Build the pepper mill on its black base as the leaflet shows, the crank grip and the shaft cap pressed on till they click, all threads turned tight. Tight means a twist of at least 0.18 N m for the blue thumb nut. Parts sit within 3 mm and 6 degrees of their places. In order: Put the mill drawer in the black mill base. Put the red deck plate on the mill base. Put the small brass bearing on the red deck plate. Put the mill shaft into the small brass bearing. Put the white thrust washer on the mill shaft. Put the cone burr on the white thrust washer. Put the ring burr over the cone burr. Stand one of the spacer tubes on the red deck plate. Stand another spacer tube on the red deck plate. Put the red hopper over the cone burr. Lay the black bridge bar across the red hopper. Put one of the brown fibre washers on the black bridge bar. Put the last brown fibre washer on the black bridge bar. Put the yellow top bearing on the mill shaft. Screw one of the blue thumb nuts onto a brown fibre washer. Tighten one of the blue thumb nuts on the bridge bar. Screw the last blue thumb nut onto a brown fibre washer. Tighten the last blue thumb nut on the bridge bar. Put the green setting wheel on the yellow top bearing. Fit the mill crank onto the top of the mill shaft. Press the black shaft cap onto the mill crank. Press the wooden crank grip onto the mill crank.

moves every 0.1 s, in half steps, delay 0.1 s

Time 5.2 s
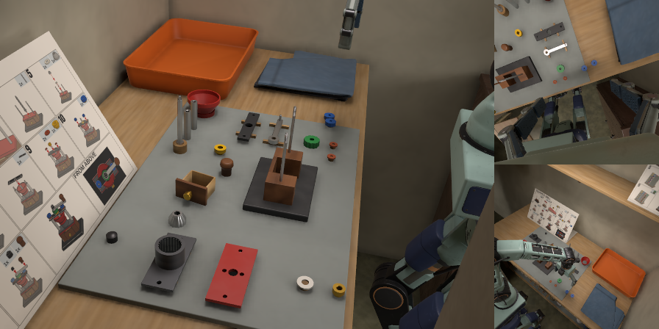C534 R563598530500600500530500595138e615492470

hold
R500494500
R500480500e500482500
R500464500e500464500
R500454500e500456500
R500454500e502458499
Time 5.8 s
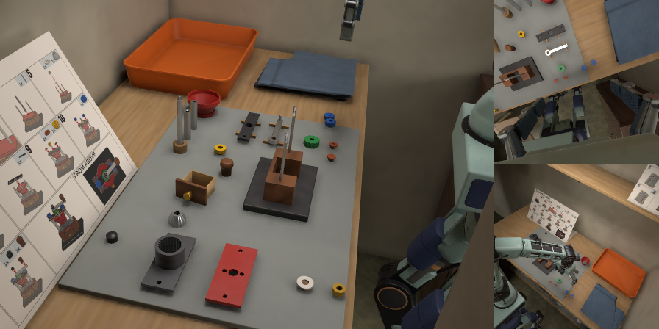C534 R563592530500600500530500595138e615489470

R500460500e500460500
R500474500e496464502
hold
hold
hold
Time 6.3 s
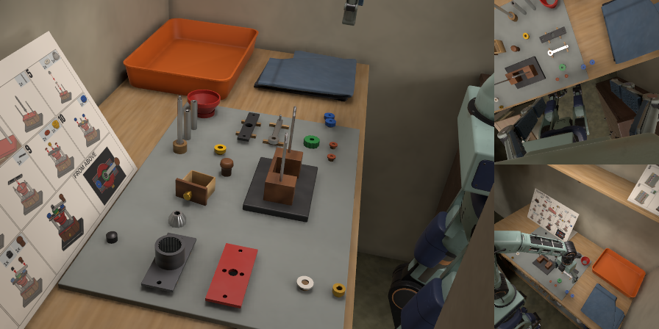C534 R563586530500600500530500595138e615479470

hold
hold
B501501500
B506506500
B513512500
B515515500
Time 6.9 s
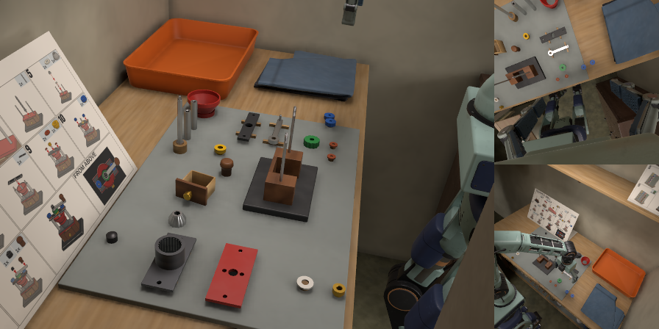C534 R562585530500600500530500595138e614480470

B510510500
hold
hold
hold
hold
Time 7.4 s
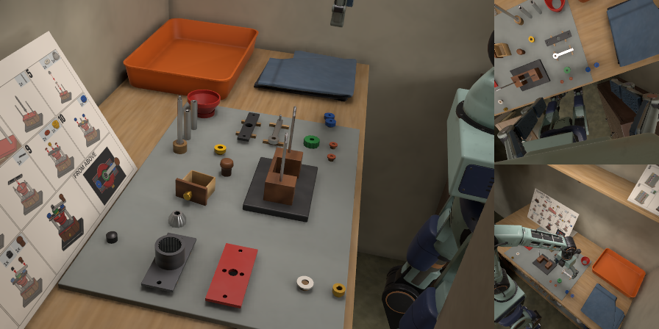C534 R556585527500600500530500595138e608480467

hold
hold
R492506493
R481512483500500500460
R465524468500502500460
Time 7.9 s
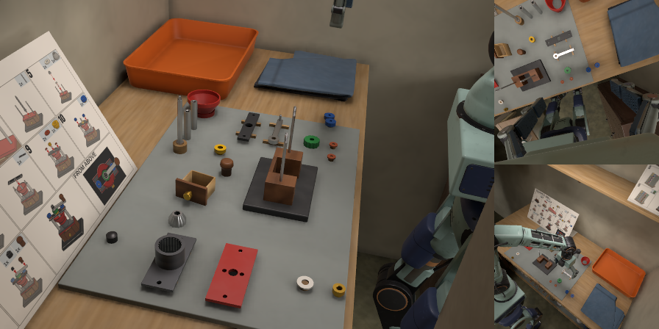C534 R555586526500600500530500595138e608480467

R451536453500502500460
R439544442500502500460
R434548436500502500460
R431550433498502501460
R431548435499502503460
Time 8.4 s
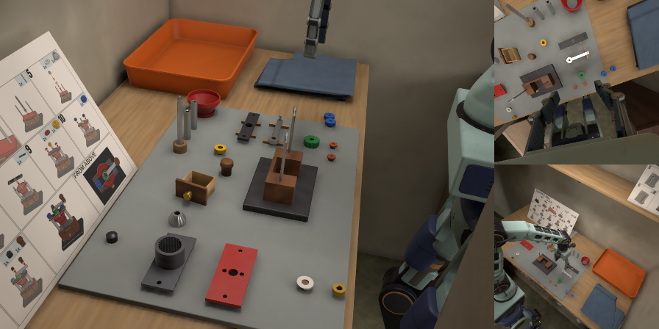C534 R540597512501600500532500595076e601481468

R431548435499504503460
R433548434501504502470
R431550435
R431550435498502501500
R431550435
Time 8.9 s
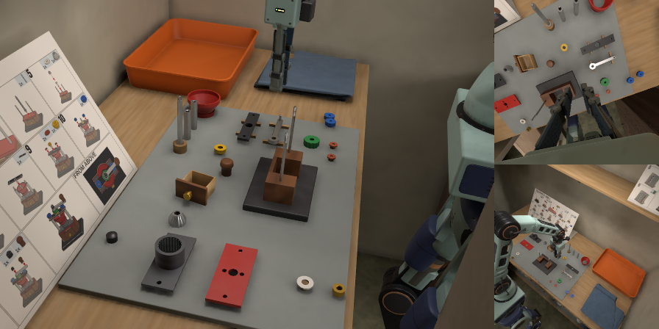C534 R521611494501600501535499594024e586486469

R431550435499502503500
R433548434499502503500
R434548436501504502500
R432548437
R431550435499502503500
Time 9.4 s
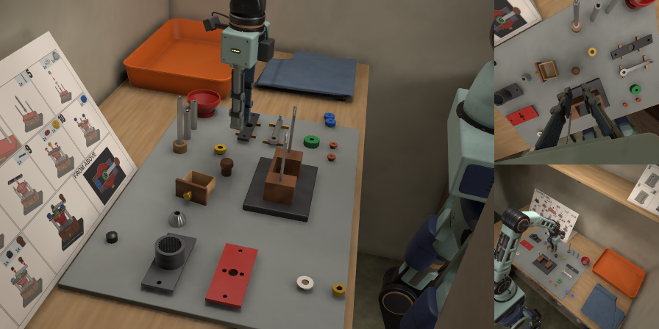C534 R503624477501600501537499593024e568495466

R431550435499502503500
R435548438498502501500
R440542444498502501500
R452538454499502503500
R468532471
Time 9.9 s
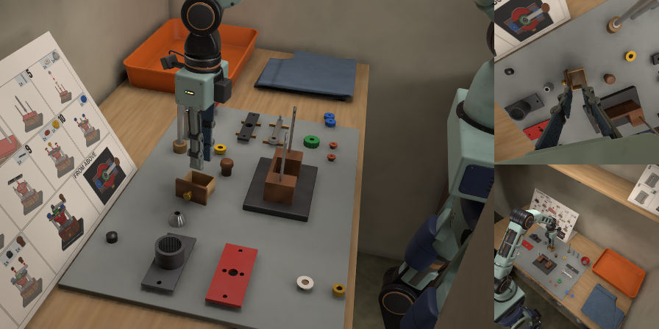C534 R485637460501600500539500592024e552509459

R482526484
R493514494
hold
hold
R500500500
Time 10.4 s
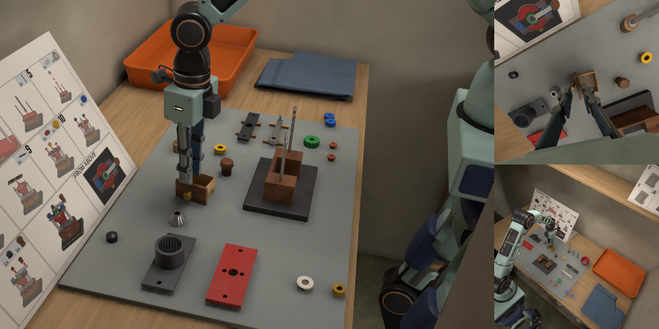C534 R481642457500600500539500592024e547514457

R500502500
R501514502
R504524503
R504526503500502500500
R503520501
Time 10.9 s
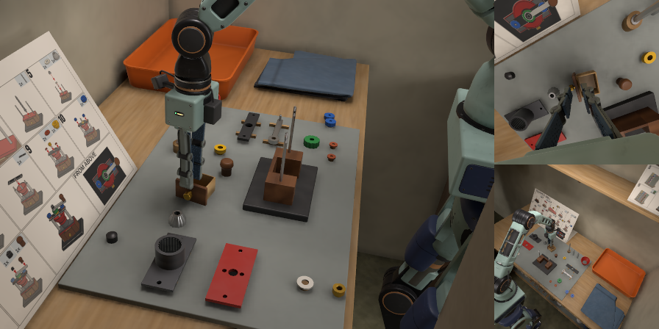C534 R482645457500600500539500592024e546516457

R500510500
hold
hold
R500500500500500500476
hold
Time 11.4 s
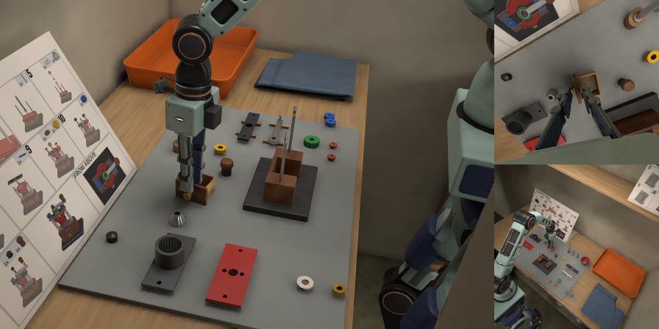C534 R482647457500600500540500592024e546517457

hold
hold
hold
hold
hold
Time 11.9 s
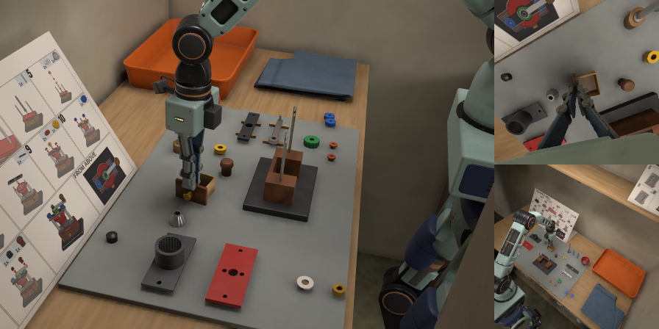C534 R482647457500600500540500592006e545517457

hold
R506478499502494499500
R513454500500486500500
R526432503500476500500
R536420505500466500500
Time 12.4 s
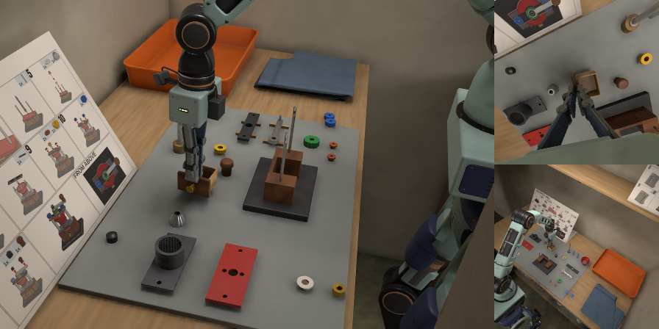C534 R484641457499600500533500594006e548513457

R541410503500460500500
R544406504501458497500
R545406505501458497500
R545406505499458498500
R544406504499458498500
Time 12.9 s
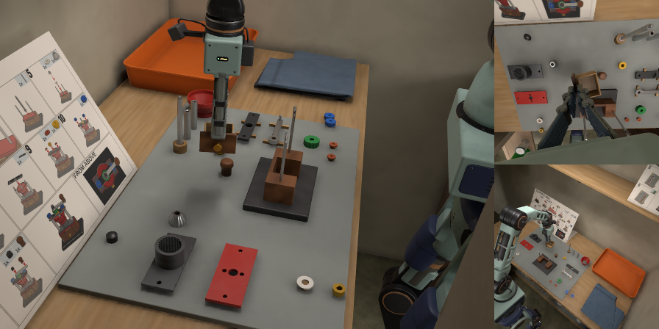C534 R496616459499600500496500600006e565497461

R544408504501458497500
R546408504501458497500
R551412505499458498500
R563422506499458498500
R574442507499458498500
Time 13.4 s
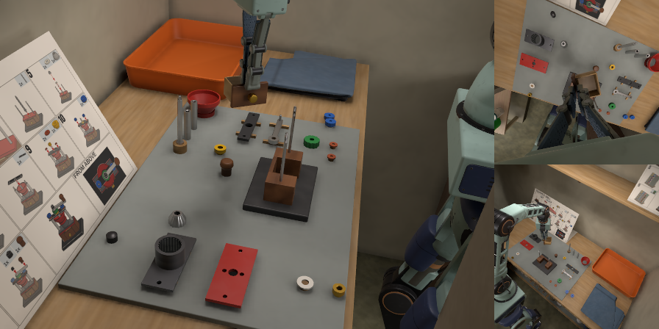C534 R509591460499600500457500590006e586485462

R584482509502458499500
R588522509502458499500
R579554509501458497500
R568572508499458498500
R561582507499458498500
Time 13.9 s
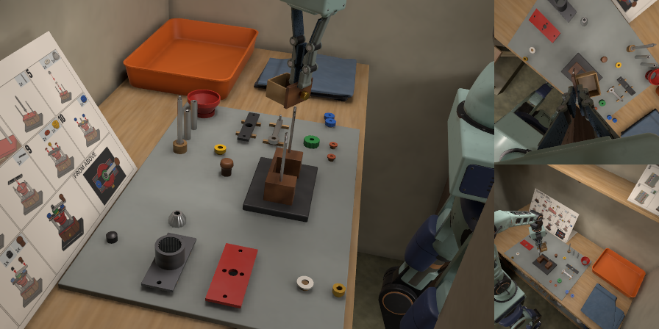C534 R531594462500600500425500566006e606479459

R558584506502458499500
R558586506502458499500
R554584505500460500500
R545586505500464500500
R535586503500472500500
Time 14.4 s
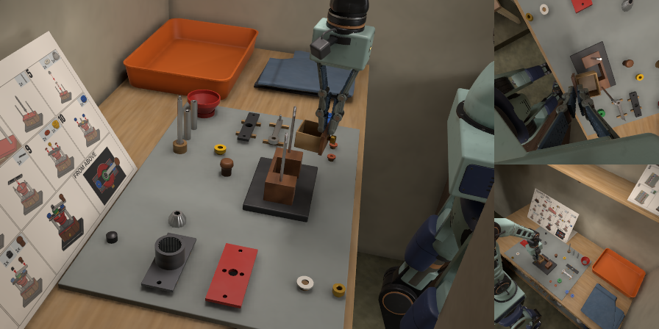C534 R546618464500600500406501533006e603480460

R523584502500484500500
R514578502
R506564499
R502544499
R500522500
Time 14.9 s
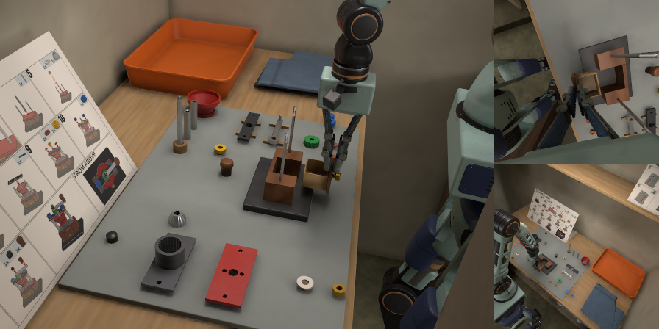C534 R551638464501600500403501523006e583486466

R500506500
hold
hold
R498500501
R497504504
R495508504502498499500
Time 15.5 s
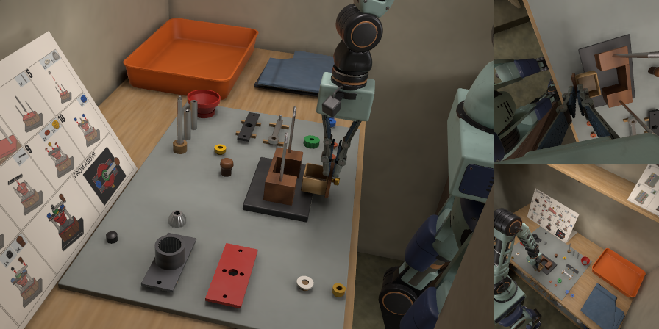C534 R551640464500600500403501523006e580488466

R495508504
R492506502
R492506502
R490504502
R490504502
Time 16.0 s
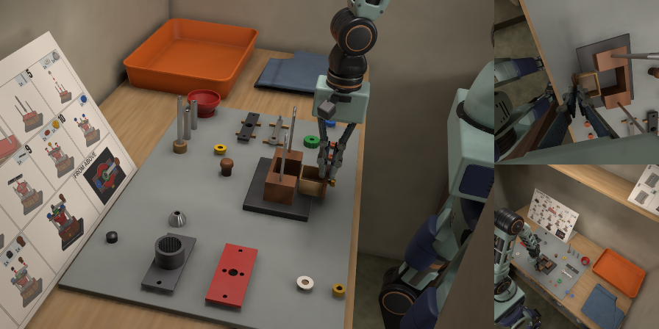C534 R549642465501600501402501522006e577490466

R490502502
R490502502
hold
hold
hold
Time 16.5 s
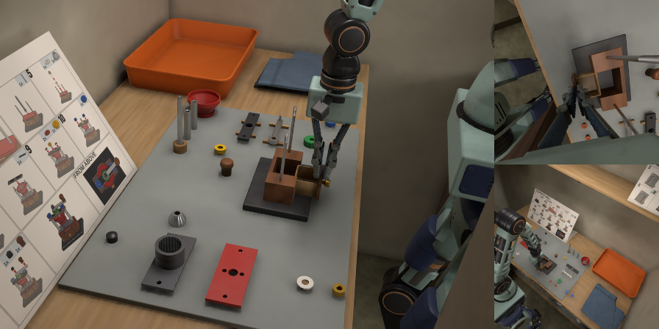C534 R547643466501600501402501522006e575491466

R482500504
R462502509
R456502510
R461502507
R471502505
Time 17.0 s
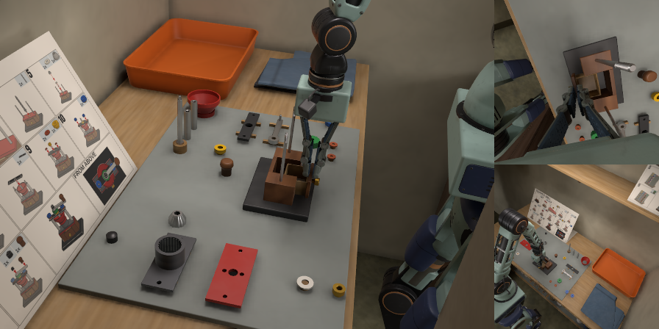C534 R540643467501600501402501522006e573492468

R480502505
hold
R496502502
hold
hold
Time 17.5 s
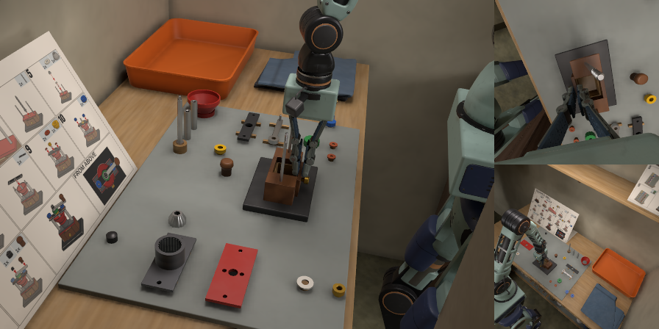C534 R536643468501600500402501522006e571494469

R500500500
hold
hold
hold
R498500501500500500514
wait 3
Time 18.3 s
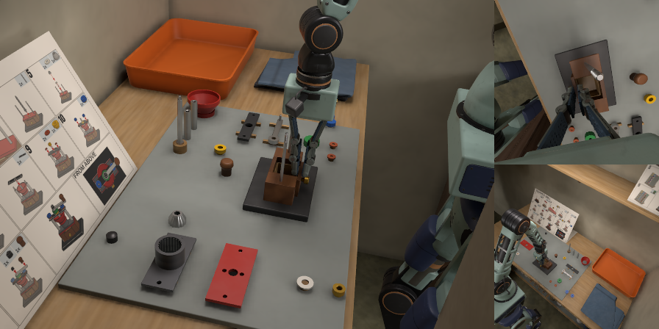C534 R536643468501600500402501522012e571494469

R502500499
hold
R500492500
R500472500
R500446500
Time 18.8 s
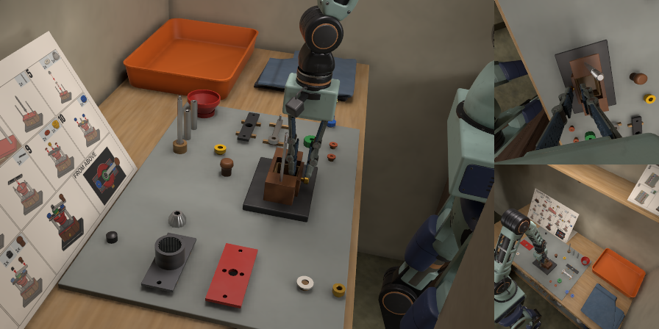C534 R536643468501600501402501522020e571493469

R498420501
R498404501
R498402496
R493408486
R482420467
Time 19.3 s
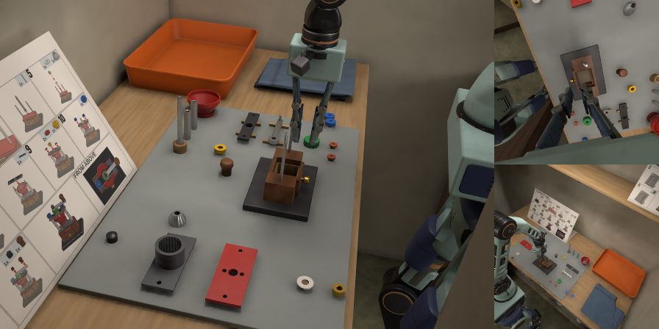C534 R536621468501600501402500522020e591484465

R472436447499500498540
R465456430499500498540
R459478422498500501540
R457506419498500501540
R459530420500500500530
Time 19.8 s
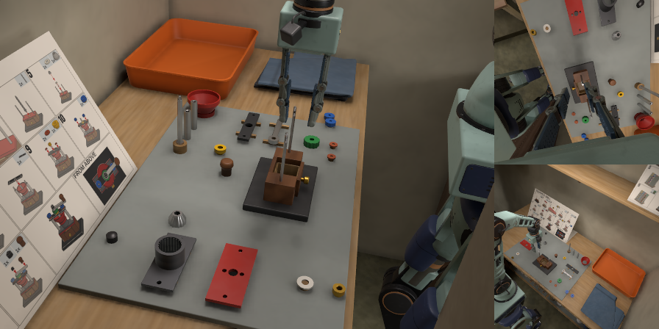C534 R528606453501600501403500522044e596482460

R462550425
R463562427498500501500
R464568429
R464570429
R465570430
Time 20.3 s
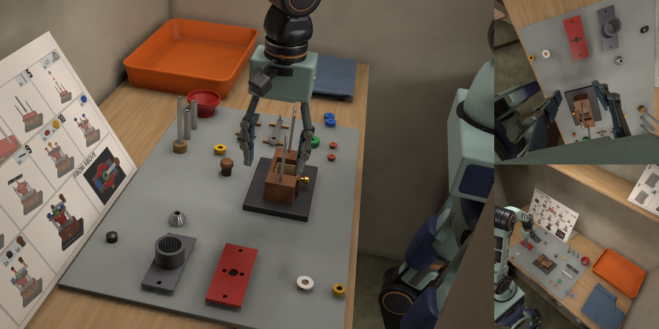C534 R518620433501600501403501522074e575490457

R465570430
R465568430
R466566434
R469560439
R475552452
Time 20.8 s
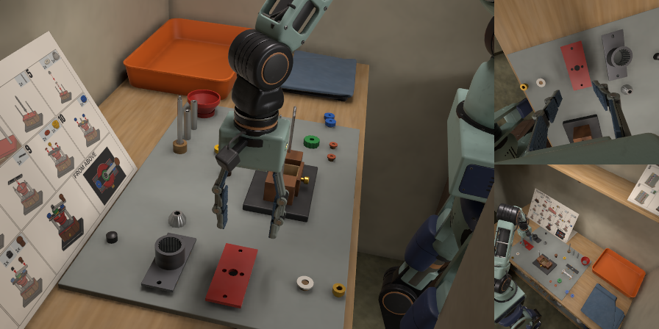C534 R508638414501600501403501522074e557504446

R484540470
R490528485
hold
R500504500
hold
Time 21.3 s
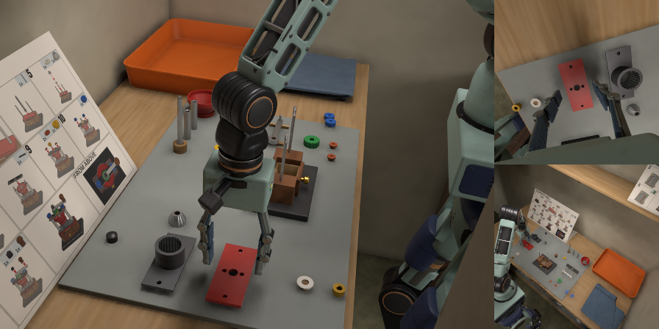C534 R504648406501600501403500522074e551513440

R500500500498500501500
hold
hold
R499514503
R499526503502500499500
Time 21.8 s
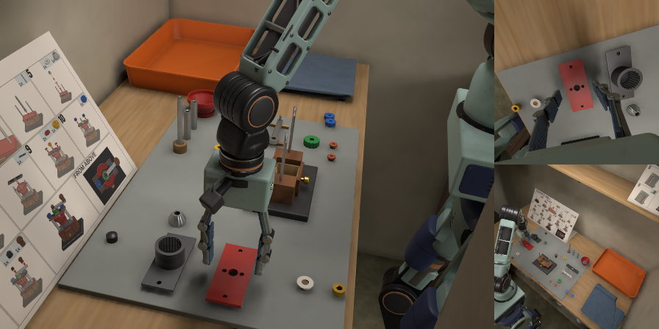C534 R504648406500600500402500522074e551513440

R499528503
R500522500
hold
R500504500
hold
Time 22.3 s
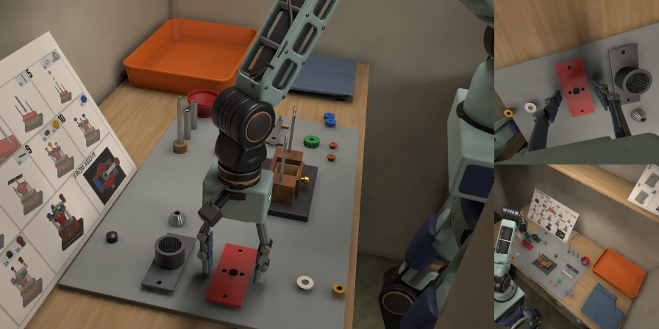C534 R503654406500600501402500522074e548516439

R501500502500500500475
hold
R500500500
hold
hold
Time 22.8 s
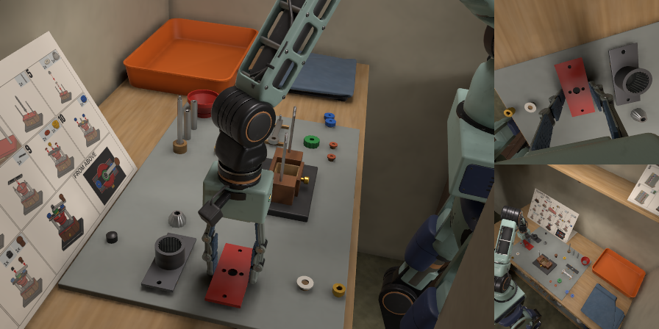C534 R503654407500600501402500522057e548516439

hold
hold
hold
R503482505501512502500
R507464514500526500500
R510450526500544500500
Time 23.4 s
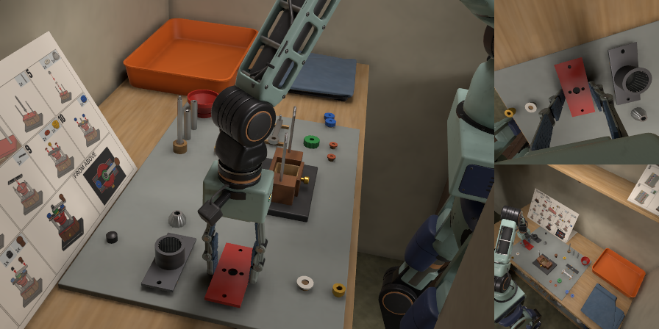C534 R504653407500600501403500526057e549515439

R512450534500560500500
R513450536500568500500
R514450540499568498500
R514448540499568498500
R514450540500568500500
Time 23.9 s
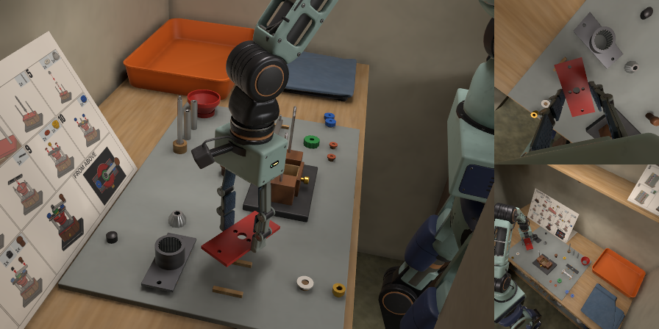C534 R507639416500600500431500572057e559503441

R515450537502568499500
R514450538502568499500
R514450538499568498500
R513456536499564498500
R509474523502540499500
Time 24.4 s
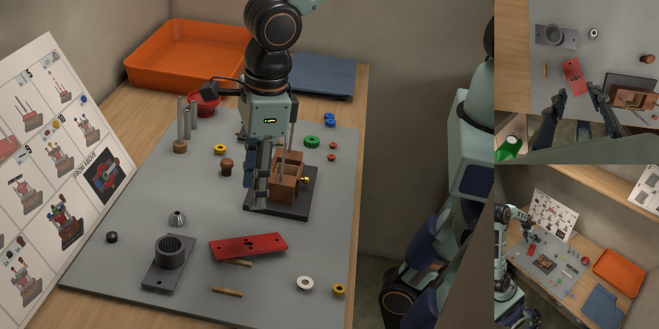C534 R511625426499600500489500599049e571494443

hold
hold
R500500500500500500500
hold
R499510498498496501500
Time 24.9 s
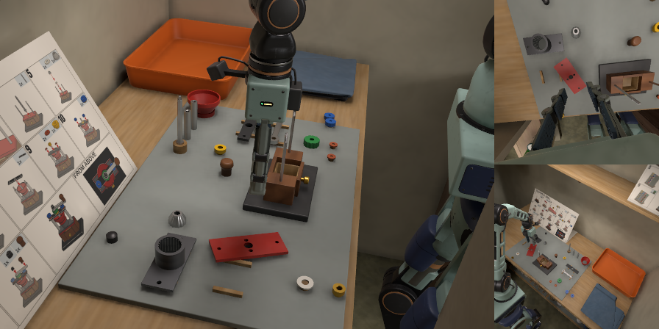C534 R512622429500600500507500600049e574492443

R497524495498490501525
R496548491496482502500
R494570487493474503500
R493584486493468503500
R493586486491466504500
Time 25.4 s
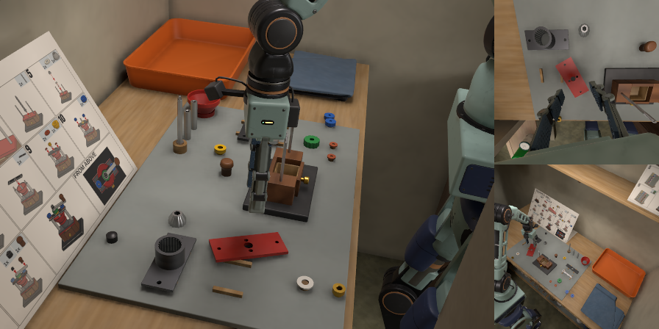C534 R511632427498600497494503600068e568496444

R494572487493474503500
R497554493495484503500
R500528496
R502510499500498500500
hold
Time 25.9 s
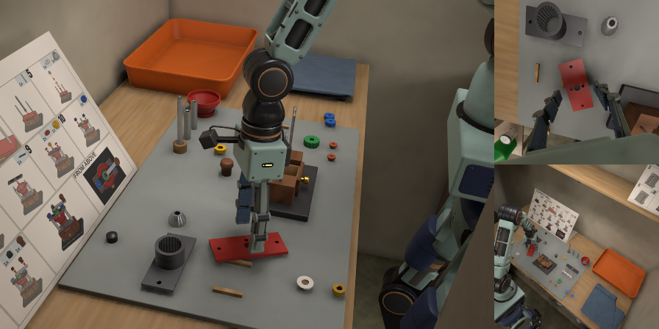C534 R510649424498600491474508596074e556505447

hold
R500512500
R502526499502500499500
R501528497
R499520498
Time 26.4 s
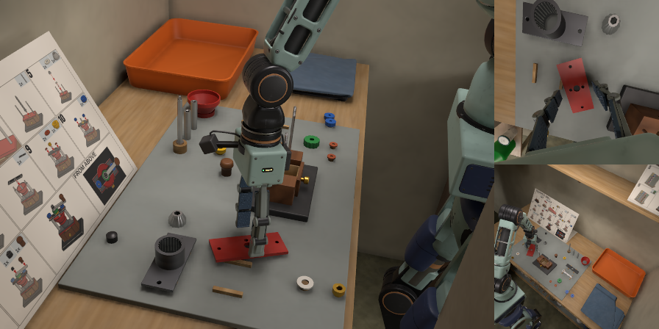C534 R510652424498600492474507596074e554507445

R500510500
hold
R500500500
R500500500500500500475
hold
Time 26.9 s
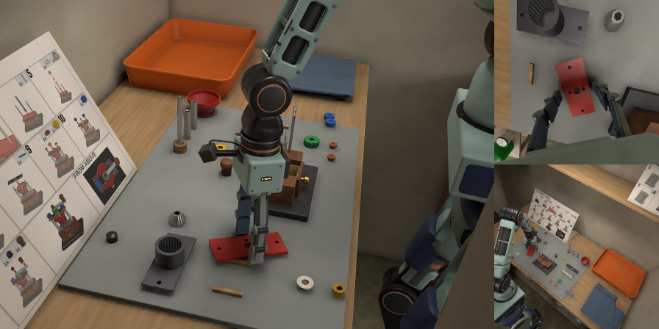C534 R510654424498600492474507596074e553509445

hold
hold
hold
hold
hold
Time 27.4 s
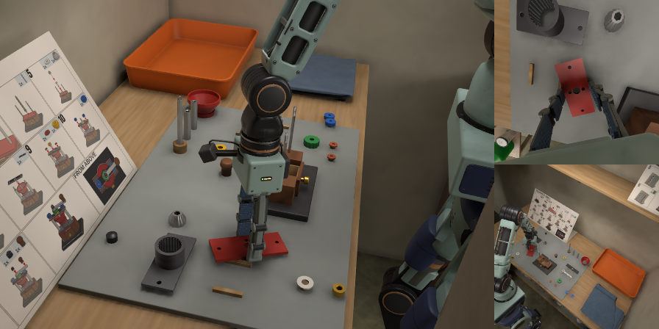C534 R510654424498600492474507596057e553509445

hold
R502478504500510500500
R502452510500524500500
R507430519502544499500
R510422526503560496500
R508416527504570498500
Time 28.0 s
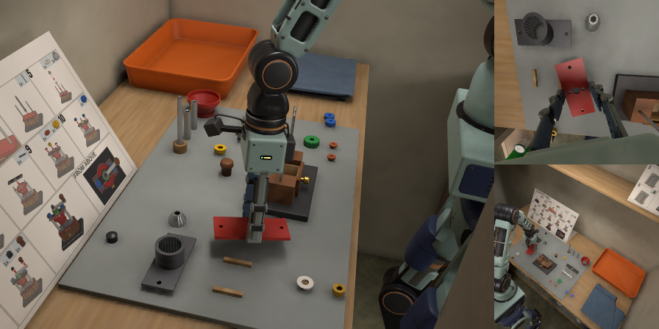C534 R511643427497600494498506600057e559503444

R509418529504570498500
R511418528503570496500
R512420530503570496500
R514424538503570496500
R516430548501570497500
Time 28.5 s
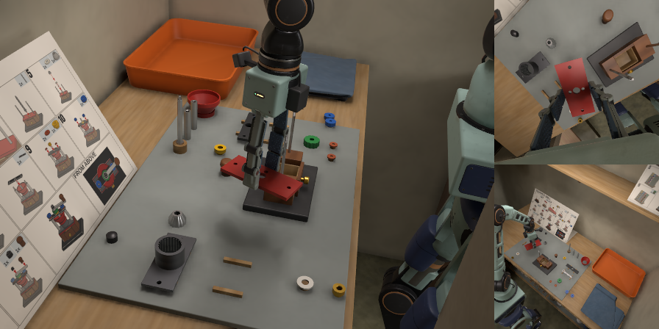C534 R515621435496600498560504580057e577490442

R521438559501570497500
R525450566501570497500
R527462571500570496500
R527472576500570496500
R528480577502566495500
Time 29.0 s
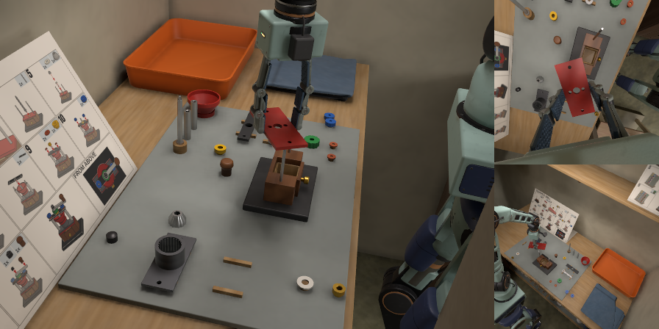C534 R521607452498600500597502526057e591484447

R529486575501562497500
R526504563501550497500
R520522552501538497500
R510536531502520499500
R503536512
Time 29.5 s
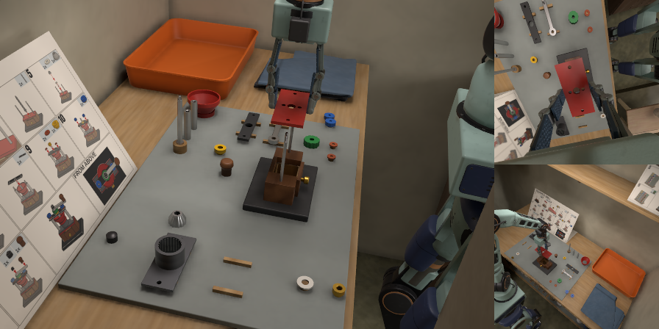C534 R528608469501600500598499478057e593483451

R502522504
hold
R500500500
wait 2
R501498497
R502498495498500501500
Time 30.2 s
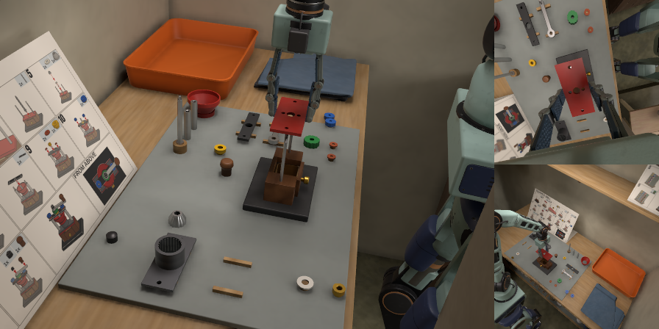C534 R528612470501600501597500478057e590484450

hold
hold
hold
R500500500
R501502502
R501506502499500498500
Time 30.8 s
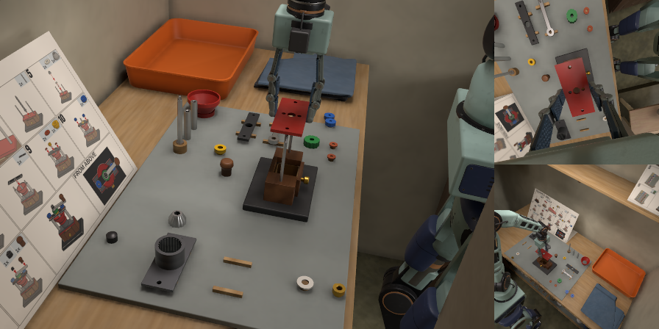C534 R528612469500600500597500478057e590483450

R500508500
R500510500500500500500
R500510500
R500510500
R502510499
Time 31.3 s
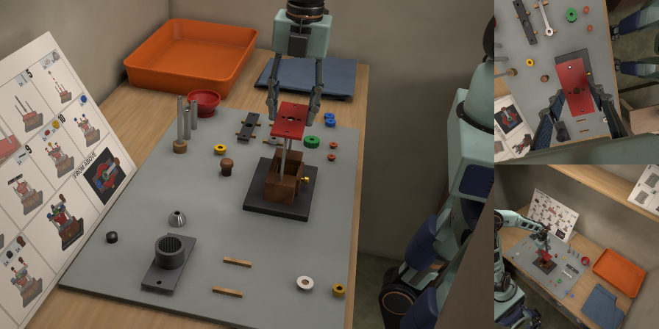C534 R528614469501600500597499478057e588484450

R502510499
R500508500
R500508500
R500510500
R500510500
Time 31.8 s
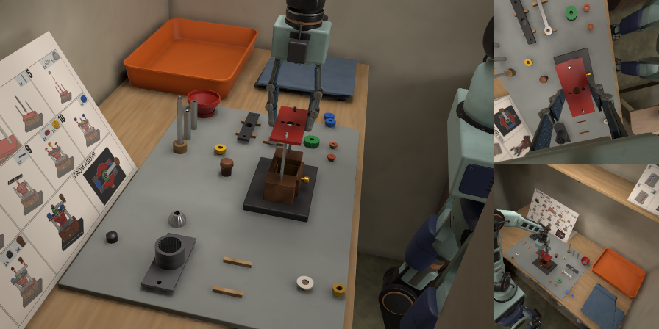C534 R528617469501600500597499478057e586485450

R500510500
R500508500
hold
hold
hold
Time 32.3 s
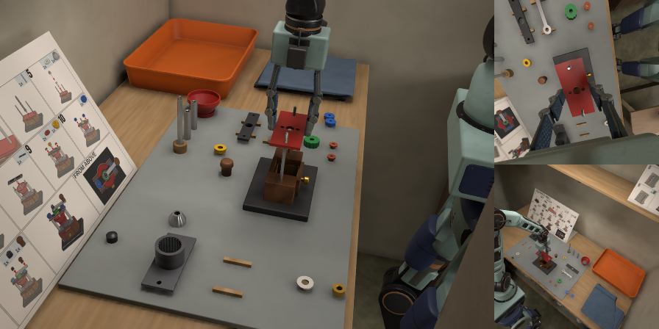C534 R528620469501600500597499478057e584486449

R500520500
R500542500
R501560502
R503566501
R503562501
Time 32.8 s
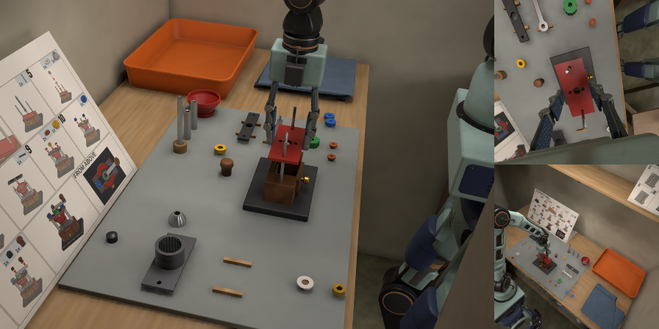C534 R528630469501600500597499478057e578489449

R500552500
R502536499
R502522499
hold
R500502500
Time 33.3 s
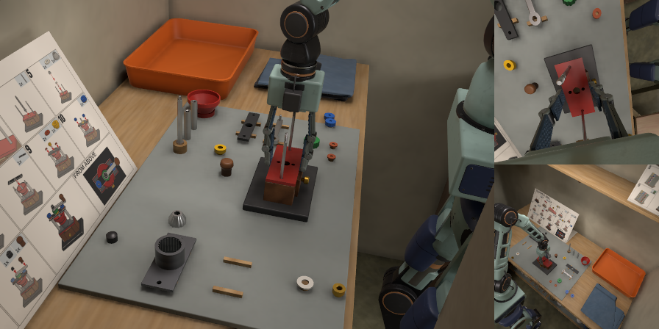C534 R528640469500600500597500478058e568495450

hold
hold
R500502500500500500513
hold
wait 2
R500486500
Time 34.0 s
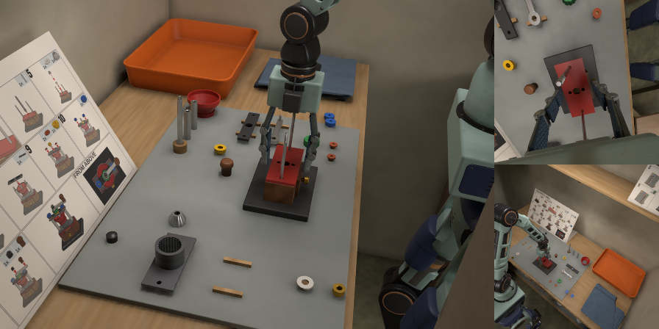C534 R528640469500600500597500478071e568495450

R500462500
R499434498
R501410497
R504402485
R508406465
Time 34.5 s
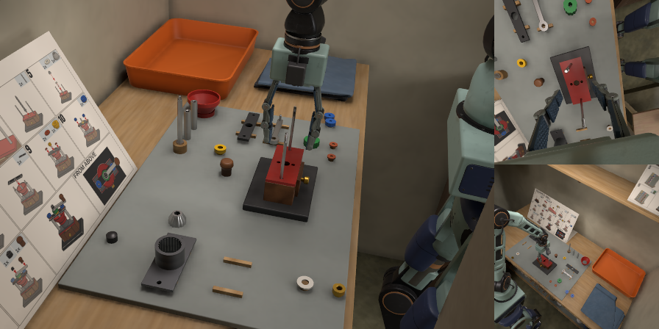C534 R529624469500600500597500478071e579488449

R514418445499500498466
R520434426
R523460414
R526490406
R525518408
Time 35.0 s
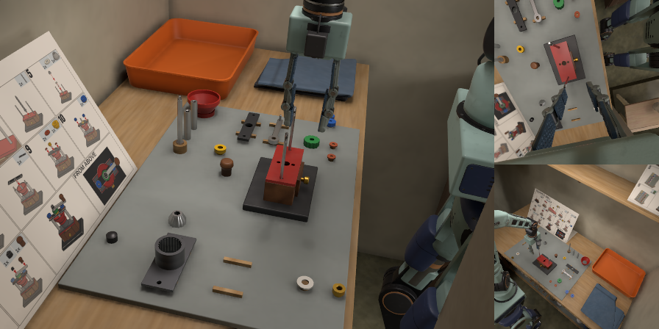C534 R534607451500600500597500478041e599481449

R523544414500500500500
R523560418
R522568421
R522570421
R524570420
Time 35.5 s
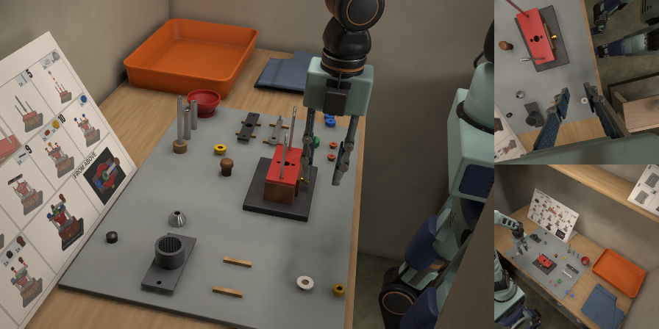C534 R540621428501600501597500477037e595483440

R523570418
R521570419
R521566423
R520560431
R514550447
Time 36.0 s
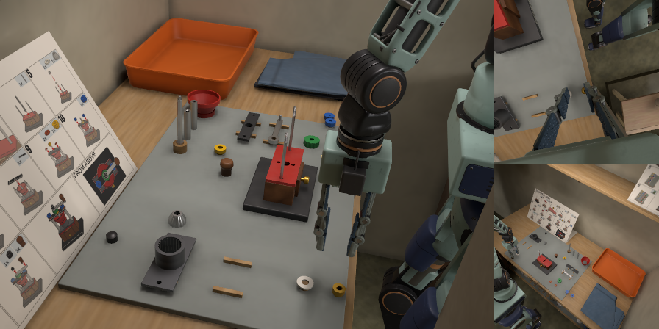C534 R546640407501600501597500478037e585492423

R509540467
R503526483
R502510495
hold
hold
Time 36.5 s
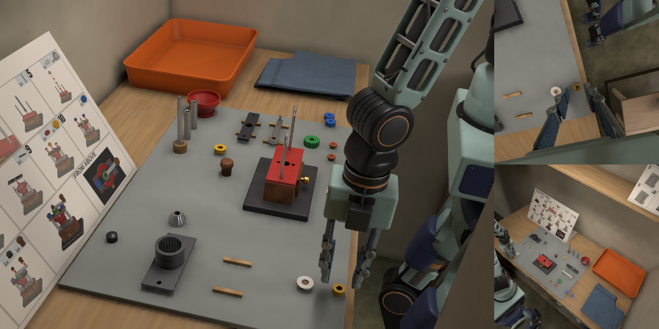C534 R547648400500600500597500478037e581499414

hold
R499516498
R501530497
R502530499
R501522502
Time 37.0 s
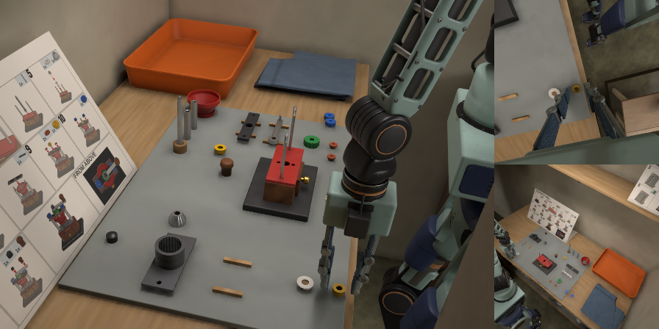C534 R548652400500600500597500478037e579501413

hold
R500504500
hold
R500500500500500500475
hold
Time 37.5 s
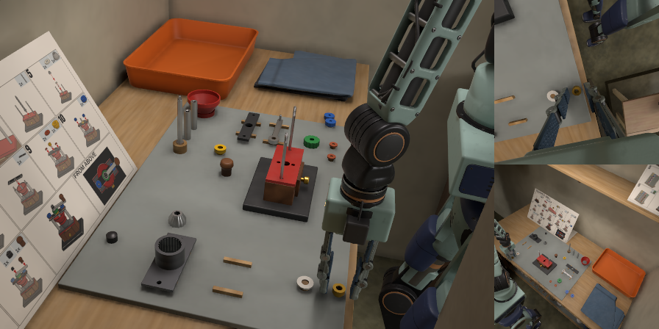C534 R548654400500600500597500478037e576503413

hold
hold
hold
hold
hold
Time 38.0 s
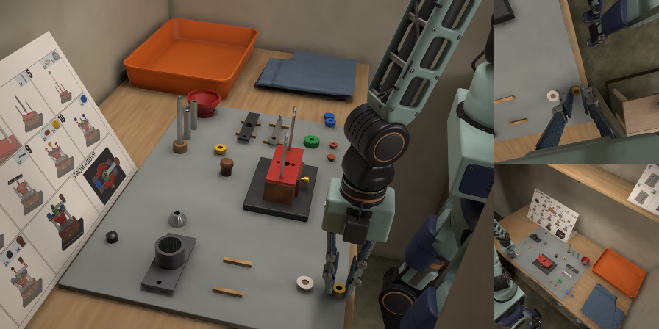C534 R547654400500600500597500478019e576503413

R500500500500500500504
hold
hold
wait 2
R499482507
R495462518
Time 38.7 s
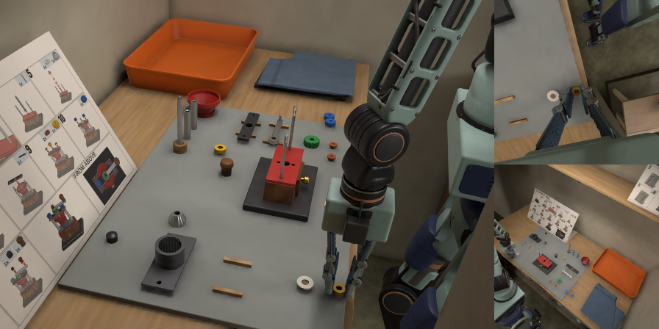C534 R547654400500600500597500478019e576503413

R490448536
R484442554
R480434565
R480428569
R480424574
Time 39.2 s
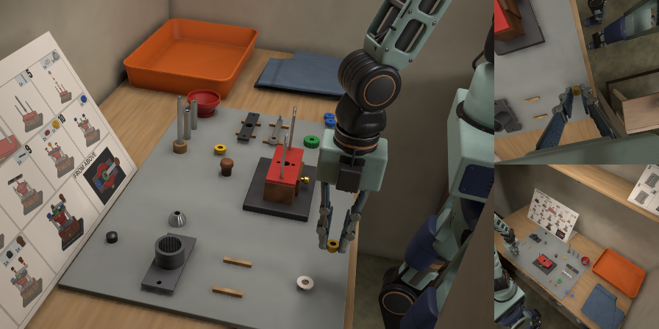C534 R544638413500600499597500478019e583493424

R480424574
R480426574
R479426572
R479426572
R479428572
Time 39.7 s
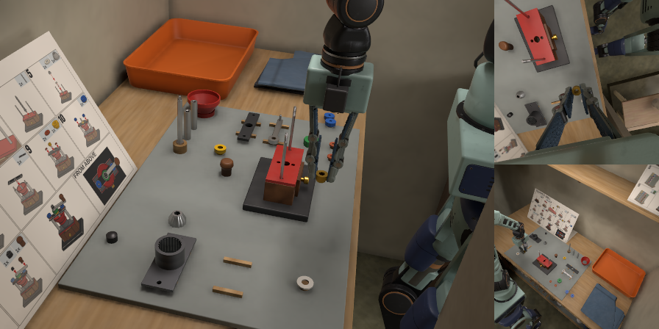C534 R539617433500600499597500478019e595483441

R478438575
R475452578
R475480583
R474508585
R477536582
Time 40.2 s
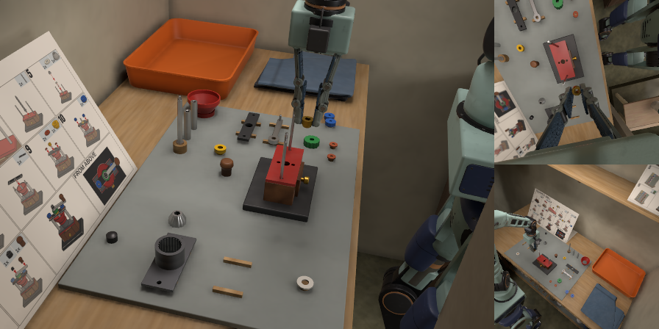C534 R533605454501600499597499478019e601480451

R480554574
R485570556
R490580536
R497584517
R500582504
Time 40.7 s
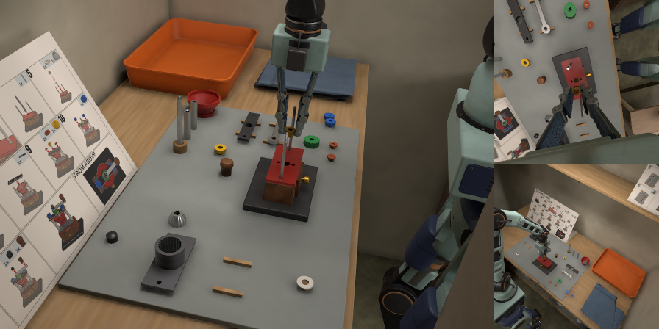C534 R528623469501600499597499478019e583486449

R502568499e446530495
R502548499
R502524499
hold
hold
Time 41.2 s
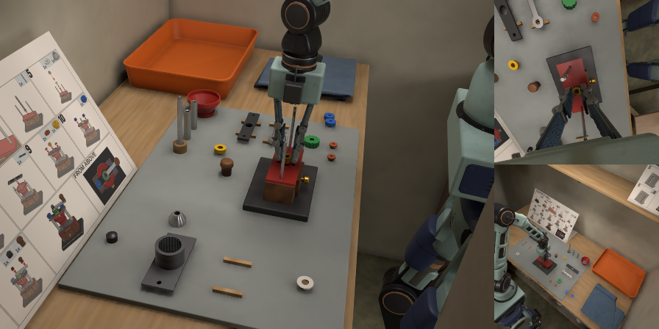C534 R529636470500600500597500478019e571493449

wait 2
R499502498
R499504498
R498508501
R498508501
R500508500
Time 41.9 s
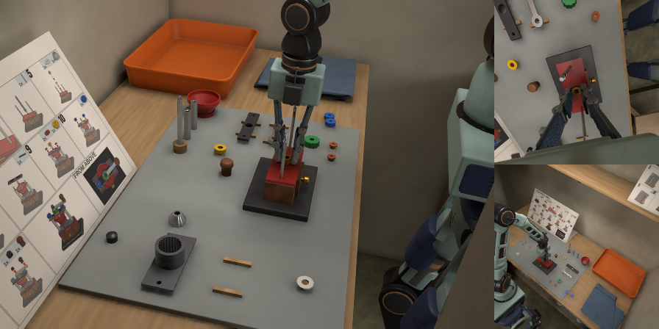C534 R528637469500600500597500478019e570493449

R500508500
R500506500
R500502500
R500500500
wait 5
R500500500500500500515
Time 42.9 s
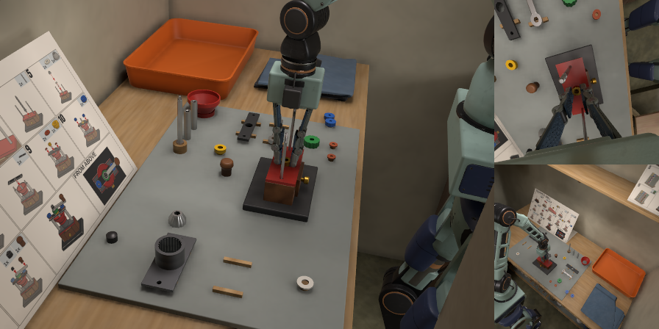C534 R528639469500600500597500478019e569494449

hold
hold
hold
hold
hold
R500490500
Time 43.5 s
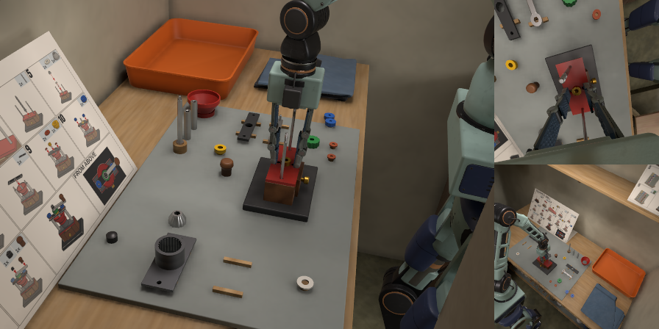C534 R528639469500600500597500478034e569494449

R496472502
R488462508500496500500
R472466516500492500500
R453474527500488500492
R438478536500484500500
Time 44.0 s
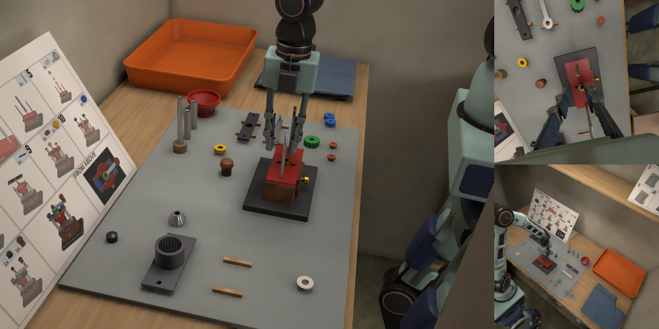C534 R524631472500600500598500482034e572492449

R426478544500480500500
R420478547500478500500
R417476549500476500500
R415476549501478502500
R415476549501478502500
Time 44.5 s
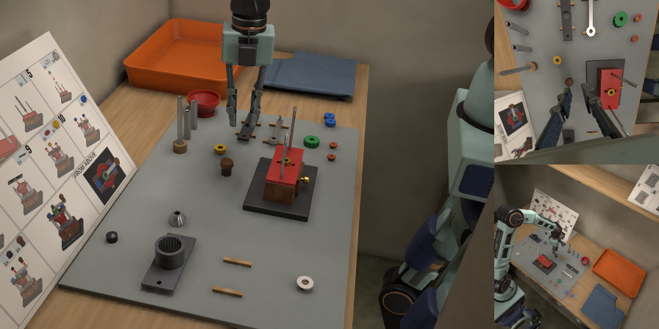C534 R503624484501600500600499501026e564498454

R417476549501478502500
R417476549499478503500
R417476549499478503500
R424478545501480502500
R436482537501482502500
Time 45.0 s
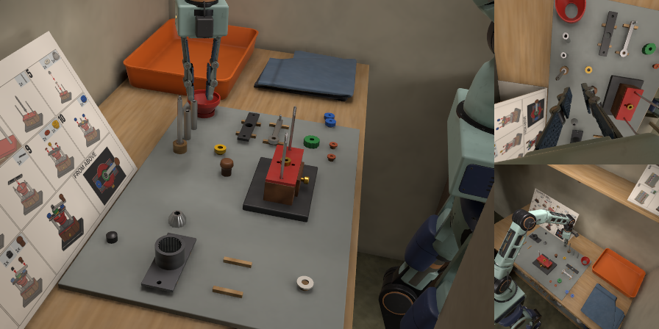C534 R481618498501600499598499522026e552509463

R455492526501488502500
R473502517501492502500
R486508507
R494506501
hold
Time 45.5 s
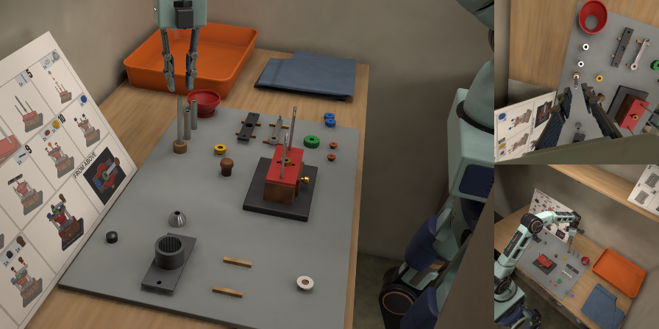C534 R472617503501600500595499530026e546517468

hold
R499518498
R500540496500502500500
R501554497
R502556499
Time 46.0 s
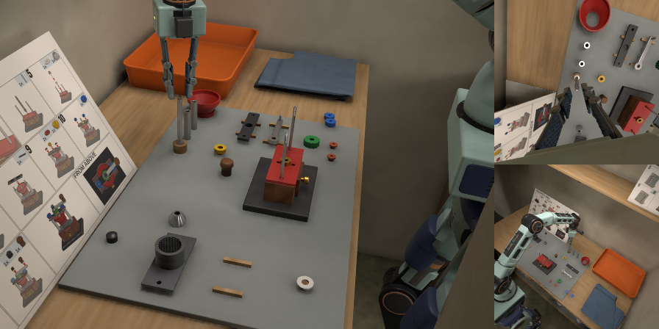C534 R472623502500600500596500529026e545519468

R501546502
R500534500
R500516500
hold
hold
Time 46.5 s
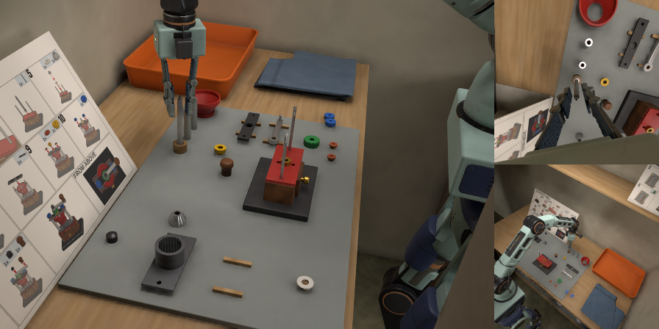C534 R472632502500600500596500529026e542523469

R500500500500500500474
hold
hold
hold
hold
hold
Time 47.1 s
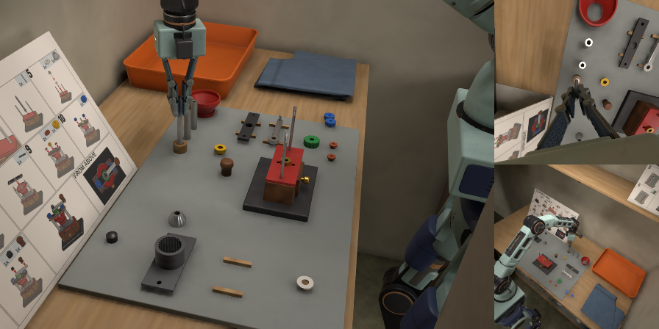C534 R472632502500600500596500529009e542523469

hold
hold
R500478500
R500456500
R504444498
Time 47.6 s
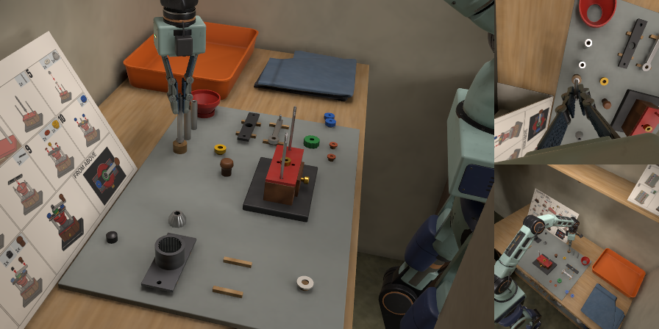C534 R472629502500600500596500529009e543523469

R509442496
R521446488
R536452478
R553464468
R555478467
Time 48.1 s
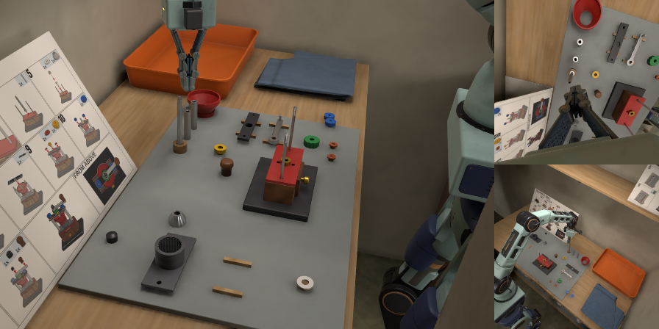C534 R478615499500600500596500529000e550512466

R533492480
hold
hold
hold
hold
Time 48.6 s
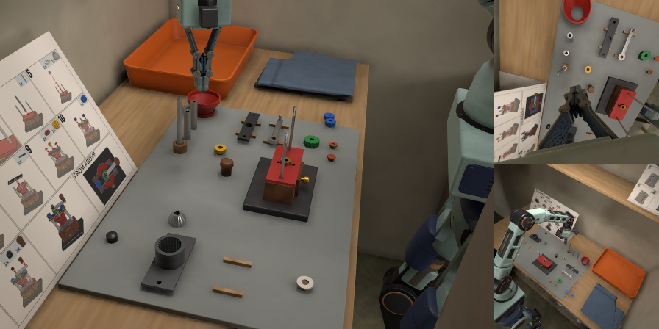C534 R484613495500600500596500529000e555505463

R500500500
hold
R498500501
R493502503
R483504510500500500526
R469504519
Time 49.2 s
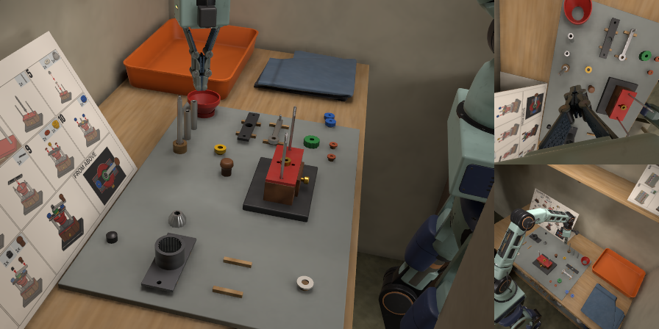C534 R483613496500600500596500529000e555506463

R458506524
R459508526500498500500
R466510521
R477512513
R488514508
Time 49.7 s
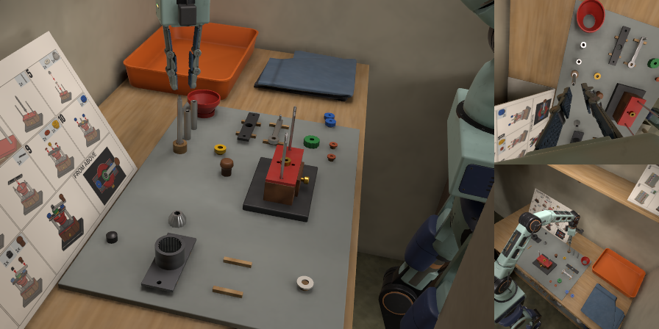C534 R473615502501600500595499530026e548515468

R495510503
hold
hold
R500518500501494502500
R500540500500490500500
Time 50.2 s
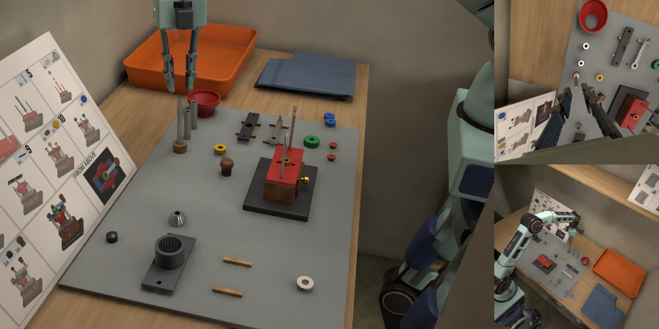C534 R472617502500600500595500531026e546517468

R500554500500492500500
R500556500
R502546499
R500532500
R500518500
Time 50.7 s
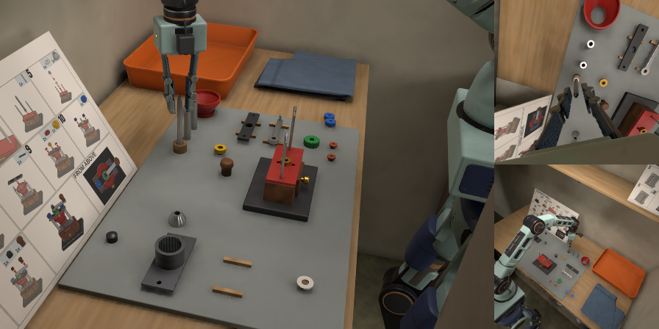C534 R472630502500600500594500535026e543522469

hold
hold
R500498500500500500474
hold
hold
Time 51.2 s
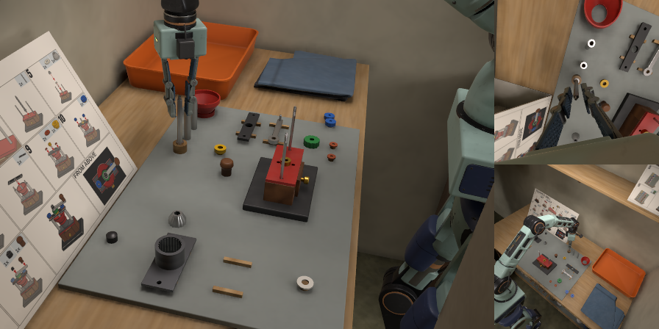C534 R472632502500600500594500535019e543523470

hold
hold
hold
hold
hold
R500480500
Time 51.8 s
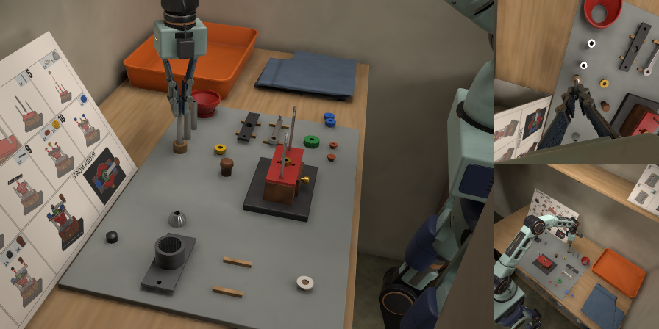C534 R472632502500600500594500535009e543523470

R500458500
R504444498
R511442495
R521444488
R534450479
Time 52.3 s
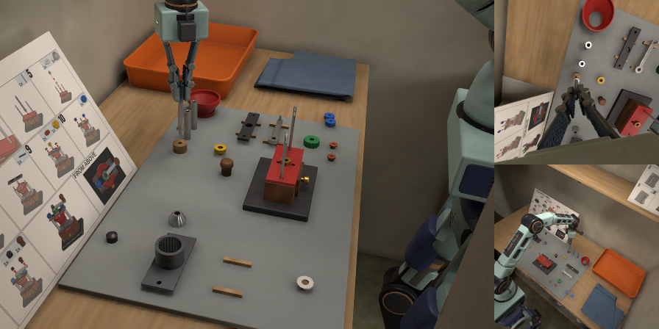C534 R473621502500600500594500535009e546517469

R553464468499502498500
R569476458
R580484453499502498500
R585486451501504497500
R589486449
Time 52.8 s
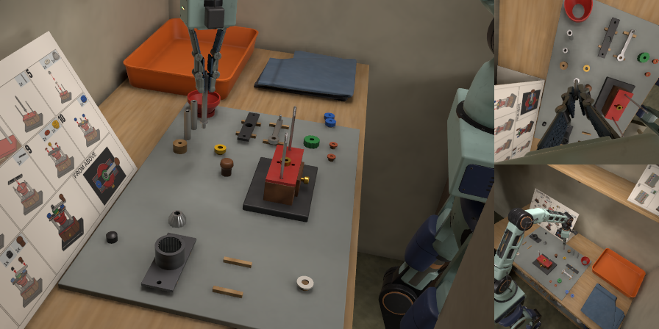C534 R488612493500600500594500534009e559502462

R588488447499502498500
R588488447499502498500
R587488450499504498500
R583488451
R578492454499502498500
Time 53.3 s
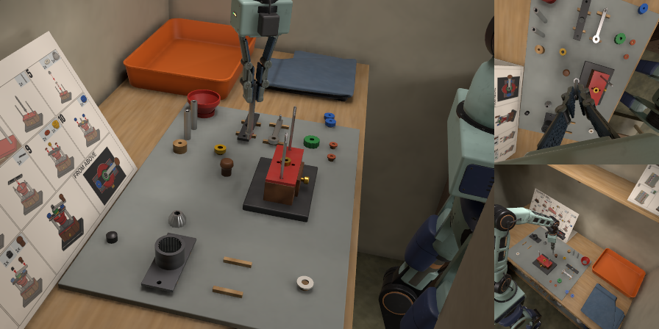C534 R512609478500600500595500531009e579488456

R562498464
R547506473501502497500
R529520482
R514530491
R504522498
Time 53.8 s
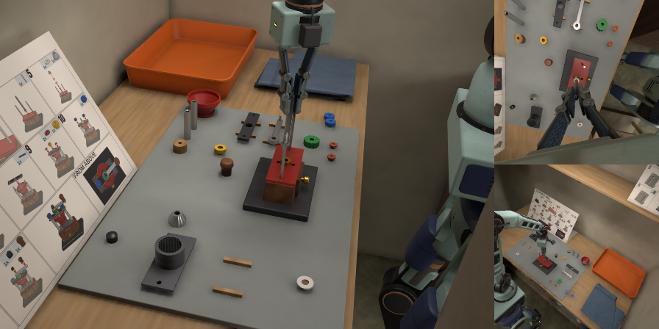C534 R528610469500600501596500529009e591483454

hold
R500498500
hold
hold
R500502500
R503504501
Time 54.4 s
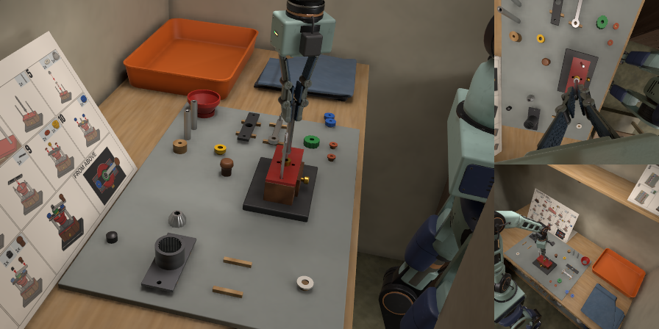C534 R528613469501600501596499529009e590483454

R503506501
R500508500
R500510500
R500510500
R500508500
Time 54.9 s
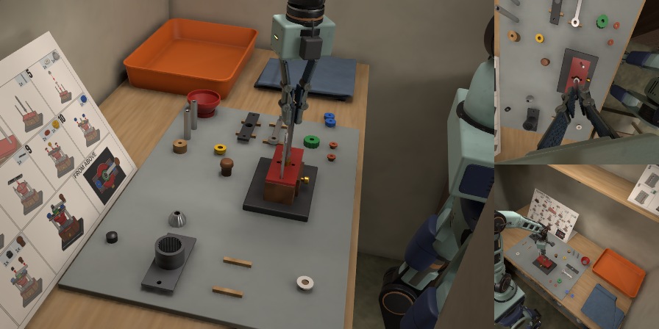C534 R528615469501600500596499529009e588484454

R500508500
R500508500
R500508500
R500506500
hold
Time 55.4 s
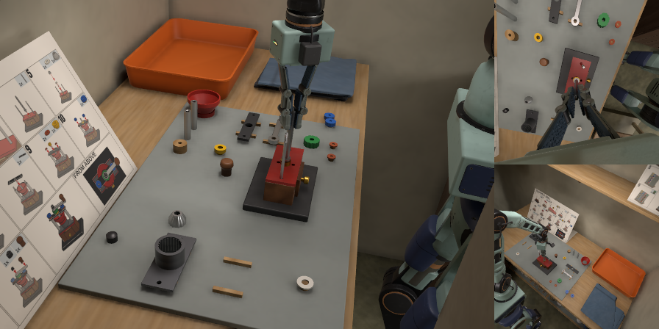C534 R528618469501600500596499530009e586485454

hold
R500500500500500500514
hold
hold
hold
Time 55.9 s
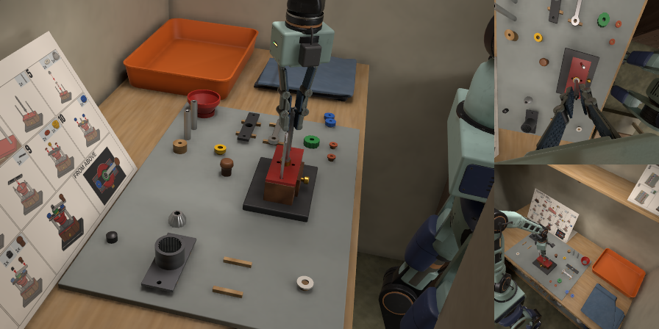C534 R528618469501600500596499530020e586485454

R500496500
R500478500
R500454500
R501436497
R501432488
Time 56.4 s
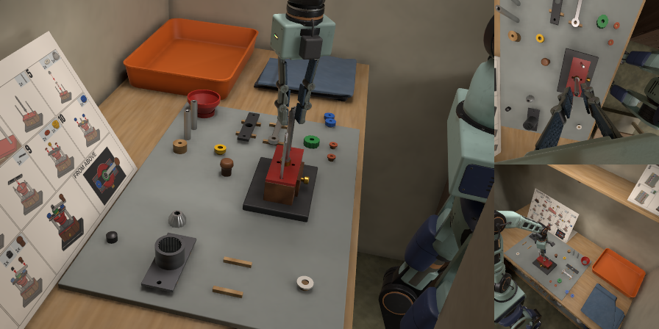C534 R528613469501600501596499530023e590483454

R502448468500502500500
R505476445500506500521
R506508429499508498500
R506532424499508498500
R506546420498508501500
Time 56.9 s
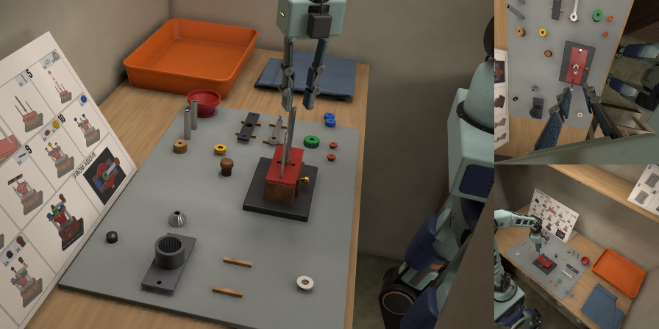C534 R530603459501600501597499526034e599481453

R508550414498510501500
R509552412498512501500
R506552411498510501500
R507550412498510501500
R509550412498510501500
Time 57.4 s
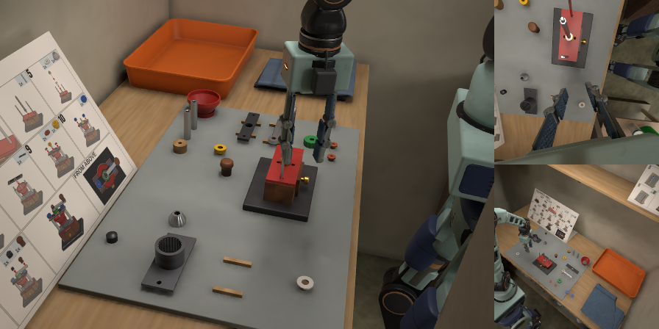C534 R531617435500600500599499517044e591484445

R509550412498510501500
R507552412498510501500
R508556419498512501500
R507562426498510501500
R505568445498506501500
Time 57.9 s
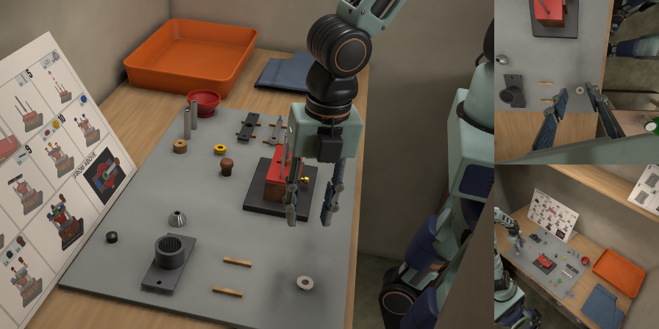C534 R533631412500600500600500507044e582491430

R502570466
R502560486
R500544496
R499522498
R500506500500500500500
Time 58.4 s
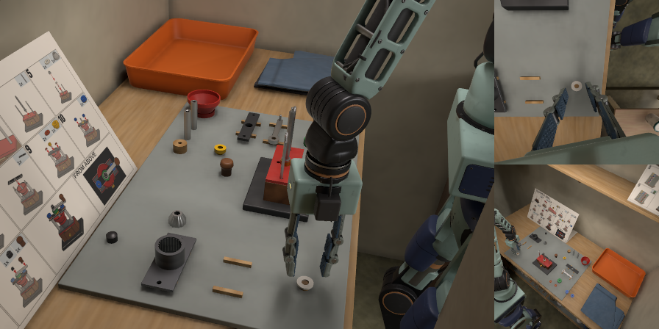C534 R534648403500600500600500504044e572501420

hold
hold
R500514500
R500526500
R500528500
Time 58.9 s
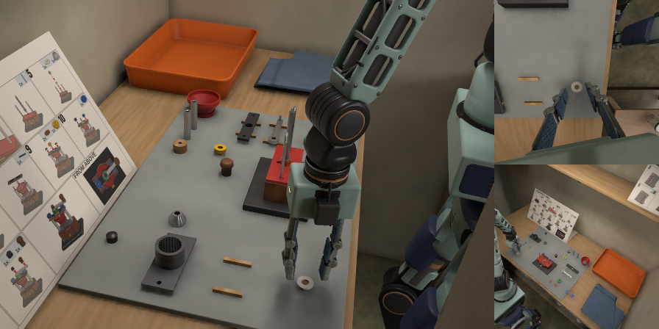C534 R534650403500600500600500504044e571502419

R500520500
R500510500
hold
hold
R501500502500500500475
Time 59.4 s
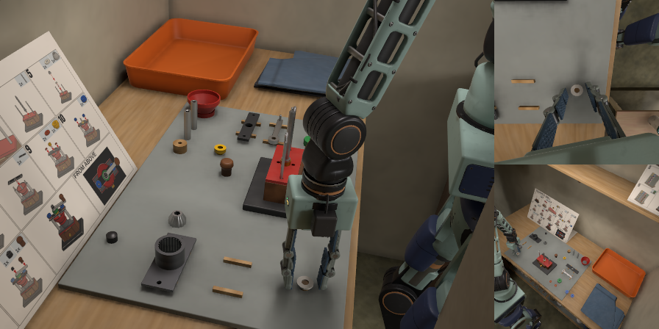C534 R534654403500600500600500504044e568505418

hold
hold
hold
hold
hold
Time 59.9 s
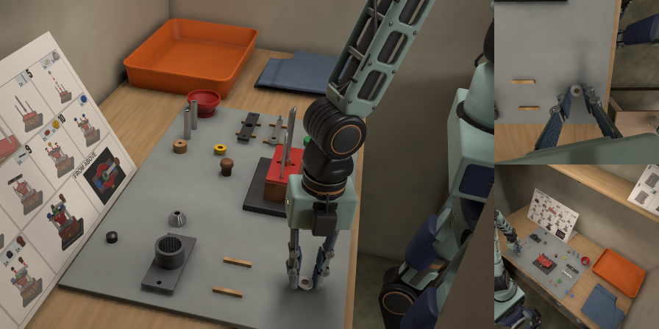C534 R534654403500600500600500504026e568505418

hold
R500500500500500500504
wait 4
R501482506
R499462516500502500500
R498446532500504500500
R494438547500506500500
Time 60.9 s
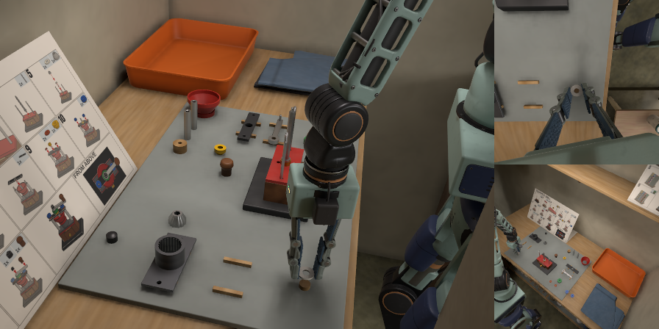C534 R534649406500600500600500503026e570502420

R494430558500508500500
R495424564502510499500
R493422565502510499500
R493422565501508497500
R493422565502508499500
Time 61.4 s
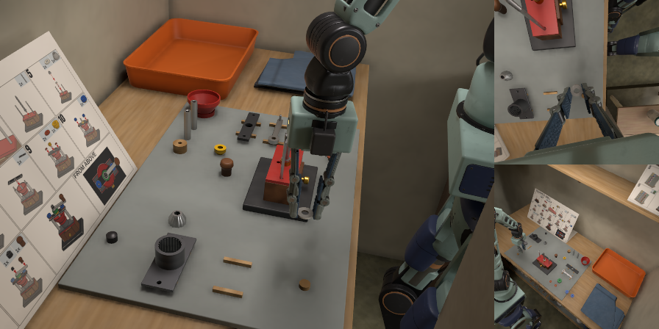C534 R532629422500600499600500495026e582490434

R493422565502508499500
R495422564502508499500
R493422565500508500500
R493426565500508500500
R493432565502508499500
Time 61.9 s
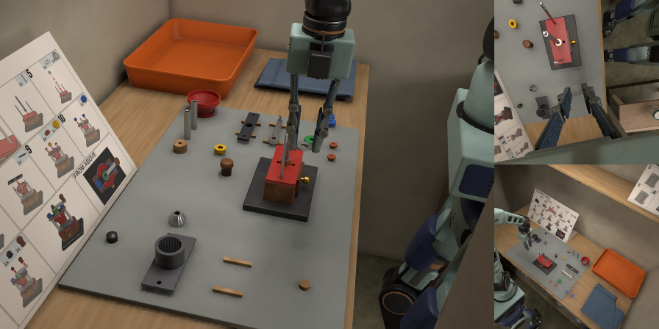C534 R531607440499600499599501487026e597482447

R493448570502508499500
R490466578502508499500
R491488584502508499500
R493508579502506499500
R493530565502504499500
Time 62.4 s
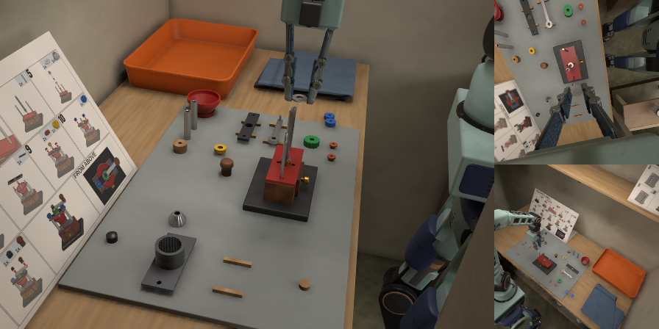C534 R529597461500600499598500480026e603480454

R495546551500504500500
R499548529
R499540512
R501522502503500501500
R500508500
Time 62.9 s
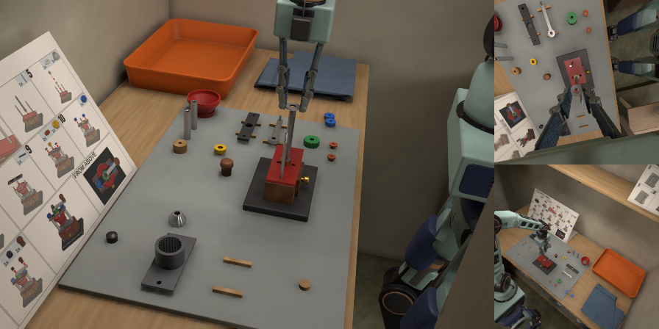C534 R529608470500600499597500478026e594482453

hold
hold
hold
R500502500
R500506500
R500508500
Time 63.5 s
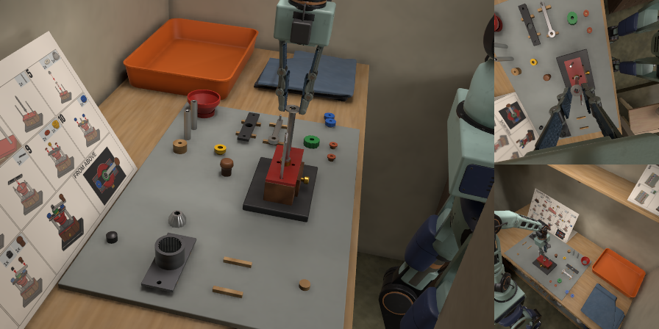C534 R529609470500600500598500478026e593482453

R499508498
R500508500
hold
R500502500
hold
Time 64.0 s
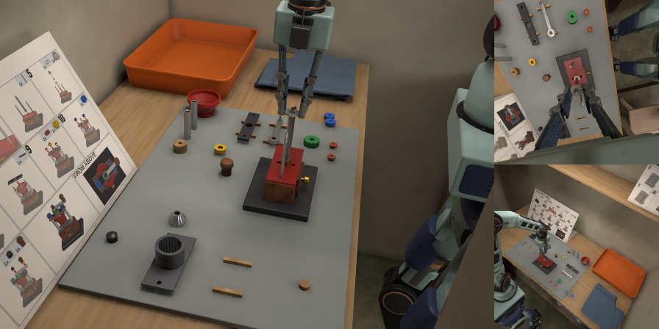C534 R529611470500600500598500478026e592483453

hold
R500518500
R501538502
R500556500
R502562499
R502564499
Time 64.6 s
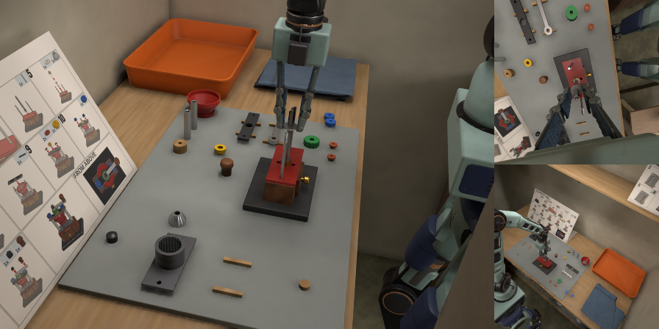C534 R529620469500600500598500478026e586485452

R501564502
R501556502e455524495
R500544500
R502530499
R502518499
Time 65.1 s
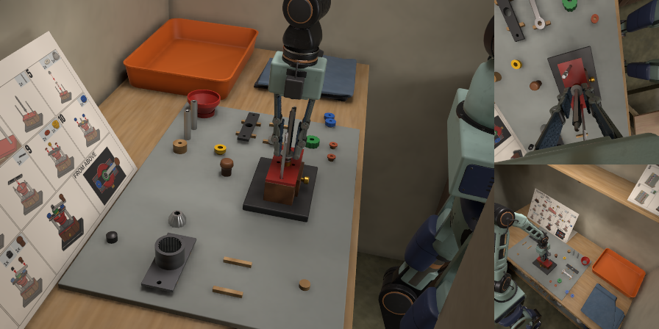C534 R529635469500600500598500478025e573491451

R500508500
hold
hold
R500500500
hold
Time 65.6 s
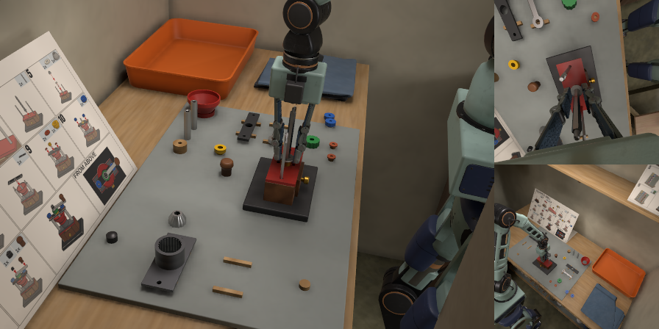C534 R529636469500600500598500478025e572492451

hold
hold
R500500500500500500516
hold
hold
hold
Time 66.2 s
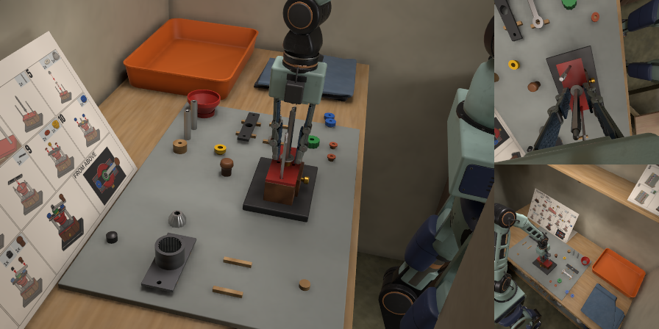C534 R529636469500600500598500478038e572492451

hold
hold
R500492500
R500472500
R498448501
R497422499
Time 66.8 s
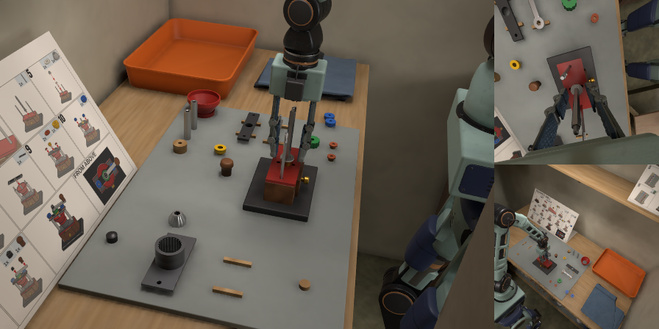C534 R529633470500600500598500478041e574491451

R499408498
R500404500
R497408499
R490418494
R478442486
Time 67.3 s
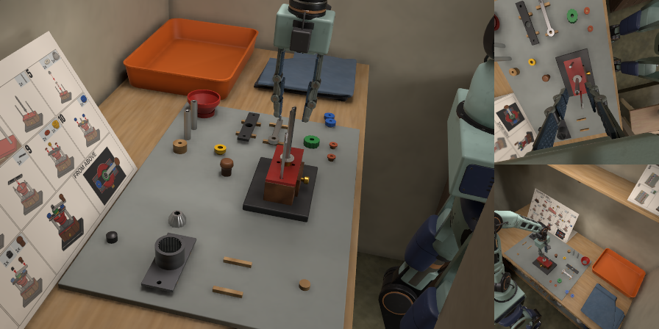C534 R528610469499600500598501478041e593483452

R458480478
R442516468499502498508
R435542462
R433554461500502500500
R431558462
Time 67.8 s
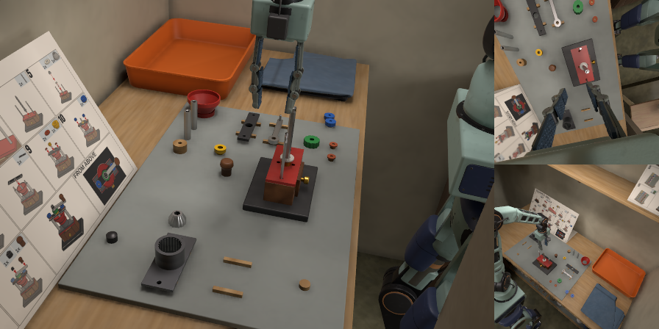C534 R517606463501600500597499477050e586485449

R430562460499502503500
R429562458499504503500
R427562459
R427560459499502503500
R430560460499502503500
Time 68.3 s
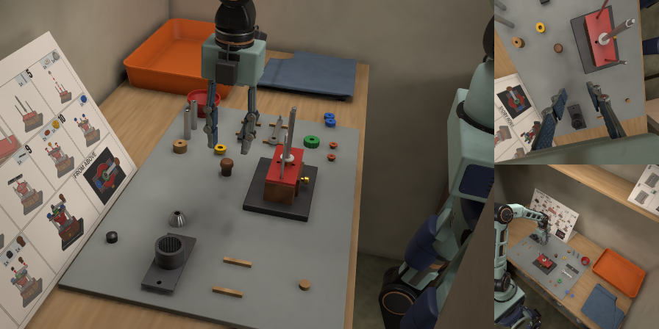C534 R497623452501600500597499475049e565499441

R430560460499502503500
R434558463499502503500
R446554470
R462550480499502503500
R480544490
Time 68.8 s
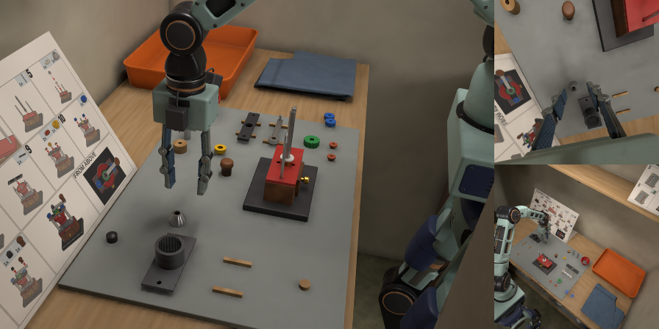C534 R480638442501600500596499473049e549516435

R491534495
R496516497
hold
hold
hold
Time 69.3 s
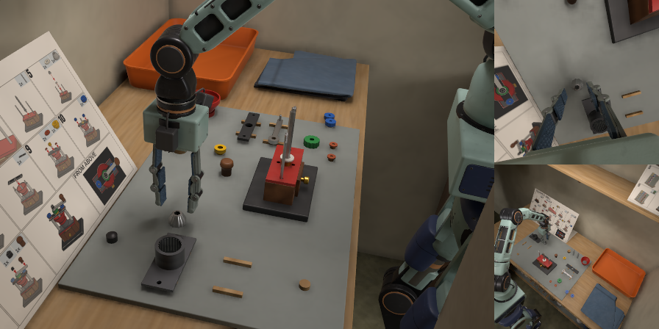C534 R477646440500600500596500473049e545522435

R502522499500502500500
R502544499
R500546500
R500534500
R500518500
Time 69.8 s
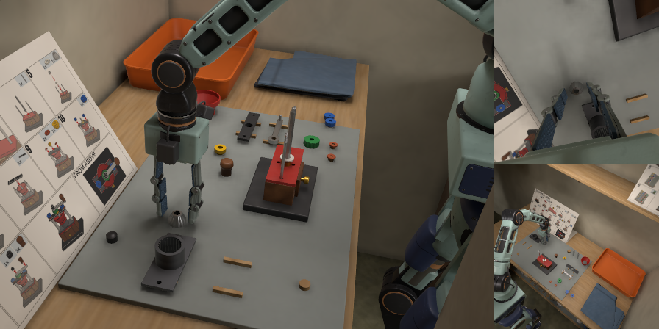C534 R477653440500600500596500472049e543526434

hold
R500500500
R502500499500500500475
hold
hold
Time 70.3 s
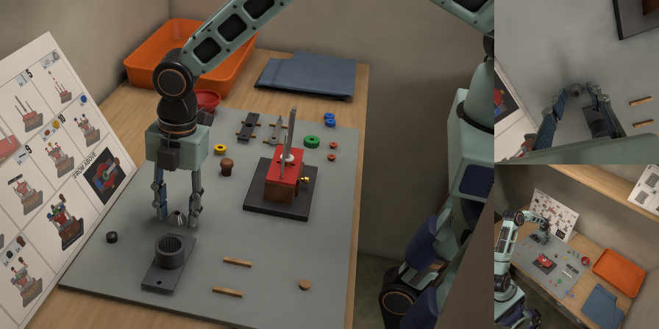C534 R477655440500600500596500472049e542527434

hold
hold
hold
hold
hold
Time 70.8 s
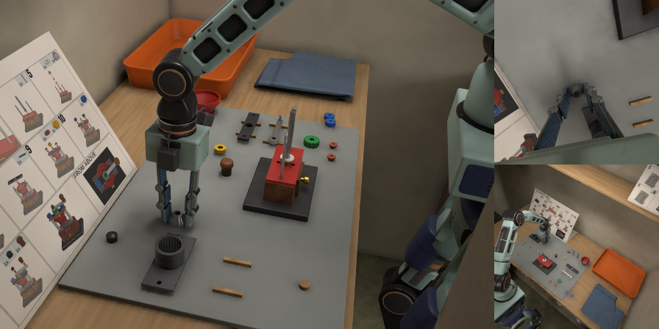C534 R477655440500600500596500472033e542527434

R506482504
R516462510
R532444520
R547436529
R558428532
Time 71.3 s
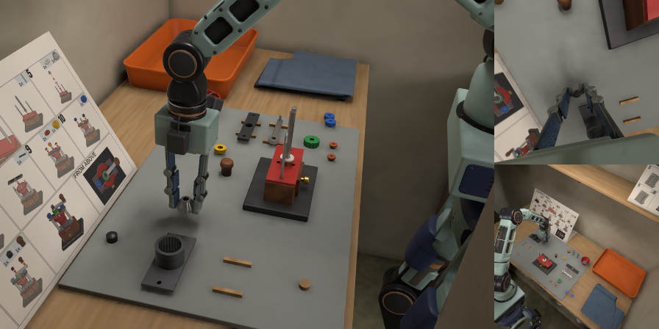C534 R482646443499600499596501472033e546520435

R564422536
R564422536
R565422538
R565420538
R565420538
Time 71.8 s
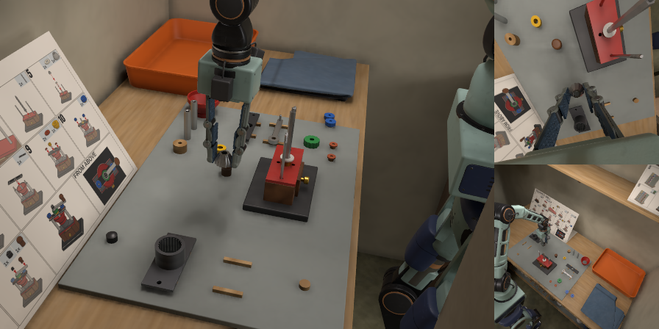C534 R499626453499600499596501472033e563500441

R564422536
R562422537
R563422539
R562424537
R558434534
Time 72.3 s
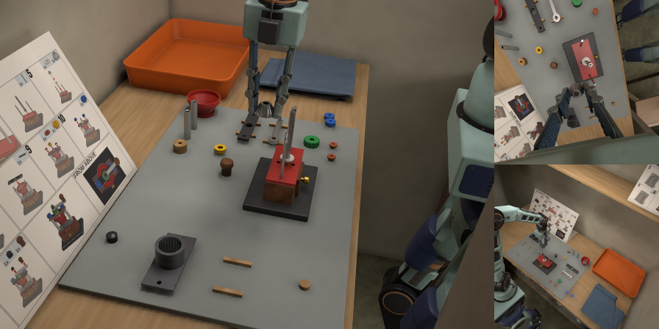C534 R517604463499600499596501472033e585486448

R552452531
R541498525
R529540519
R513554509502500499500
R504544503
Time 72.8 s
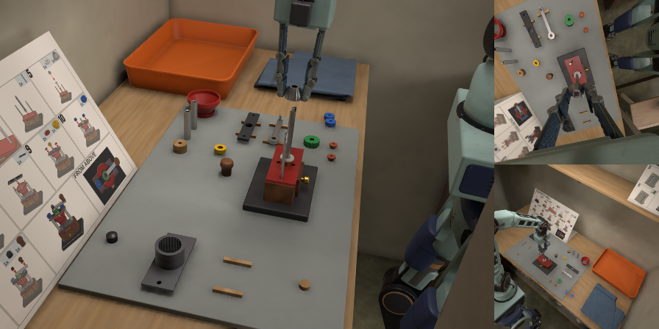C534 R528603469500600499596500472033e598481453

R500524500
R500508500
hold
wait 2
R502500499
R503504501
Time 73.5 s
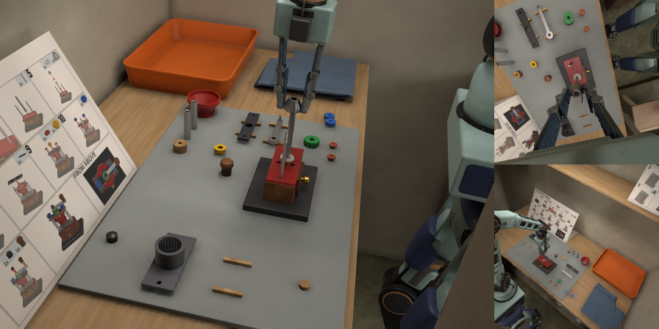C534 R529607469500600500596500472033e594482452

R503506501
R500508500
R500510500
R500510500
hold
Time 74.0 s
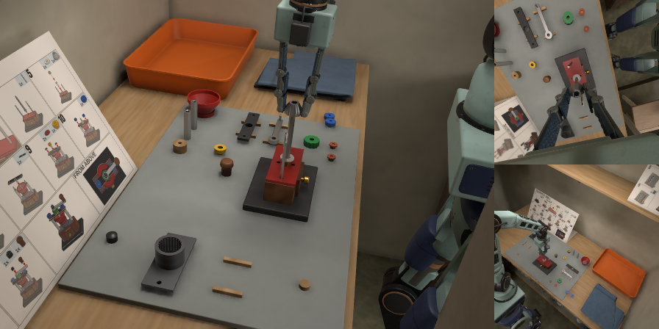C534 R529610469500600500596500472033e593482452

hold
hold
R500516500
R500536500
R500552500
R500560500
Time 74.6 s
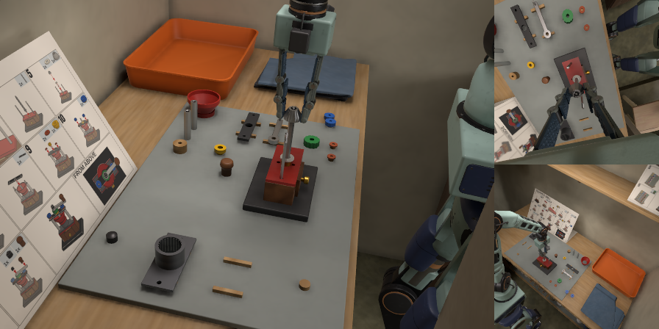C534 R529614469500600500596500472033e590484451

R500562500
R500562500
R501552502
R501540502
R500526500
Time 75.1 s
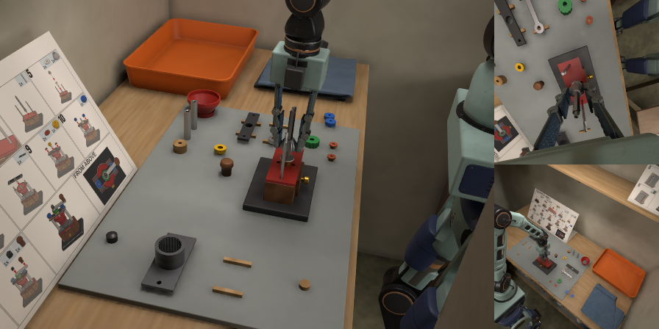C534 R529630469500600500596500472033e576489450

R500518500
R500508500
hold
hold
R500500500500502500514
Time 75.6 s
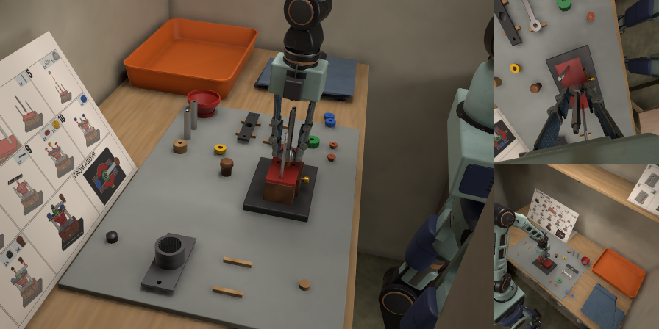C534 R529635469500600499596500472033e573491451

hold
R500500500500500500500
hold
R500488500
R500464500
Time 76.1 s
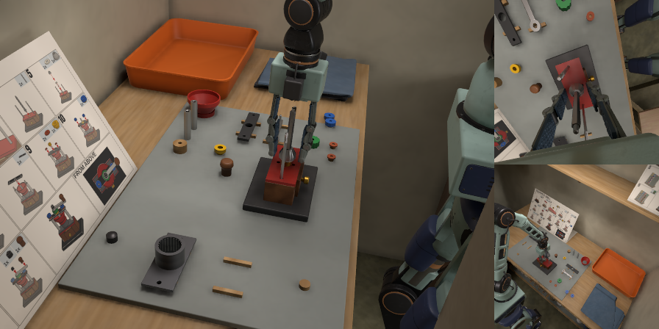C534 R529635469500600499596500471047e573491451

R499436498
R499414498
R499406498
R496408495
R486420485
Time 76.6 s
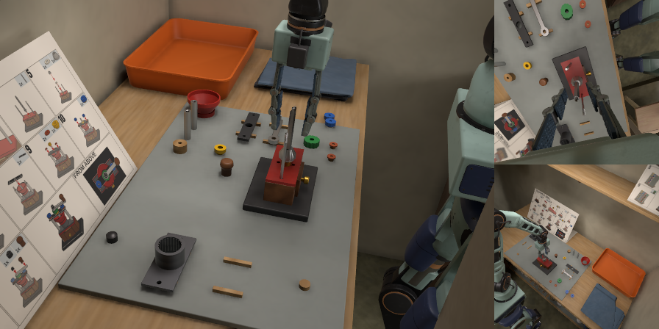C534 R529617469499600499596501471047e588484451

R470440465
R454464449499498498519
R441488437
R438510430500498500500
R436526426500498500500
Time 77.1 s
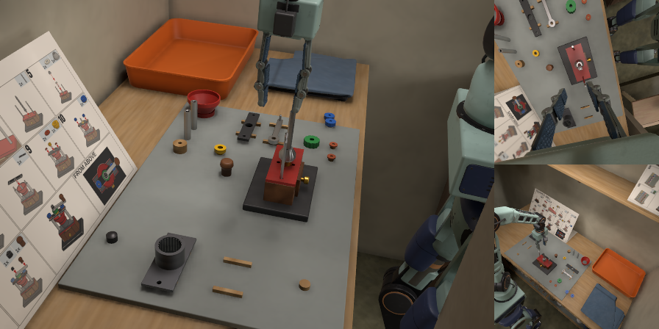C534 R519603459500600499596500472054e591483449

R436538426500496500500
R435550429
R440556434
R441558433499498503500
R440558434499496503500
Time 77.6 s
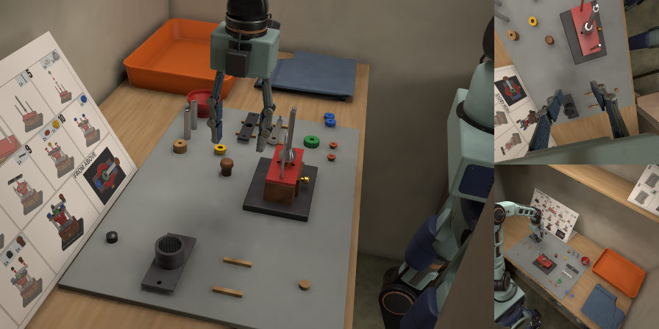C534 R502613440501600500597499474066e573494438

R440558434
R440558434498498501500
R440558435
R444554438499498503500
R450548446
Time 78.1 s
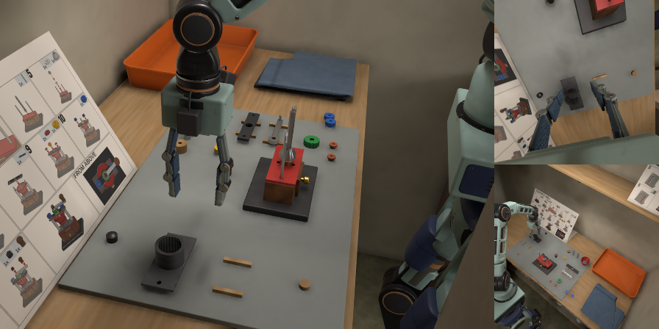C534 R486629422501600500597499476066e557510428

R463540460499498503500
R477534475
R488522488
hold
R500500500
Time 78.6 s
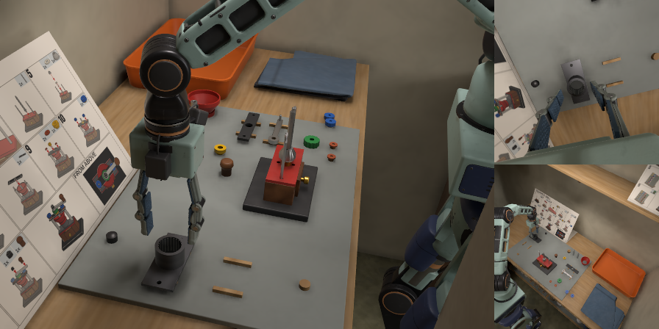C534 R477639412501600500597499478066e550523423

hold
hold
R500514500
R500530500
R500540500
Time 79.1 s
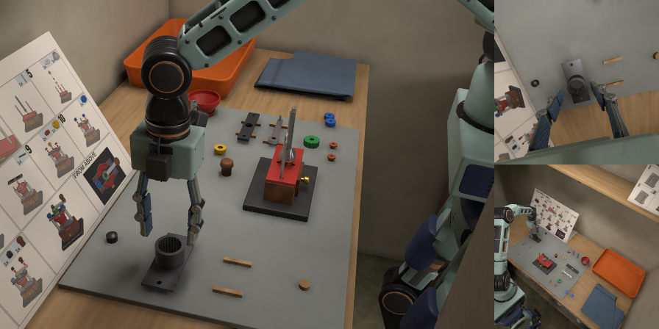C534 R477640412500600500597500477066e549523423

R500540500
R500532500
R500522500
R500510500
hold
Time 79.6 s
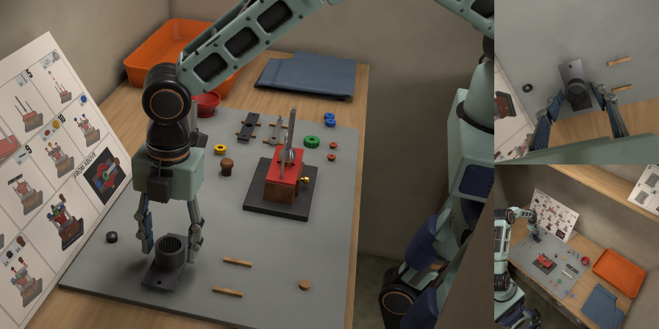C534 R477650412500600500597500477066e547528422

hold
R500500500500500500475
hold
hold
hold
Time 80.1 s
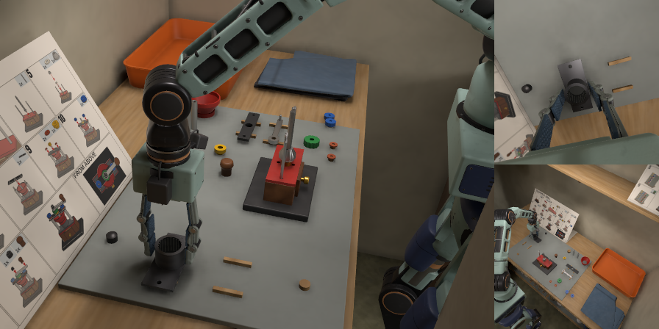C534 R477650412500600500597500477051e547528422

hold
hold
hold
hold
R506484508
R514466515
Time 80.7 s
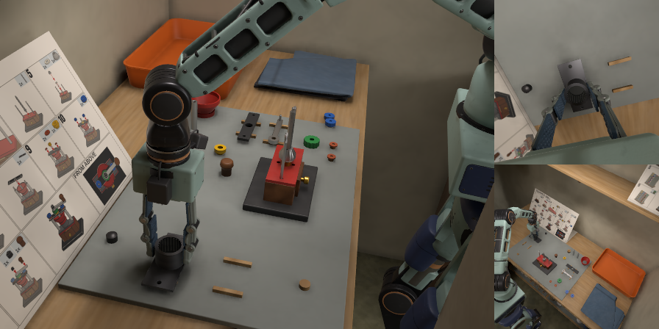C534 R477650412500600500597500477049e547528422

R525448530
R539438545
R549432556
R553430561
R556430562
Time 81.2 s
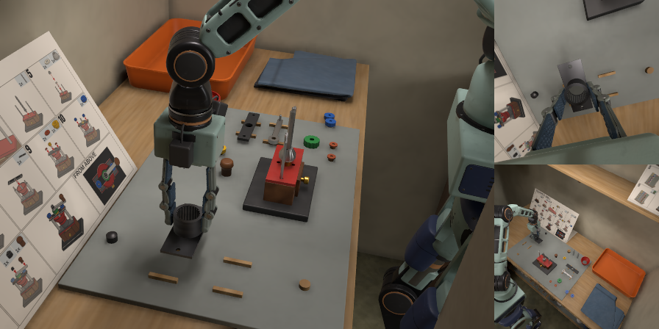C534 R485637421499600500597501478049e555513427

R556428562
R555428565
R555428565
R554428563
R554428563
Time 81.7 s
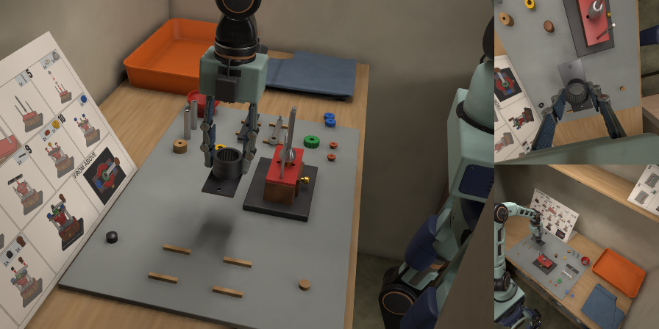C534 R501618438499600499597501477049e571495437

R556428562
R556428562
R555428565
R555430565
R553436559
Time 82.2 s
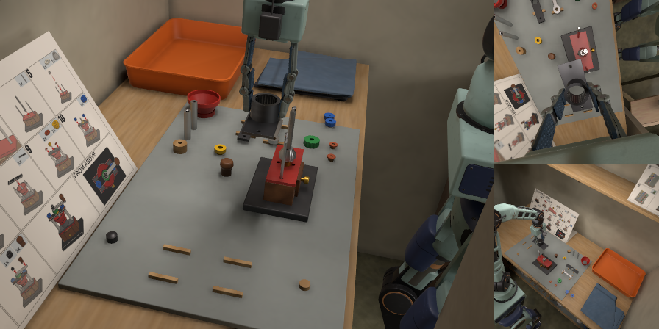C534 R516600455499600499597500477049e590484448

R545452552
R537490545
R531530536
R517560521
R506572508
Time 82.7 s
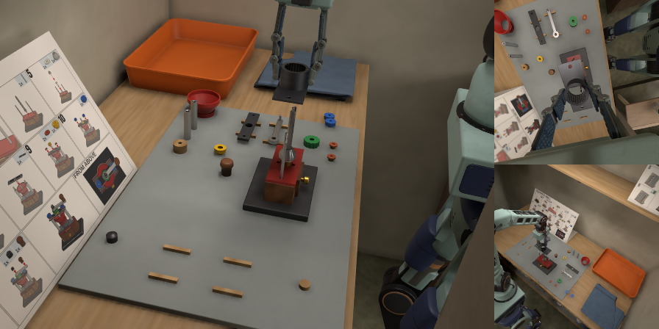C534 R528594469500600499597500477049e602480455

R501566502
R500546500
R500522500
hold
hold
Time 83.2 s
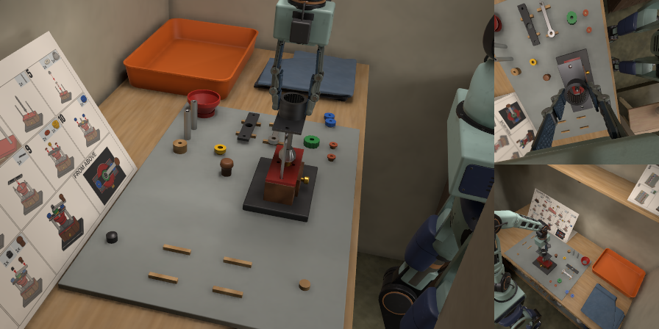C534 R529609470500600499597500477049e593482453

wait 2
R500498500
R500500500
R500504500
R502506499
R500506500
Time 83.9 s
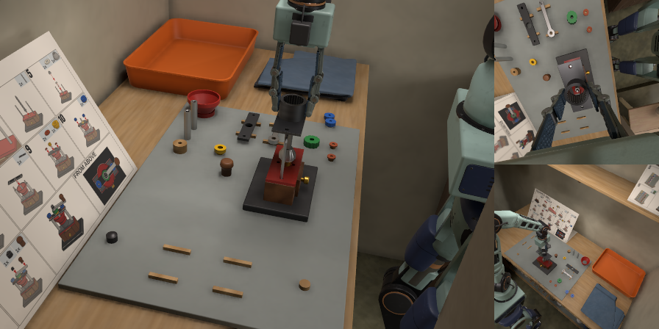C534 R528609470500600499597500477049e593483453

R500508500
R500508500
R502508499
R500508500
R500508500
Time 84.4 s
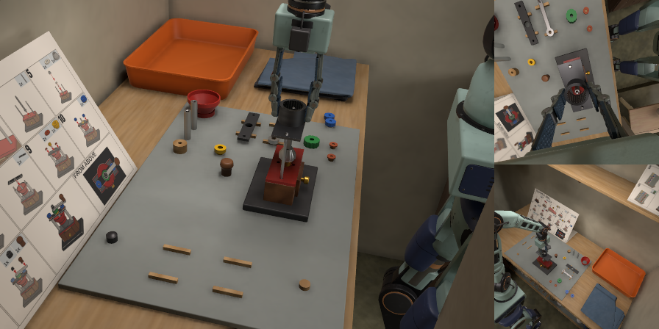C534 R529612469500600499597500477049e591483452

R500508500
R502508499
R502508499
R500508500e491504491
R500508500
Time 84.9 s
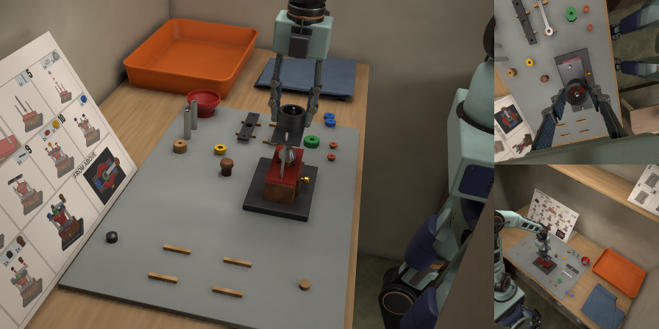C534 R529615469500600499597500477049e589484452

R500504500
hold
hold
R500498500
R500502500
R500518500
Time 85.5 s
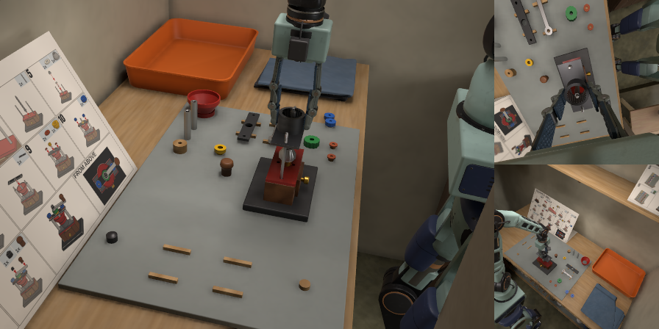C534 R528616469500600499597500477049e587484451

R502536499
R501552502
R500560500
R502558499
R502546499
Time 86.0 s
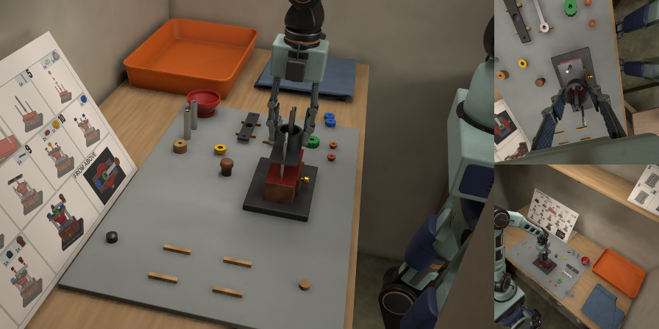C534 R528627469500600499597500477049e578489450

R503530501
R501518502
hold
R500500500
hold
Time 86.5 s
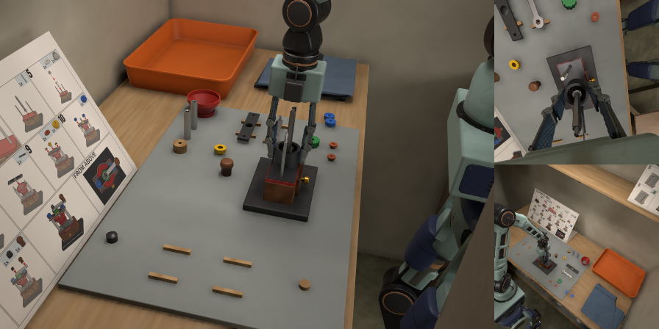C534 R529635469500600499597500477049e572492451

hold
R500498500
hold
hold
hold
R500500500500500500514
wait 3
R500492500
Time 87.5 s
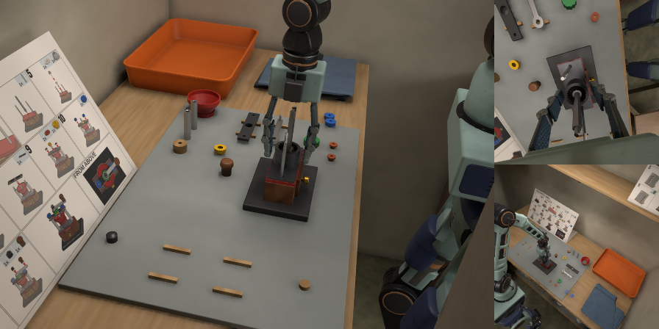C534 R529635469500600499597500477063e572492451

R500472500
R500448500
R500424500
R499408498
R498406501
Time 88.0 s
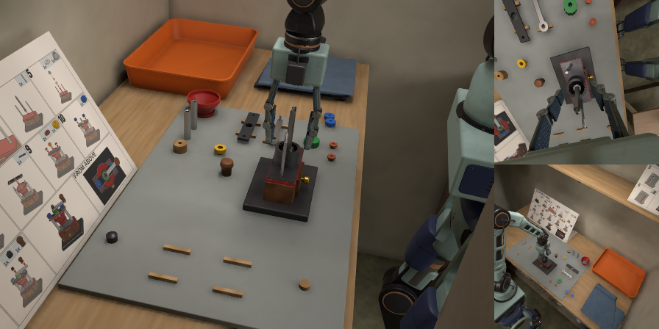C534 R528625470500600499597500477063e581487450

R491412509
R475422521
R458436533500500500469
R445454546
R436474557
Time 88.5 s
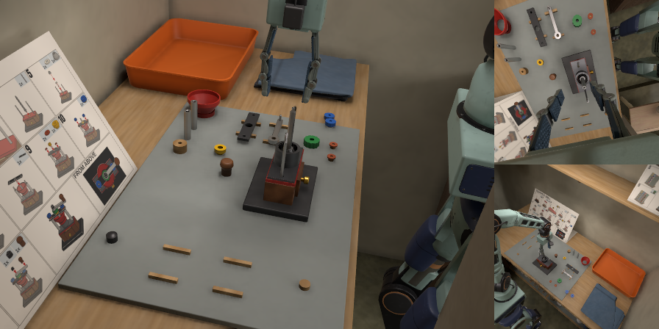C534 R524602474499600499597501477063e593482453

R430498562
R427520561
R431540560
R436552557
R437560554
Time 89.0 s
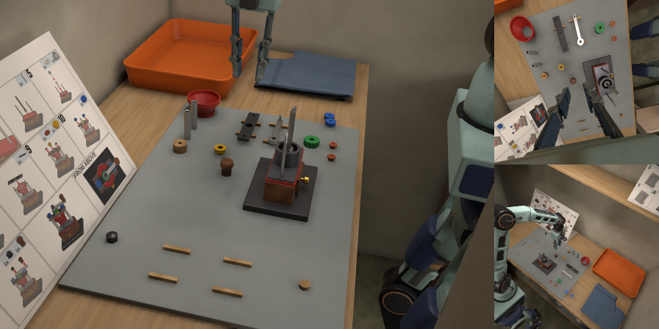C534 R505603490500600499597500477032e573491455

R437560554
R437562554
R437560554501500502500
R437560554
R438558552
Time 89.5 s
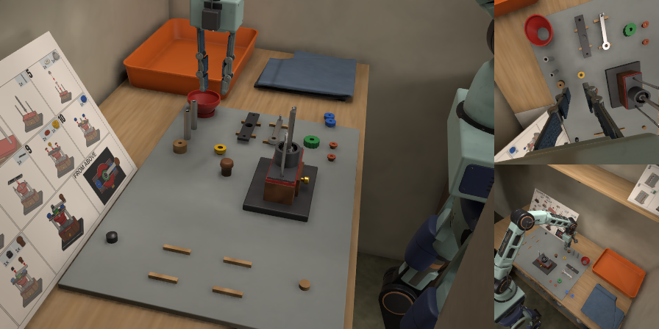C534 R488618505501600499597499477032e553508464

R446552545
R459542535
R472536520
R485526510
hold
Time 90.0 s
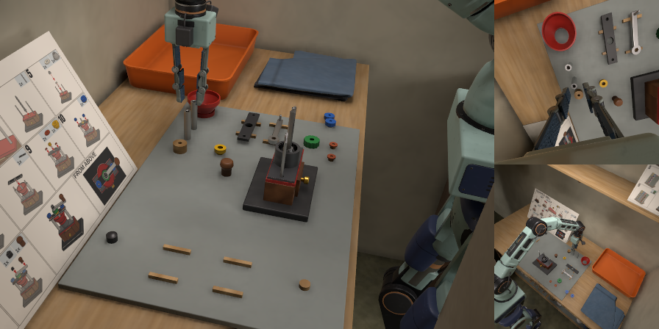C534 R476631516501600499597499478032e542525473

hold
hold
R500500500
R500506500
R500520500
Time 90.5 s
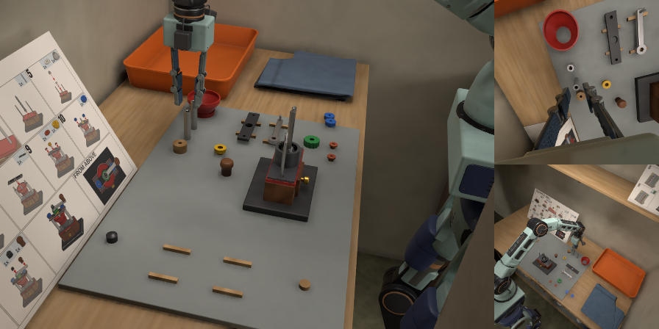C534 R475633516500600500597500477032e542526473

R499532498
R498538501
R500536500
R500528500
R500518500
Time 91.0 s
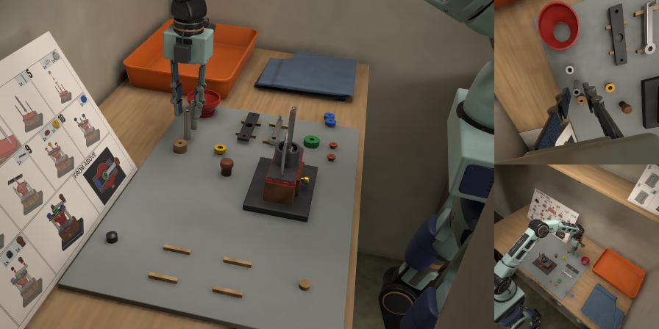C534 R475641516500600500597500477032e540530474

R500508500
hold
hold
R500500500500498500476
hold
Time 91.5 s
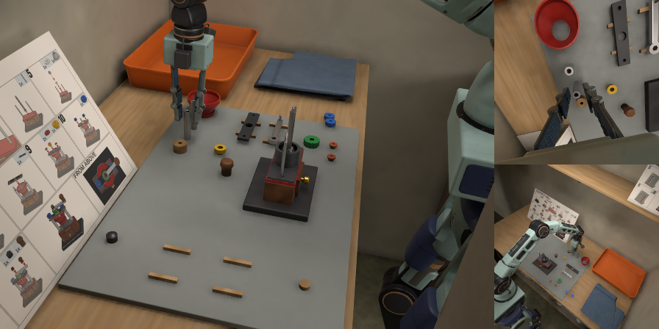C534 R475643516500600500597500478032e539531474

hold
hold
hold
hold
hold
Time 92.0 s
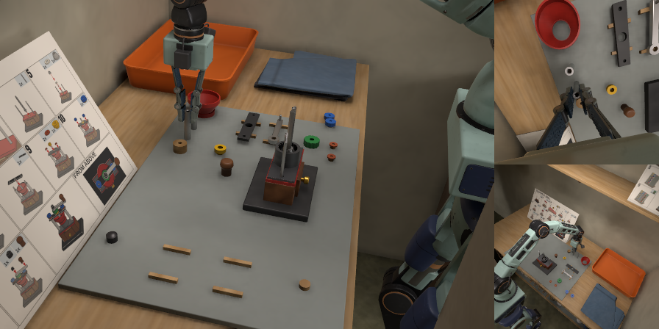C534 R475643516500600500598500478015e539532474

hold
R499478498
R499456498
R500442500
R500440500
R505440496
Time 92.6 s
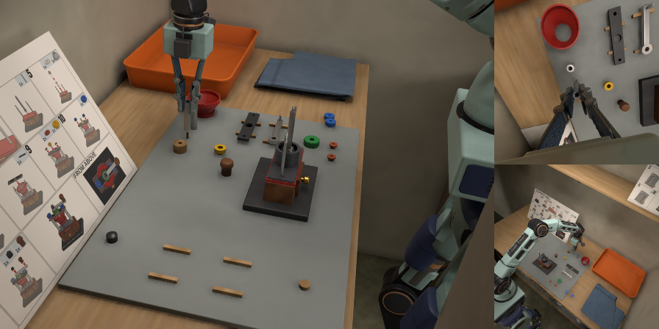C534 R475635516500600500598500478015e541527473

R510440489
R520442477
R531446463
R546452447
R556460436501500497500
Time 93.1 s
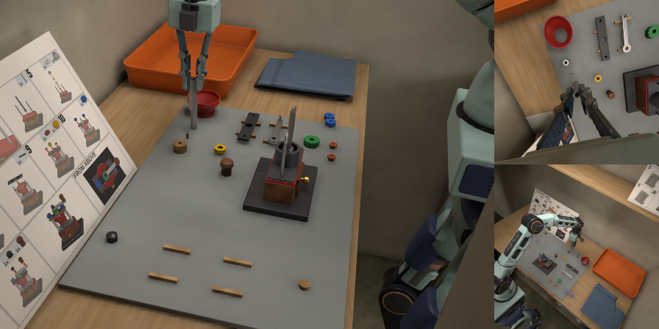C534 R479620511499600500598501478015e548515469

R561466429
R564466425
R565466423
R564466425
R564466425
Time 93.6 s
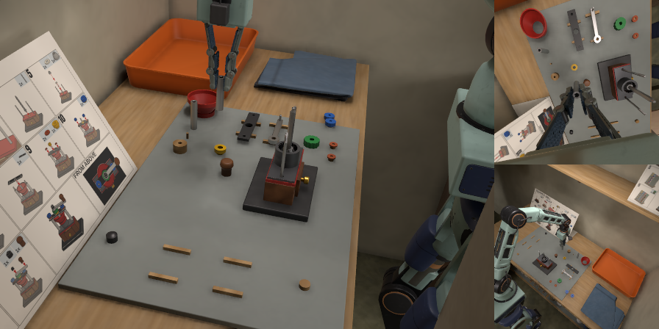C534 R496610491499600500598501478015e564498456

R565464423
R565466423
R564466425
R561468429498500496500
R558470430
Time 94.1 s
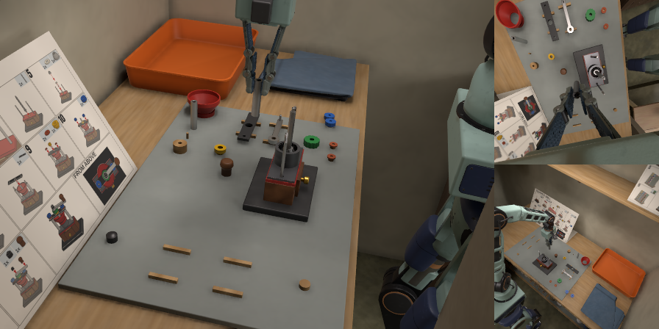C534 R513601471499600500598501478015e585485450

R548480442
R537492456
R523512474
R511526486
R502520495
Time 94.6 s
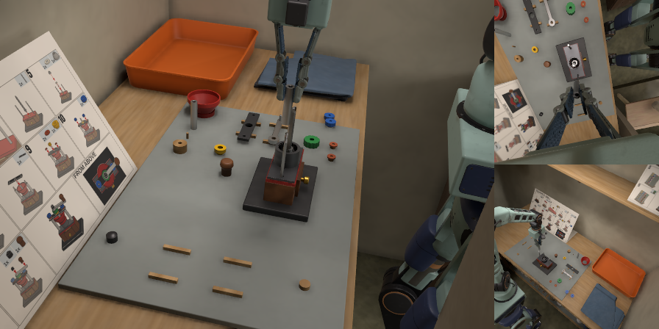C534 R525597457501600500598499478015e598481451

hold
R500500500
hold
hold
R501502502498502501500
R502504504
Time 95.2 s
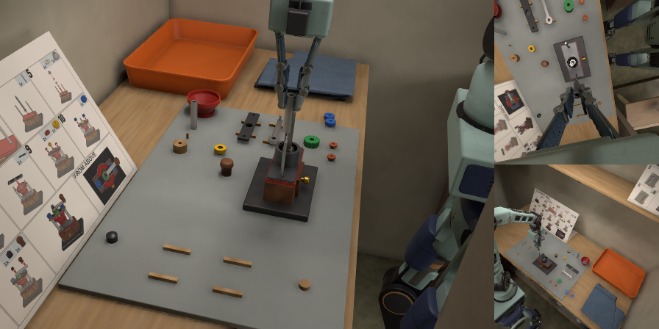C534 R525600456501600500598499478015e597481450

R501506502498500501500
R500508500
R500508500
R500508500
hold
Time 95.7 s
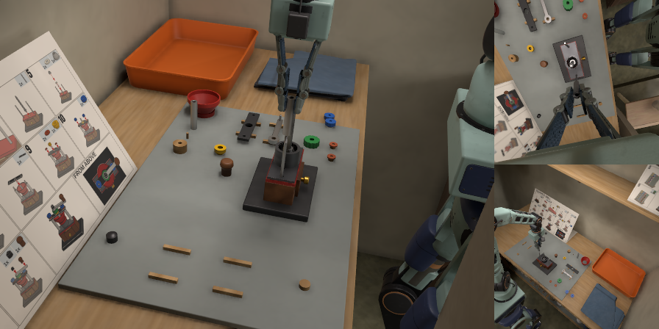C534 R526602457501600498598499478015e596482450

hold
hold
R500522500
R500548500
R500566500
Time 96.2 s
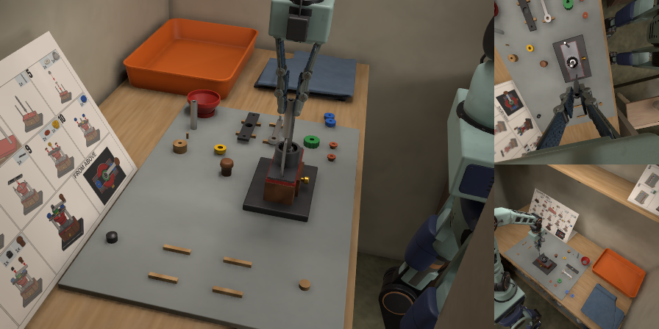C534 R526604457500600498598499478015e595482450

R503572501
R503568501e452520479
R500562500e456520481
R500544500
R501526502
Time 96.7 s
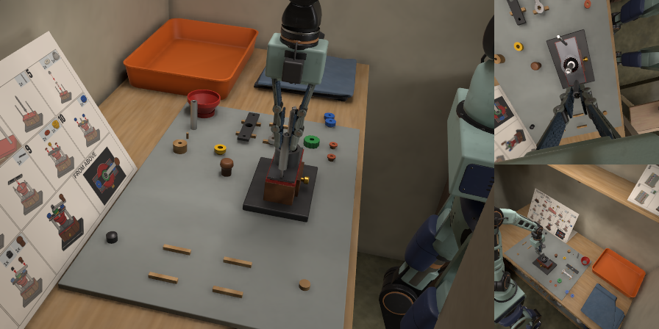C534 R526622456500600498597499478015e582487445

R503510501
hold
hold
R500500500
hold
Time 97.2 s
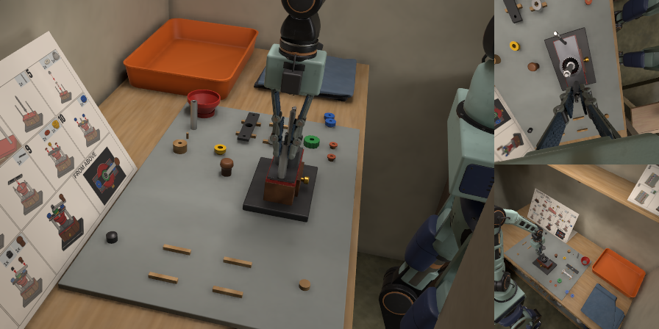C534 R526626456500600498598500478015e580488445

hold
hold
R500500500500500500514
hold
hold
hold
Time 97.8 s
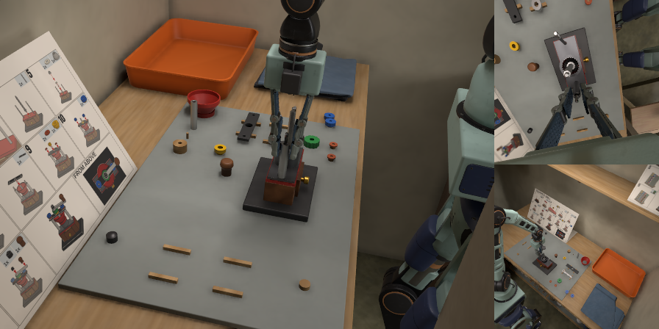C534 R526626457500600498598499478026e580488445

R500492500
R500472500
R500448500
R500428500
R494420507
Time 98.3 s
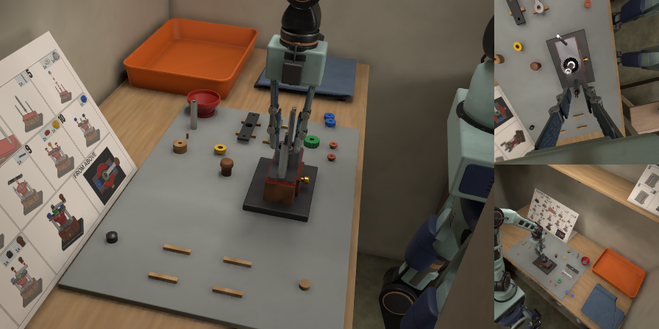C534 R526620457500600498598499478029e584486446

R485426520
R474446539500500500503
R462476556
R453502569
R448518576502500499500
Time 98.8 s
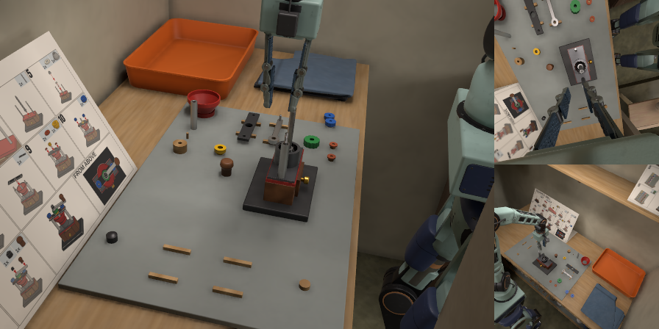C534 R521603464500600498598500478032e590483450

R446524581
R445526584
R444528582
R444532582
R446534581
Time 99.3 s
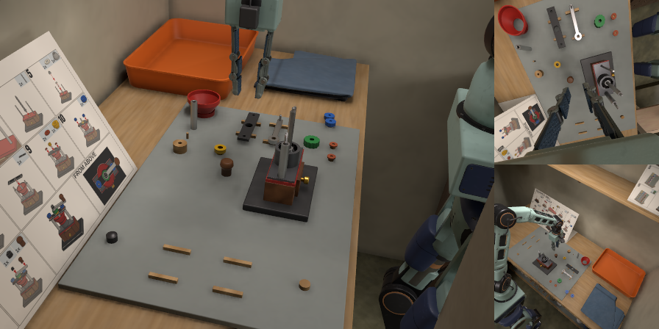C534 R506609486501600499598499478032e571492454

R446536581
R447540579
R448542578
R448544576
R448544576
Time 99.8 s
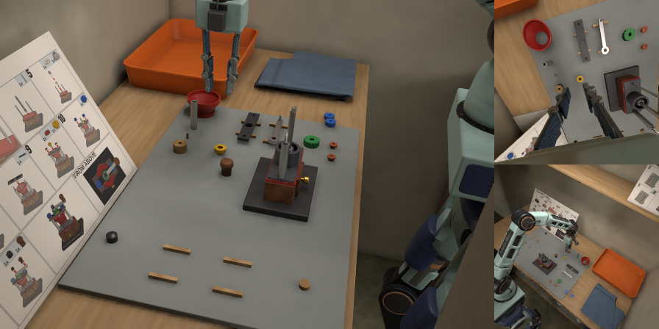C534 R491620508501600499598499478032e553508465

R450542572
R458536564504500503500
R468530549
R478526528
R487522515
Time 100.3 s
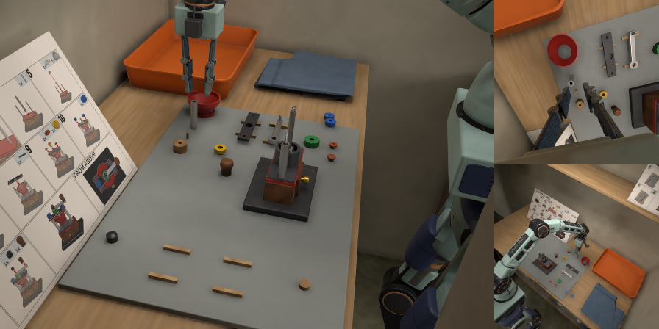C534 R479630526501600500598499478032e543526478

R495512504
hold
hold
hold
R498514501
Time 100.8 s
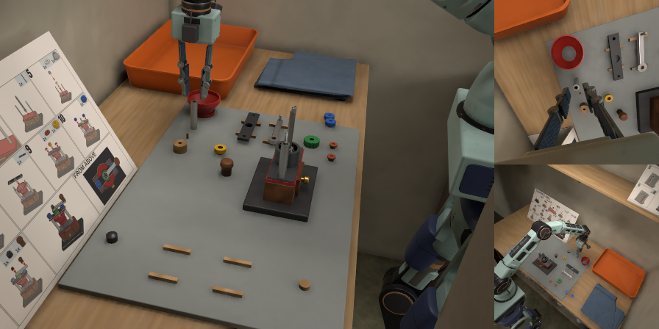C534 R478633528500600500598500478032e542529480

R498528501
R500538500
R500538500
R502532499
R500520500
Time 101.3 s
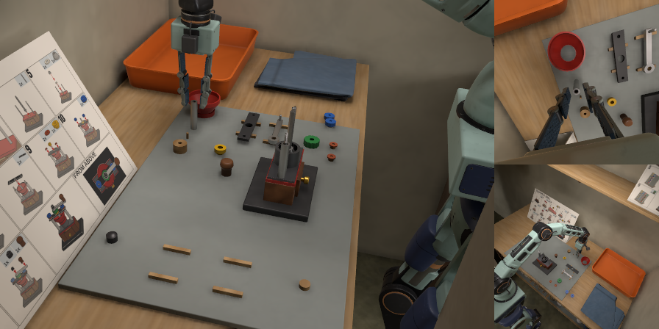C534 R477640528500600500598500478032e540532481

R500510500
hold
hold
R500500500500500500477
hold
hold
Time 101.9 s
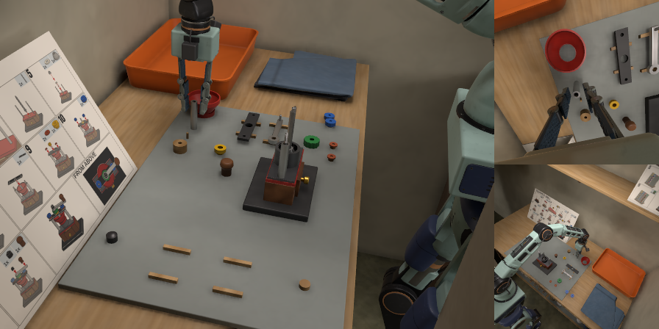C534 R477643528500600500598500478032e540534481

hold
hold
hold
R500500500500500500494
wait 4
R500478500
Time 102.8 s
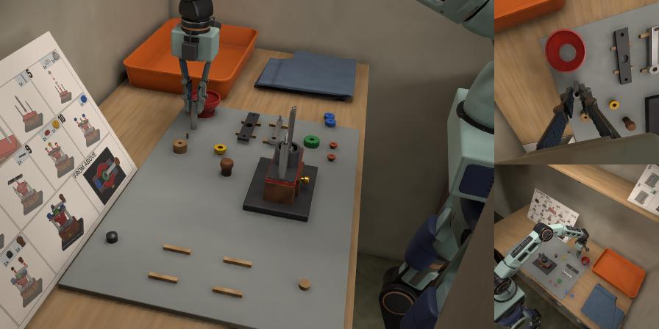C534 R477643528500600500598500478015e540534481

R500454500
R500438500
R502436499
R506438495
R512440488
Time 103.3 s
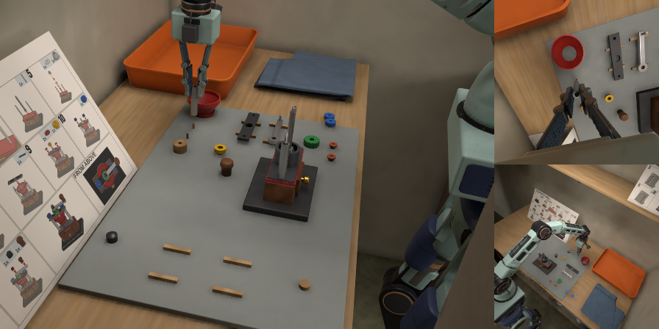C534 R477632528500600500598500478015e542528480

R525442477
R542444467499500498500
R557450453
R568456443
R576460437e558428446
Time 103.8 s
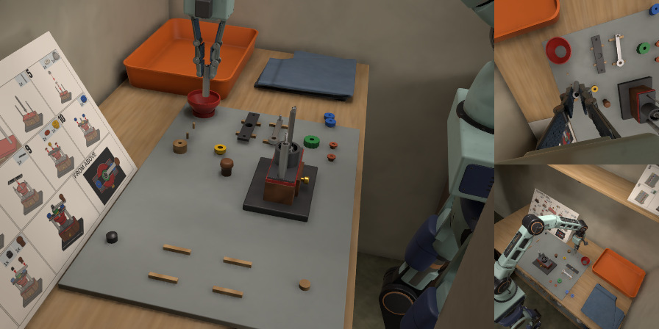C534 R487616520499600500598501478015e551512472

R579460434e564432449
R577462434
R578462436
R579460434
R579460434
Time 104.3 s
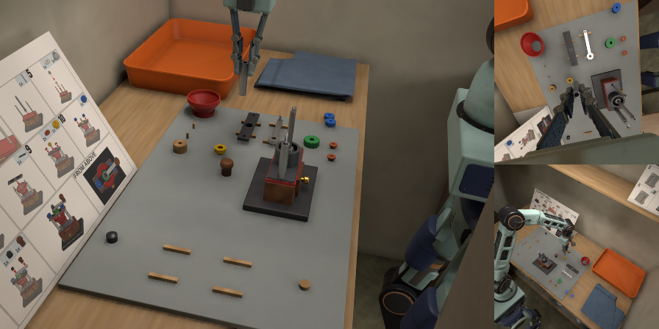C534 R508606503499600500598501478015e571493460

R576462437
R572466441
R558474450
R545486461500500496500
R528508475
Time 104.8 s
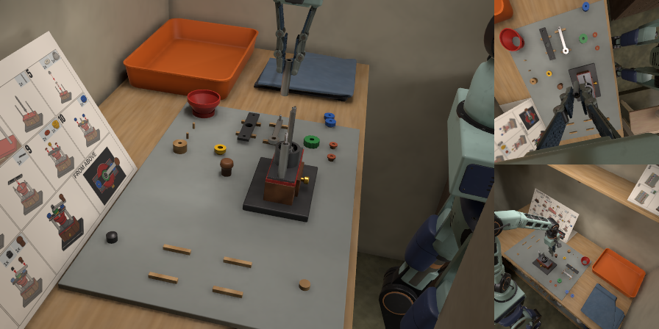C534 R527597486499600500598501478015e596481456

R515526489
R505522496
hold
hold
hold
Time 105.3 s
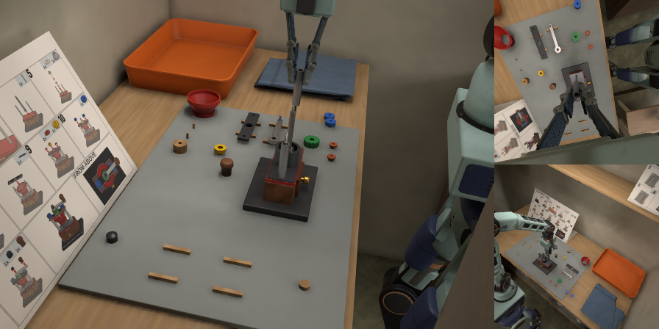C534 R532600483501600500598499478015e598481456

hold
R499500498
hold
R499502498
R499504498
R500506500
R500508500
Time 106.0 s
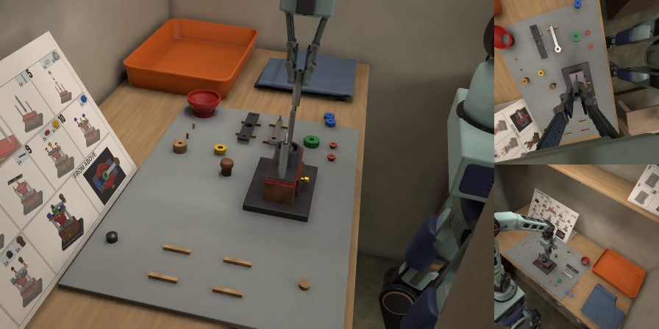C534 R531600482501600500598499478015e597481456

R500508500
R500508500
hold
R500502500
hold
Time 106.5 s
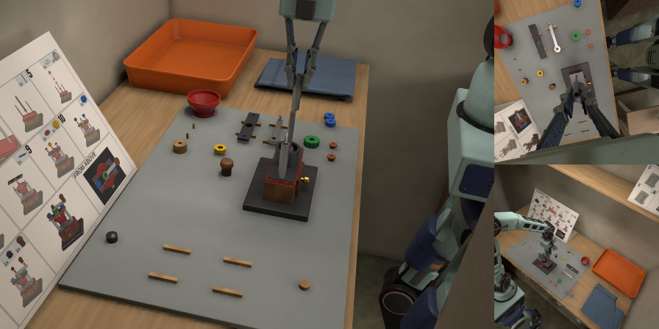C534 R531602482501600500598499478015e596481455

hold
R500522500
R500548500
R500566500
R501572502
R503570501
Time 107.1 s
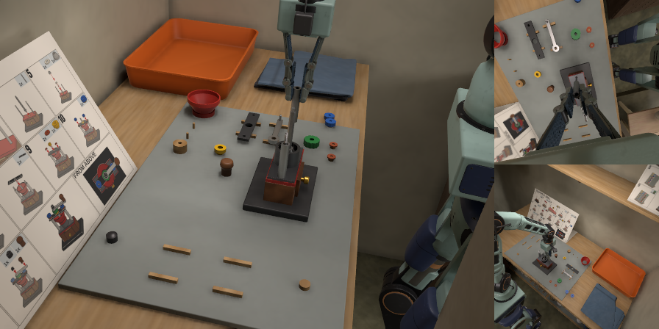C534 R531611482502600500598498478015e590483455

R502560499
R502542499
R500524500
R500510500
hold
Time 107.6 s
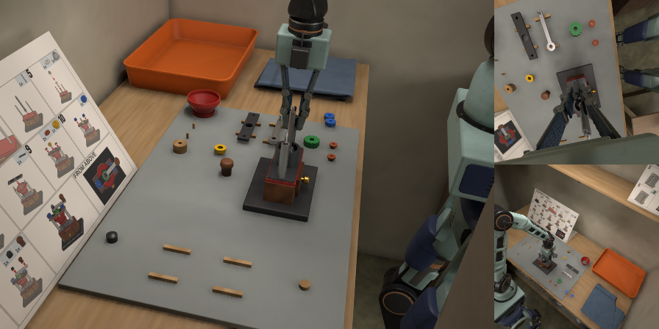C534 R531625482501600500598499478015e579488455

R502502499
R502502499500502500500
hold
hold
R500502500500500500514
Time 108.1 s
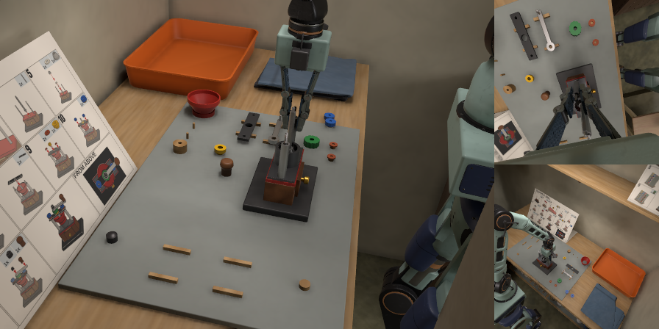C534 R531626482501600500597499477015e579488455

hold
hold
hold
R502496499
R500476500
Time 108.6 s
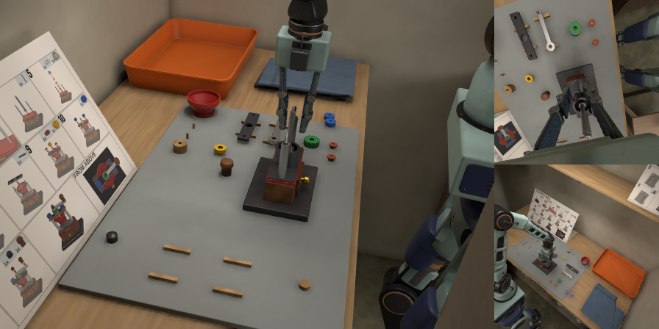C534 R531626482501600500597499477029e578488455

R500454500
R498432501
R497422504
R487428515
R477446531500500500540
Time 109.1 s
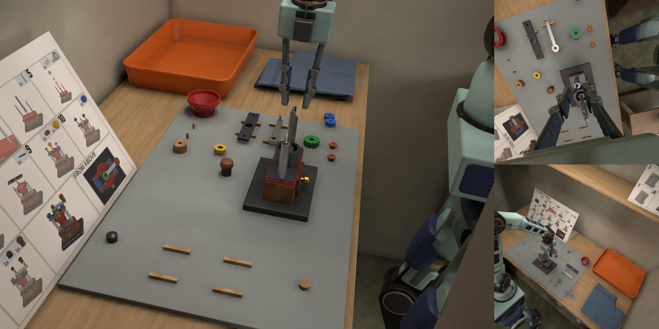C534 R531610483500600500597500477029e589483455

R464478546499500498540
R457510558499500498540
R450532566500500500540
R446540572501500502540
R447542574501500502536
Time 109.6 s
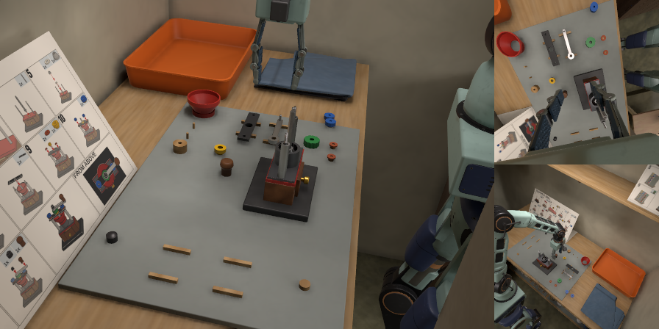C534 R520609497501600499597499477071e580487458

R445544575
R445544575
R445544575
R444544573
R442544574
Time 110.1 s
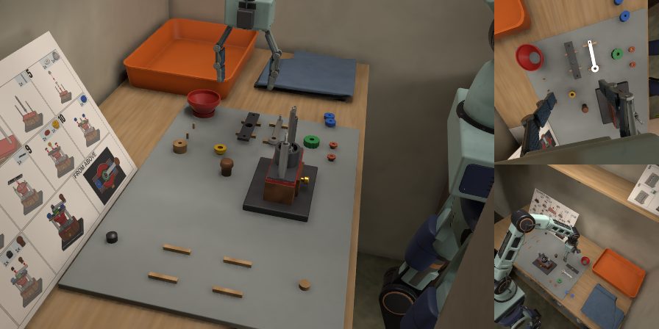C534 R505621518501600499597498477100e560501468

R443544576
R445542575
R444542573
R445542571500500504500
R452538563
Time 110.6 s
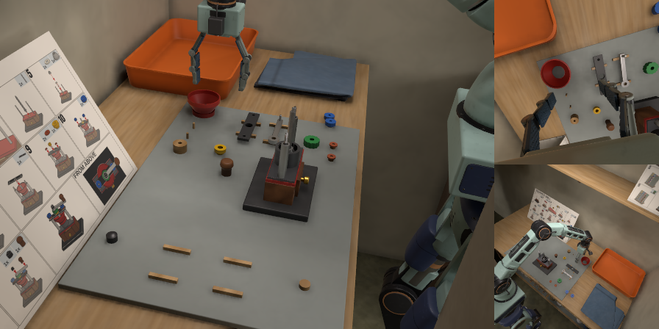C534 R490633538501600499597498478100e547522483

R461532552
R472526533
R484524518
R493514508
hold
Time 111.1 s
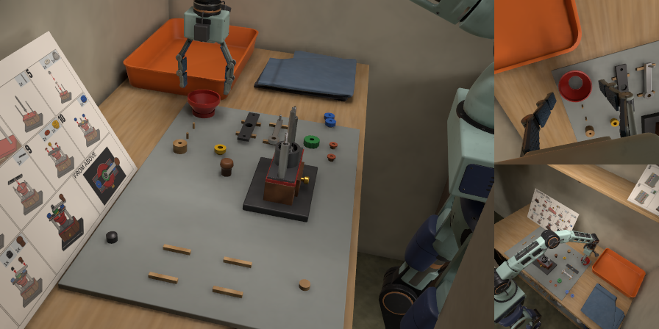C534 R482641548500600499597499478100e543539494

hold
hold
R500516500
R498534501502500499500
R498536501
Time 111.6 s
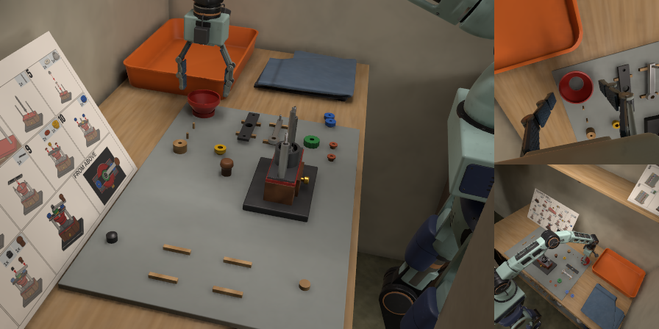C534 R482643548500600500597500478100e542540494

R500526500
R500514500
hold
hold
R502498499500500500479
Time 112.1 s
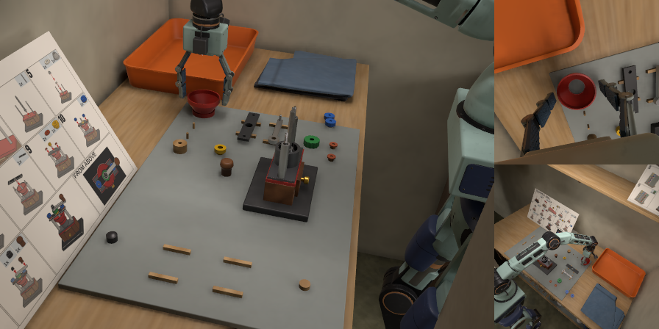C534 R482648549500600500597500478100e541544494

hold
R500500500
hold
hold
hold
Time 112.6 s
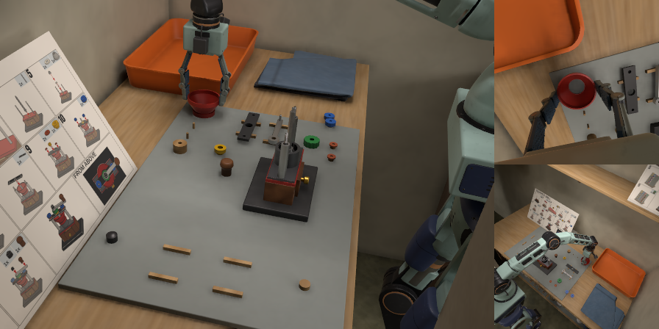C534 R482648549500600500597500478083e541543494

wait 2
R505484491
R511468481
R520452464e508438461
R531446448e513422447
R539440433
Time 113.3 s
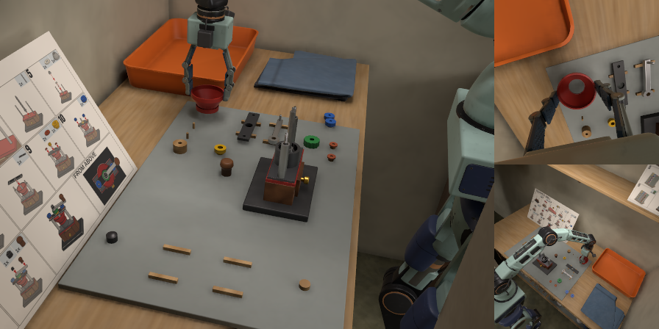C534 R485641543499600500597501477083e542535490

R543434427
R545432423
R545432423
R544434424
R544434426
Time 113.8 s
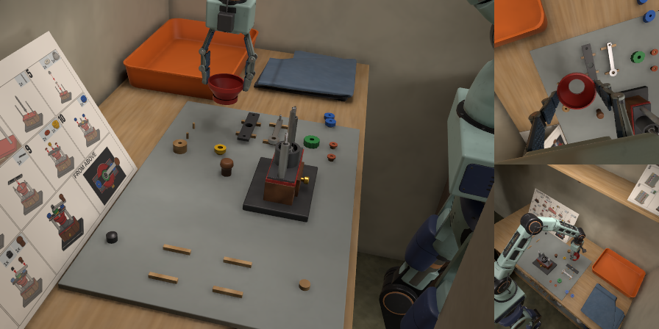C534 R497623523499600501597501477083e552511473

R544434424
R544432424
R544432424
R544434426
R544432424
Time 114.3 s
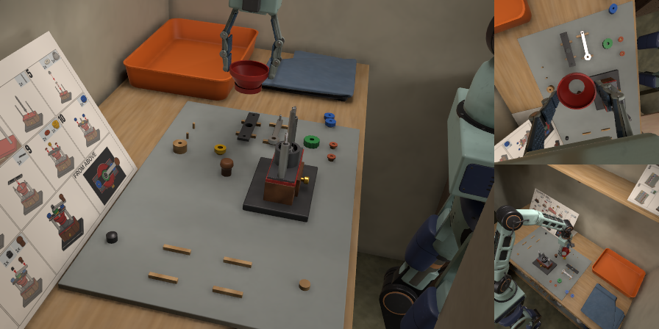C534 R509605502499600500597501477083e570493460

R545432423
R545432423
R544434426
R540438430
R538450435
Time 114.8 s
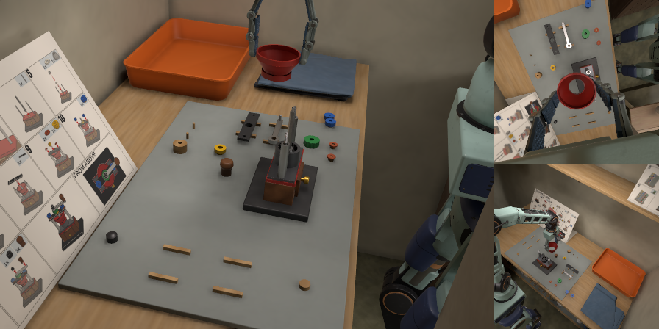C534 R522588481499600500597501477083e595482455

R532482442
R526520452
R515556471
R506576488
R500586500
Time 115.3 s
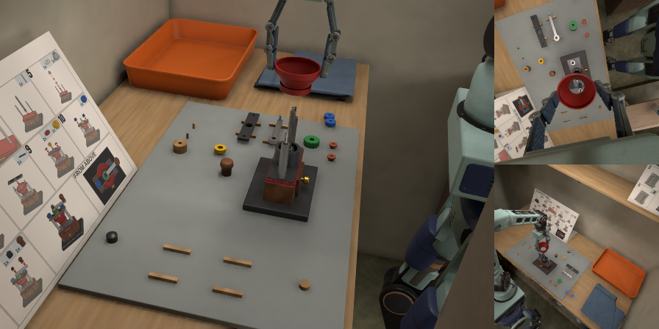C534 R529592469500600500597500477083e605479455

R498588501
R501590502
R501584502
R503570501
R500548500
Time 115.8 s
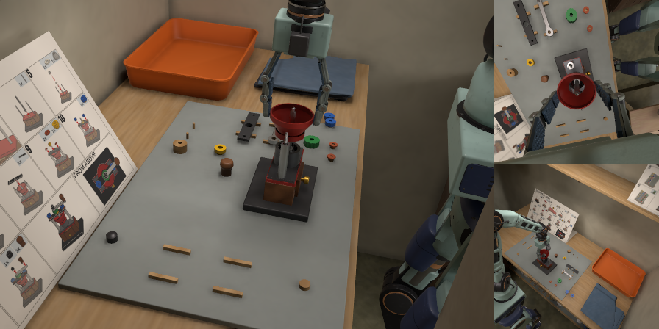C534 R529616469500600500597500477083e589484451

R500524500
R500508500
hold
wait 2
R500502500
R500504500
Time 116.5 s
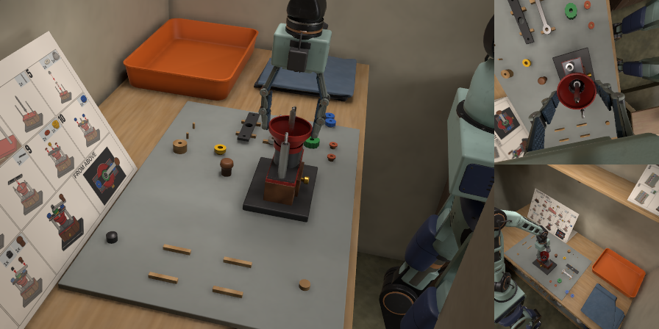C534 R529621469500600500597500478083e584486450

R500508500
R500510500
R500510500
R500508500
R500504500
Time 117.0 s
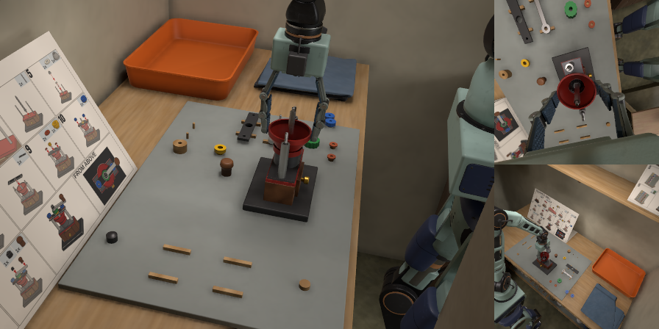C534 R529623469500600500597500478083e582486450

R500502500
hold
hold
R500502500500500500514
hold
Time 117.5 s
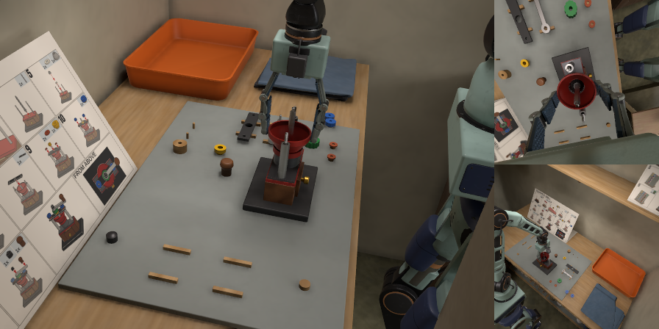C534 R529623469500600500597500478083e581487450

hold
hold
R500488500
R498466501
R496448511
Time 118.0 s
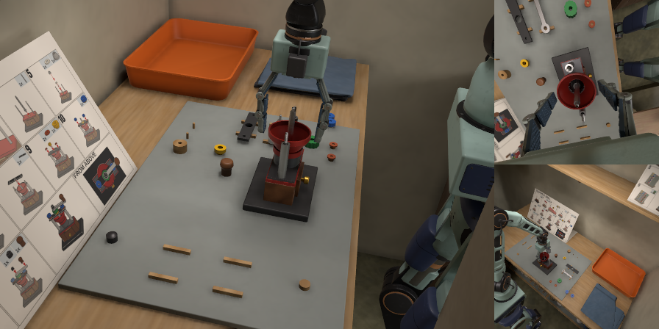C534 R529623469500600500597500477097e582486450

R492442526
R486448544500500500460
R481458562502500499460
R479476572502500499460
R477496577500500500460
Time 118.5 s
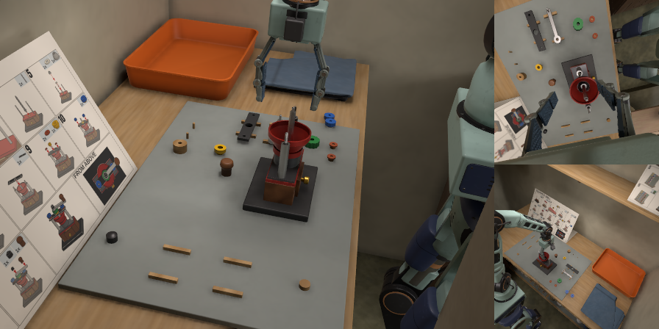C534 R526609479500600500597500478087e589484453

R478518579500500500469
R480542574
R480558569e430538520
R480566569
R479570572
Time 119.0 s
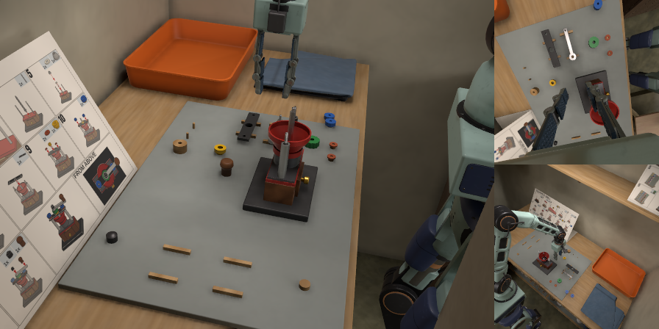C534 R520616499501600500597499478044e574490459

R480570574
R480570574
R480570569
R481566567
R482558560
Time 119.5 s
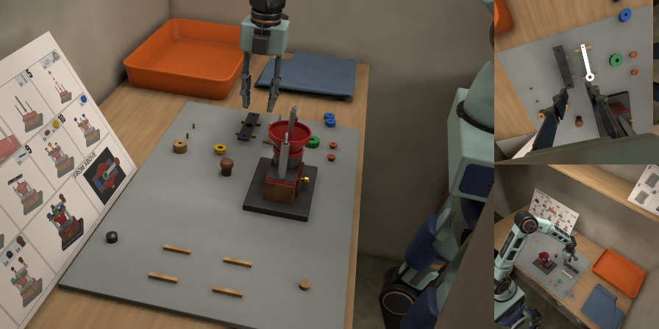C534 R514635519501600500597499478044e557505472

R487548546
R491538528
R495524513501500502500
hold
R500502500
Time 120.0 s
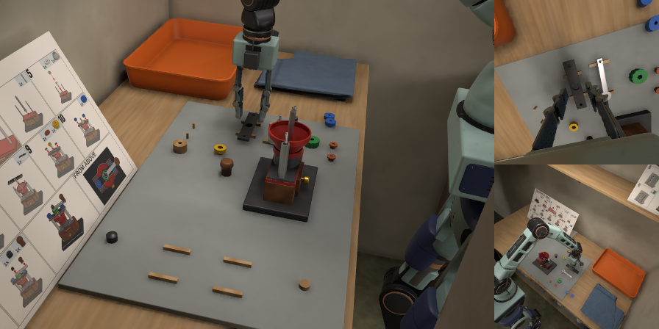C534 R511647529500600500597500478044e550516481

hold
hold
R499516498
R497530499
R498532501
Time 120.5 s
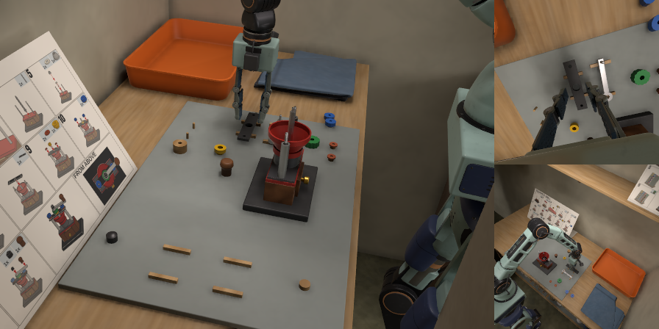C534 R511649529500600500597500478044e550517482

R500522500
R502512499
hold
hold
R500500500498500501475
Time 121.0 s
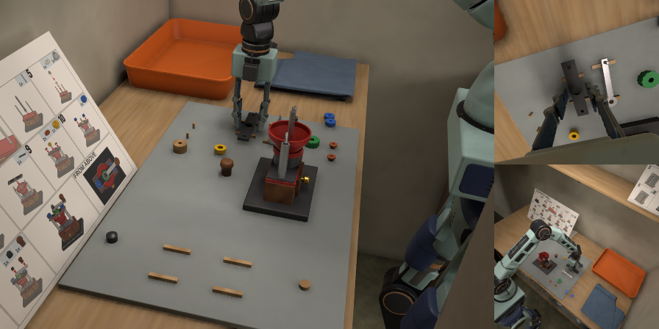C534 R511654529500600500597500478044e548520483

hold
hold
hold
hold
hold
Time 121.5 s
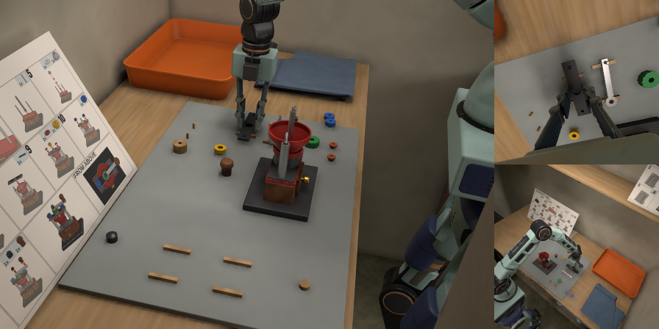C534 R511654529500600499597500478028e548520484

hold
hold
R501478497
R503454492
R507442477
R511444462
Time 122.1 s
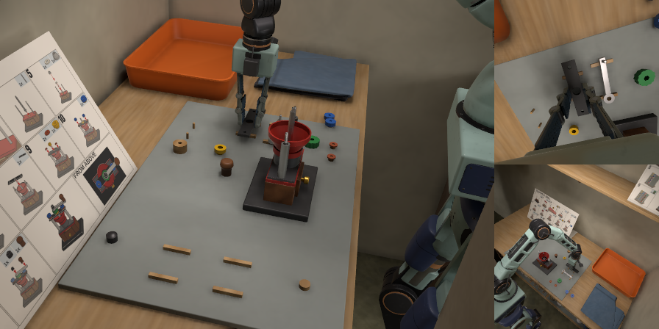C534 R511649528499600499597500478027e550516482

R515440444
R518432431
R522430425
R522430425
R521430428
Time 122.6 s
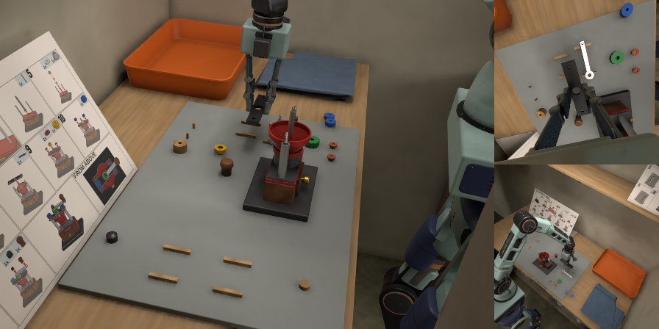C534 R516632513499600500597501478028e561501469

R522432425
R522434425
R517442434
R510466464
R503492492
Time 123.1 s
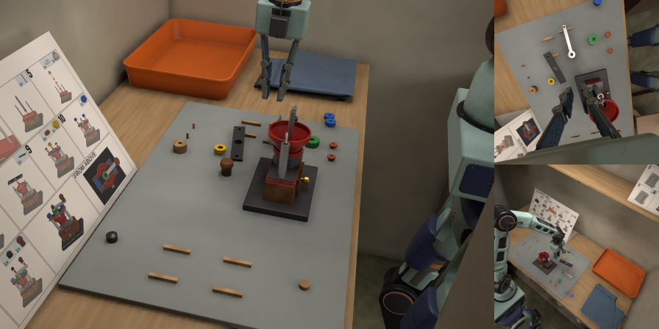C534 R521614493499600500597501478019e578488457

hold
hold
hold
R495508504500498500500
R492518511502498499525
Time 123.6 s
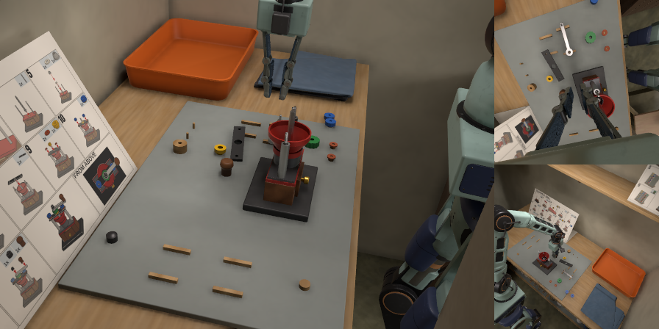C534 R522613492500600499597500478019e579488456

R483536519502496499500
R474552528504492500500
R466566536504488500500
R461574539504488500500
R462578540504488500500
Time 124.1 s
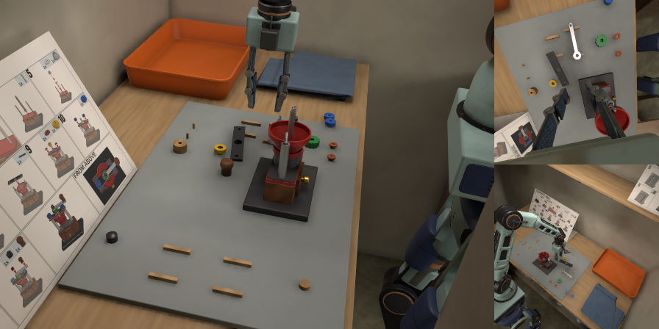C534 R516624498500600502599500484044e567495459

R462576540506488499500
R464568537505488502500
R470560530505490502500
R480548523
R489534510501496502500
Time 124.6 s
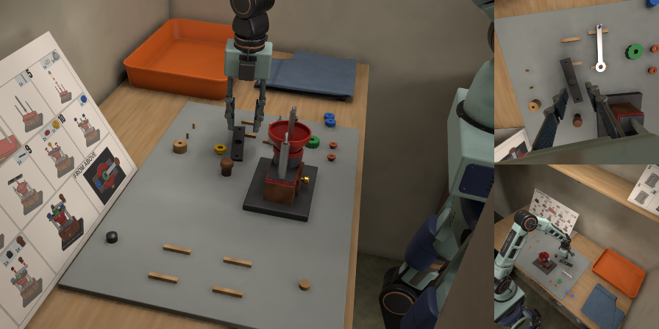C534 R506644508501600506600499494044e551510466

R495516504501498502500
hold
R500500500
hold
R500502500
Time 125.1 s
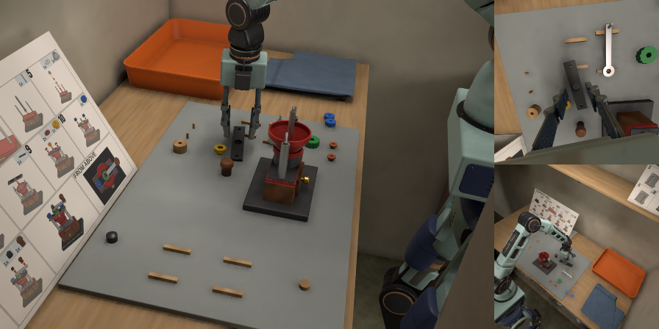C534 R505648510500600507600500496044e549513468

R500514500
R498528501
R499530503
R500524500
hold
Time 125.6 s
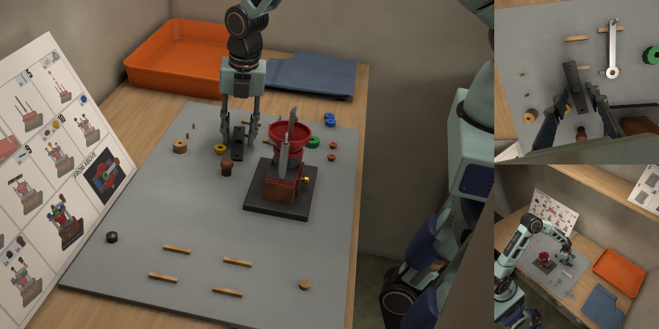C534 R505654510500600507600500496044e547516469

hold
R500500500
R500500500500500500475
hold
hold
hold
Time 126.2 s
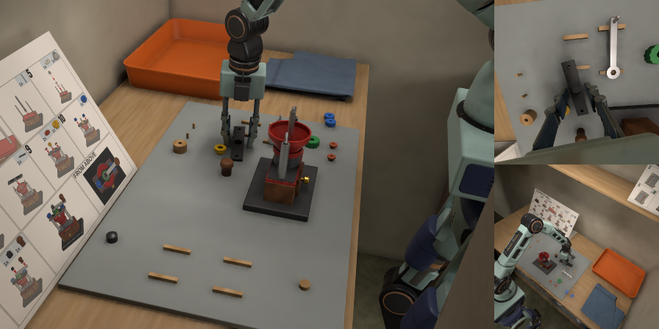C534 R505655510500600507600500496036e546517469

hold
hold
hold
hold
R500476500
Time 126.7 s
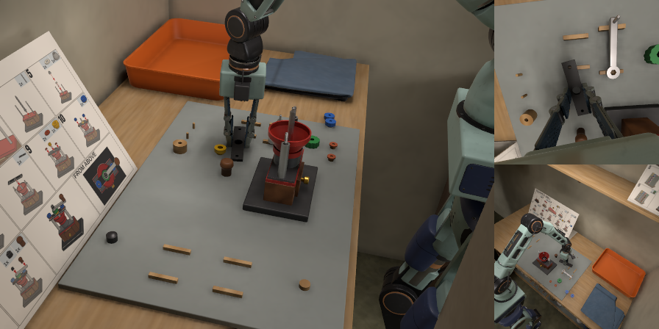C534 R505654510500600507600500496028e546517469

R503450496
R508428485498502501500
R516418473497504499500
R525414459497506499500
R530416446497508499500
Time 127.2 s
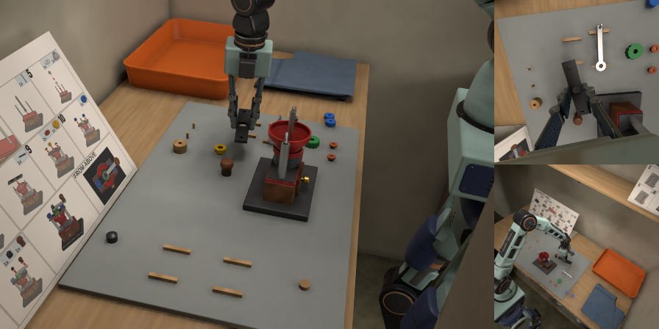C534 R507638506500600506600501494028e553507465

R532418442497508499500
R532418442497508499500
R533418444497508499500
R532418442496508497500
R532418442496508497500
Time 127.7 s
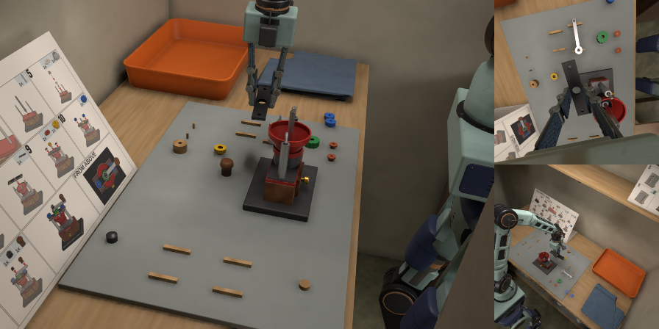C534 R516616490500600504599501486028e573491455

R533422440497508499500
R535436439496508500500
R535452439497506499500
R530478446497504499500
R525506455497504499500
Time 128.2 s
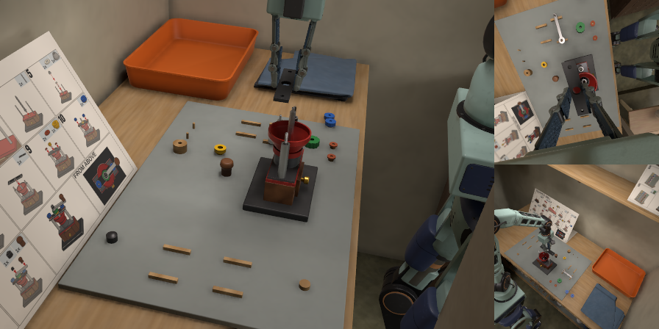C534 R526599474500600502598500480028e595482453

R514536473
R506556488
R502558499
R501544502
R500522500
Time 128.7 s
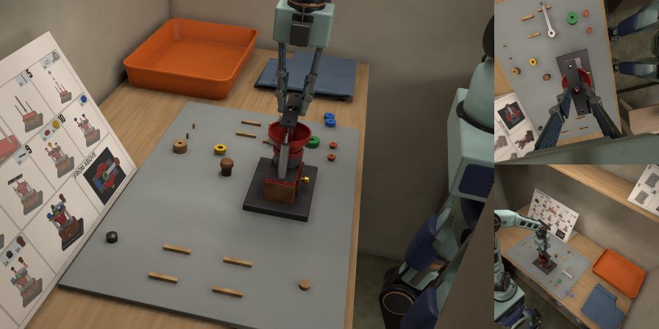C534 R528610469501600500598499478028e592482451

R500506500
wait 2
R500500500
R502502499502500499500
R502504499503500501500
R500508500
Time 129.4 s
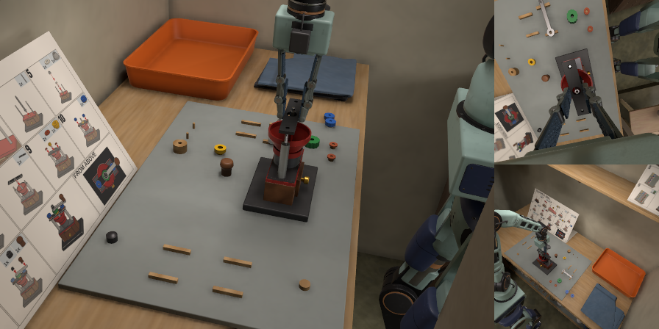C534 R529612469500600501598500478028e590483450

R501510502
R501510502
R500510500
R500510500
R500508500
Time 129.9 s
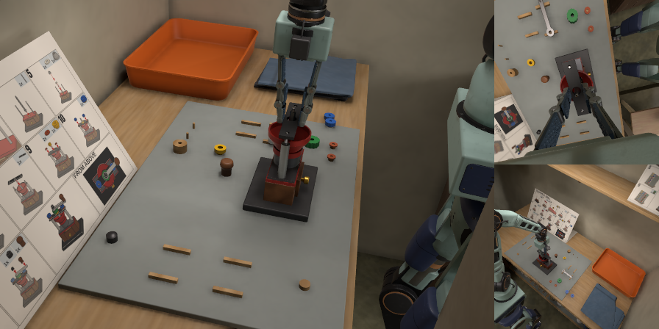C534 R529615469500600502598501478028e588484450

R500508500
R500510500
R500510500
R499510498
R501510497
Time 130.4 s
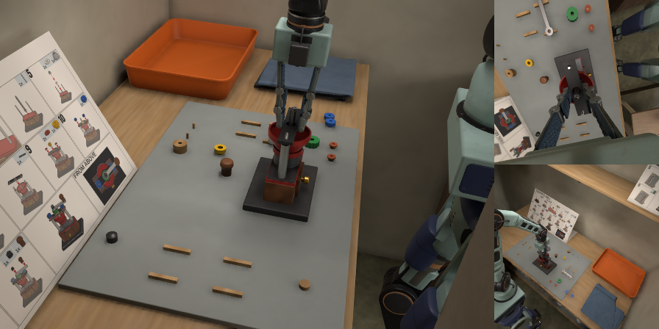C534 R529618469500600502598501478028e586485449

R502508499
hold
R500498500
hold
hold
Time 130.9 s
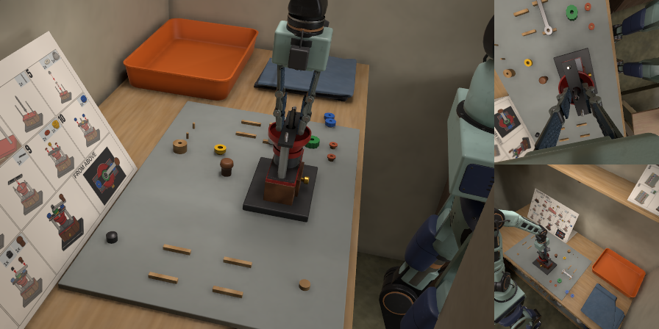C534 R529619469500600502598501478028e585485449

R500500500
hold
hold
R500500500500500500513
hold
hold
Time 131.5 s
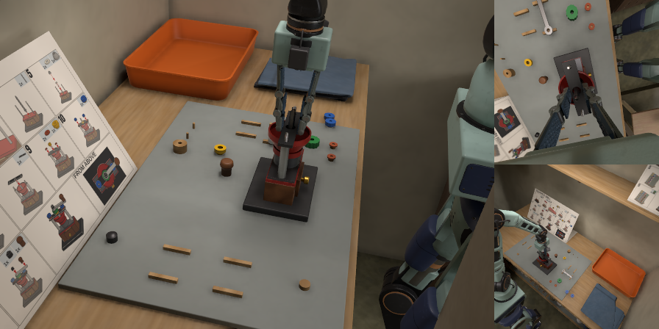C534 R529619469500600502598501478030e585485449

hold
hold
hold
R500490500
R500468500
R500448500
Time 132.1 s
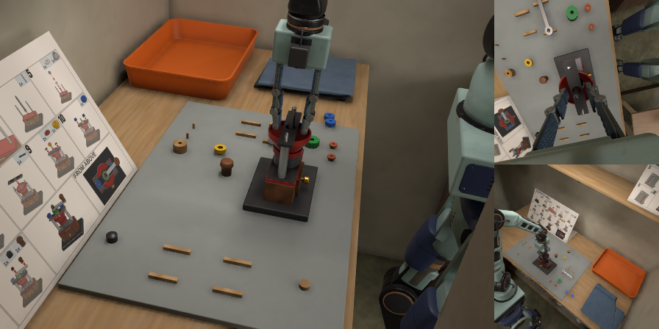C534 R529618469500600502598501478041e586485449

R501436502
R506438508
R520454519
R532474534499500498495
R542498546
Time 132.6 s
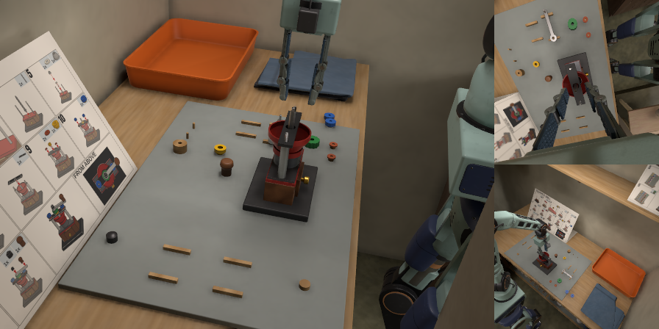C534 R532603472499600502598501478041e598481453

R549522552
R551542556
R551556556
R550566554
R550570554
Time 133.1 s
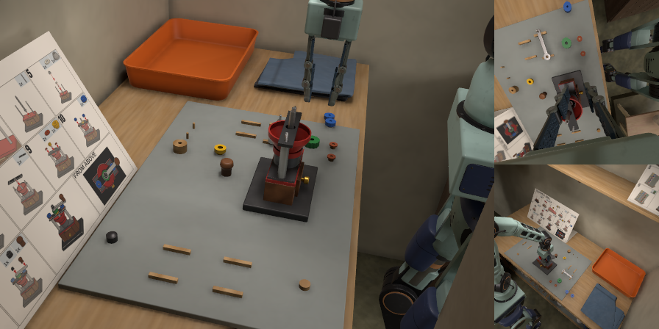C534 R545613486500600501598500478036e600480457

R551572556500500500500
R547574553
R540578543
R530580530
R518582518
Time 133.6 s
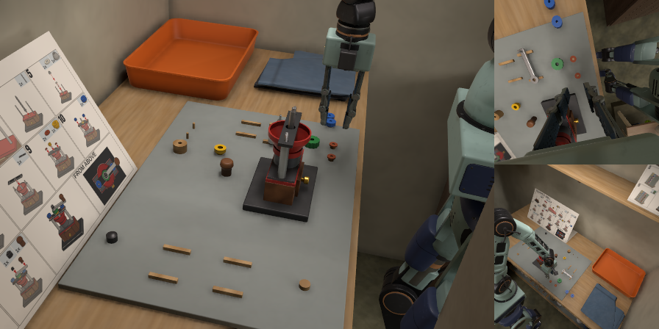C534 R557633499500600500598500478036e584486464

R511574508500500500500
R505556502
R500534500
R499514498
R499502498500500500500
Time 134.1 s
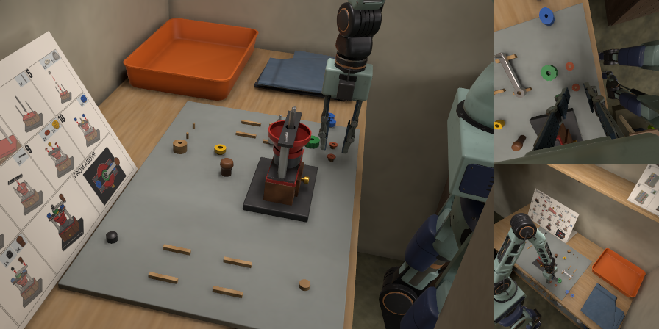C534 R559649501500600500598500478036e572495478

hold
hold
R498512501
R497526499
R497526499
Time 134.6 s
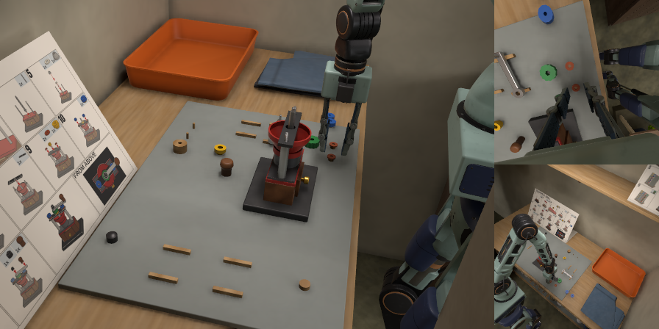C534 R558651501500600500598500478036e571496479

R498520501
R500510500
hold
hold
R500500500500500500475
hold
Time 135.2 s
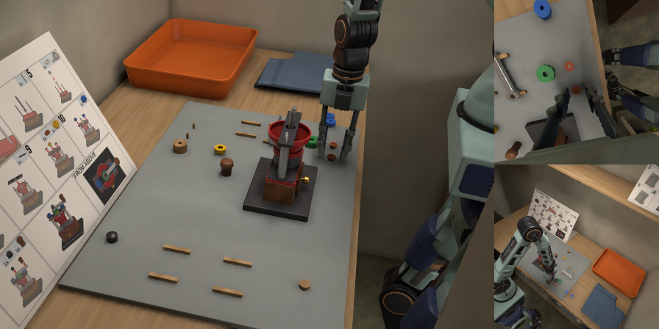C534 R558654501500600500598500478036e569499484

hold
hold
hold
hold
hold
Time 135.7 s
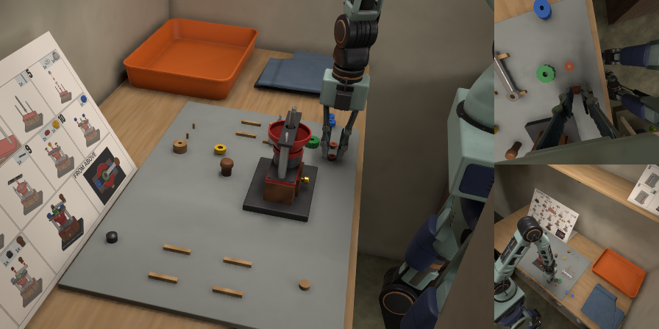C534 R558654501500600500598500478019e568499484

hold
R498476501
R496450497
R490430485
R481422474
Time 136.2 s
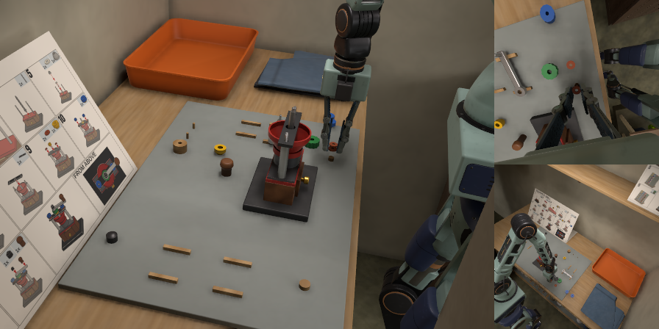C534 R558647500500600500598500478019e571495478

R470420461
R463418451
R462418447
R461420446
R461420446
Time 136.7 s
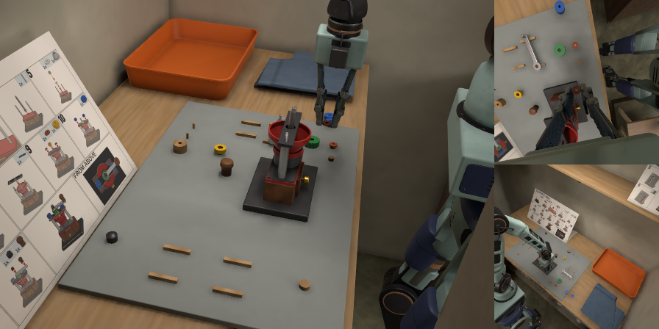C534 R549624488500600500598500478019e587484457

R461420446
R462420447
R463426449
R459440446
R458460445
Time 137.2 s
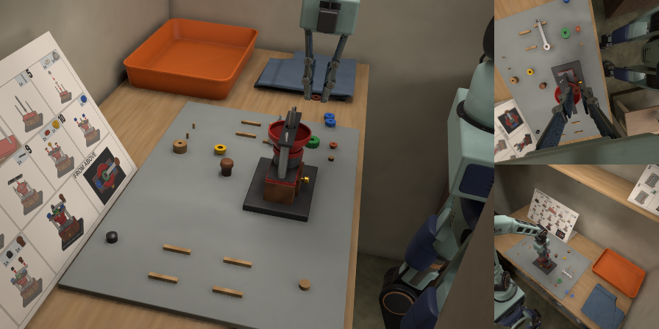C534 R539603474500600500598500478019e604479455

R459494442
R460524444
R462542447
R467548454
R476544469
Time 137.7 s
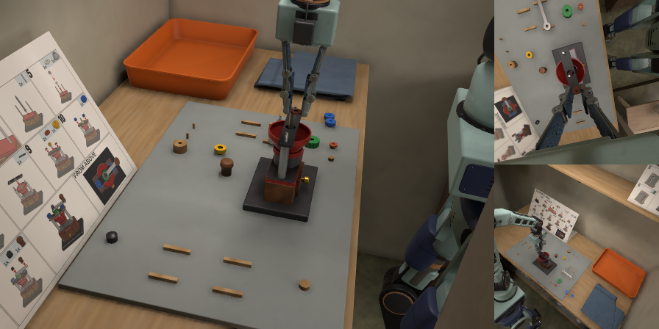C534 R528606460501600501598499478019e596482449

R488532484
R495516494
hold
R500500500
hold
hold
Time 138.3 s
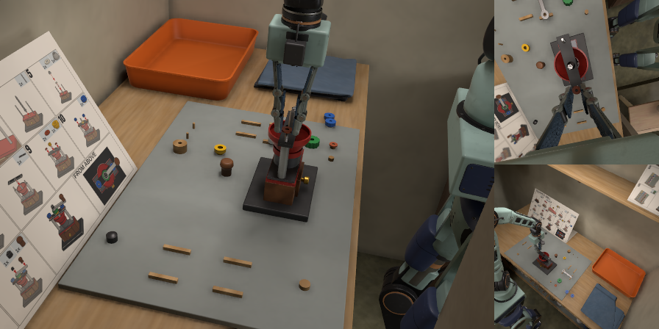C534 R525612456501600500598500478019e589484445

R500502500
R501504502
R501508502
R500510500
R500510500
R500510500
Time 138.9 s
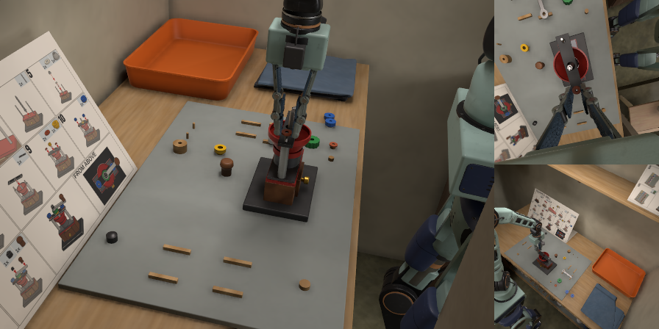C534 R525614456501600500598499478019e588485444

R502510499
R502512499
R500510500
R500510500
hold
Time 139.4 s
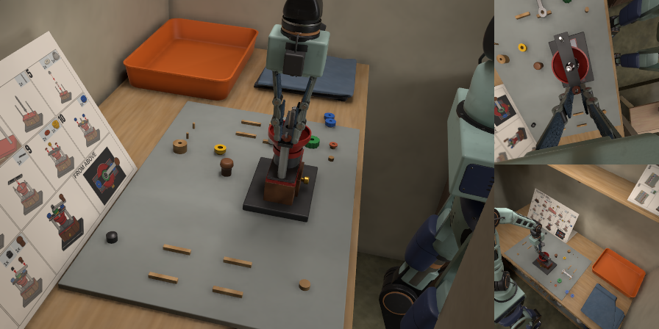C534 R526617456501600500598499478019e586485444

R500502500
hold
hold
R500500500500500500514
hold
hold
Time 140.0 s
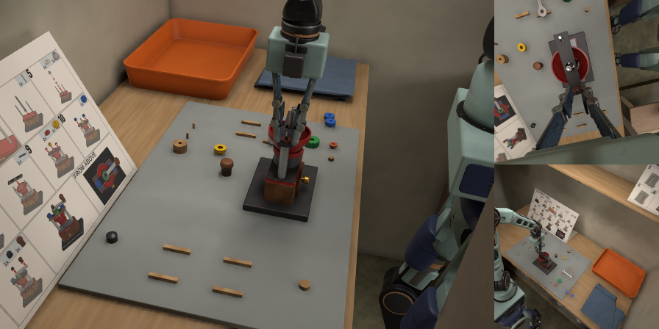C534 R526617456501600500598500478023e586486443

hold
hold
hold
R500488500
R501466502
R504448509500504500500
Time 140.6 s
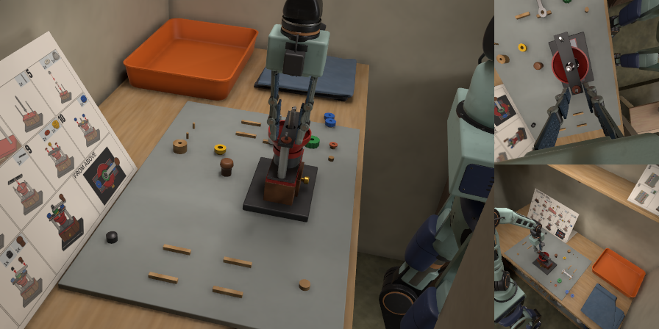C534 R526616456501600500598499478033e586485444

R513440523500508500500
R523442540500514500503
R533450555499522498500
R539464563499526498500
R542482569500526500500
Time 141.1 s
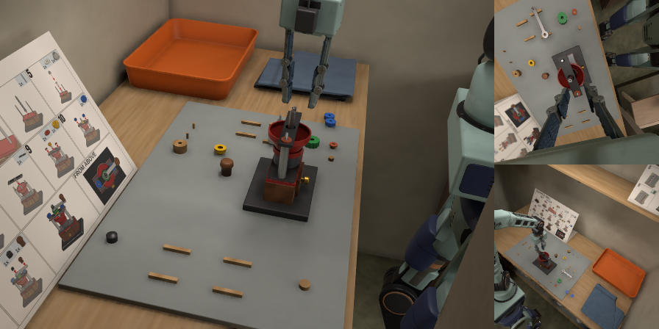C534 R532601466500600500594499465036e600480451

R542506571502526499500
R540534565502526499500
R536556561502526499500
R536568561502528499500
R537574560502530499500
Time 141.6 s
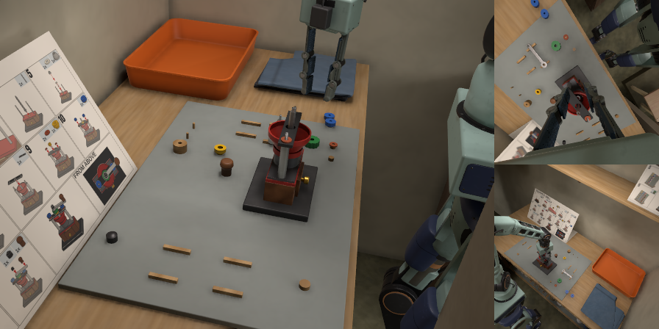C534 R542608484500600500582499443036e602480456

R538576562500530500500e425522496
R538576562500530500500
R536576562503530501500
R537574560503530501500
R539574559502530499500
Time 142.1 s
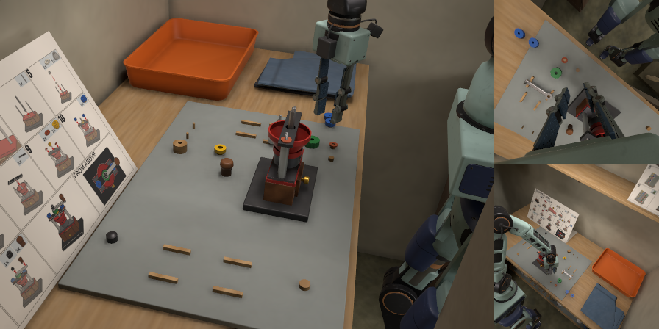C534 R552629500500600499563499422036e582486458

R536572556502528499500
R531564552501526502500
R525552539501520502500
R516540524500512500500
R507526510
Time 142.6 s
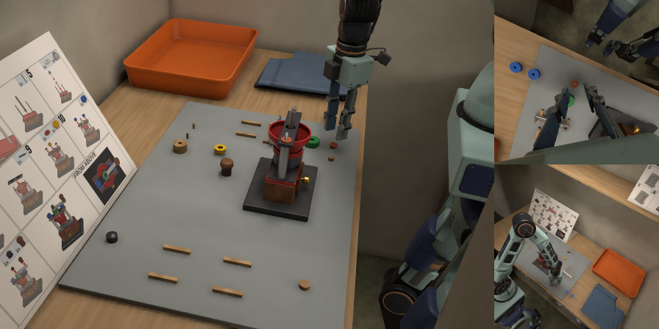C534 R561647513500600499543499410036e568497476

R502512504503502501500
hold
R502498499500500500500
R500498500
hold
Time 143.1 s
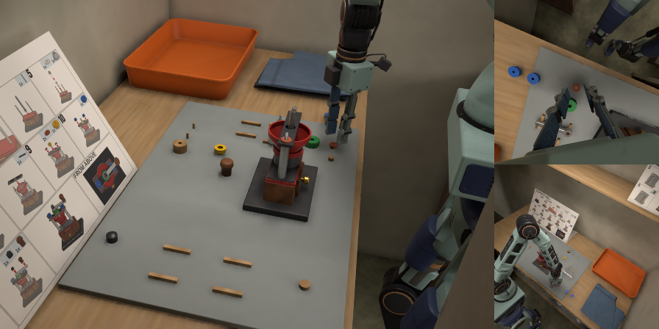C534 R561649514500600500542500409036e567499480

R498506501
R497520499
R497526499
R500522500
R500514500
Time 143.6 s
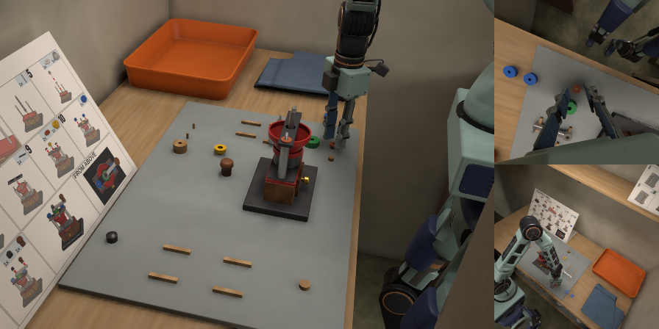C534 R561653514500600500542500409036e565501483

hold
hold
hold
R500500500500500500475
hold
hold
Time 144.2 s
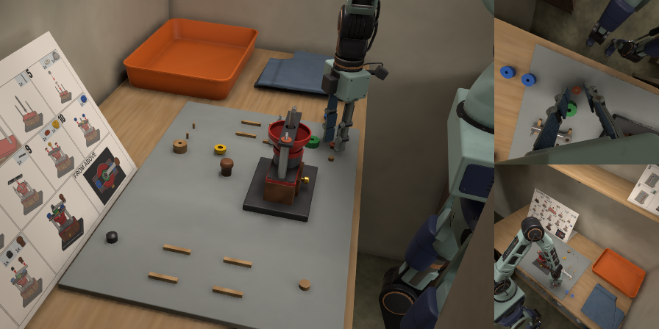C534 R561654514500600500542500409034e565502484

hold
hold
hold
hold
hold
R499476498
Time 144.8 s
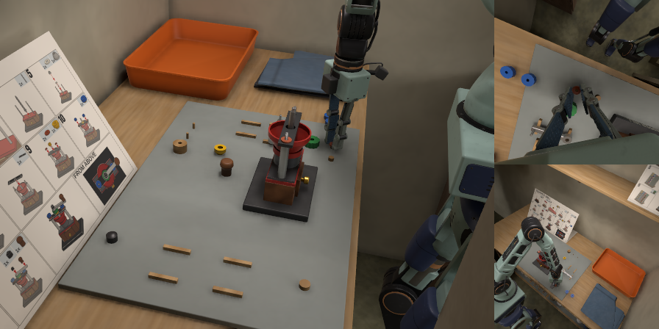C534 R561654514500600500542500409019e565502484

R495452494500498500500
R482442482500486500500
R470440470500472500500
R460436457499460498500
R451428448499454498500
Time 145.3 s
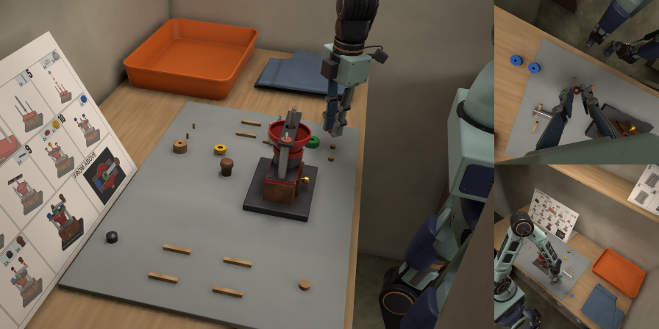C534 R557642510500600500551500414019e570495472

R447424445500452500500
R447424445500452500500
R448424447500452500500
R447424445499452498500
R451428448499454498500
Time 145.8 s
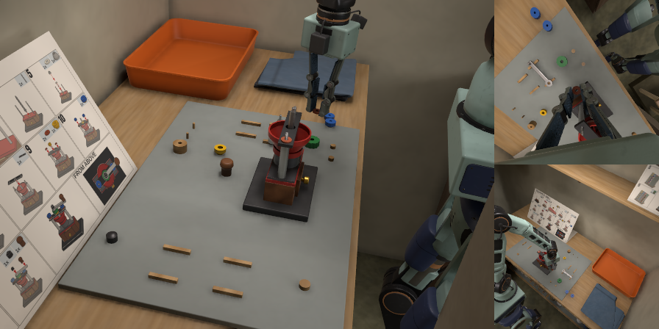C534 R544622496500600500583500445019e584485456

R455436453500458500500
R459458455500466500500
R464484462500476500500
R475512476498488501500
R491530491
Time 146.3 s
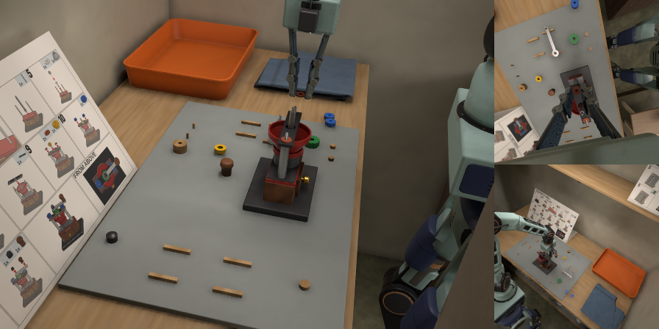C534 R533608484501600501597500476019e592482453

R500524500
R500508500500500500500
hold
hold
R500502500
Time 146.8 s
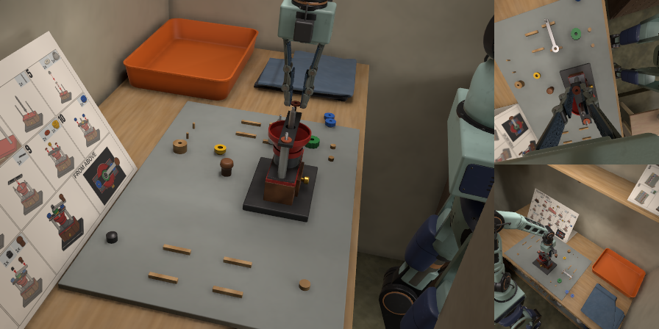C534 R532612483501600501597500478019e588484452

hold
R499506498
R499508498
R500510500
R500510500
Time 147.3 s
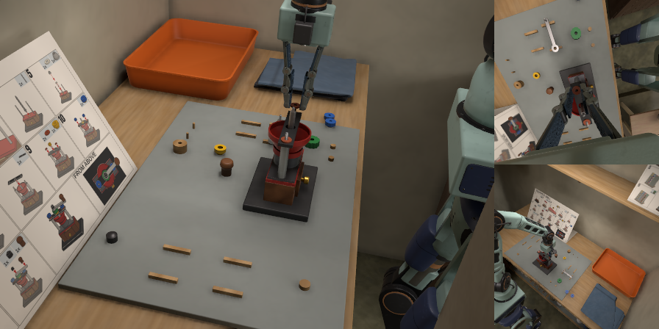C534 R531614482501600501598499478019e588484452

R500512500
R500512500
R500510500
R500508500
R500508500
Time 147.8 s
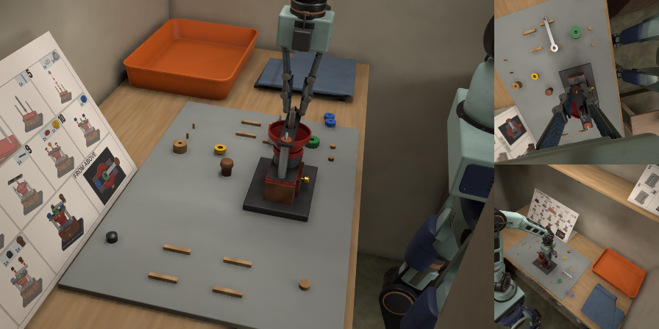C534 R531617482501600501597499478019e585485452

hold
hold
hold
R500500500500500500514
hold
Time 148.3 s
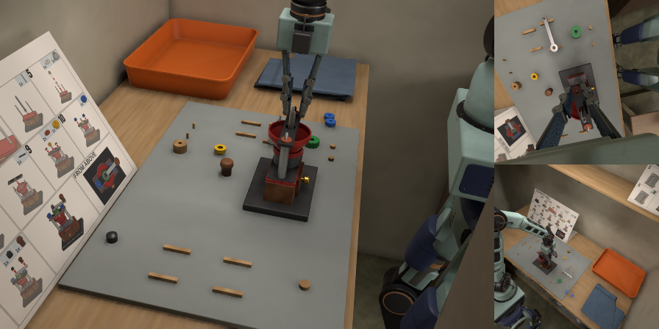C534 R531618482501600501597500478019e584485452

hold
hold
R500488500
R500468500
R491452504
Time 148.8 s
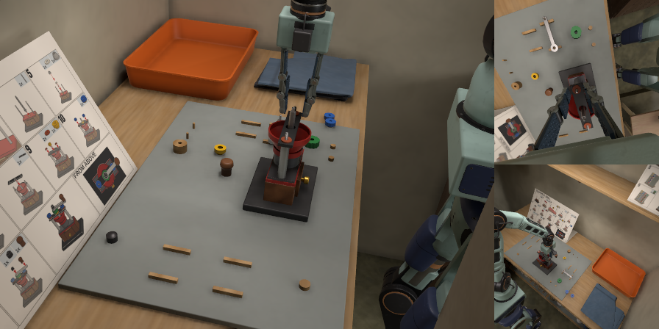C534 R531616482501600500597499478033e585485452

R477446511
R463456520499500498510
R452474525
R447498528500500500500
R450524526
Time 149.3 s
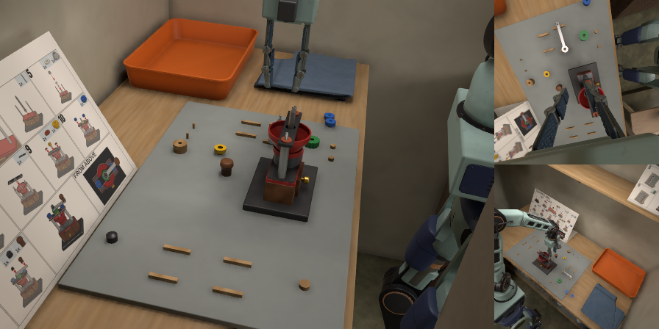C534 R522605487501600500597499478043e586485453

R454546524
R456564523
R452578525
R450582526
R450584526
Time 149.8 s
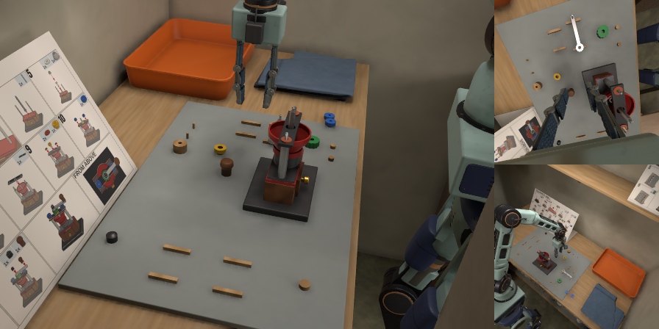C534 R509621494502600500597498478043e567495454

R450584526499500503500
R451580528
R457574525
R464562517
R478546510
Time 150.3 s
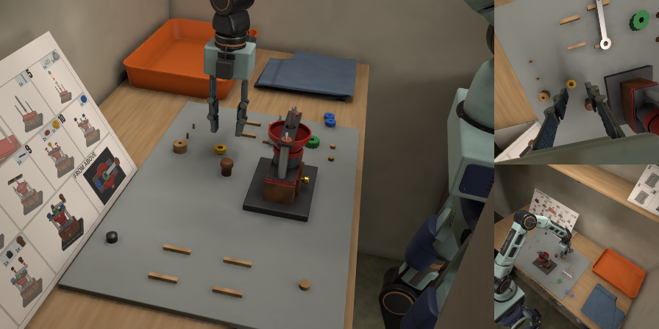C534 R497642501502600499597498478043e549513461

R491528504
R496512502
hold
hold
hold
R502514499
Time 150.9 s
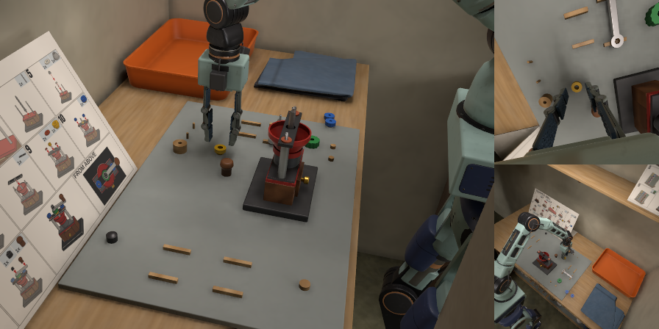C534 R494647502501600500597499478043e545518463

R502528499
R500532500
R500522500
R500512500501500502500
hold
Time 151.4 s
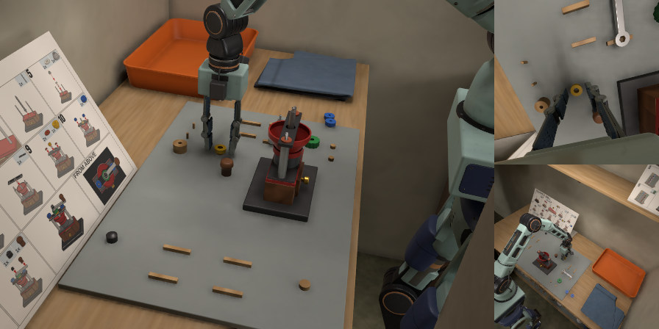C534 R494653502501600500598499478043e543521464

hold
R500498500500500500475
hold
hold
hold
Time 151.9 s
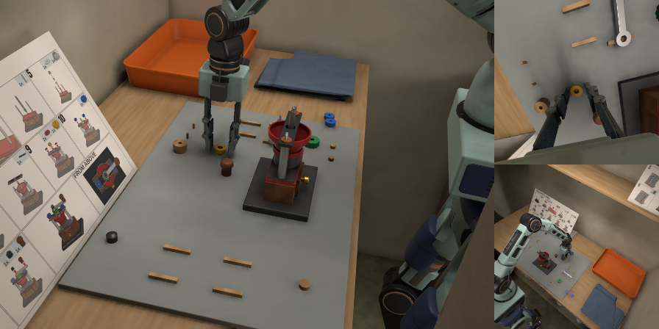C534 R494653502500600500598500478034e543521464

hold
hold
hold
hold
R505480496
R511456490
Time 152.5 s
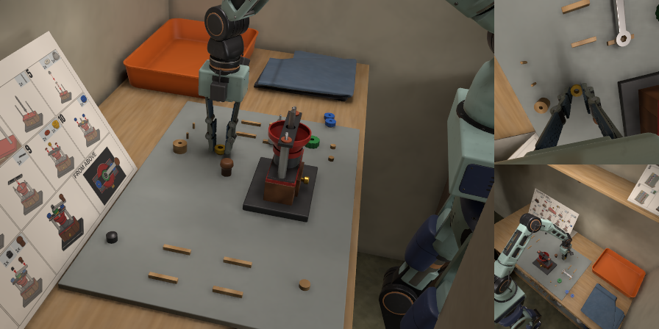C534 R494653502500600500598500478024e543521464

R522434481
R531422472
R535414466
R536410465
R538408464e562440464
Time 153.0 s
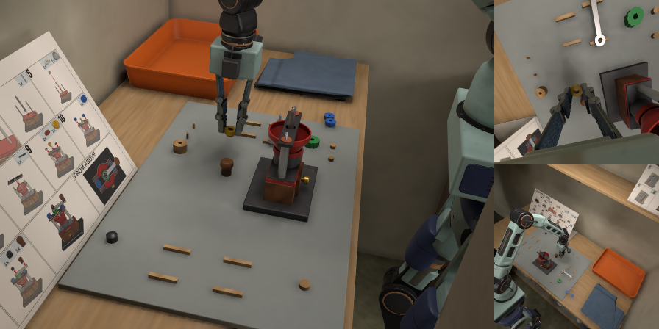C534 R501636496499600500598501478024e554507458

R536410465
R536408463
R536410465
R537412467
R536416465
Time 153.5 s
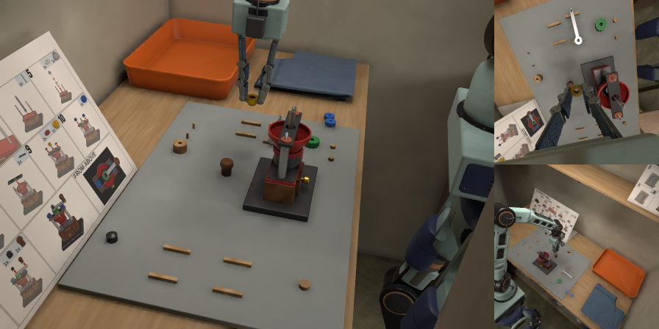C534 R511611486499600500597501478024e574491451

R535430466
R536448465
R543474460
R547500455
R541526461
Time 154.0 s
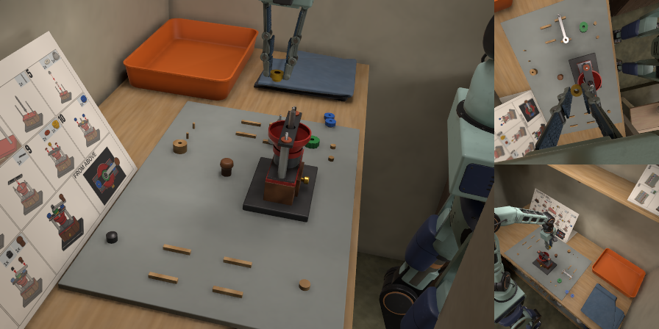C534 R522595476500600500597500478024e594482451

R530542470
R516548483
R506542495
R502524499
R500508500
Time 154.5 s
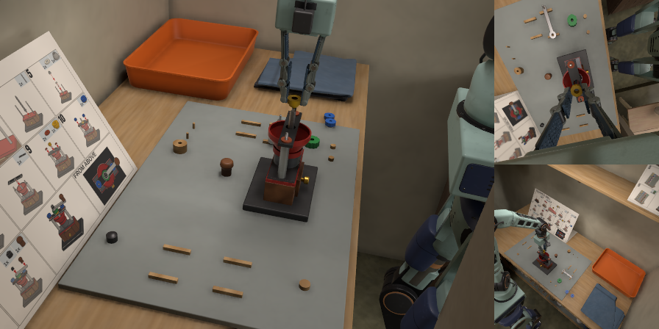C534 R529605469500600500598500478024e595481450

hold
hold
hold
R500502500
R501504502
R501508502501500497500
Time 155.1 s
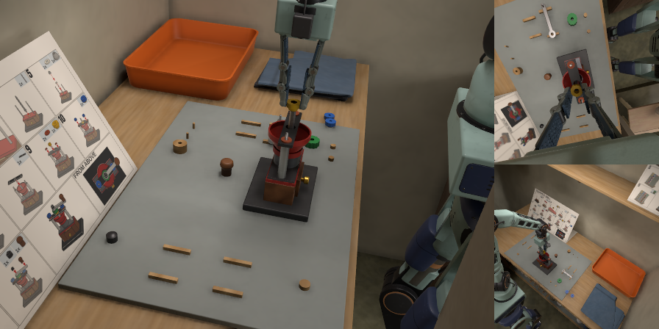C534 R529606469500600500597500478024e595482450

R500508500
R500510500
R500510500
R500510500
R500510500
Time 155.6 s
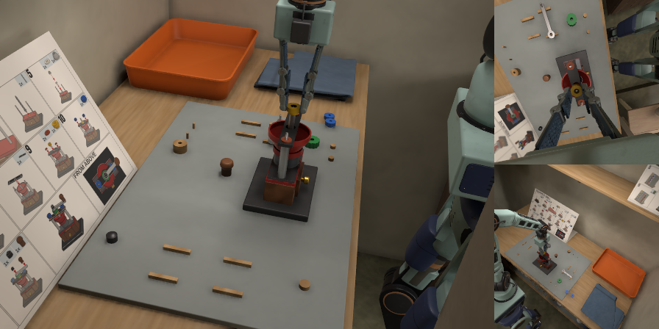C534 R529608470501600500598499478024e592482449

R502510499
R500508500
R500508500
R500510500
R500510500
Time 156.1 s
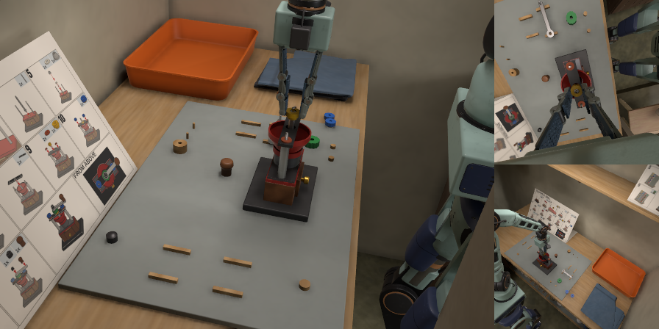C534 R529611469501600500597499478024e590483449

R499510498
R499510498
R500510500
R500510500
R500510500
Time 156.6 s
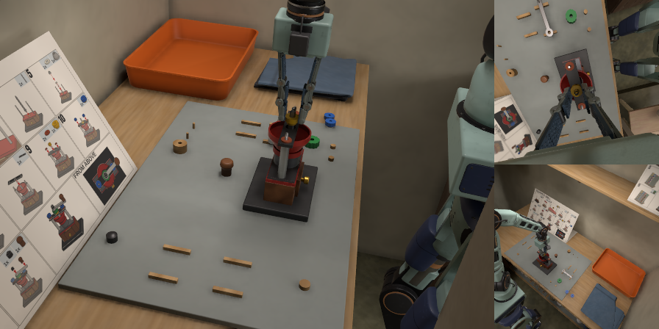C534 R529614469501600500597499478024e588484448

R500510500
R500510500
R500510500
R500510500
hold
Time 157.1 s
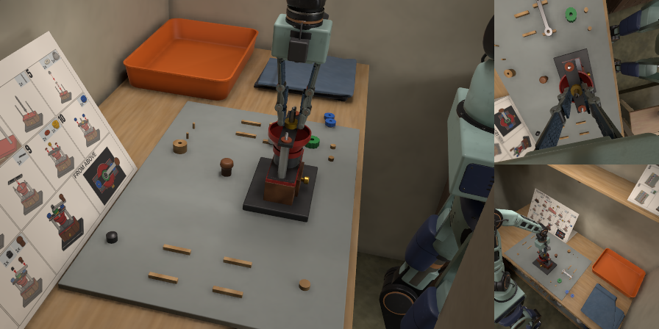C534 R529617469501600500597499478024e586485448

hold
R500500500
hold
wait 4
R500500500500500500516
hold
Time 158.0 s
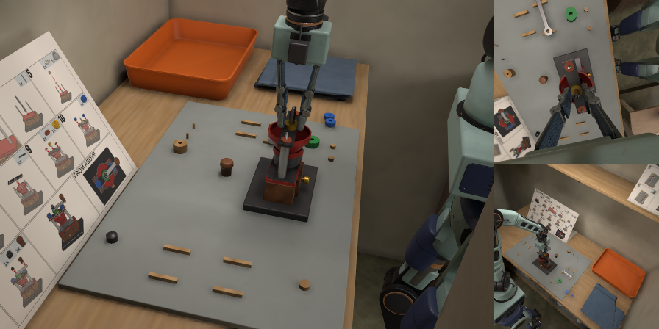C534 R529617469501600500597499478024e586485447

hold
hold
R500488500
R501466502
R503452512
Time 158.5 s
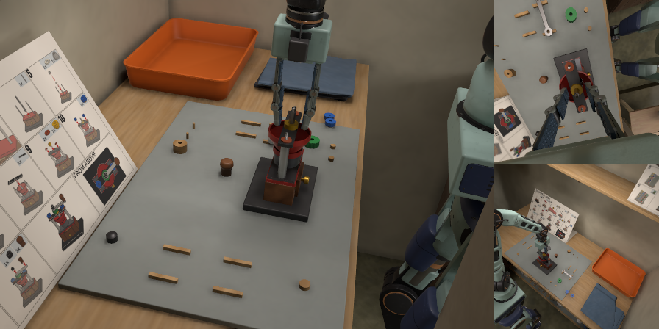C534 R529615469501600500597499478040e586485448

R512452525500498500500
R522462545500494500503
R530474563500494500500
R536490576500492500500
R541502587500492500500
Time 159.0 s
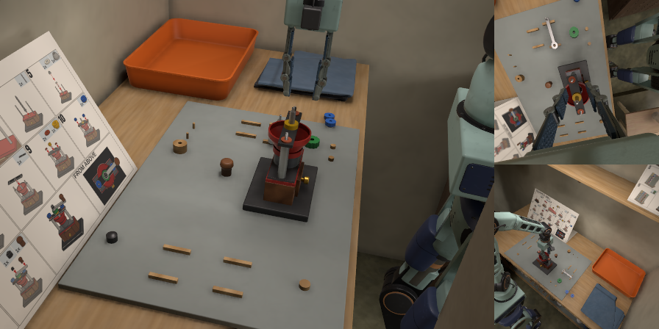C534 R534605481500600500598500481043e597481453

R543520590500490500500
R539538586502490499500
R538552579502492499500
R536560576502492499500
R537564578502490499500
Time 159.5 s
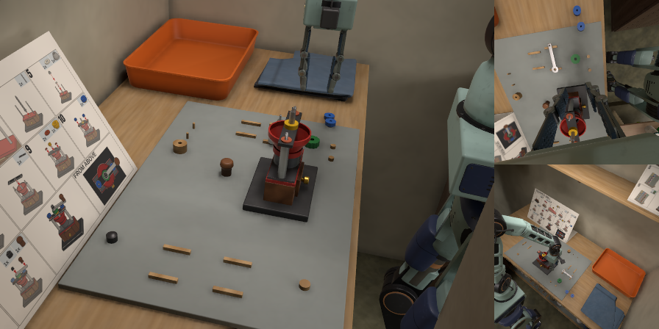C534 R545614503500600500599500490043e592482459

R536564576502490499500
R535564574500490500500
R535562574500490500500
R535562574503490501500
R537562573503490501500
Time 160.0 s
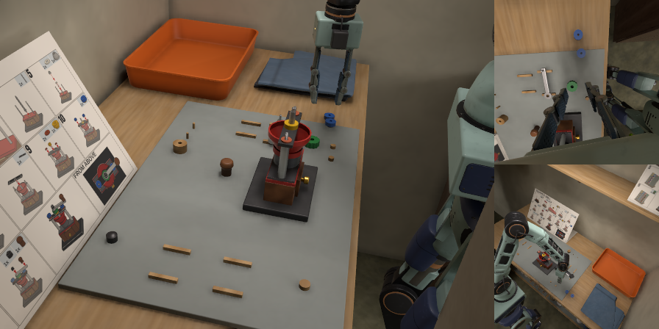C534 R555631524501600499600499499043e576491474

R535558570501492502500
R531552561500494500500
R522544545502494499500
R513534527
R506522513501498502500
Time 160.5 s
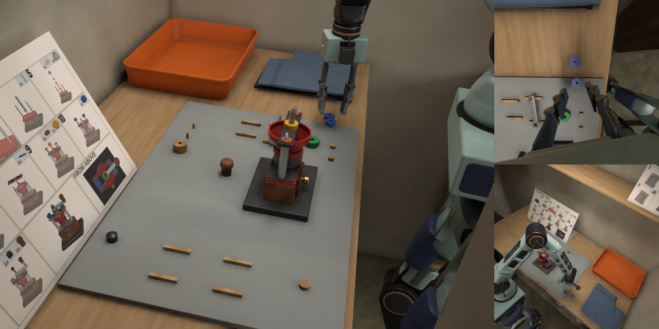C534 R562646540501600500600499506043e572501494

R503510505
hold
hold
R499516498e488512503
R499532498e482522513
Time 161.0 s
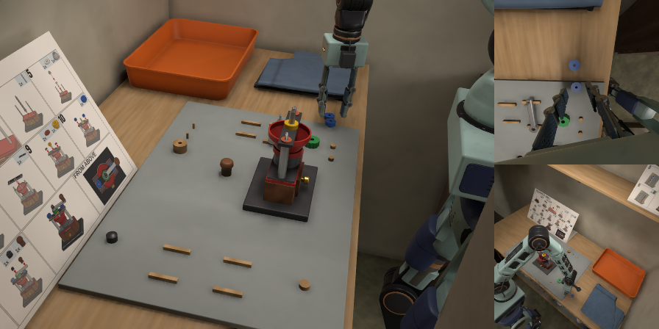C534 R563648541500600500600500506043e572503497

R498534501e489520519
R500524500e495514518
R500512500e498508510
Re501502502
hold
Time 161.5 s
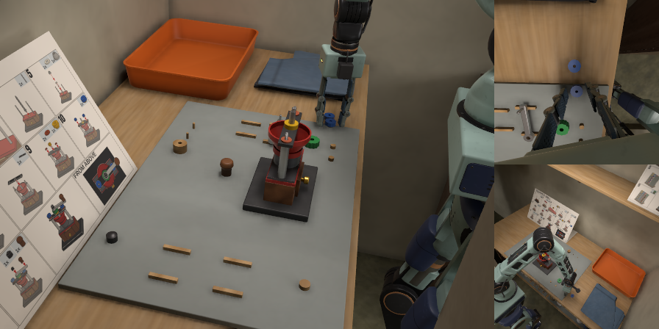C534 R563655541500600500600500507043e569507501

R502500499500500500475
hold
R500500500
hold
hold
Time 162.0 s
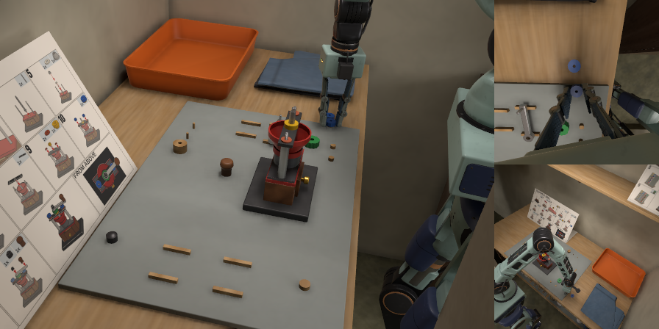C534 R563655541500600500600500507027e569508501

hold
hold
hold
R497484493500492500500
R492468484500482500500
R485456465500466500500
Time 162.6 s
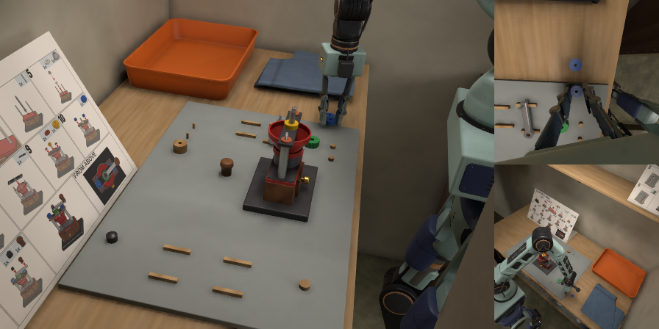C534 R562652540500600500599500511026e570506500

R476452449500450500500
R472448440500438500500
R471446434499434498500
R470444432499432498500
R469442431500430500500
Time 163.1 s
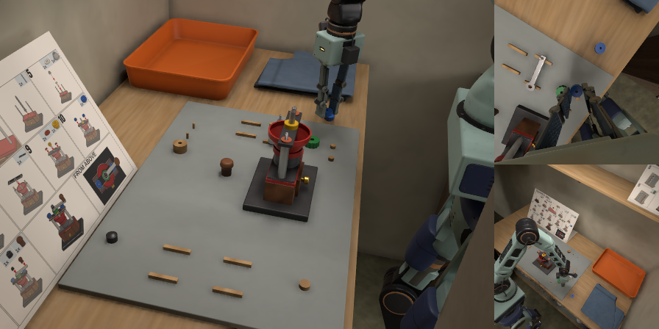C534 R556639525500600500581500559027e576495486

R470442432498430501500
R470442432497432499500
R468442433497432499500
R469444431500432500500
R470444432500430500500
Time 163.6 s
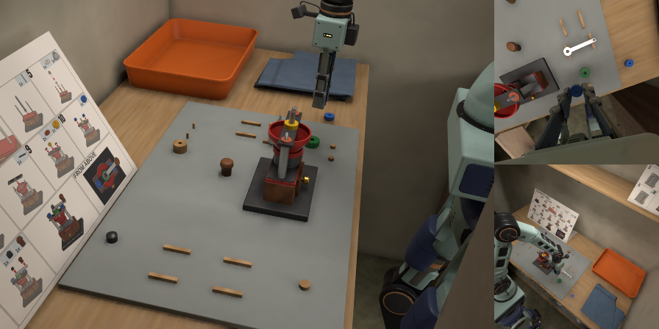C534 R547623506500600500528500596026e588485472

R469442431497430499500
R469444431497430499500
R469446431498430501500
R467452427498432501500
R466460423497432499500
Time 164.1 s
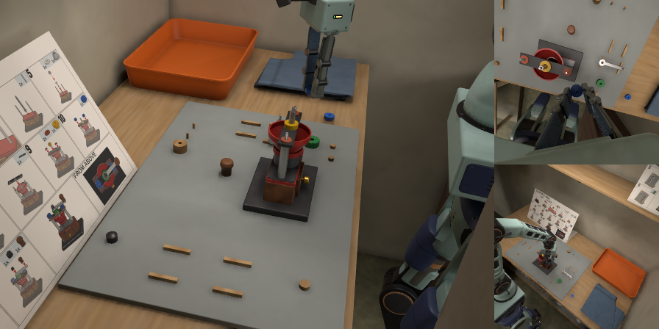C534 R539607487500600500462500592026e600480463

R463472418499432498500
R464484415500432500500
R465494417498434501500
R467502425498440501500
R472520436498452501500
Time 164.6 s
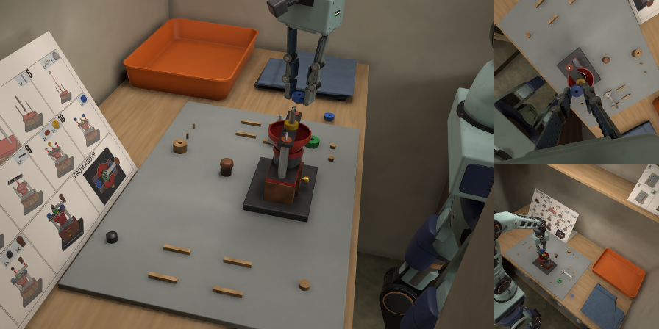C534 R530602465501600500414501551026e600480460

R479536450498466501500
R487542473498484501500
R495538489498496501500
R501524497
hold
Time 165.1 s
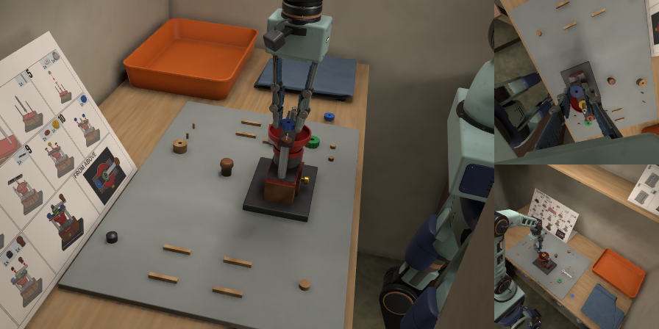C534 R526611456501600500405501532026e591483459

R500500500
hold
hold
R499500503
R500500504
R500502504
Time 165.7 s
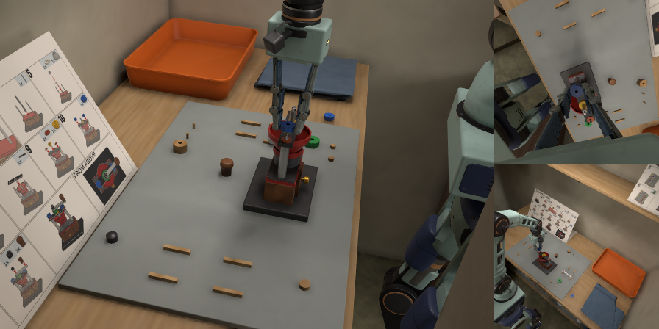C534 R525611456501600499405501532026e590483459

R501504502500492500500
R500508500501456502500
R500510500501416502500
R500510500500398500500
R500508500500396500500
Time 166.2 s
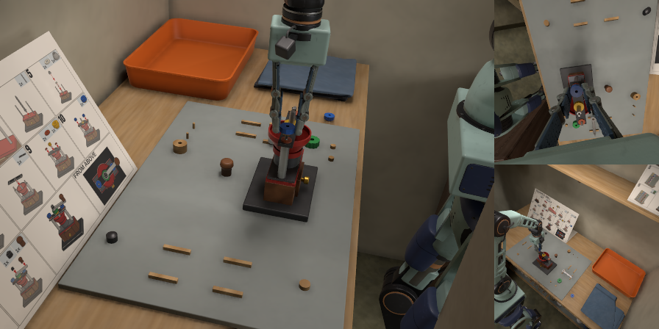C534 R525613457500600500400500500026e589483460

R498508501498396501500
R500508500498402501500
R500506500501438502500
hold
hold
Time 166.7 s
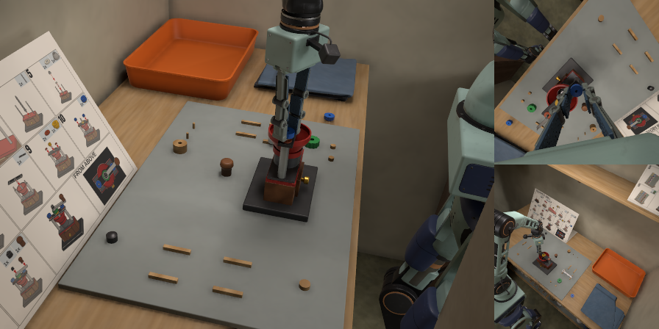C534 R525615457501600500434500425027e588484464

hold
R500502500499518498500
R500502500499556498500
R500502500500584500500
R500502500500594500500
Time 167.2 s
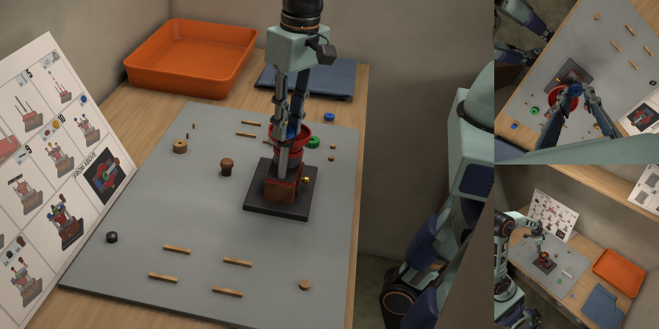C534 R525615457501600500422500438027e588484463

R500502500499594498500
R500502500499594498500
R500502500502594499500
R498500501501578497500
R498500501499552498500
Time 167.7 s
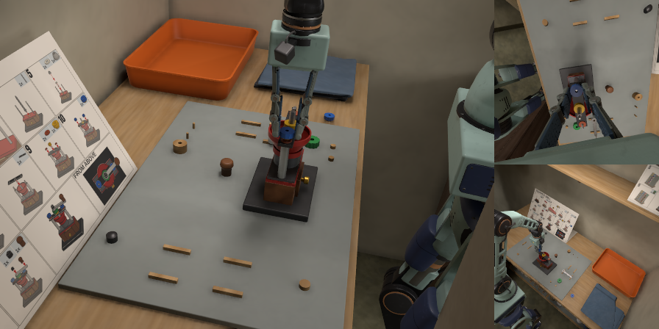C534 R526615457500600500402500520027e588484460

R498502501500536500500
R497502499500532500500
R498502501500532500500
R498502501500532500500
R498502501500532500500
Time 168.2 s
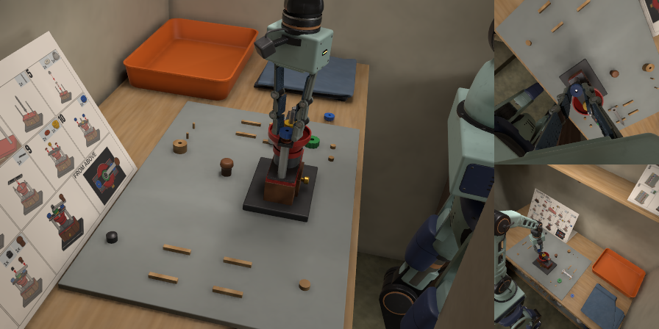C534 R526615457500600500417500555027e588484459

R496502502500548500500
R496502502500574500500
R496502502500588500500
R496502502499592498500
R496502502499594498500
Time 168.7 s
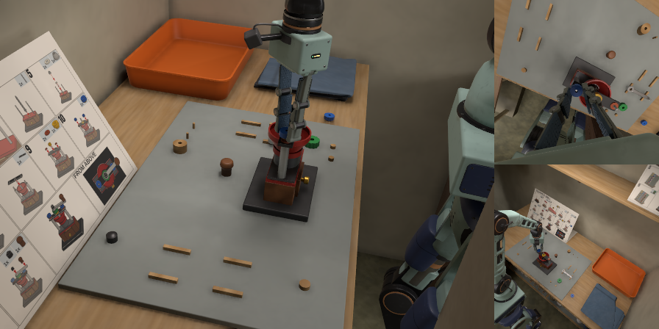C534 R526615457500600500459500591027e588484457

R495502503500594500500
R495502504500594500500
R495500504500592500500
R495502504500594500500
R496502506502594499500
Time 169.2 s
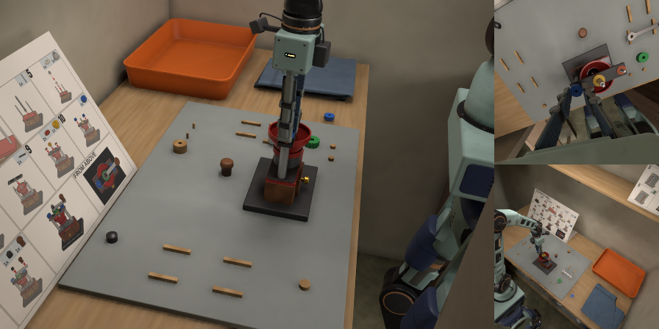C534 R526615456501600499544500590027e588484454

R496502506502594499500
R496502506503594501500
R496502506503594501500
R497502508502594499500
R497502508502594499500
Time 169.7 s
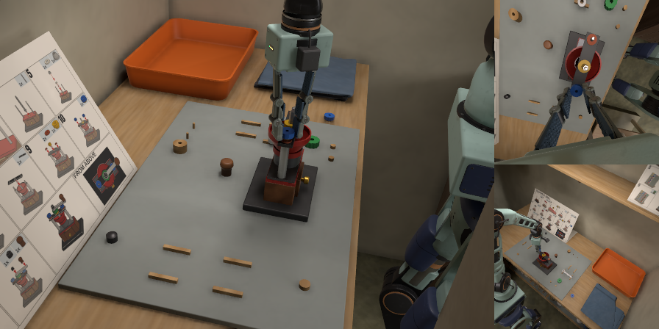C534 R526615456501600499597500524027e587484450

R499502507502594499500
R499502507503576501500
R499502507502550499500
R499502507502536499500
R499502507502532499500
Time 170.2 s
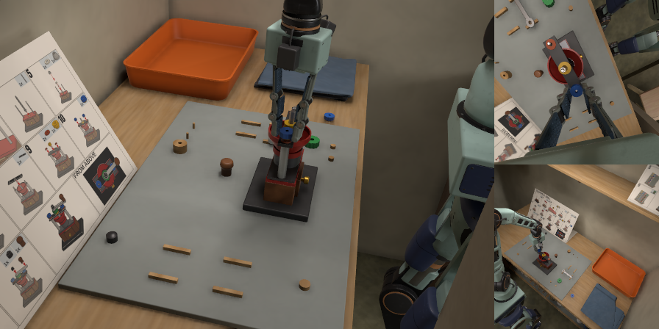C534 R525615456500600499588499453027e587485447

R499504507502532499500
R499502507502532499500
R501502506502532499500
R501504506502548499500
R501502506502574499500
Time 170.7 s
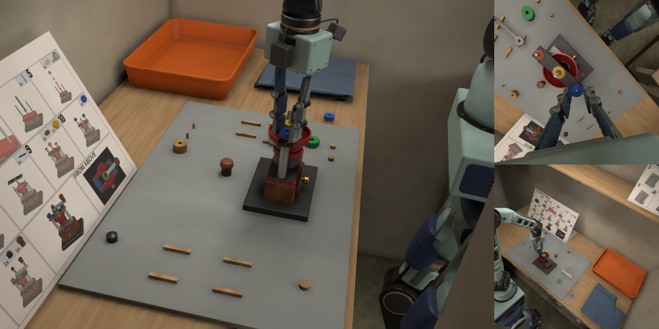C534 R525615456500600499570499429027e587485446

R501502506502572499500
R501502506502538499500
hold
R501502506502502499500
hold
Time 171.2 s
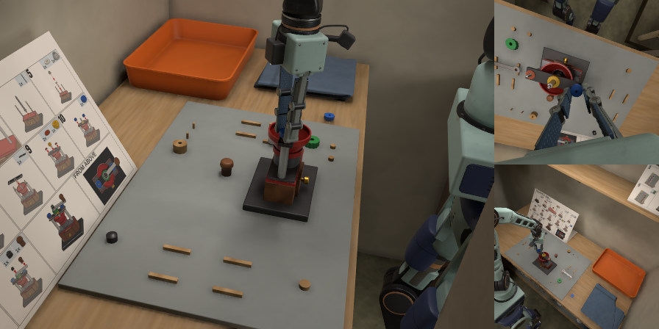C534 R525615456500600499534499406027e587485444

hold
R502502508502498499510
R502502510504492498508
R502502510504456498500
R501502502502414499500
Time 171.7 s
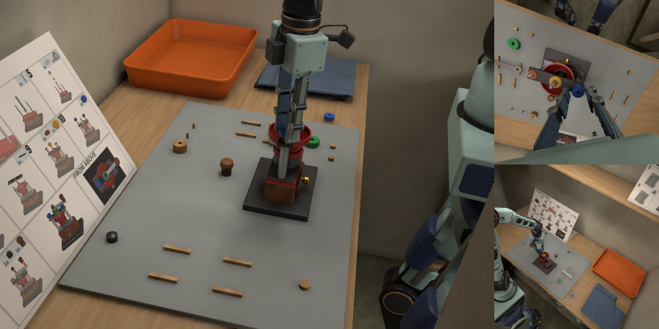C534 R526615457501600500539500408035e587485443

R501500502500394500500
R501500502500392500500
R500500500500394500500
R499500498499394498500
R499500498499394498500
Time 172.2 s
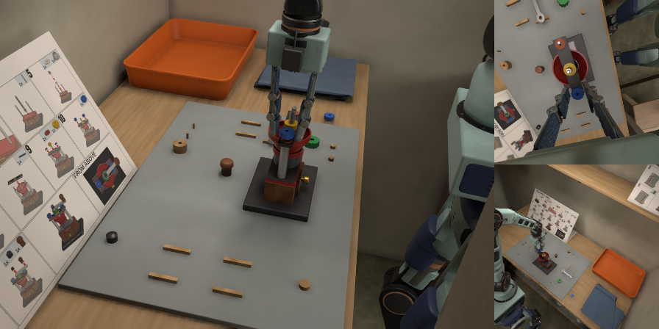C534 R526615458501600501598500481035e587484448

R500500500500394500500
R500500500500394500500
R500500500499394498500
R499500498499394498500
R500500500499392498500
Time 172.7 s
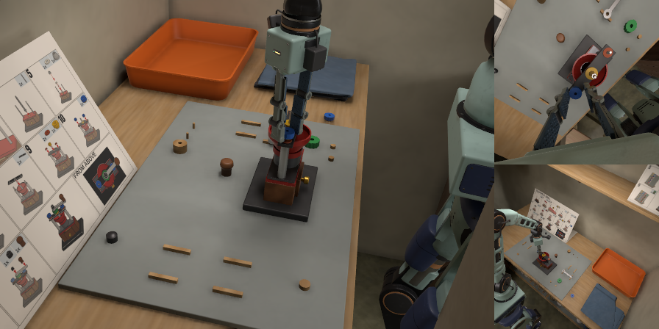C534 R526615457501600501569499573035e587484453

R500500500500392500500
R500500500498394501500
R502500499499394498500
R500500500499392498500
R500500500499394498500
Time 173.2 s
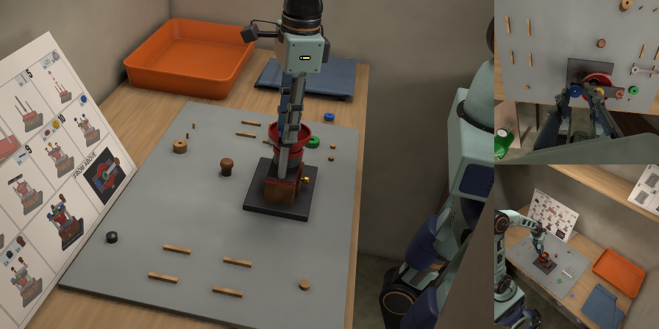C534 R526615457501600501474499597035e587484457

R500500500500396500500
R500500500500394500500
R500500500500394500500
R500500500499394498500e499500507
R500500500499394498500
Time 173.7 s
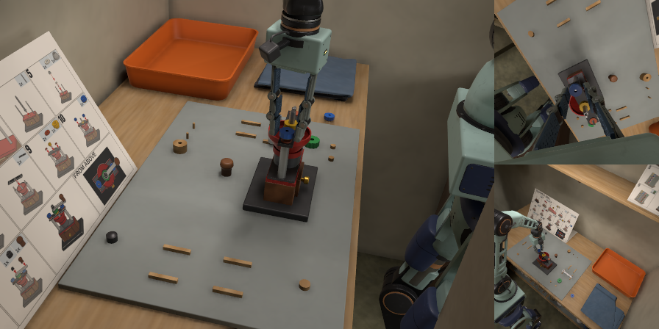C534 R526615458501600501405500531035e587484460

R499500498498392501500
R500500500498394501500
R500500500500394500500
R500500500500400500500
R500500500500438500500
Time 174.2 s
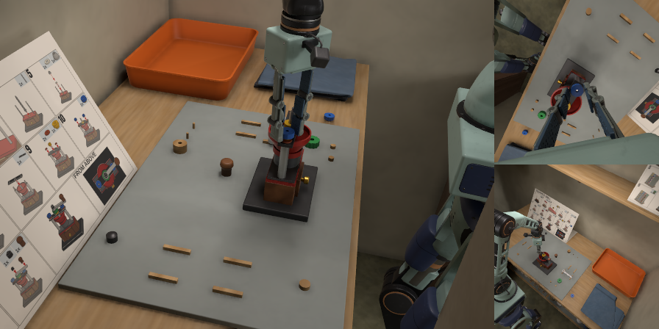C534 R525615457501600501423501436035e587484464

R502500499500478500500
hold
R500500500500500500482
hold
hold
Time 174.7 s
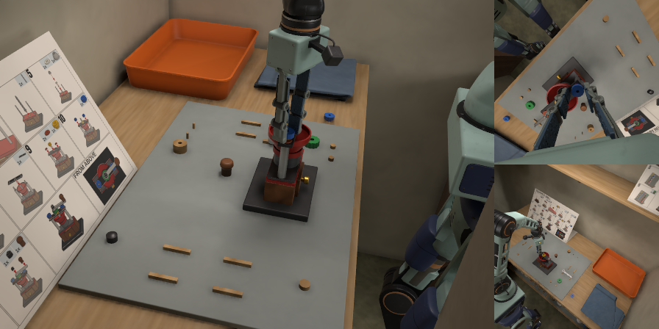C534 R526615457501600501436501423033e587484465

hold
hold
hold
hold
hold
R502500504500546500500
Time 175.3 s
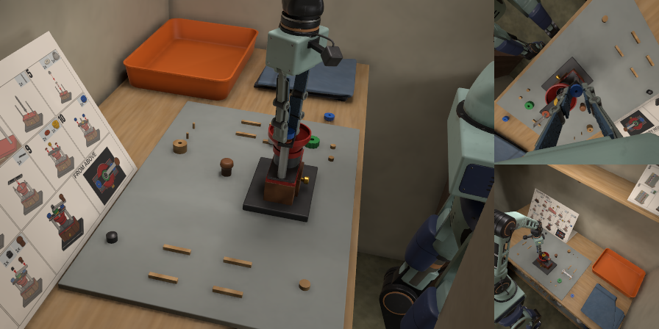C534 R525615457501600501436501423026e587484465

R502500504500592500500
R502500504500606500500
R502500504500608500500
R502500504502608499500
R502500504502610499500
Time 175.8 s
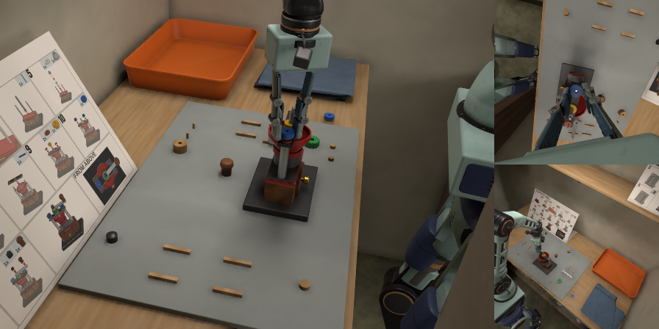C534 R525615457501600501401501484026e587484462

R500500504500610500500
R500500504500608500500
R499500503502608499500
R500500504502608499500
R498500505503610501500
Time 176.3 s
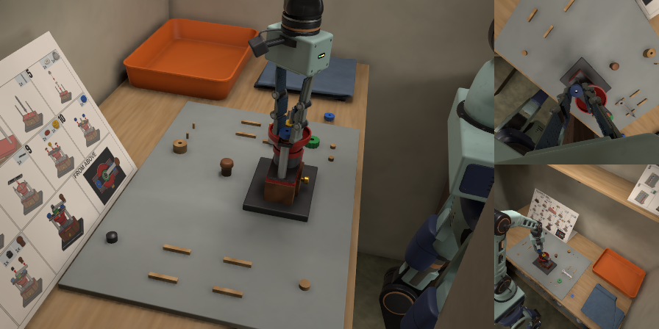C534 R526615457501600500434500575026e587484458

R498500505503610501500
R498500505503608501500
R498500505503608501500
R497500508503610501500
R497500508503610501500
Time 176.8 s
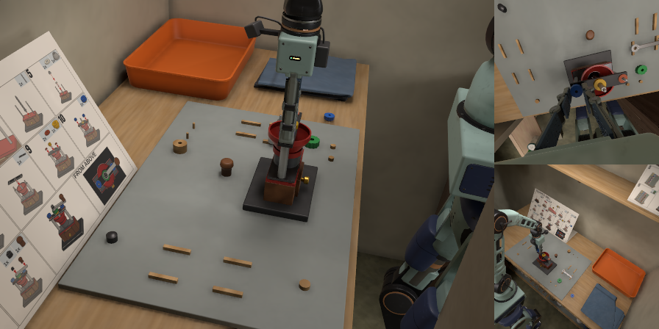C534 R526615456501600500528499596026e587484455

R497500508503608501500
R498500510503608501500
R498500510503608501500
R498500510503610501500
R500500509503610501500
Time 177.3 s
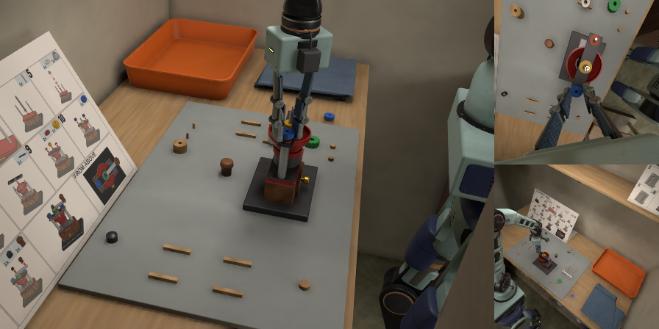C534 R526615456501600500596499528026e587484451

R501500511504610500500
R501500511504608500500
R501500511503610501500
R501500511503610501500
R501500511503602501510e498504472
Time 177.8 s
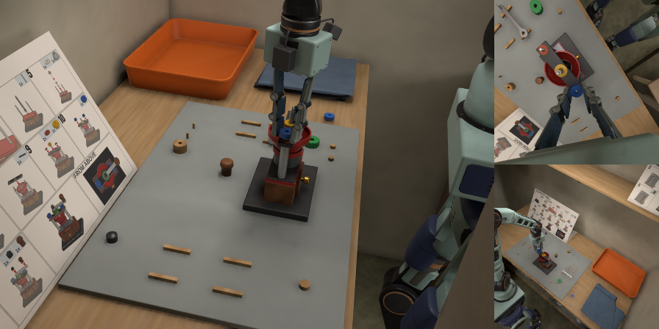C534 R525616456501600500574499433026e587485447

R502500510502566499509
R501498506
R498500501502504499500
R498500501503494501500
R500500500502456499500
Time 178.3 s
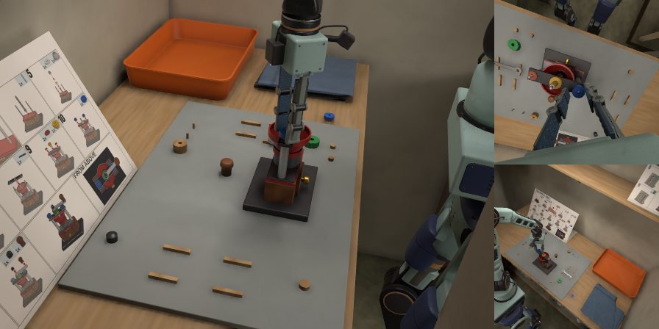C534 R526615457501600500534500406036e586485443

R501500502499414498500
R500500500499396498500
R500500500500394500500
R501500497500394500500
R500500500499394498500
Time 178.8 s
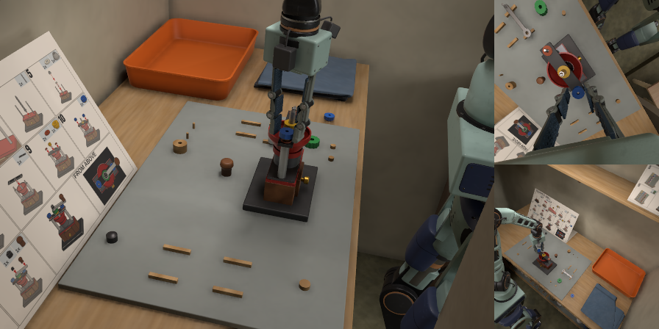C534 R525616457501600501588500453035e587485447

R500500500499392498500
R500500500497392499500
R500500500497394499500
R500500500500394500500
R499500498500394500500
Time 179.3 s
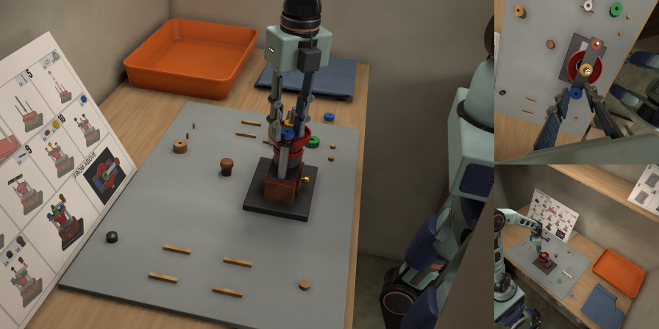C534 R526616457501600501587499550035e587484452

R502500499499392498500
R500500500499394498500
R500500500500394500500
R500500500500394500500
R500500500499394498500
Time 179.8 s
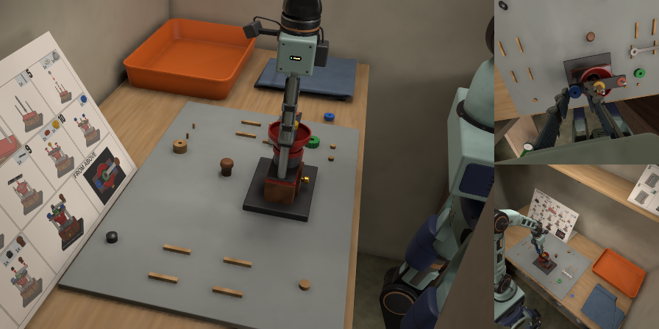C534 R526616457501600501504499600035e587484456

R500500500499394498500
R500500500499394498500
R500500500498394501500
R500500500498392501500e502500508
R500500500500394500500
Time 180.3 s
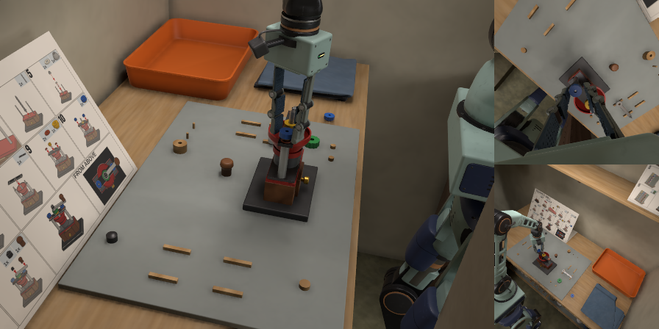C534 R525616457501600501418500557035e587484460

R499500498500394500500
R500500500500394500500
R500500500499392498500
R502500499499392498500
R499500498498400501500
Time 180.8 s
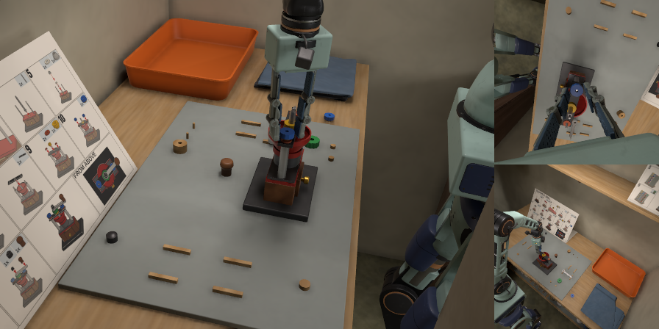C534 R526616457501600501408501461036e587484463

R500500500500440500500
R500500500500480500500
hold
R500500500500500500481
hold
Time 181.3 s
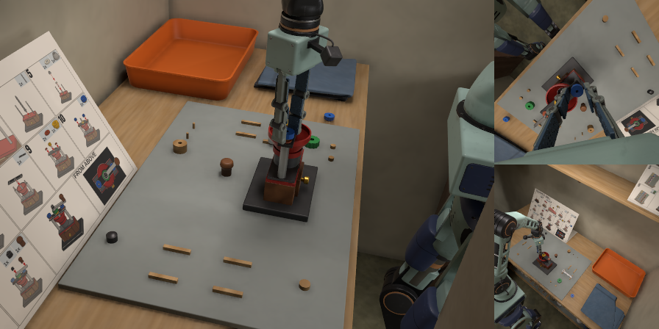C534 R525616457501600501436501423036e587484465

hold
hold
hold
hold
hold
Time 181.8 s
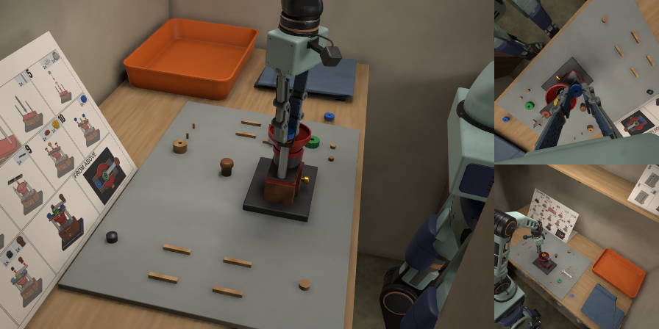C534 R525616457501600501436501423025e587485465

hold
R504500503500546500500
R504500503500590500500
R502500504500606500500
R501500502502608499500
R501500502502608499500
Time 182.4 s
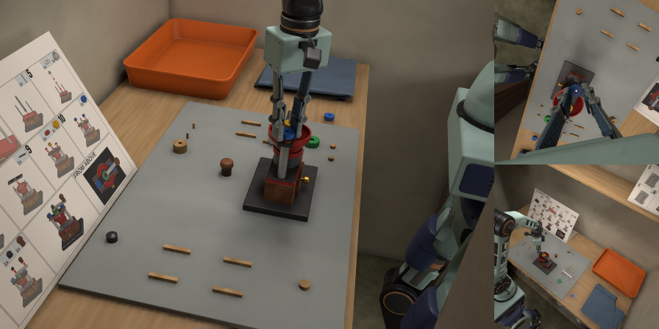C534 R525616457501600500406501465025e587484463

R501500502502608499500
R499500503502608499500
R499500503502608499500
R499500503502606499500
R499500503502606499500
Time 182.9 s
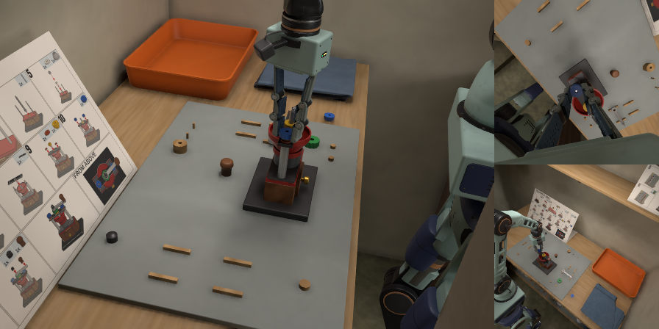C534 R526616457501600500421500561025e587484459

R497500504502608499500
R497500504502606499500
R498500505502606499500
R496500506503606501500
R496500506503608501500
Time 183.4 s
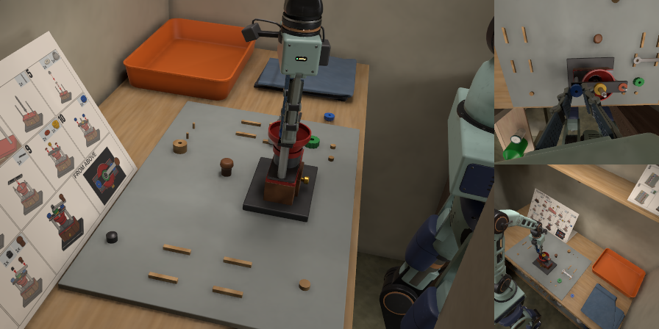C534 R526616457501600500509500600025e587484456

R497500508503608501500
R497500508503608501500
R497500508502608499500
R498500510504606498500
R498500510504606500500
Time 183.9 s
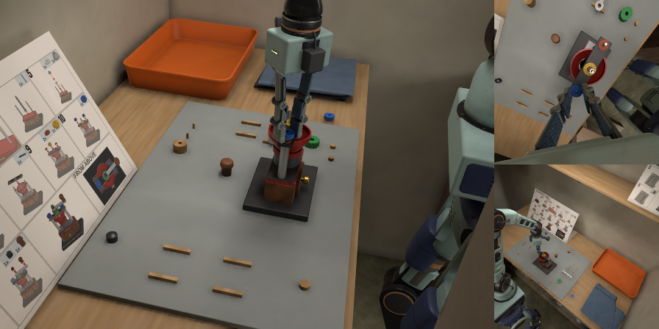C534 R526616456501600499589500545025e587484452

R498500510504608500500
R500500509504606498500
R501500511502606499500
R501500511503606501500
R501500511504608498500
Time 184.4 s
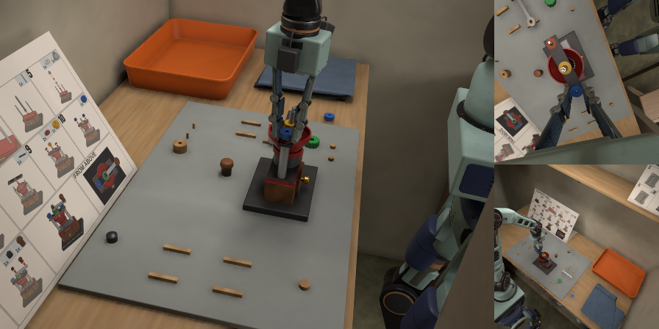C534 R525616456500600500586499449025e587485447

R501500511504600498510
R502500510503564501500
hold
R501500502502502499500
R497500499502492499500
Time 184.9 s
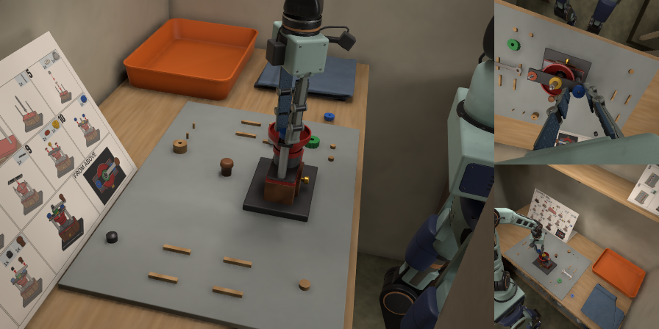C534 R526616457500600500534500406035e587485444

R498500501502456499500
R500500500499416498500
R500500500499398498500
R500500500499396498500
R502500499500396500500
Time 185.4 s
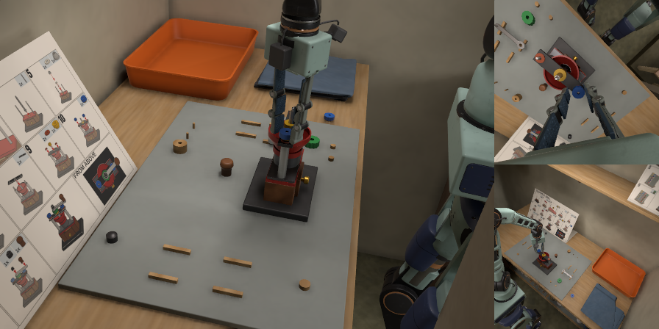C534 R525616457501600501576500435035e586485446

R501500497500396500500
R500500500499396498500
R500500500499396498500e500500509
R500500500499396498500
R499500498499398498500
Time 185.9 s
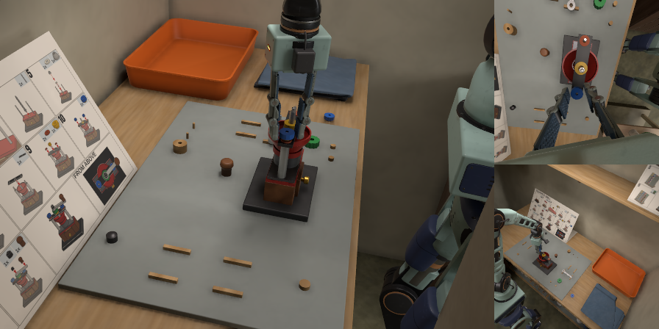C534 R525616457501600501596499528035e587484451

R500500500497398499500
R500500500498396501500
R500500500500394500500
R500500500500396500500
R500500500499398498500
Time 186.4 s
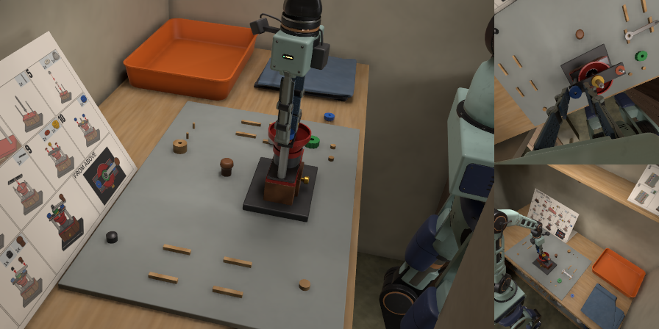C534 R525616457501600501530499595035e587484454

R502500499499396498500
R500500500500396500500
R500500500500396500500
R500500500500396500500
R500500500499398498500
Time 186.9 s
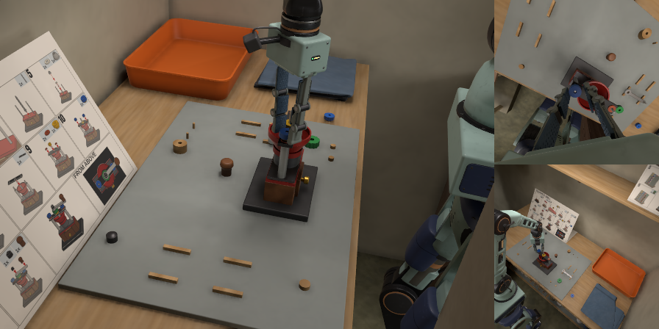C534 R526616457501600501438500578035e587484458

R500500500499396498500
R499500498498396501500
R499500498498398501500
R500500500500396500500
R500500500500396500500e499500507
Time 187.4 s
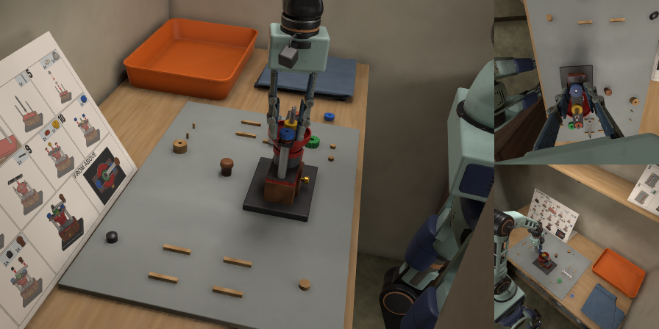C534 R525616457501600501400501492035e587484463

R500500500500396500500
R500500500500396500500
R500500500499406498500
R500500500500440500500
hold
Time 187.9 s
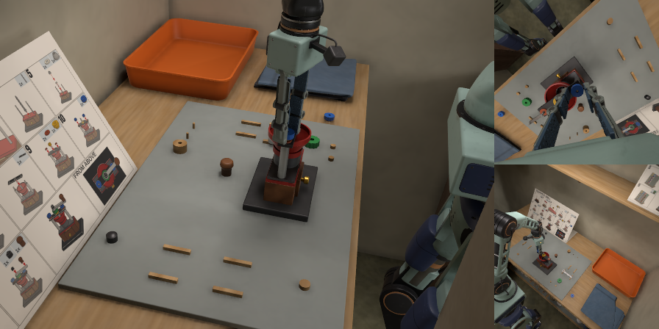C534 R525616457501600501450501414035e586485466

R502500499500496500500
R500500500500500500482
hold
hold
hold
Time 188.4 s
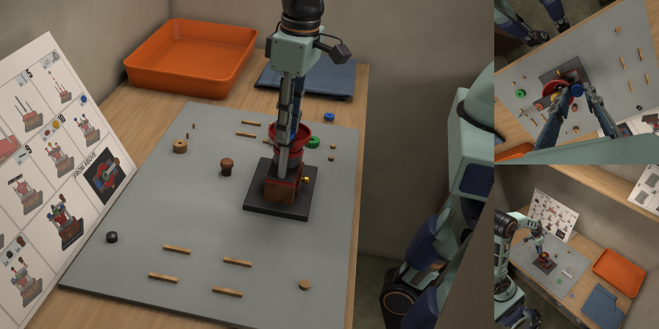C534 R525616457501600501458501409028e587485466

hold
hold
hold
hold
R502500504500544500500
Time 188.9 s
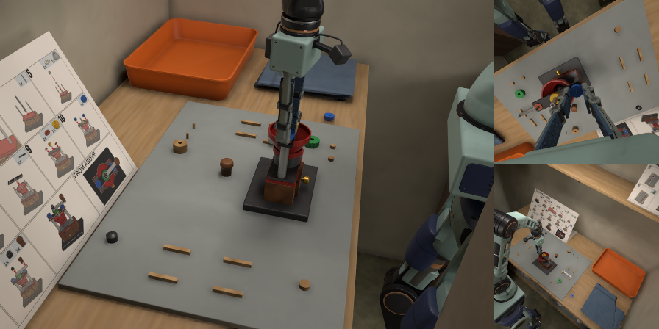C534 R525616457500600501458501409025e587485466

R502500504500588500500
R502500504500604500500
R501500502502606499500
R501500502502606499500
R501500502502606499500
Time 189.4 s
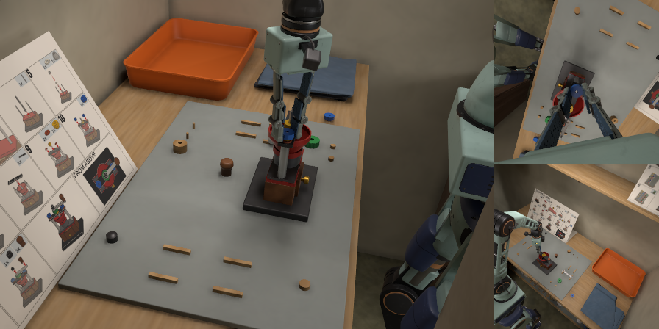C534 R525616457500600501406501467025e587484463

R501500502500604500500
R499500503500604500500
R499500503500606500500
R499498503500604500500
R499498503500604500500
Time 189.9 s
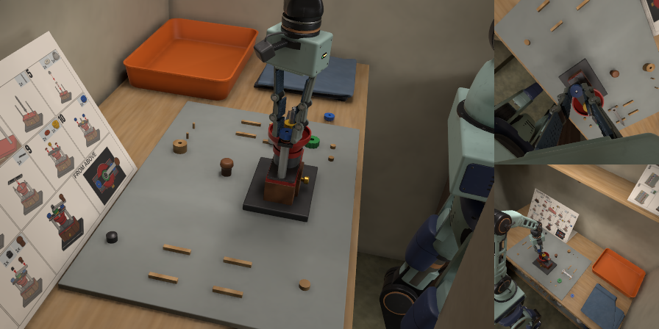C534 R526616457501600501421500561025e587484459

R497498504502604499500
R497498504502604499500
R497498504501604502500
R498498505501604502500
R498498505503604501500
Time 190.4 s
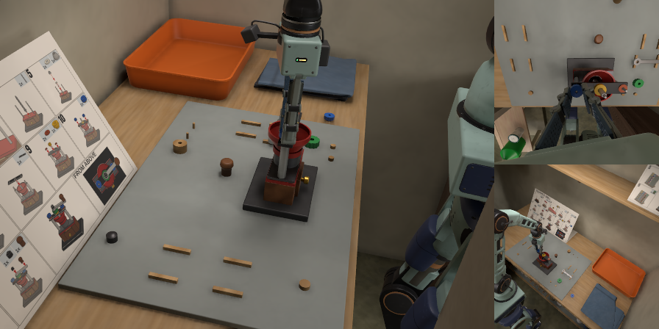C534 R526616457501600500506500600025e587484456

R496498506503604501500
R496498506503604501500
R497498508503606501500
R497498508503604501500
R497498508503604501500
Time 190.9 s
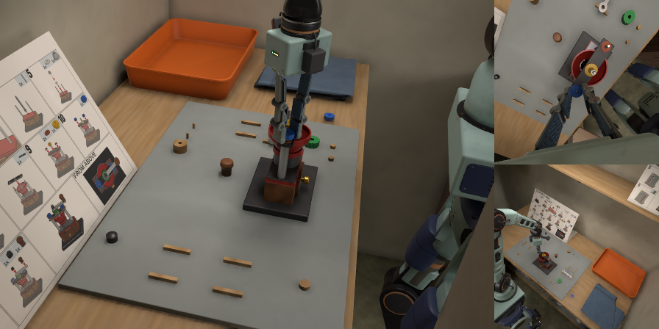C534 R526616456501600500587499550025e587484452

R498498510503604501500
R500498509503604501500
R500498509503606501500
R500498509503604501500
R500498509504604500500
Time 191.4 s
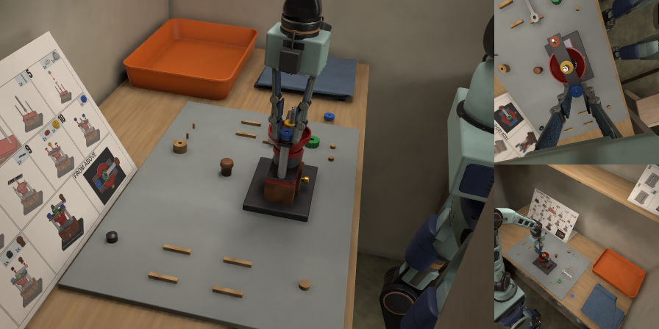C534 R525616456500600500590499456025e587485448

R500498509504604498500
R501498511503598501510
R502498508503560501500
R501498506503522501500
hold
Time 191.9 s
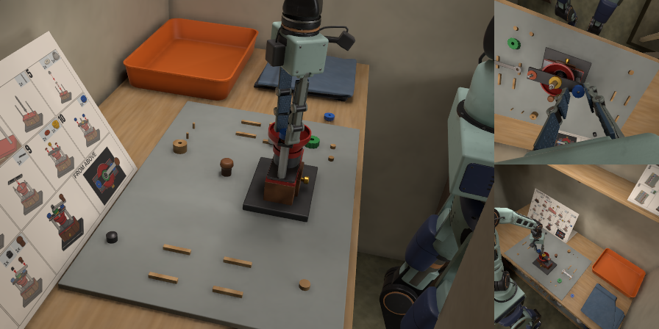C534 R526616457501600500535500406035e586485444

R498500501502492499500
R500500500499454498500
R500502500499414498500
R500500500500398500500
R500500500500394500500
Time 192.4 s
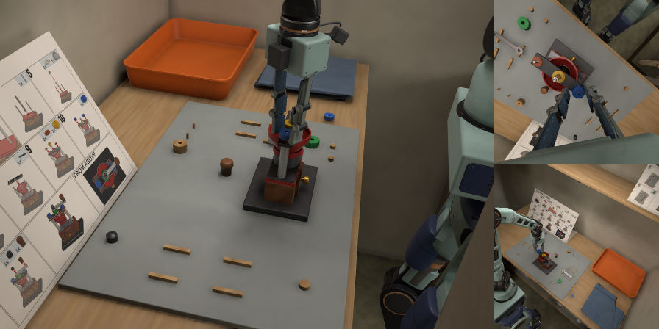C534 R525616457501600501570500429035e586485445

R502500499499392498500
R500500500499392498500
R499500498499394498500
R500500500499394498500
R500500500497392499500
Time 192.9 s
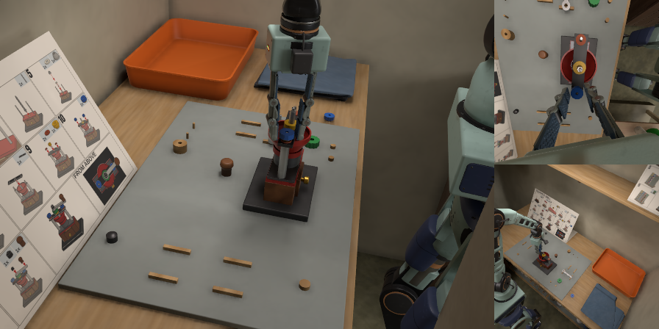C534 R525616457501600501598499521035e586484450

R500500500498394501500
R502500499500396500500
R502500499500394500500e501500506
R500500500499392498500
R500500500499394498500
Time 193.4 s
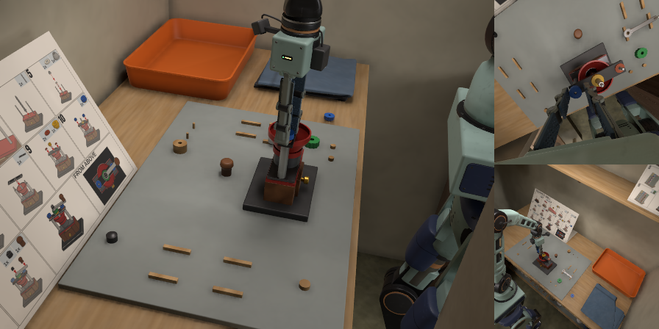C534 R526616457500600501534499594035e587484454

R498500501500394500500
R500500500500394500500
R502498499499394498500
R500500500499394498500
R499500498500394500500
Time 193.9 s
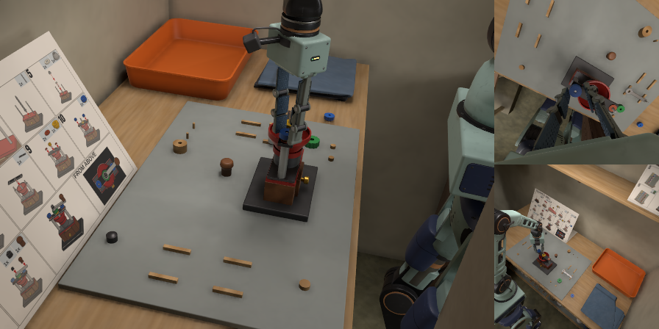C534 R526616457501600501439500579035e587484458

R499500498498392501500
R500500500498392501500
R501500502500394500500
R500500500500394500500
R499500498499394498500
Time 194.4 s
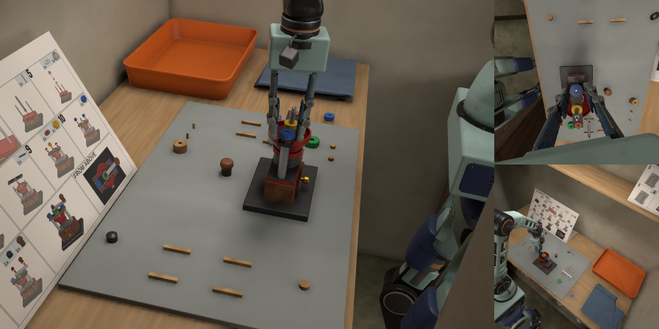C534 R526616457500600501400501490035e587484462

R500500500499394498500
R500500500500402500500
R502500499500438500500
hold
hold
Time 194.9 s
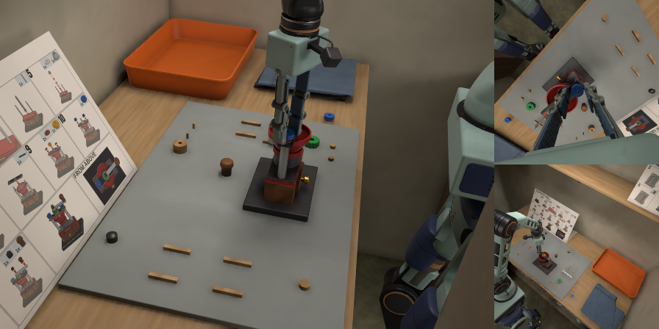C534 R526616457501600501436502423035e586485466

R500500500498500501482
hold
hold
R501500502
hold
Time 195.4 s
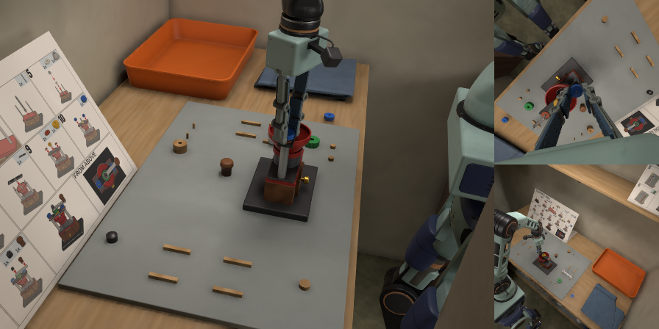C534 R525616457501600500436501423027e587485466

hold
hold
hold
R501500502502546499500
R501500502502590499500
R501500502502606499500
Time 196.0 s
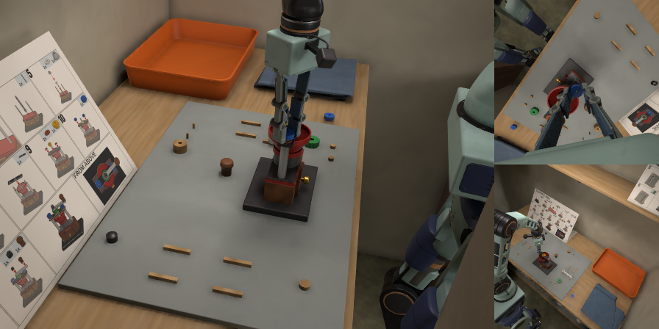C534 R525616457501600500420501440026e586485466

R501500502502602499500
R501500502502578499500
R501500502502550499500
R499500503502538499500
R499500503502536499500
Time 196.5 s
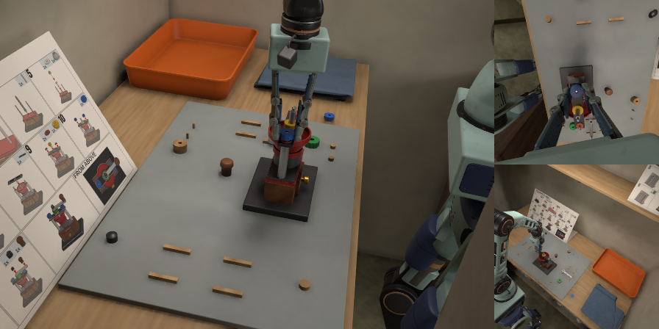C534 R526616457500600500400500507026e587484462

R499500503502534499500
R499500503500538500500
R499500503500564500500
R499500503502592499500
R499500503502604499500
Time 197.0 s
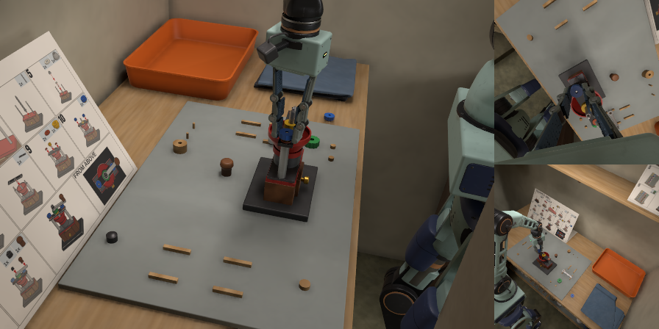C534 R526616457501600500415500553026e587484460

R499500503502608499500
R500500504501606502500
R498500505501606502500
R498500505503606501500
R498500505502608499500
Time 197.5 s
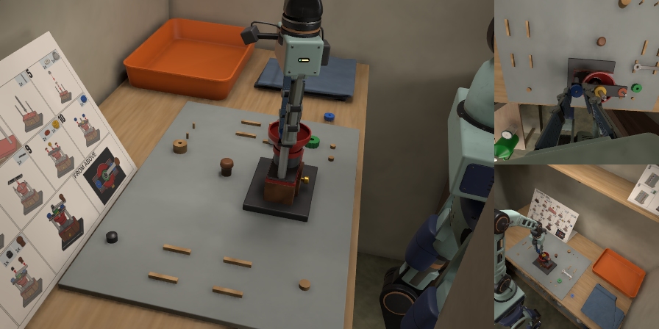C534 R526616457501600500499500600026e587484457

R498500505502608499500
R498500505503608501500
R499500507503608501500
R499500507503608501500
R499500507503608501500
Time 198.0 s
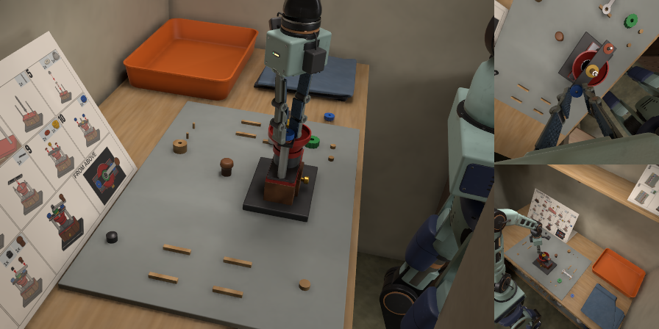C534 R526616456501600500584499554026e586484453

R499500507503602501500e500502476
R499500507503576501500
R500500509502552499500
R500500509502540499500
R500500509503536501500
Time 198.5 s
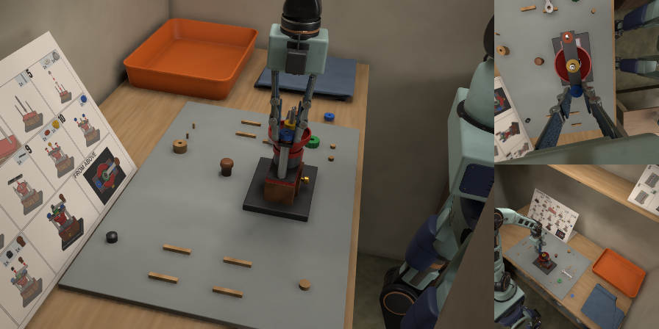C534 R525616456501600500599499485026e586485448

R500500509503536501500
R500500509502536499500
R500500509502534499500
R500500509503534501500
R500500509503536501500
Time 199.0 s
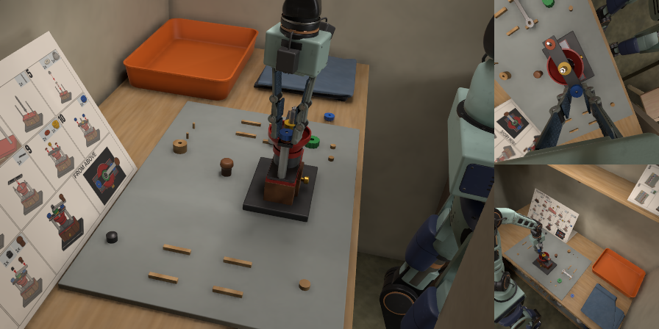C534 R525616456501600499588499453026e586485447

R501500502500496500500
hold
hold
hold
hold
R501500502500520500500
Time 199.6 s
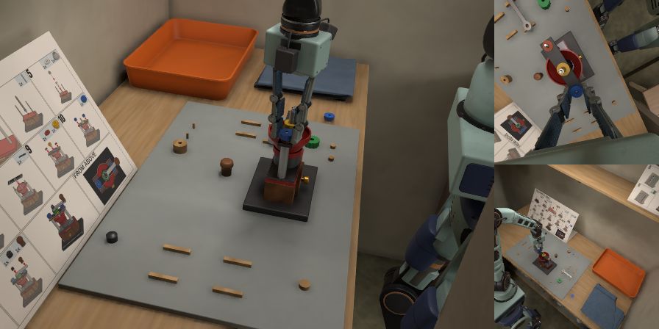C534 R525616456501600499587499451026e586485447

R501500502500544500500
R501500502500554500500
R501500502500552500500
R501500502502534499500
hold
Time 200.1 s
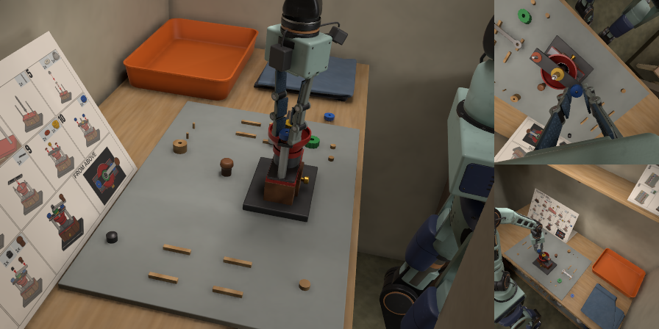C534 R525616456500600499565499424026e586485445

hold
hold
R501500502500518500500
R501500502500534500500
R501500502500526500500
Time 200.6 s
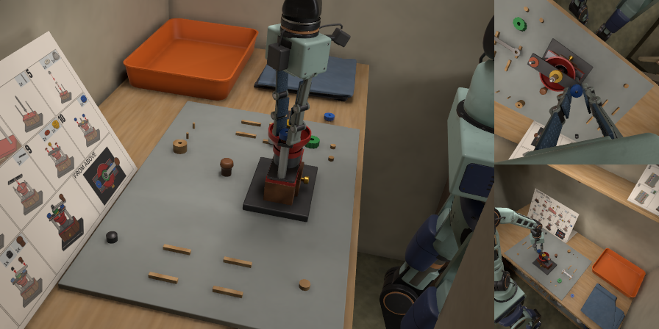C534 R525616456501600499557499418026e586485444

hold
hold
R500498500500516500500
R500498500500530500500
R500498500500534500500
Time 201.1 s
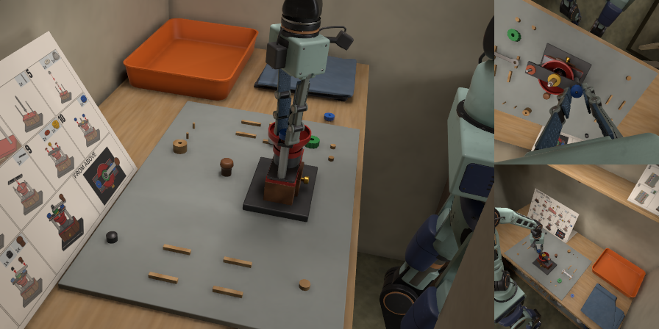C534 R526616456501600499543499410026e586485443

R498498501502532499500
R498498501502520499500
hold
hold
R498498501500502500515
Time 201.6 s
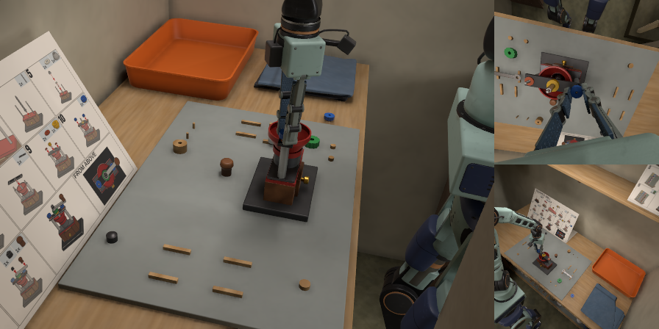C534 R526616456501600500523499403025e586486442

hold
hold
hold
R502496499
R502476499
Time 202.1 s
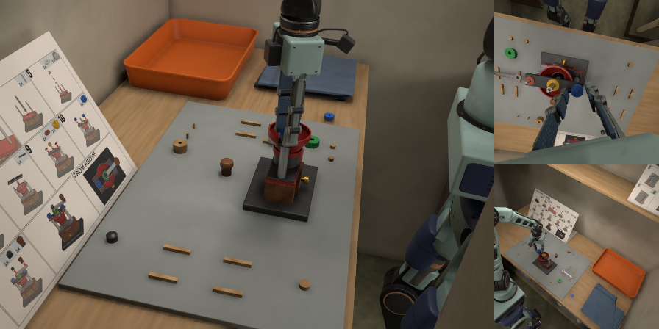C534 R525616457501600500522499403040e586486442

R500450500
R503432505
R505428515500496500500
R514450538500486500500
R524484560500476500503
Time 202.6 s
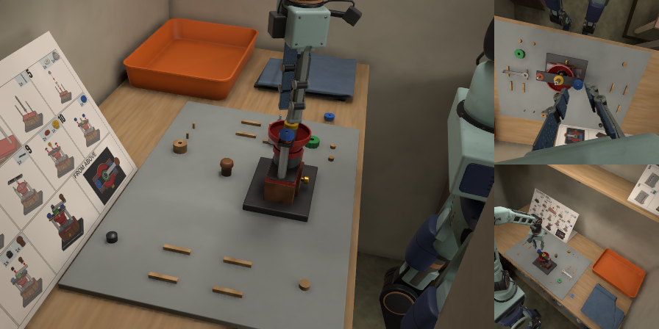C534 R526603458501600500523500403040e596482447

R530516577500466500500
R531538585500458500500
R533548588502454499500
R534550590502454499500
R536550594502452499500
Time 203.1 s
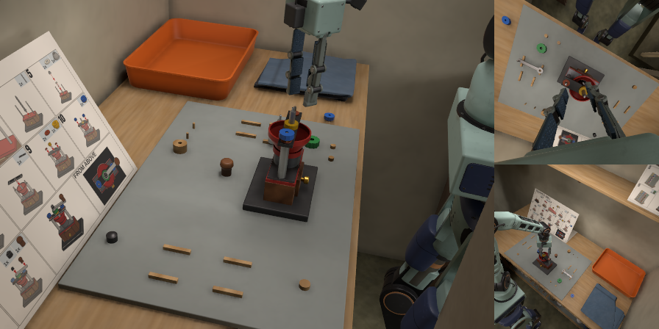C534 R534607478500600499554499416043e596481453

R536550594502452499500
R535550592503450501500
R535550592503450501500
R535550592502452499500
R536550594500452500500
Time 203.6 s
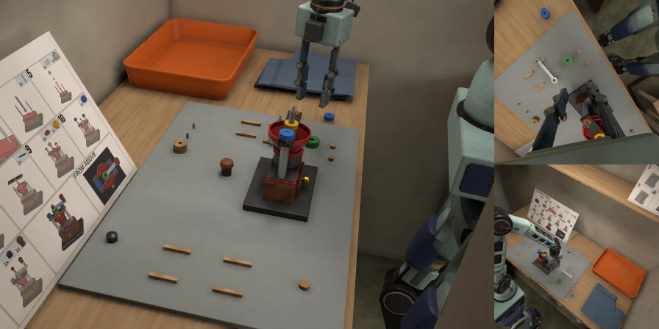C534 R544621503500600500585500448043e584485462

R536550594500450500500
R537550591501452502500
R535550592503452501500
R535550592502450499500
R535548592500450500500
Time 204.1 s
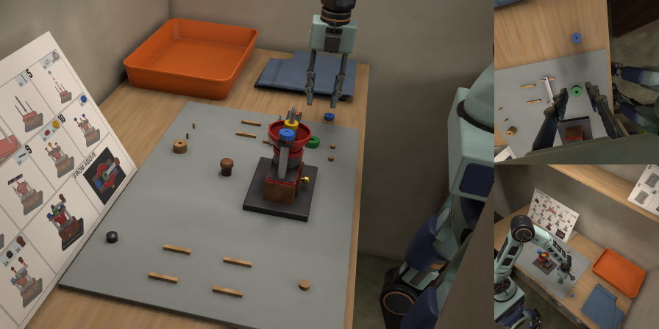C534 R553635528500600500600500490043e576494483

R536548589501454502500
R532544580501458502500
R526538568501464502500
R517532545503476501500
R510526526503486501500
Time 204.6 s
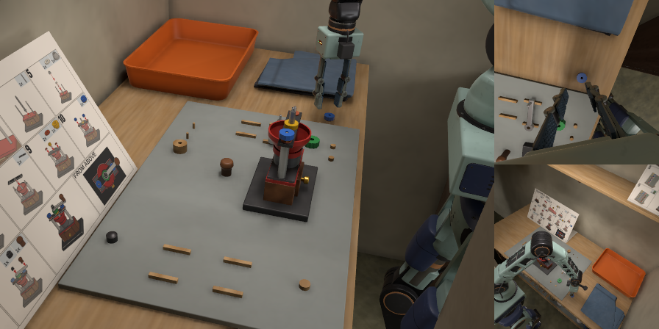C534 R562647551500600499595500531043e578505506

R502514510
hold
hold
hold
R506506499
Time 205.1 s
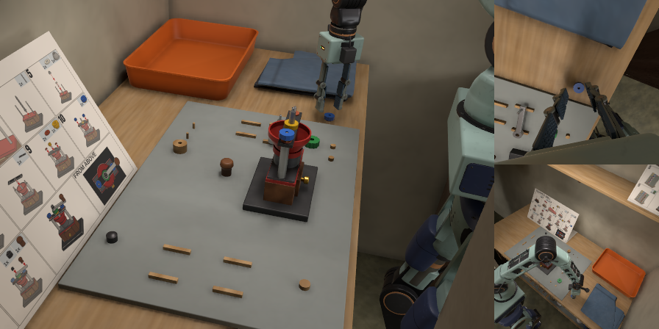C534 R563651555500600500593500537043e579507510

R510514498
R508522498
R502526499
R498524501
R499520498
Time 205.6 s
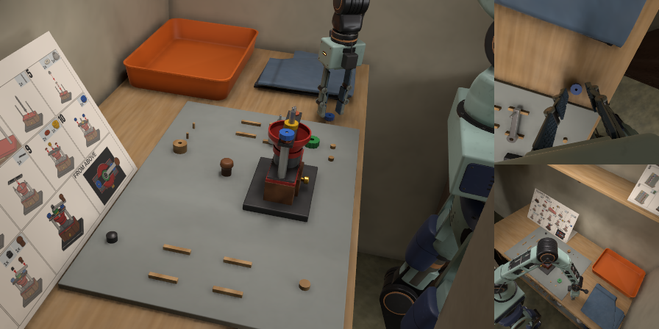C534 R564655554500600500593500537043e578510512

R500510500
hold
hold
R500500500499502498475
hold
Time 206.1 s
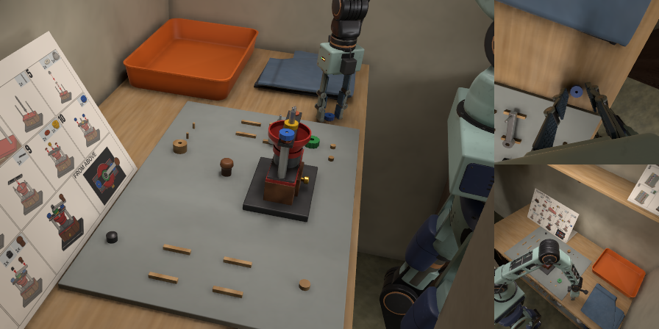C534 R564658554500600500593500537043e578512513

R500500500500500500500
hold
hold
hold
hold
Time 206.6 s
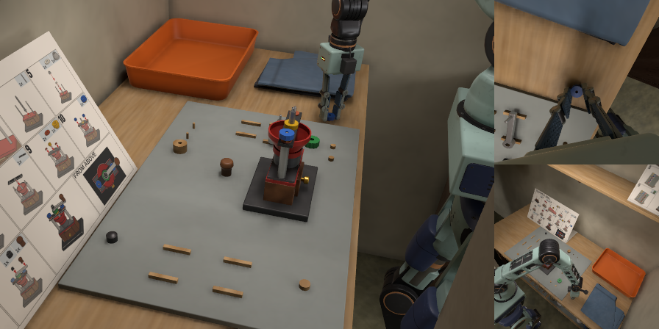C534 R564658554500600500593500537025e578512513

R500500500500500500504
hold
hold
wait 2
R498478496
R496456491500496500500
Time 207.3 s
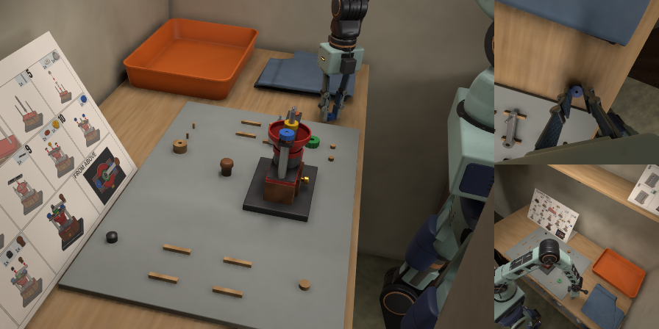C534 R564658554500600500593500537025e578512513

R488450475500478500500
R479454457500458500500
R472452440500442500500
R466448428499434498500
R465444421499428498500
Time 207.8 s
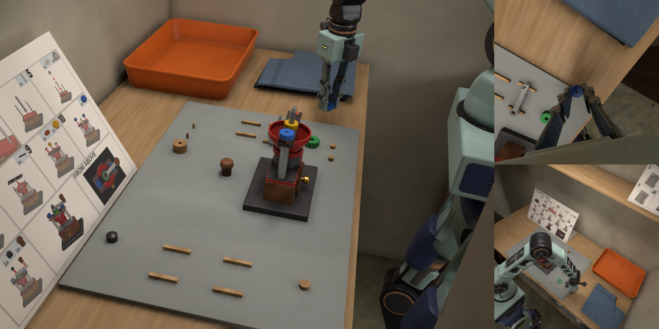C534 R560645545500600500579500561025e581501503

R464444420497426499500
R464446420498426501500
R463446422498428501500
R463446422497428499500
R463446422499428498500
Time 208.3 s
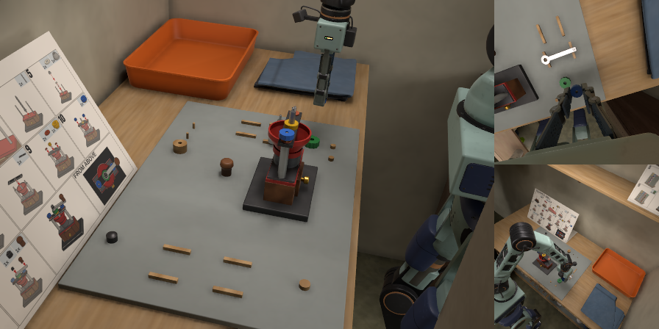C534 R551630524500600500522500598025e588490488

R465446421500428500500
R465446421498428501500
R463446422497428499500
R463446422497428499500
R464448424498430501500
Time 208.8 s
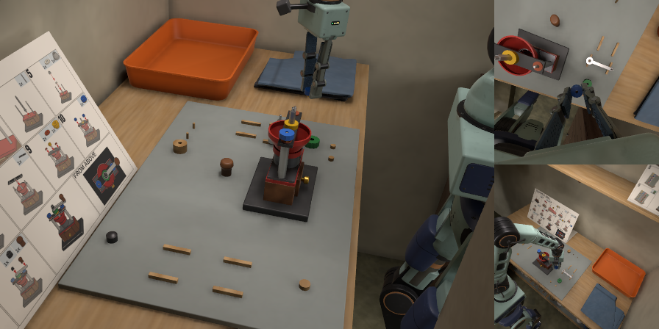C534 R541615503501600500455500589025e595483475

R468454429498436501500
R473474438500448500500
R475498448500462500500
R483522468498480501500
R492534488
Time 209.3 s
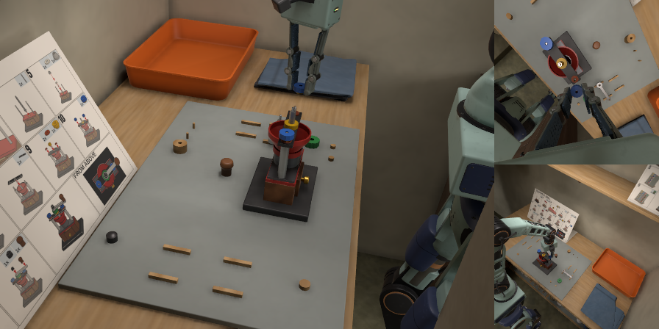C534 R533606485501600501415500553025e598481469

R498524496
hold
R502500499
hold
hold
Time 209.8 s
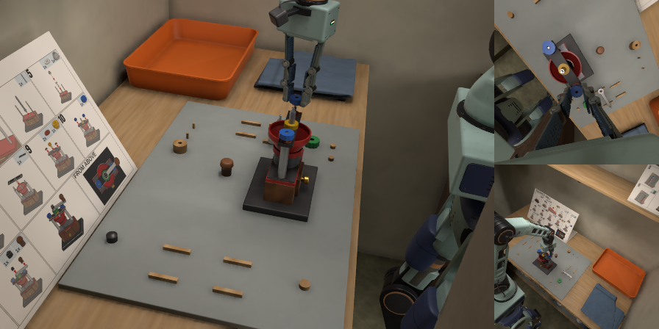C534 R532611483500600500414500551025e595482470

R500502500
R500504500500492500500
R500508500500456500500
R500510500500416500500
R501510502501398502500
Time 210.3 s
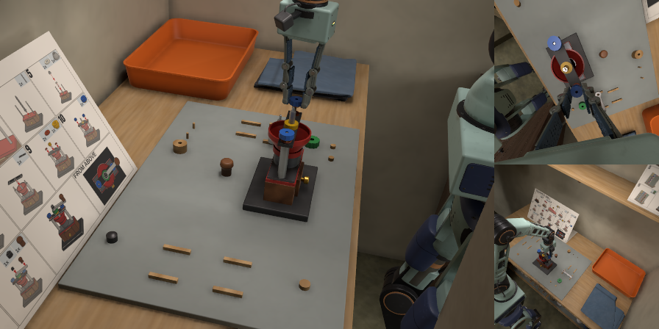C534 R532612483500600500405500530025e595483471

R503510501501396502500
R502510499500396500500
R502510499500402500500
R501506502500440500500
R503502501500478500500
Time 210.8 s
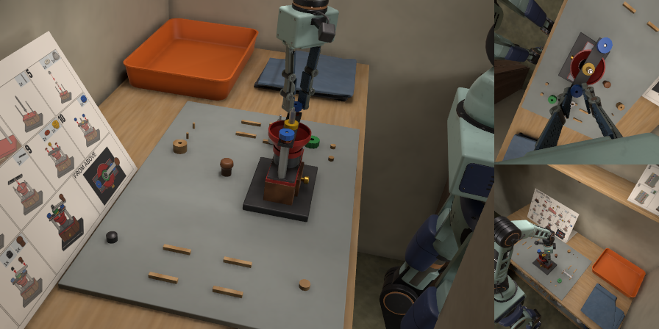C534 R532615483500600500418500442026e594484476

hold
hold
R503502501500504500492
R503502501499536498500
R503502501499574498500
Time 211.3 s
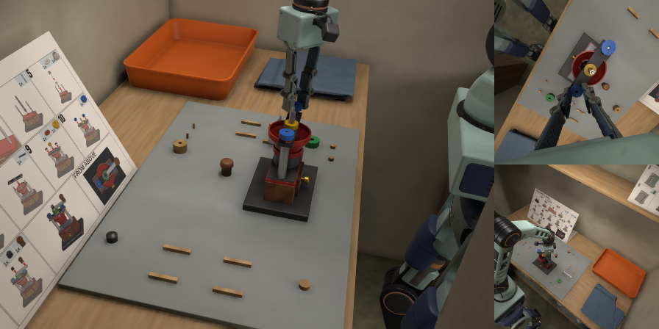C534 R532615483499600500418499443025e594484476

R503502501499592498500
R503500501499594498500
R503502501499596498500
R503502501499596498500
R503502501499596498500
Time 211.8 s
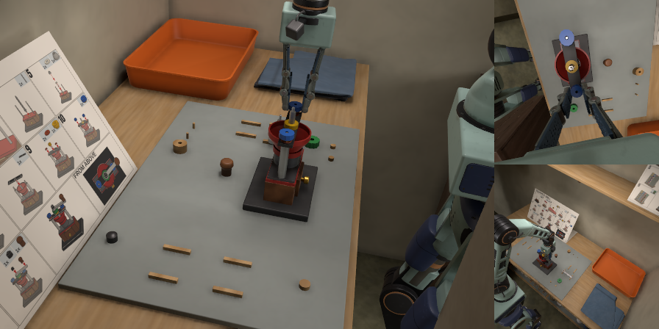C534 R532615483499600500402499522025e593483473

R503502501499596498500
R503500501499596498500
R504502503499596498500
R504502503499598498500
R504502503499596498500
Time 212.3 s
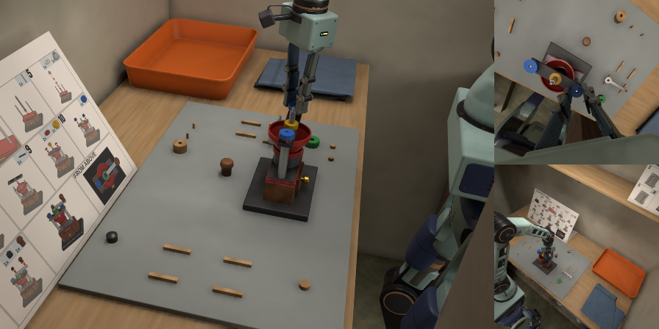C534 R531615483499600500454499589025e592483470

R504500503499596498500
R504500503497596499500
R504502503497596499500
R504502503499596498500
R504502503499596498500
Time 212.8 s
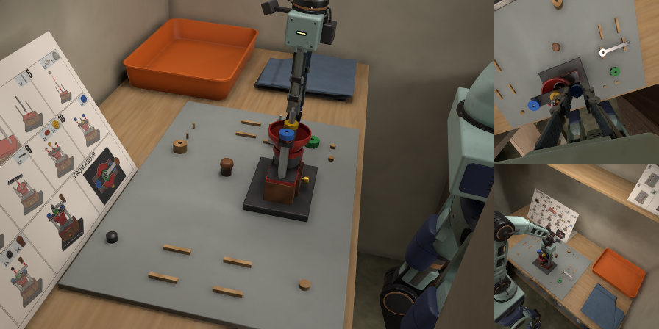C534 R531615483499600500539500592025e592483467

R504502503497596499500
R504504503497596499500
R504502503499596498500
R504502503499596498500
R504502503499596498500
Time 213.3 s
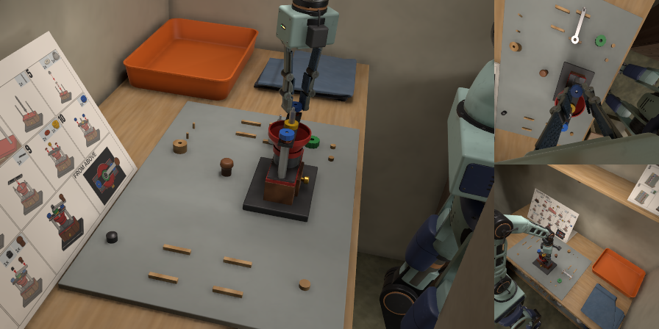C534 R531615483500600500596500529025e590483464

R504502503500596500500
R504502503500596500500
R504500503499596498500
R504502503500596500500
R504502503500596500500
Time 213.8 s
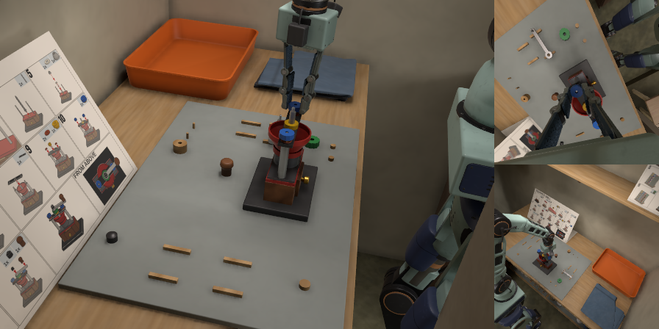C534 R531615483500600500584500445025e590483461

R504502503500596500500
R504500503500596500500
R504500503500588500500
R504500503500554500500
R504500503500520500500
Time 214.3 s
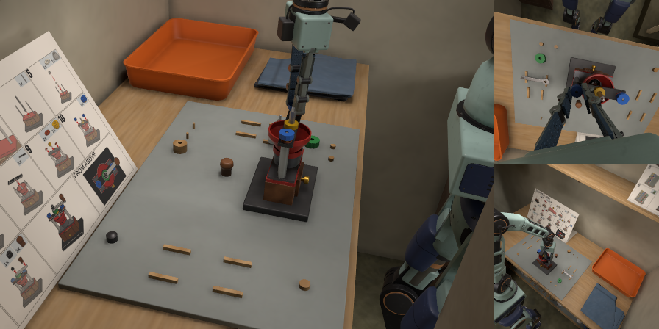C534 R531615483500600500518500402025e589483458

hold
hold
R503500505499502498510
R503500507499496498500
R501500506499458498500
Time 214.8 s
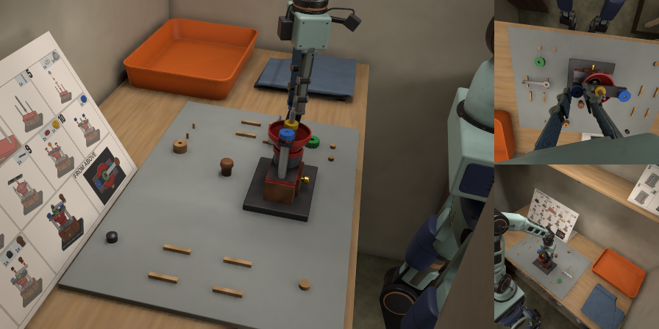C534 R532615483500600500515500401031e588483458

R500500500500418500500
R499500498500400500500
R500500500500396500500
R498500501500396500500
R500500500500396500500
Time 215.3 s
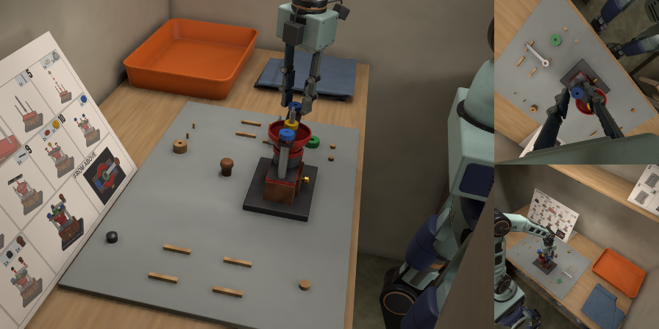C534 R532615484501600500582499442035e589483461

R500500500498398501500
R500500500498396501500
R500500500500396500500
R499500498500398500500
R499500498500396500500
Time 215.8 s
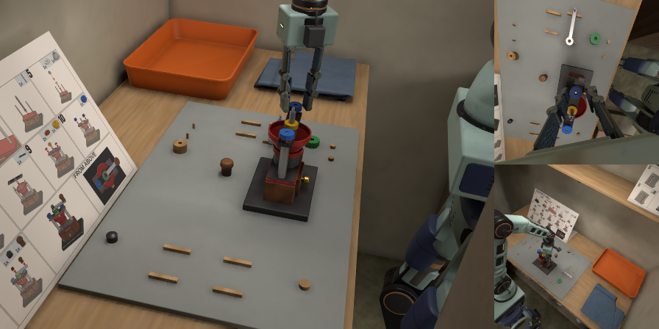C534 R532615484501600500594499535035e590483464

R500500500498396501500
R500500500498396501500
R500500500500396500500
R500500500500396500500
R500500500500398500500
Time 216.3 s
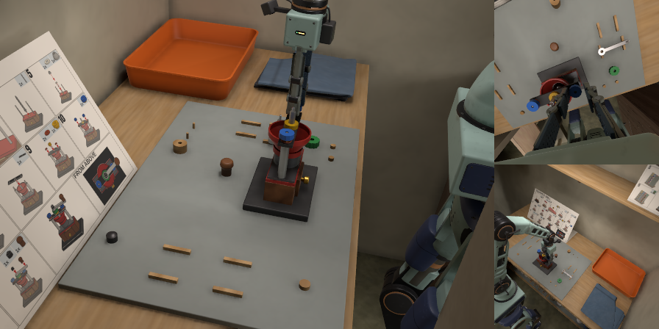C534 R532615483501600500523500597035e591483467

R500500500500396500500
R500500500500396500500
R500500500500396500500
R500500500498396501500
R502500499498396501500
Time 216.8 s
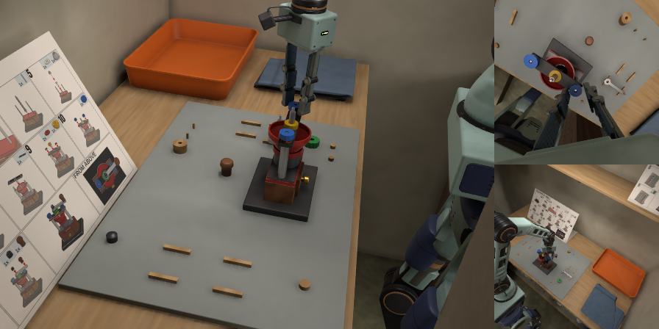C534 R532615484501600500432500573035e592483470

R500500500500398500500
R500500500500396500500
R499500498498396501500
R500500500499396503500
R500500500501398502500
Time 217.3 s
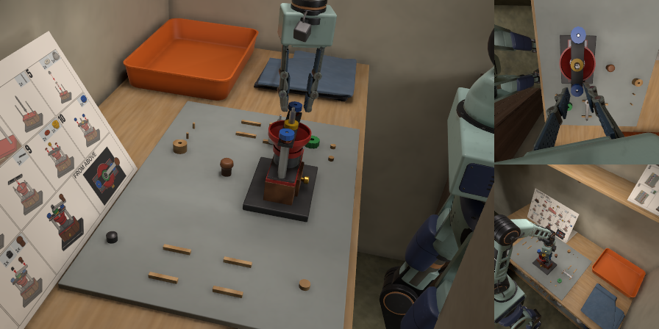C534 R532615484501600500401501485035e593484474

R500500500500396500500
R499500498500404500500
R500500500498440501500
R500500500498478501500
hold
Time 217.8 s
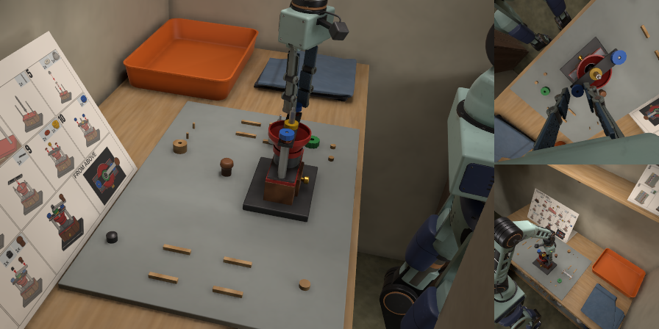C534 R532615484501600500439500421035e594484477

R500500500500502500482
hold
hold
hold
hold
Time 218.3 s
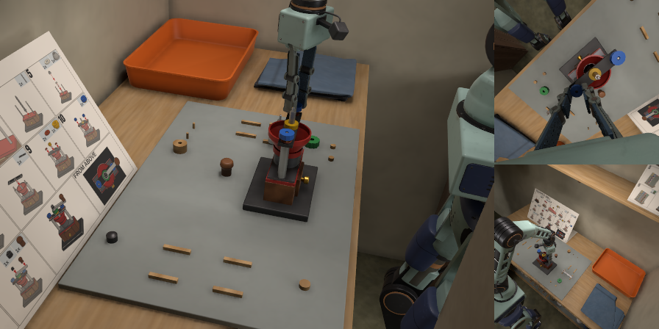C534 R531615483501600499439500421025e594484478

R504500503502500499500
hold
hold
R504500503502544499500
R504500503502588499500
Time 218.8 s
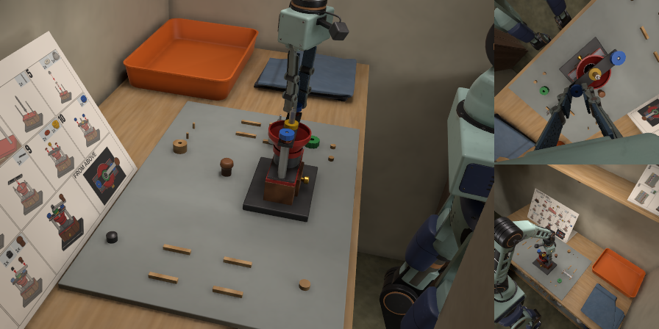C534 R531615483501600500436500423025e594484477

R504500503501604497500
R504500503501604497500
R504500503501606497500
R502500504501606497500
R502500504501608497500
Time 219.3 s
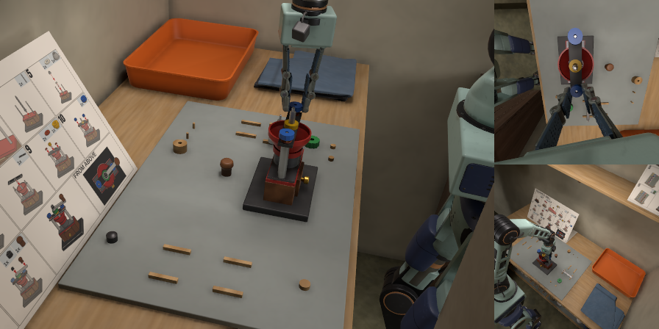C534 R532615483500600500400500508025e593483473

R502500504501606497500
R502500504501606497500
R502500504499606498500
R502500504499606498500
R502500504499608498500
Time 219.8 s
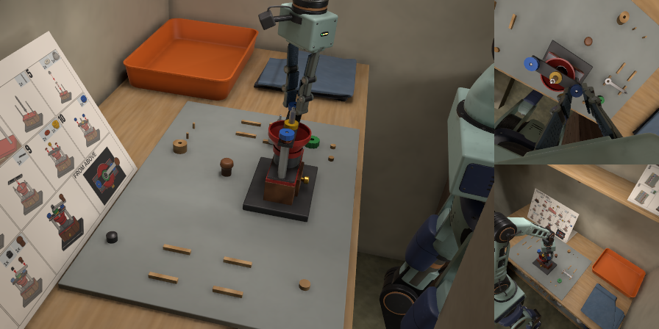C534 R532615483500600500451500587025e592483469

R502500504499608498500
R502500504499606498500
R503500505499606498500
R503500505499606498500
R503500505499606498500
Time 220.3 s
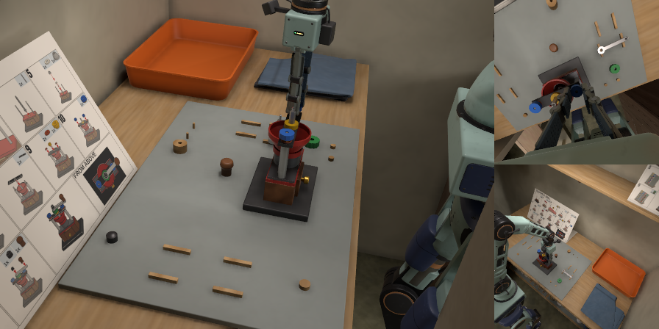C534 R532615483500600500546500589025e591483466

R503500505500606500500
R503500505502606499500
R503500505502608499500
R503500505502606499500
R503500505501606497500
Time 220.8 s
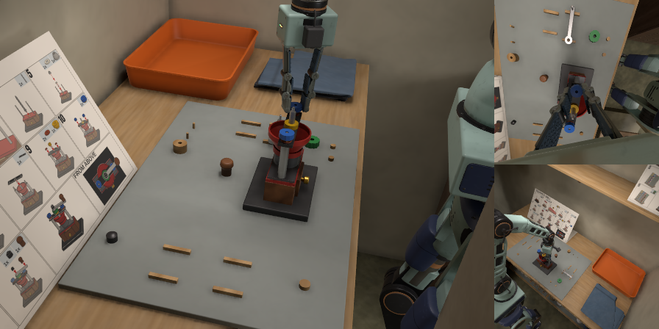C534 R531615483500600500599500512025e590483463

R503500505501608497500
R503500507502606499500
R503500507502606499500
R503500507501606497500
R503500507501606497500
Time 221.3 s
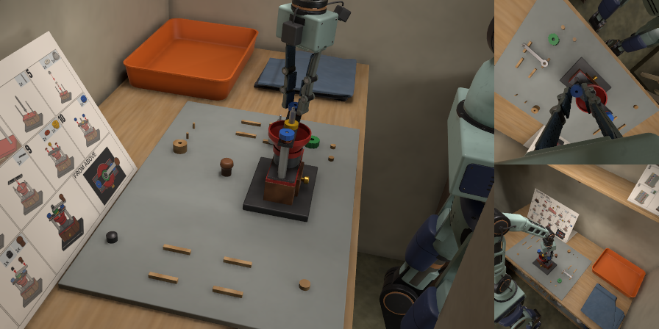C534 R531615483500600499564500424025e589483460

R503500507501598497510
R503500507502564499500
hold
hold
R499500498499494498500
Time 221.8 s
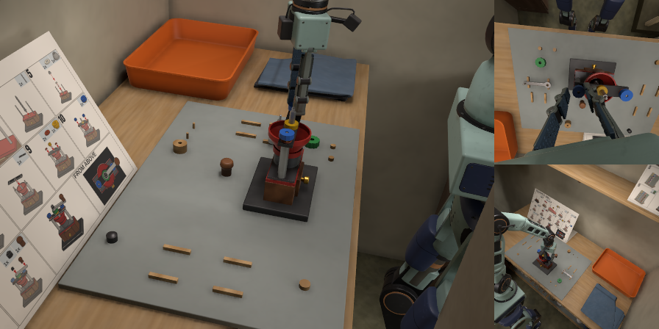C534 R532615484500600500513500401035e588484457

R500500500499458498500
R500500500500418500500
R500500500500398500500
R500500500500396500500
R500500500498398501500
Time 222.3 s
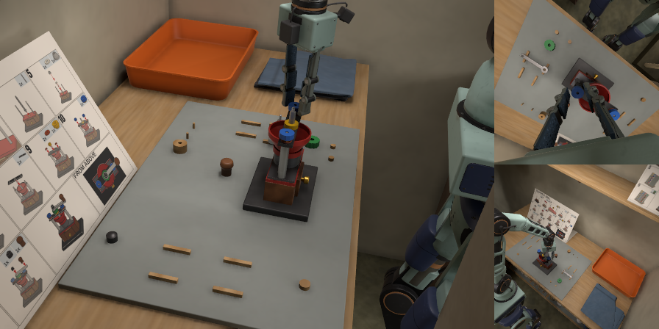C534 R532615484501600500568499427035e588484459

R502500499498398501500
R500500500500396500500
R499500498500396500500
R500500500500396500500
R500500500500396500500
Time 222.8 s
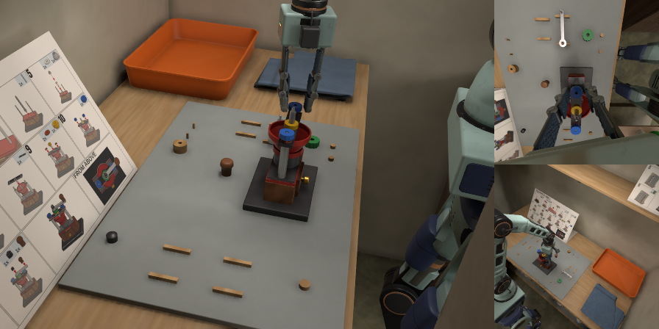C534 R532615483501600500599499515035e589483463

R500500500500396500500
R500500500498396501500
R500500500497396499500
R500500500500396500500
R500500500500396500500
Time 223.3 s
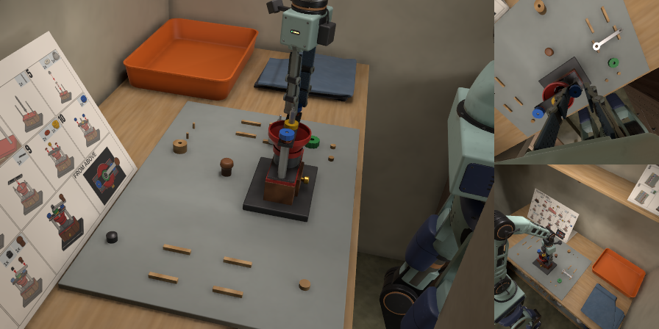C534 R532615484501600500542500591035e590483466

R500500500500396500500
R500500500500396500500
R500500500500396500500
R500500500498396501500
R500500500498396501500
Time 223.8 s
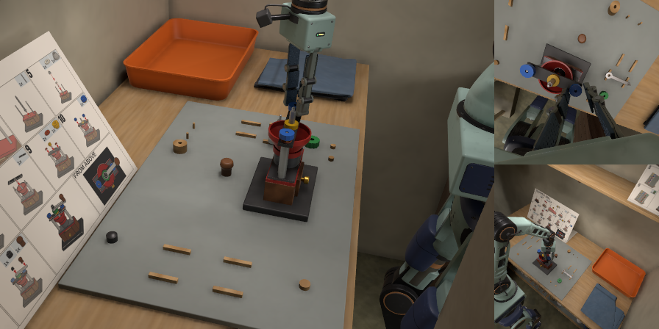C534 R532615483501600500448500585035e591483469

R500500500500396500500
R500500500500398500500
R500500500498396501500
R500500500498396501500
R500500500501396502500
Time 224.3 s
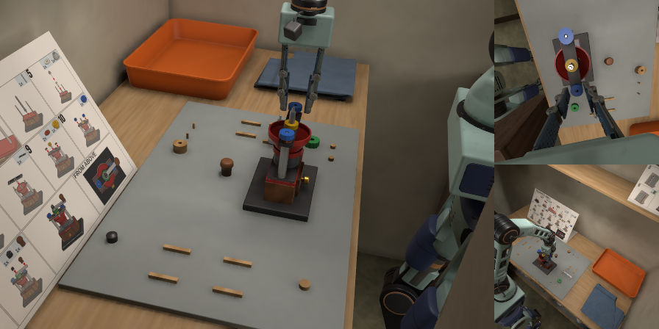C534 R532615484501600499400501504035e592484473

R499500498501396502500
R499500498498396501500
R500500500498404501500
R501500502501440502500
R500500500500478500500
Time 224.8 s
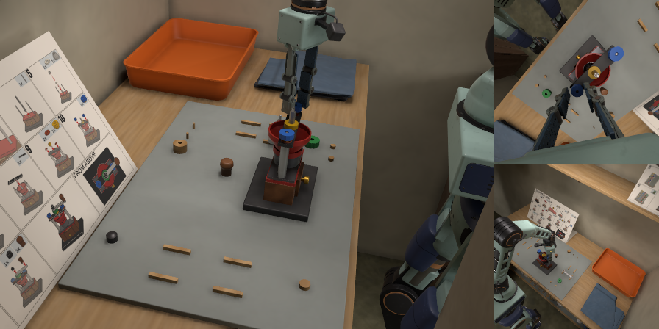C534 R532615484501600500436500423035e593484477

hold
R500500500500502500482
hold
hold
hold
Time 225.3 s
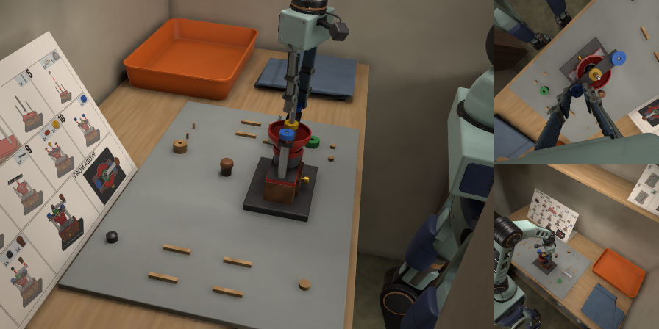C534 R532615483501600500439500421027e593484477

hold
hold
hold
hold
R502500504500544500500
R502500504500588500500
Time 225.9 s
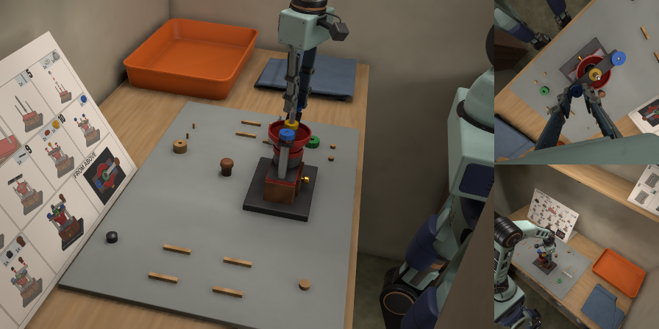C534 R532615483501600500436500423026e593484477

R502500504502604499500
R502500504501606497500
R502500504501606497500
R502502504501606497500
R502502504501606497500
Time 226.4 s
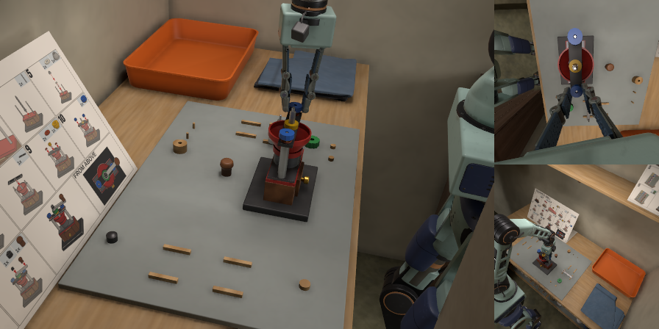C534 R532615483500600500400500508026e592484473

R502502504501606497500
R502502504501606497500
R501502502500606500500
R501502502500606500500
R502502504501606497500
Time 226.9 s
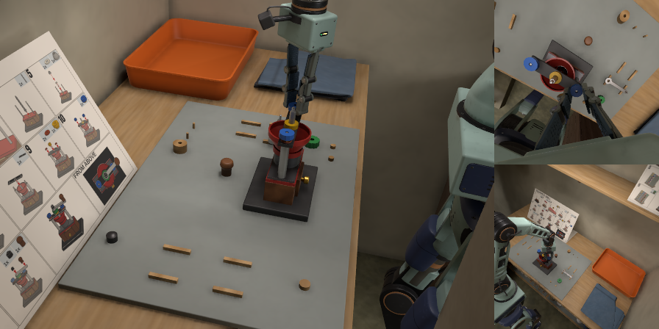C534 R532615483500600500452500588025e591483469

R502502504501604497500
R502502504502606499500
R502502504502606499500
R500502504502606499500
R500502504502606499500
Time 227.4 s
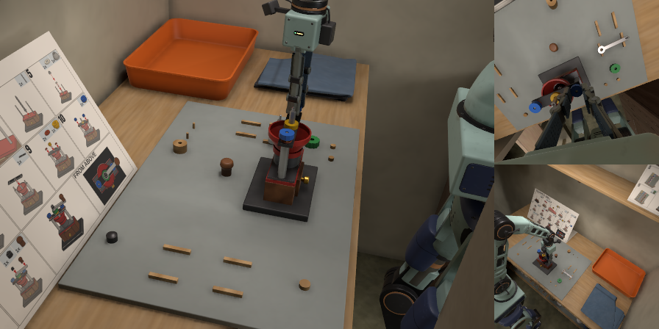C534 R532615483500600499546500589025e590483466

R501502506502604499500
R501502506501606497500
R501502506501606497500
R503502505502606499500
R503502505502606499500
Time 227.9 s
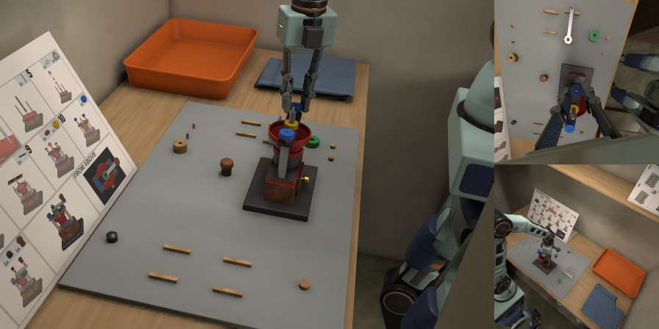C534 R531615483500600499599500511025e589483463

R503502507501604497500
R503502507501604497500
R503502507501606497500
R503502507501608497500
R503502507501606497500e494502492
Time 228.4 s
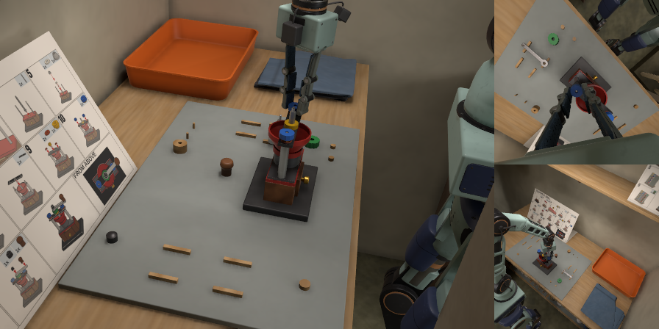C534 R531615483500600499564500423025e588483459

R503502507501598497510e495502494
R503502507501562497500
hold
hold
R500500500500492500500
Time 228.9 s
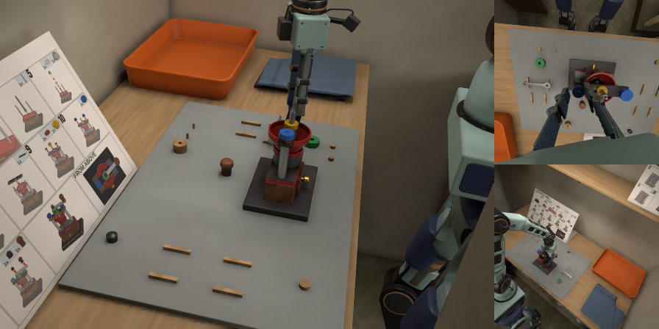C534 R532616484501600500513500401035e587484458

R502500499500456500500
R502500499500416500500
R499500498500396500500
R499500498500392500500
R500500500498394501500
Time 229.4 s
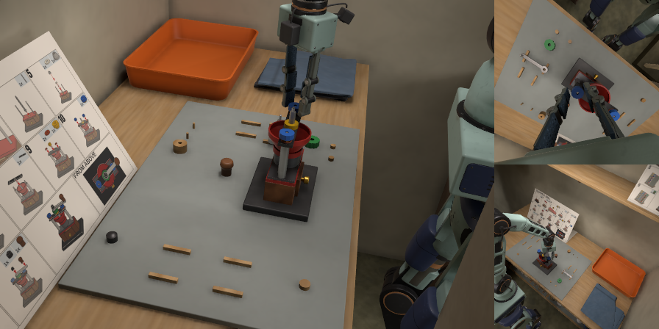C534 R532616483501600500569500427035e588484460

R500500500498394501500
R500500500500394500500
R500500500500394500500
R500500500500392500500
R500500500500392500500
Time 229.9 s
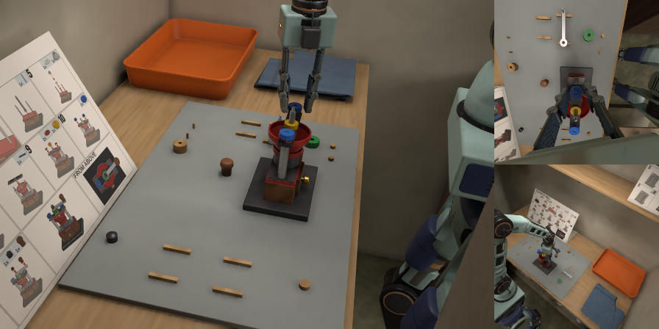C534 R532616483501600500598499519035e589483463

R500500500500394500500
R500500500498394501500
R500500500498394501500
R500500500500392500500
R499500498500392500500
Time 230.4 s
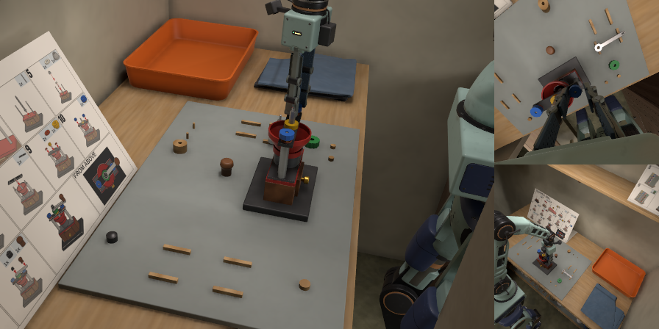C534 R532616484500600500537500593035e590483467

R500500500500392500500
R500500500500394500500
R500500500500394500500
R500500500500394500500
R500500500500394500500
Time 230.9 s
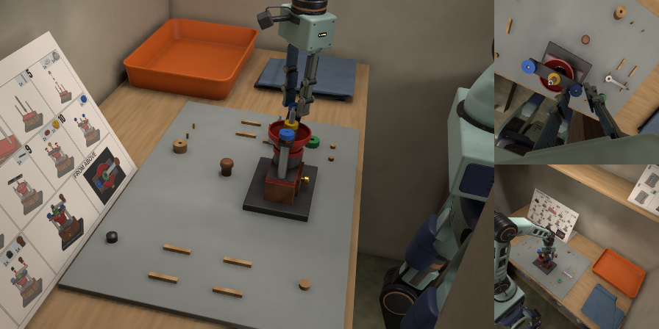C534 R532616483501600500440500580035e591483470

R500500500498394501500
R500500500498394501500
R500500500500394500500
R500500500500392500500
R499500498498394501500
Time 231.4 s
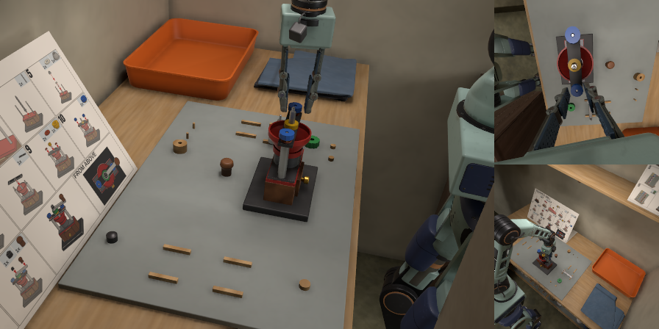C534 R532616483501600500400501493035e592484474

R500500500499402503500
R500500500501438502500
R500500500500478500500
hold
R500500500500500500482
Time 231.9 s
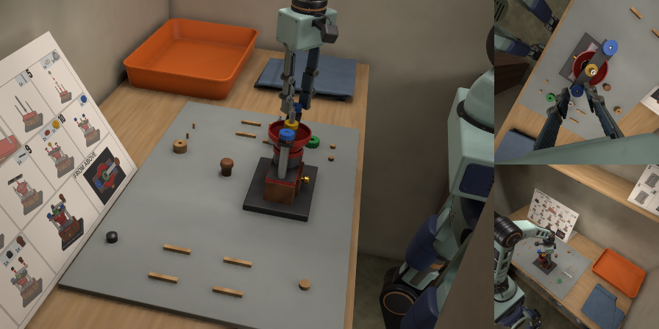C534 R532616483501600500421501439035e593484477

hold
hold
hold
hold
hold
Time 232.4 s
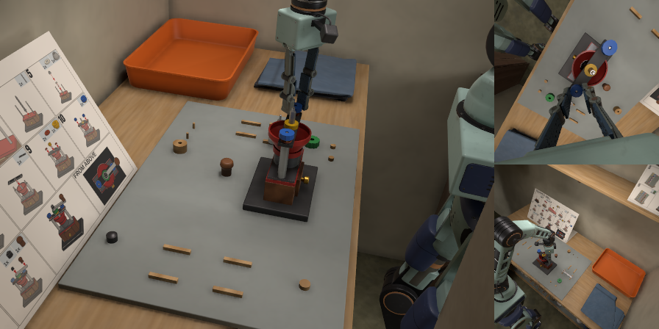C534 R531616483501600500421501439027e593484476

hold
hold
R503500501500546500500
R503500501500590500500
R503500501499608498500
R501500502499610498500
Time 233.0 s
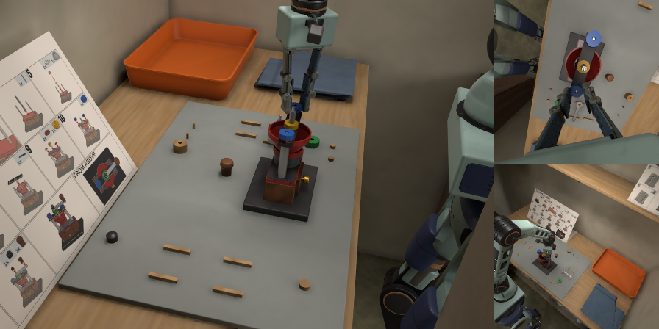C534 R532616483500600500403500477027e593484475

R501500502501608497500
R501500502501606497500
R501500502501606497500
R501500502501606497500
R501500502501608497500
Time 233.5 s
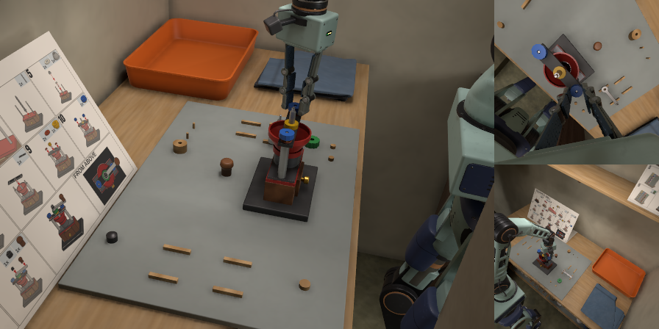C534 R532616483500600500429500570027e592483471

R502500504499608498500
R502500504499606498500
R502500504499608498500
R502500504499606498500
R502500504500606500500
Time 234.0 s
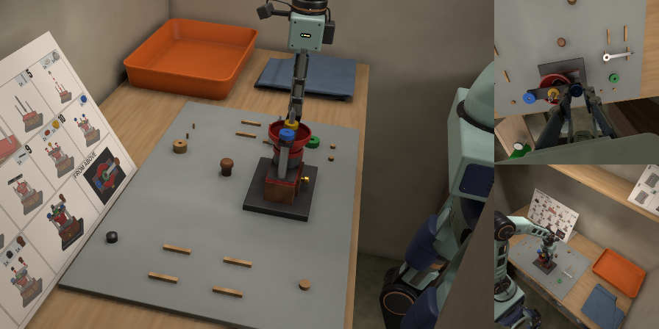C534 R532616483500600500522500598027e591483467

R500500504502606499500
R500500504501606497500
R501500506502608499500
R503500505502608499500
R503500505502606499500
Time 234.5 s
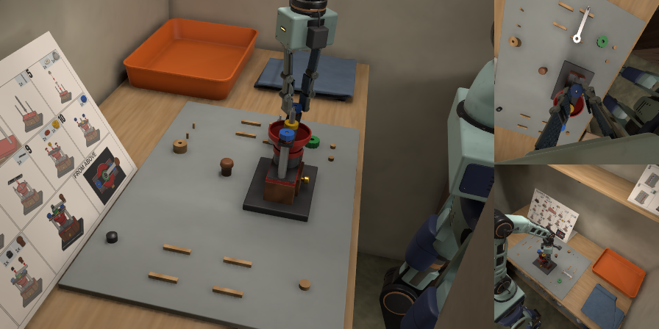C534 R531616483501600499594500534027e589483464

R503500505502606499500
R503500505502606499500
R503500505501608497500
R503500505501608497500
R503500505501606497500
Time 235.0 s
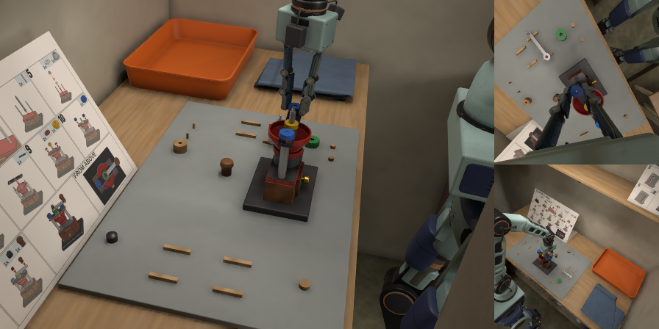C534 R531616483500600499579500439027e588483460

R503500507501606497500
R503500507501600497510
R503500505501564497508
R503500505
hold
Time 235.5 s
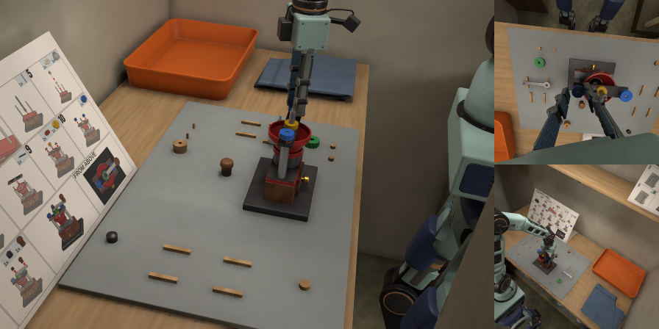C534 R532616484501600499513499401035e587484457

R499500498500492500500
R500500500500456500500
R500500500500416500500
R500500500500396500500
R500500500500392500500
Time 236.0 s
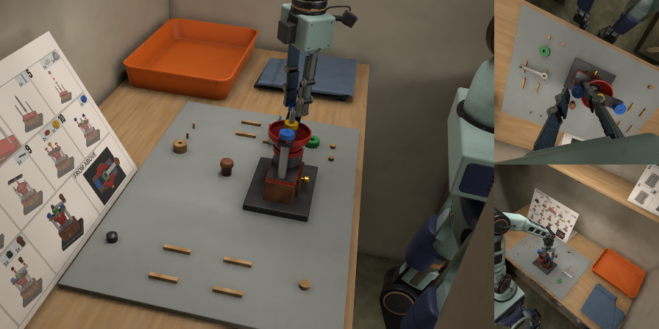C534 R532616483501600500553499415035e587484458

R500500500500394500500
R500500500498394501500
R500500500498394501500
R500500500500394500500
R499500498500392500500
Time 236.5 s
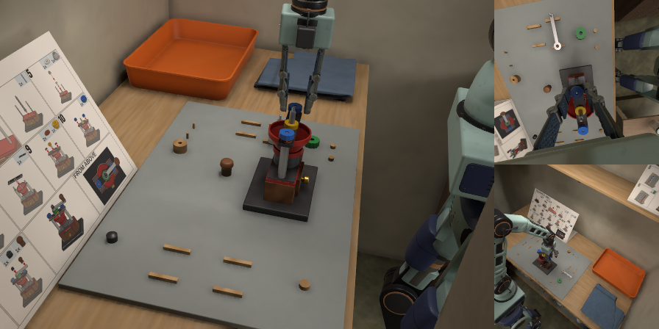C534 R532616484500600500600500499035e589483462

R499500498500394500500
R500500500500394500500
R500500500500392500500
R500500500500394500500
R500500500500394500500
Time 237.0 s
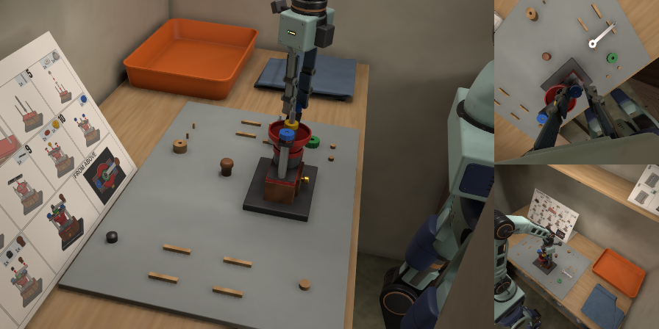C534 R532616483501600500554499584035e590483465

R500500500498394501500
R500500500498394501500
R500500500500392500500
R500500500500392500500
R500500500500392500500
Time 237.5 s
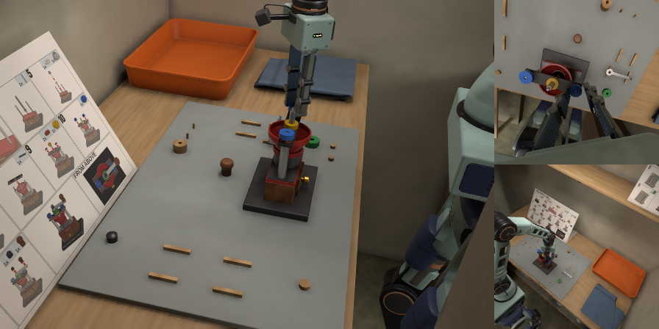C534 R532616483501600500458500591035e591483469

R500500500500394500500
R502500499500394500500
R500500500500394500500
R500500500498394501500
R499500498498394501500
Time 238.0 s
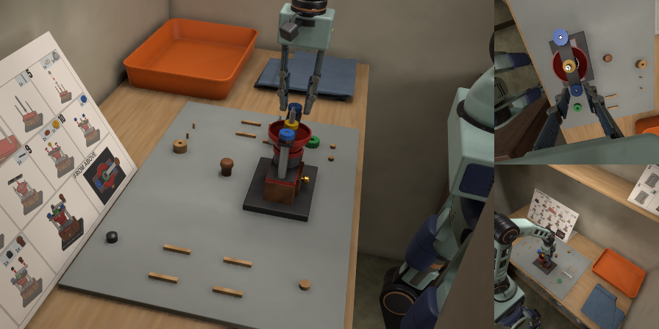C534 R532616483501600500401501513035e592484472

R500500500500392500500
R500500500501400502500
R500500500499438503500
hold
R500500500500498500500
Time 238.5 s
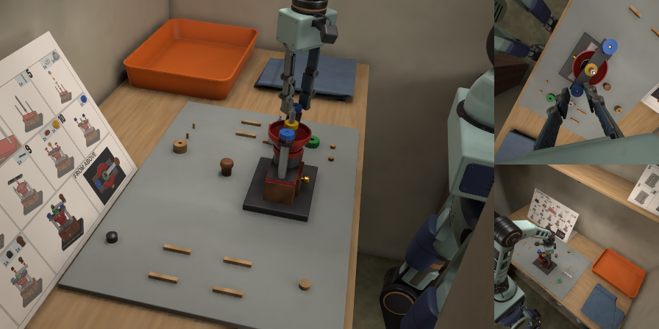C534 R532616484500600500421500439035e593484476

R500500500500500500482
hold
hold
hold
hold
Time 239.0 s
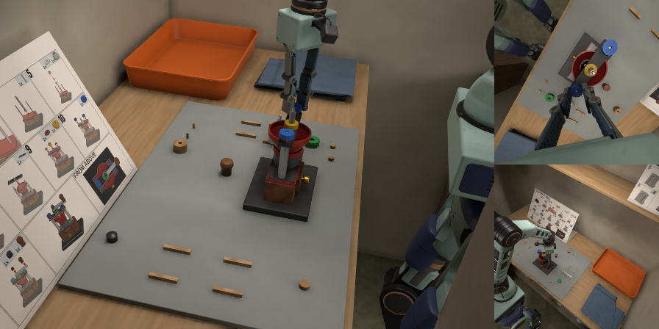C534 R531616483500600500421500439025e593484476

hold
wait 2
R503500501501546497500
R503500501501590497500
R503500501501608497500
R503500501501606497500
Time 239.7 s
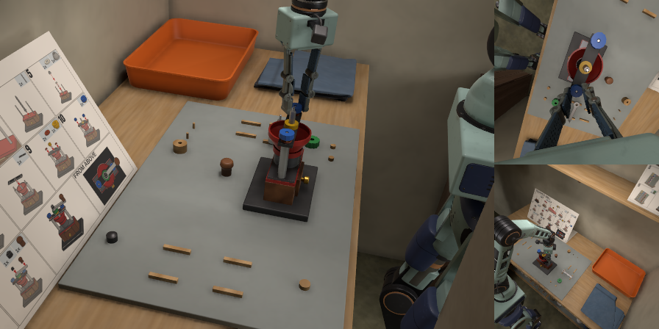C534 R532616483500600500405500468025e593484475

R501500502501606497500
R501500502501606497500
R501500502499606498500
R501500502499606498500
R501500502499608498500
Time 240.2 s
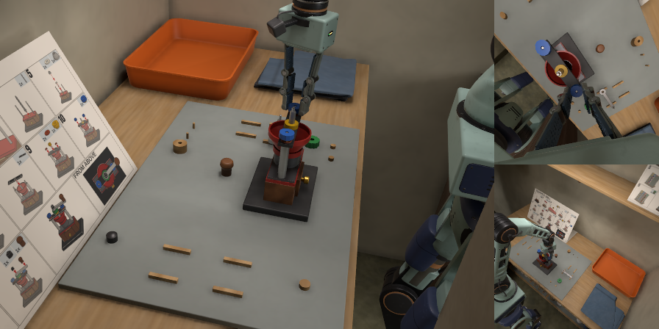C534 R532616483500600500422500563025e592483470

R501500502499608498500
R502500504499606498500
R500500504499602498500
R500500504499578498500
R500500504499550498500
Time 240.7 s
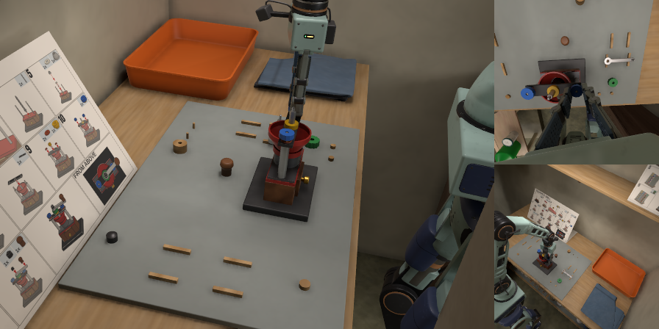C534 R532616483500600500511500599025e590483467

R500500504499538498500
R500500504500534500500
R500500504500534500500
R500500504500540500500
R500500504500566500500
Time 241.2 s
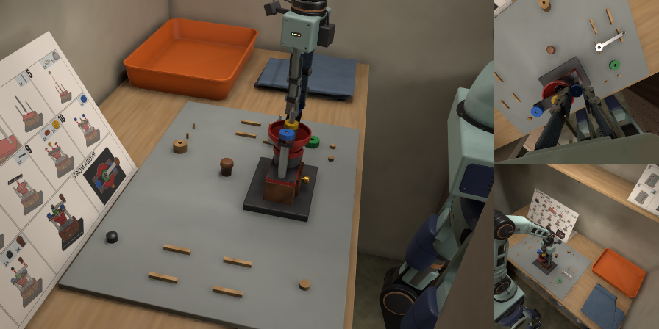C534 R532616483501600500548500588025e590483466

R501500506500592500500
R501500506502604499500
R501500506502606499500
R501500506502608499500
R503500505502608499500
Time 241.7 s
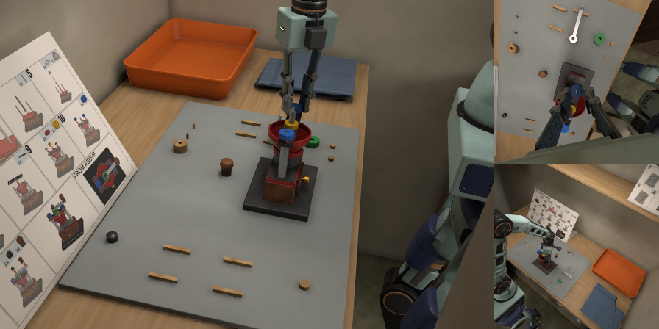C534 R531616483500600499597500524025e589483463

R503500505502606499500
R503500505501602497500
R501500502500460500500
hold
hold
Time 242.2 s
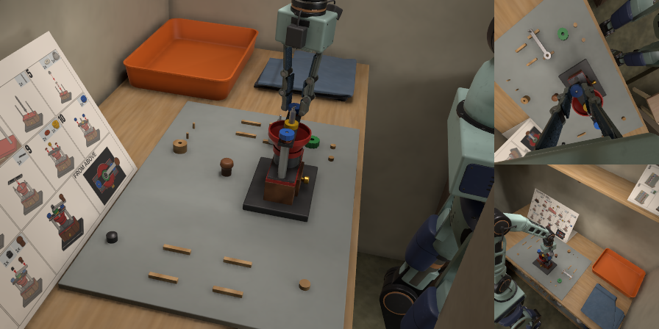C534 R531616483500600499593500463025e588484461

hold
hold
R501500502502512499500
R502500504502528499500
R502500504502536499500
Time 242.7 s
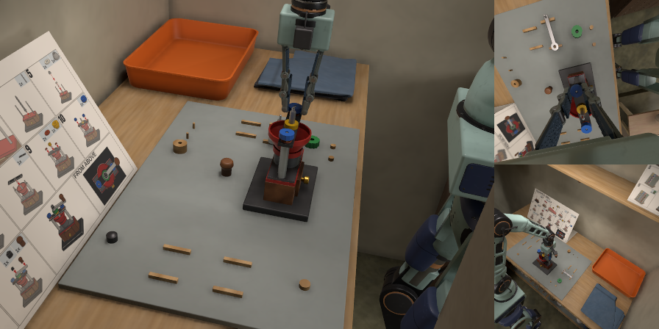C534 R531616483500600499598500478025e588484461

R502500504502538499500
R502500504502538499500
R502500504502536499500
R502500504502524499500
hold
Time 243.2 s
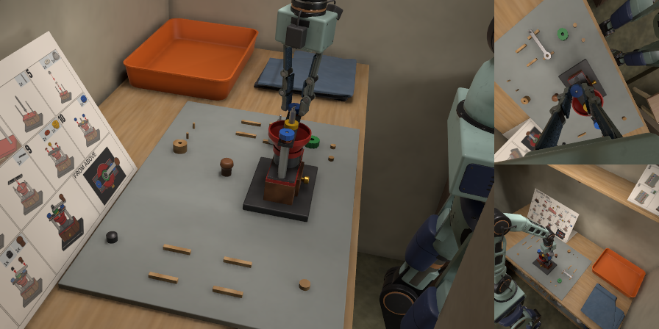C534 R531616483500600500585499447025e588484460

hold
R500500500500500500500
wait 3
R501500502500500500515
hold
hold
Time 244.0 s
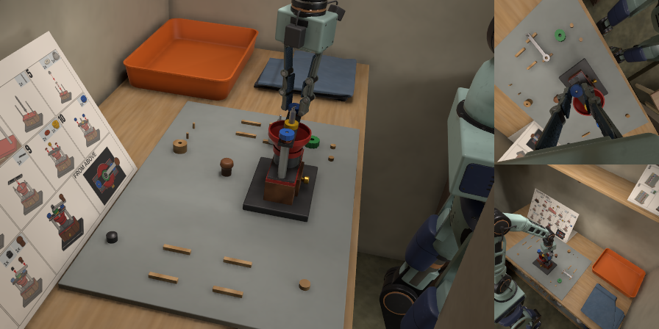C534 R531616483500600500583500444028e588484460

hold
R499498498
R500484500
R502464504502500499500
R506460513502502499500
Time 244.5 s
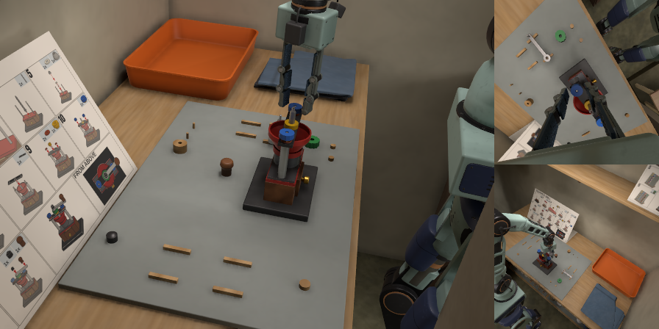C534 R532613483500600500583500444040e589483460

R512468525500502500514
R517492541500504500500
R522518551500504500500
R527544556500506500500
R529564557500508500500
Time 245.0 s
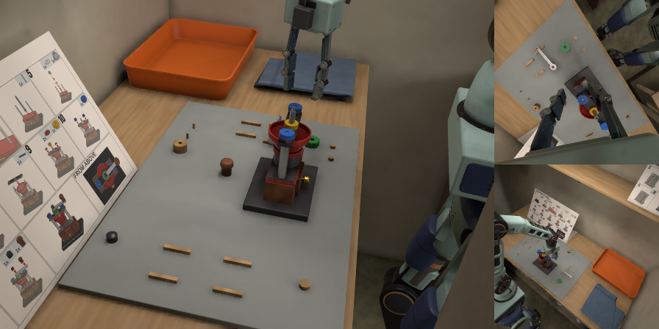C534 R536611492500600500581500442054e593482461

R527574556500508500500
R527580556500508500500
R527582556502508499500
R528582555503508501500
R524574551501508502500
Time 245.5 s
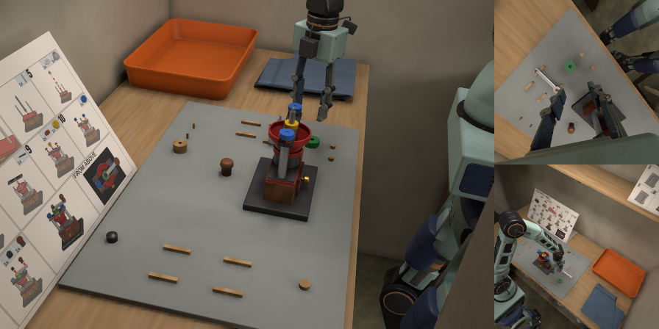C534 R543632508501600500577499436054e579489471

R524566546501508502500
R515554533
R508540516
R503522507
R502506504500502500500
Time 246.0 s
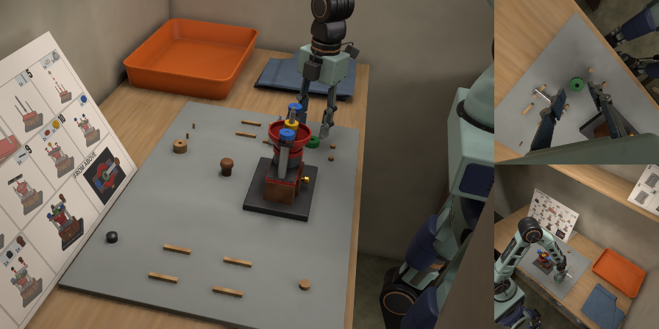C534 R548647517500600500574500433054e570498485

R500500500
hold
hold
hold
R503516501
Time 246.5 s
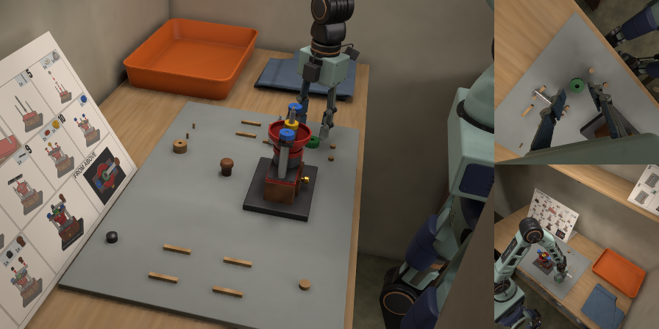C534 R548648517500600500573500432054e569499486

R504532500
R503536501
R500526500
R500514500
hold
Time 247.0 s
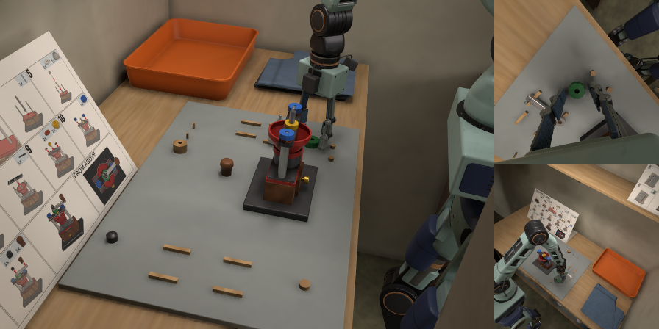C534 R548655517500600500573500432054e567503490

hold
R500498500500500500475
hold
hold
hold
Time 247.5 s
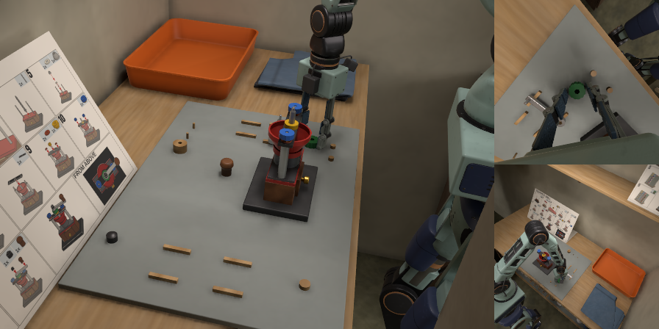C534 R548655517500600500573500432039e566504491

hold
hold
hold
hold
R498480492500496500500
R495456485500490500500
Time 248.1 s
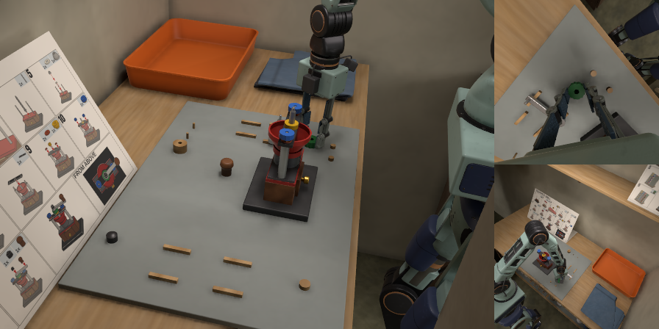C534 R548654517500600500573500432036e566504491

R489436472502480499500
R483424459500470500500
R479416450500464500500
R478410449499462498500
R480410448499462498500
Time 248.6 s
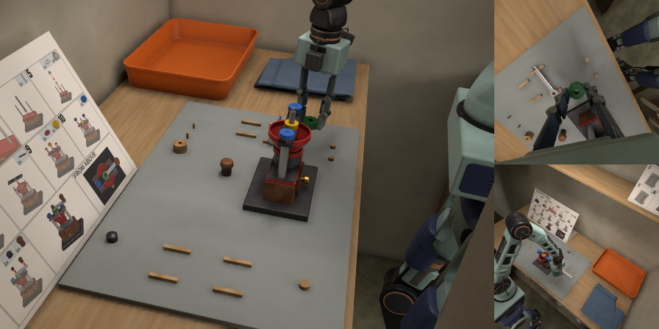C534 R544635507499600501588501453036e576492476

R478410449499462498500
R479410450499462498500
R478410449497462499500
R478412449497462499500
R479414450500464500500
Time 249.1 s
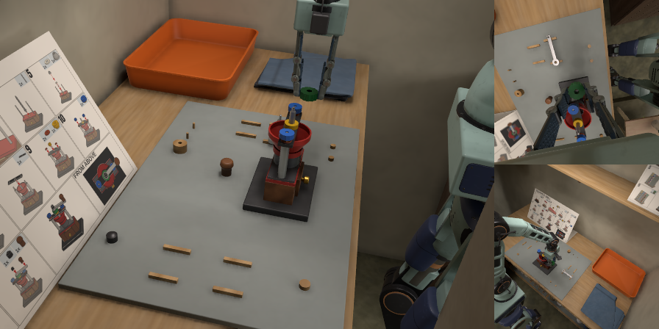C534 R539610493500600500599500487036e594482464

R479430450500468500500
R477450447497472499500
R474476441497474499500
R474498435499474498500
R477524442500478500500
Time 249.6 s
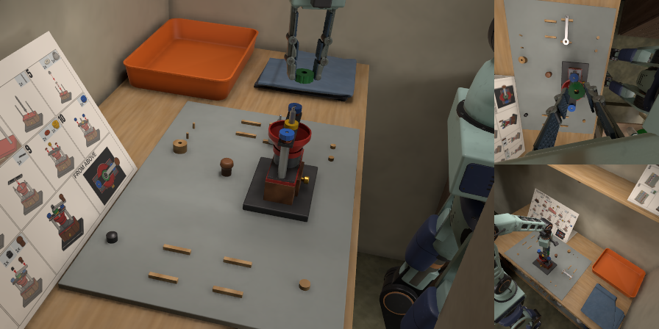C534 R533596478500600500599500515036e604479460

R481544456498484501500
R490550474498492501500
R496542491
R499524498
hold
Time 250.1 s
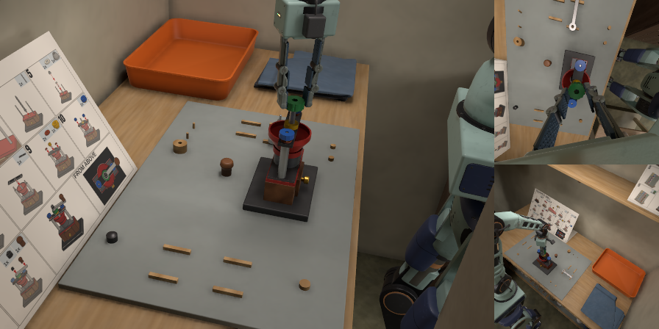C534 R529607470501600500597499525036e596481459

hold
hold
R500500500
R502504499
R501506497
R499508498501500502500
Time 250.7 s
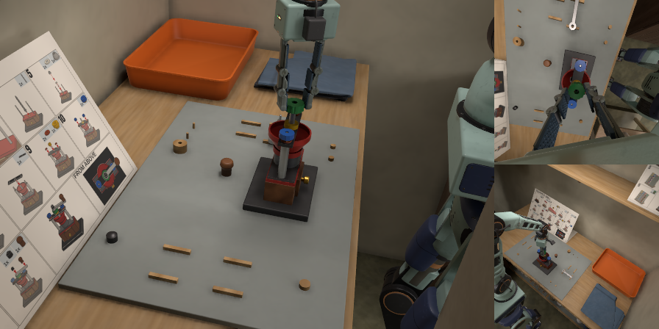C534 R529607470500600500597500525036e595481459

R500510500
R500510500
R500510500
R500510500
R500510500
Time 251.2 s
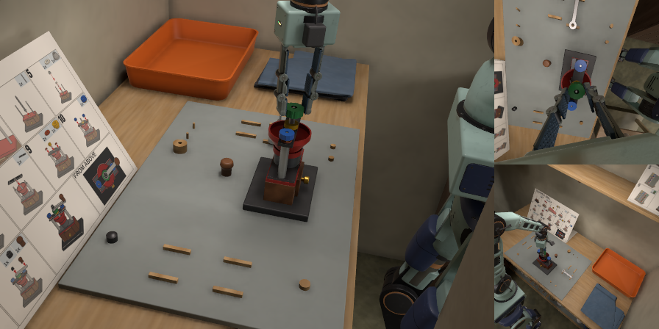C534 R529610470500600500597500525036e594482459

R500510500
R500512500
R500510500
R500510500
R498510501
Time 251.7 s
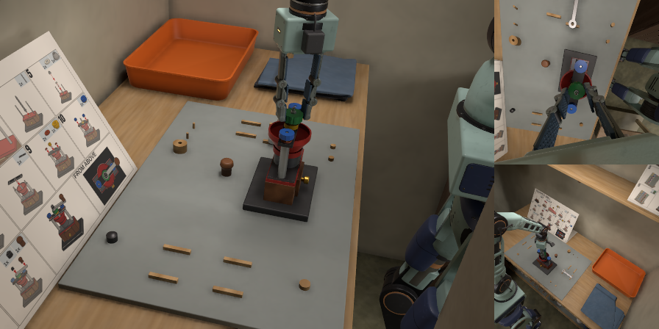C534 R529613470500600500597500525036e592482459

R498508501
hold
hold
R500502500500500500514
hold
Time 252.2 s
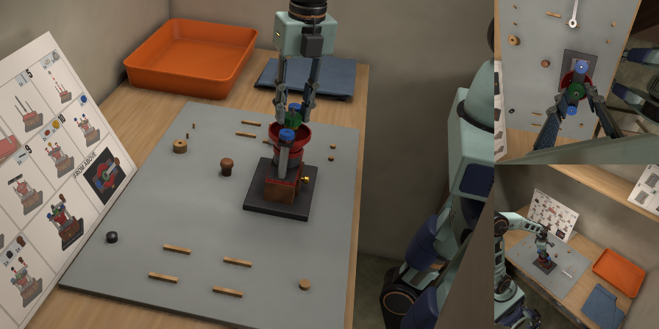C534 R529614470500600500597500525036e590483459

hold
hold
hold
hold
R500486500
R501464502
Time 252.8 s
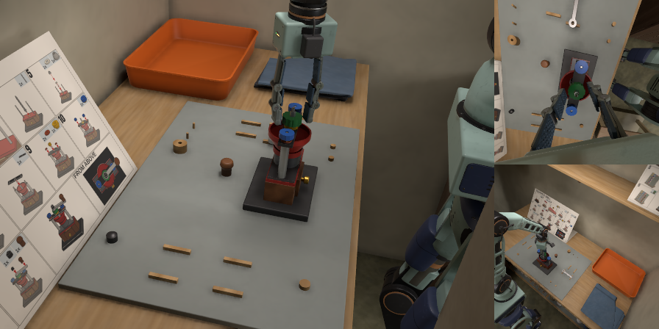C534 R529614470500600500597500525051e590483459

R500452513500502500500
R498454532500506500500
R496470553499510498479
R498490570499512498500
R497512577500514500500
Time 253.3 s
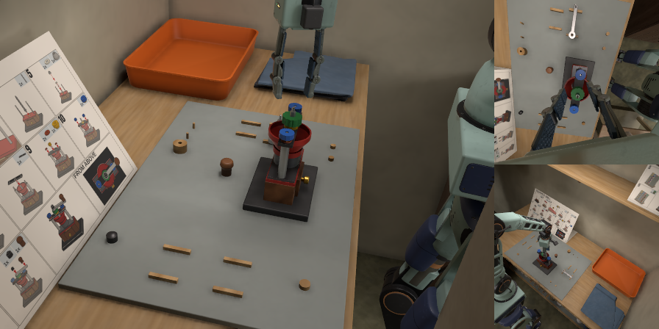C534 R529604478500600500598500519046e596481460

R498534574500516500500
R498556570500518500500
R498572570503520501500
R499578572503522501500
R498578570501520502500
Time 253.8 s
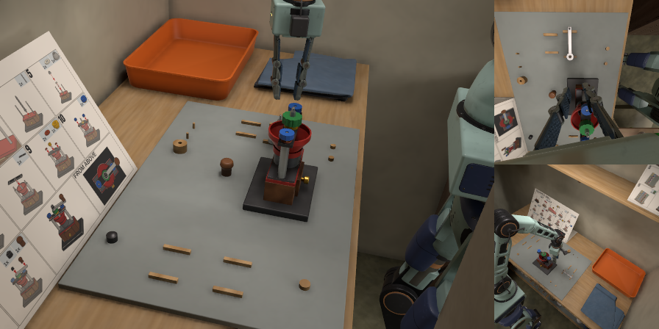C534 R528617498500600500600500503030e584486466

R498580570500520500500
R499580572502520499500
R497576568503520501500
R498568561501518502500
R500558547501514502500
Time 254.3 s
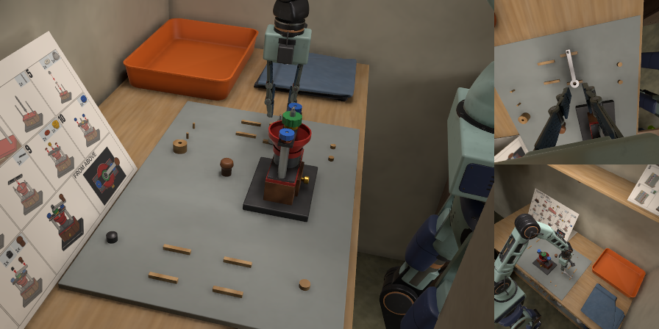C534 R527639517501600500599499484030e567498480

R500544529501508502500
R498526514503504501500
R499512503
hold
hold
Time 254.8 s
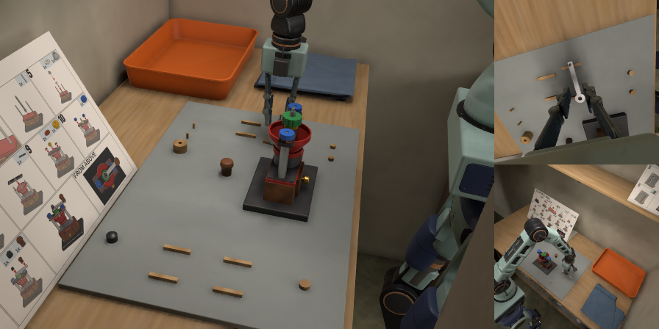C534 R527647523500600500598500478030e562506486

R500498500
hold
R500502500
R501516502
R501530502
R500530500
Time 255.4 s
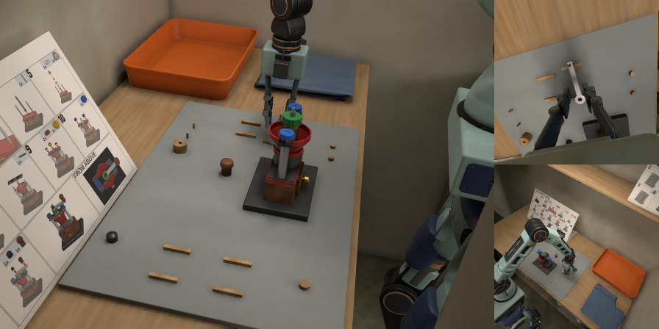C534 R527649523500600500598500478030e561506487

R500524500
hold
hold
R500500500
R500500500500500500478
hold
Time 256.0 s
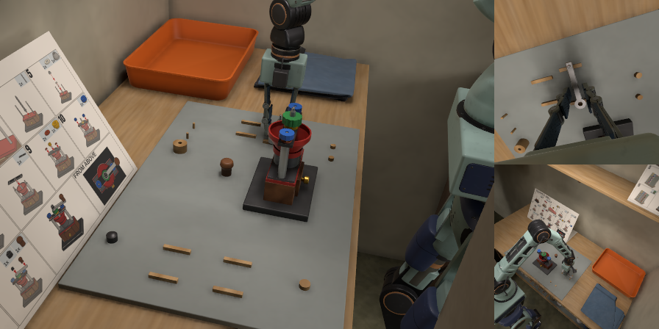C534 R527654523500600500598500478030e559510489

hold
hold
hold
hold
hold
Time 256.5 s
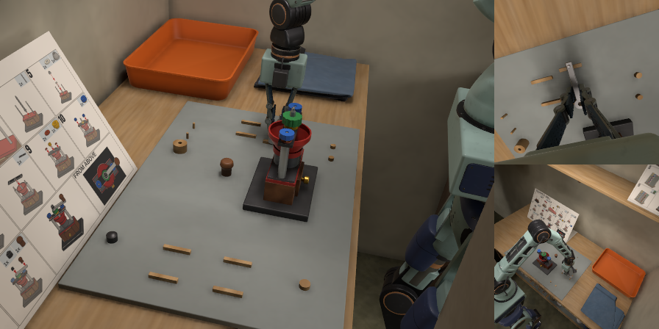C534 R527654523500600500598500478013e559510489

hold
R502480495
R502458486
R502436472e534454468
R503424459
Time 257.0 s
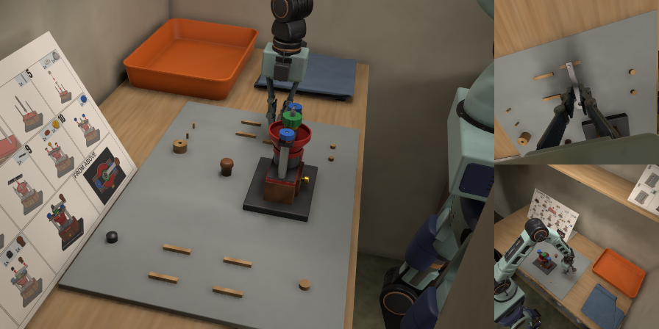C534 R528648521500600500598500478013e561506487

R502414453
R503412450
R505410449
R505410449
R504410452
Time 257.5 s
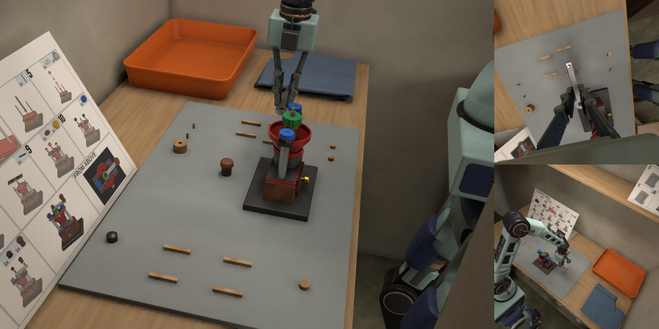C534 R529624508500600501598501478013e575491473

R503412450
R504414452
R504420452
R504434452
R503454450
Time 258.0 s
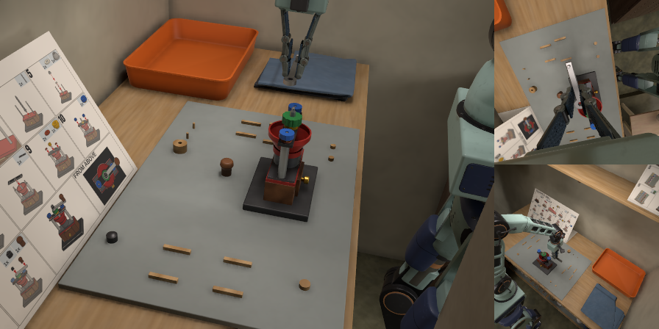C534 R530601494500600501598500478013e593482463

R504480443
R505502440
R504526447
R503542459
R502548477
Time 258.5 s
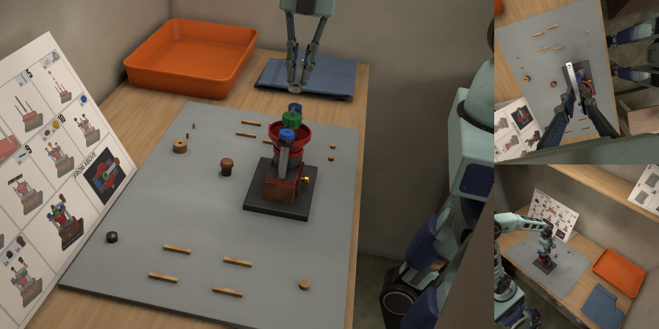C534 R531601480500600501598500478013e600480459

R501540493
R500522500
R500508500
R500500500
hold
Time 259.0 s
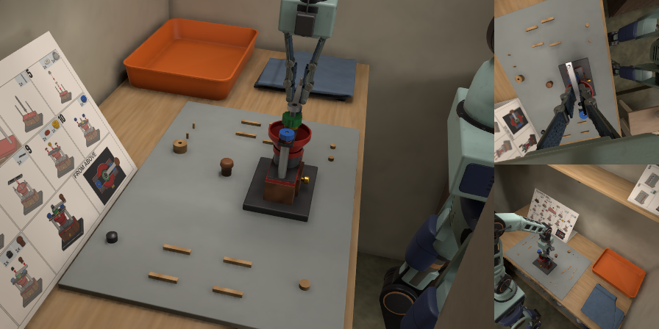C534 R531608478500600500598500478013e595481459

hold
R500502500500498500500
R497504499
R497506499
R500508500
R502510499
R500508500
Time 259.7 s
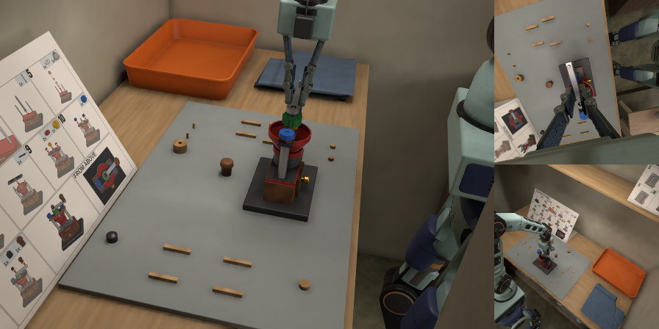C534 R531609478500600500598500479013e594482459

R500508500
R500508500
hold
hold
R501500502
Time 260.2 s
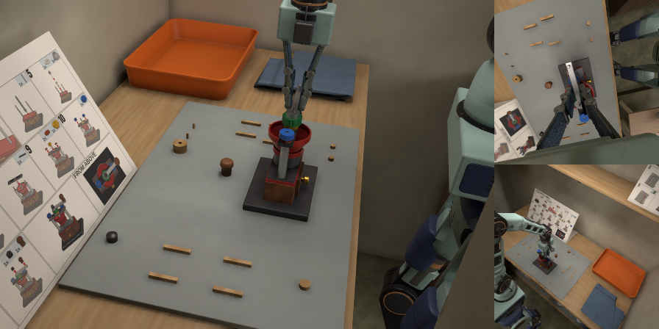C534 R531611478500600500598500479013e592482459

hold
R500500500500500500514
hold
hold
hold
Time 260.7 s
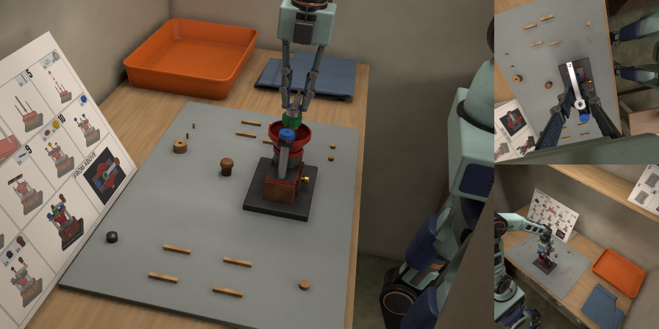C534 R531611478500600500598500479028e592482459

R500496500
R500478500
R496458497
R481456487
R462464476500500500509
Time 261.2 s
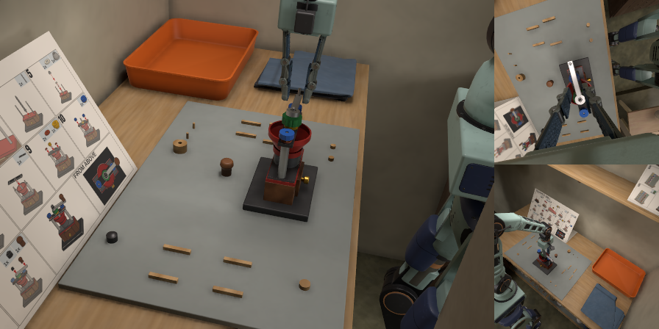C534 R530605477500600500598500479027e595481459

R444484462499500498500
R432500455
R420510447
R415518443
R413528444
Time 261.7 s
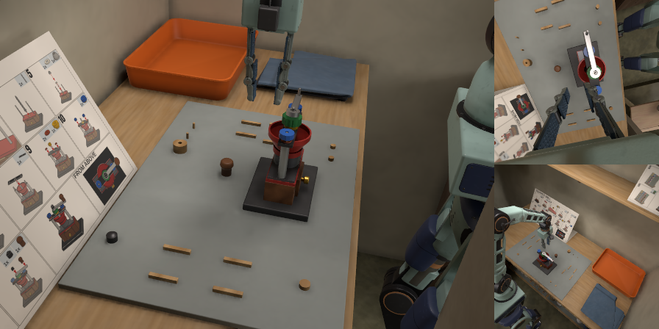C534 R512603466501600500598499479036e586484456

R414538446499500503500
R420548449
R423554450
R426556451
R426558451
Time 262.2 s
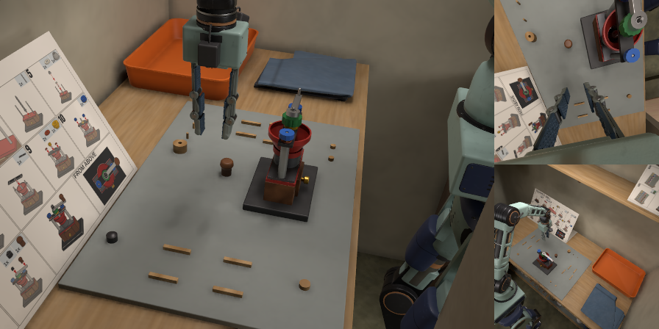C534 R490615451501600500598499479036e565497450

R423558450
R421558451
R424558452
R424558452
R421558451499502503500
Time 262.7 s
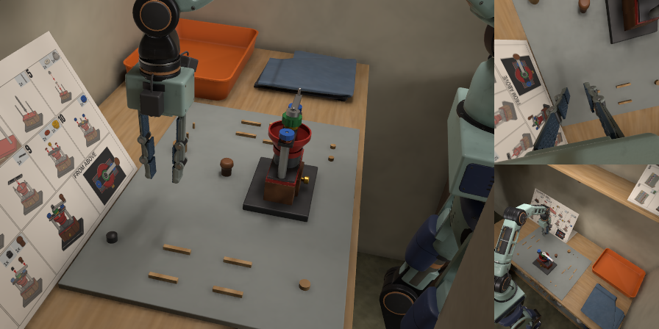C534 R469631438501600500598499479036e547517443

R425556454
R432552459
R442544466
R460536477
R477530489
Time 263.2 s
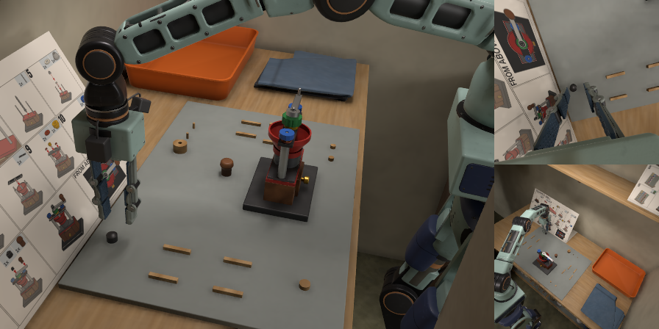C534 R451644426501600501598499478036e534545439

R489516496
hold
R500500500
hold
R500504500
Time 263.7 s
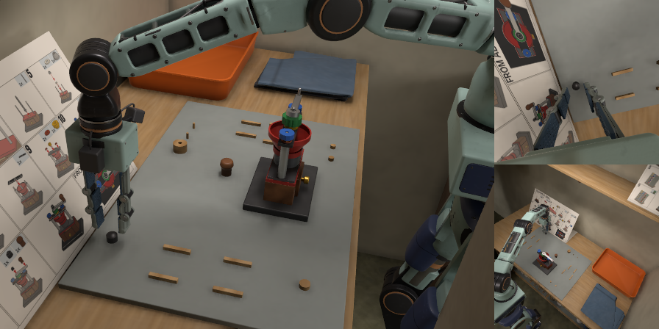C534 R450647425500600500598500478036e533553438

R498518501
R498534501
R499536503
R500526500
R500514500
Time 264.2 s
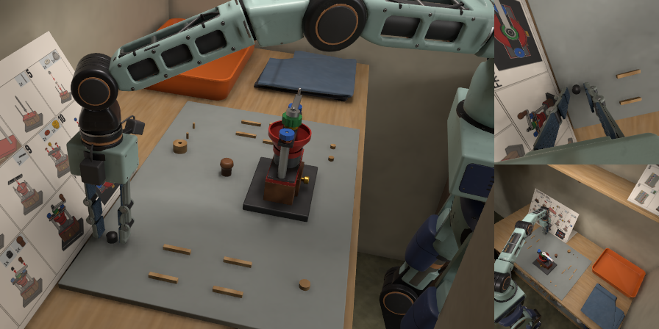C534 R449654426500600500598500478036e532557438

hold
hold
R500500500500500500475
R500500500
hold
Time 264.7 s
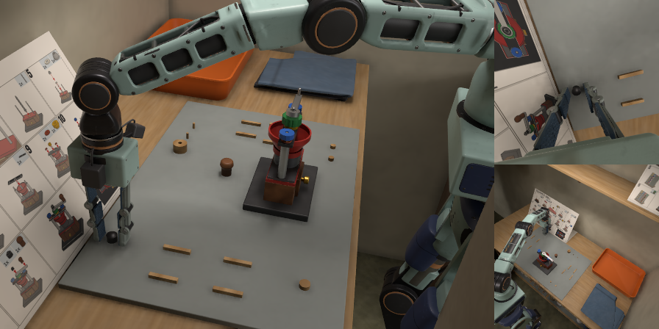C534 R449655426500600500598500478030e532558438

hold
hold
hold
hold
hold
R503480501
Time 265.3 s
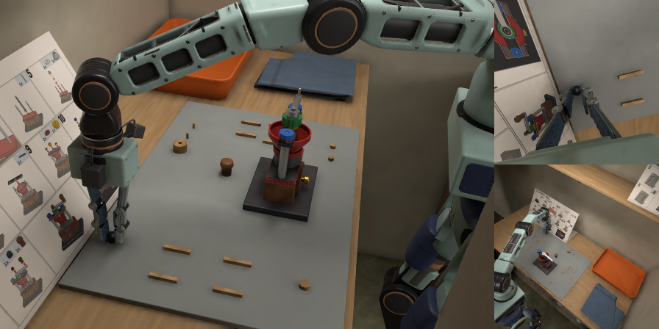C534 R449655426500600500598500478019e532558438

R507460506
R521452512
R538458520
R554456530
R569454538
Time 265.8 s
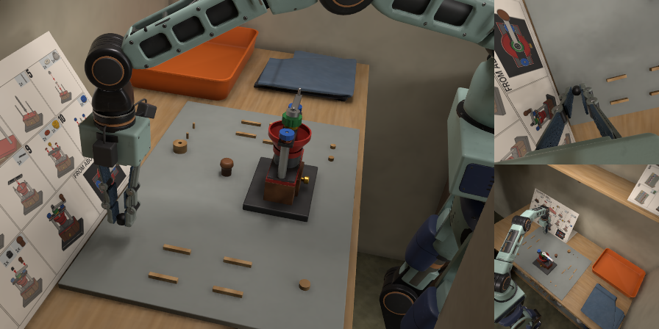C534 R455645429499600500598501478019e535543439

R578452543
R581452545
R582450547
R580452546
R579452544
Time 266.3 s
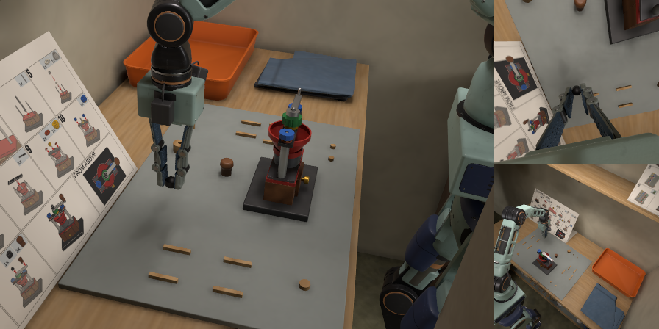C534 R477632441499600500598501478019e548515443

R579452544
R579450544
R581450545
R579452544
R579452544
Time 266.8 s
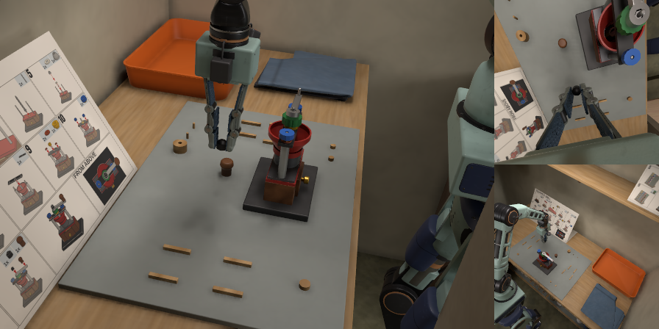C534 R498618453499600500598501478019e566496449

R579450544
R579450544
R576452544
R571456542
R558468534
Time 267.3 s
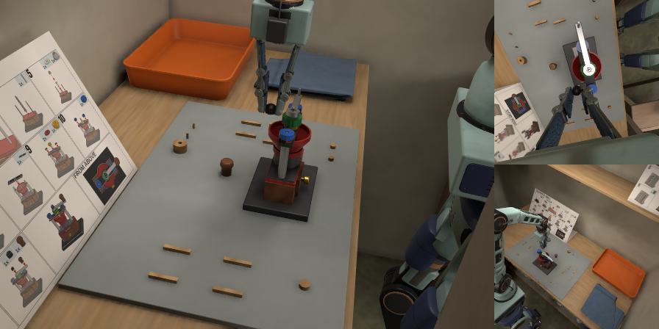C534 R520605464499600499598501478019e588484455

R546484527
R528508518
R513524509
R504520503502500499500
hold
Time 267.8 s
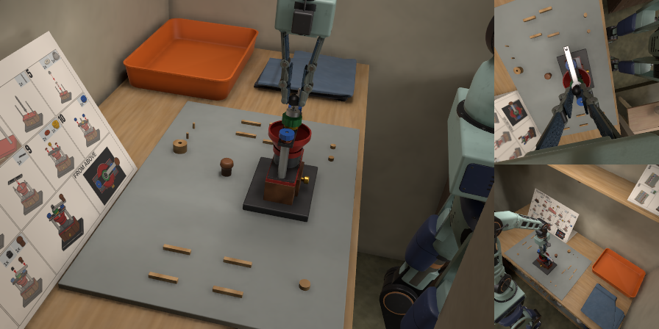C534 R529605470500600500598500478019e596481457

hold
hold
hold
R500502500
R500504500
R500508500
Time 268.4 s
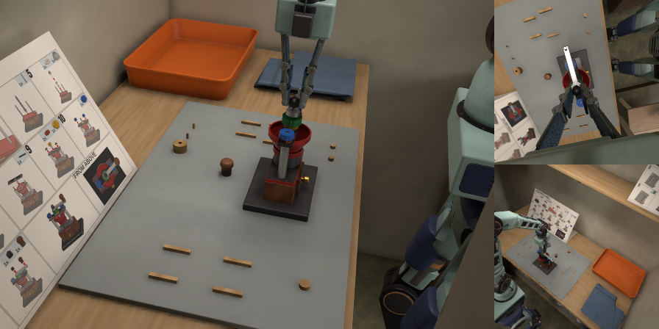C534 R529606470500600500598500478019e596481457

R500508500
R500508500
R500508500
hold
hold
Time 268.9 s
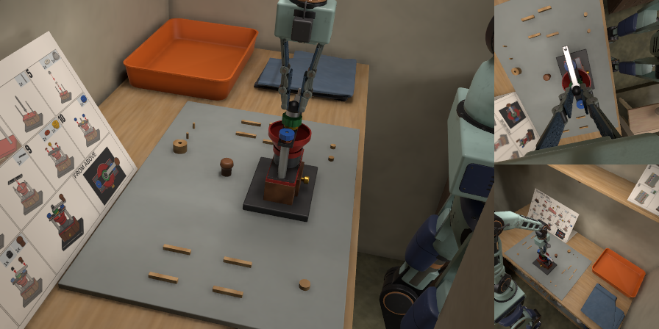C534 R529608470500600500598500478019e594481457

hold
R500506500
R500510500
R500512500
R500514500
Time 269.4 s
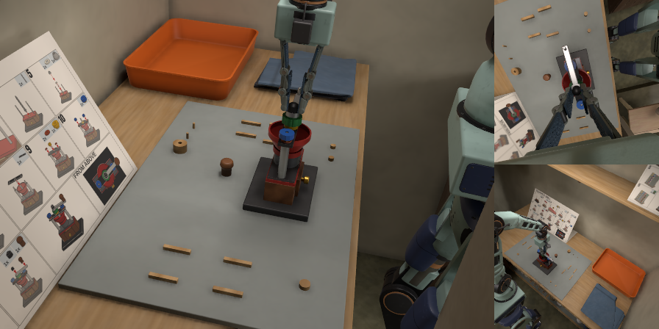C534 R529608470500600500598500478019e594482457

R501516502
R501518502
hold
R502516499
hold
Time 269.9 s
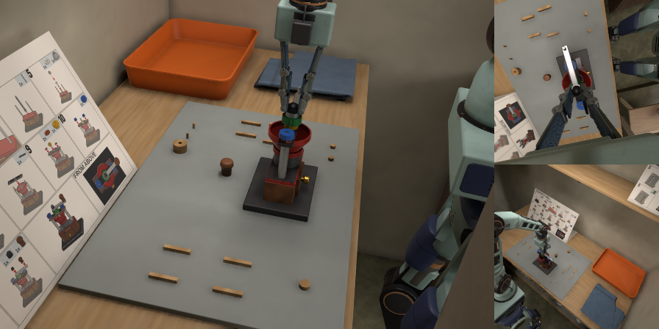C534 R529609470500600500597500478019e593482457

hold
hold
R502508499
R502502499
R500498500
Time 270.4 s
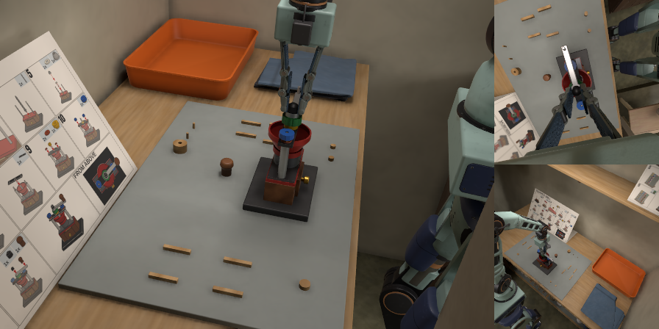C534 R529609470500600500598500478019e594482457

R500496500
hold
hold
hold
R500502500
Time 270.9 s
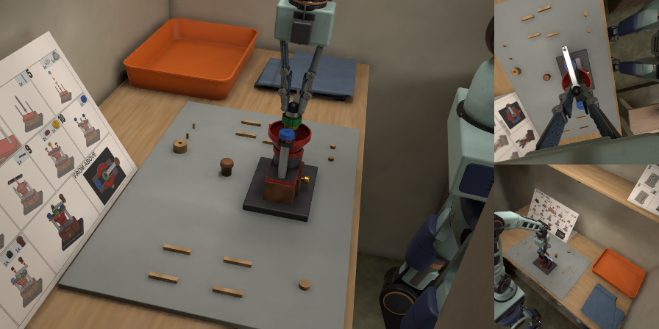C534 R529608470500600500598500478019e594482457

R500504500500500500514
hold
hold
hold
R500496500
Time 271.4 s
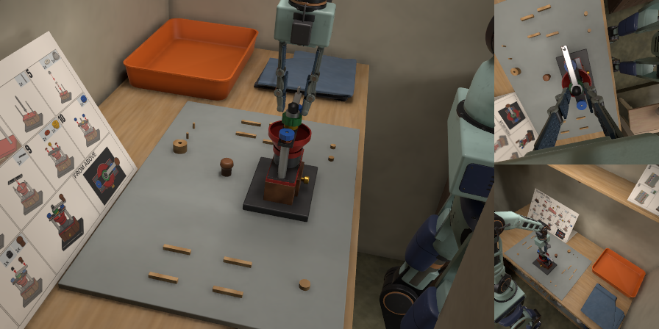C534 R529609470500600500598500478033e593482457

R500478500
R498460501
R487452504
R470458512500500500513
R453482518
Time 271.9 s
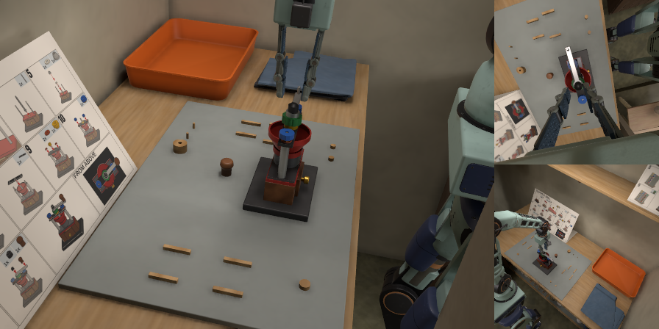C534 R527600470500600500598500478033e597481457

R442512523
R429532527
R420542532
R423550530
R431558526
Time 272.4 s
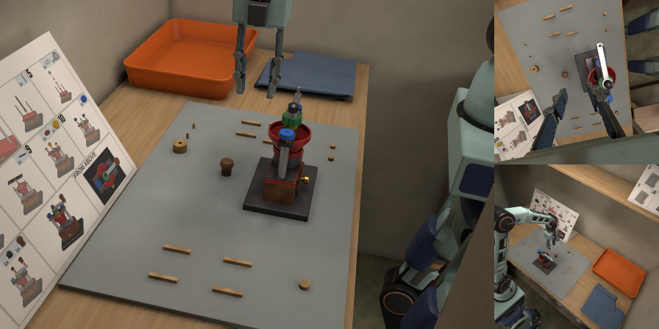C534 R509606478501600500598499478046e581487458

R448568520
R467576514
R485580505
R494582501
R500582500
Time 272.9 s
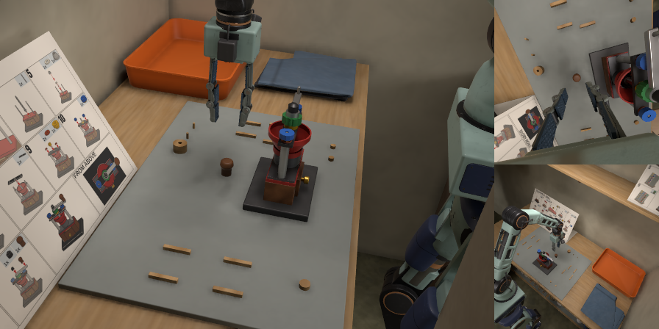C534 R498625481501600500598499478046e563498461

R503578501
R502564499
R502544499
R500522500
hold
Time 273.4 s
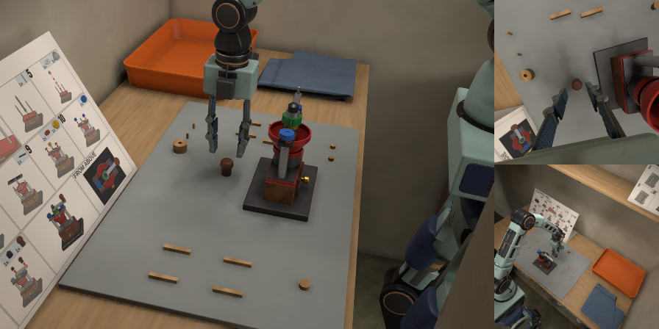C534 R498642481500600500598500478046e554507462

R500500500
hold
R502504499
R503522501
R503542501
R501544502e481524516
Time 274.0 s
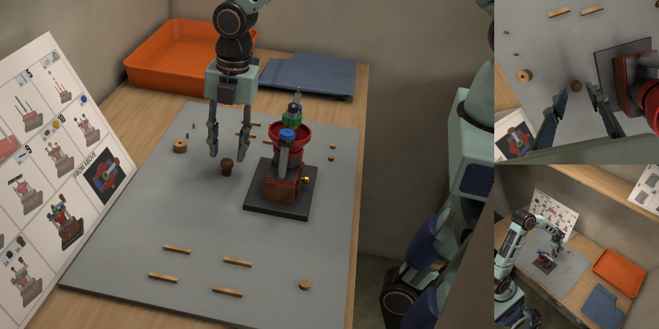C534 R499646482500600500598500478046e552508463

R500534500e485520516
R500518500e492512506
R500506500e496504502
hold
R501498502500500500475
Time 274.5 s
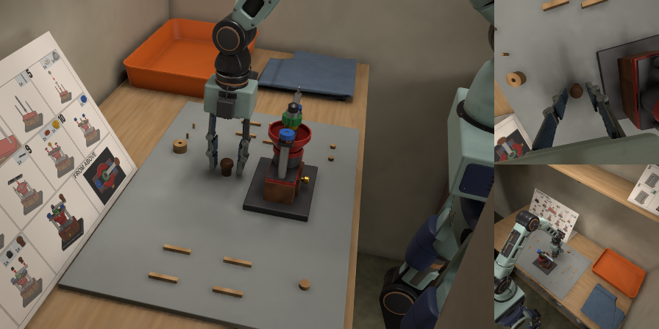C534 R499652482500600500598500478046e549513465

R500500500
hold
hold
hold
hold
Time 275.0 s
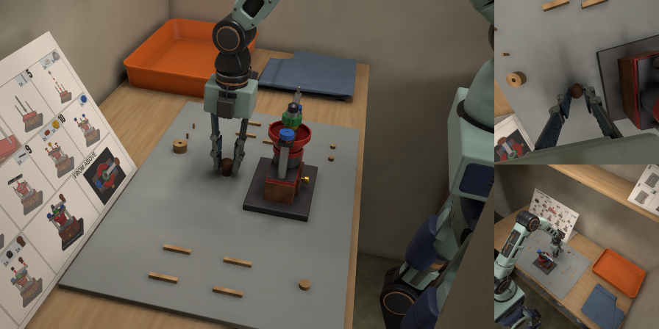C534 R499652482500600500598500478027e549512465

hold
hold
R505478502
R513452505498500501500
R524428509
R534416510497500499500
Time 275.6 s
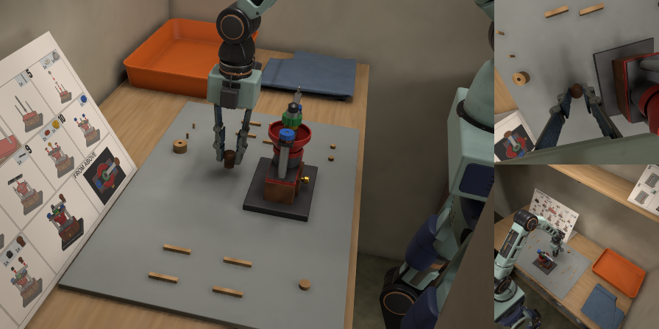C534 R501645482499600500598501478026e552509465

R539408512
R540406514497500499500
R539404512
R542402513497500499500
R542402513
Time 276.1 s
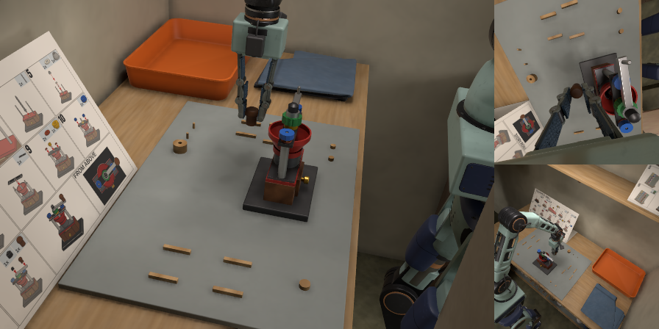C534 R511619486499600498598501478026e571492465

R539406512496500497500
R535416512
R533428513
R539452512497500499500
R546478513
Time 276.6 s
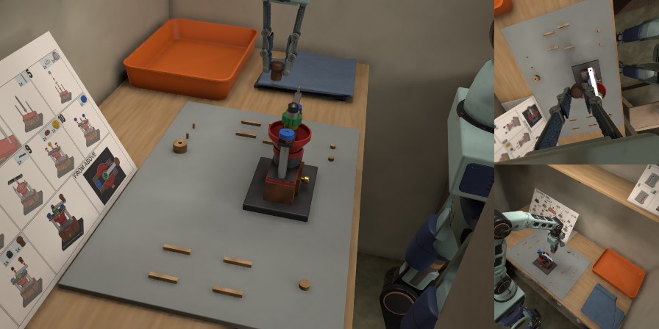C534 R522596489499600496598500478026e591483463

R548506517
R545526516
R535534512499500498500
R520528506
R508516503
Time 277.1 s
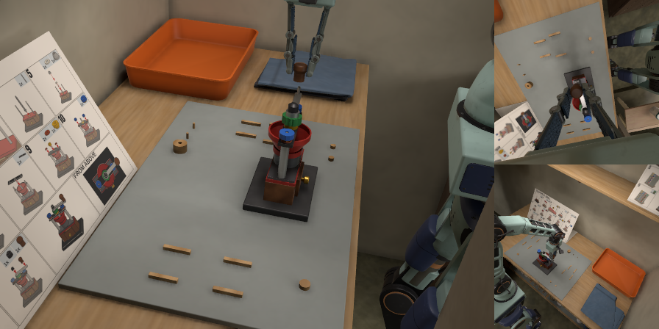C534 R533600493499600494598499478026e598481464

R503506501
hold
hold
R497500499
R496500497
R496502497
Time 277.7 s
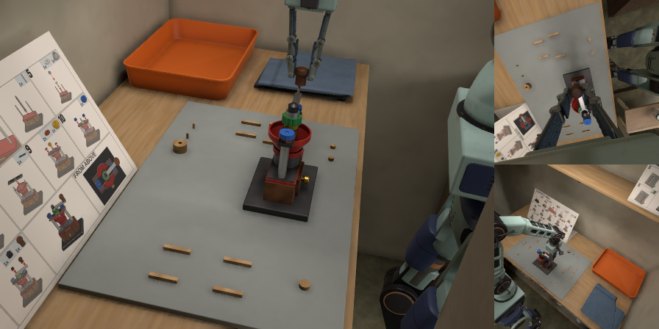C534 R534602493500600494598499478026e597481464

hold
R499506498
R500508500
R500510500
R500510500
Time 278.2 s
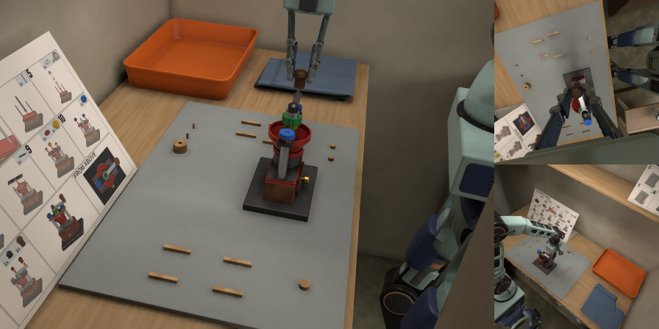C534 R533603492500600494598499478026e596481464

R500510500
R500510500
R502512499
R501512497
R500508500
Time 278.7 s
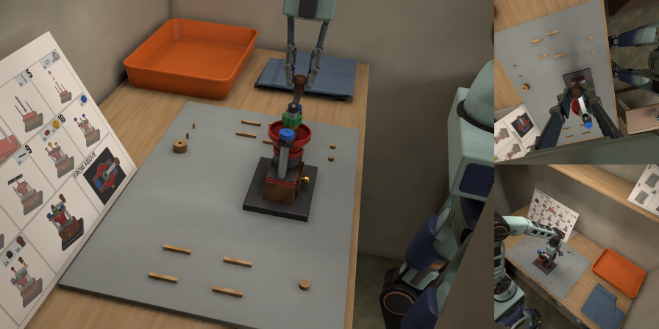C534 R534606492500600494598499478026e594482464

R500504500
hold
hold
hold
R501504502494500501490
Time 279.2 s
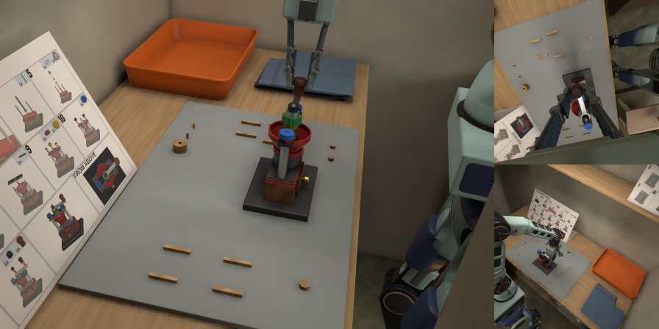C534 R533607492500600494598499478026e594482465

R501510502490500502500
R499512503492500502500
R501514502
R500518500
R500518500
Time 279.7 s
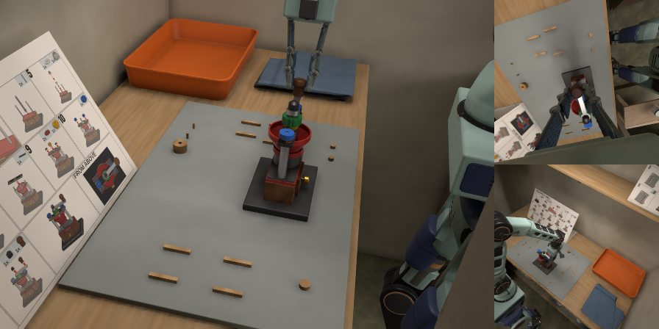C534 R534608493498599489598499478026e592482466

hold
hold
R501516497
hold
hold
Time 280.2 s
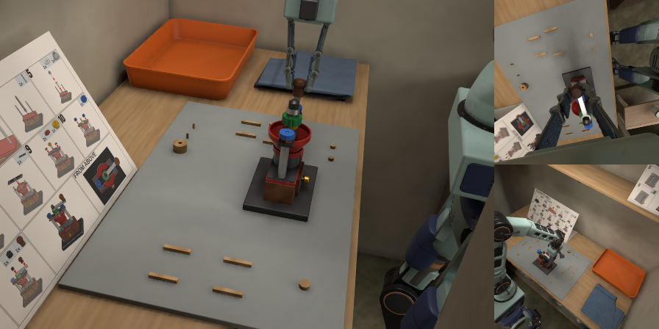C534 R534608493498599489598500478026e592483466

R501506497
R503498496
R504494494504500498500
R502492495508500498500
R499490494512500497500
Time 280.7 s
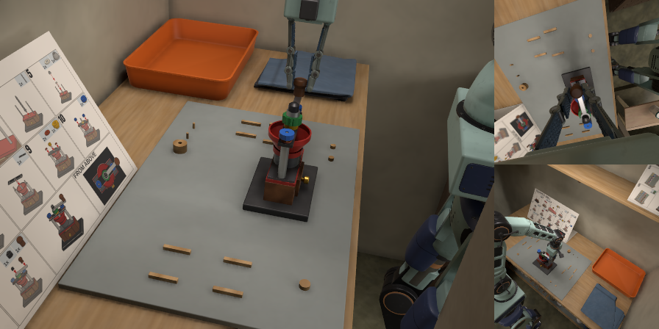C534 R534608492499600492598499478026e593482466

R497488493513500496500
R497492495510500498500
R499496498
hold
hold
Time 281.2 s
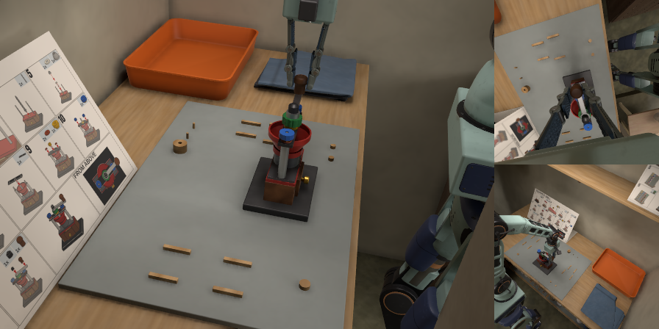C534 R534606491501600500598499478026e595481463

hold
R500500500498500501500
R501502502496500502500
R501504502496500502500
R499502503496500502519
hold
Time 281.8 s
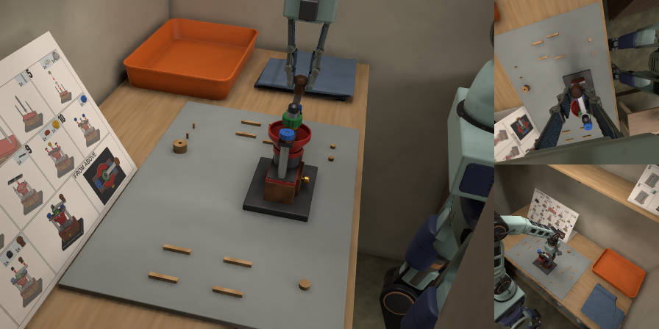C534 R534606492500600498598499478026e595481463

R501500502
hold
R500498500
R500480500
R501462502
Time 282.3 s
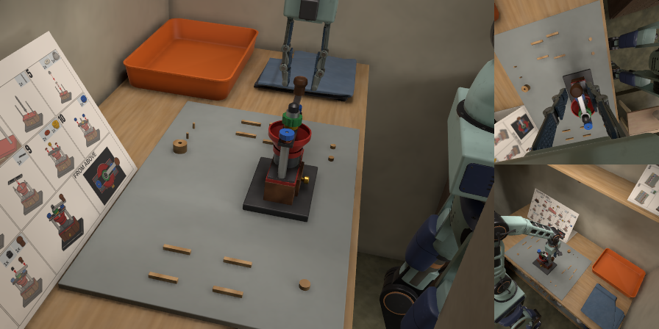C534 R534606492500600497597500478045e595481464

R502448508502500499500
R503442516
R506444531502500499500
R510452544
R511452557502500499500
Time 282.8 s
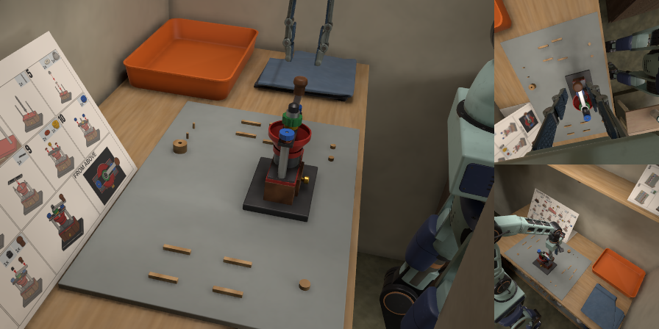C534 R535593496500600498598500478045e602480462

R512454558
R511462546503500501500
R507474532
R503488516502498499500
hold
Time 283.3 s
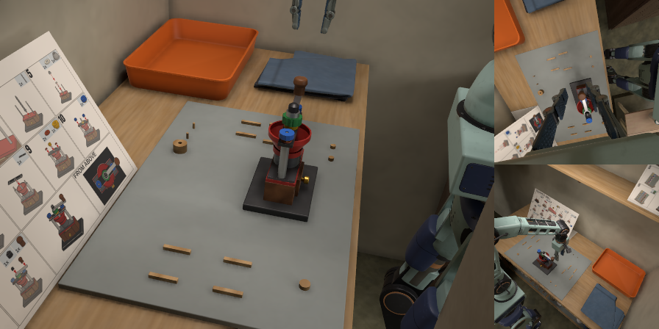C534 R538582508499600499597501478045e605479463

hold
hold
hold
hold
hold
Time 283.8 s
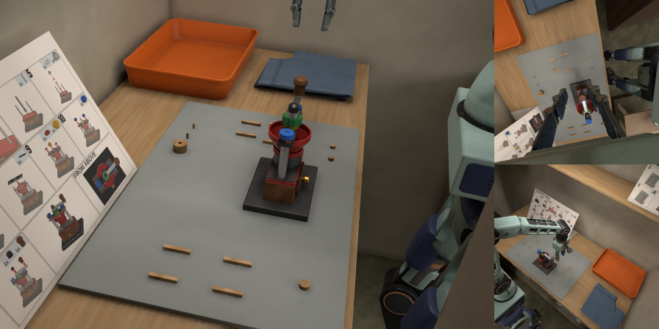C534 R538581509500600500598500479045e605479464

hold
hold
hold
hold
hold
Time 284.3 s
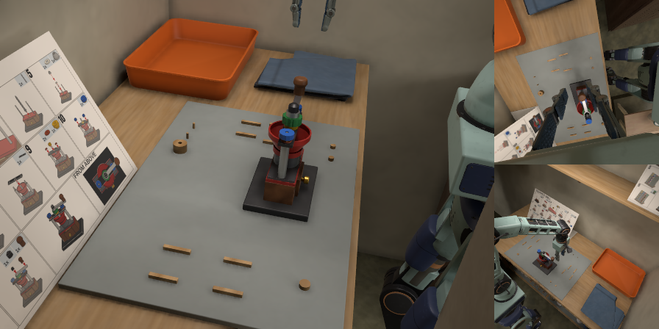C534 R538581509500600500598500479045e605479464

done
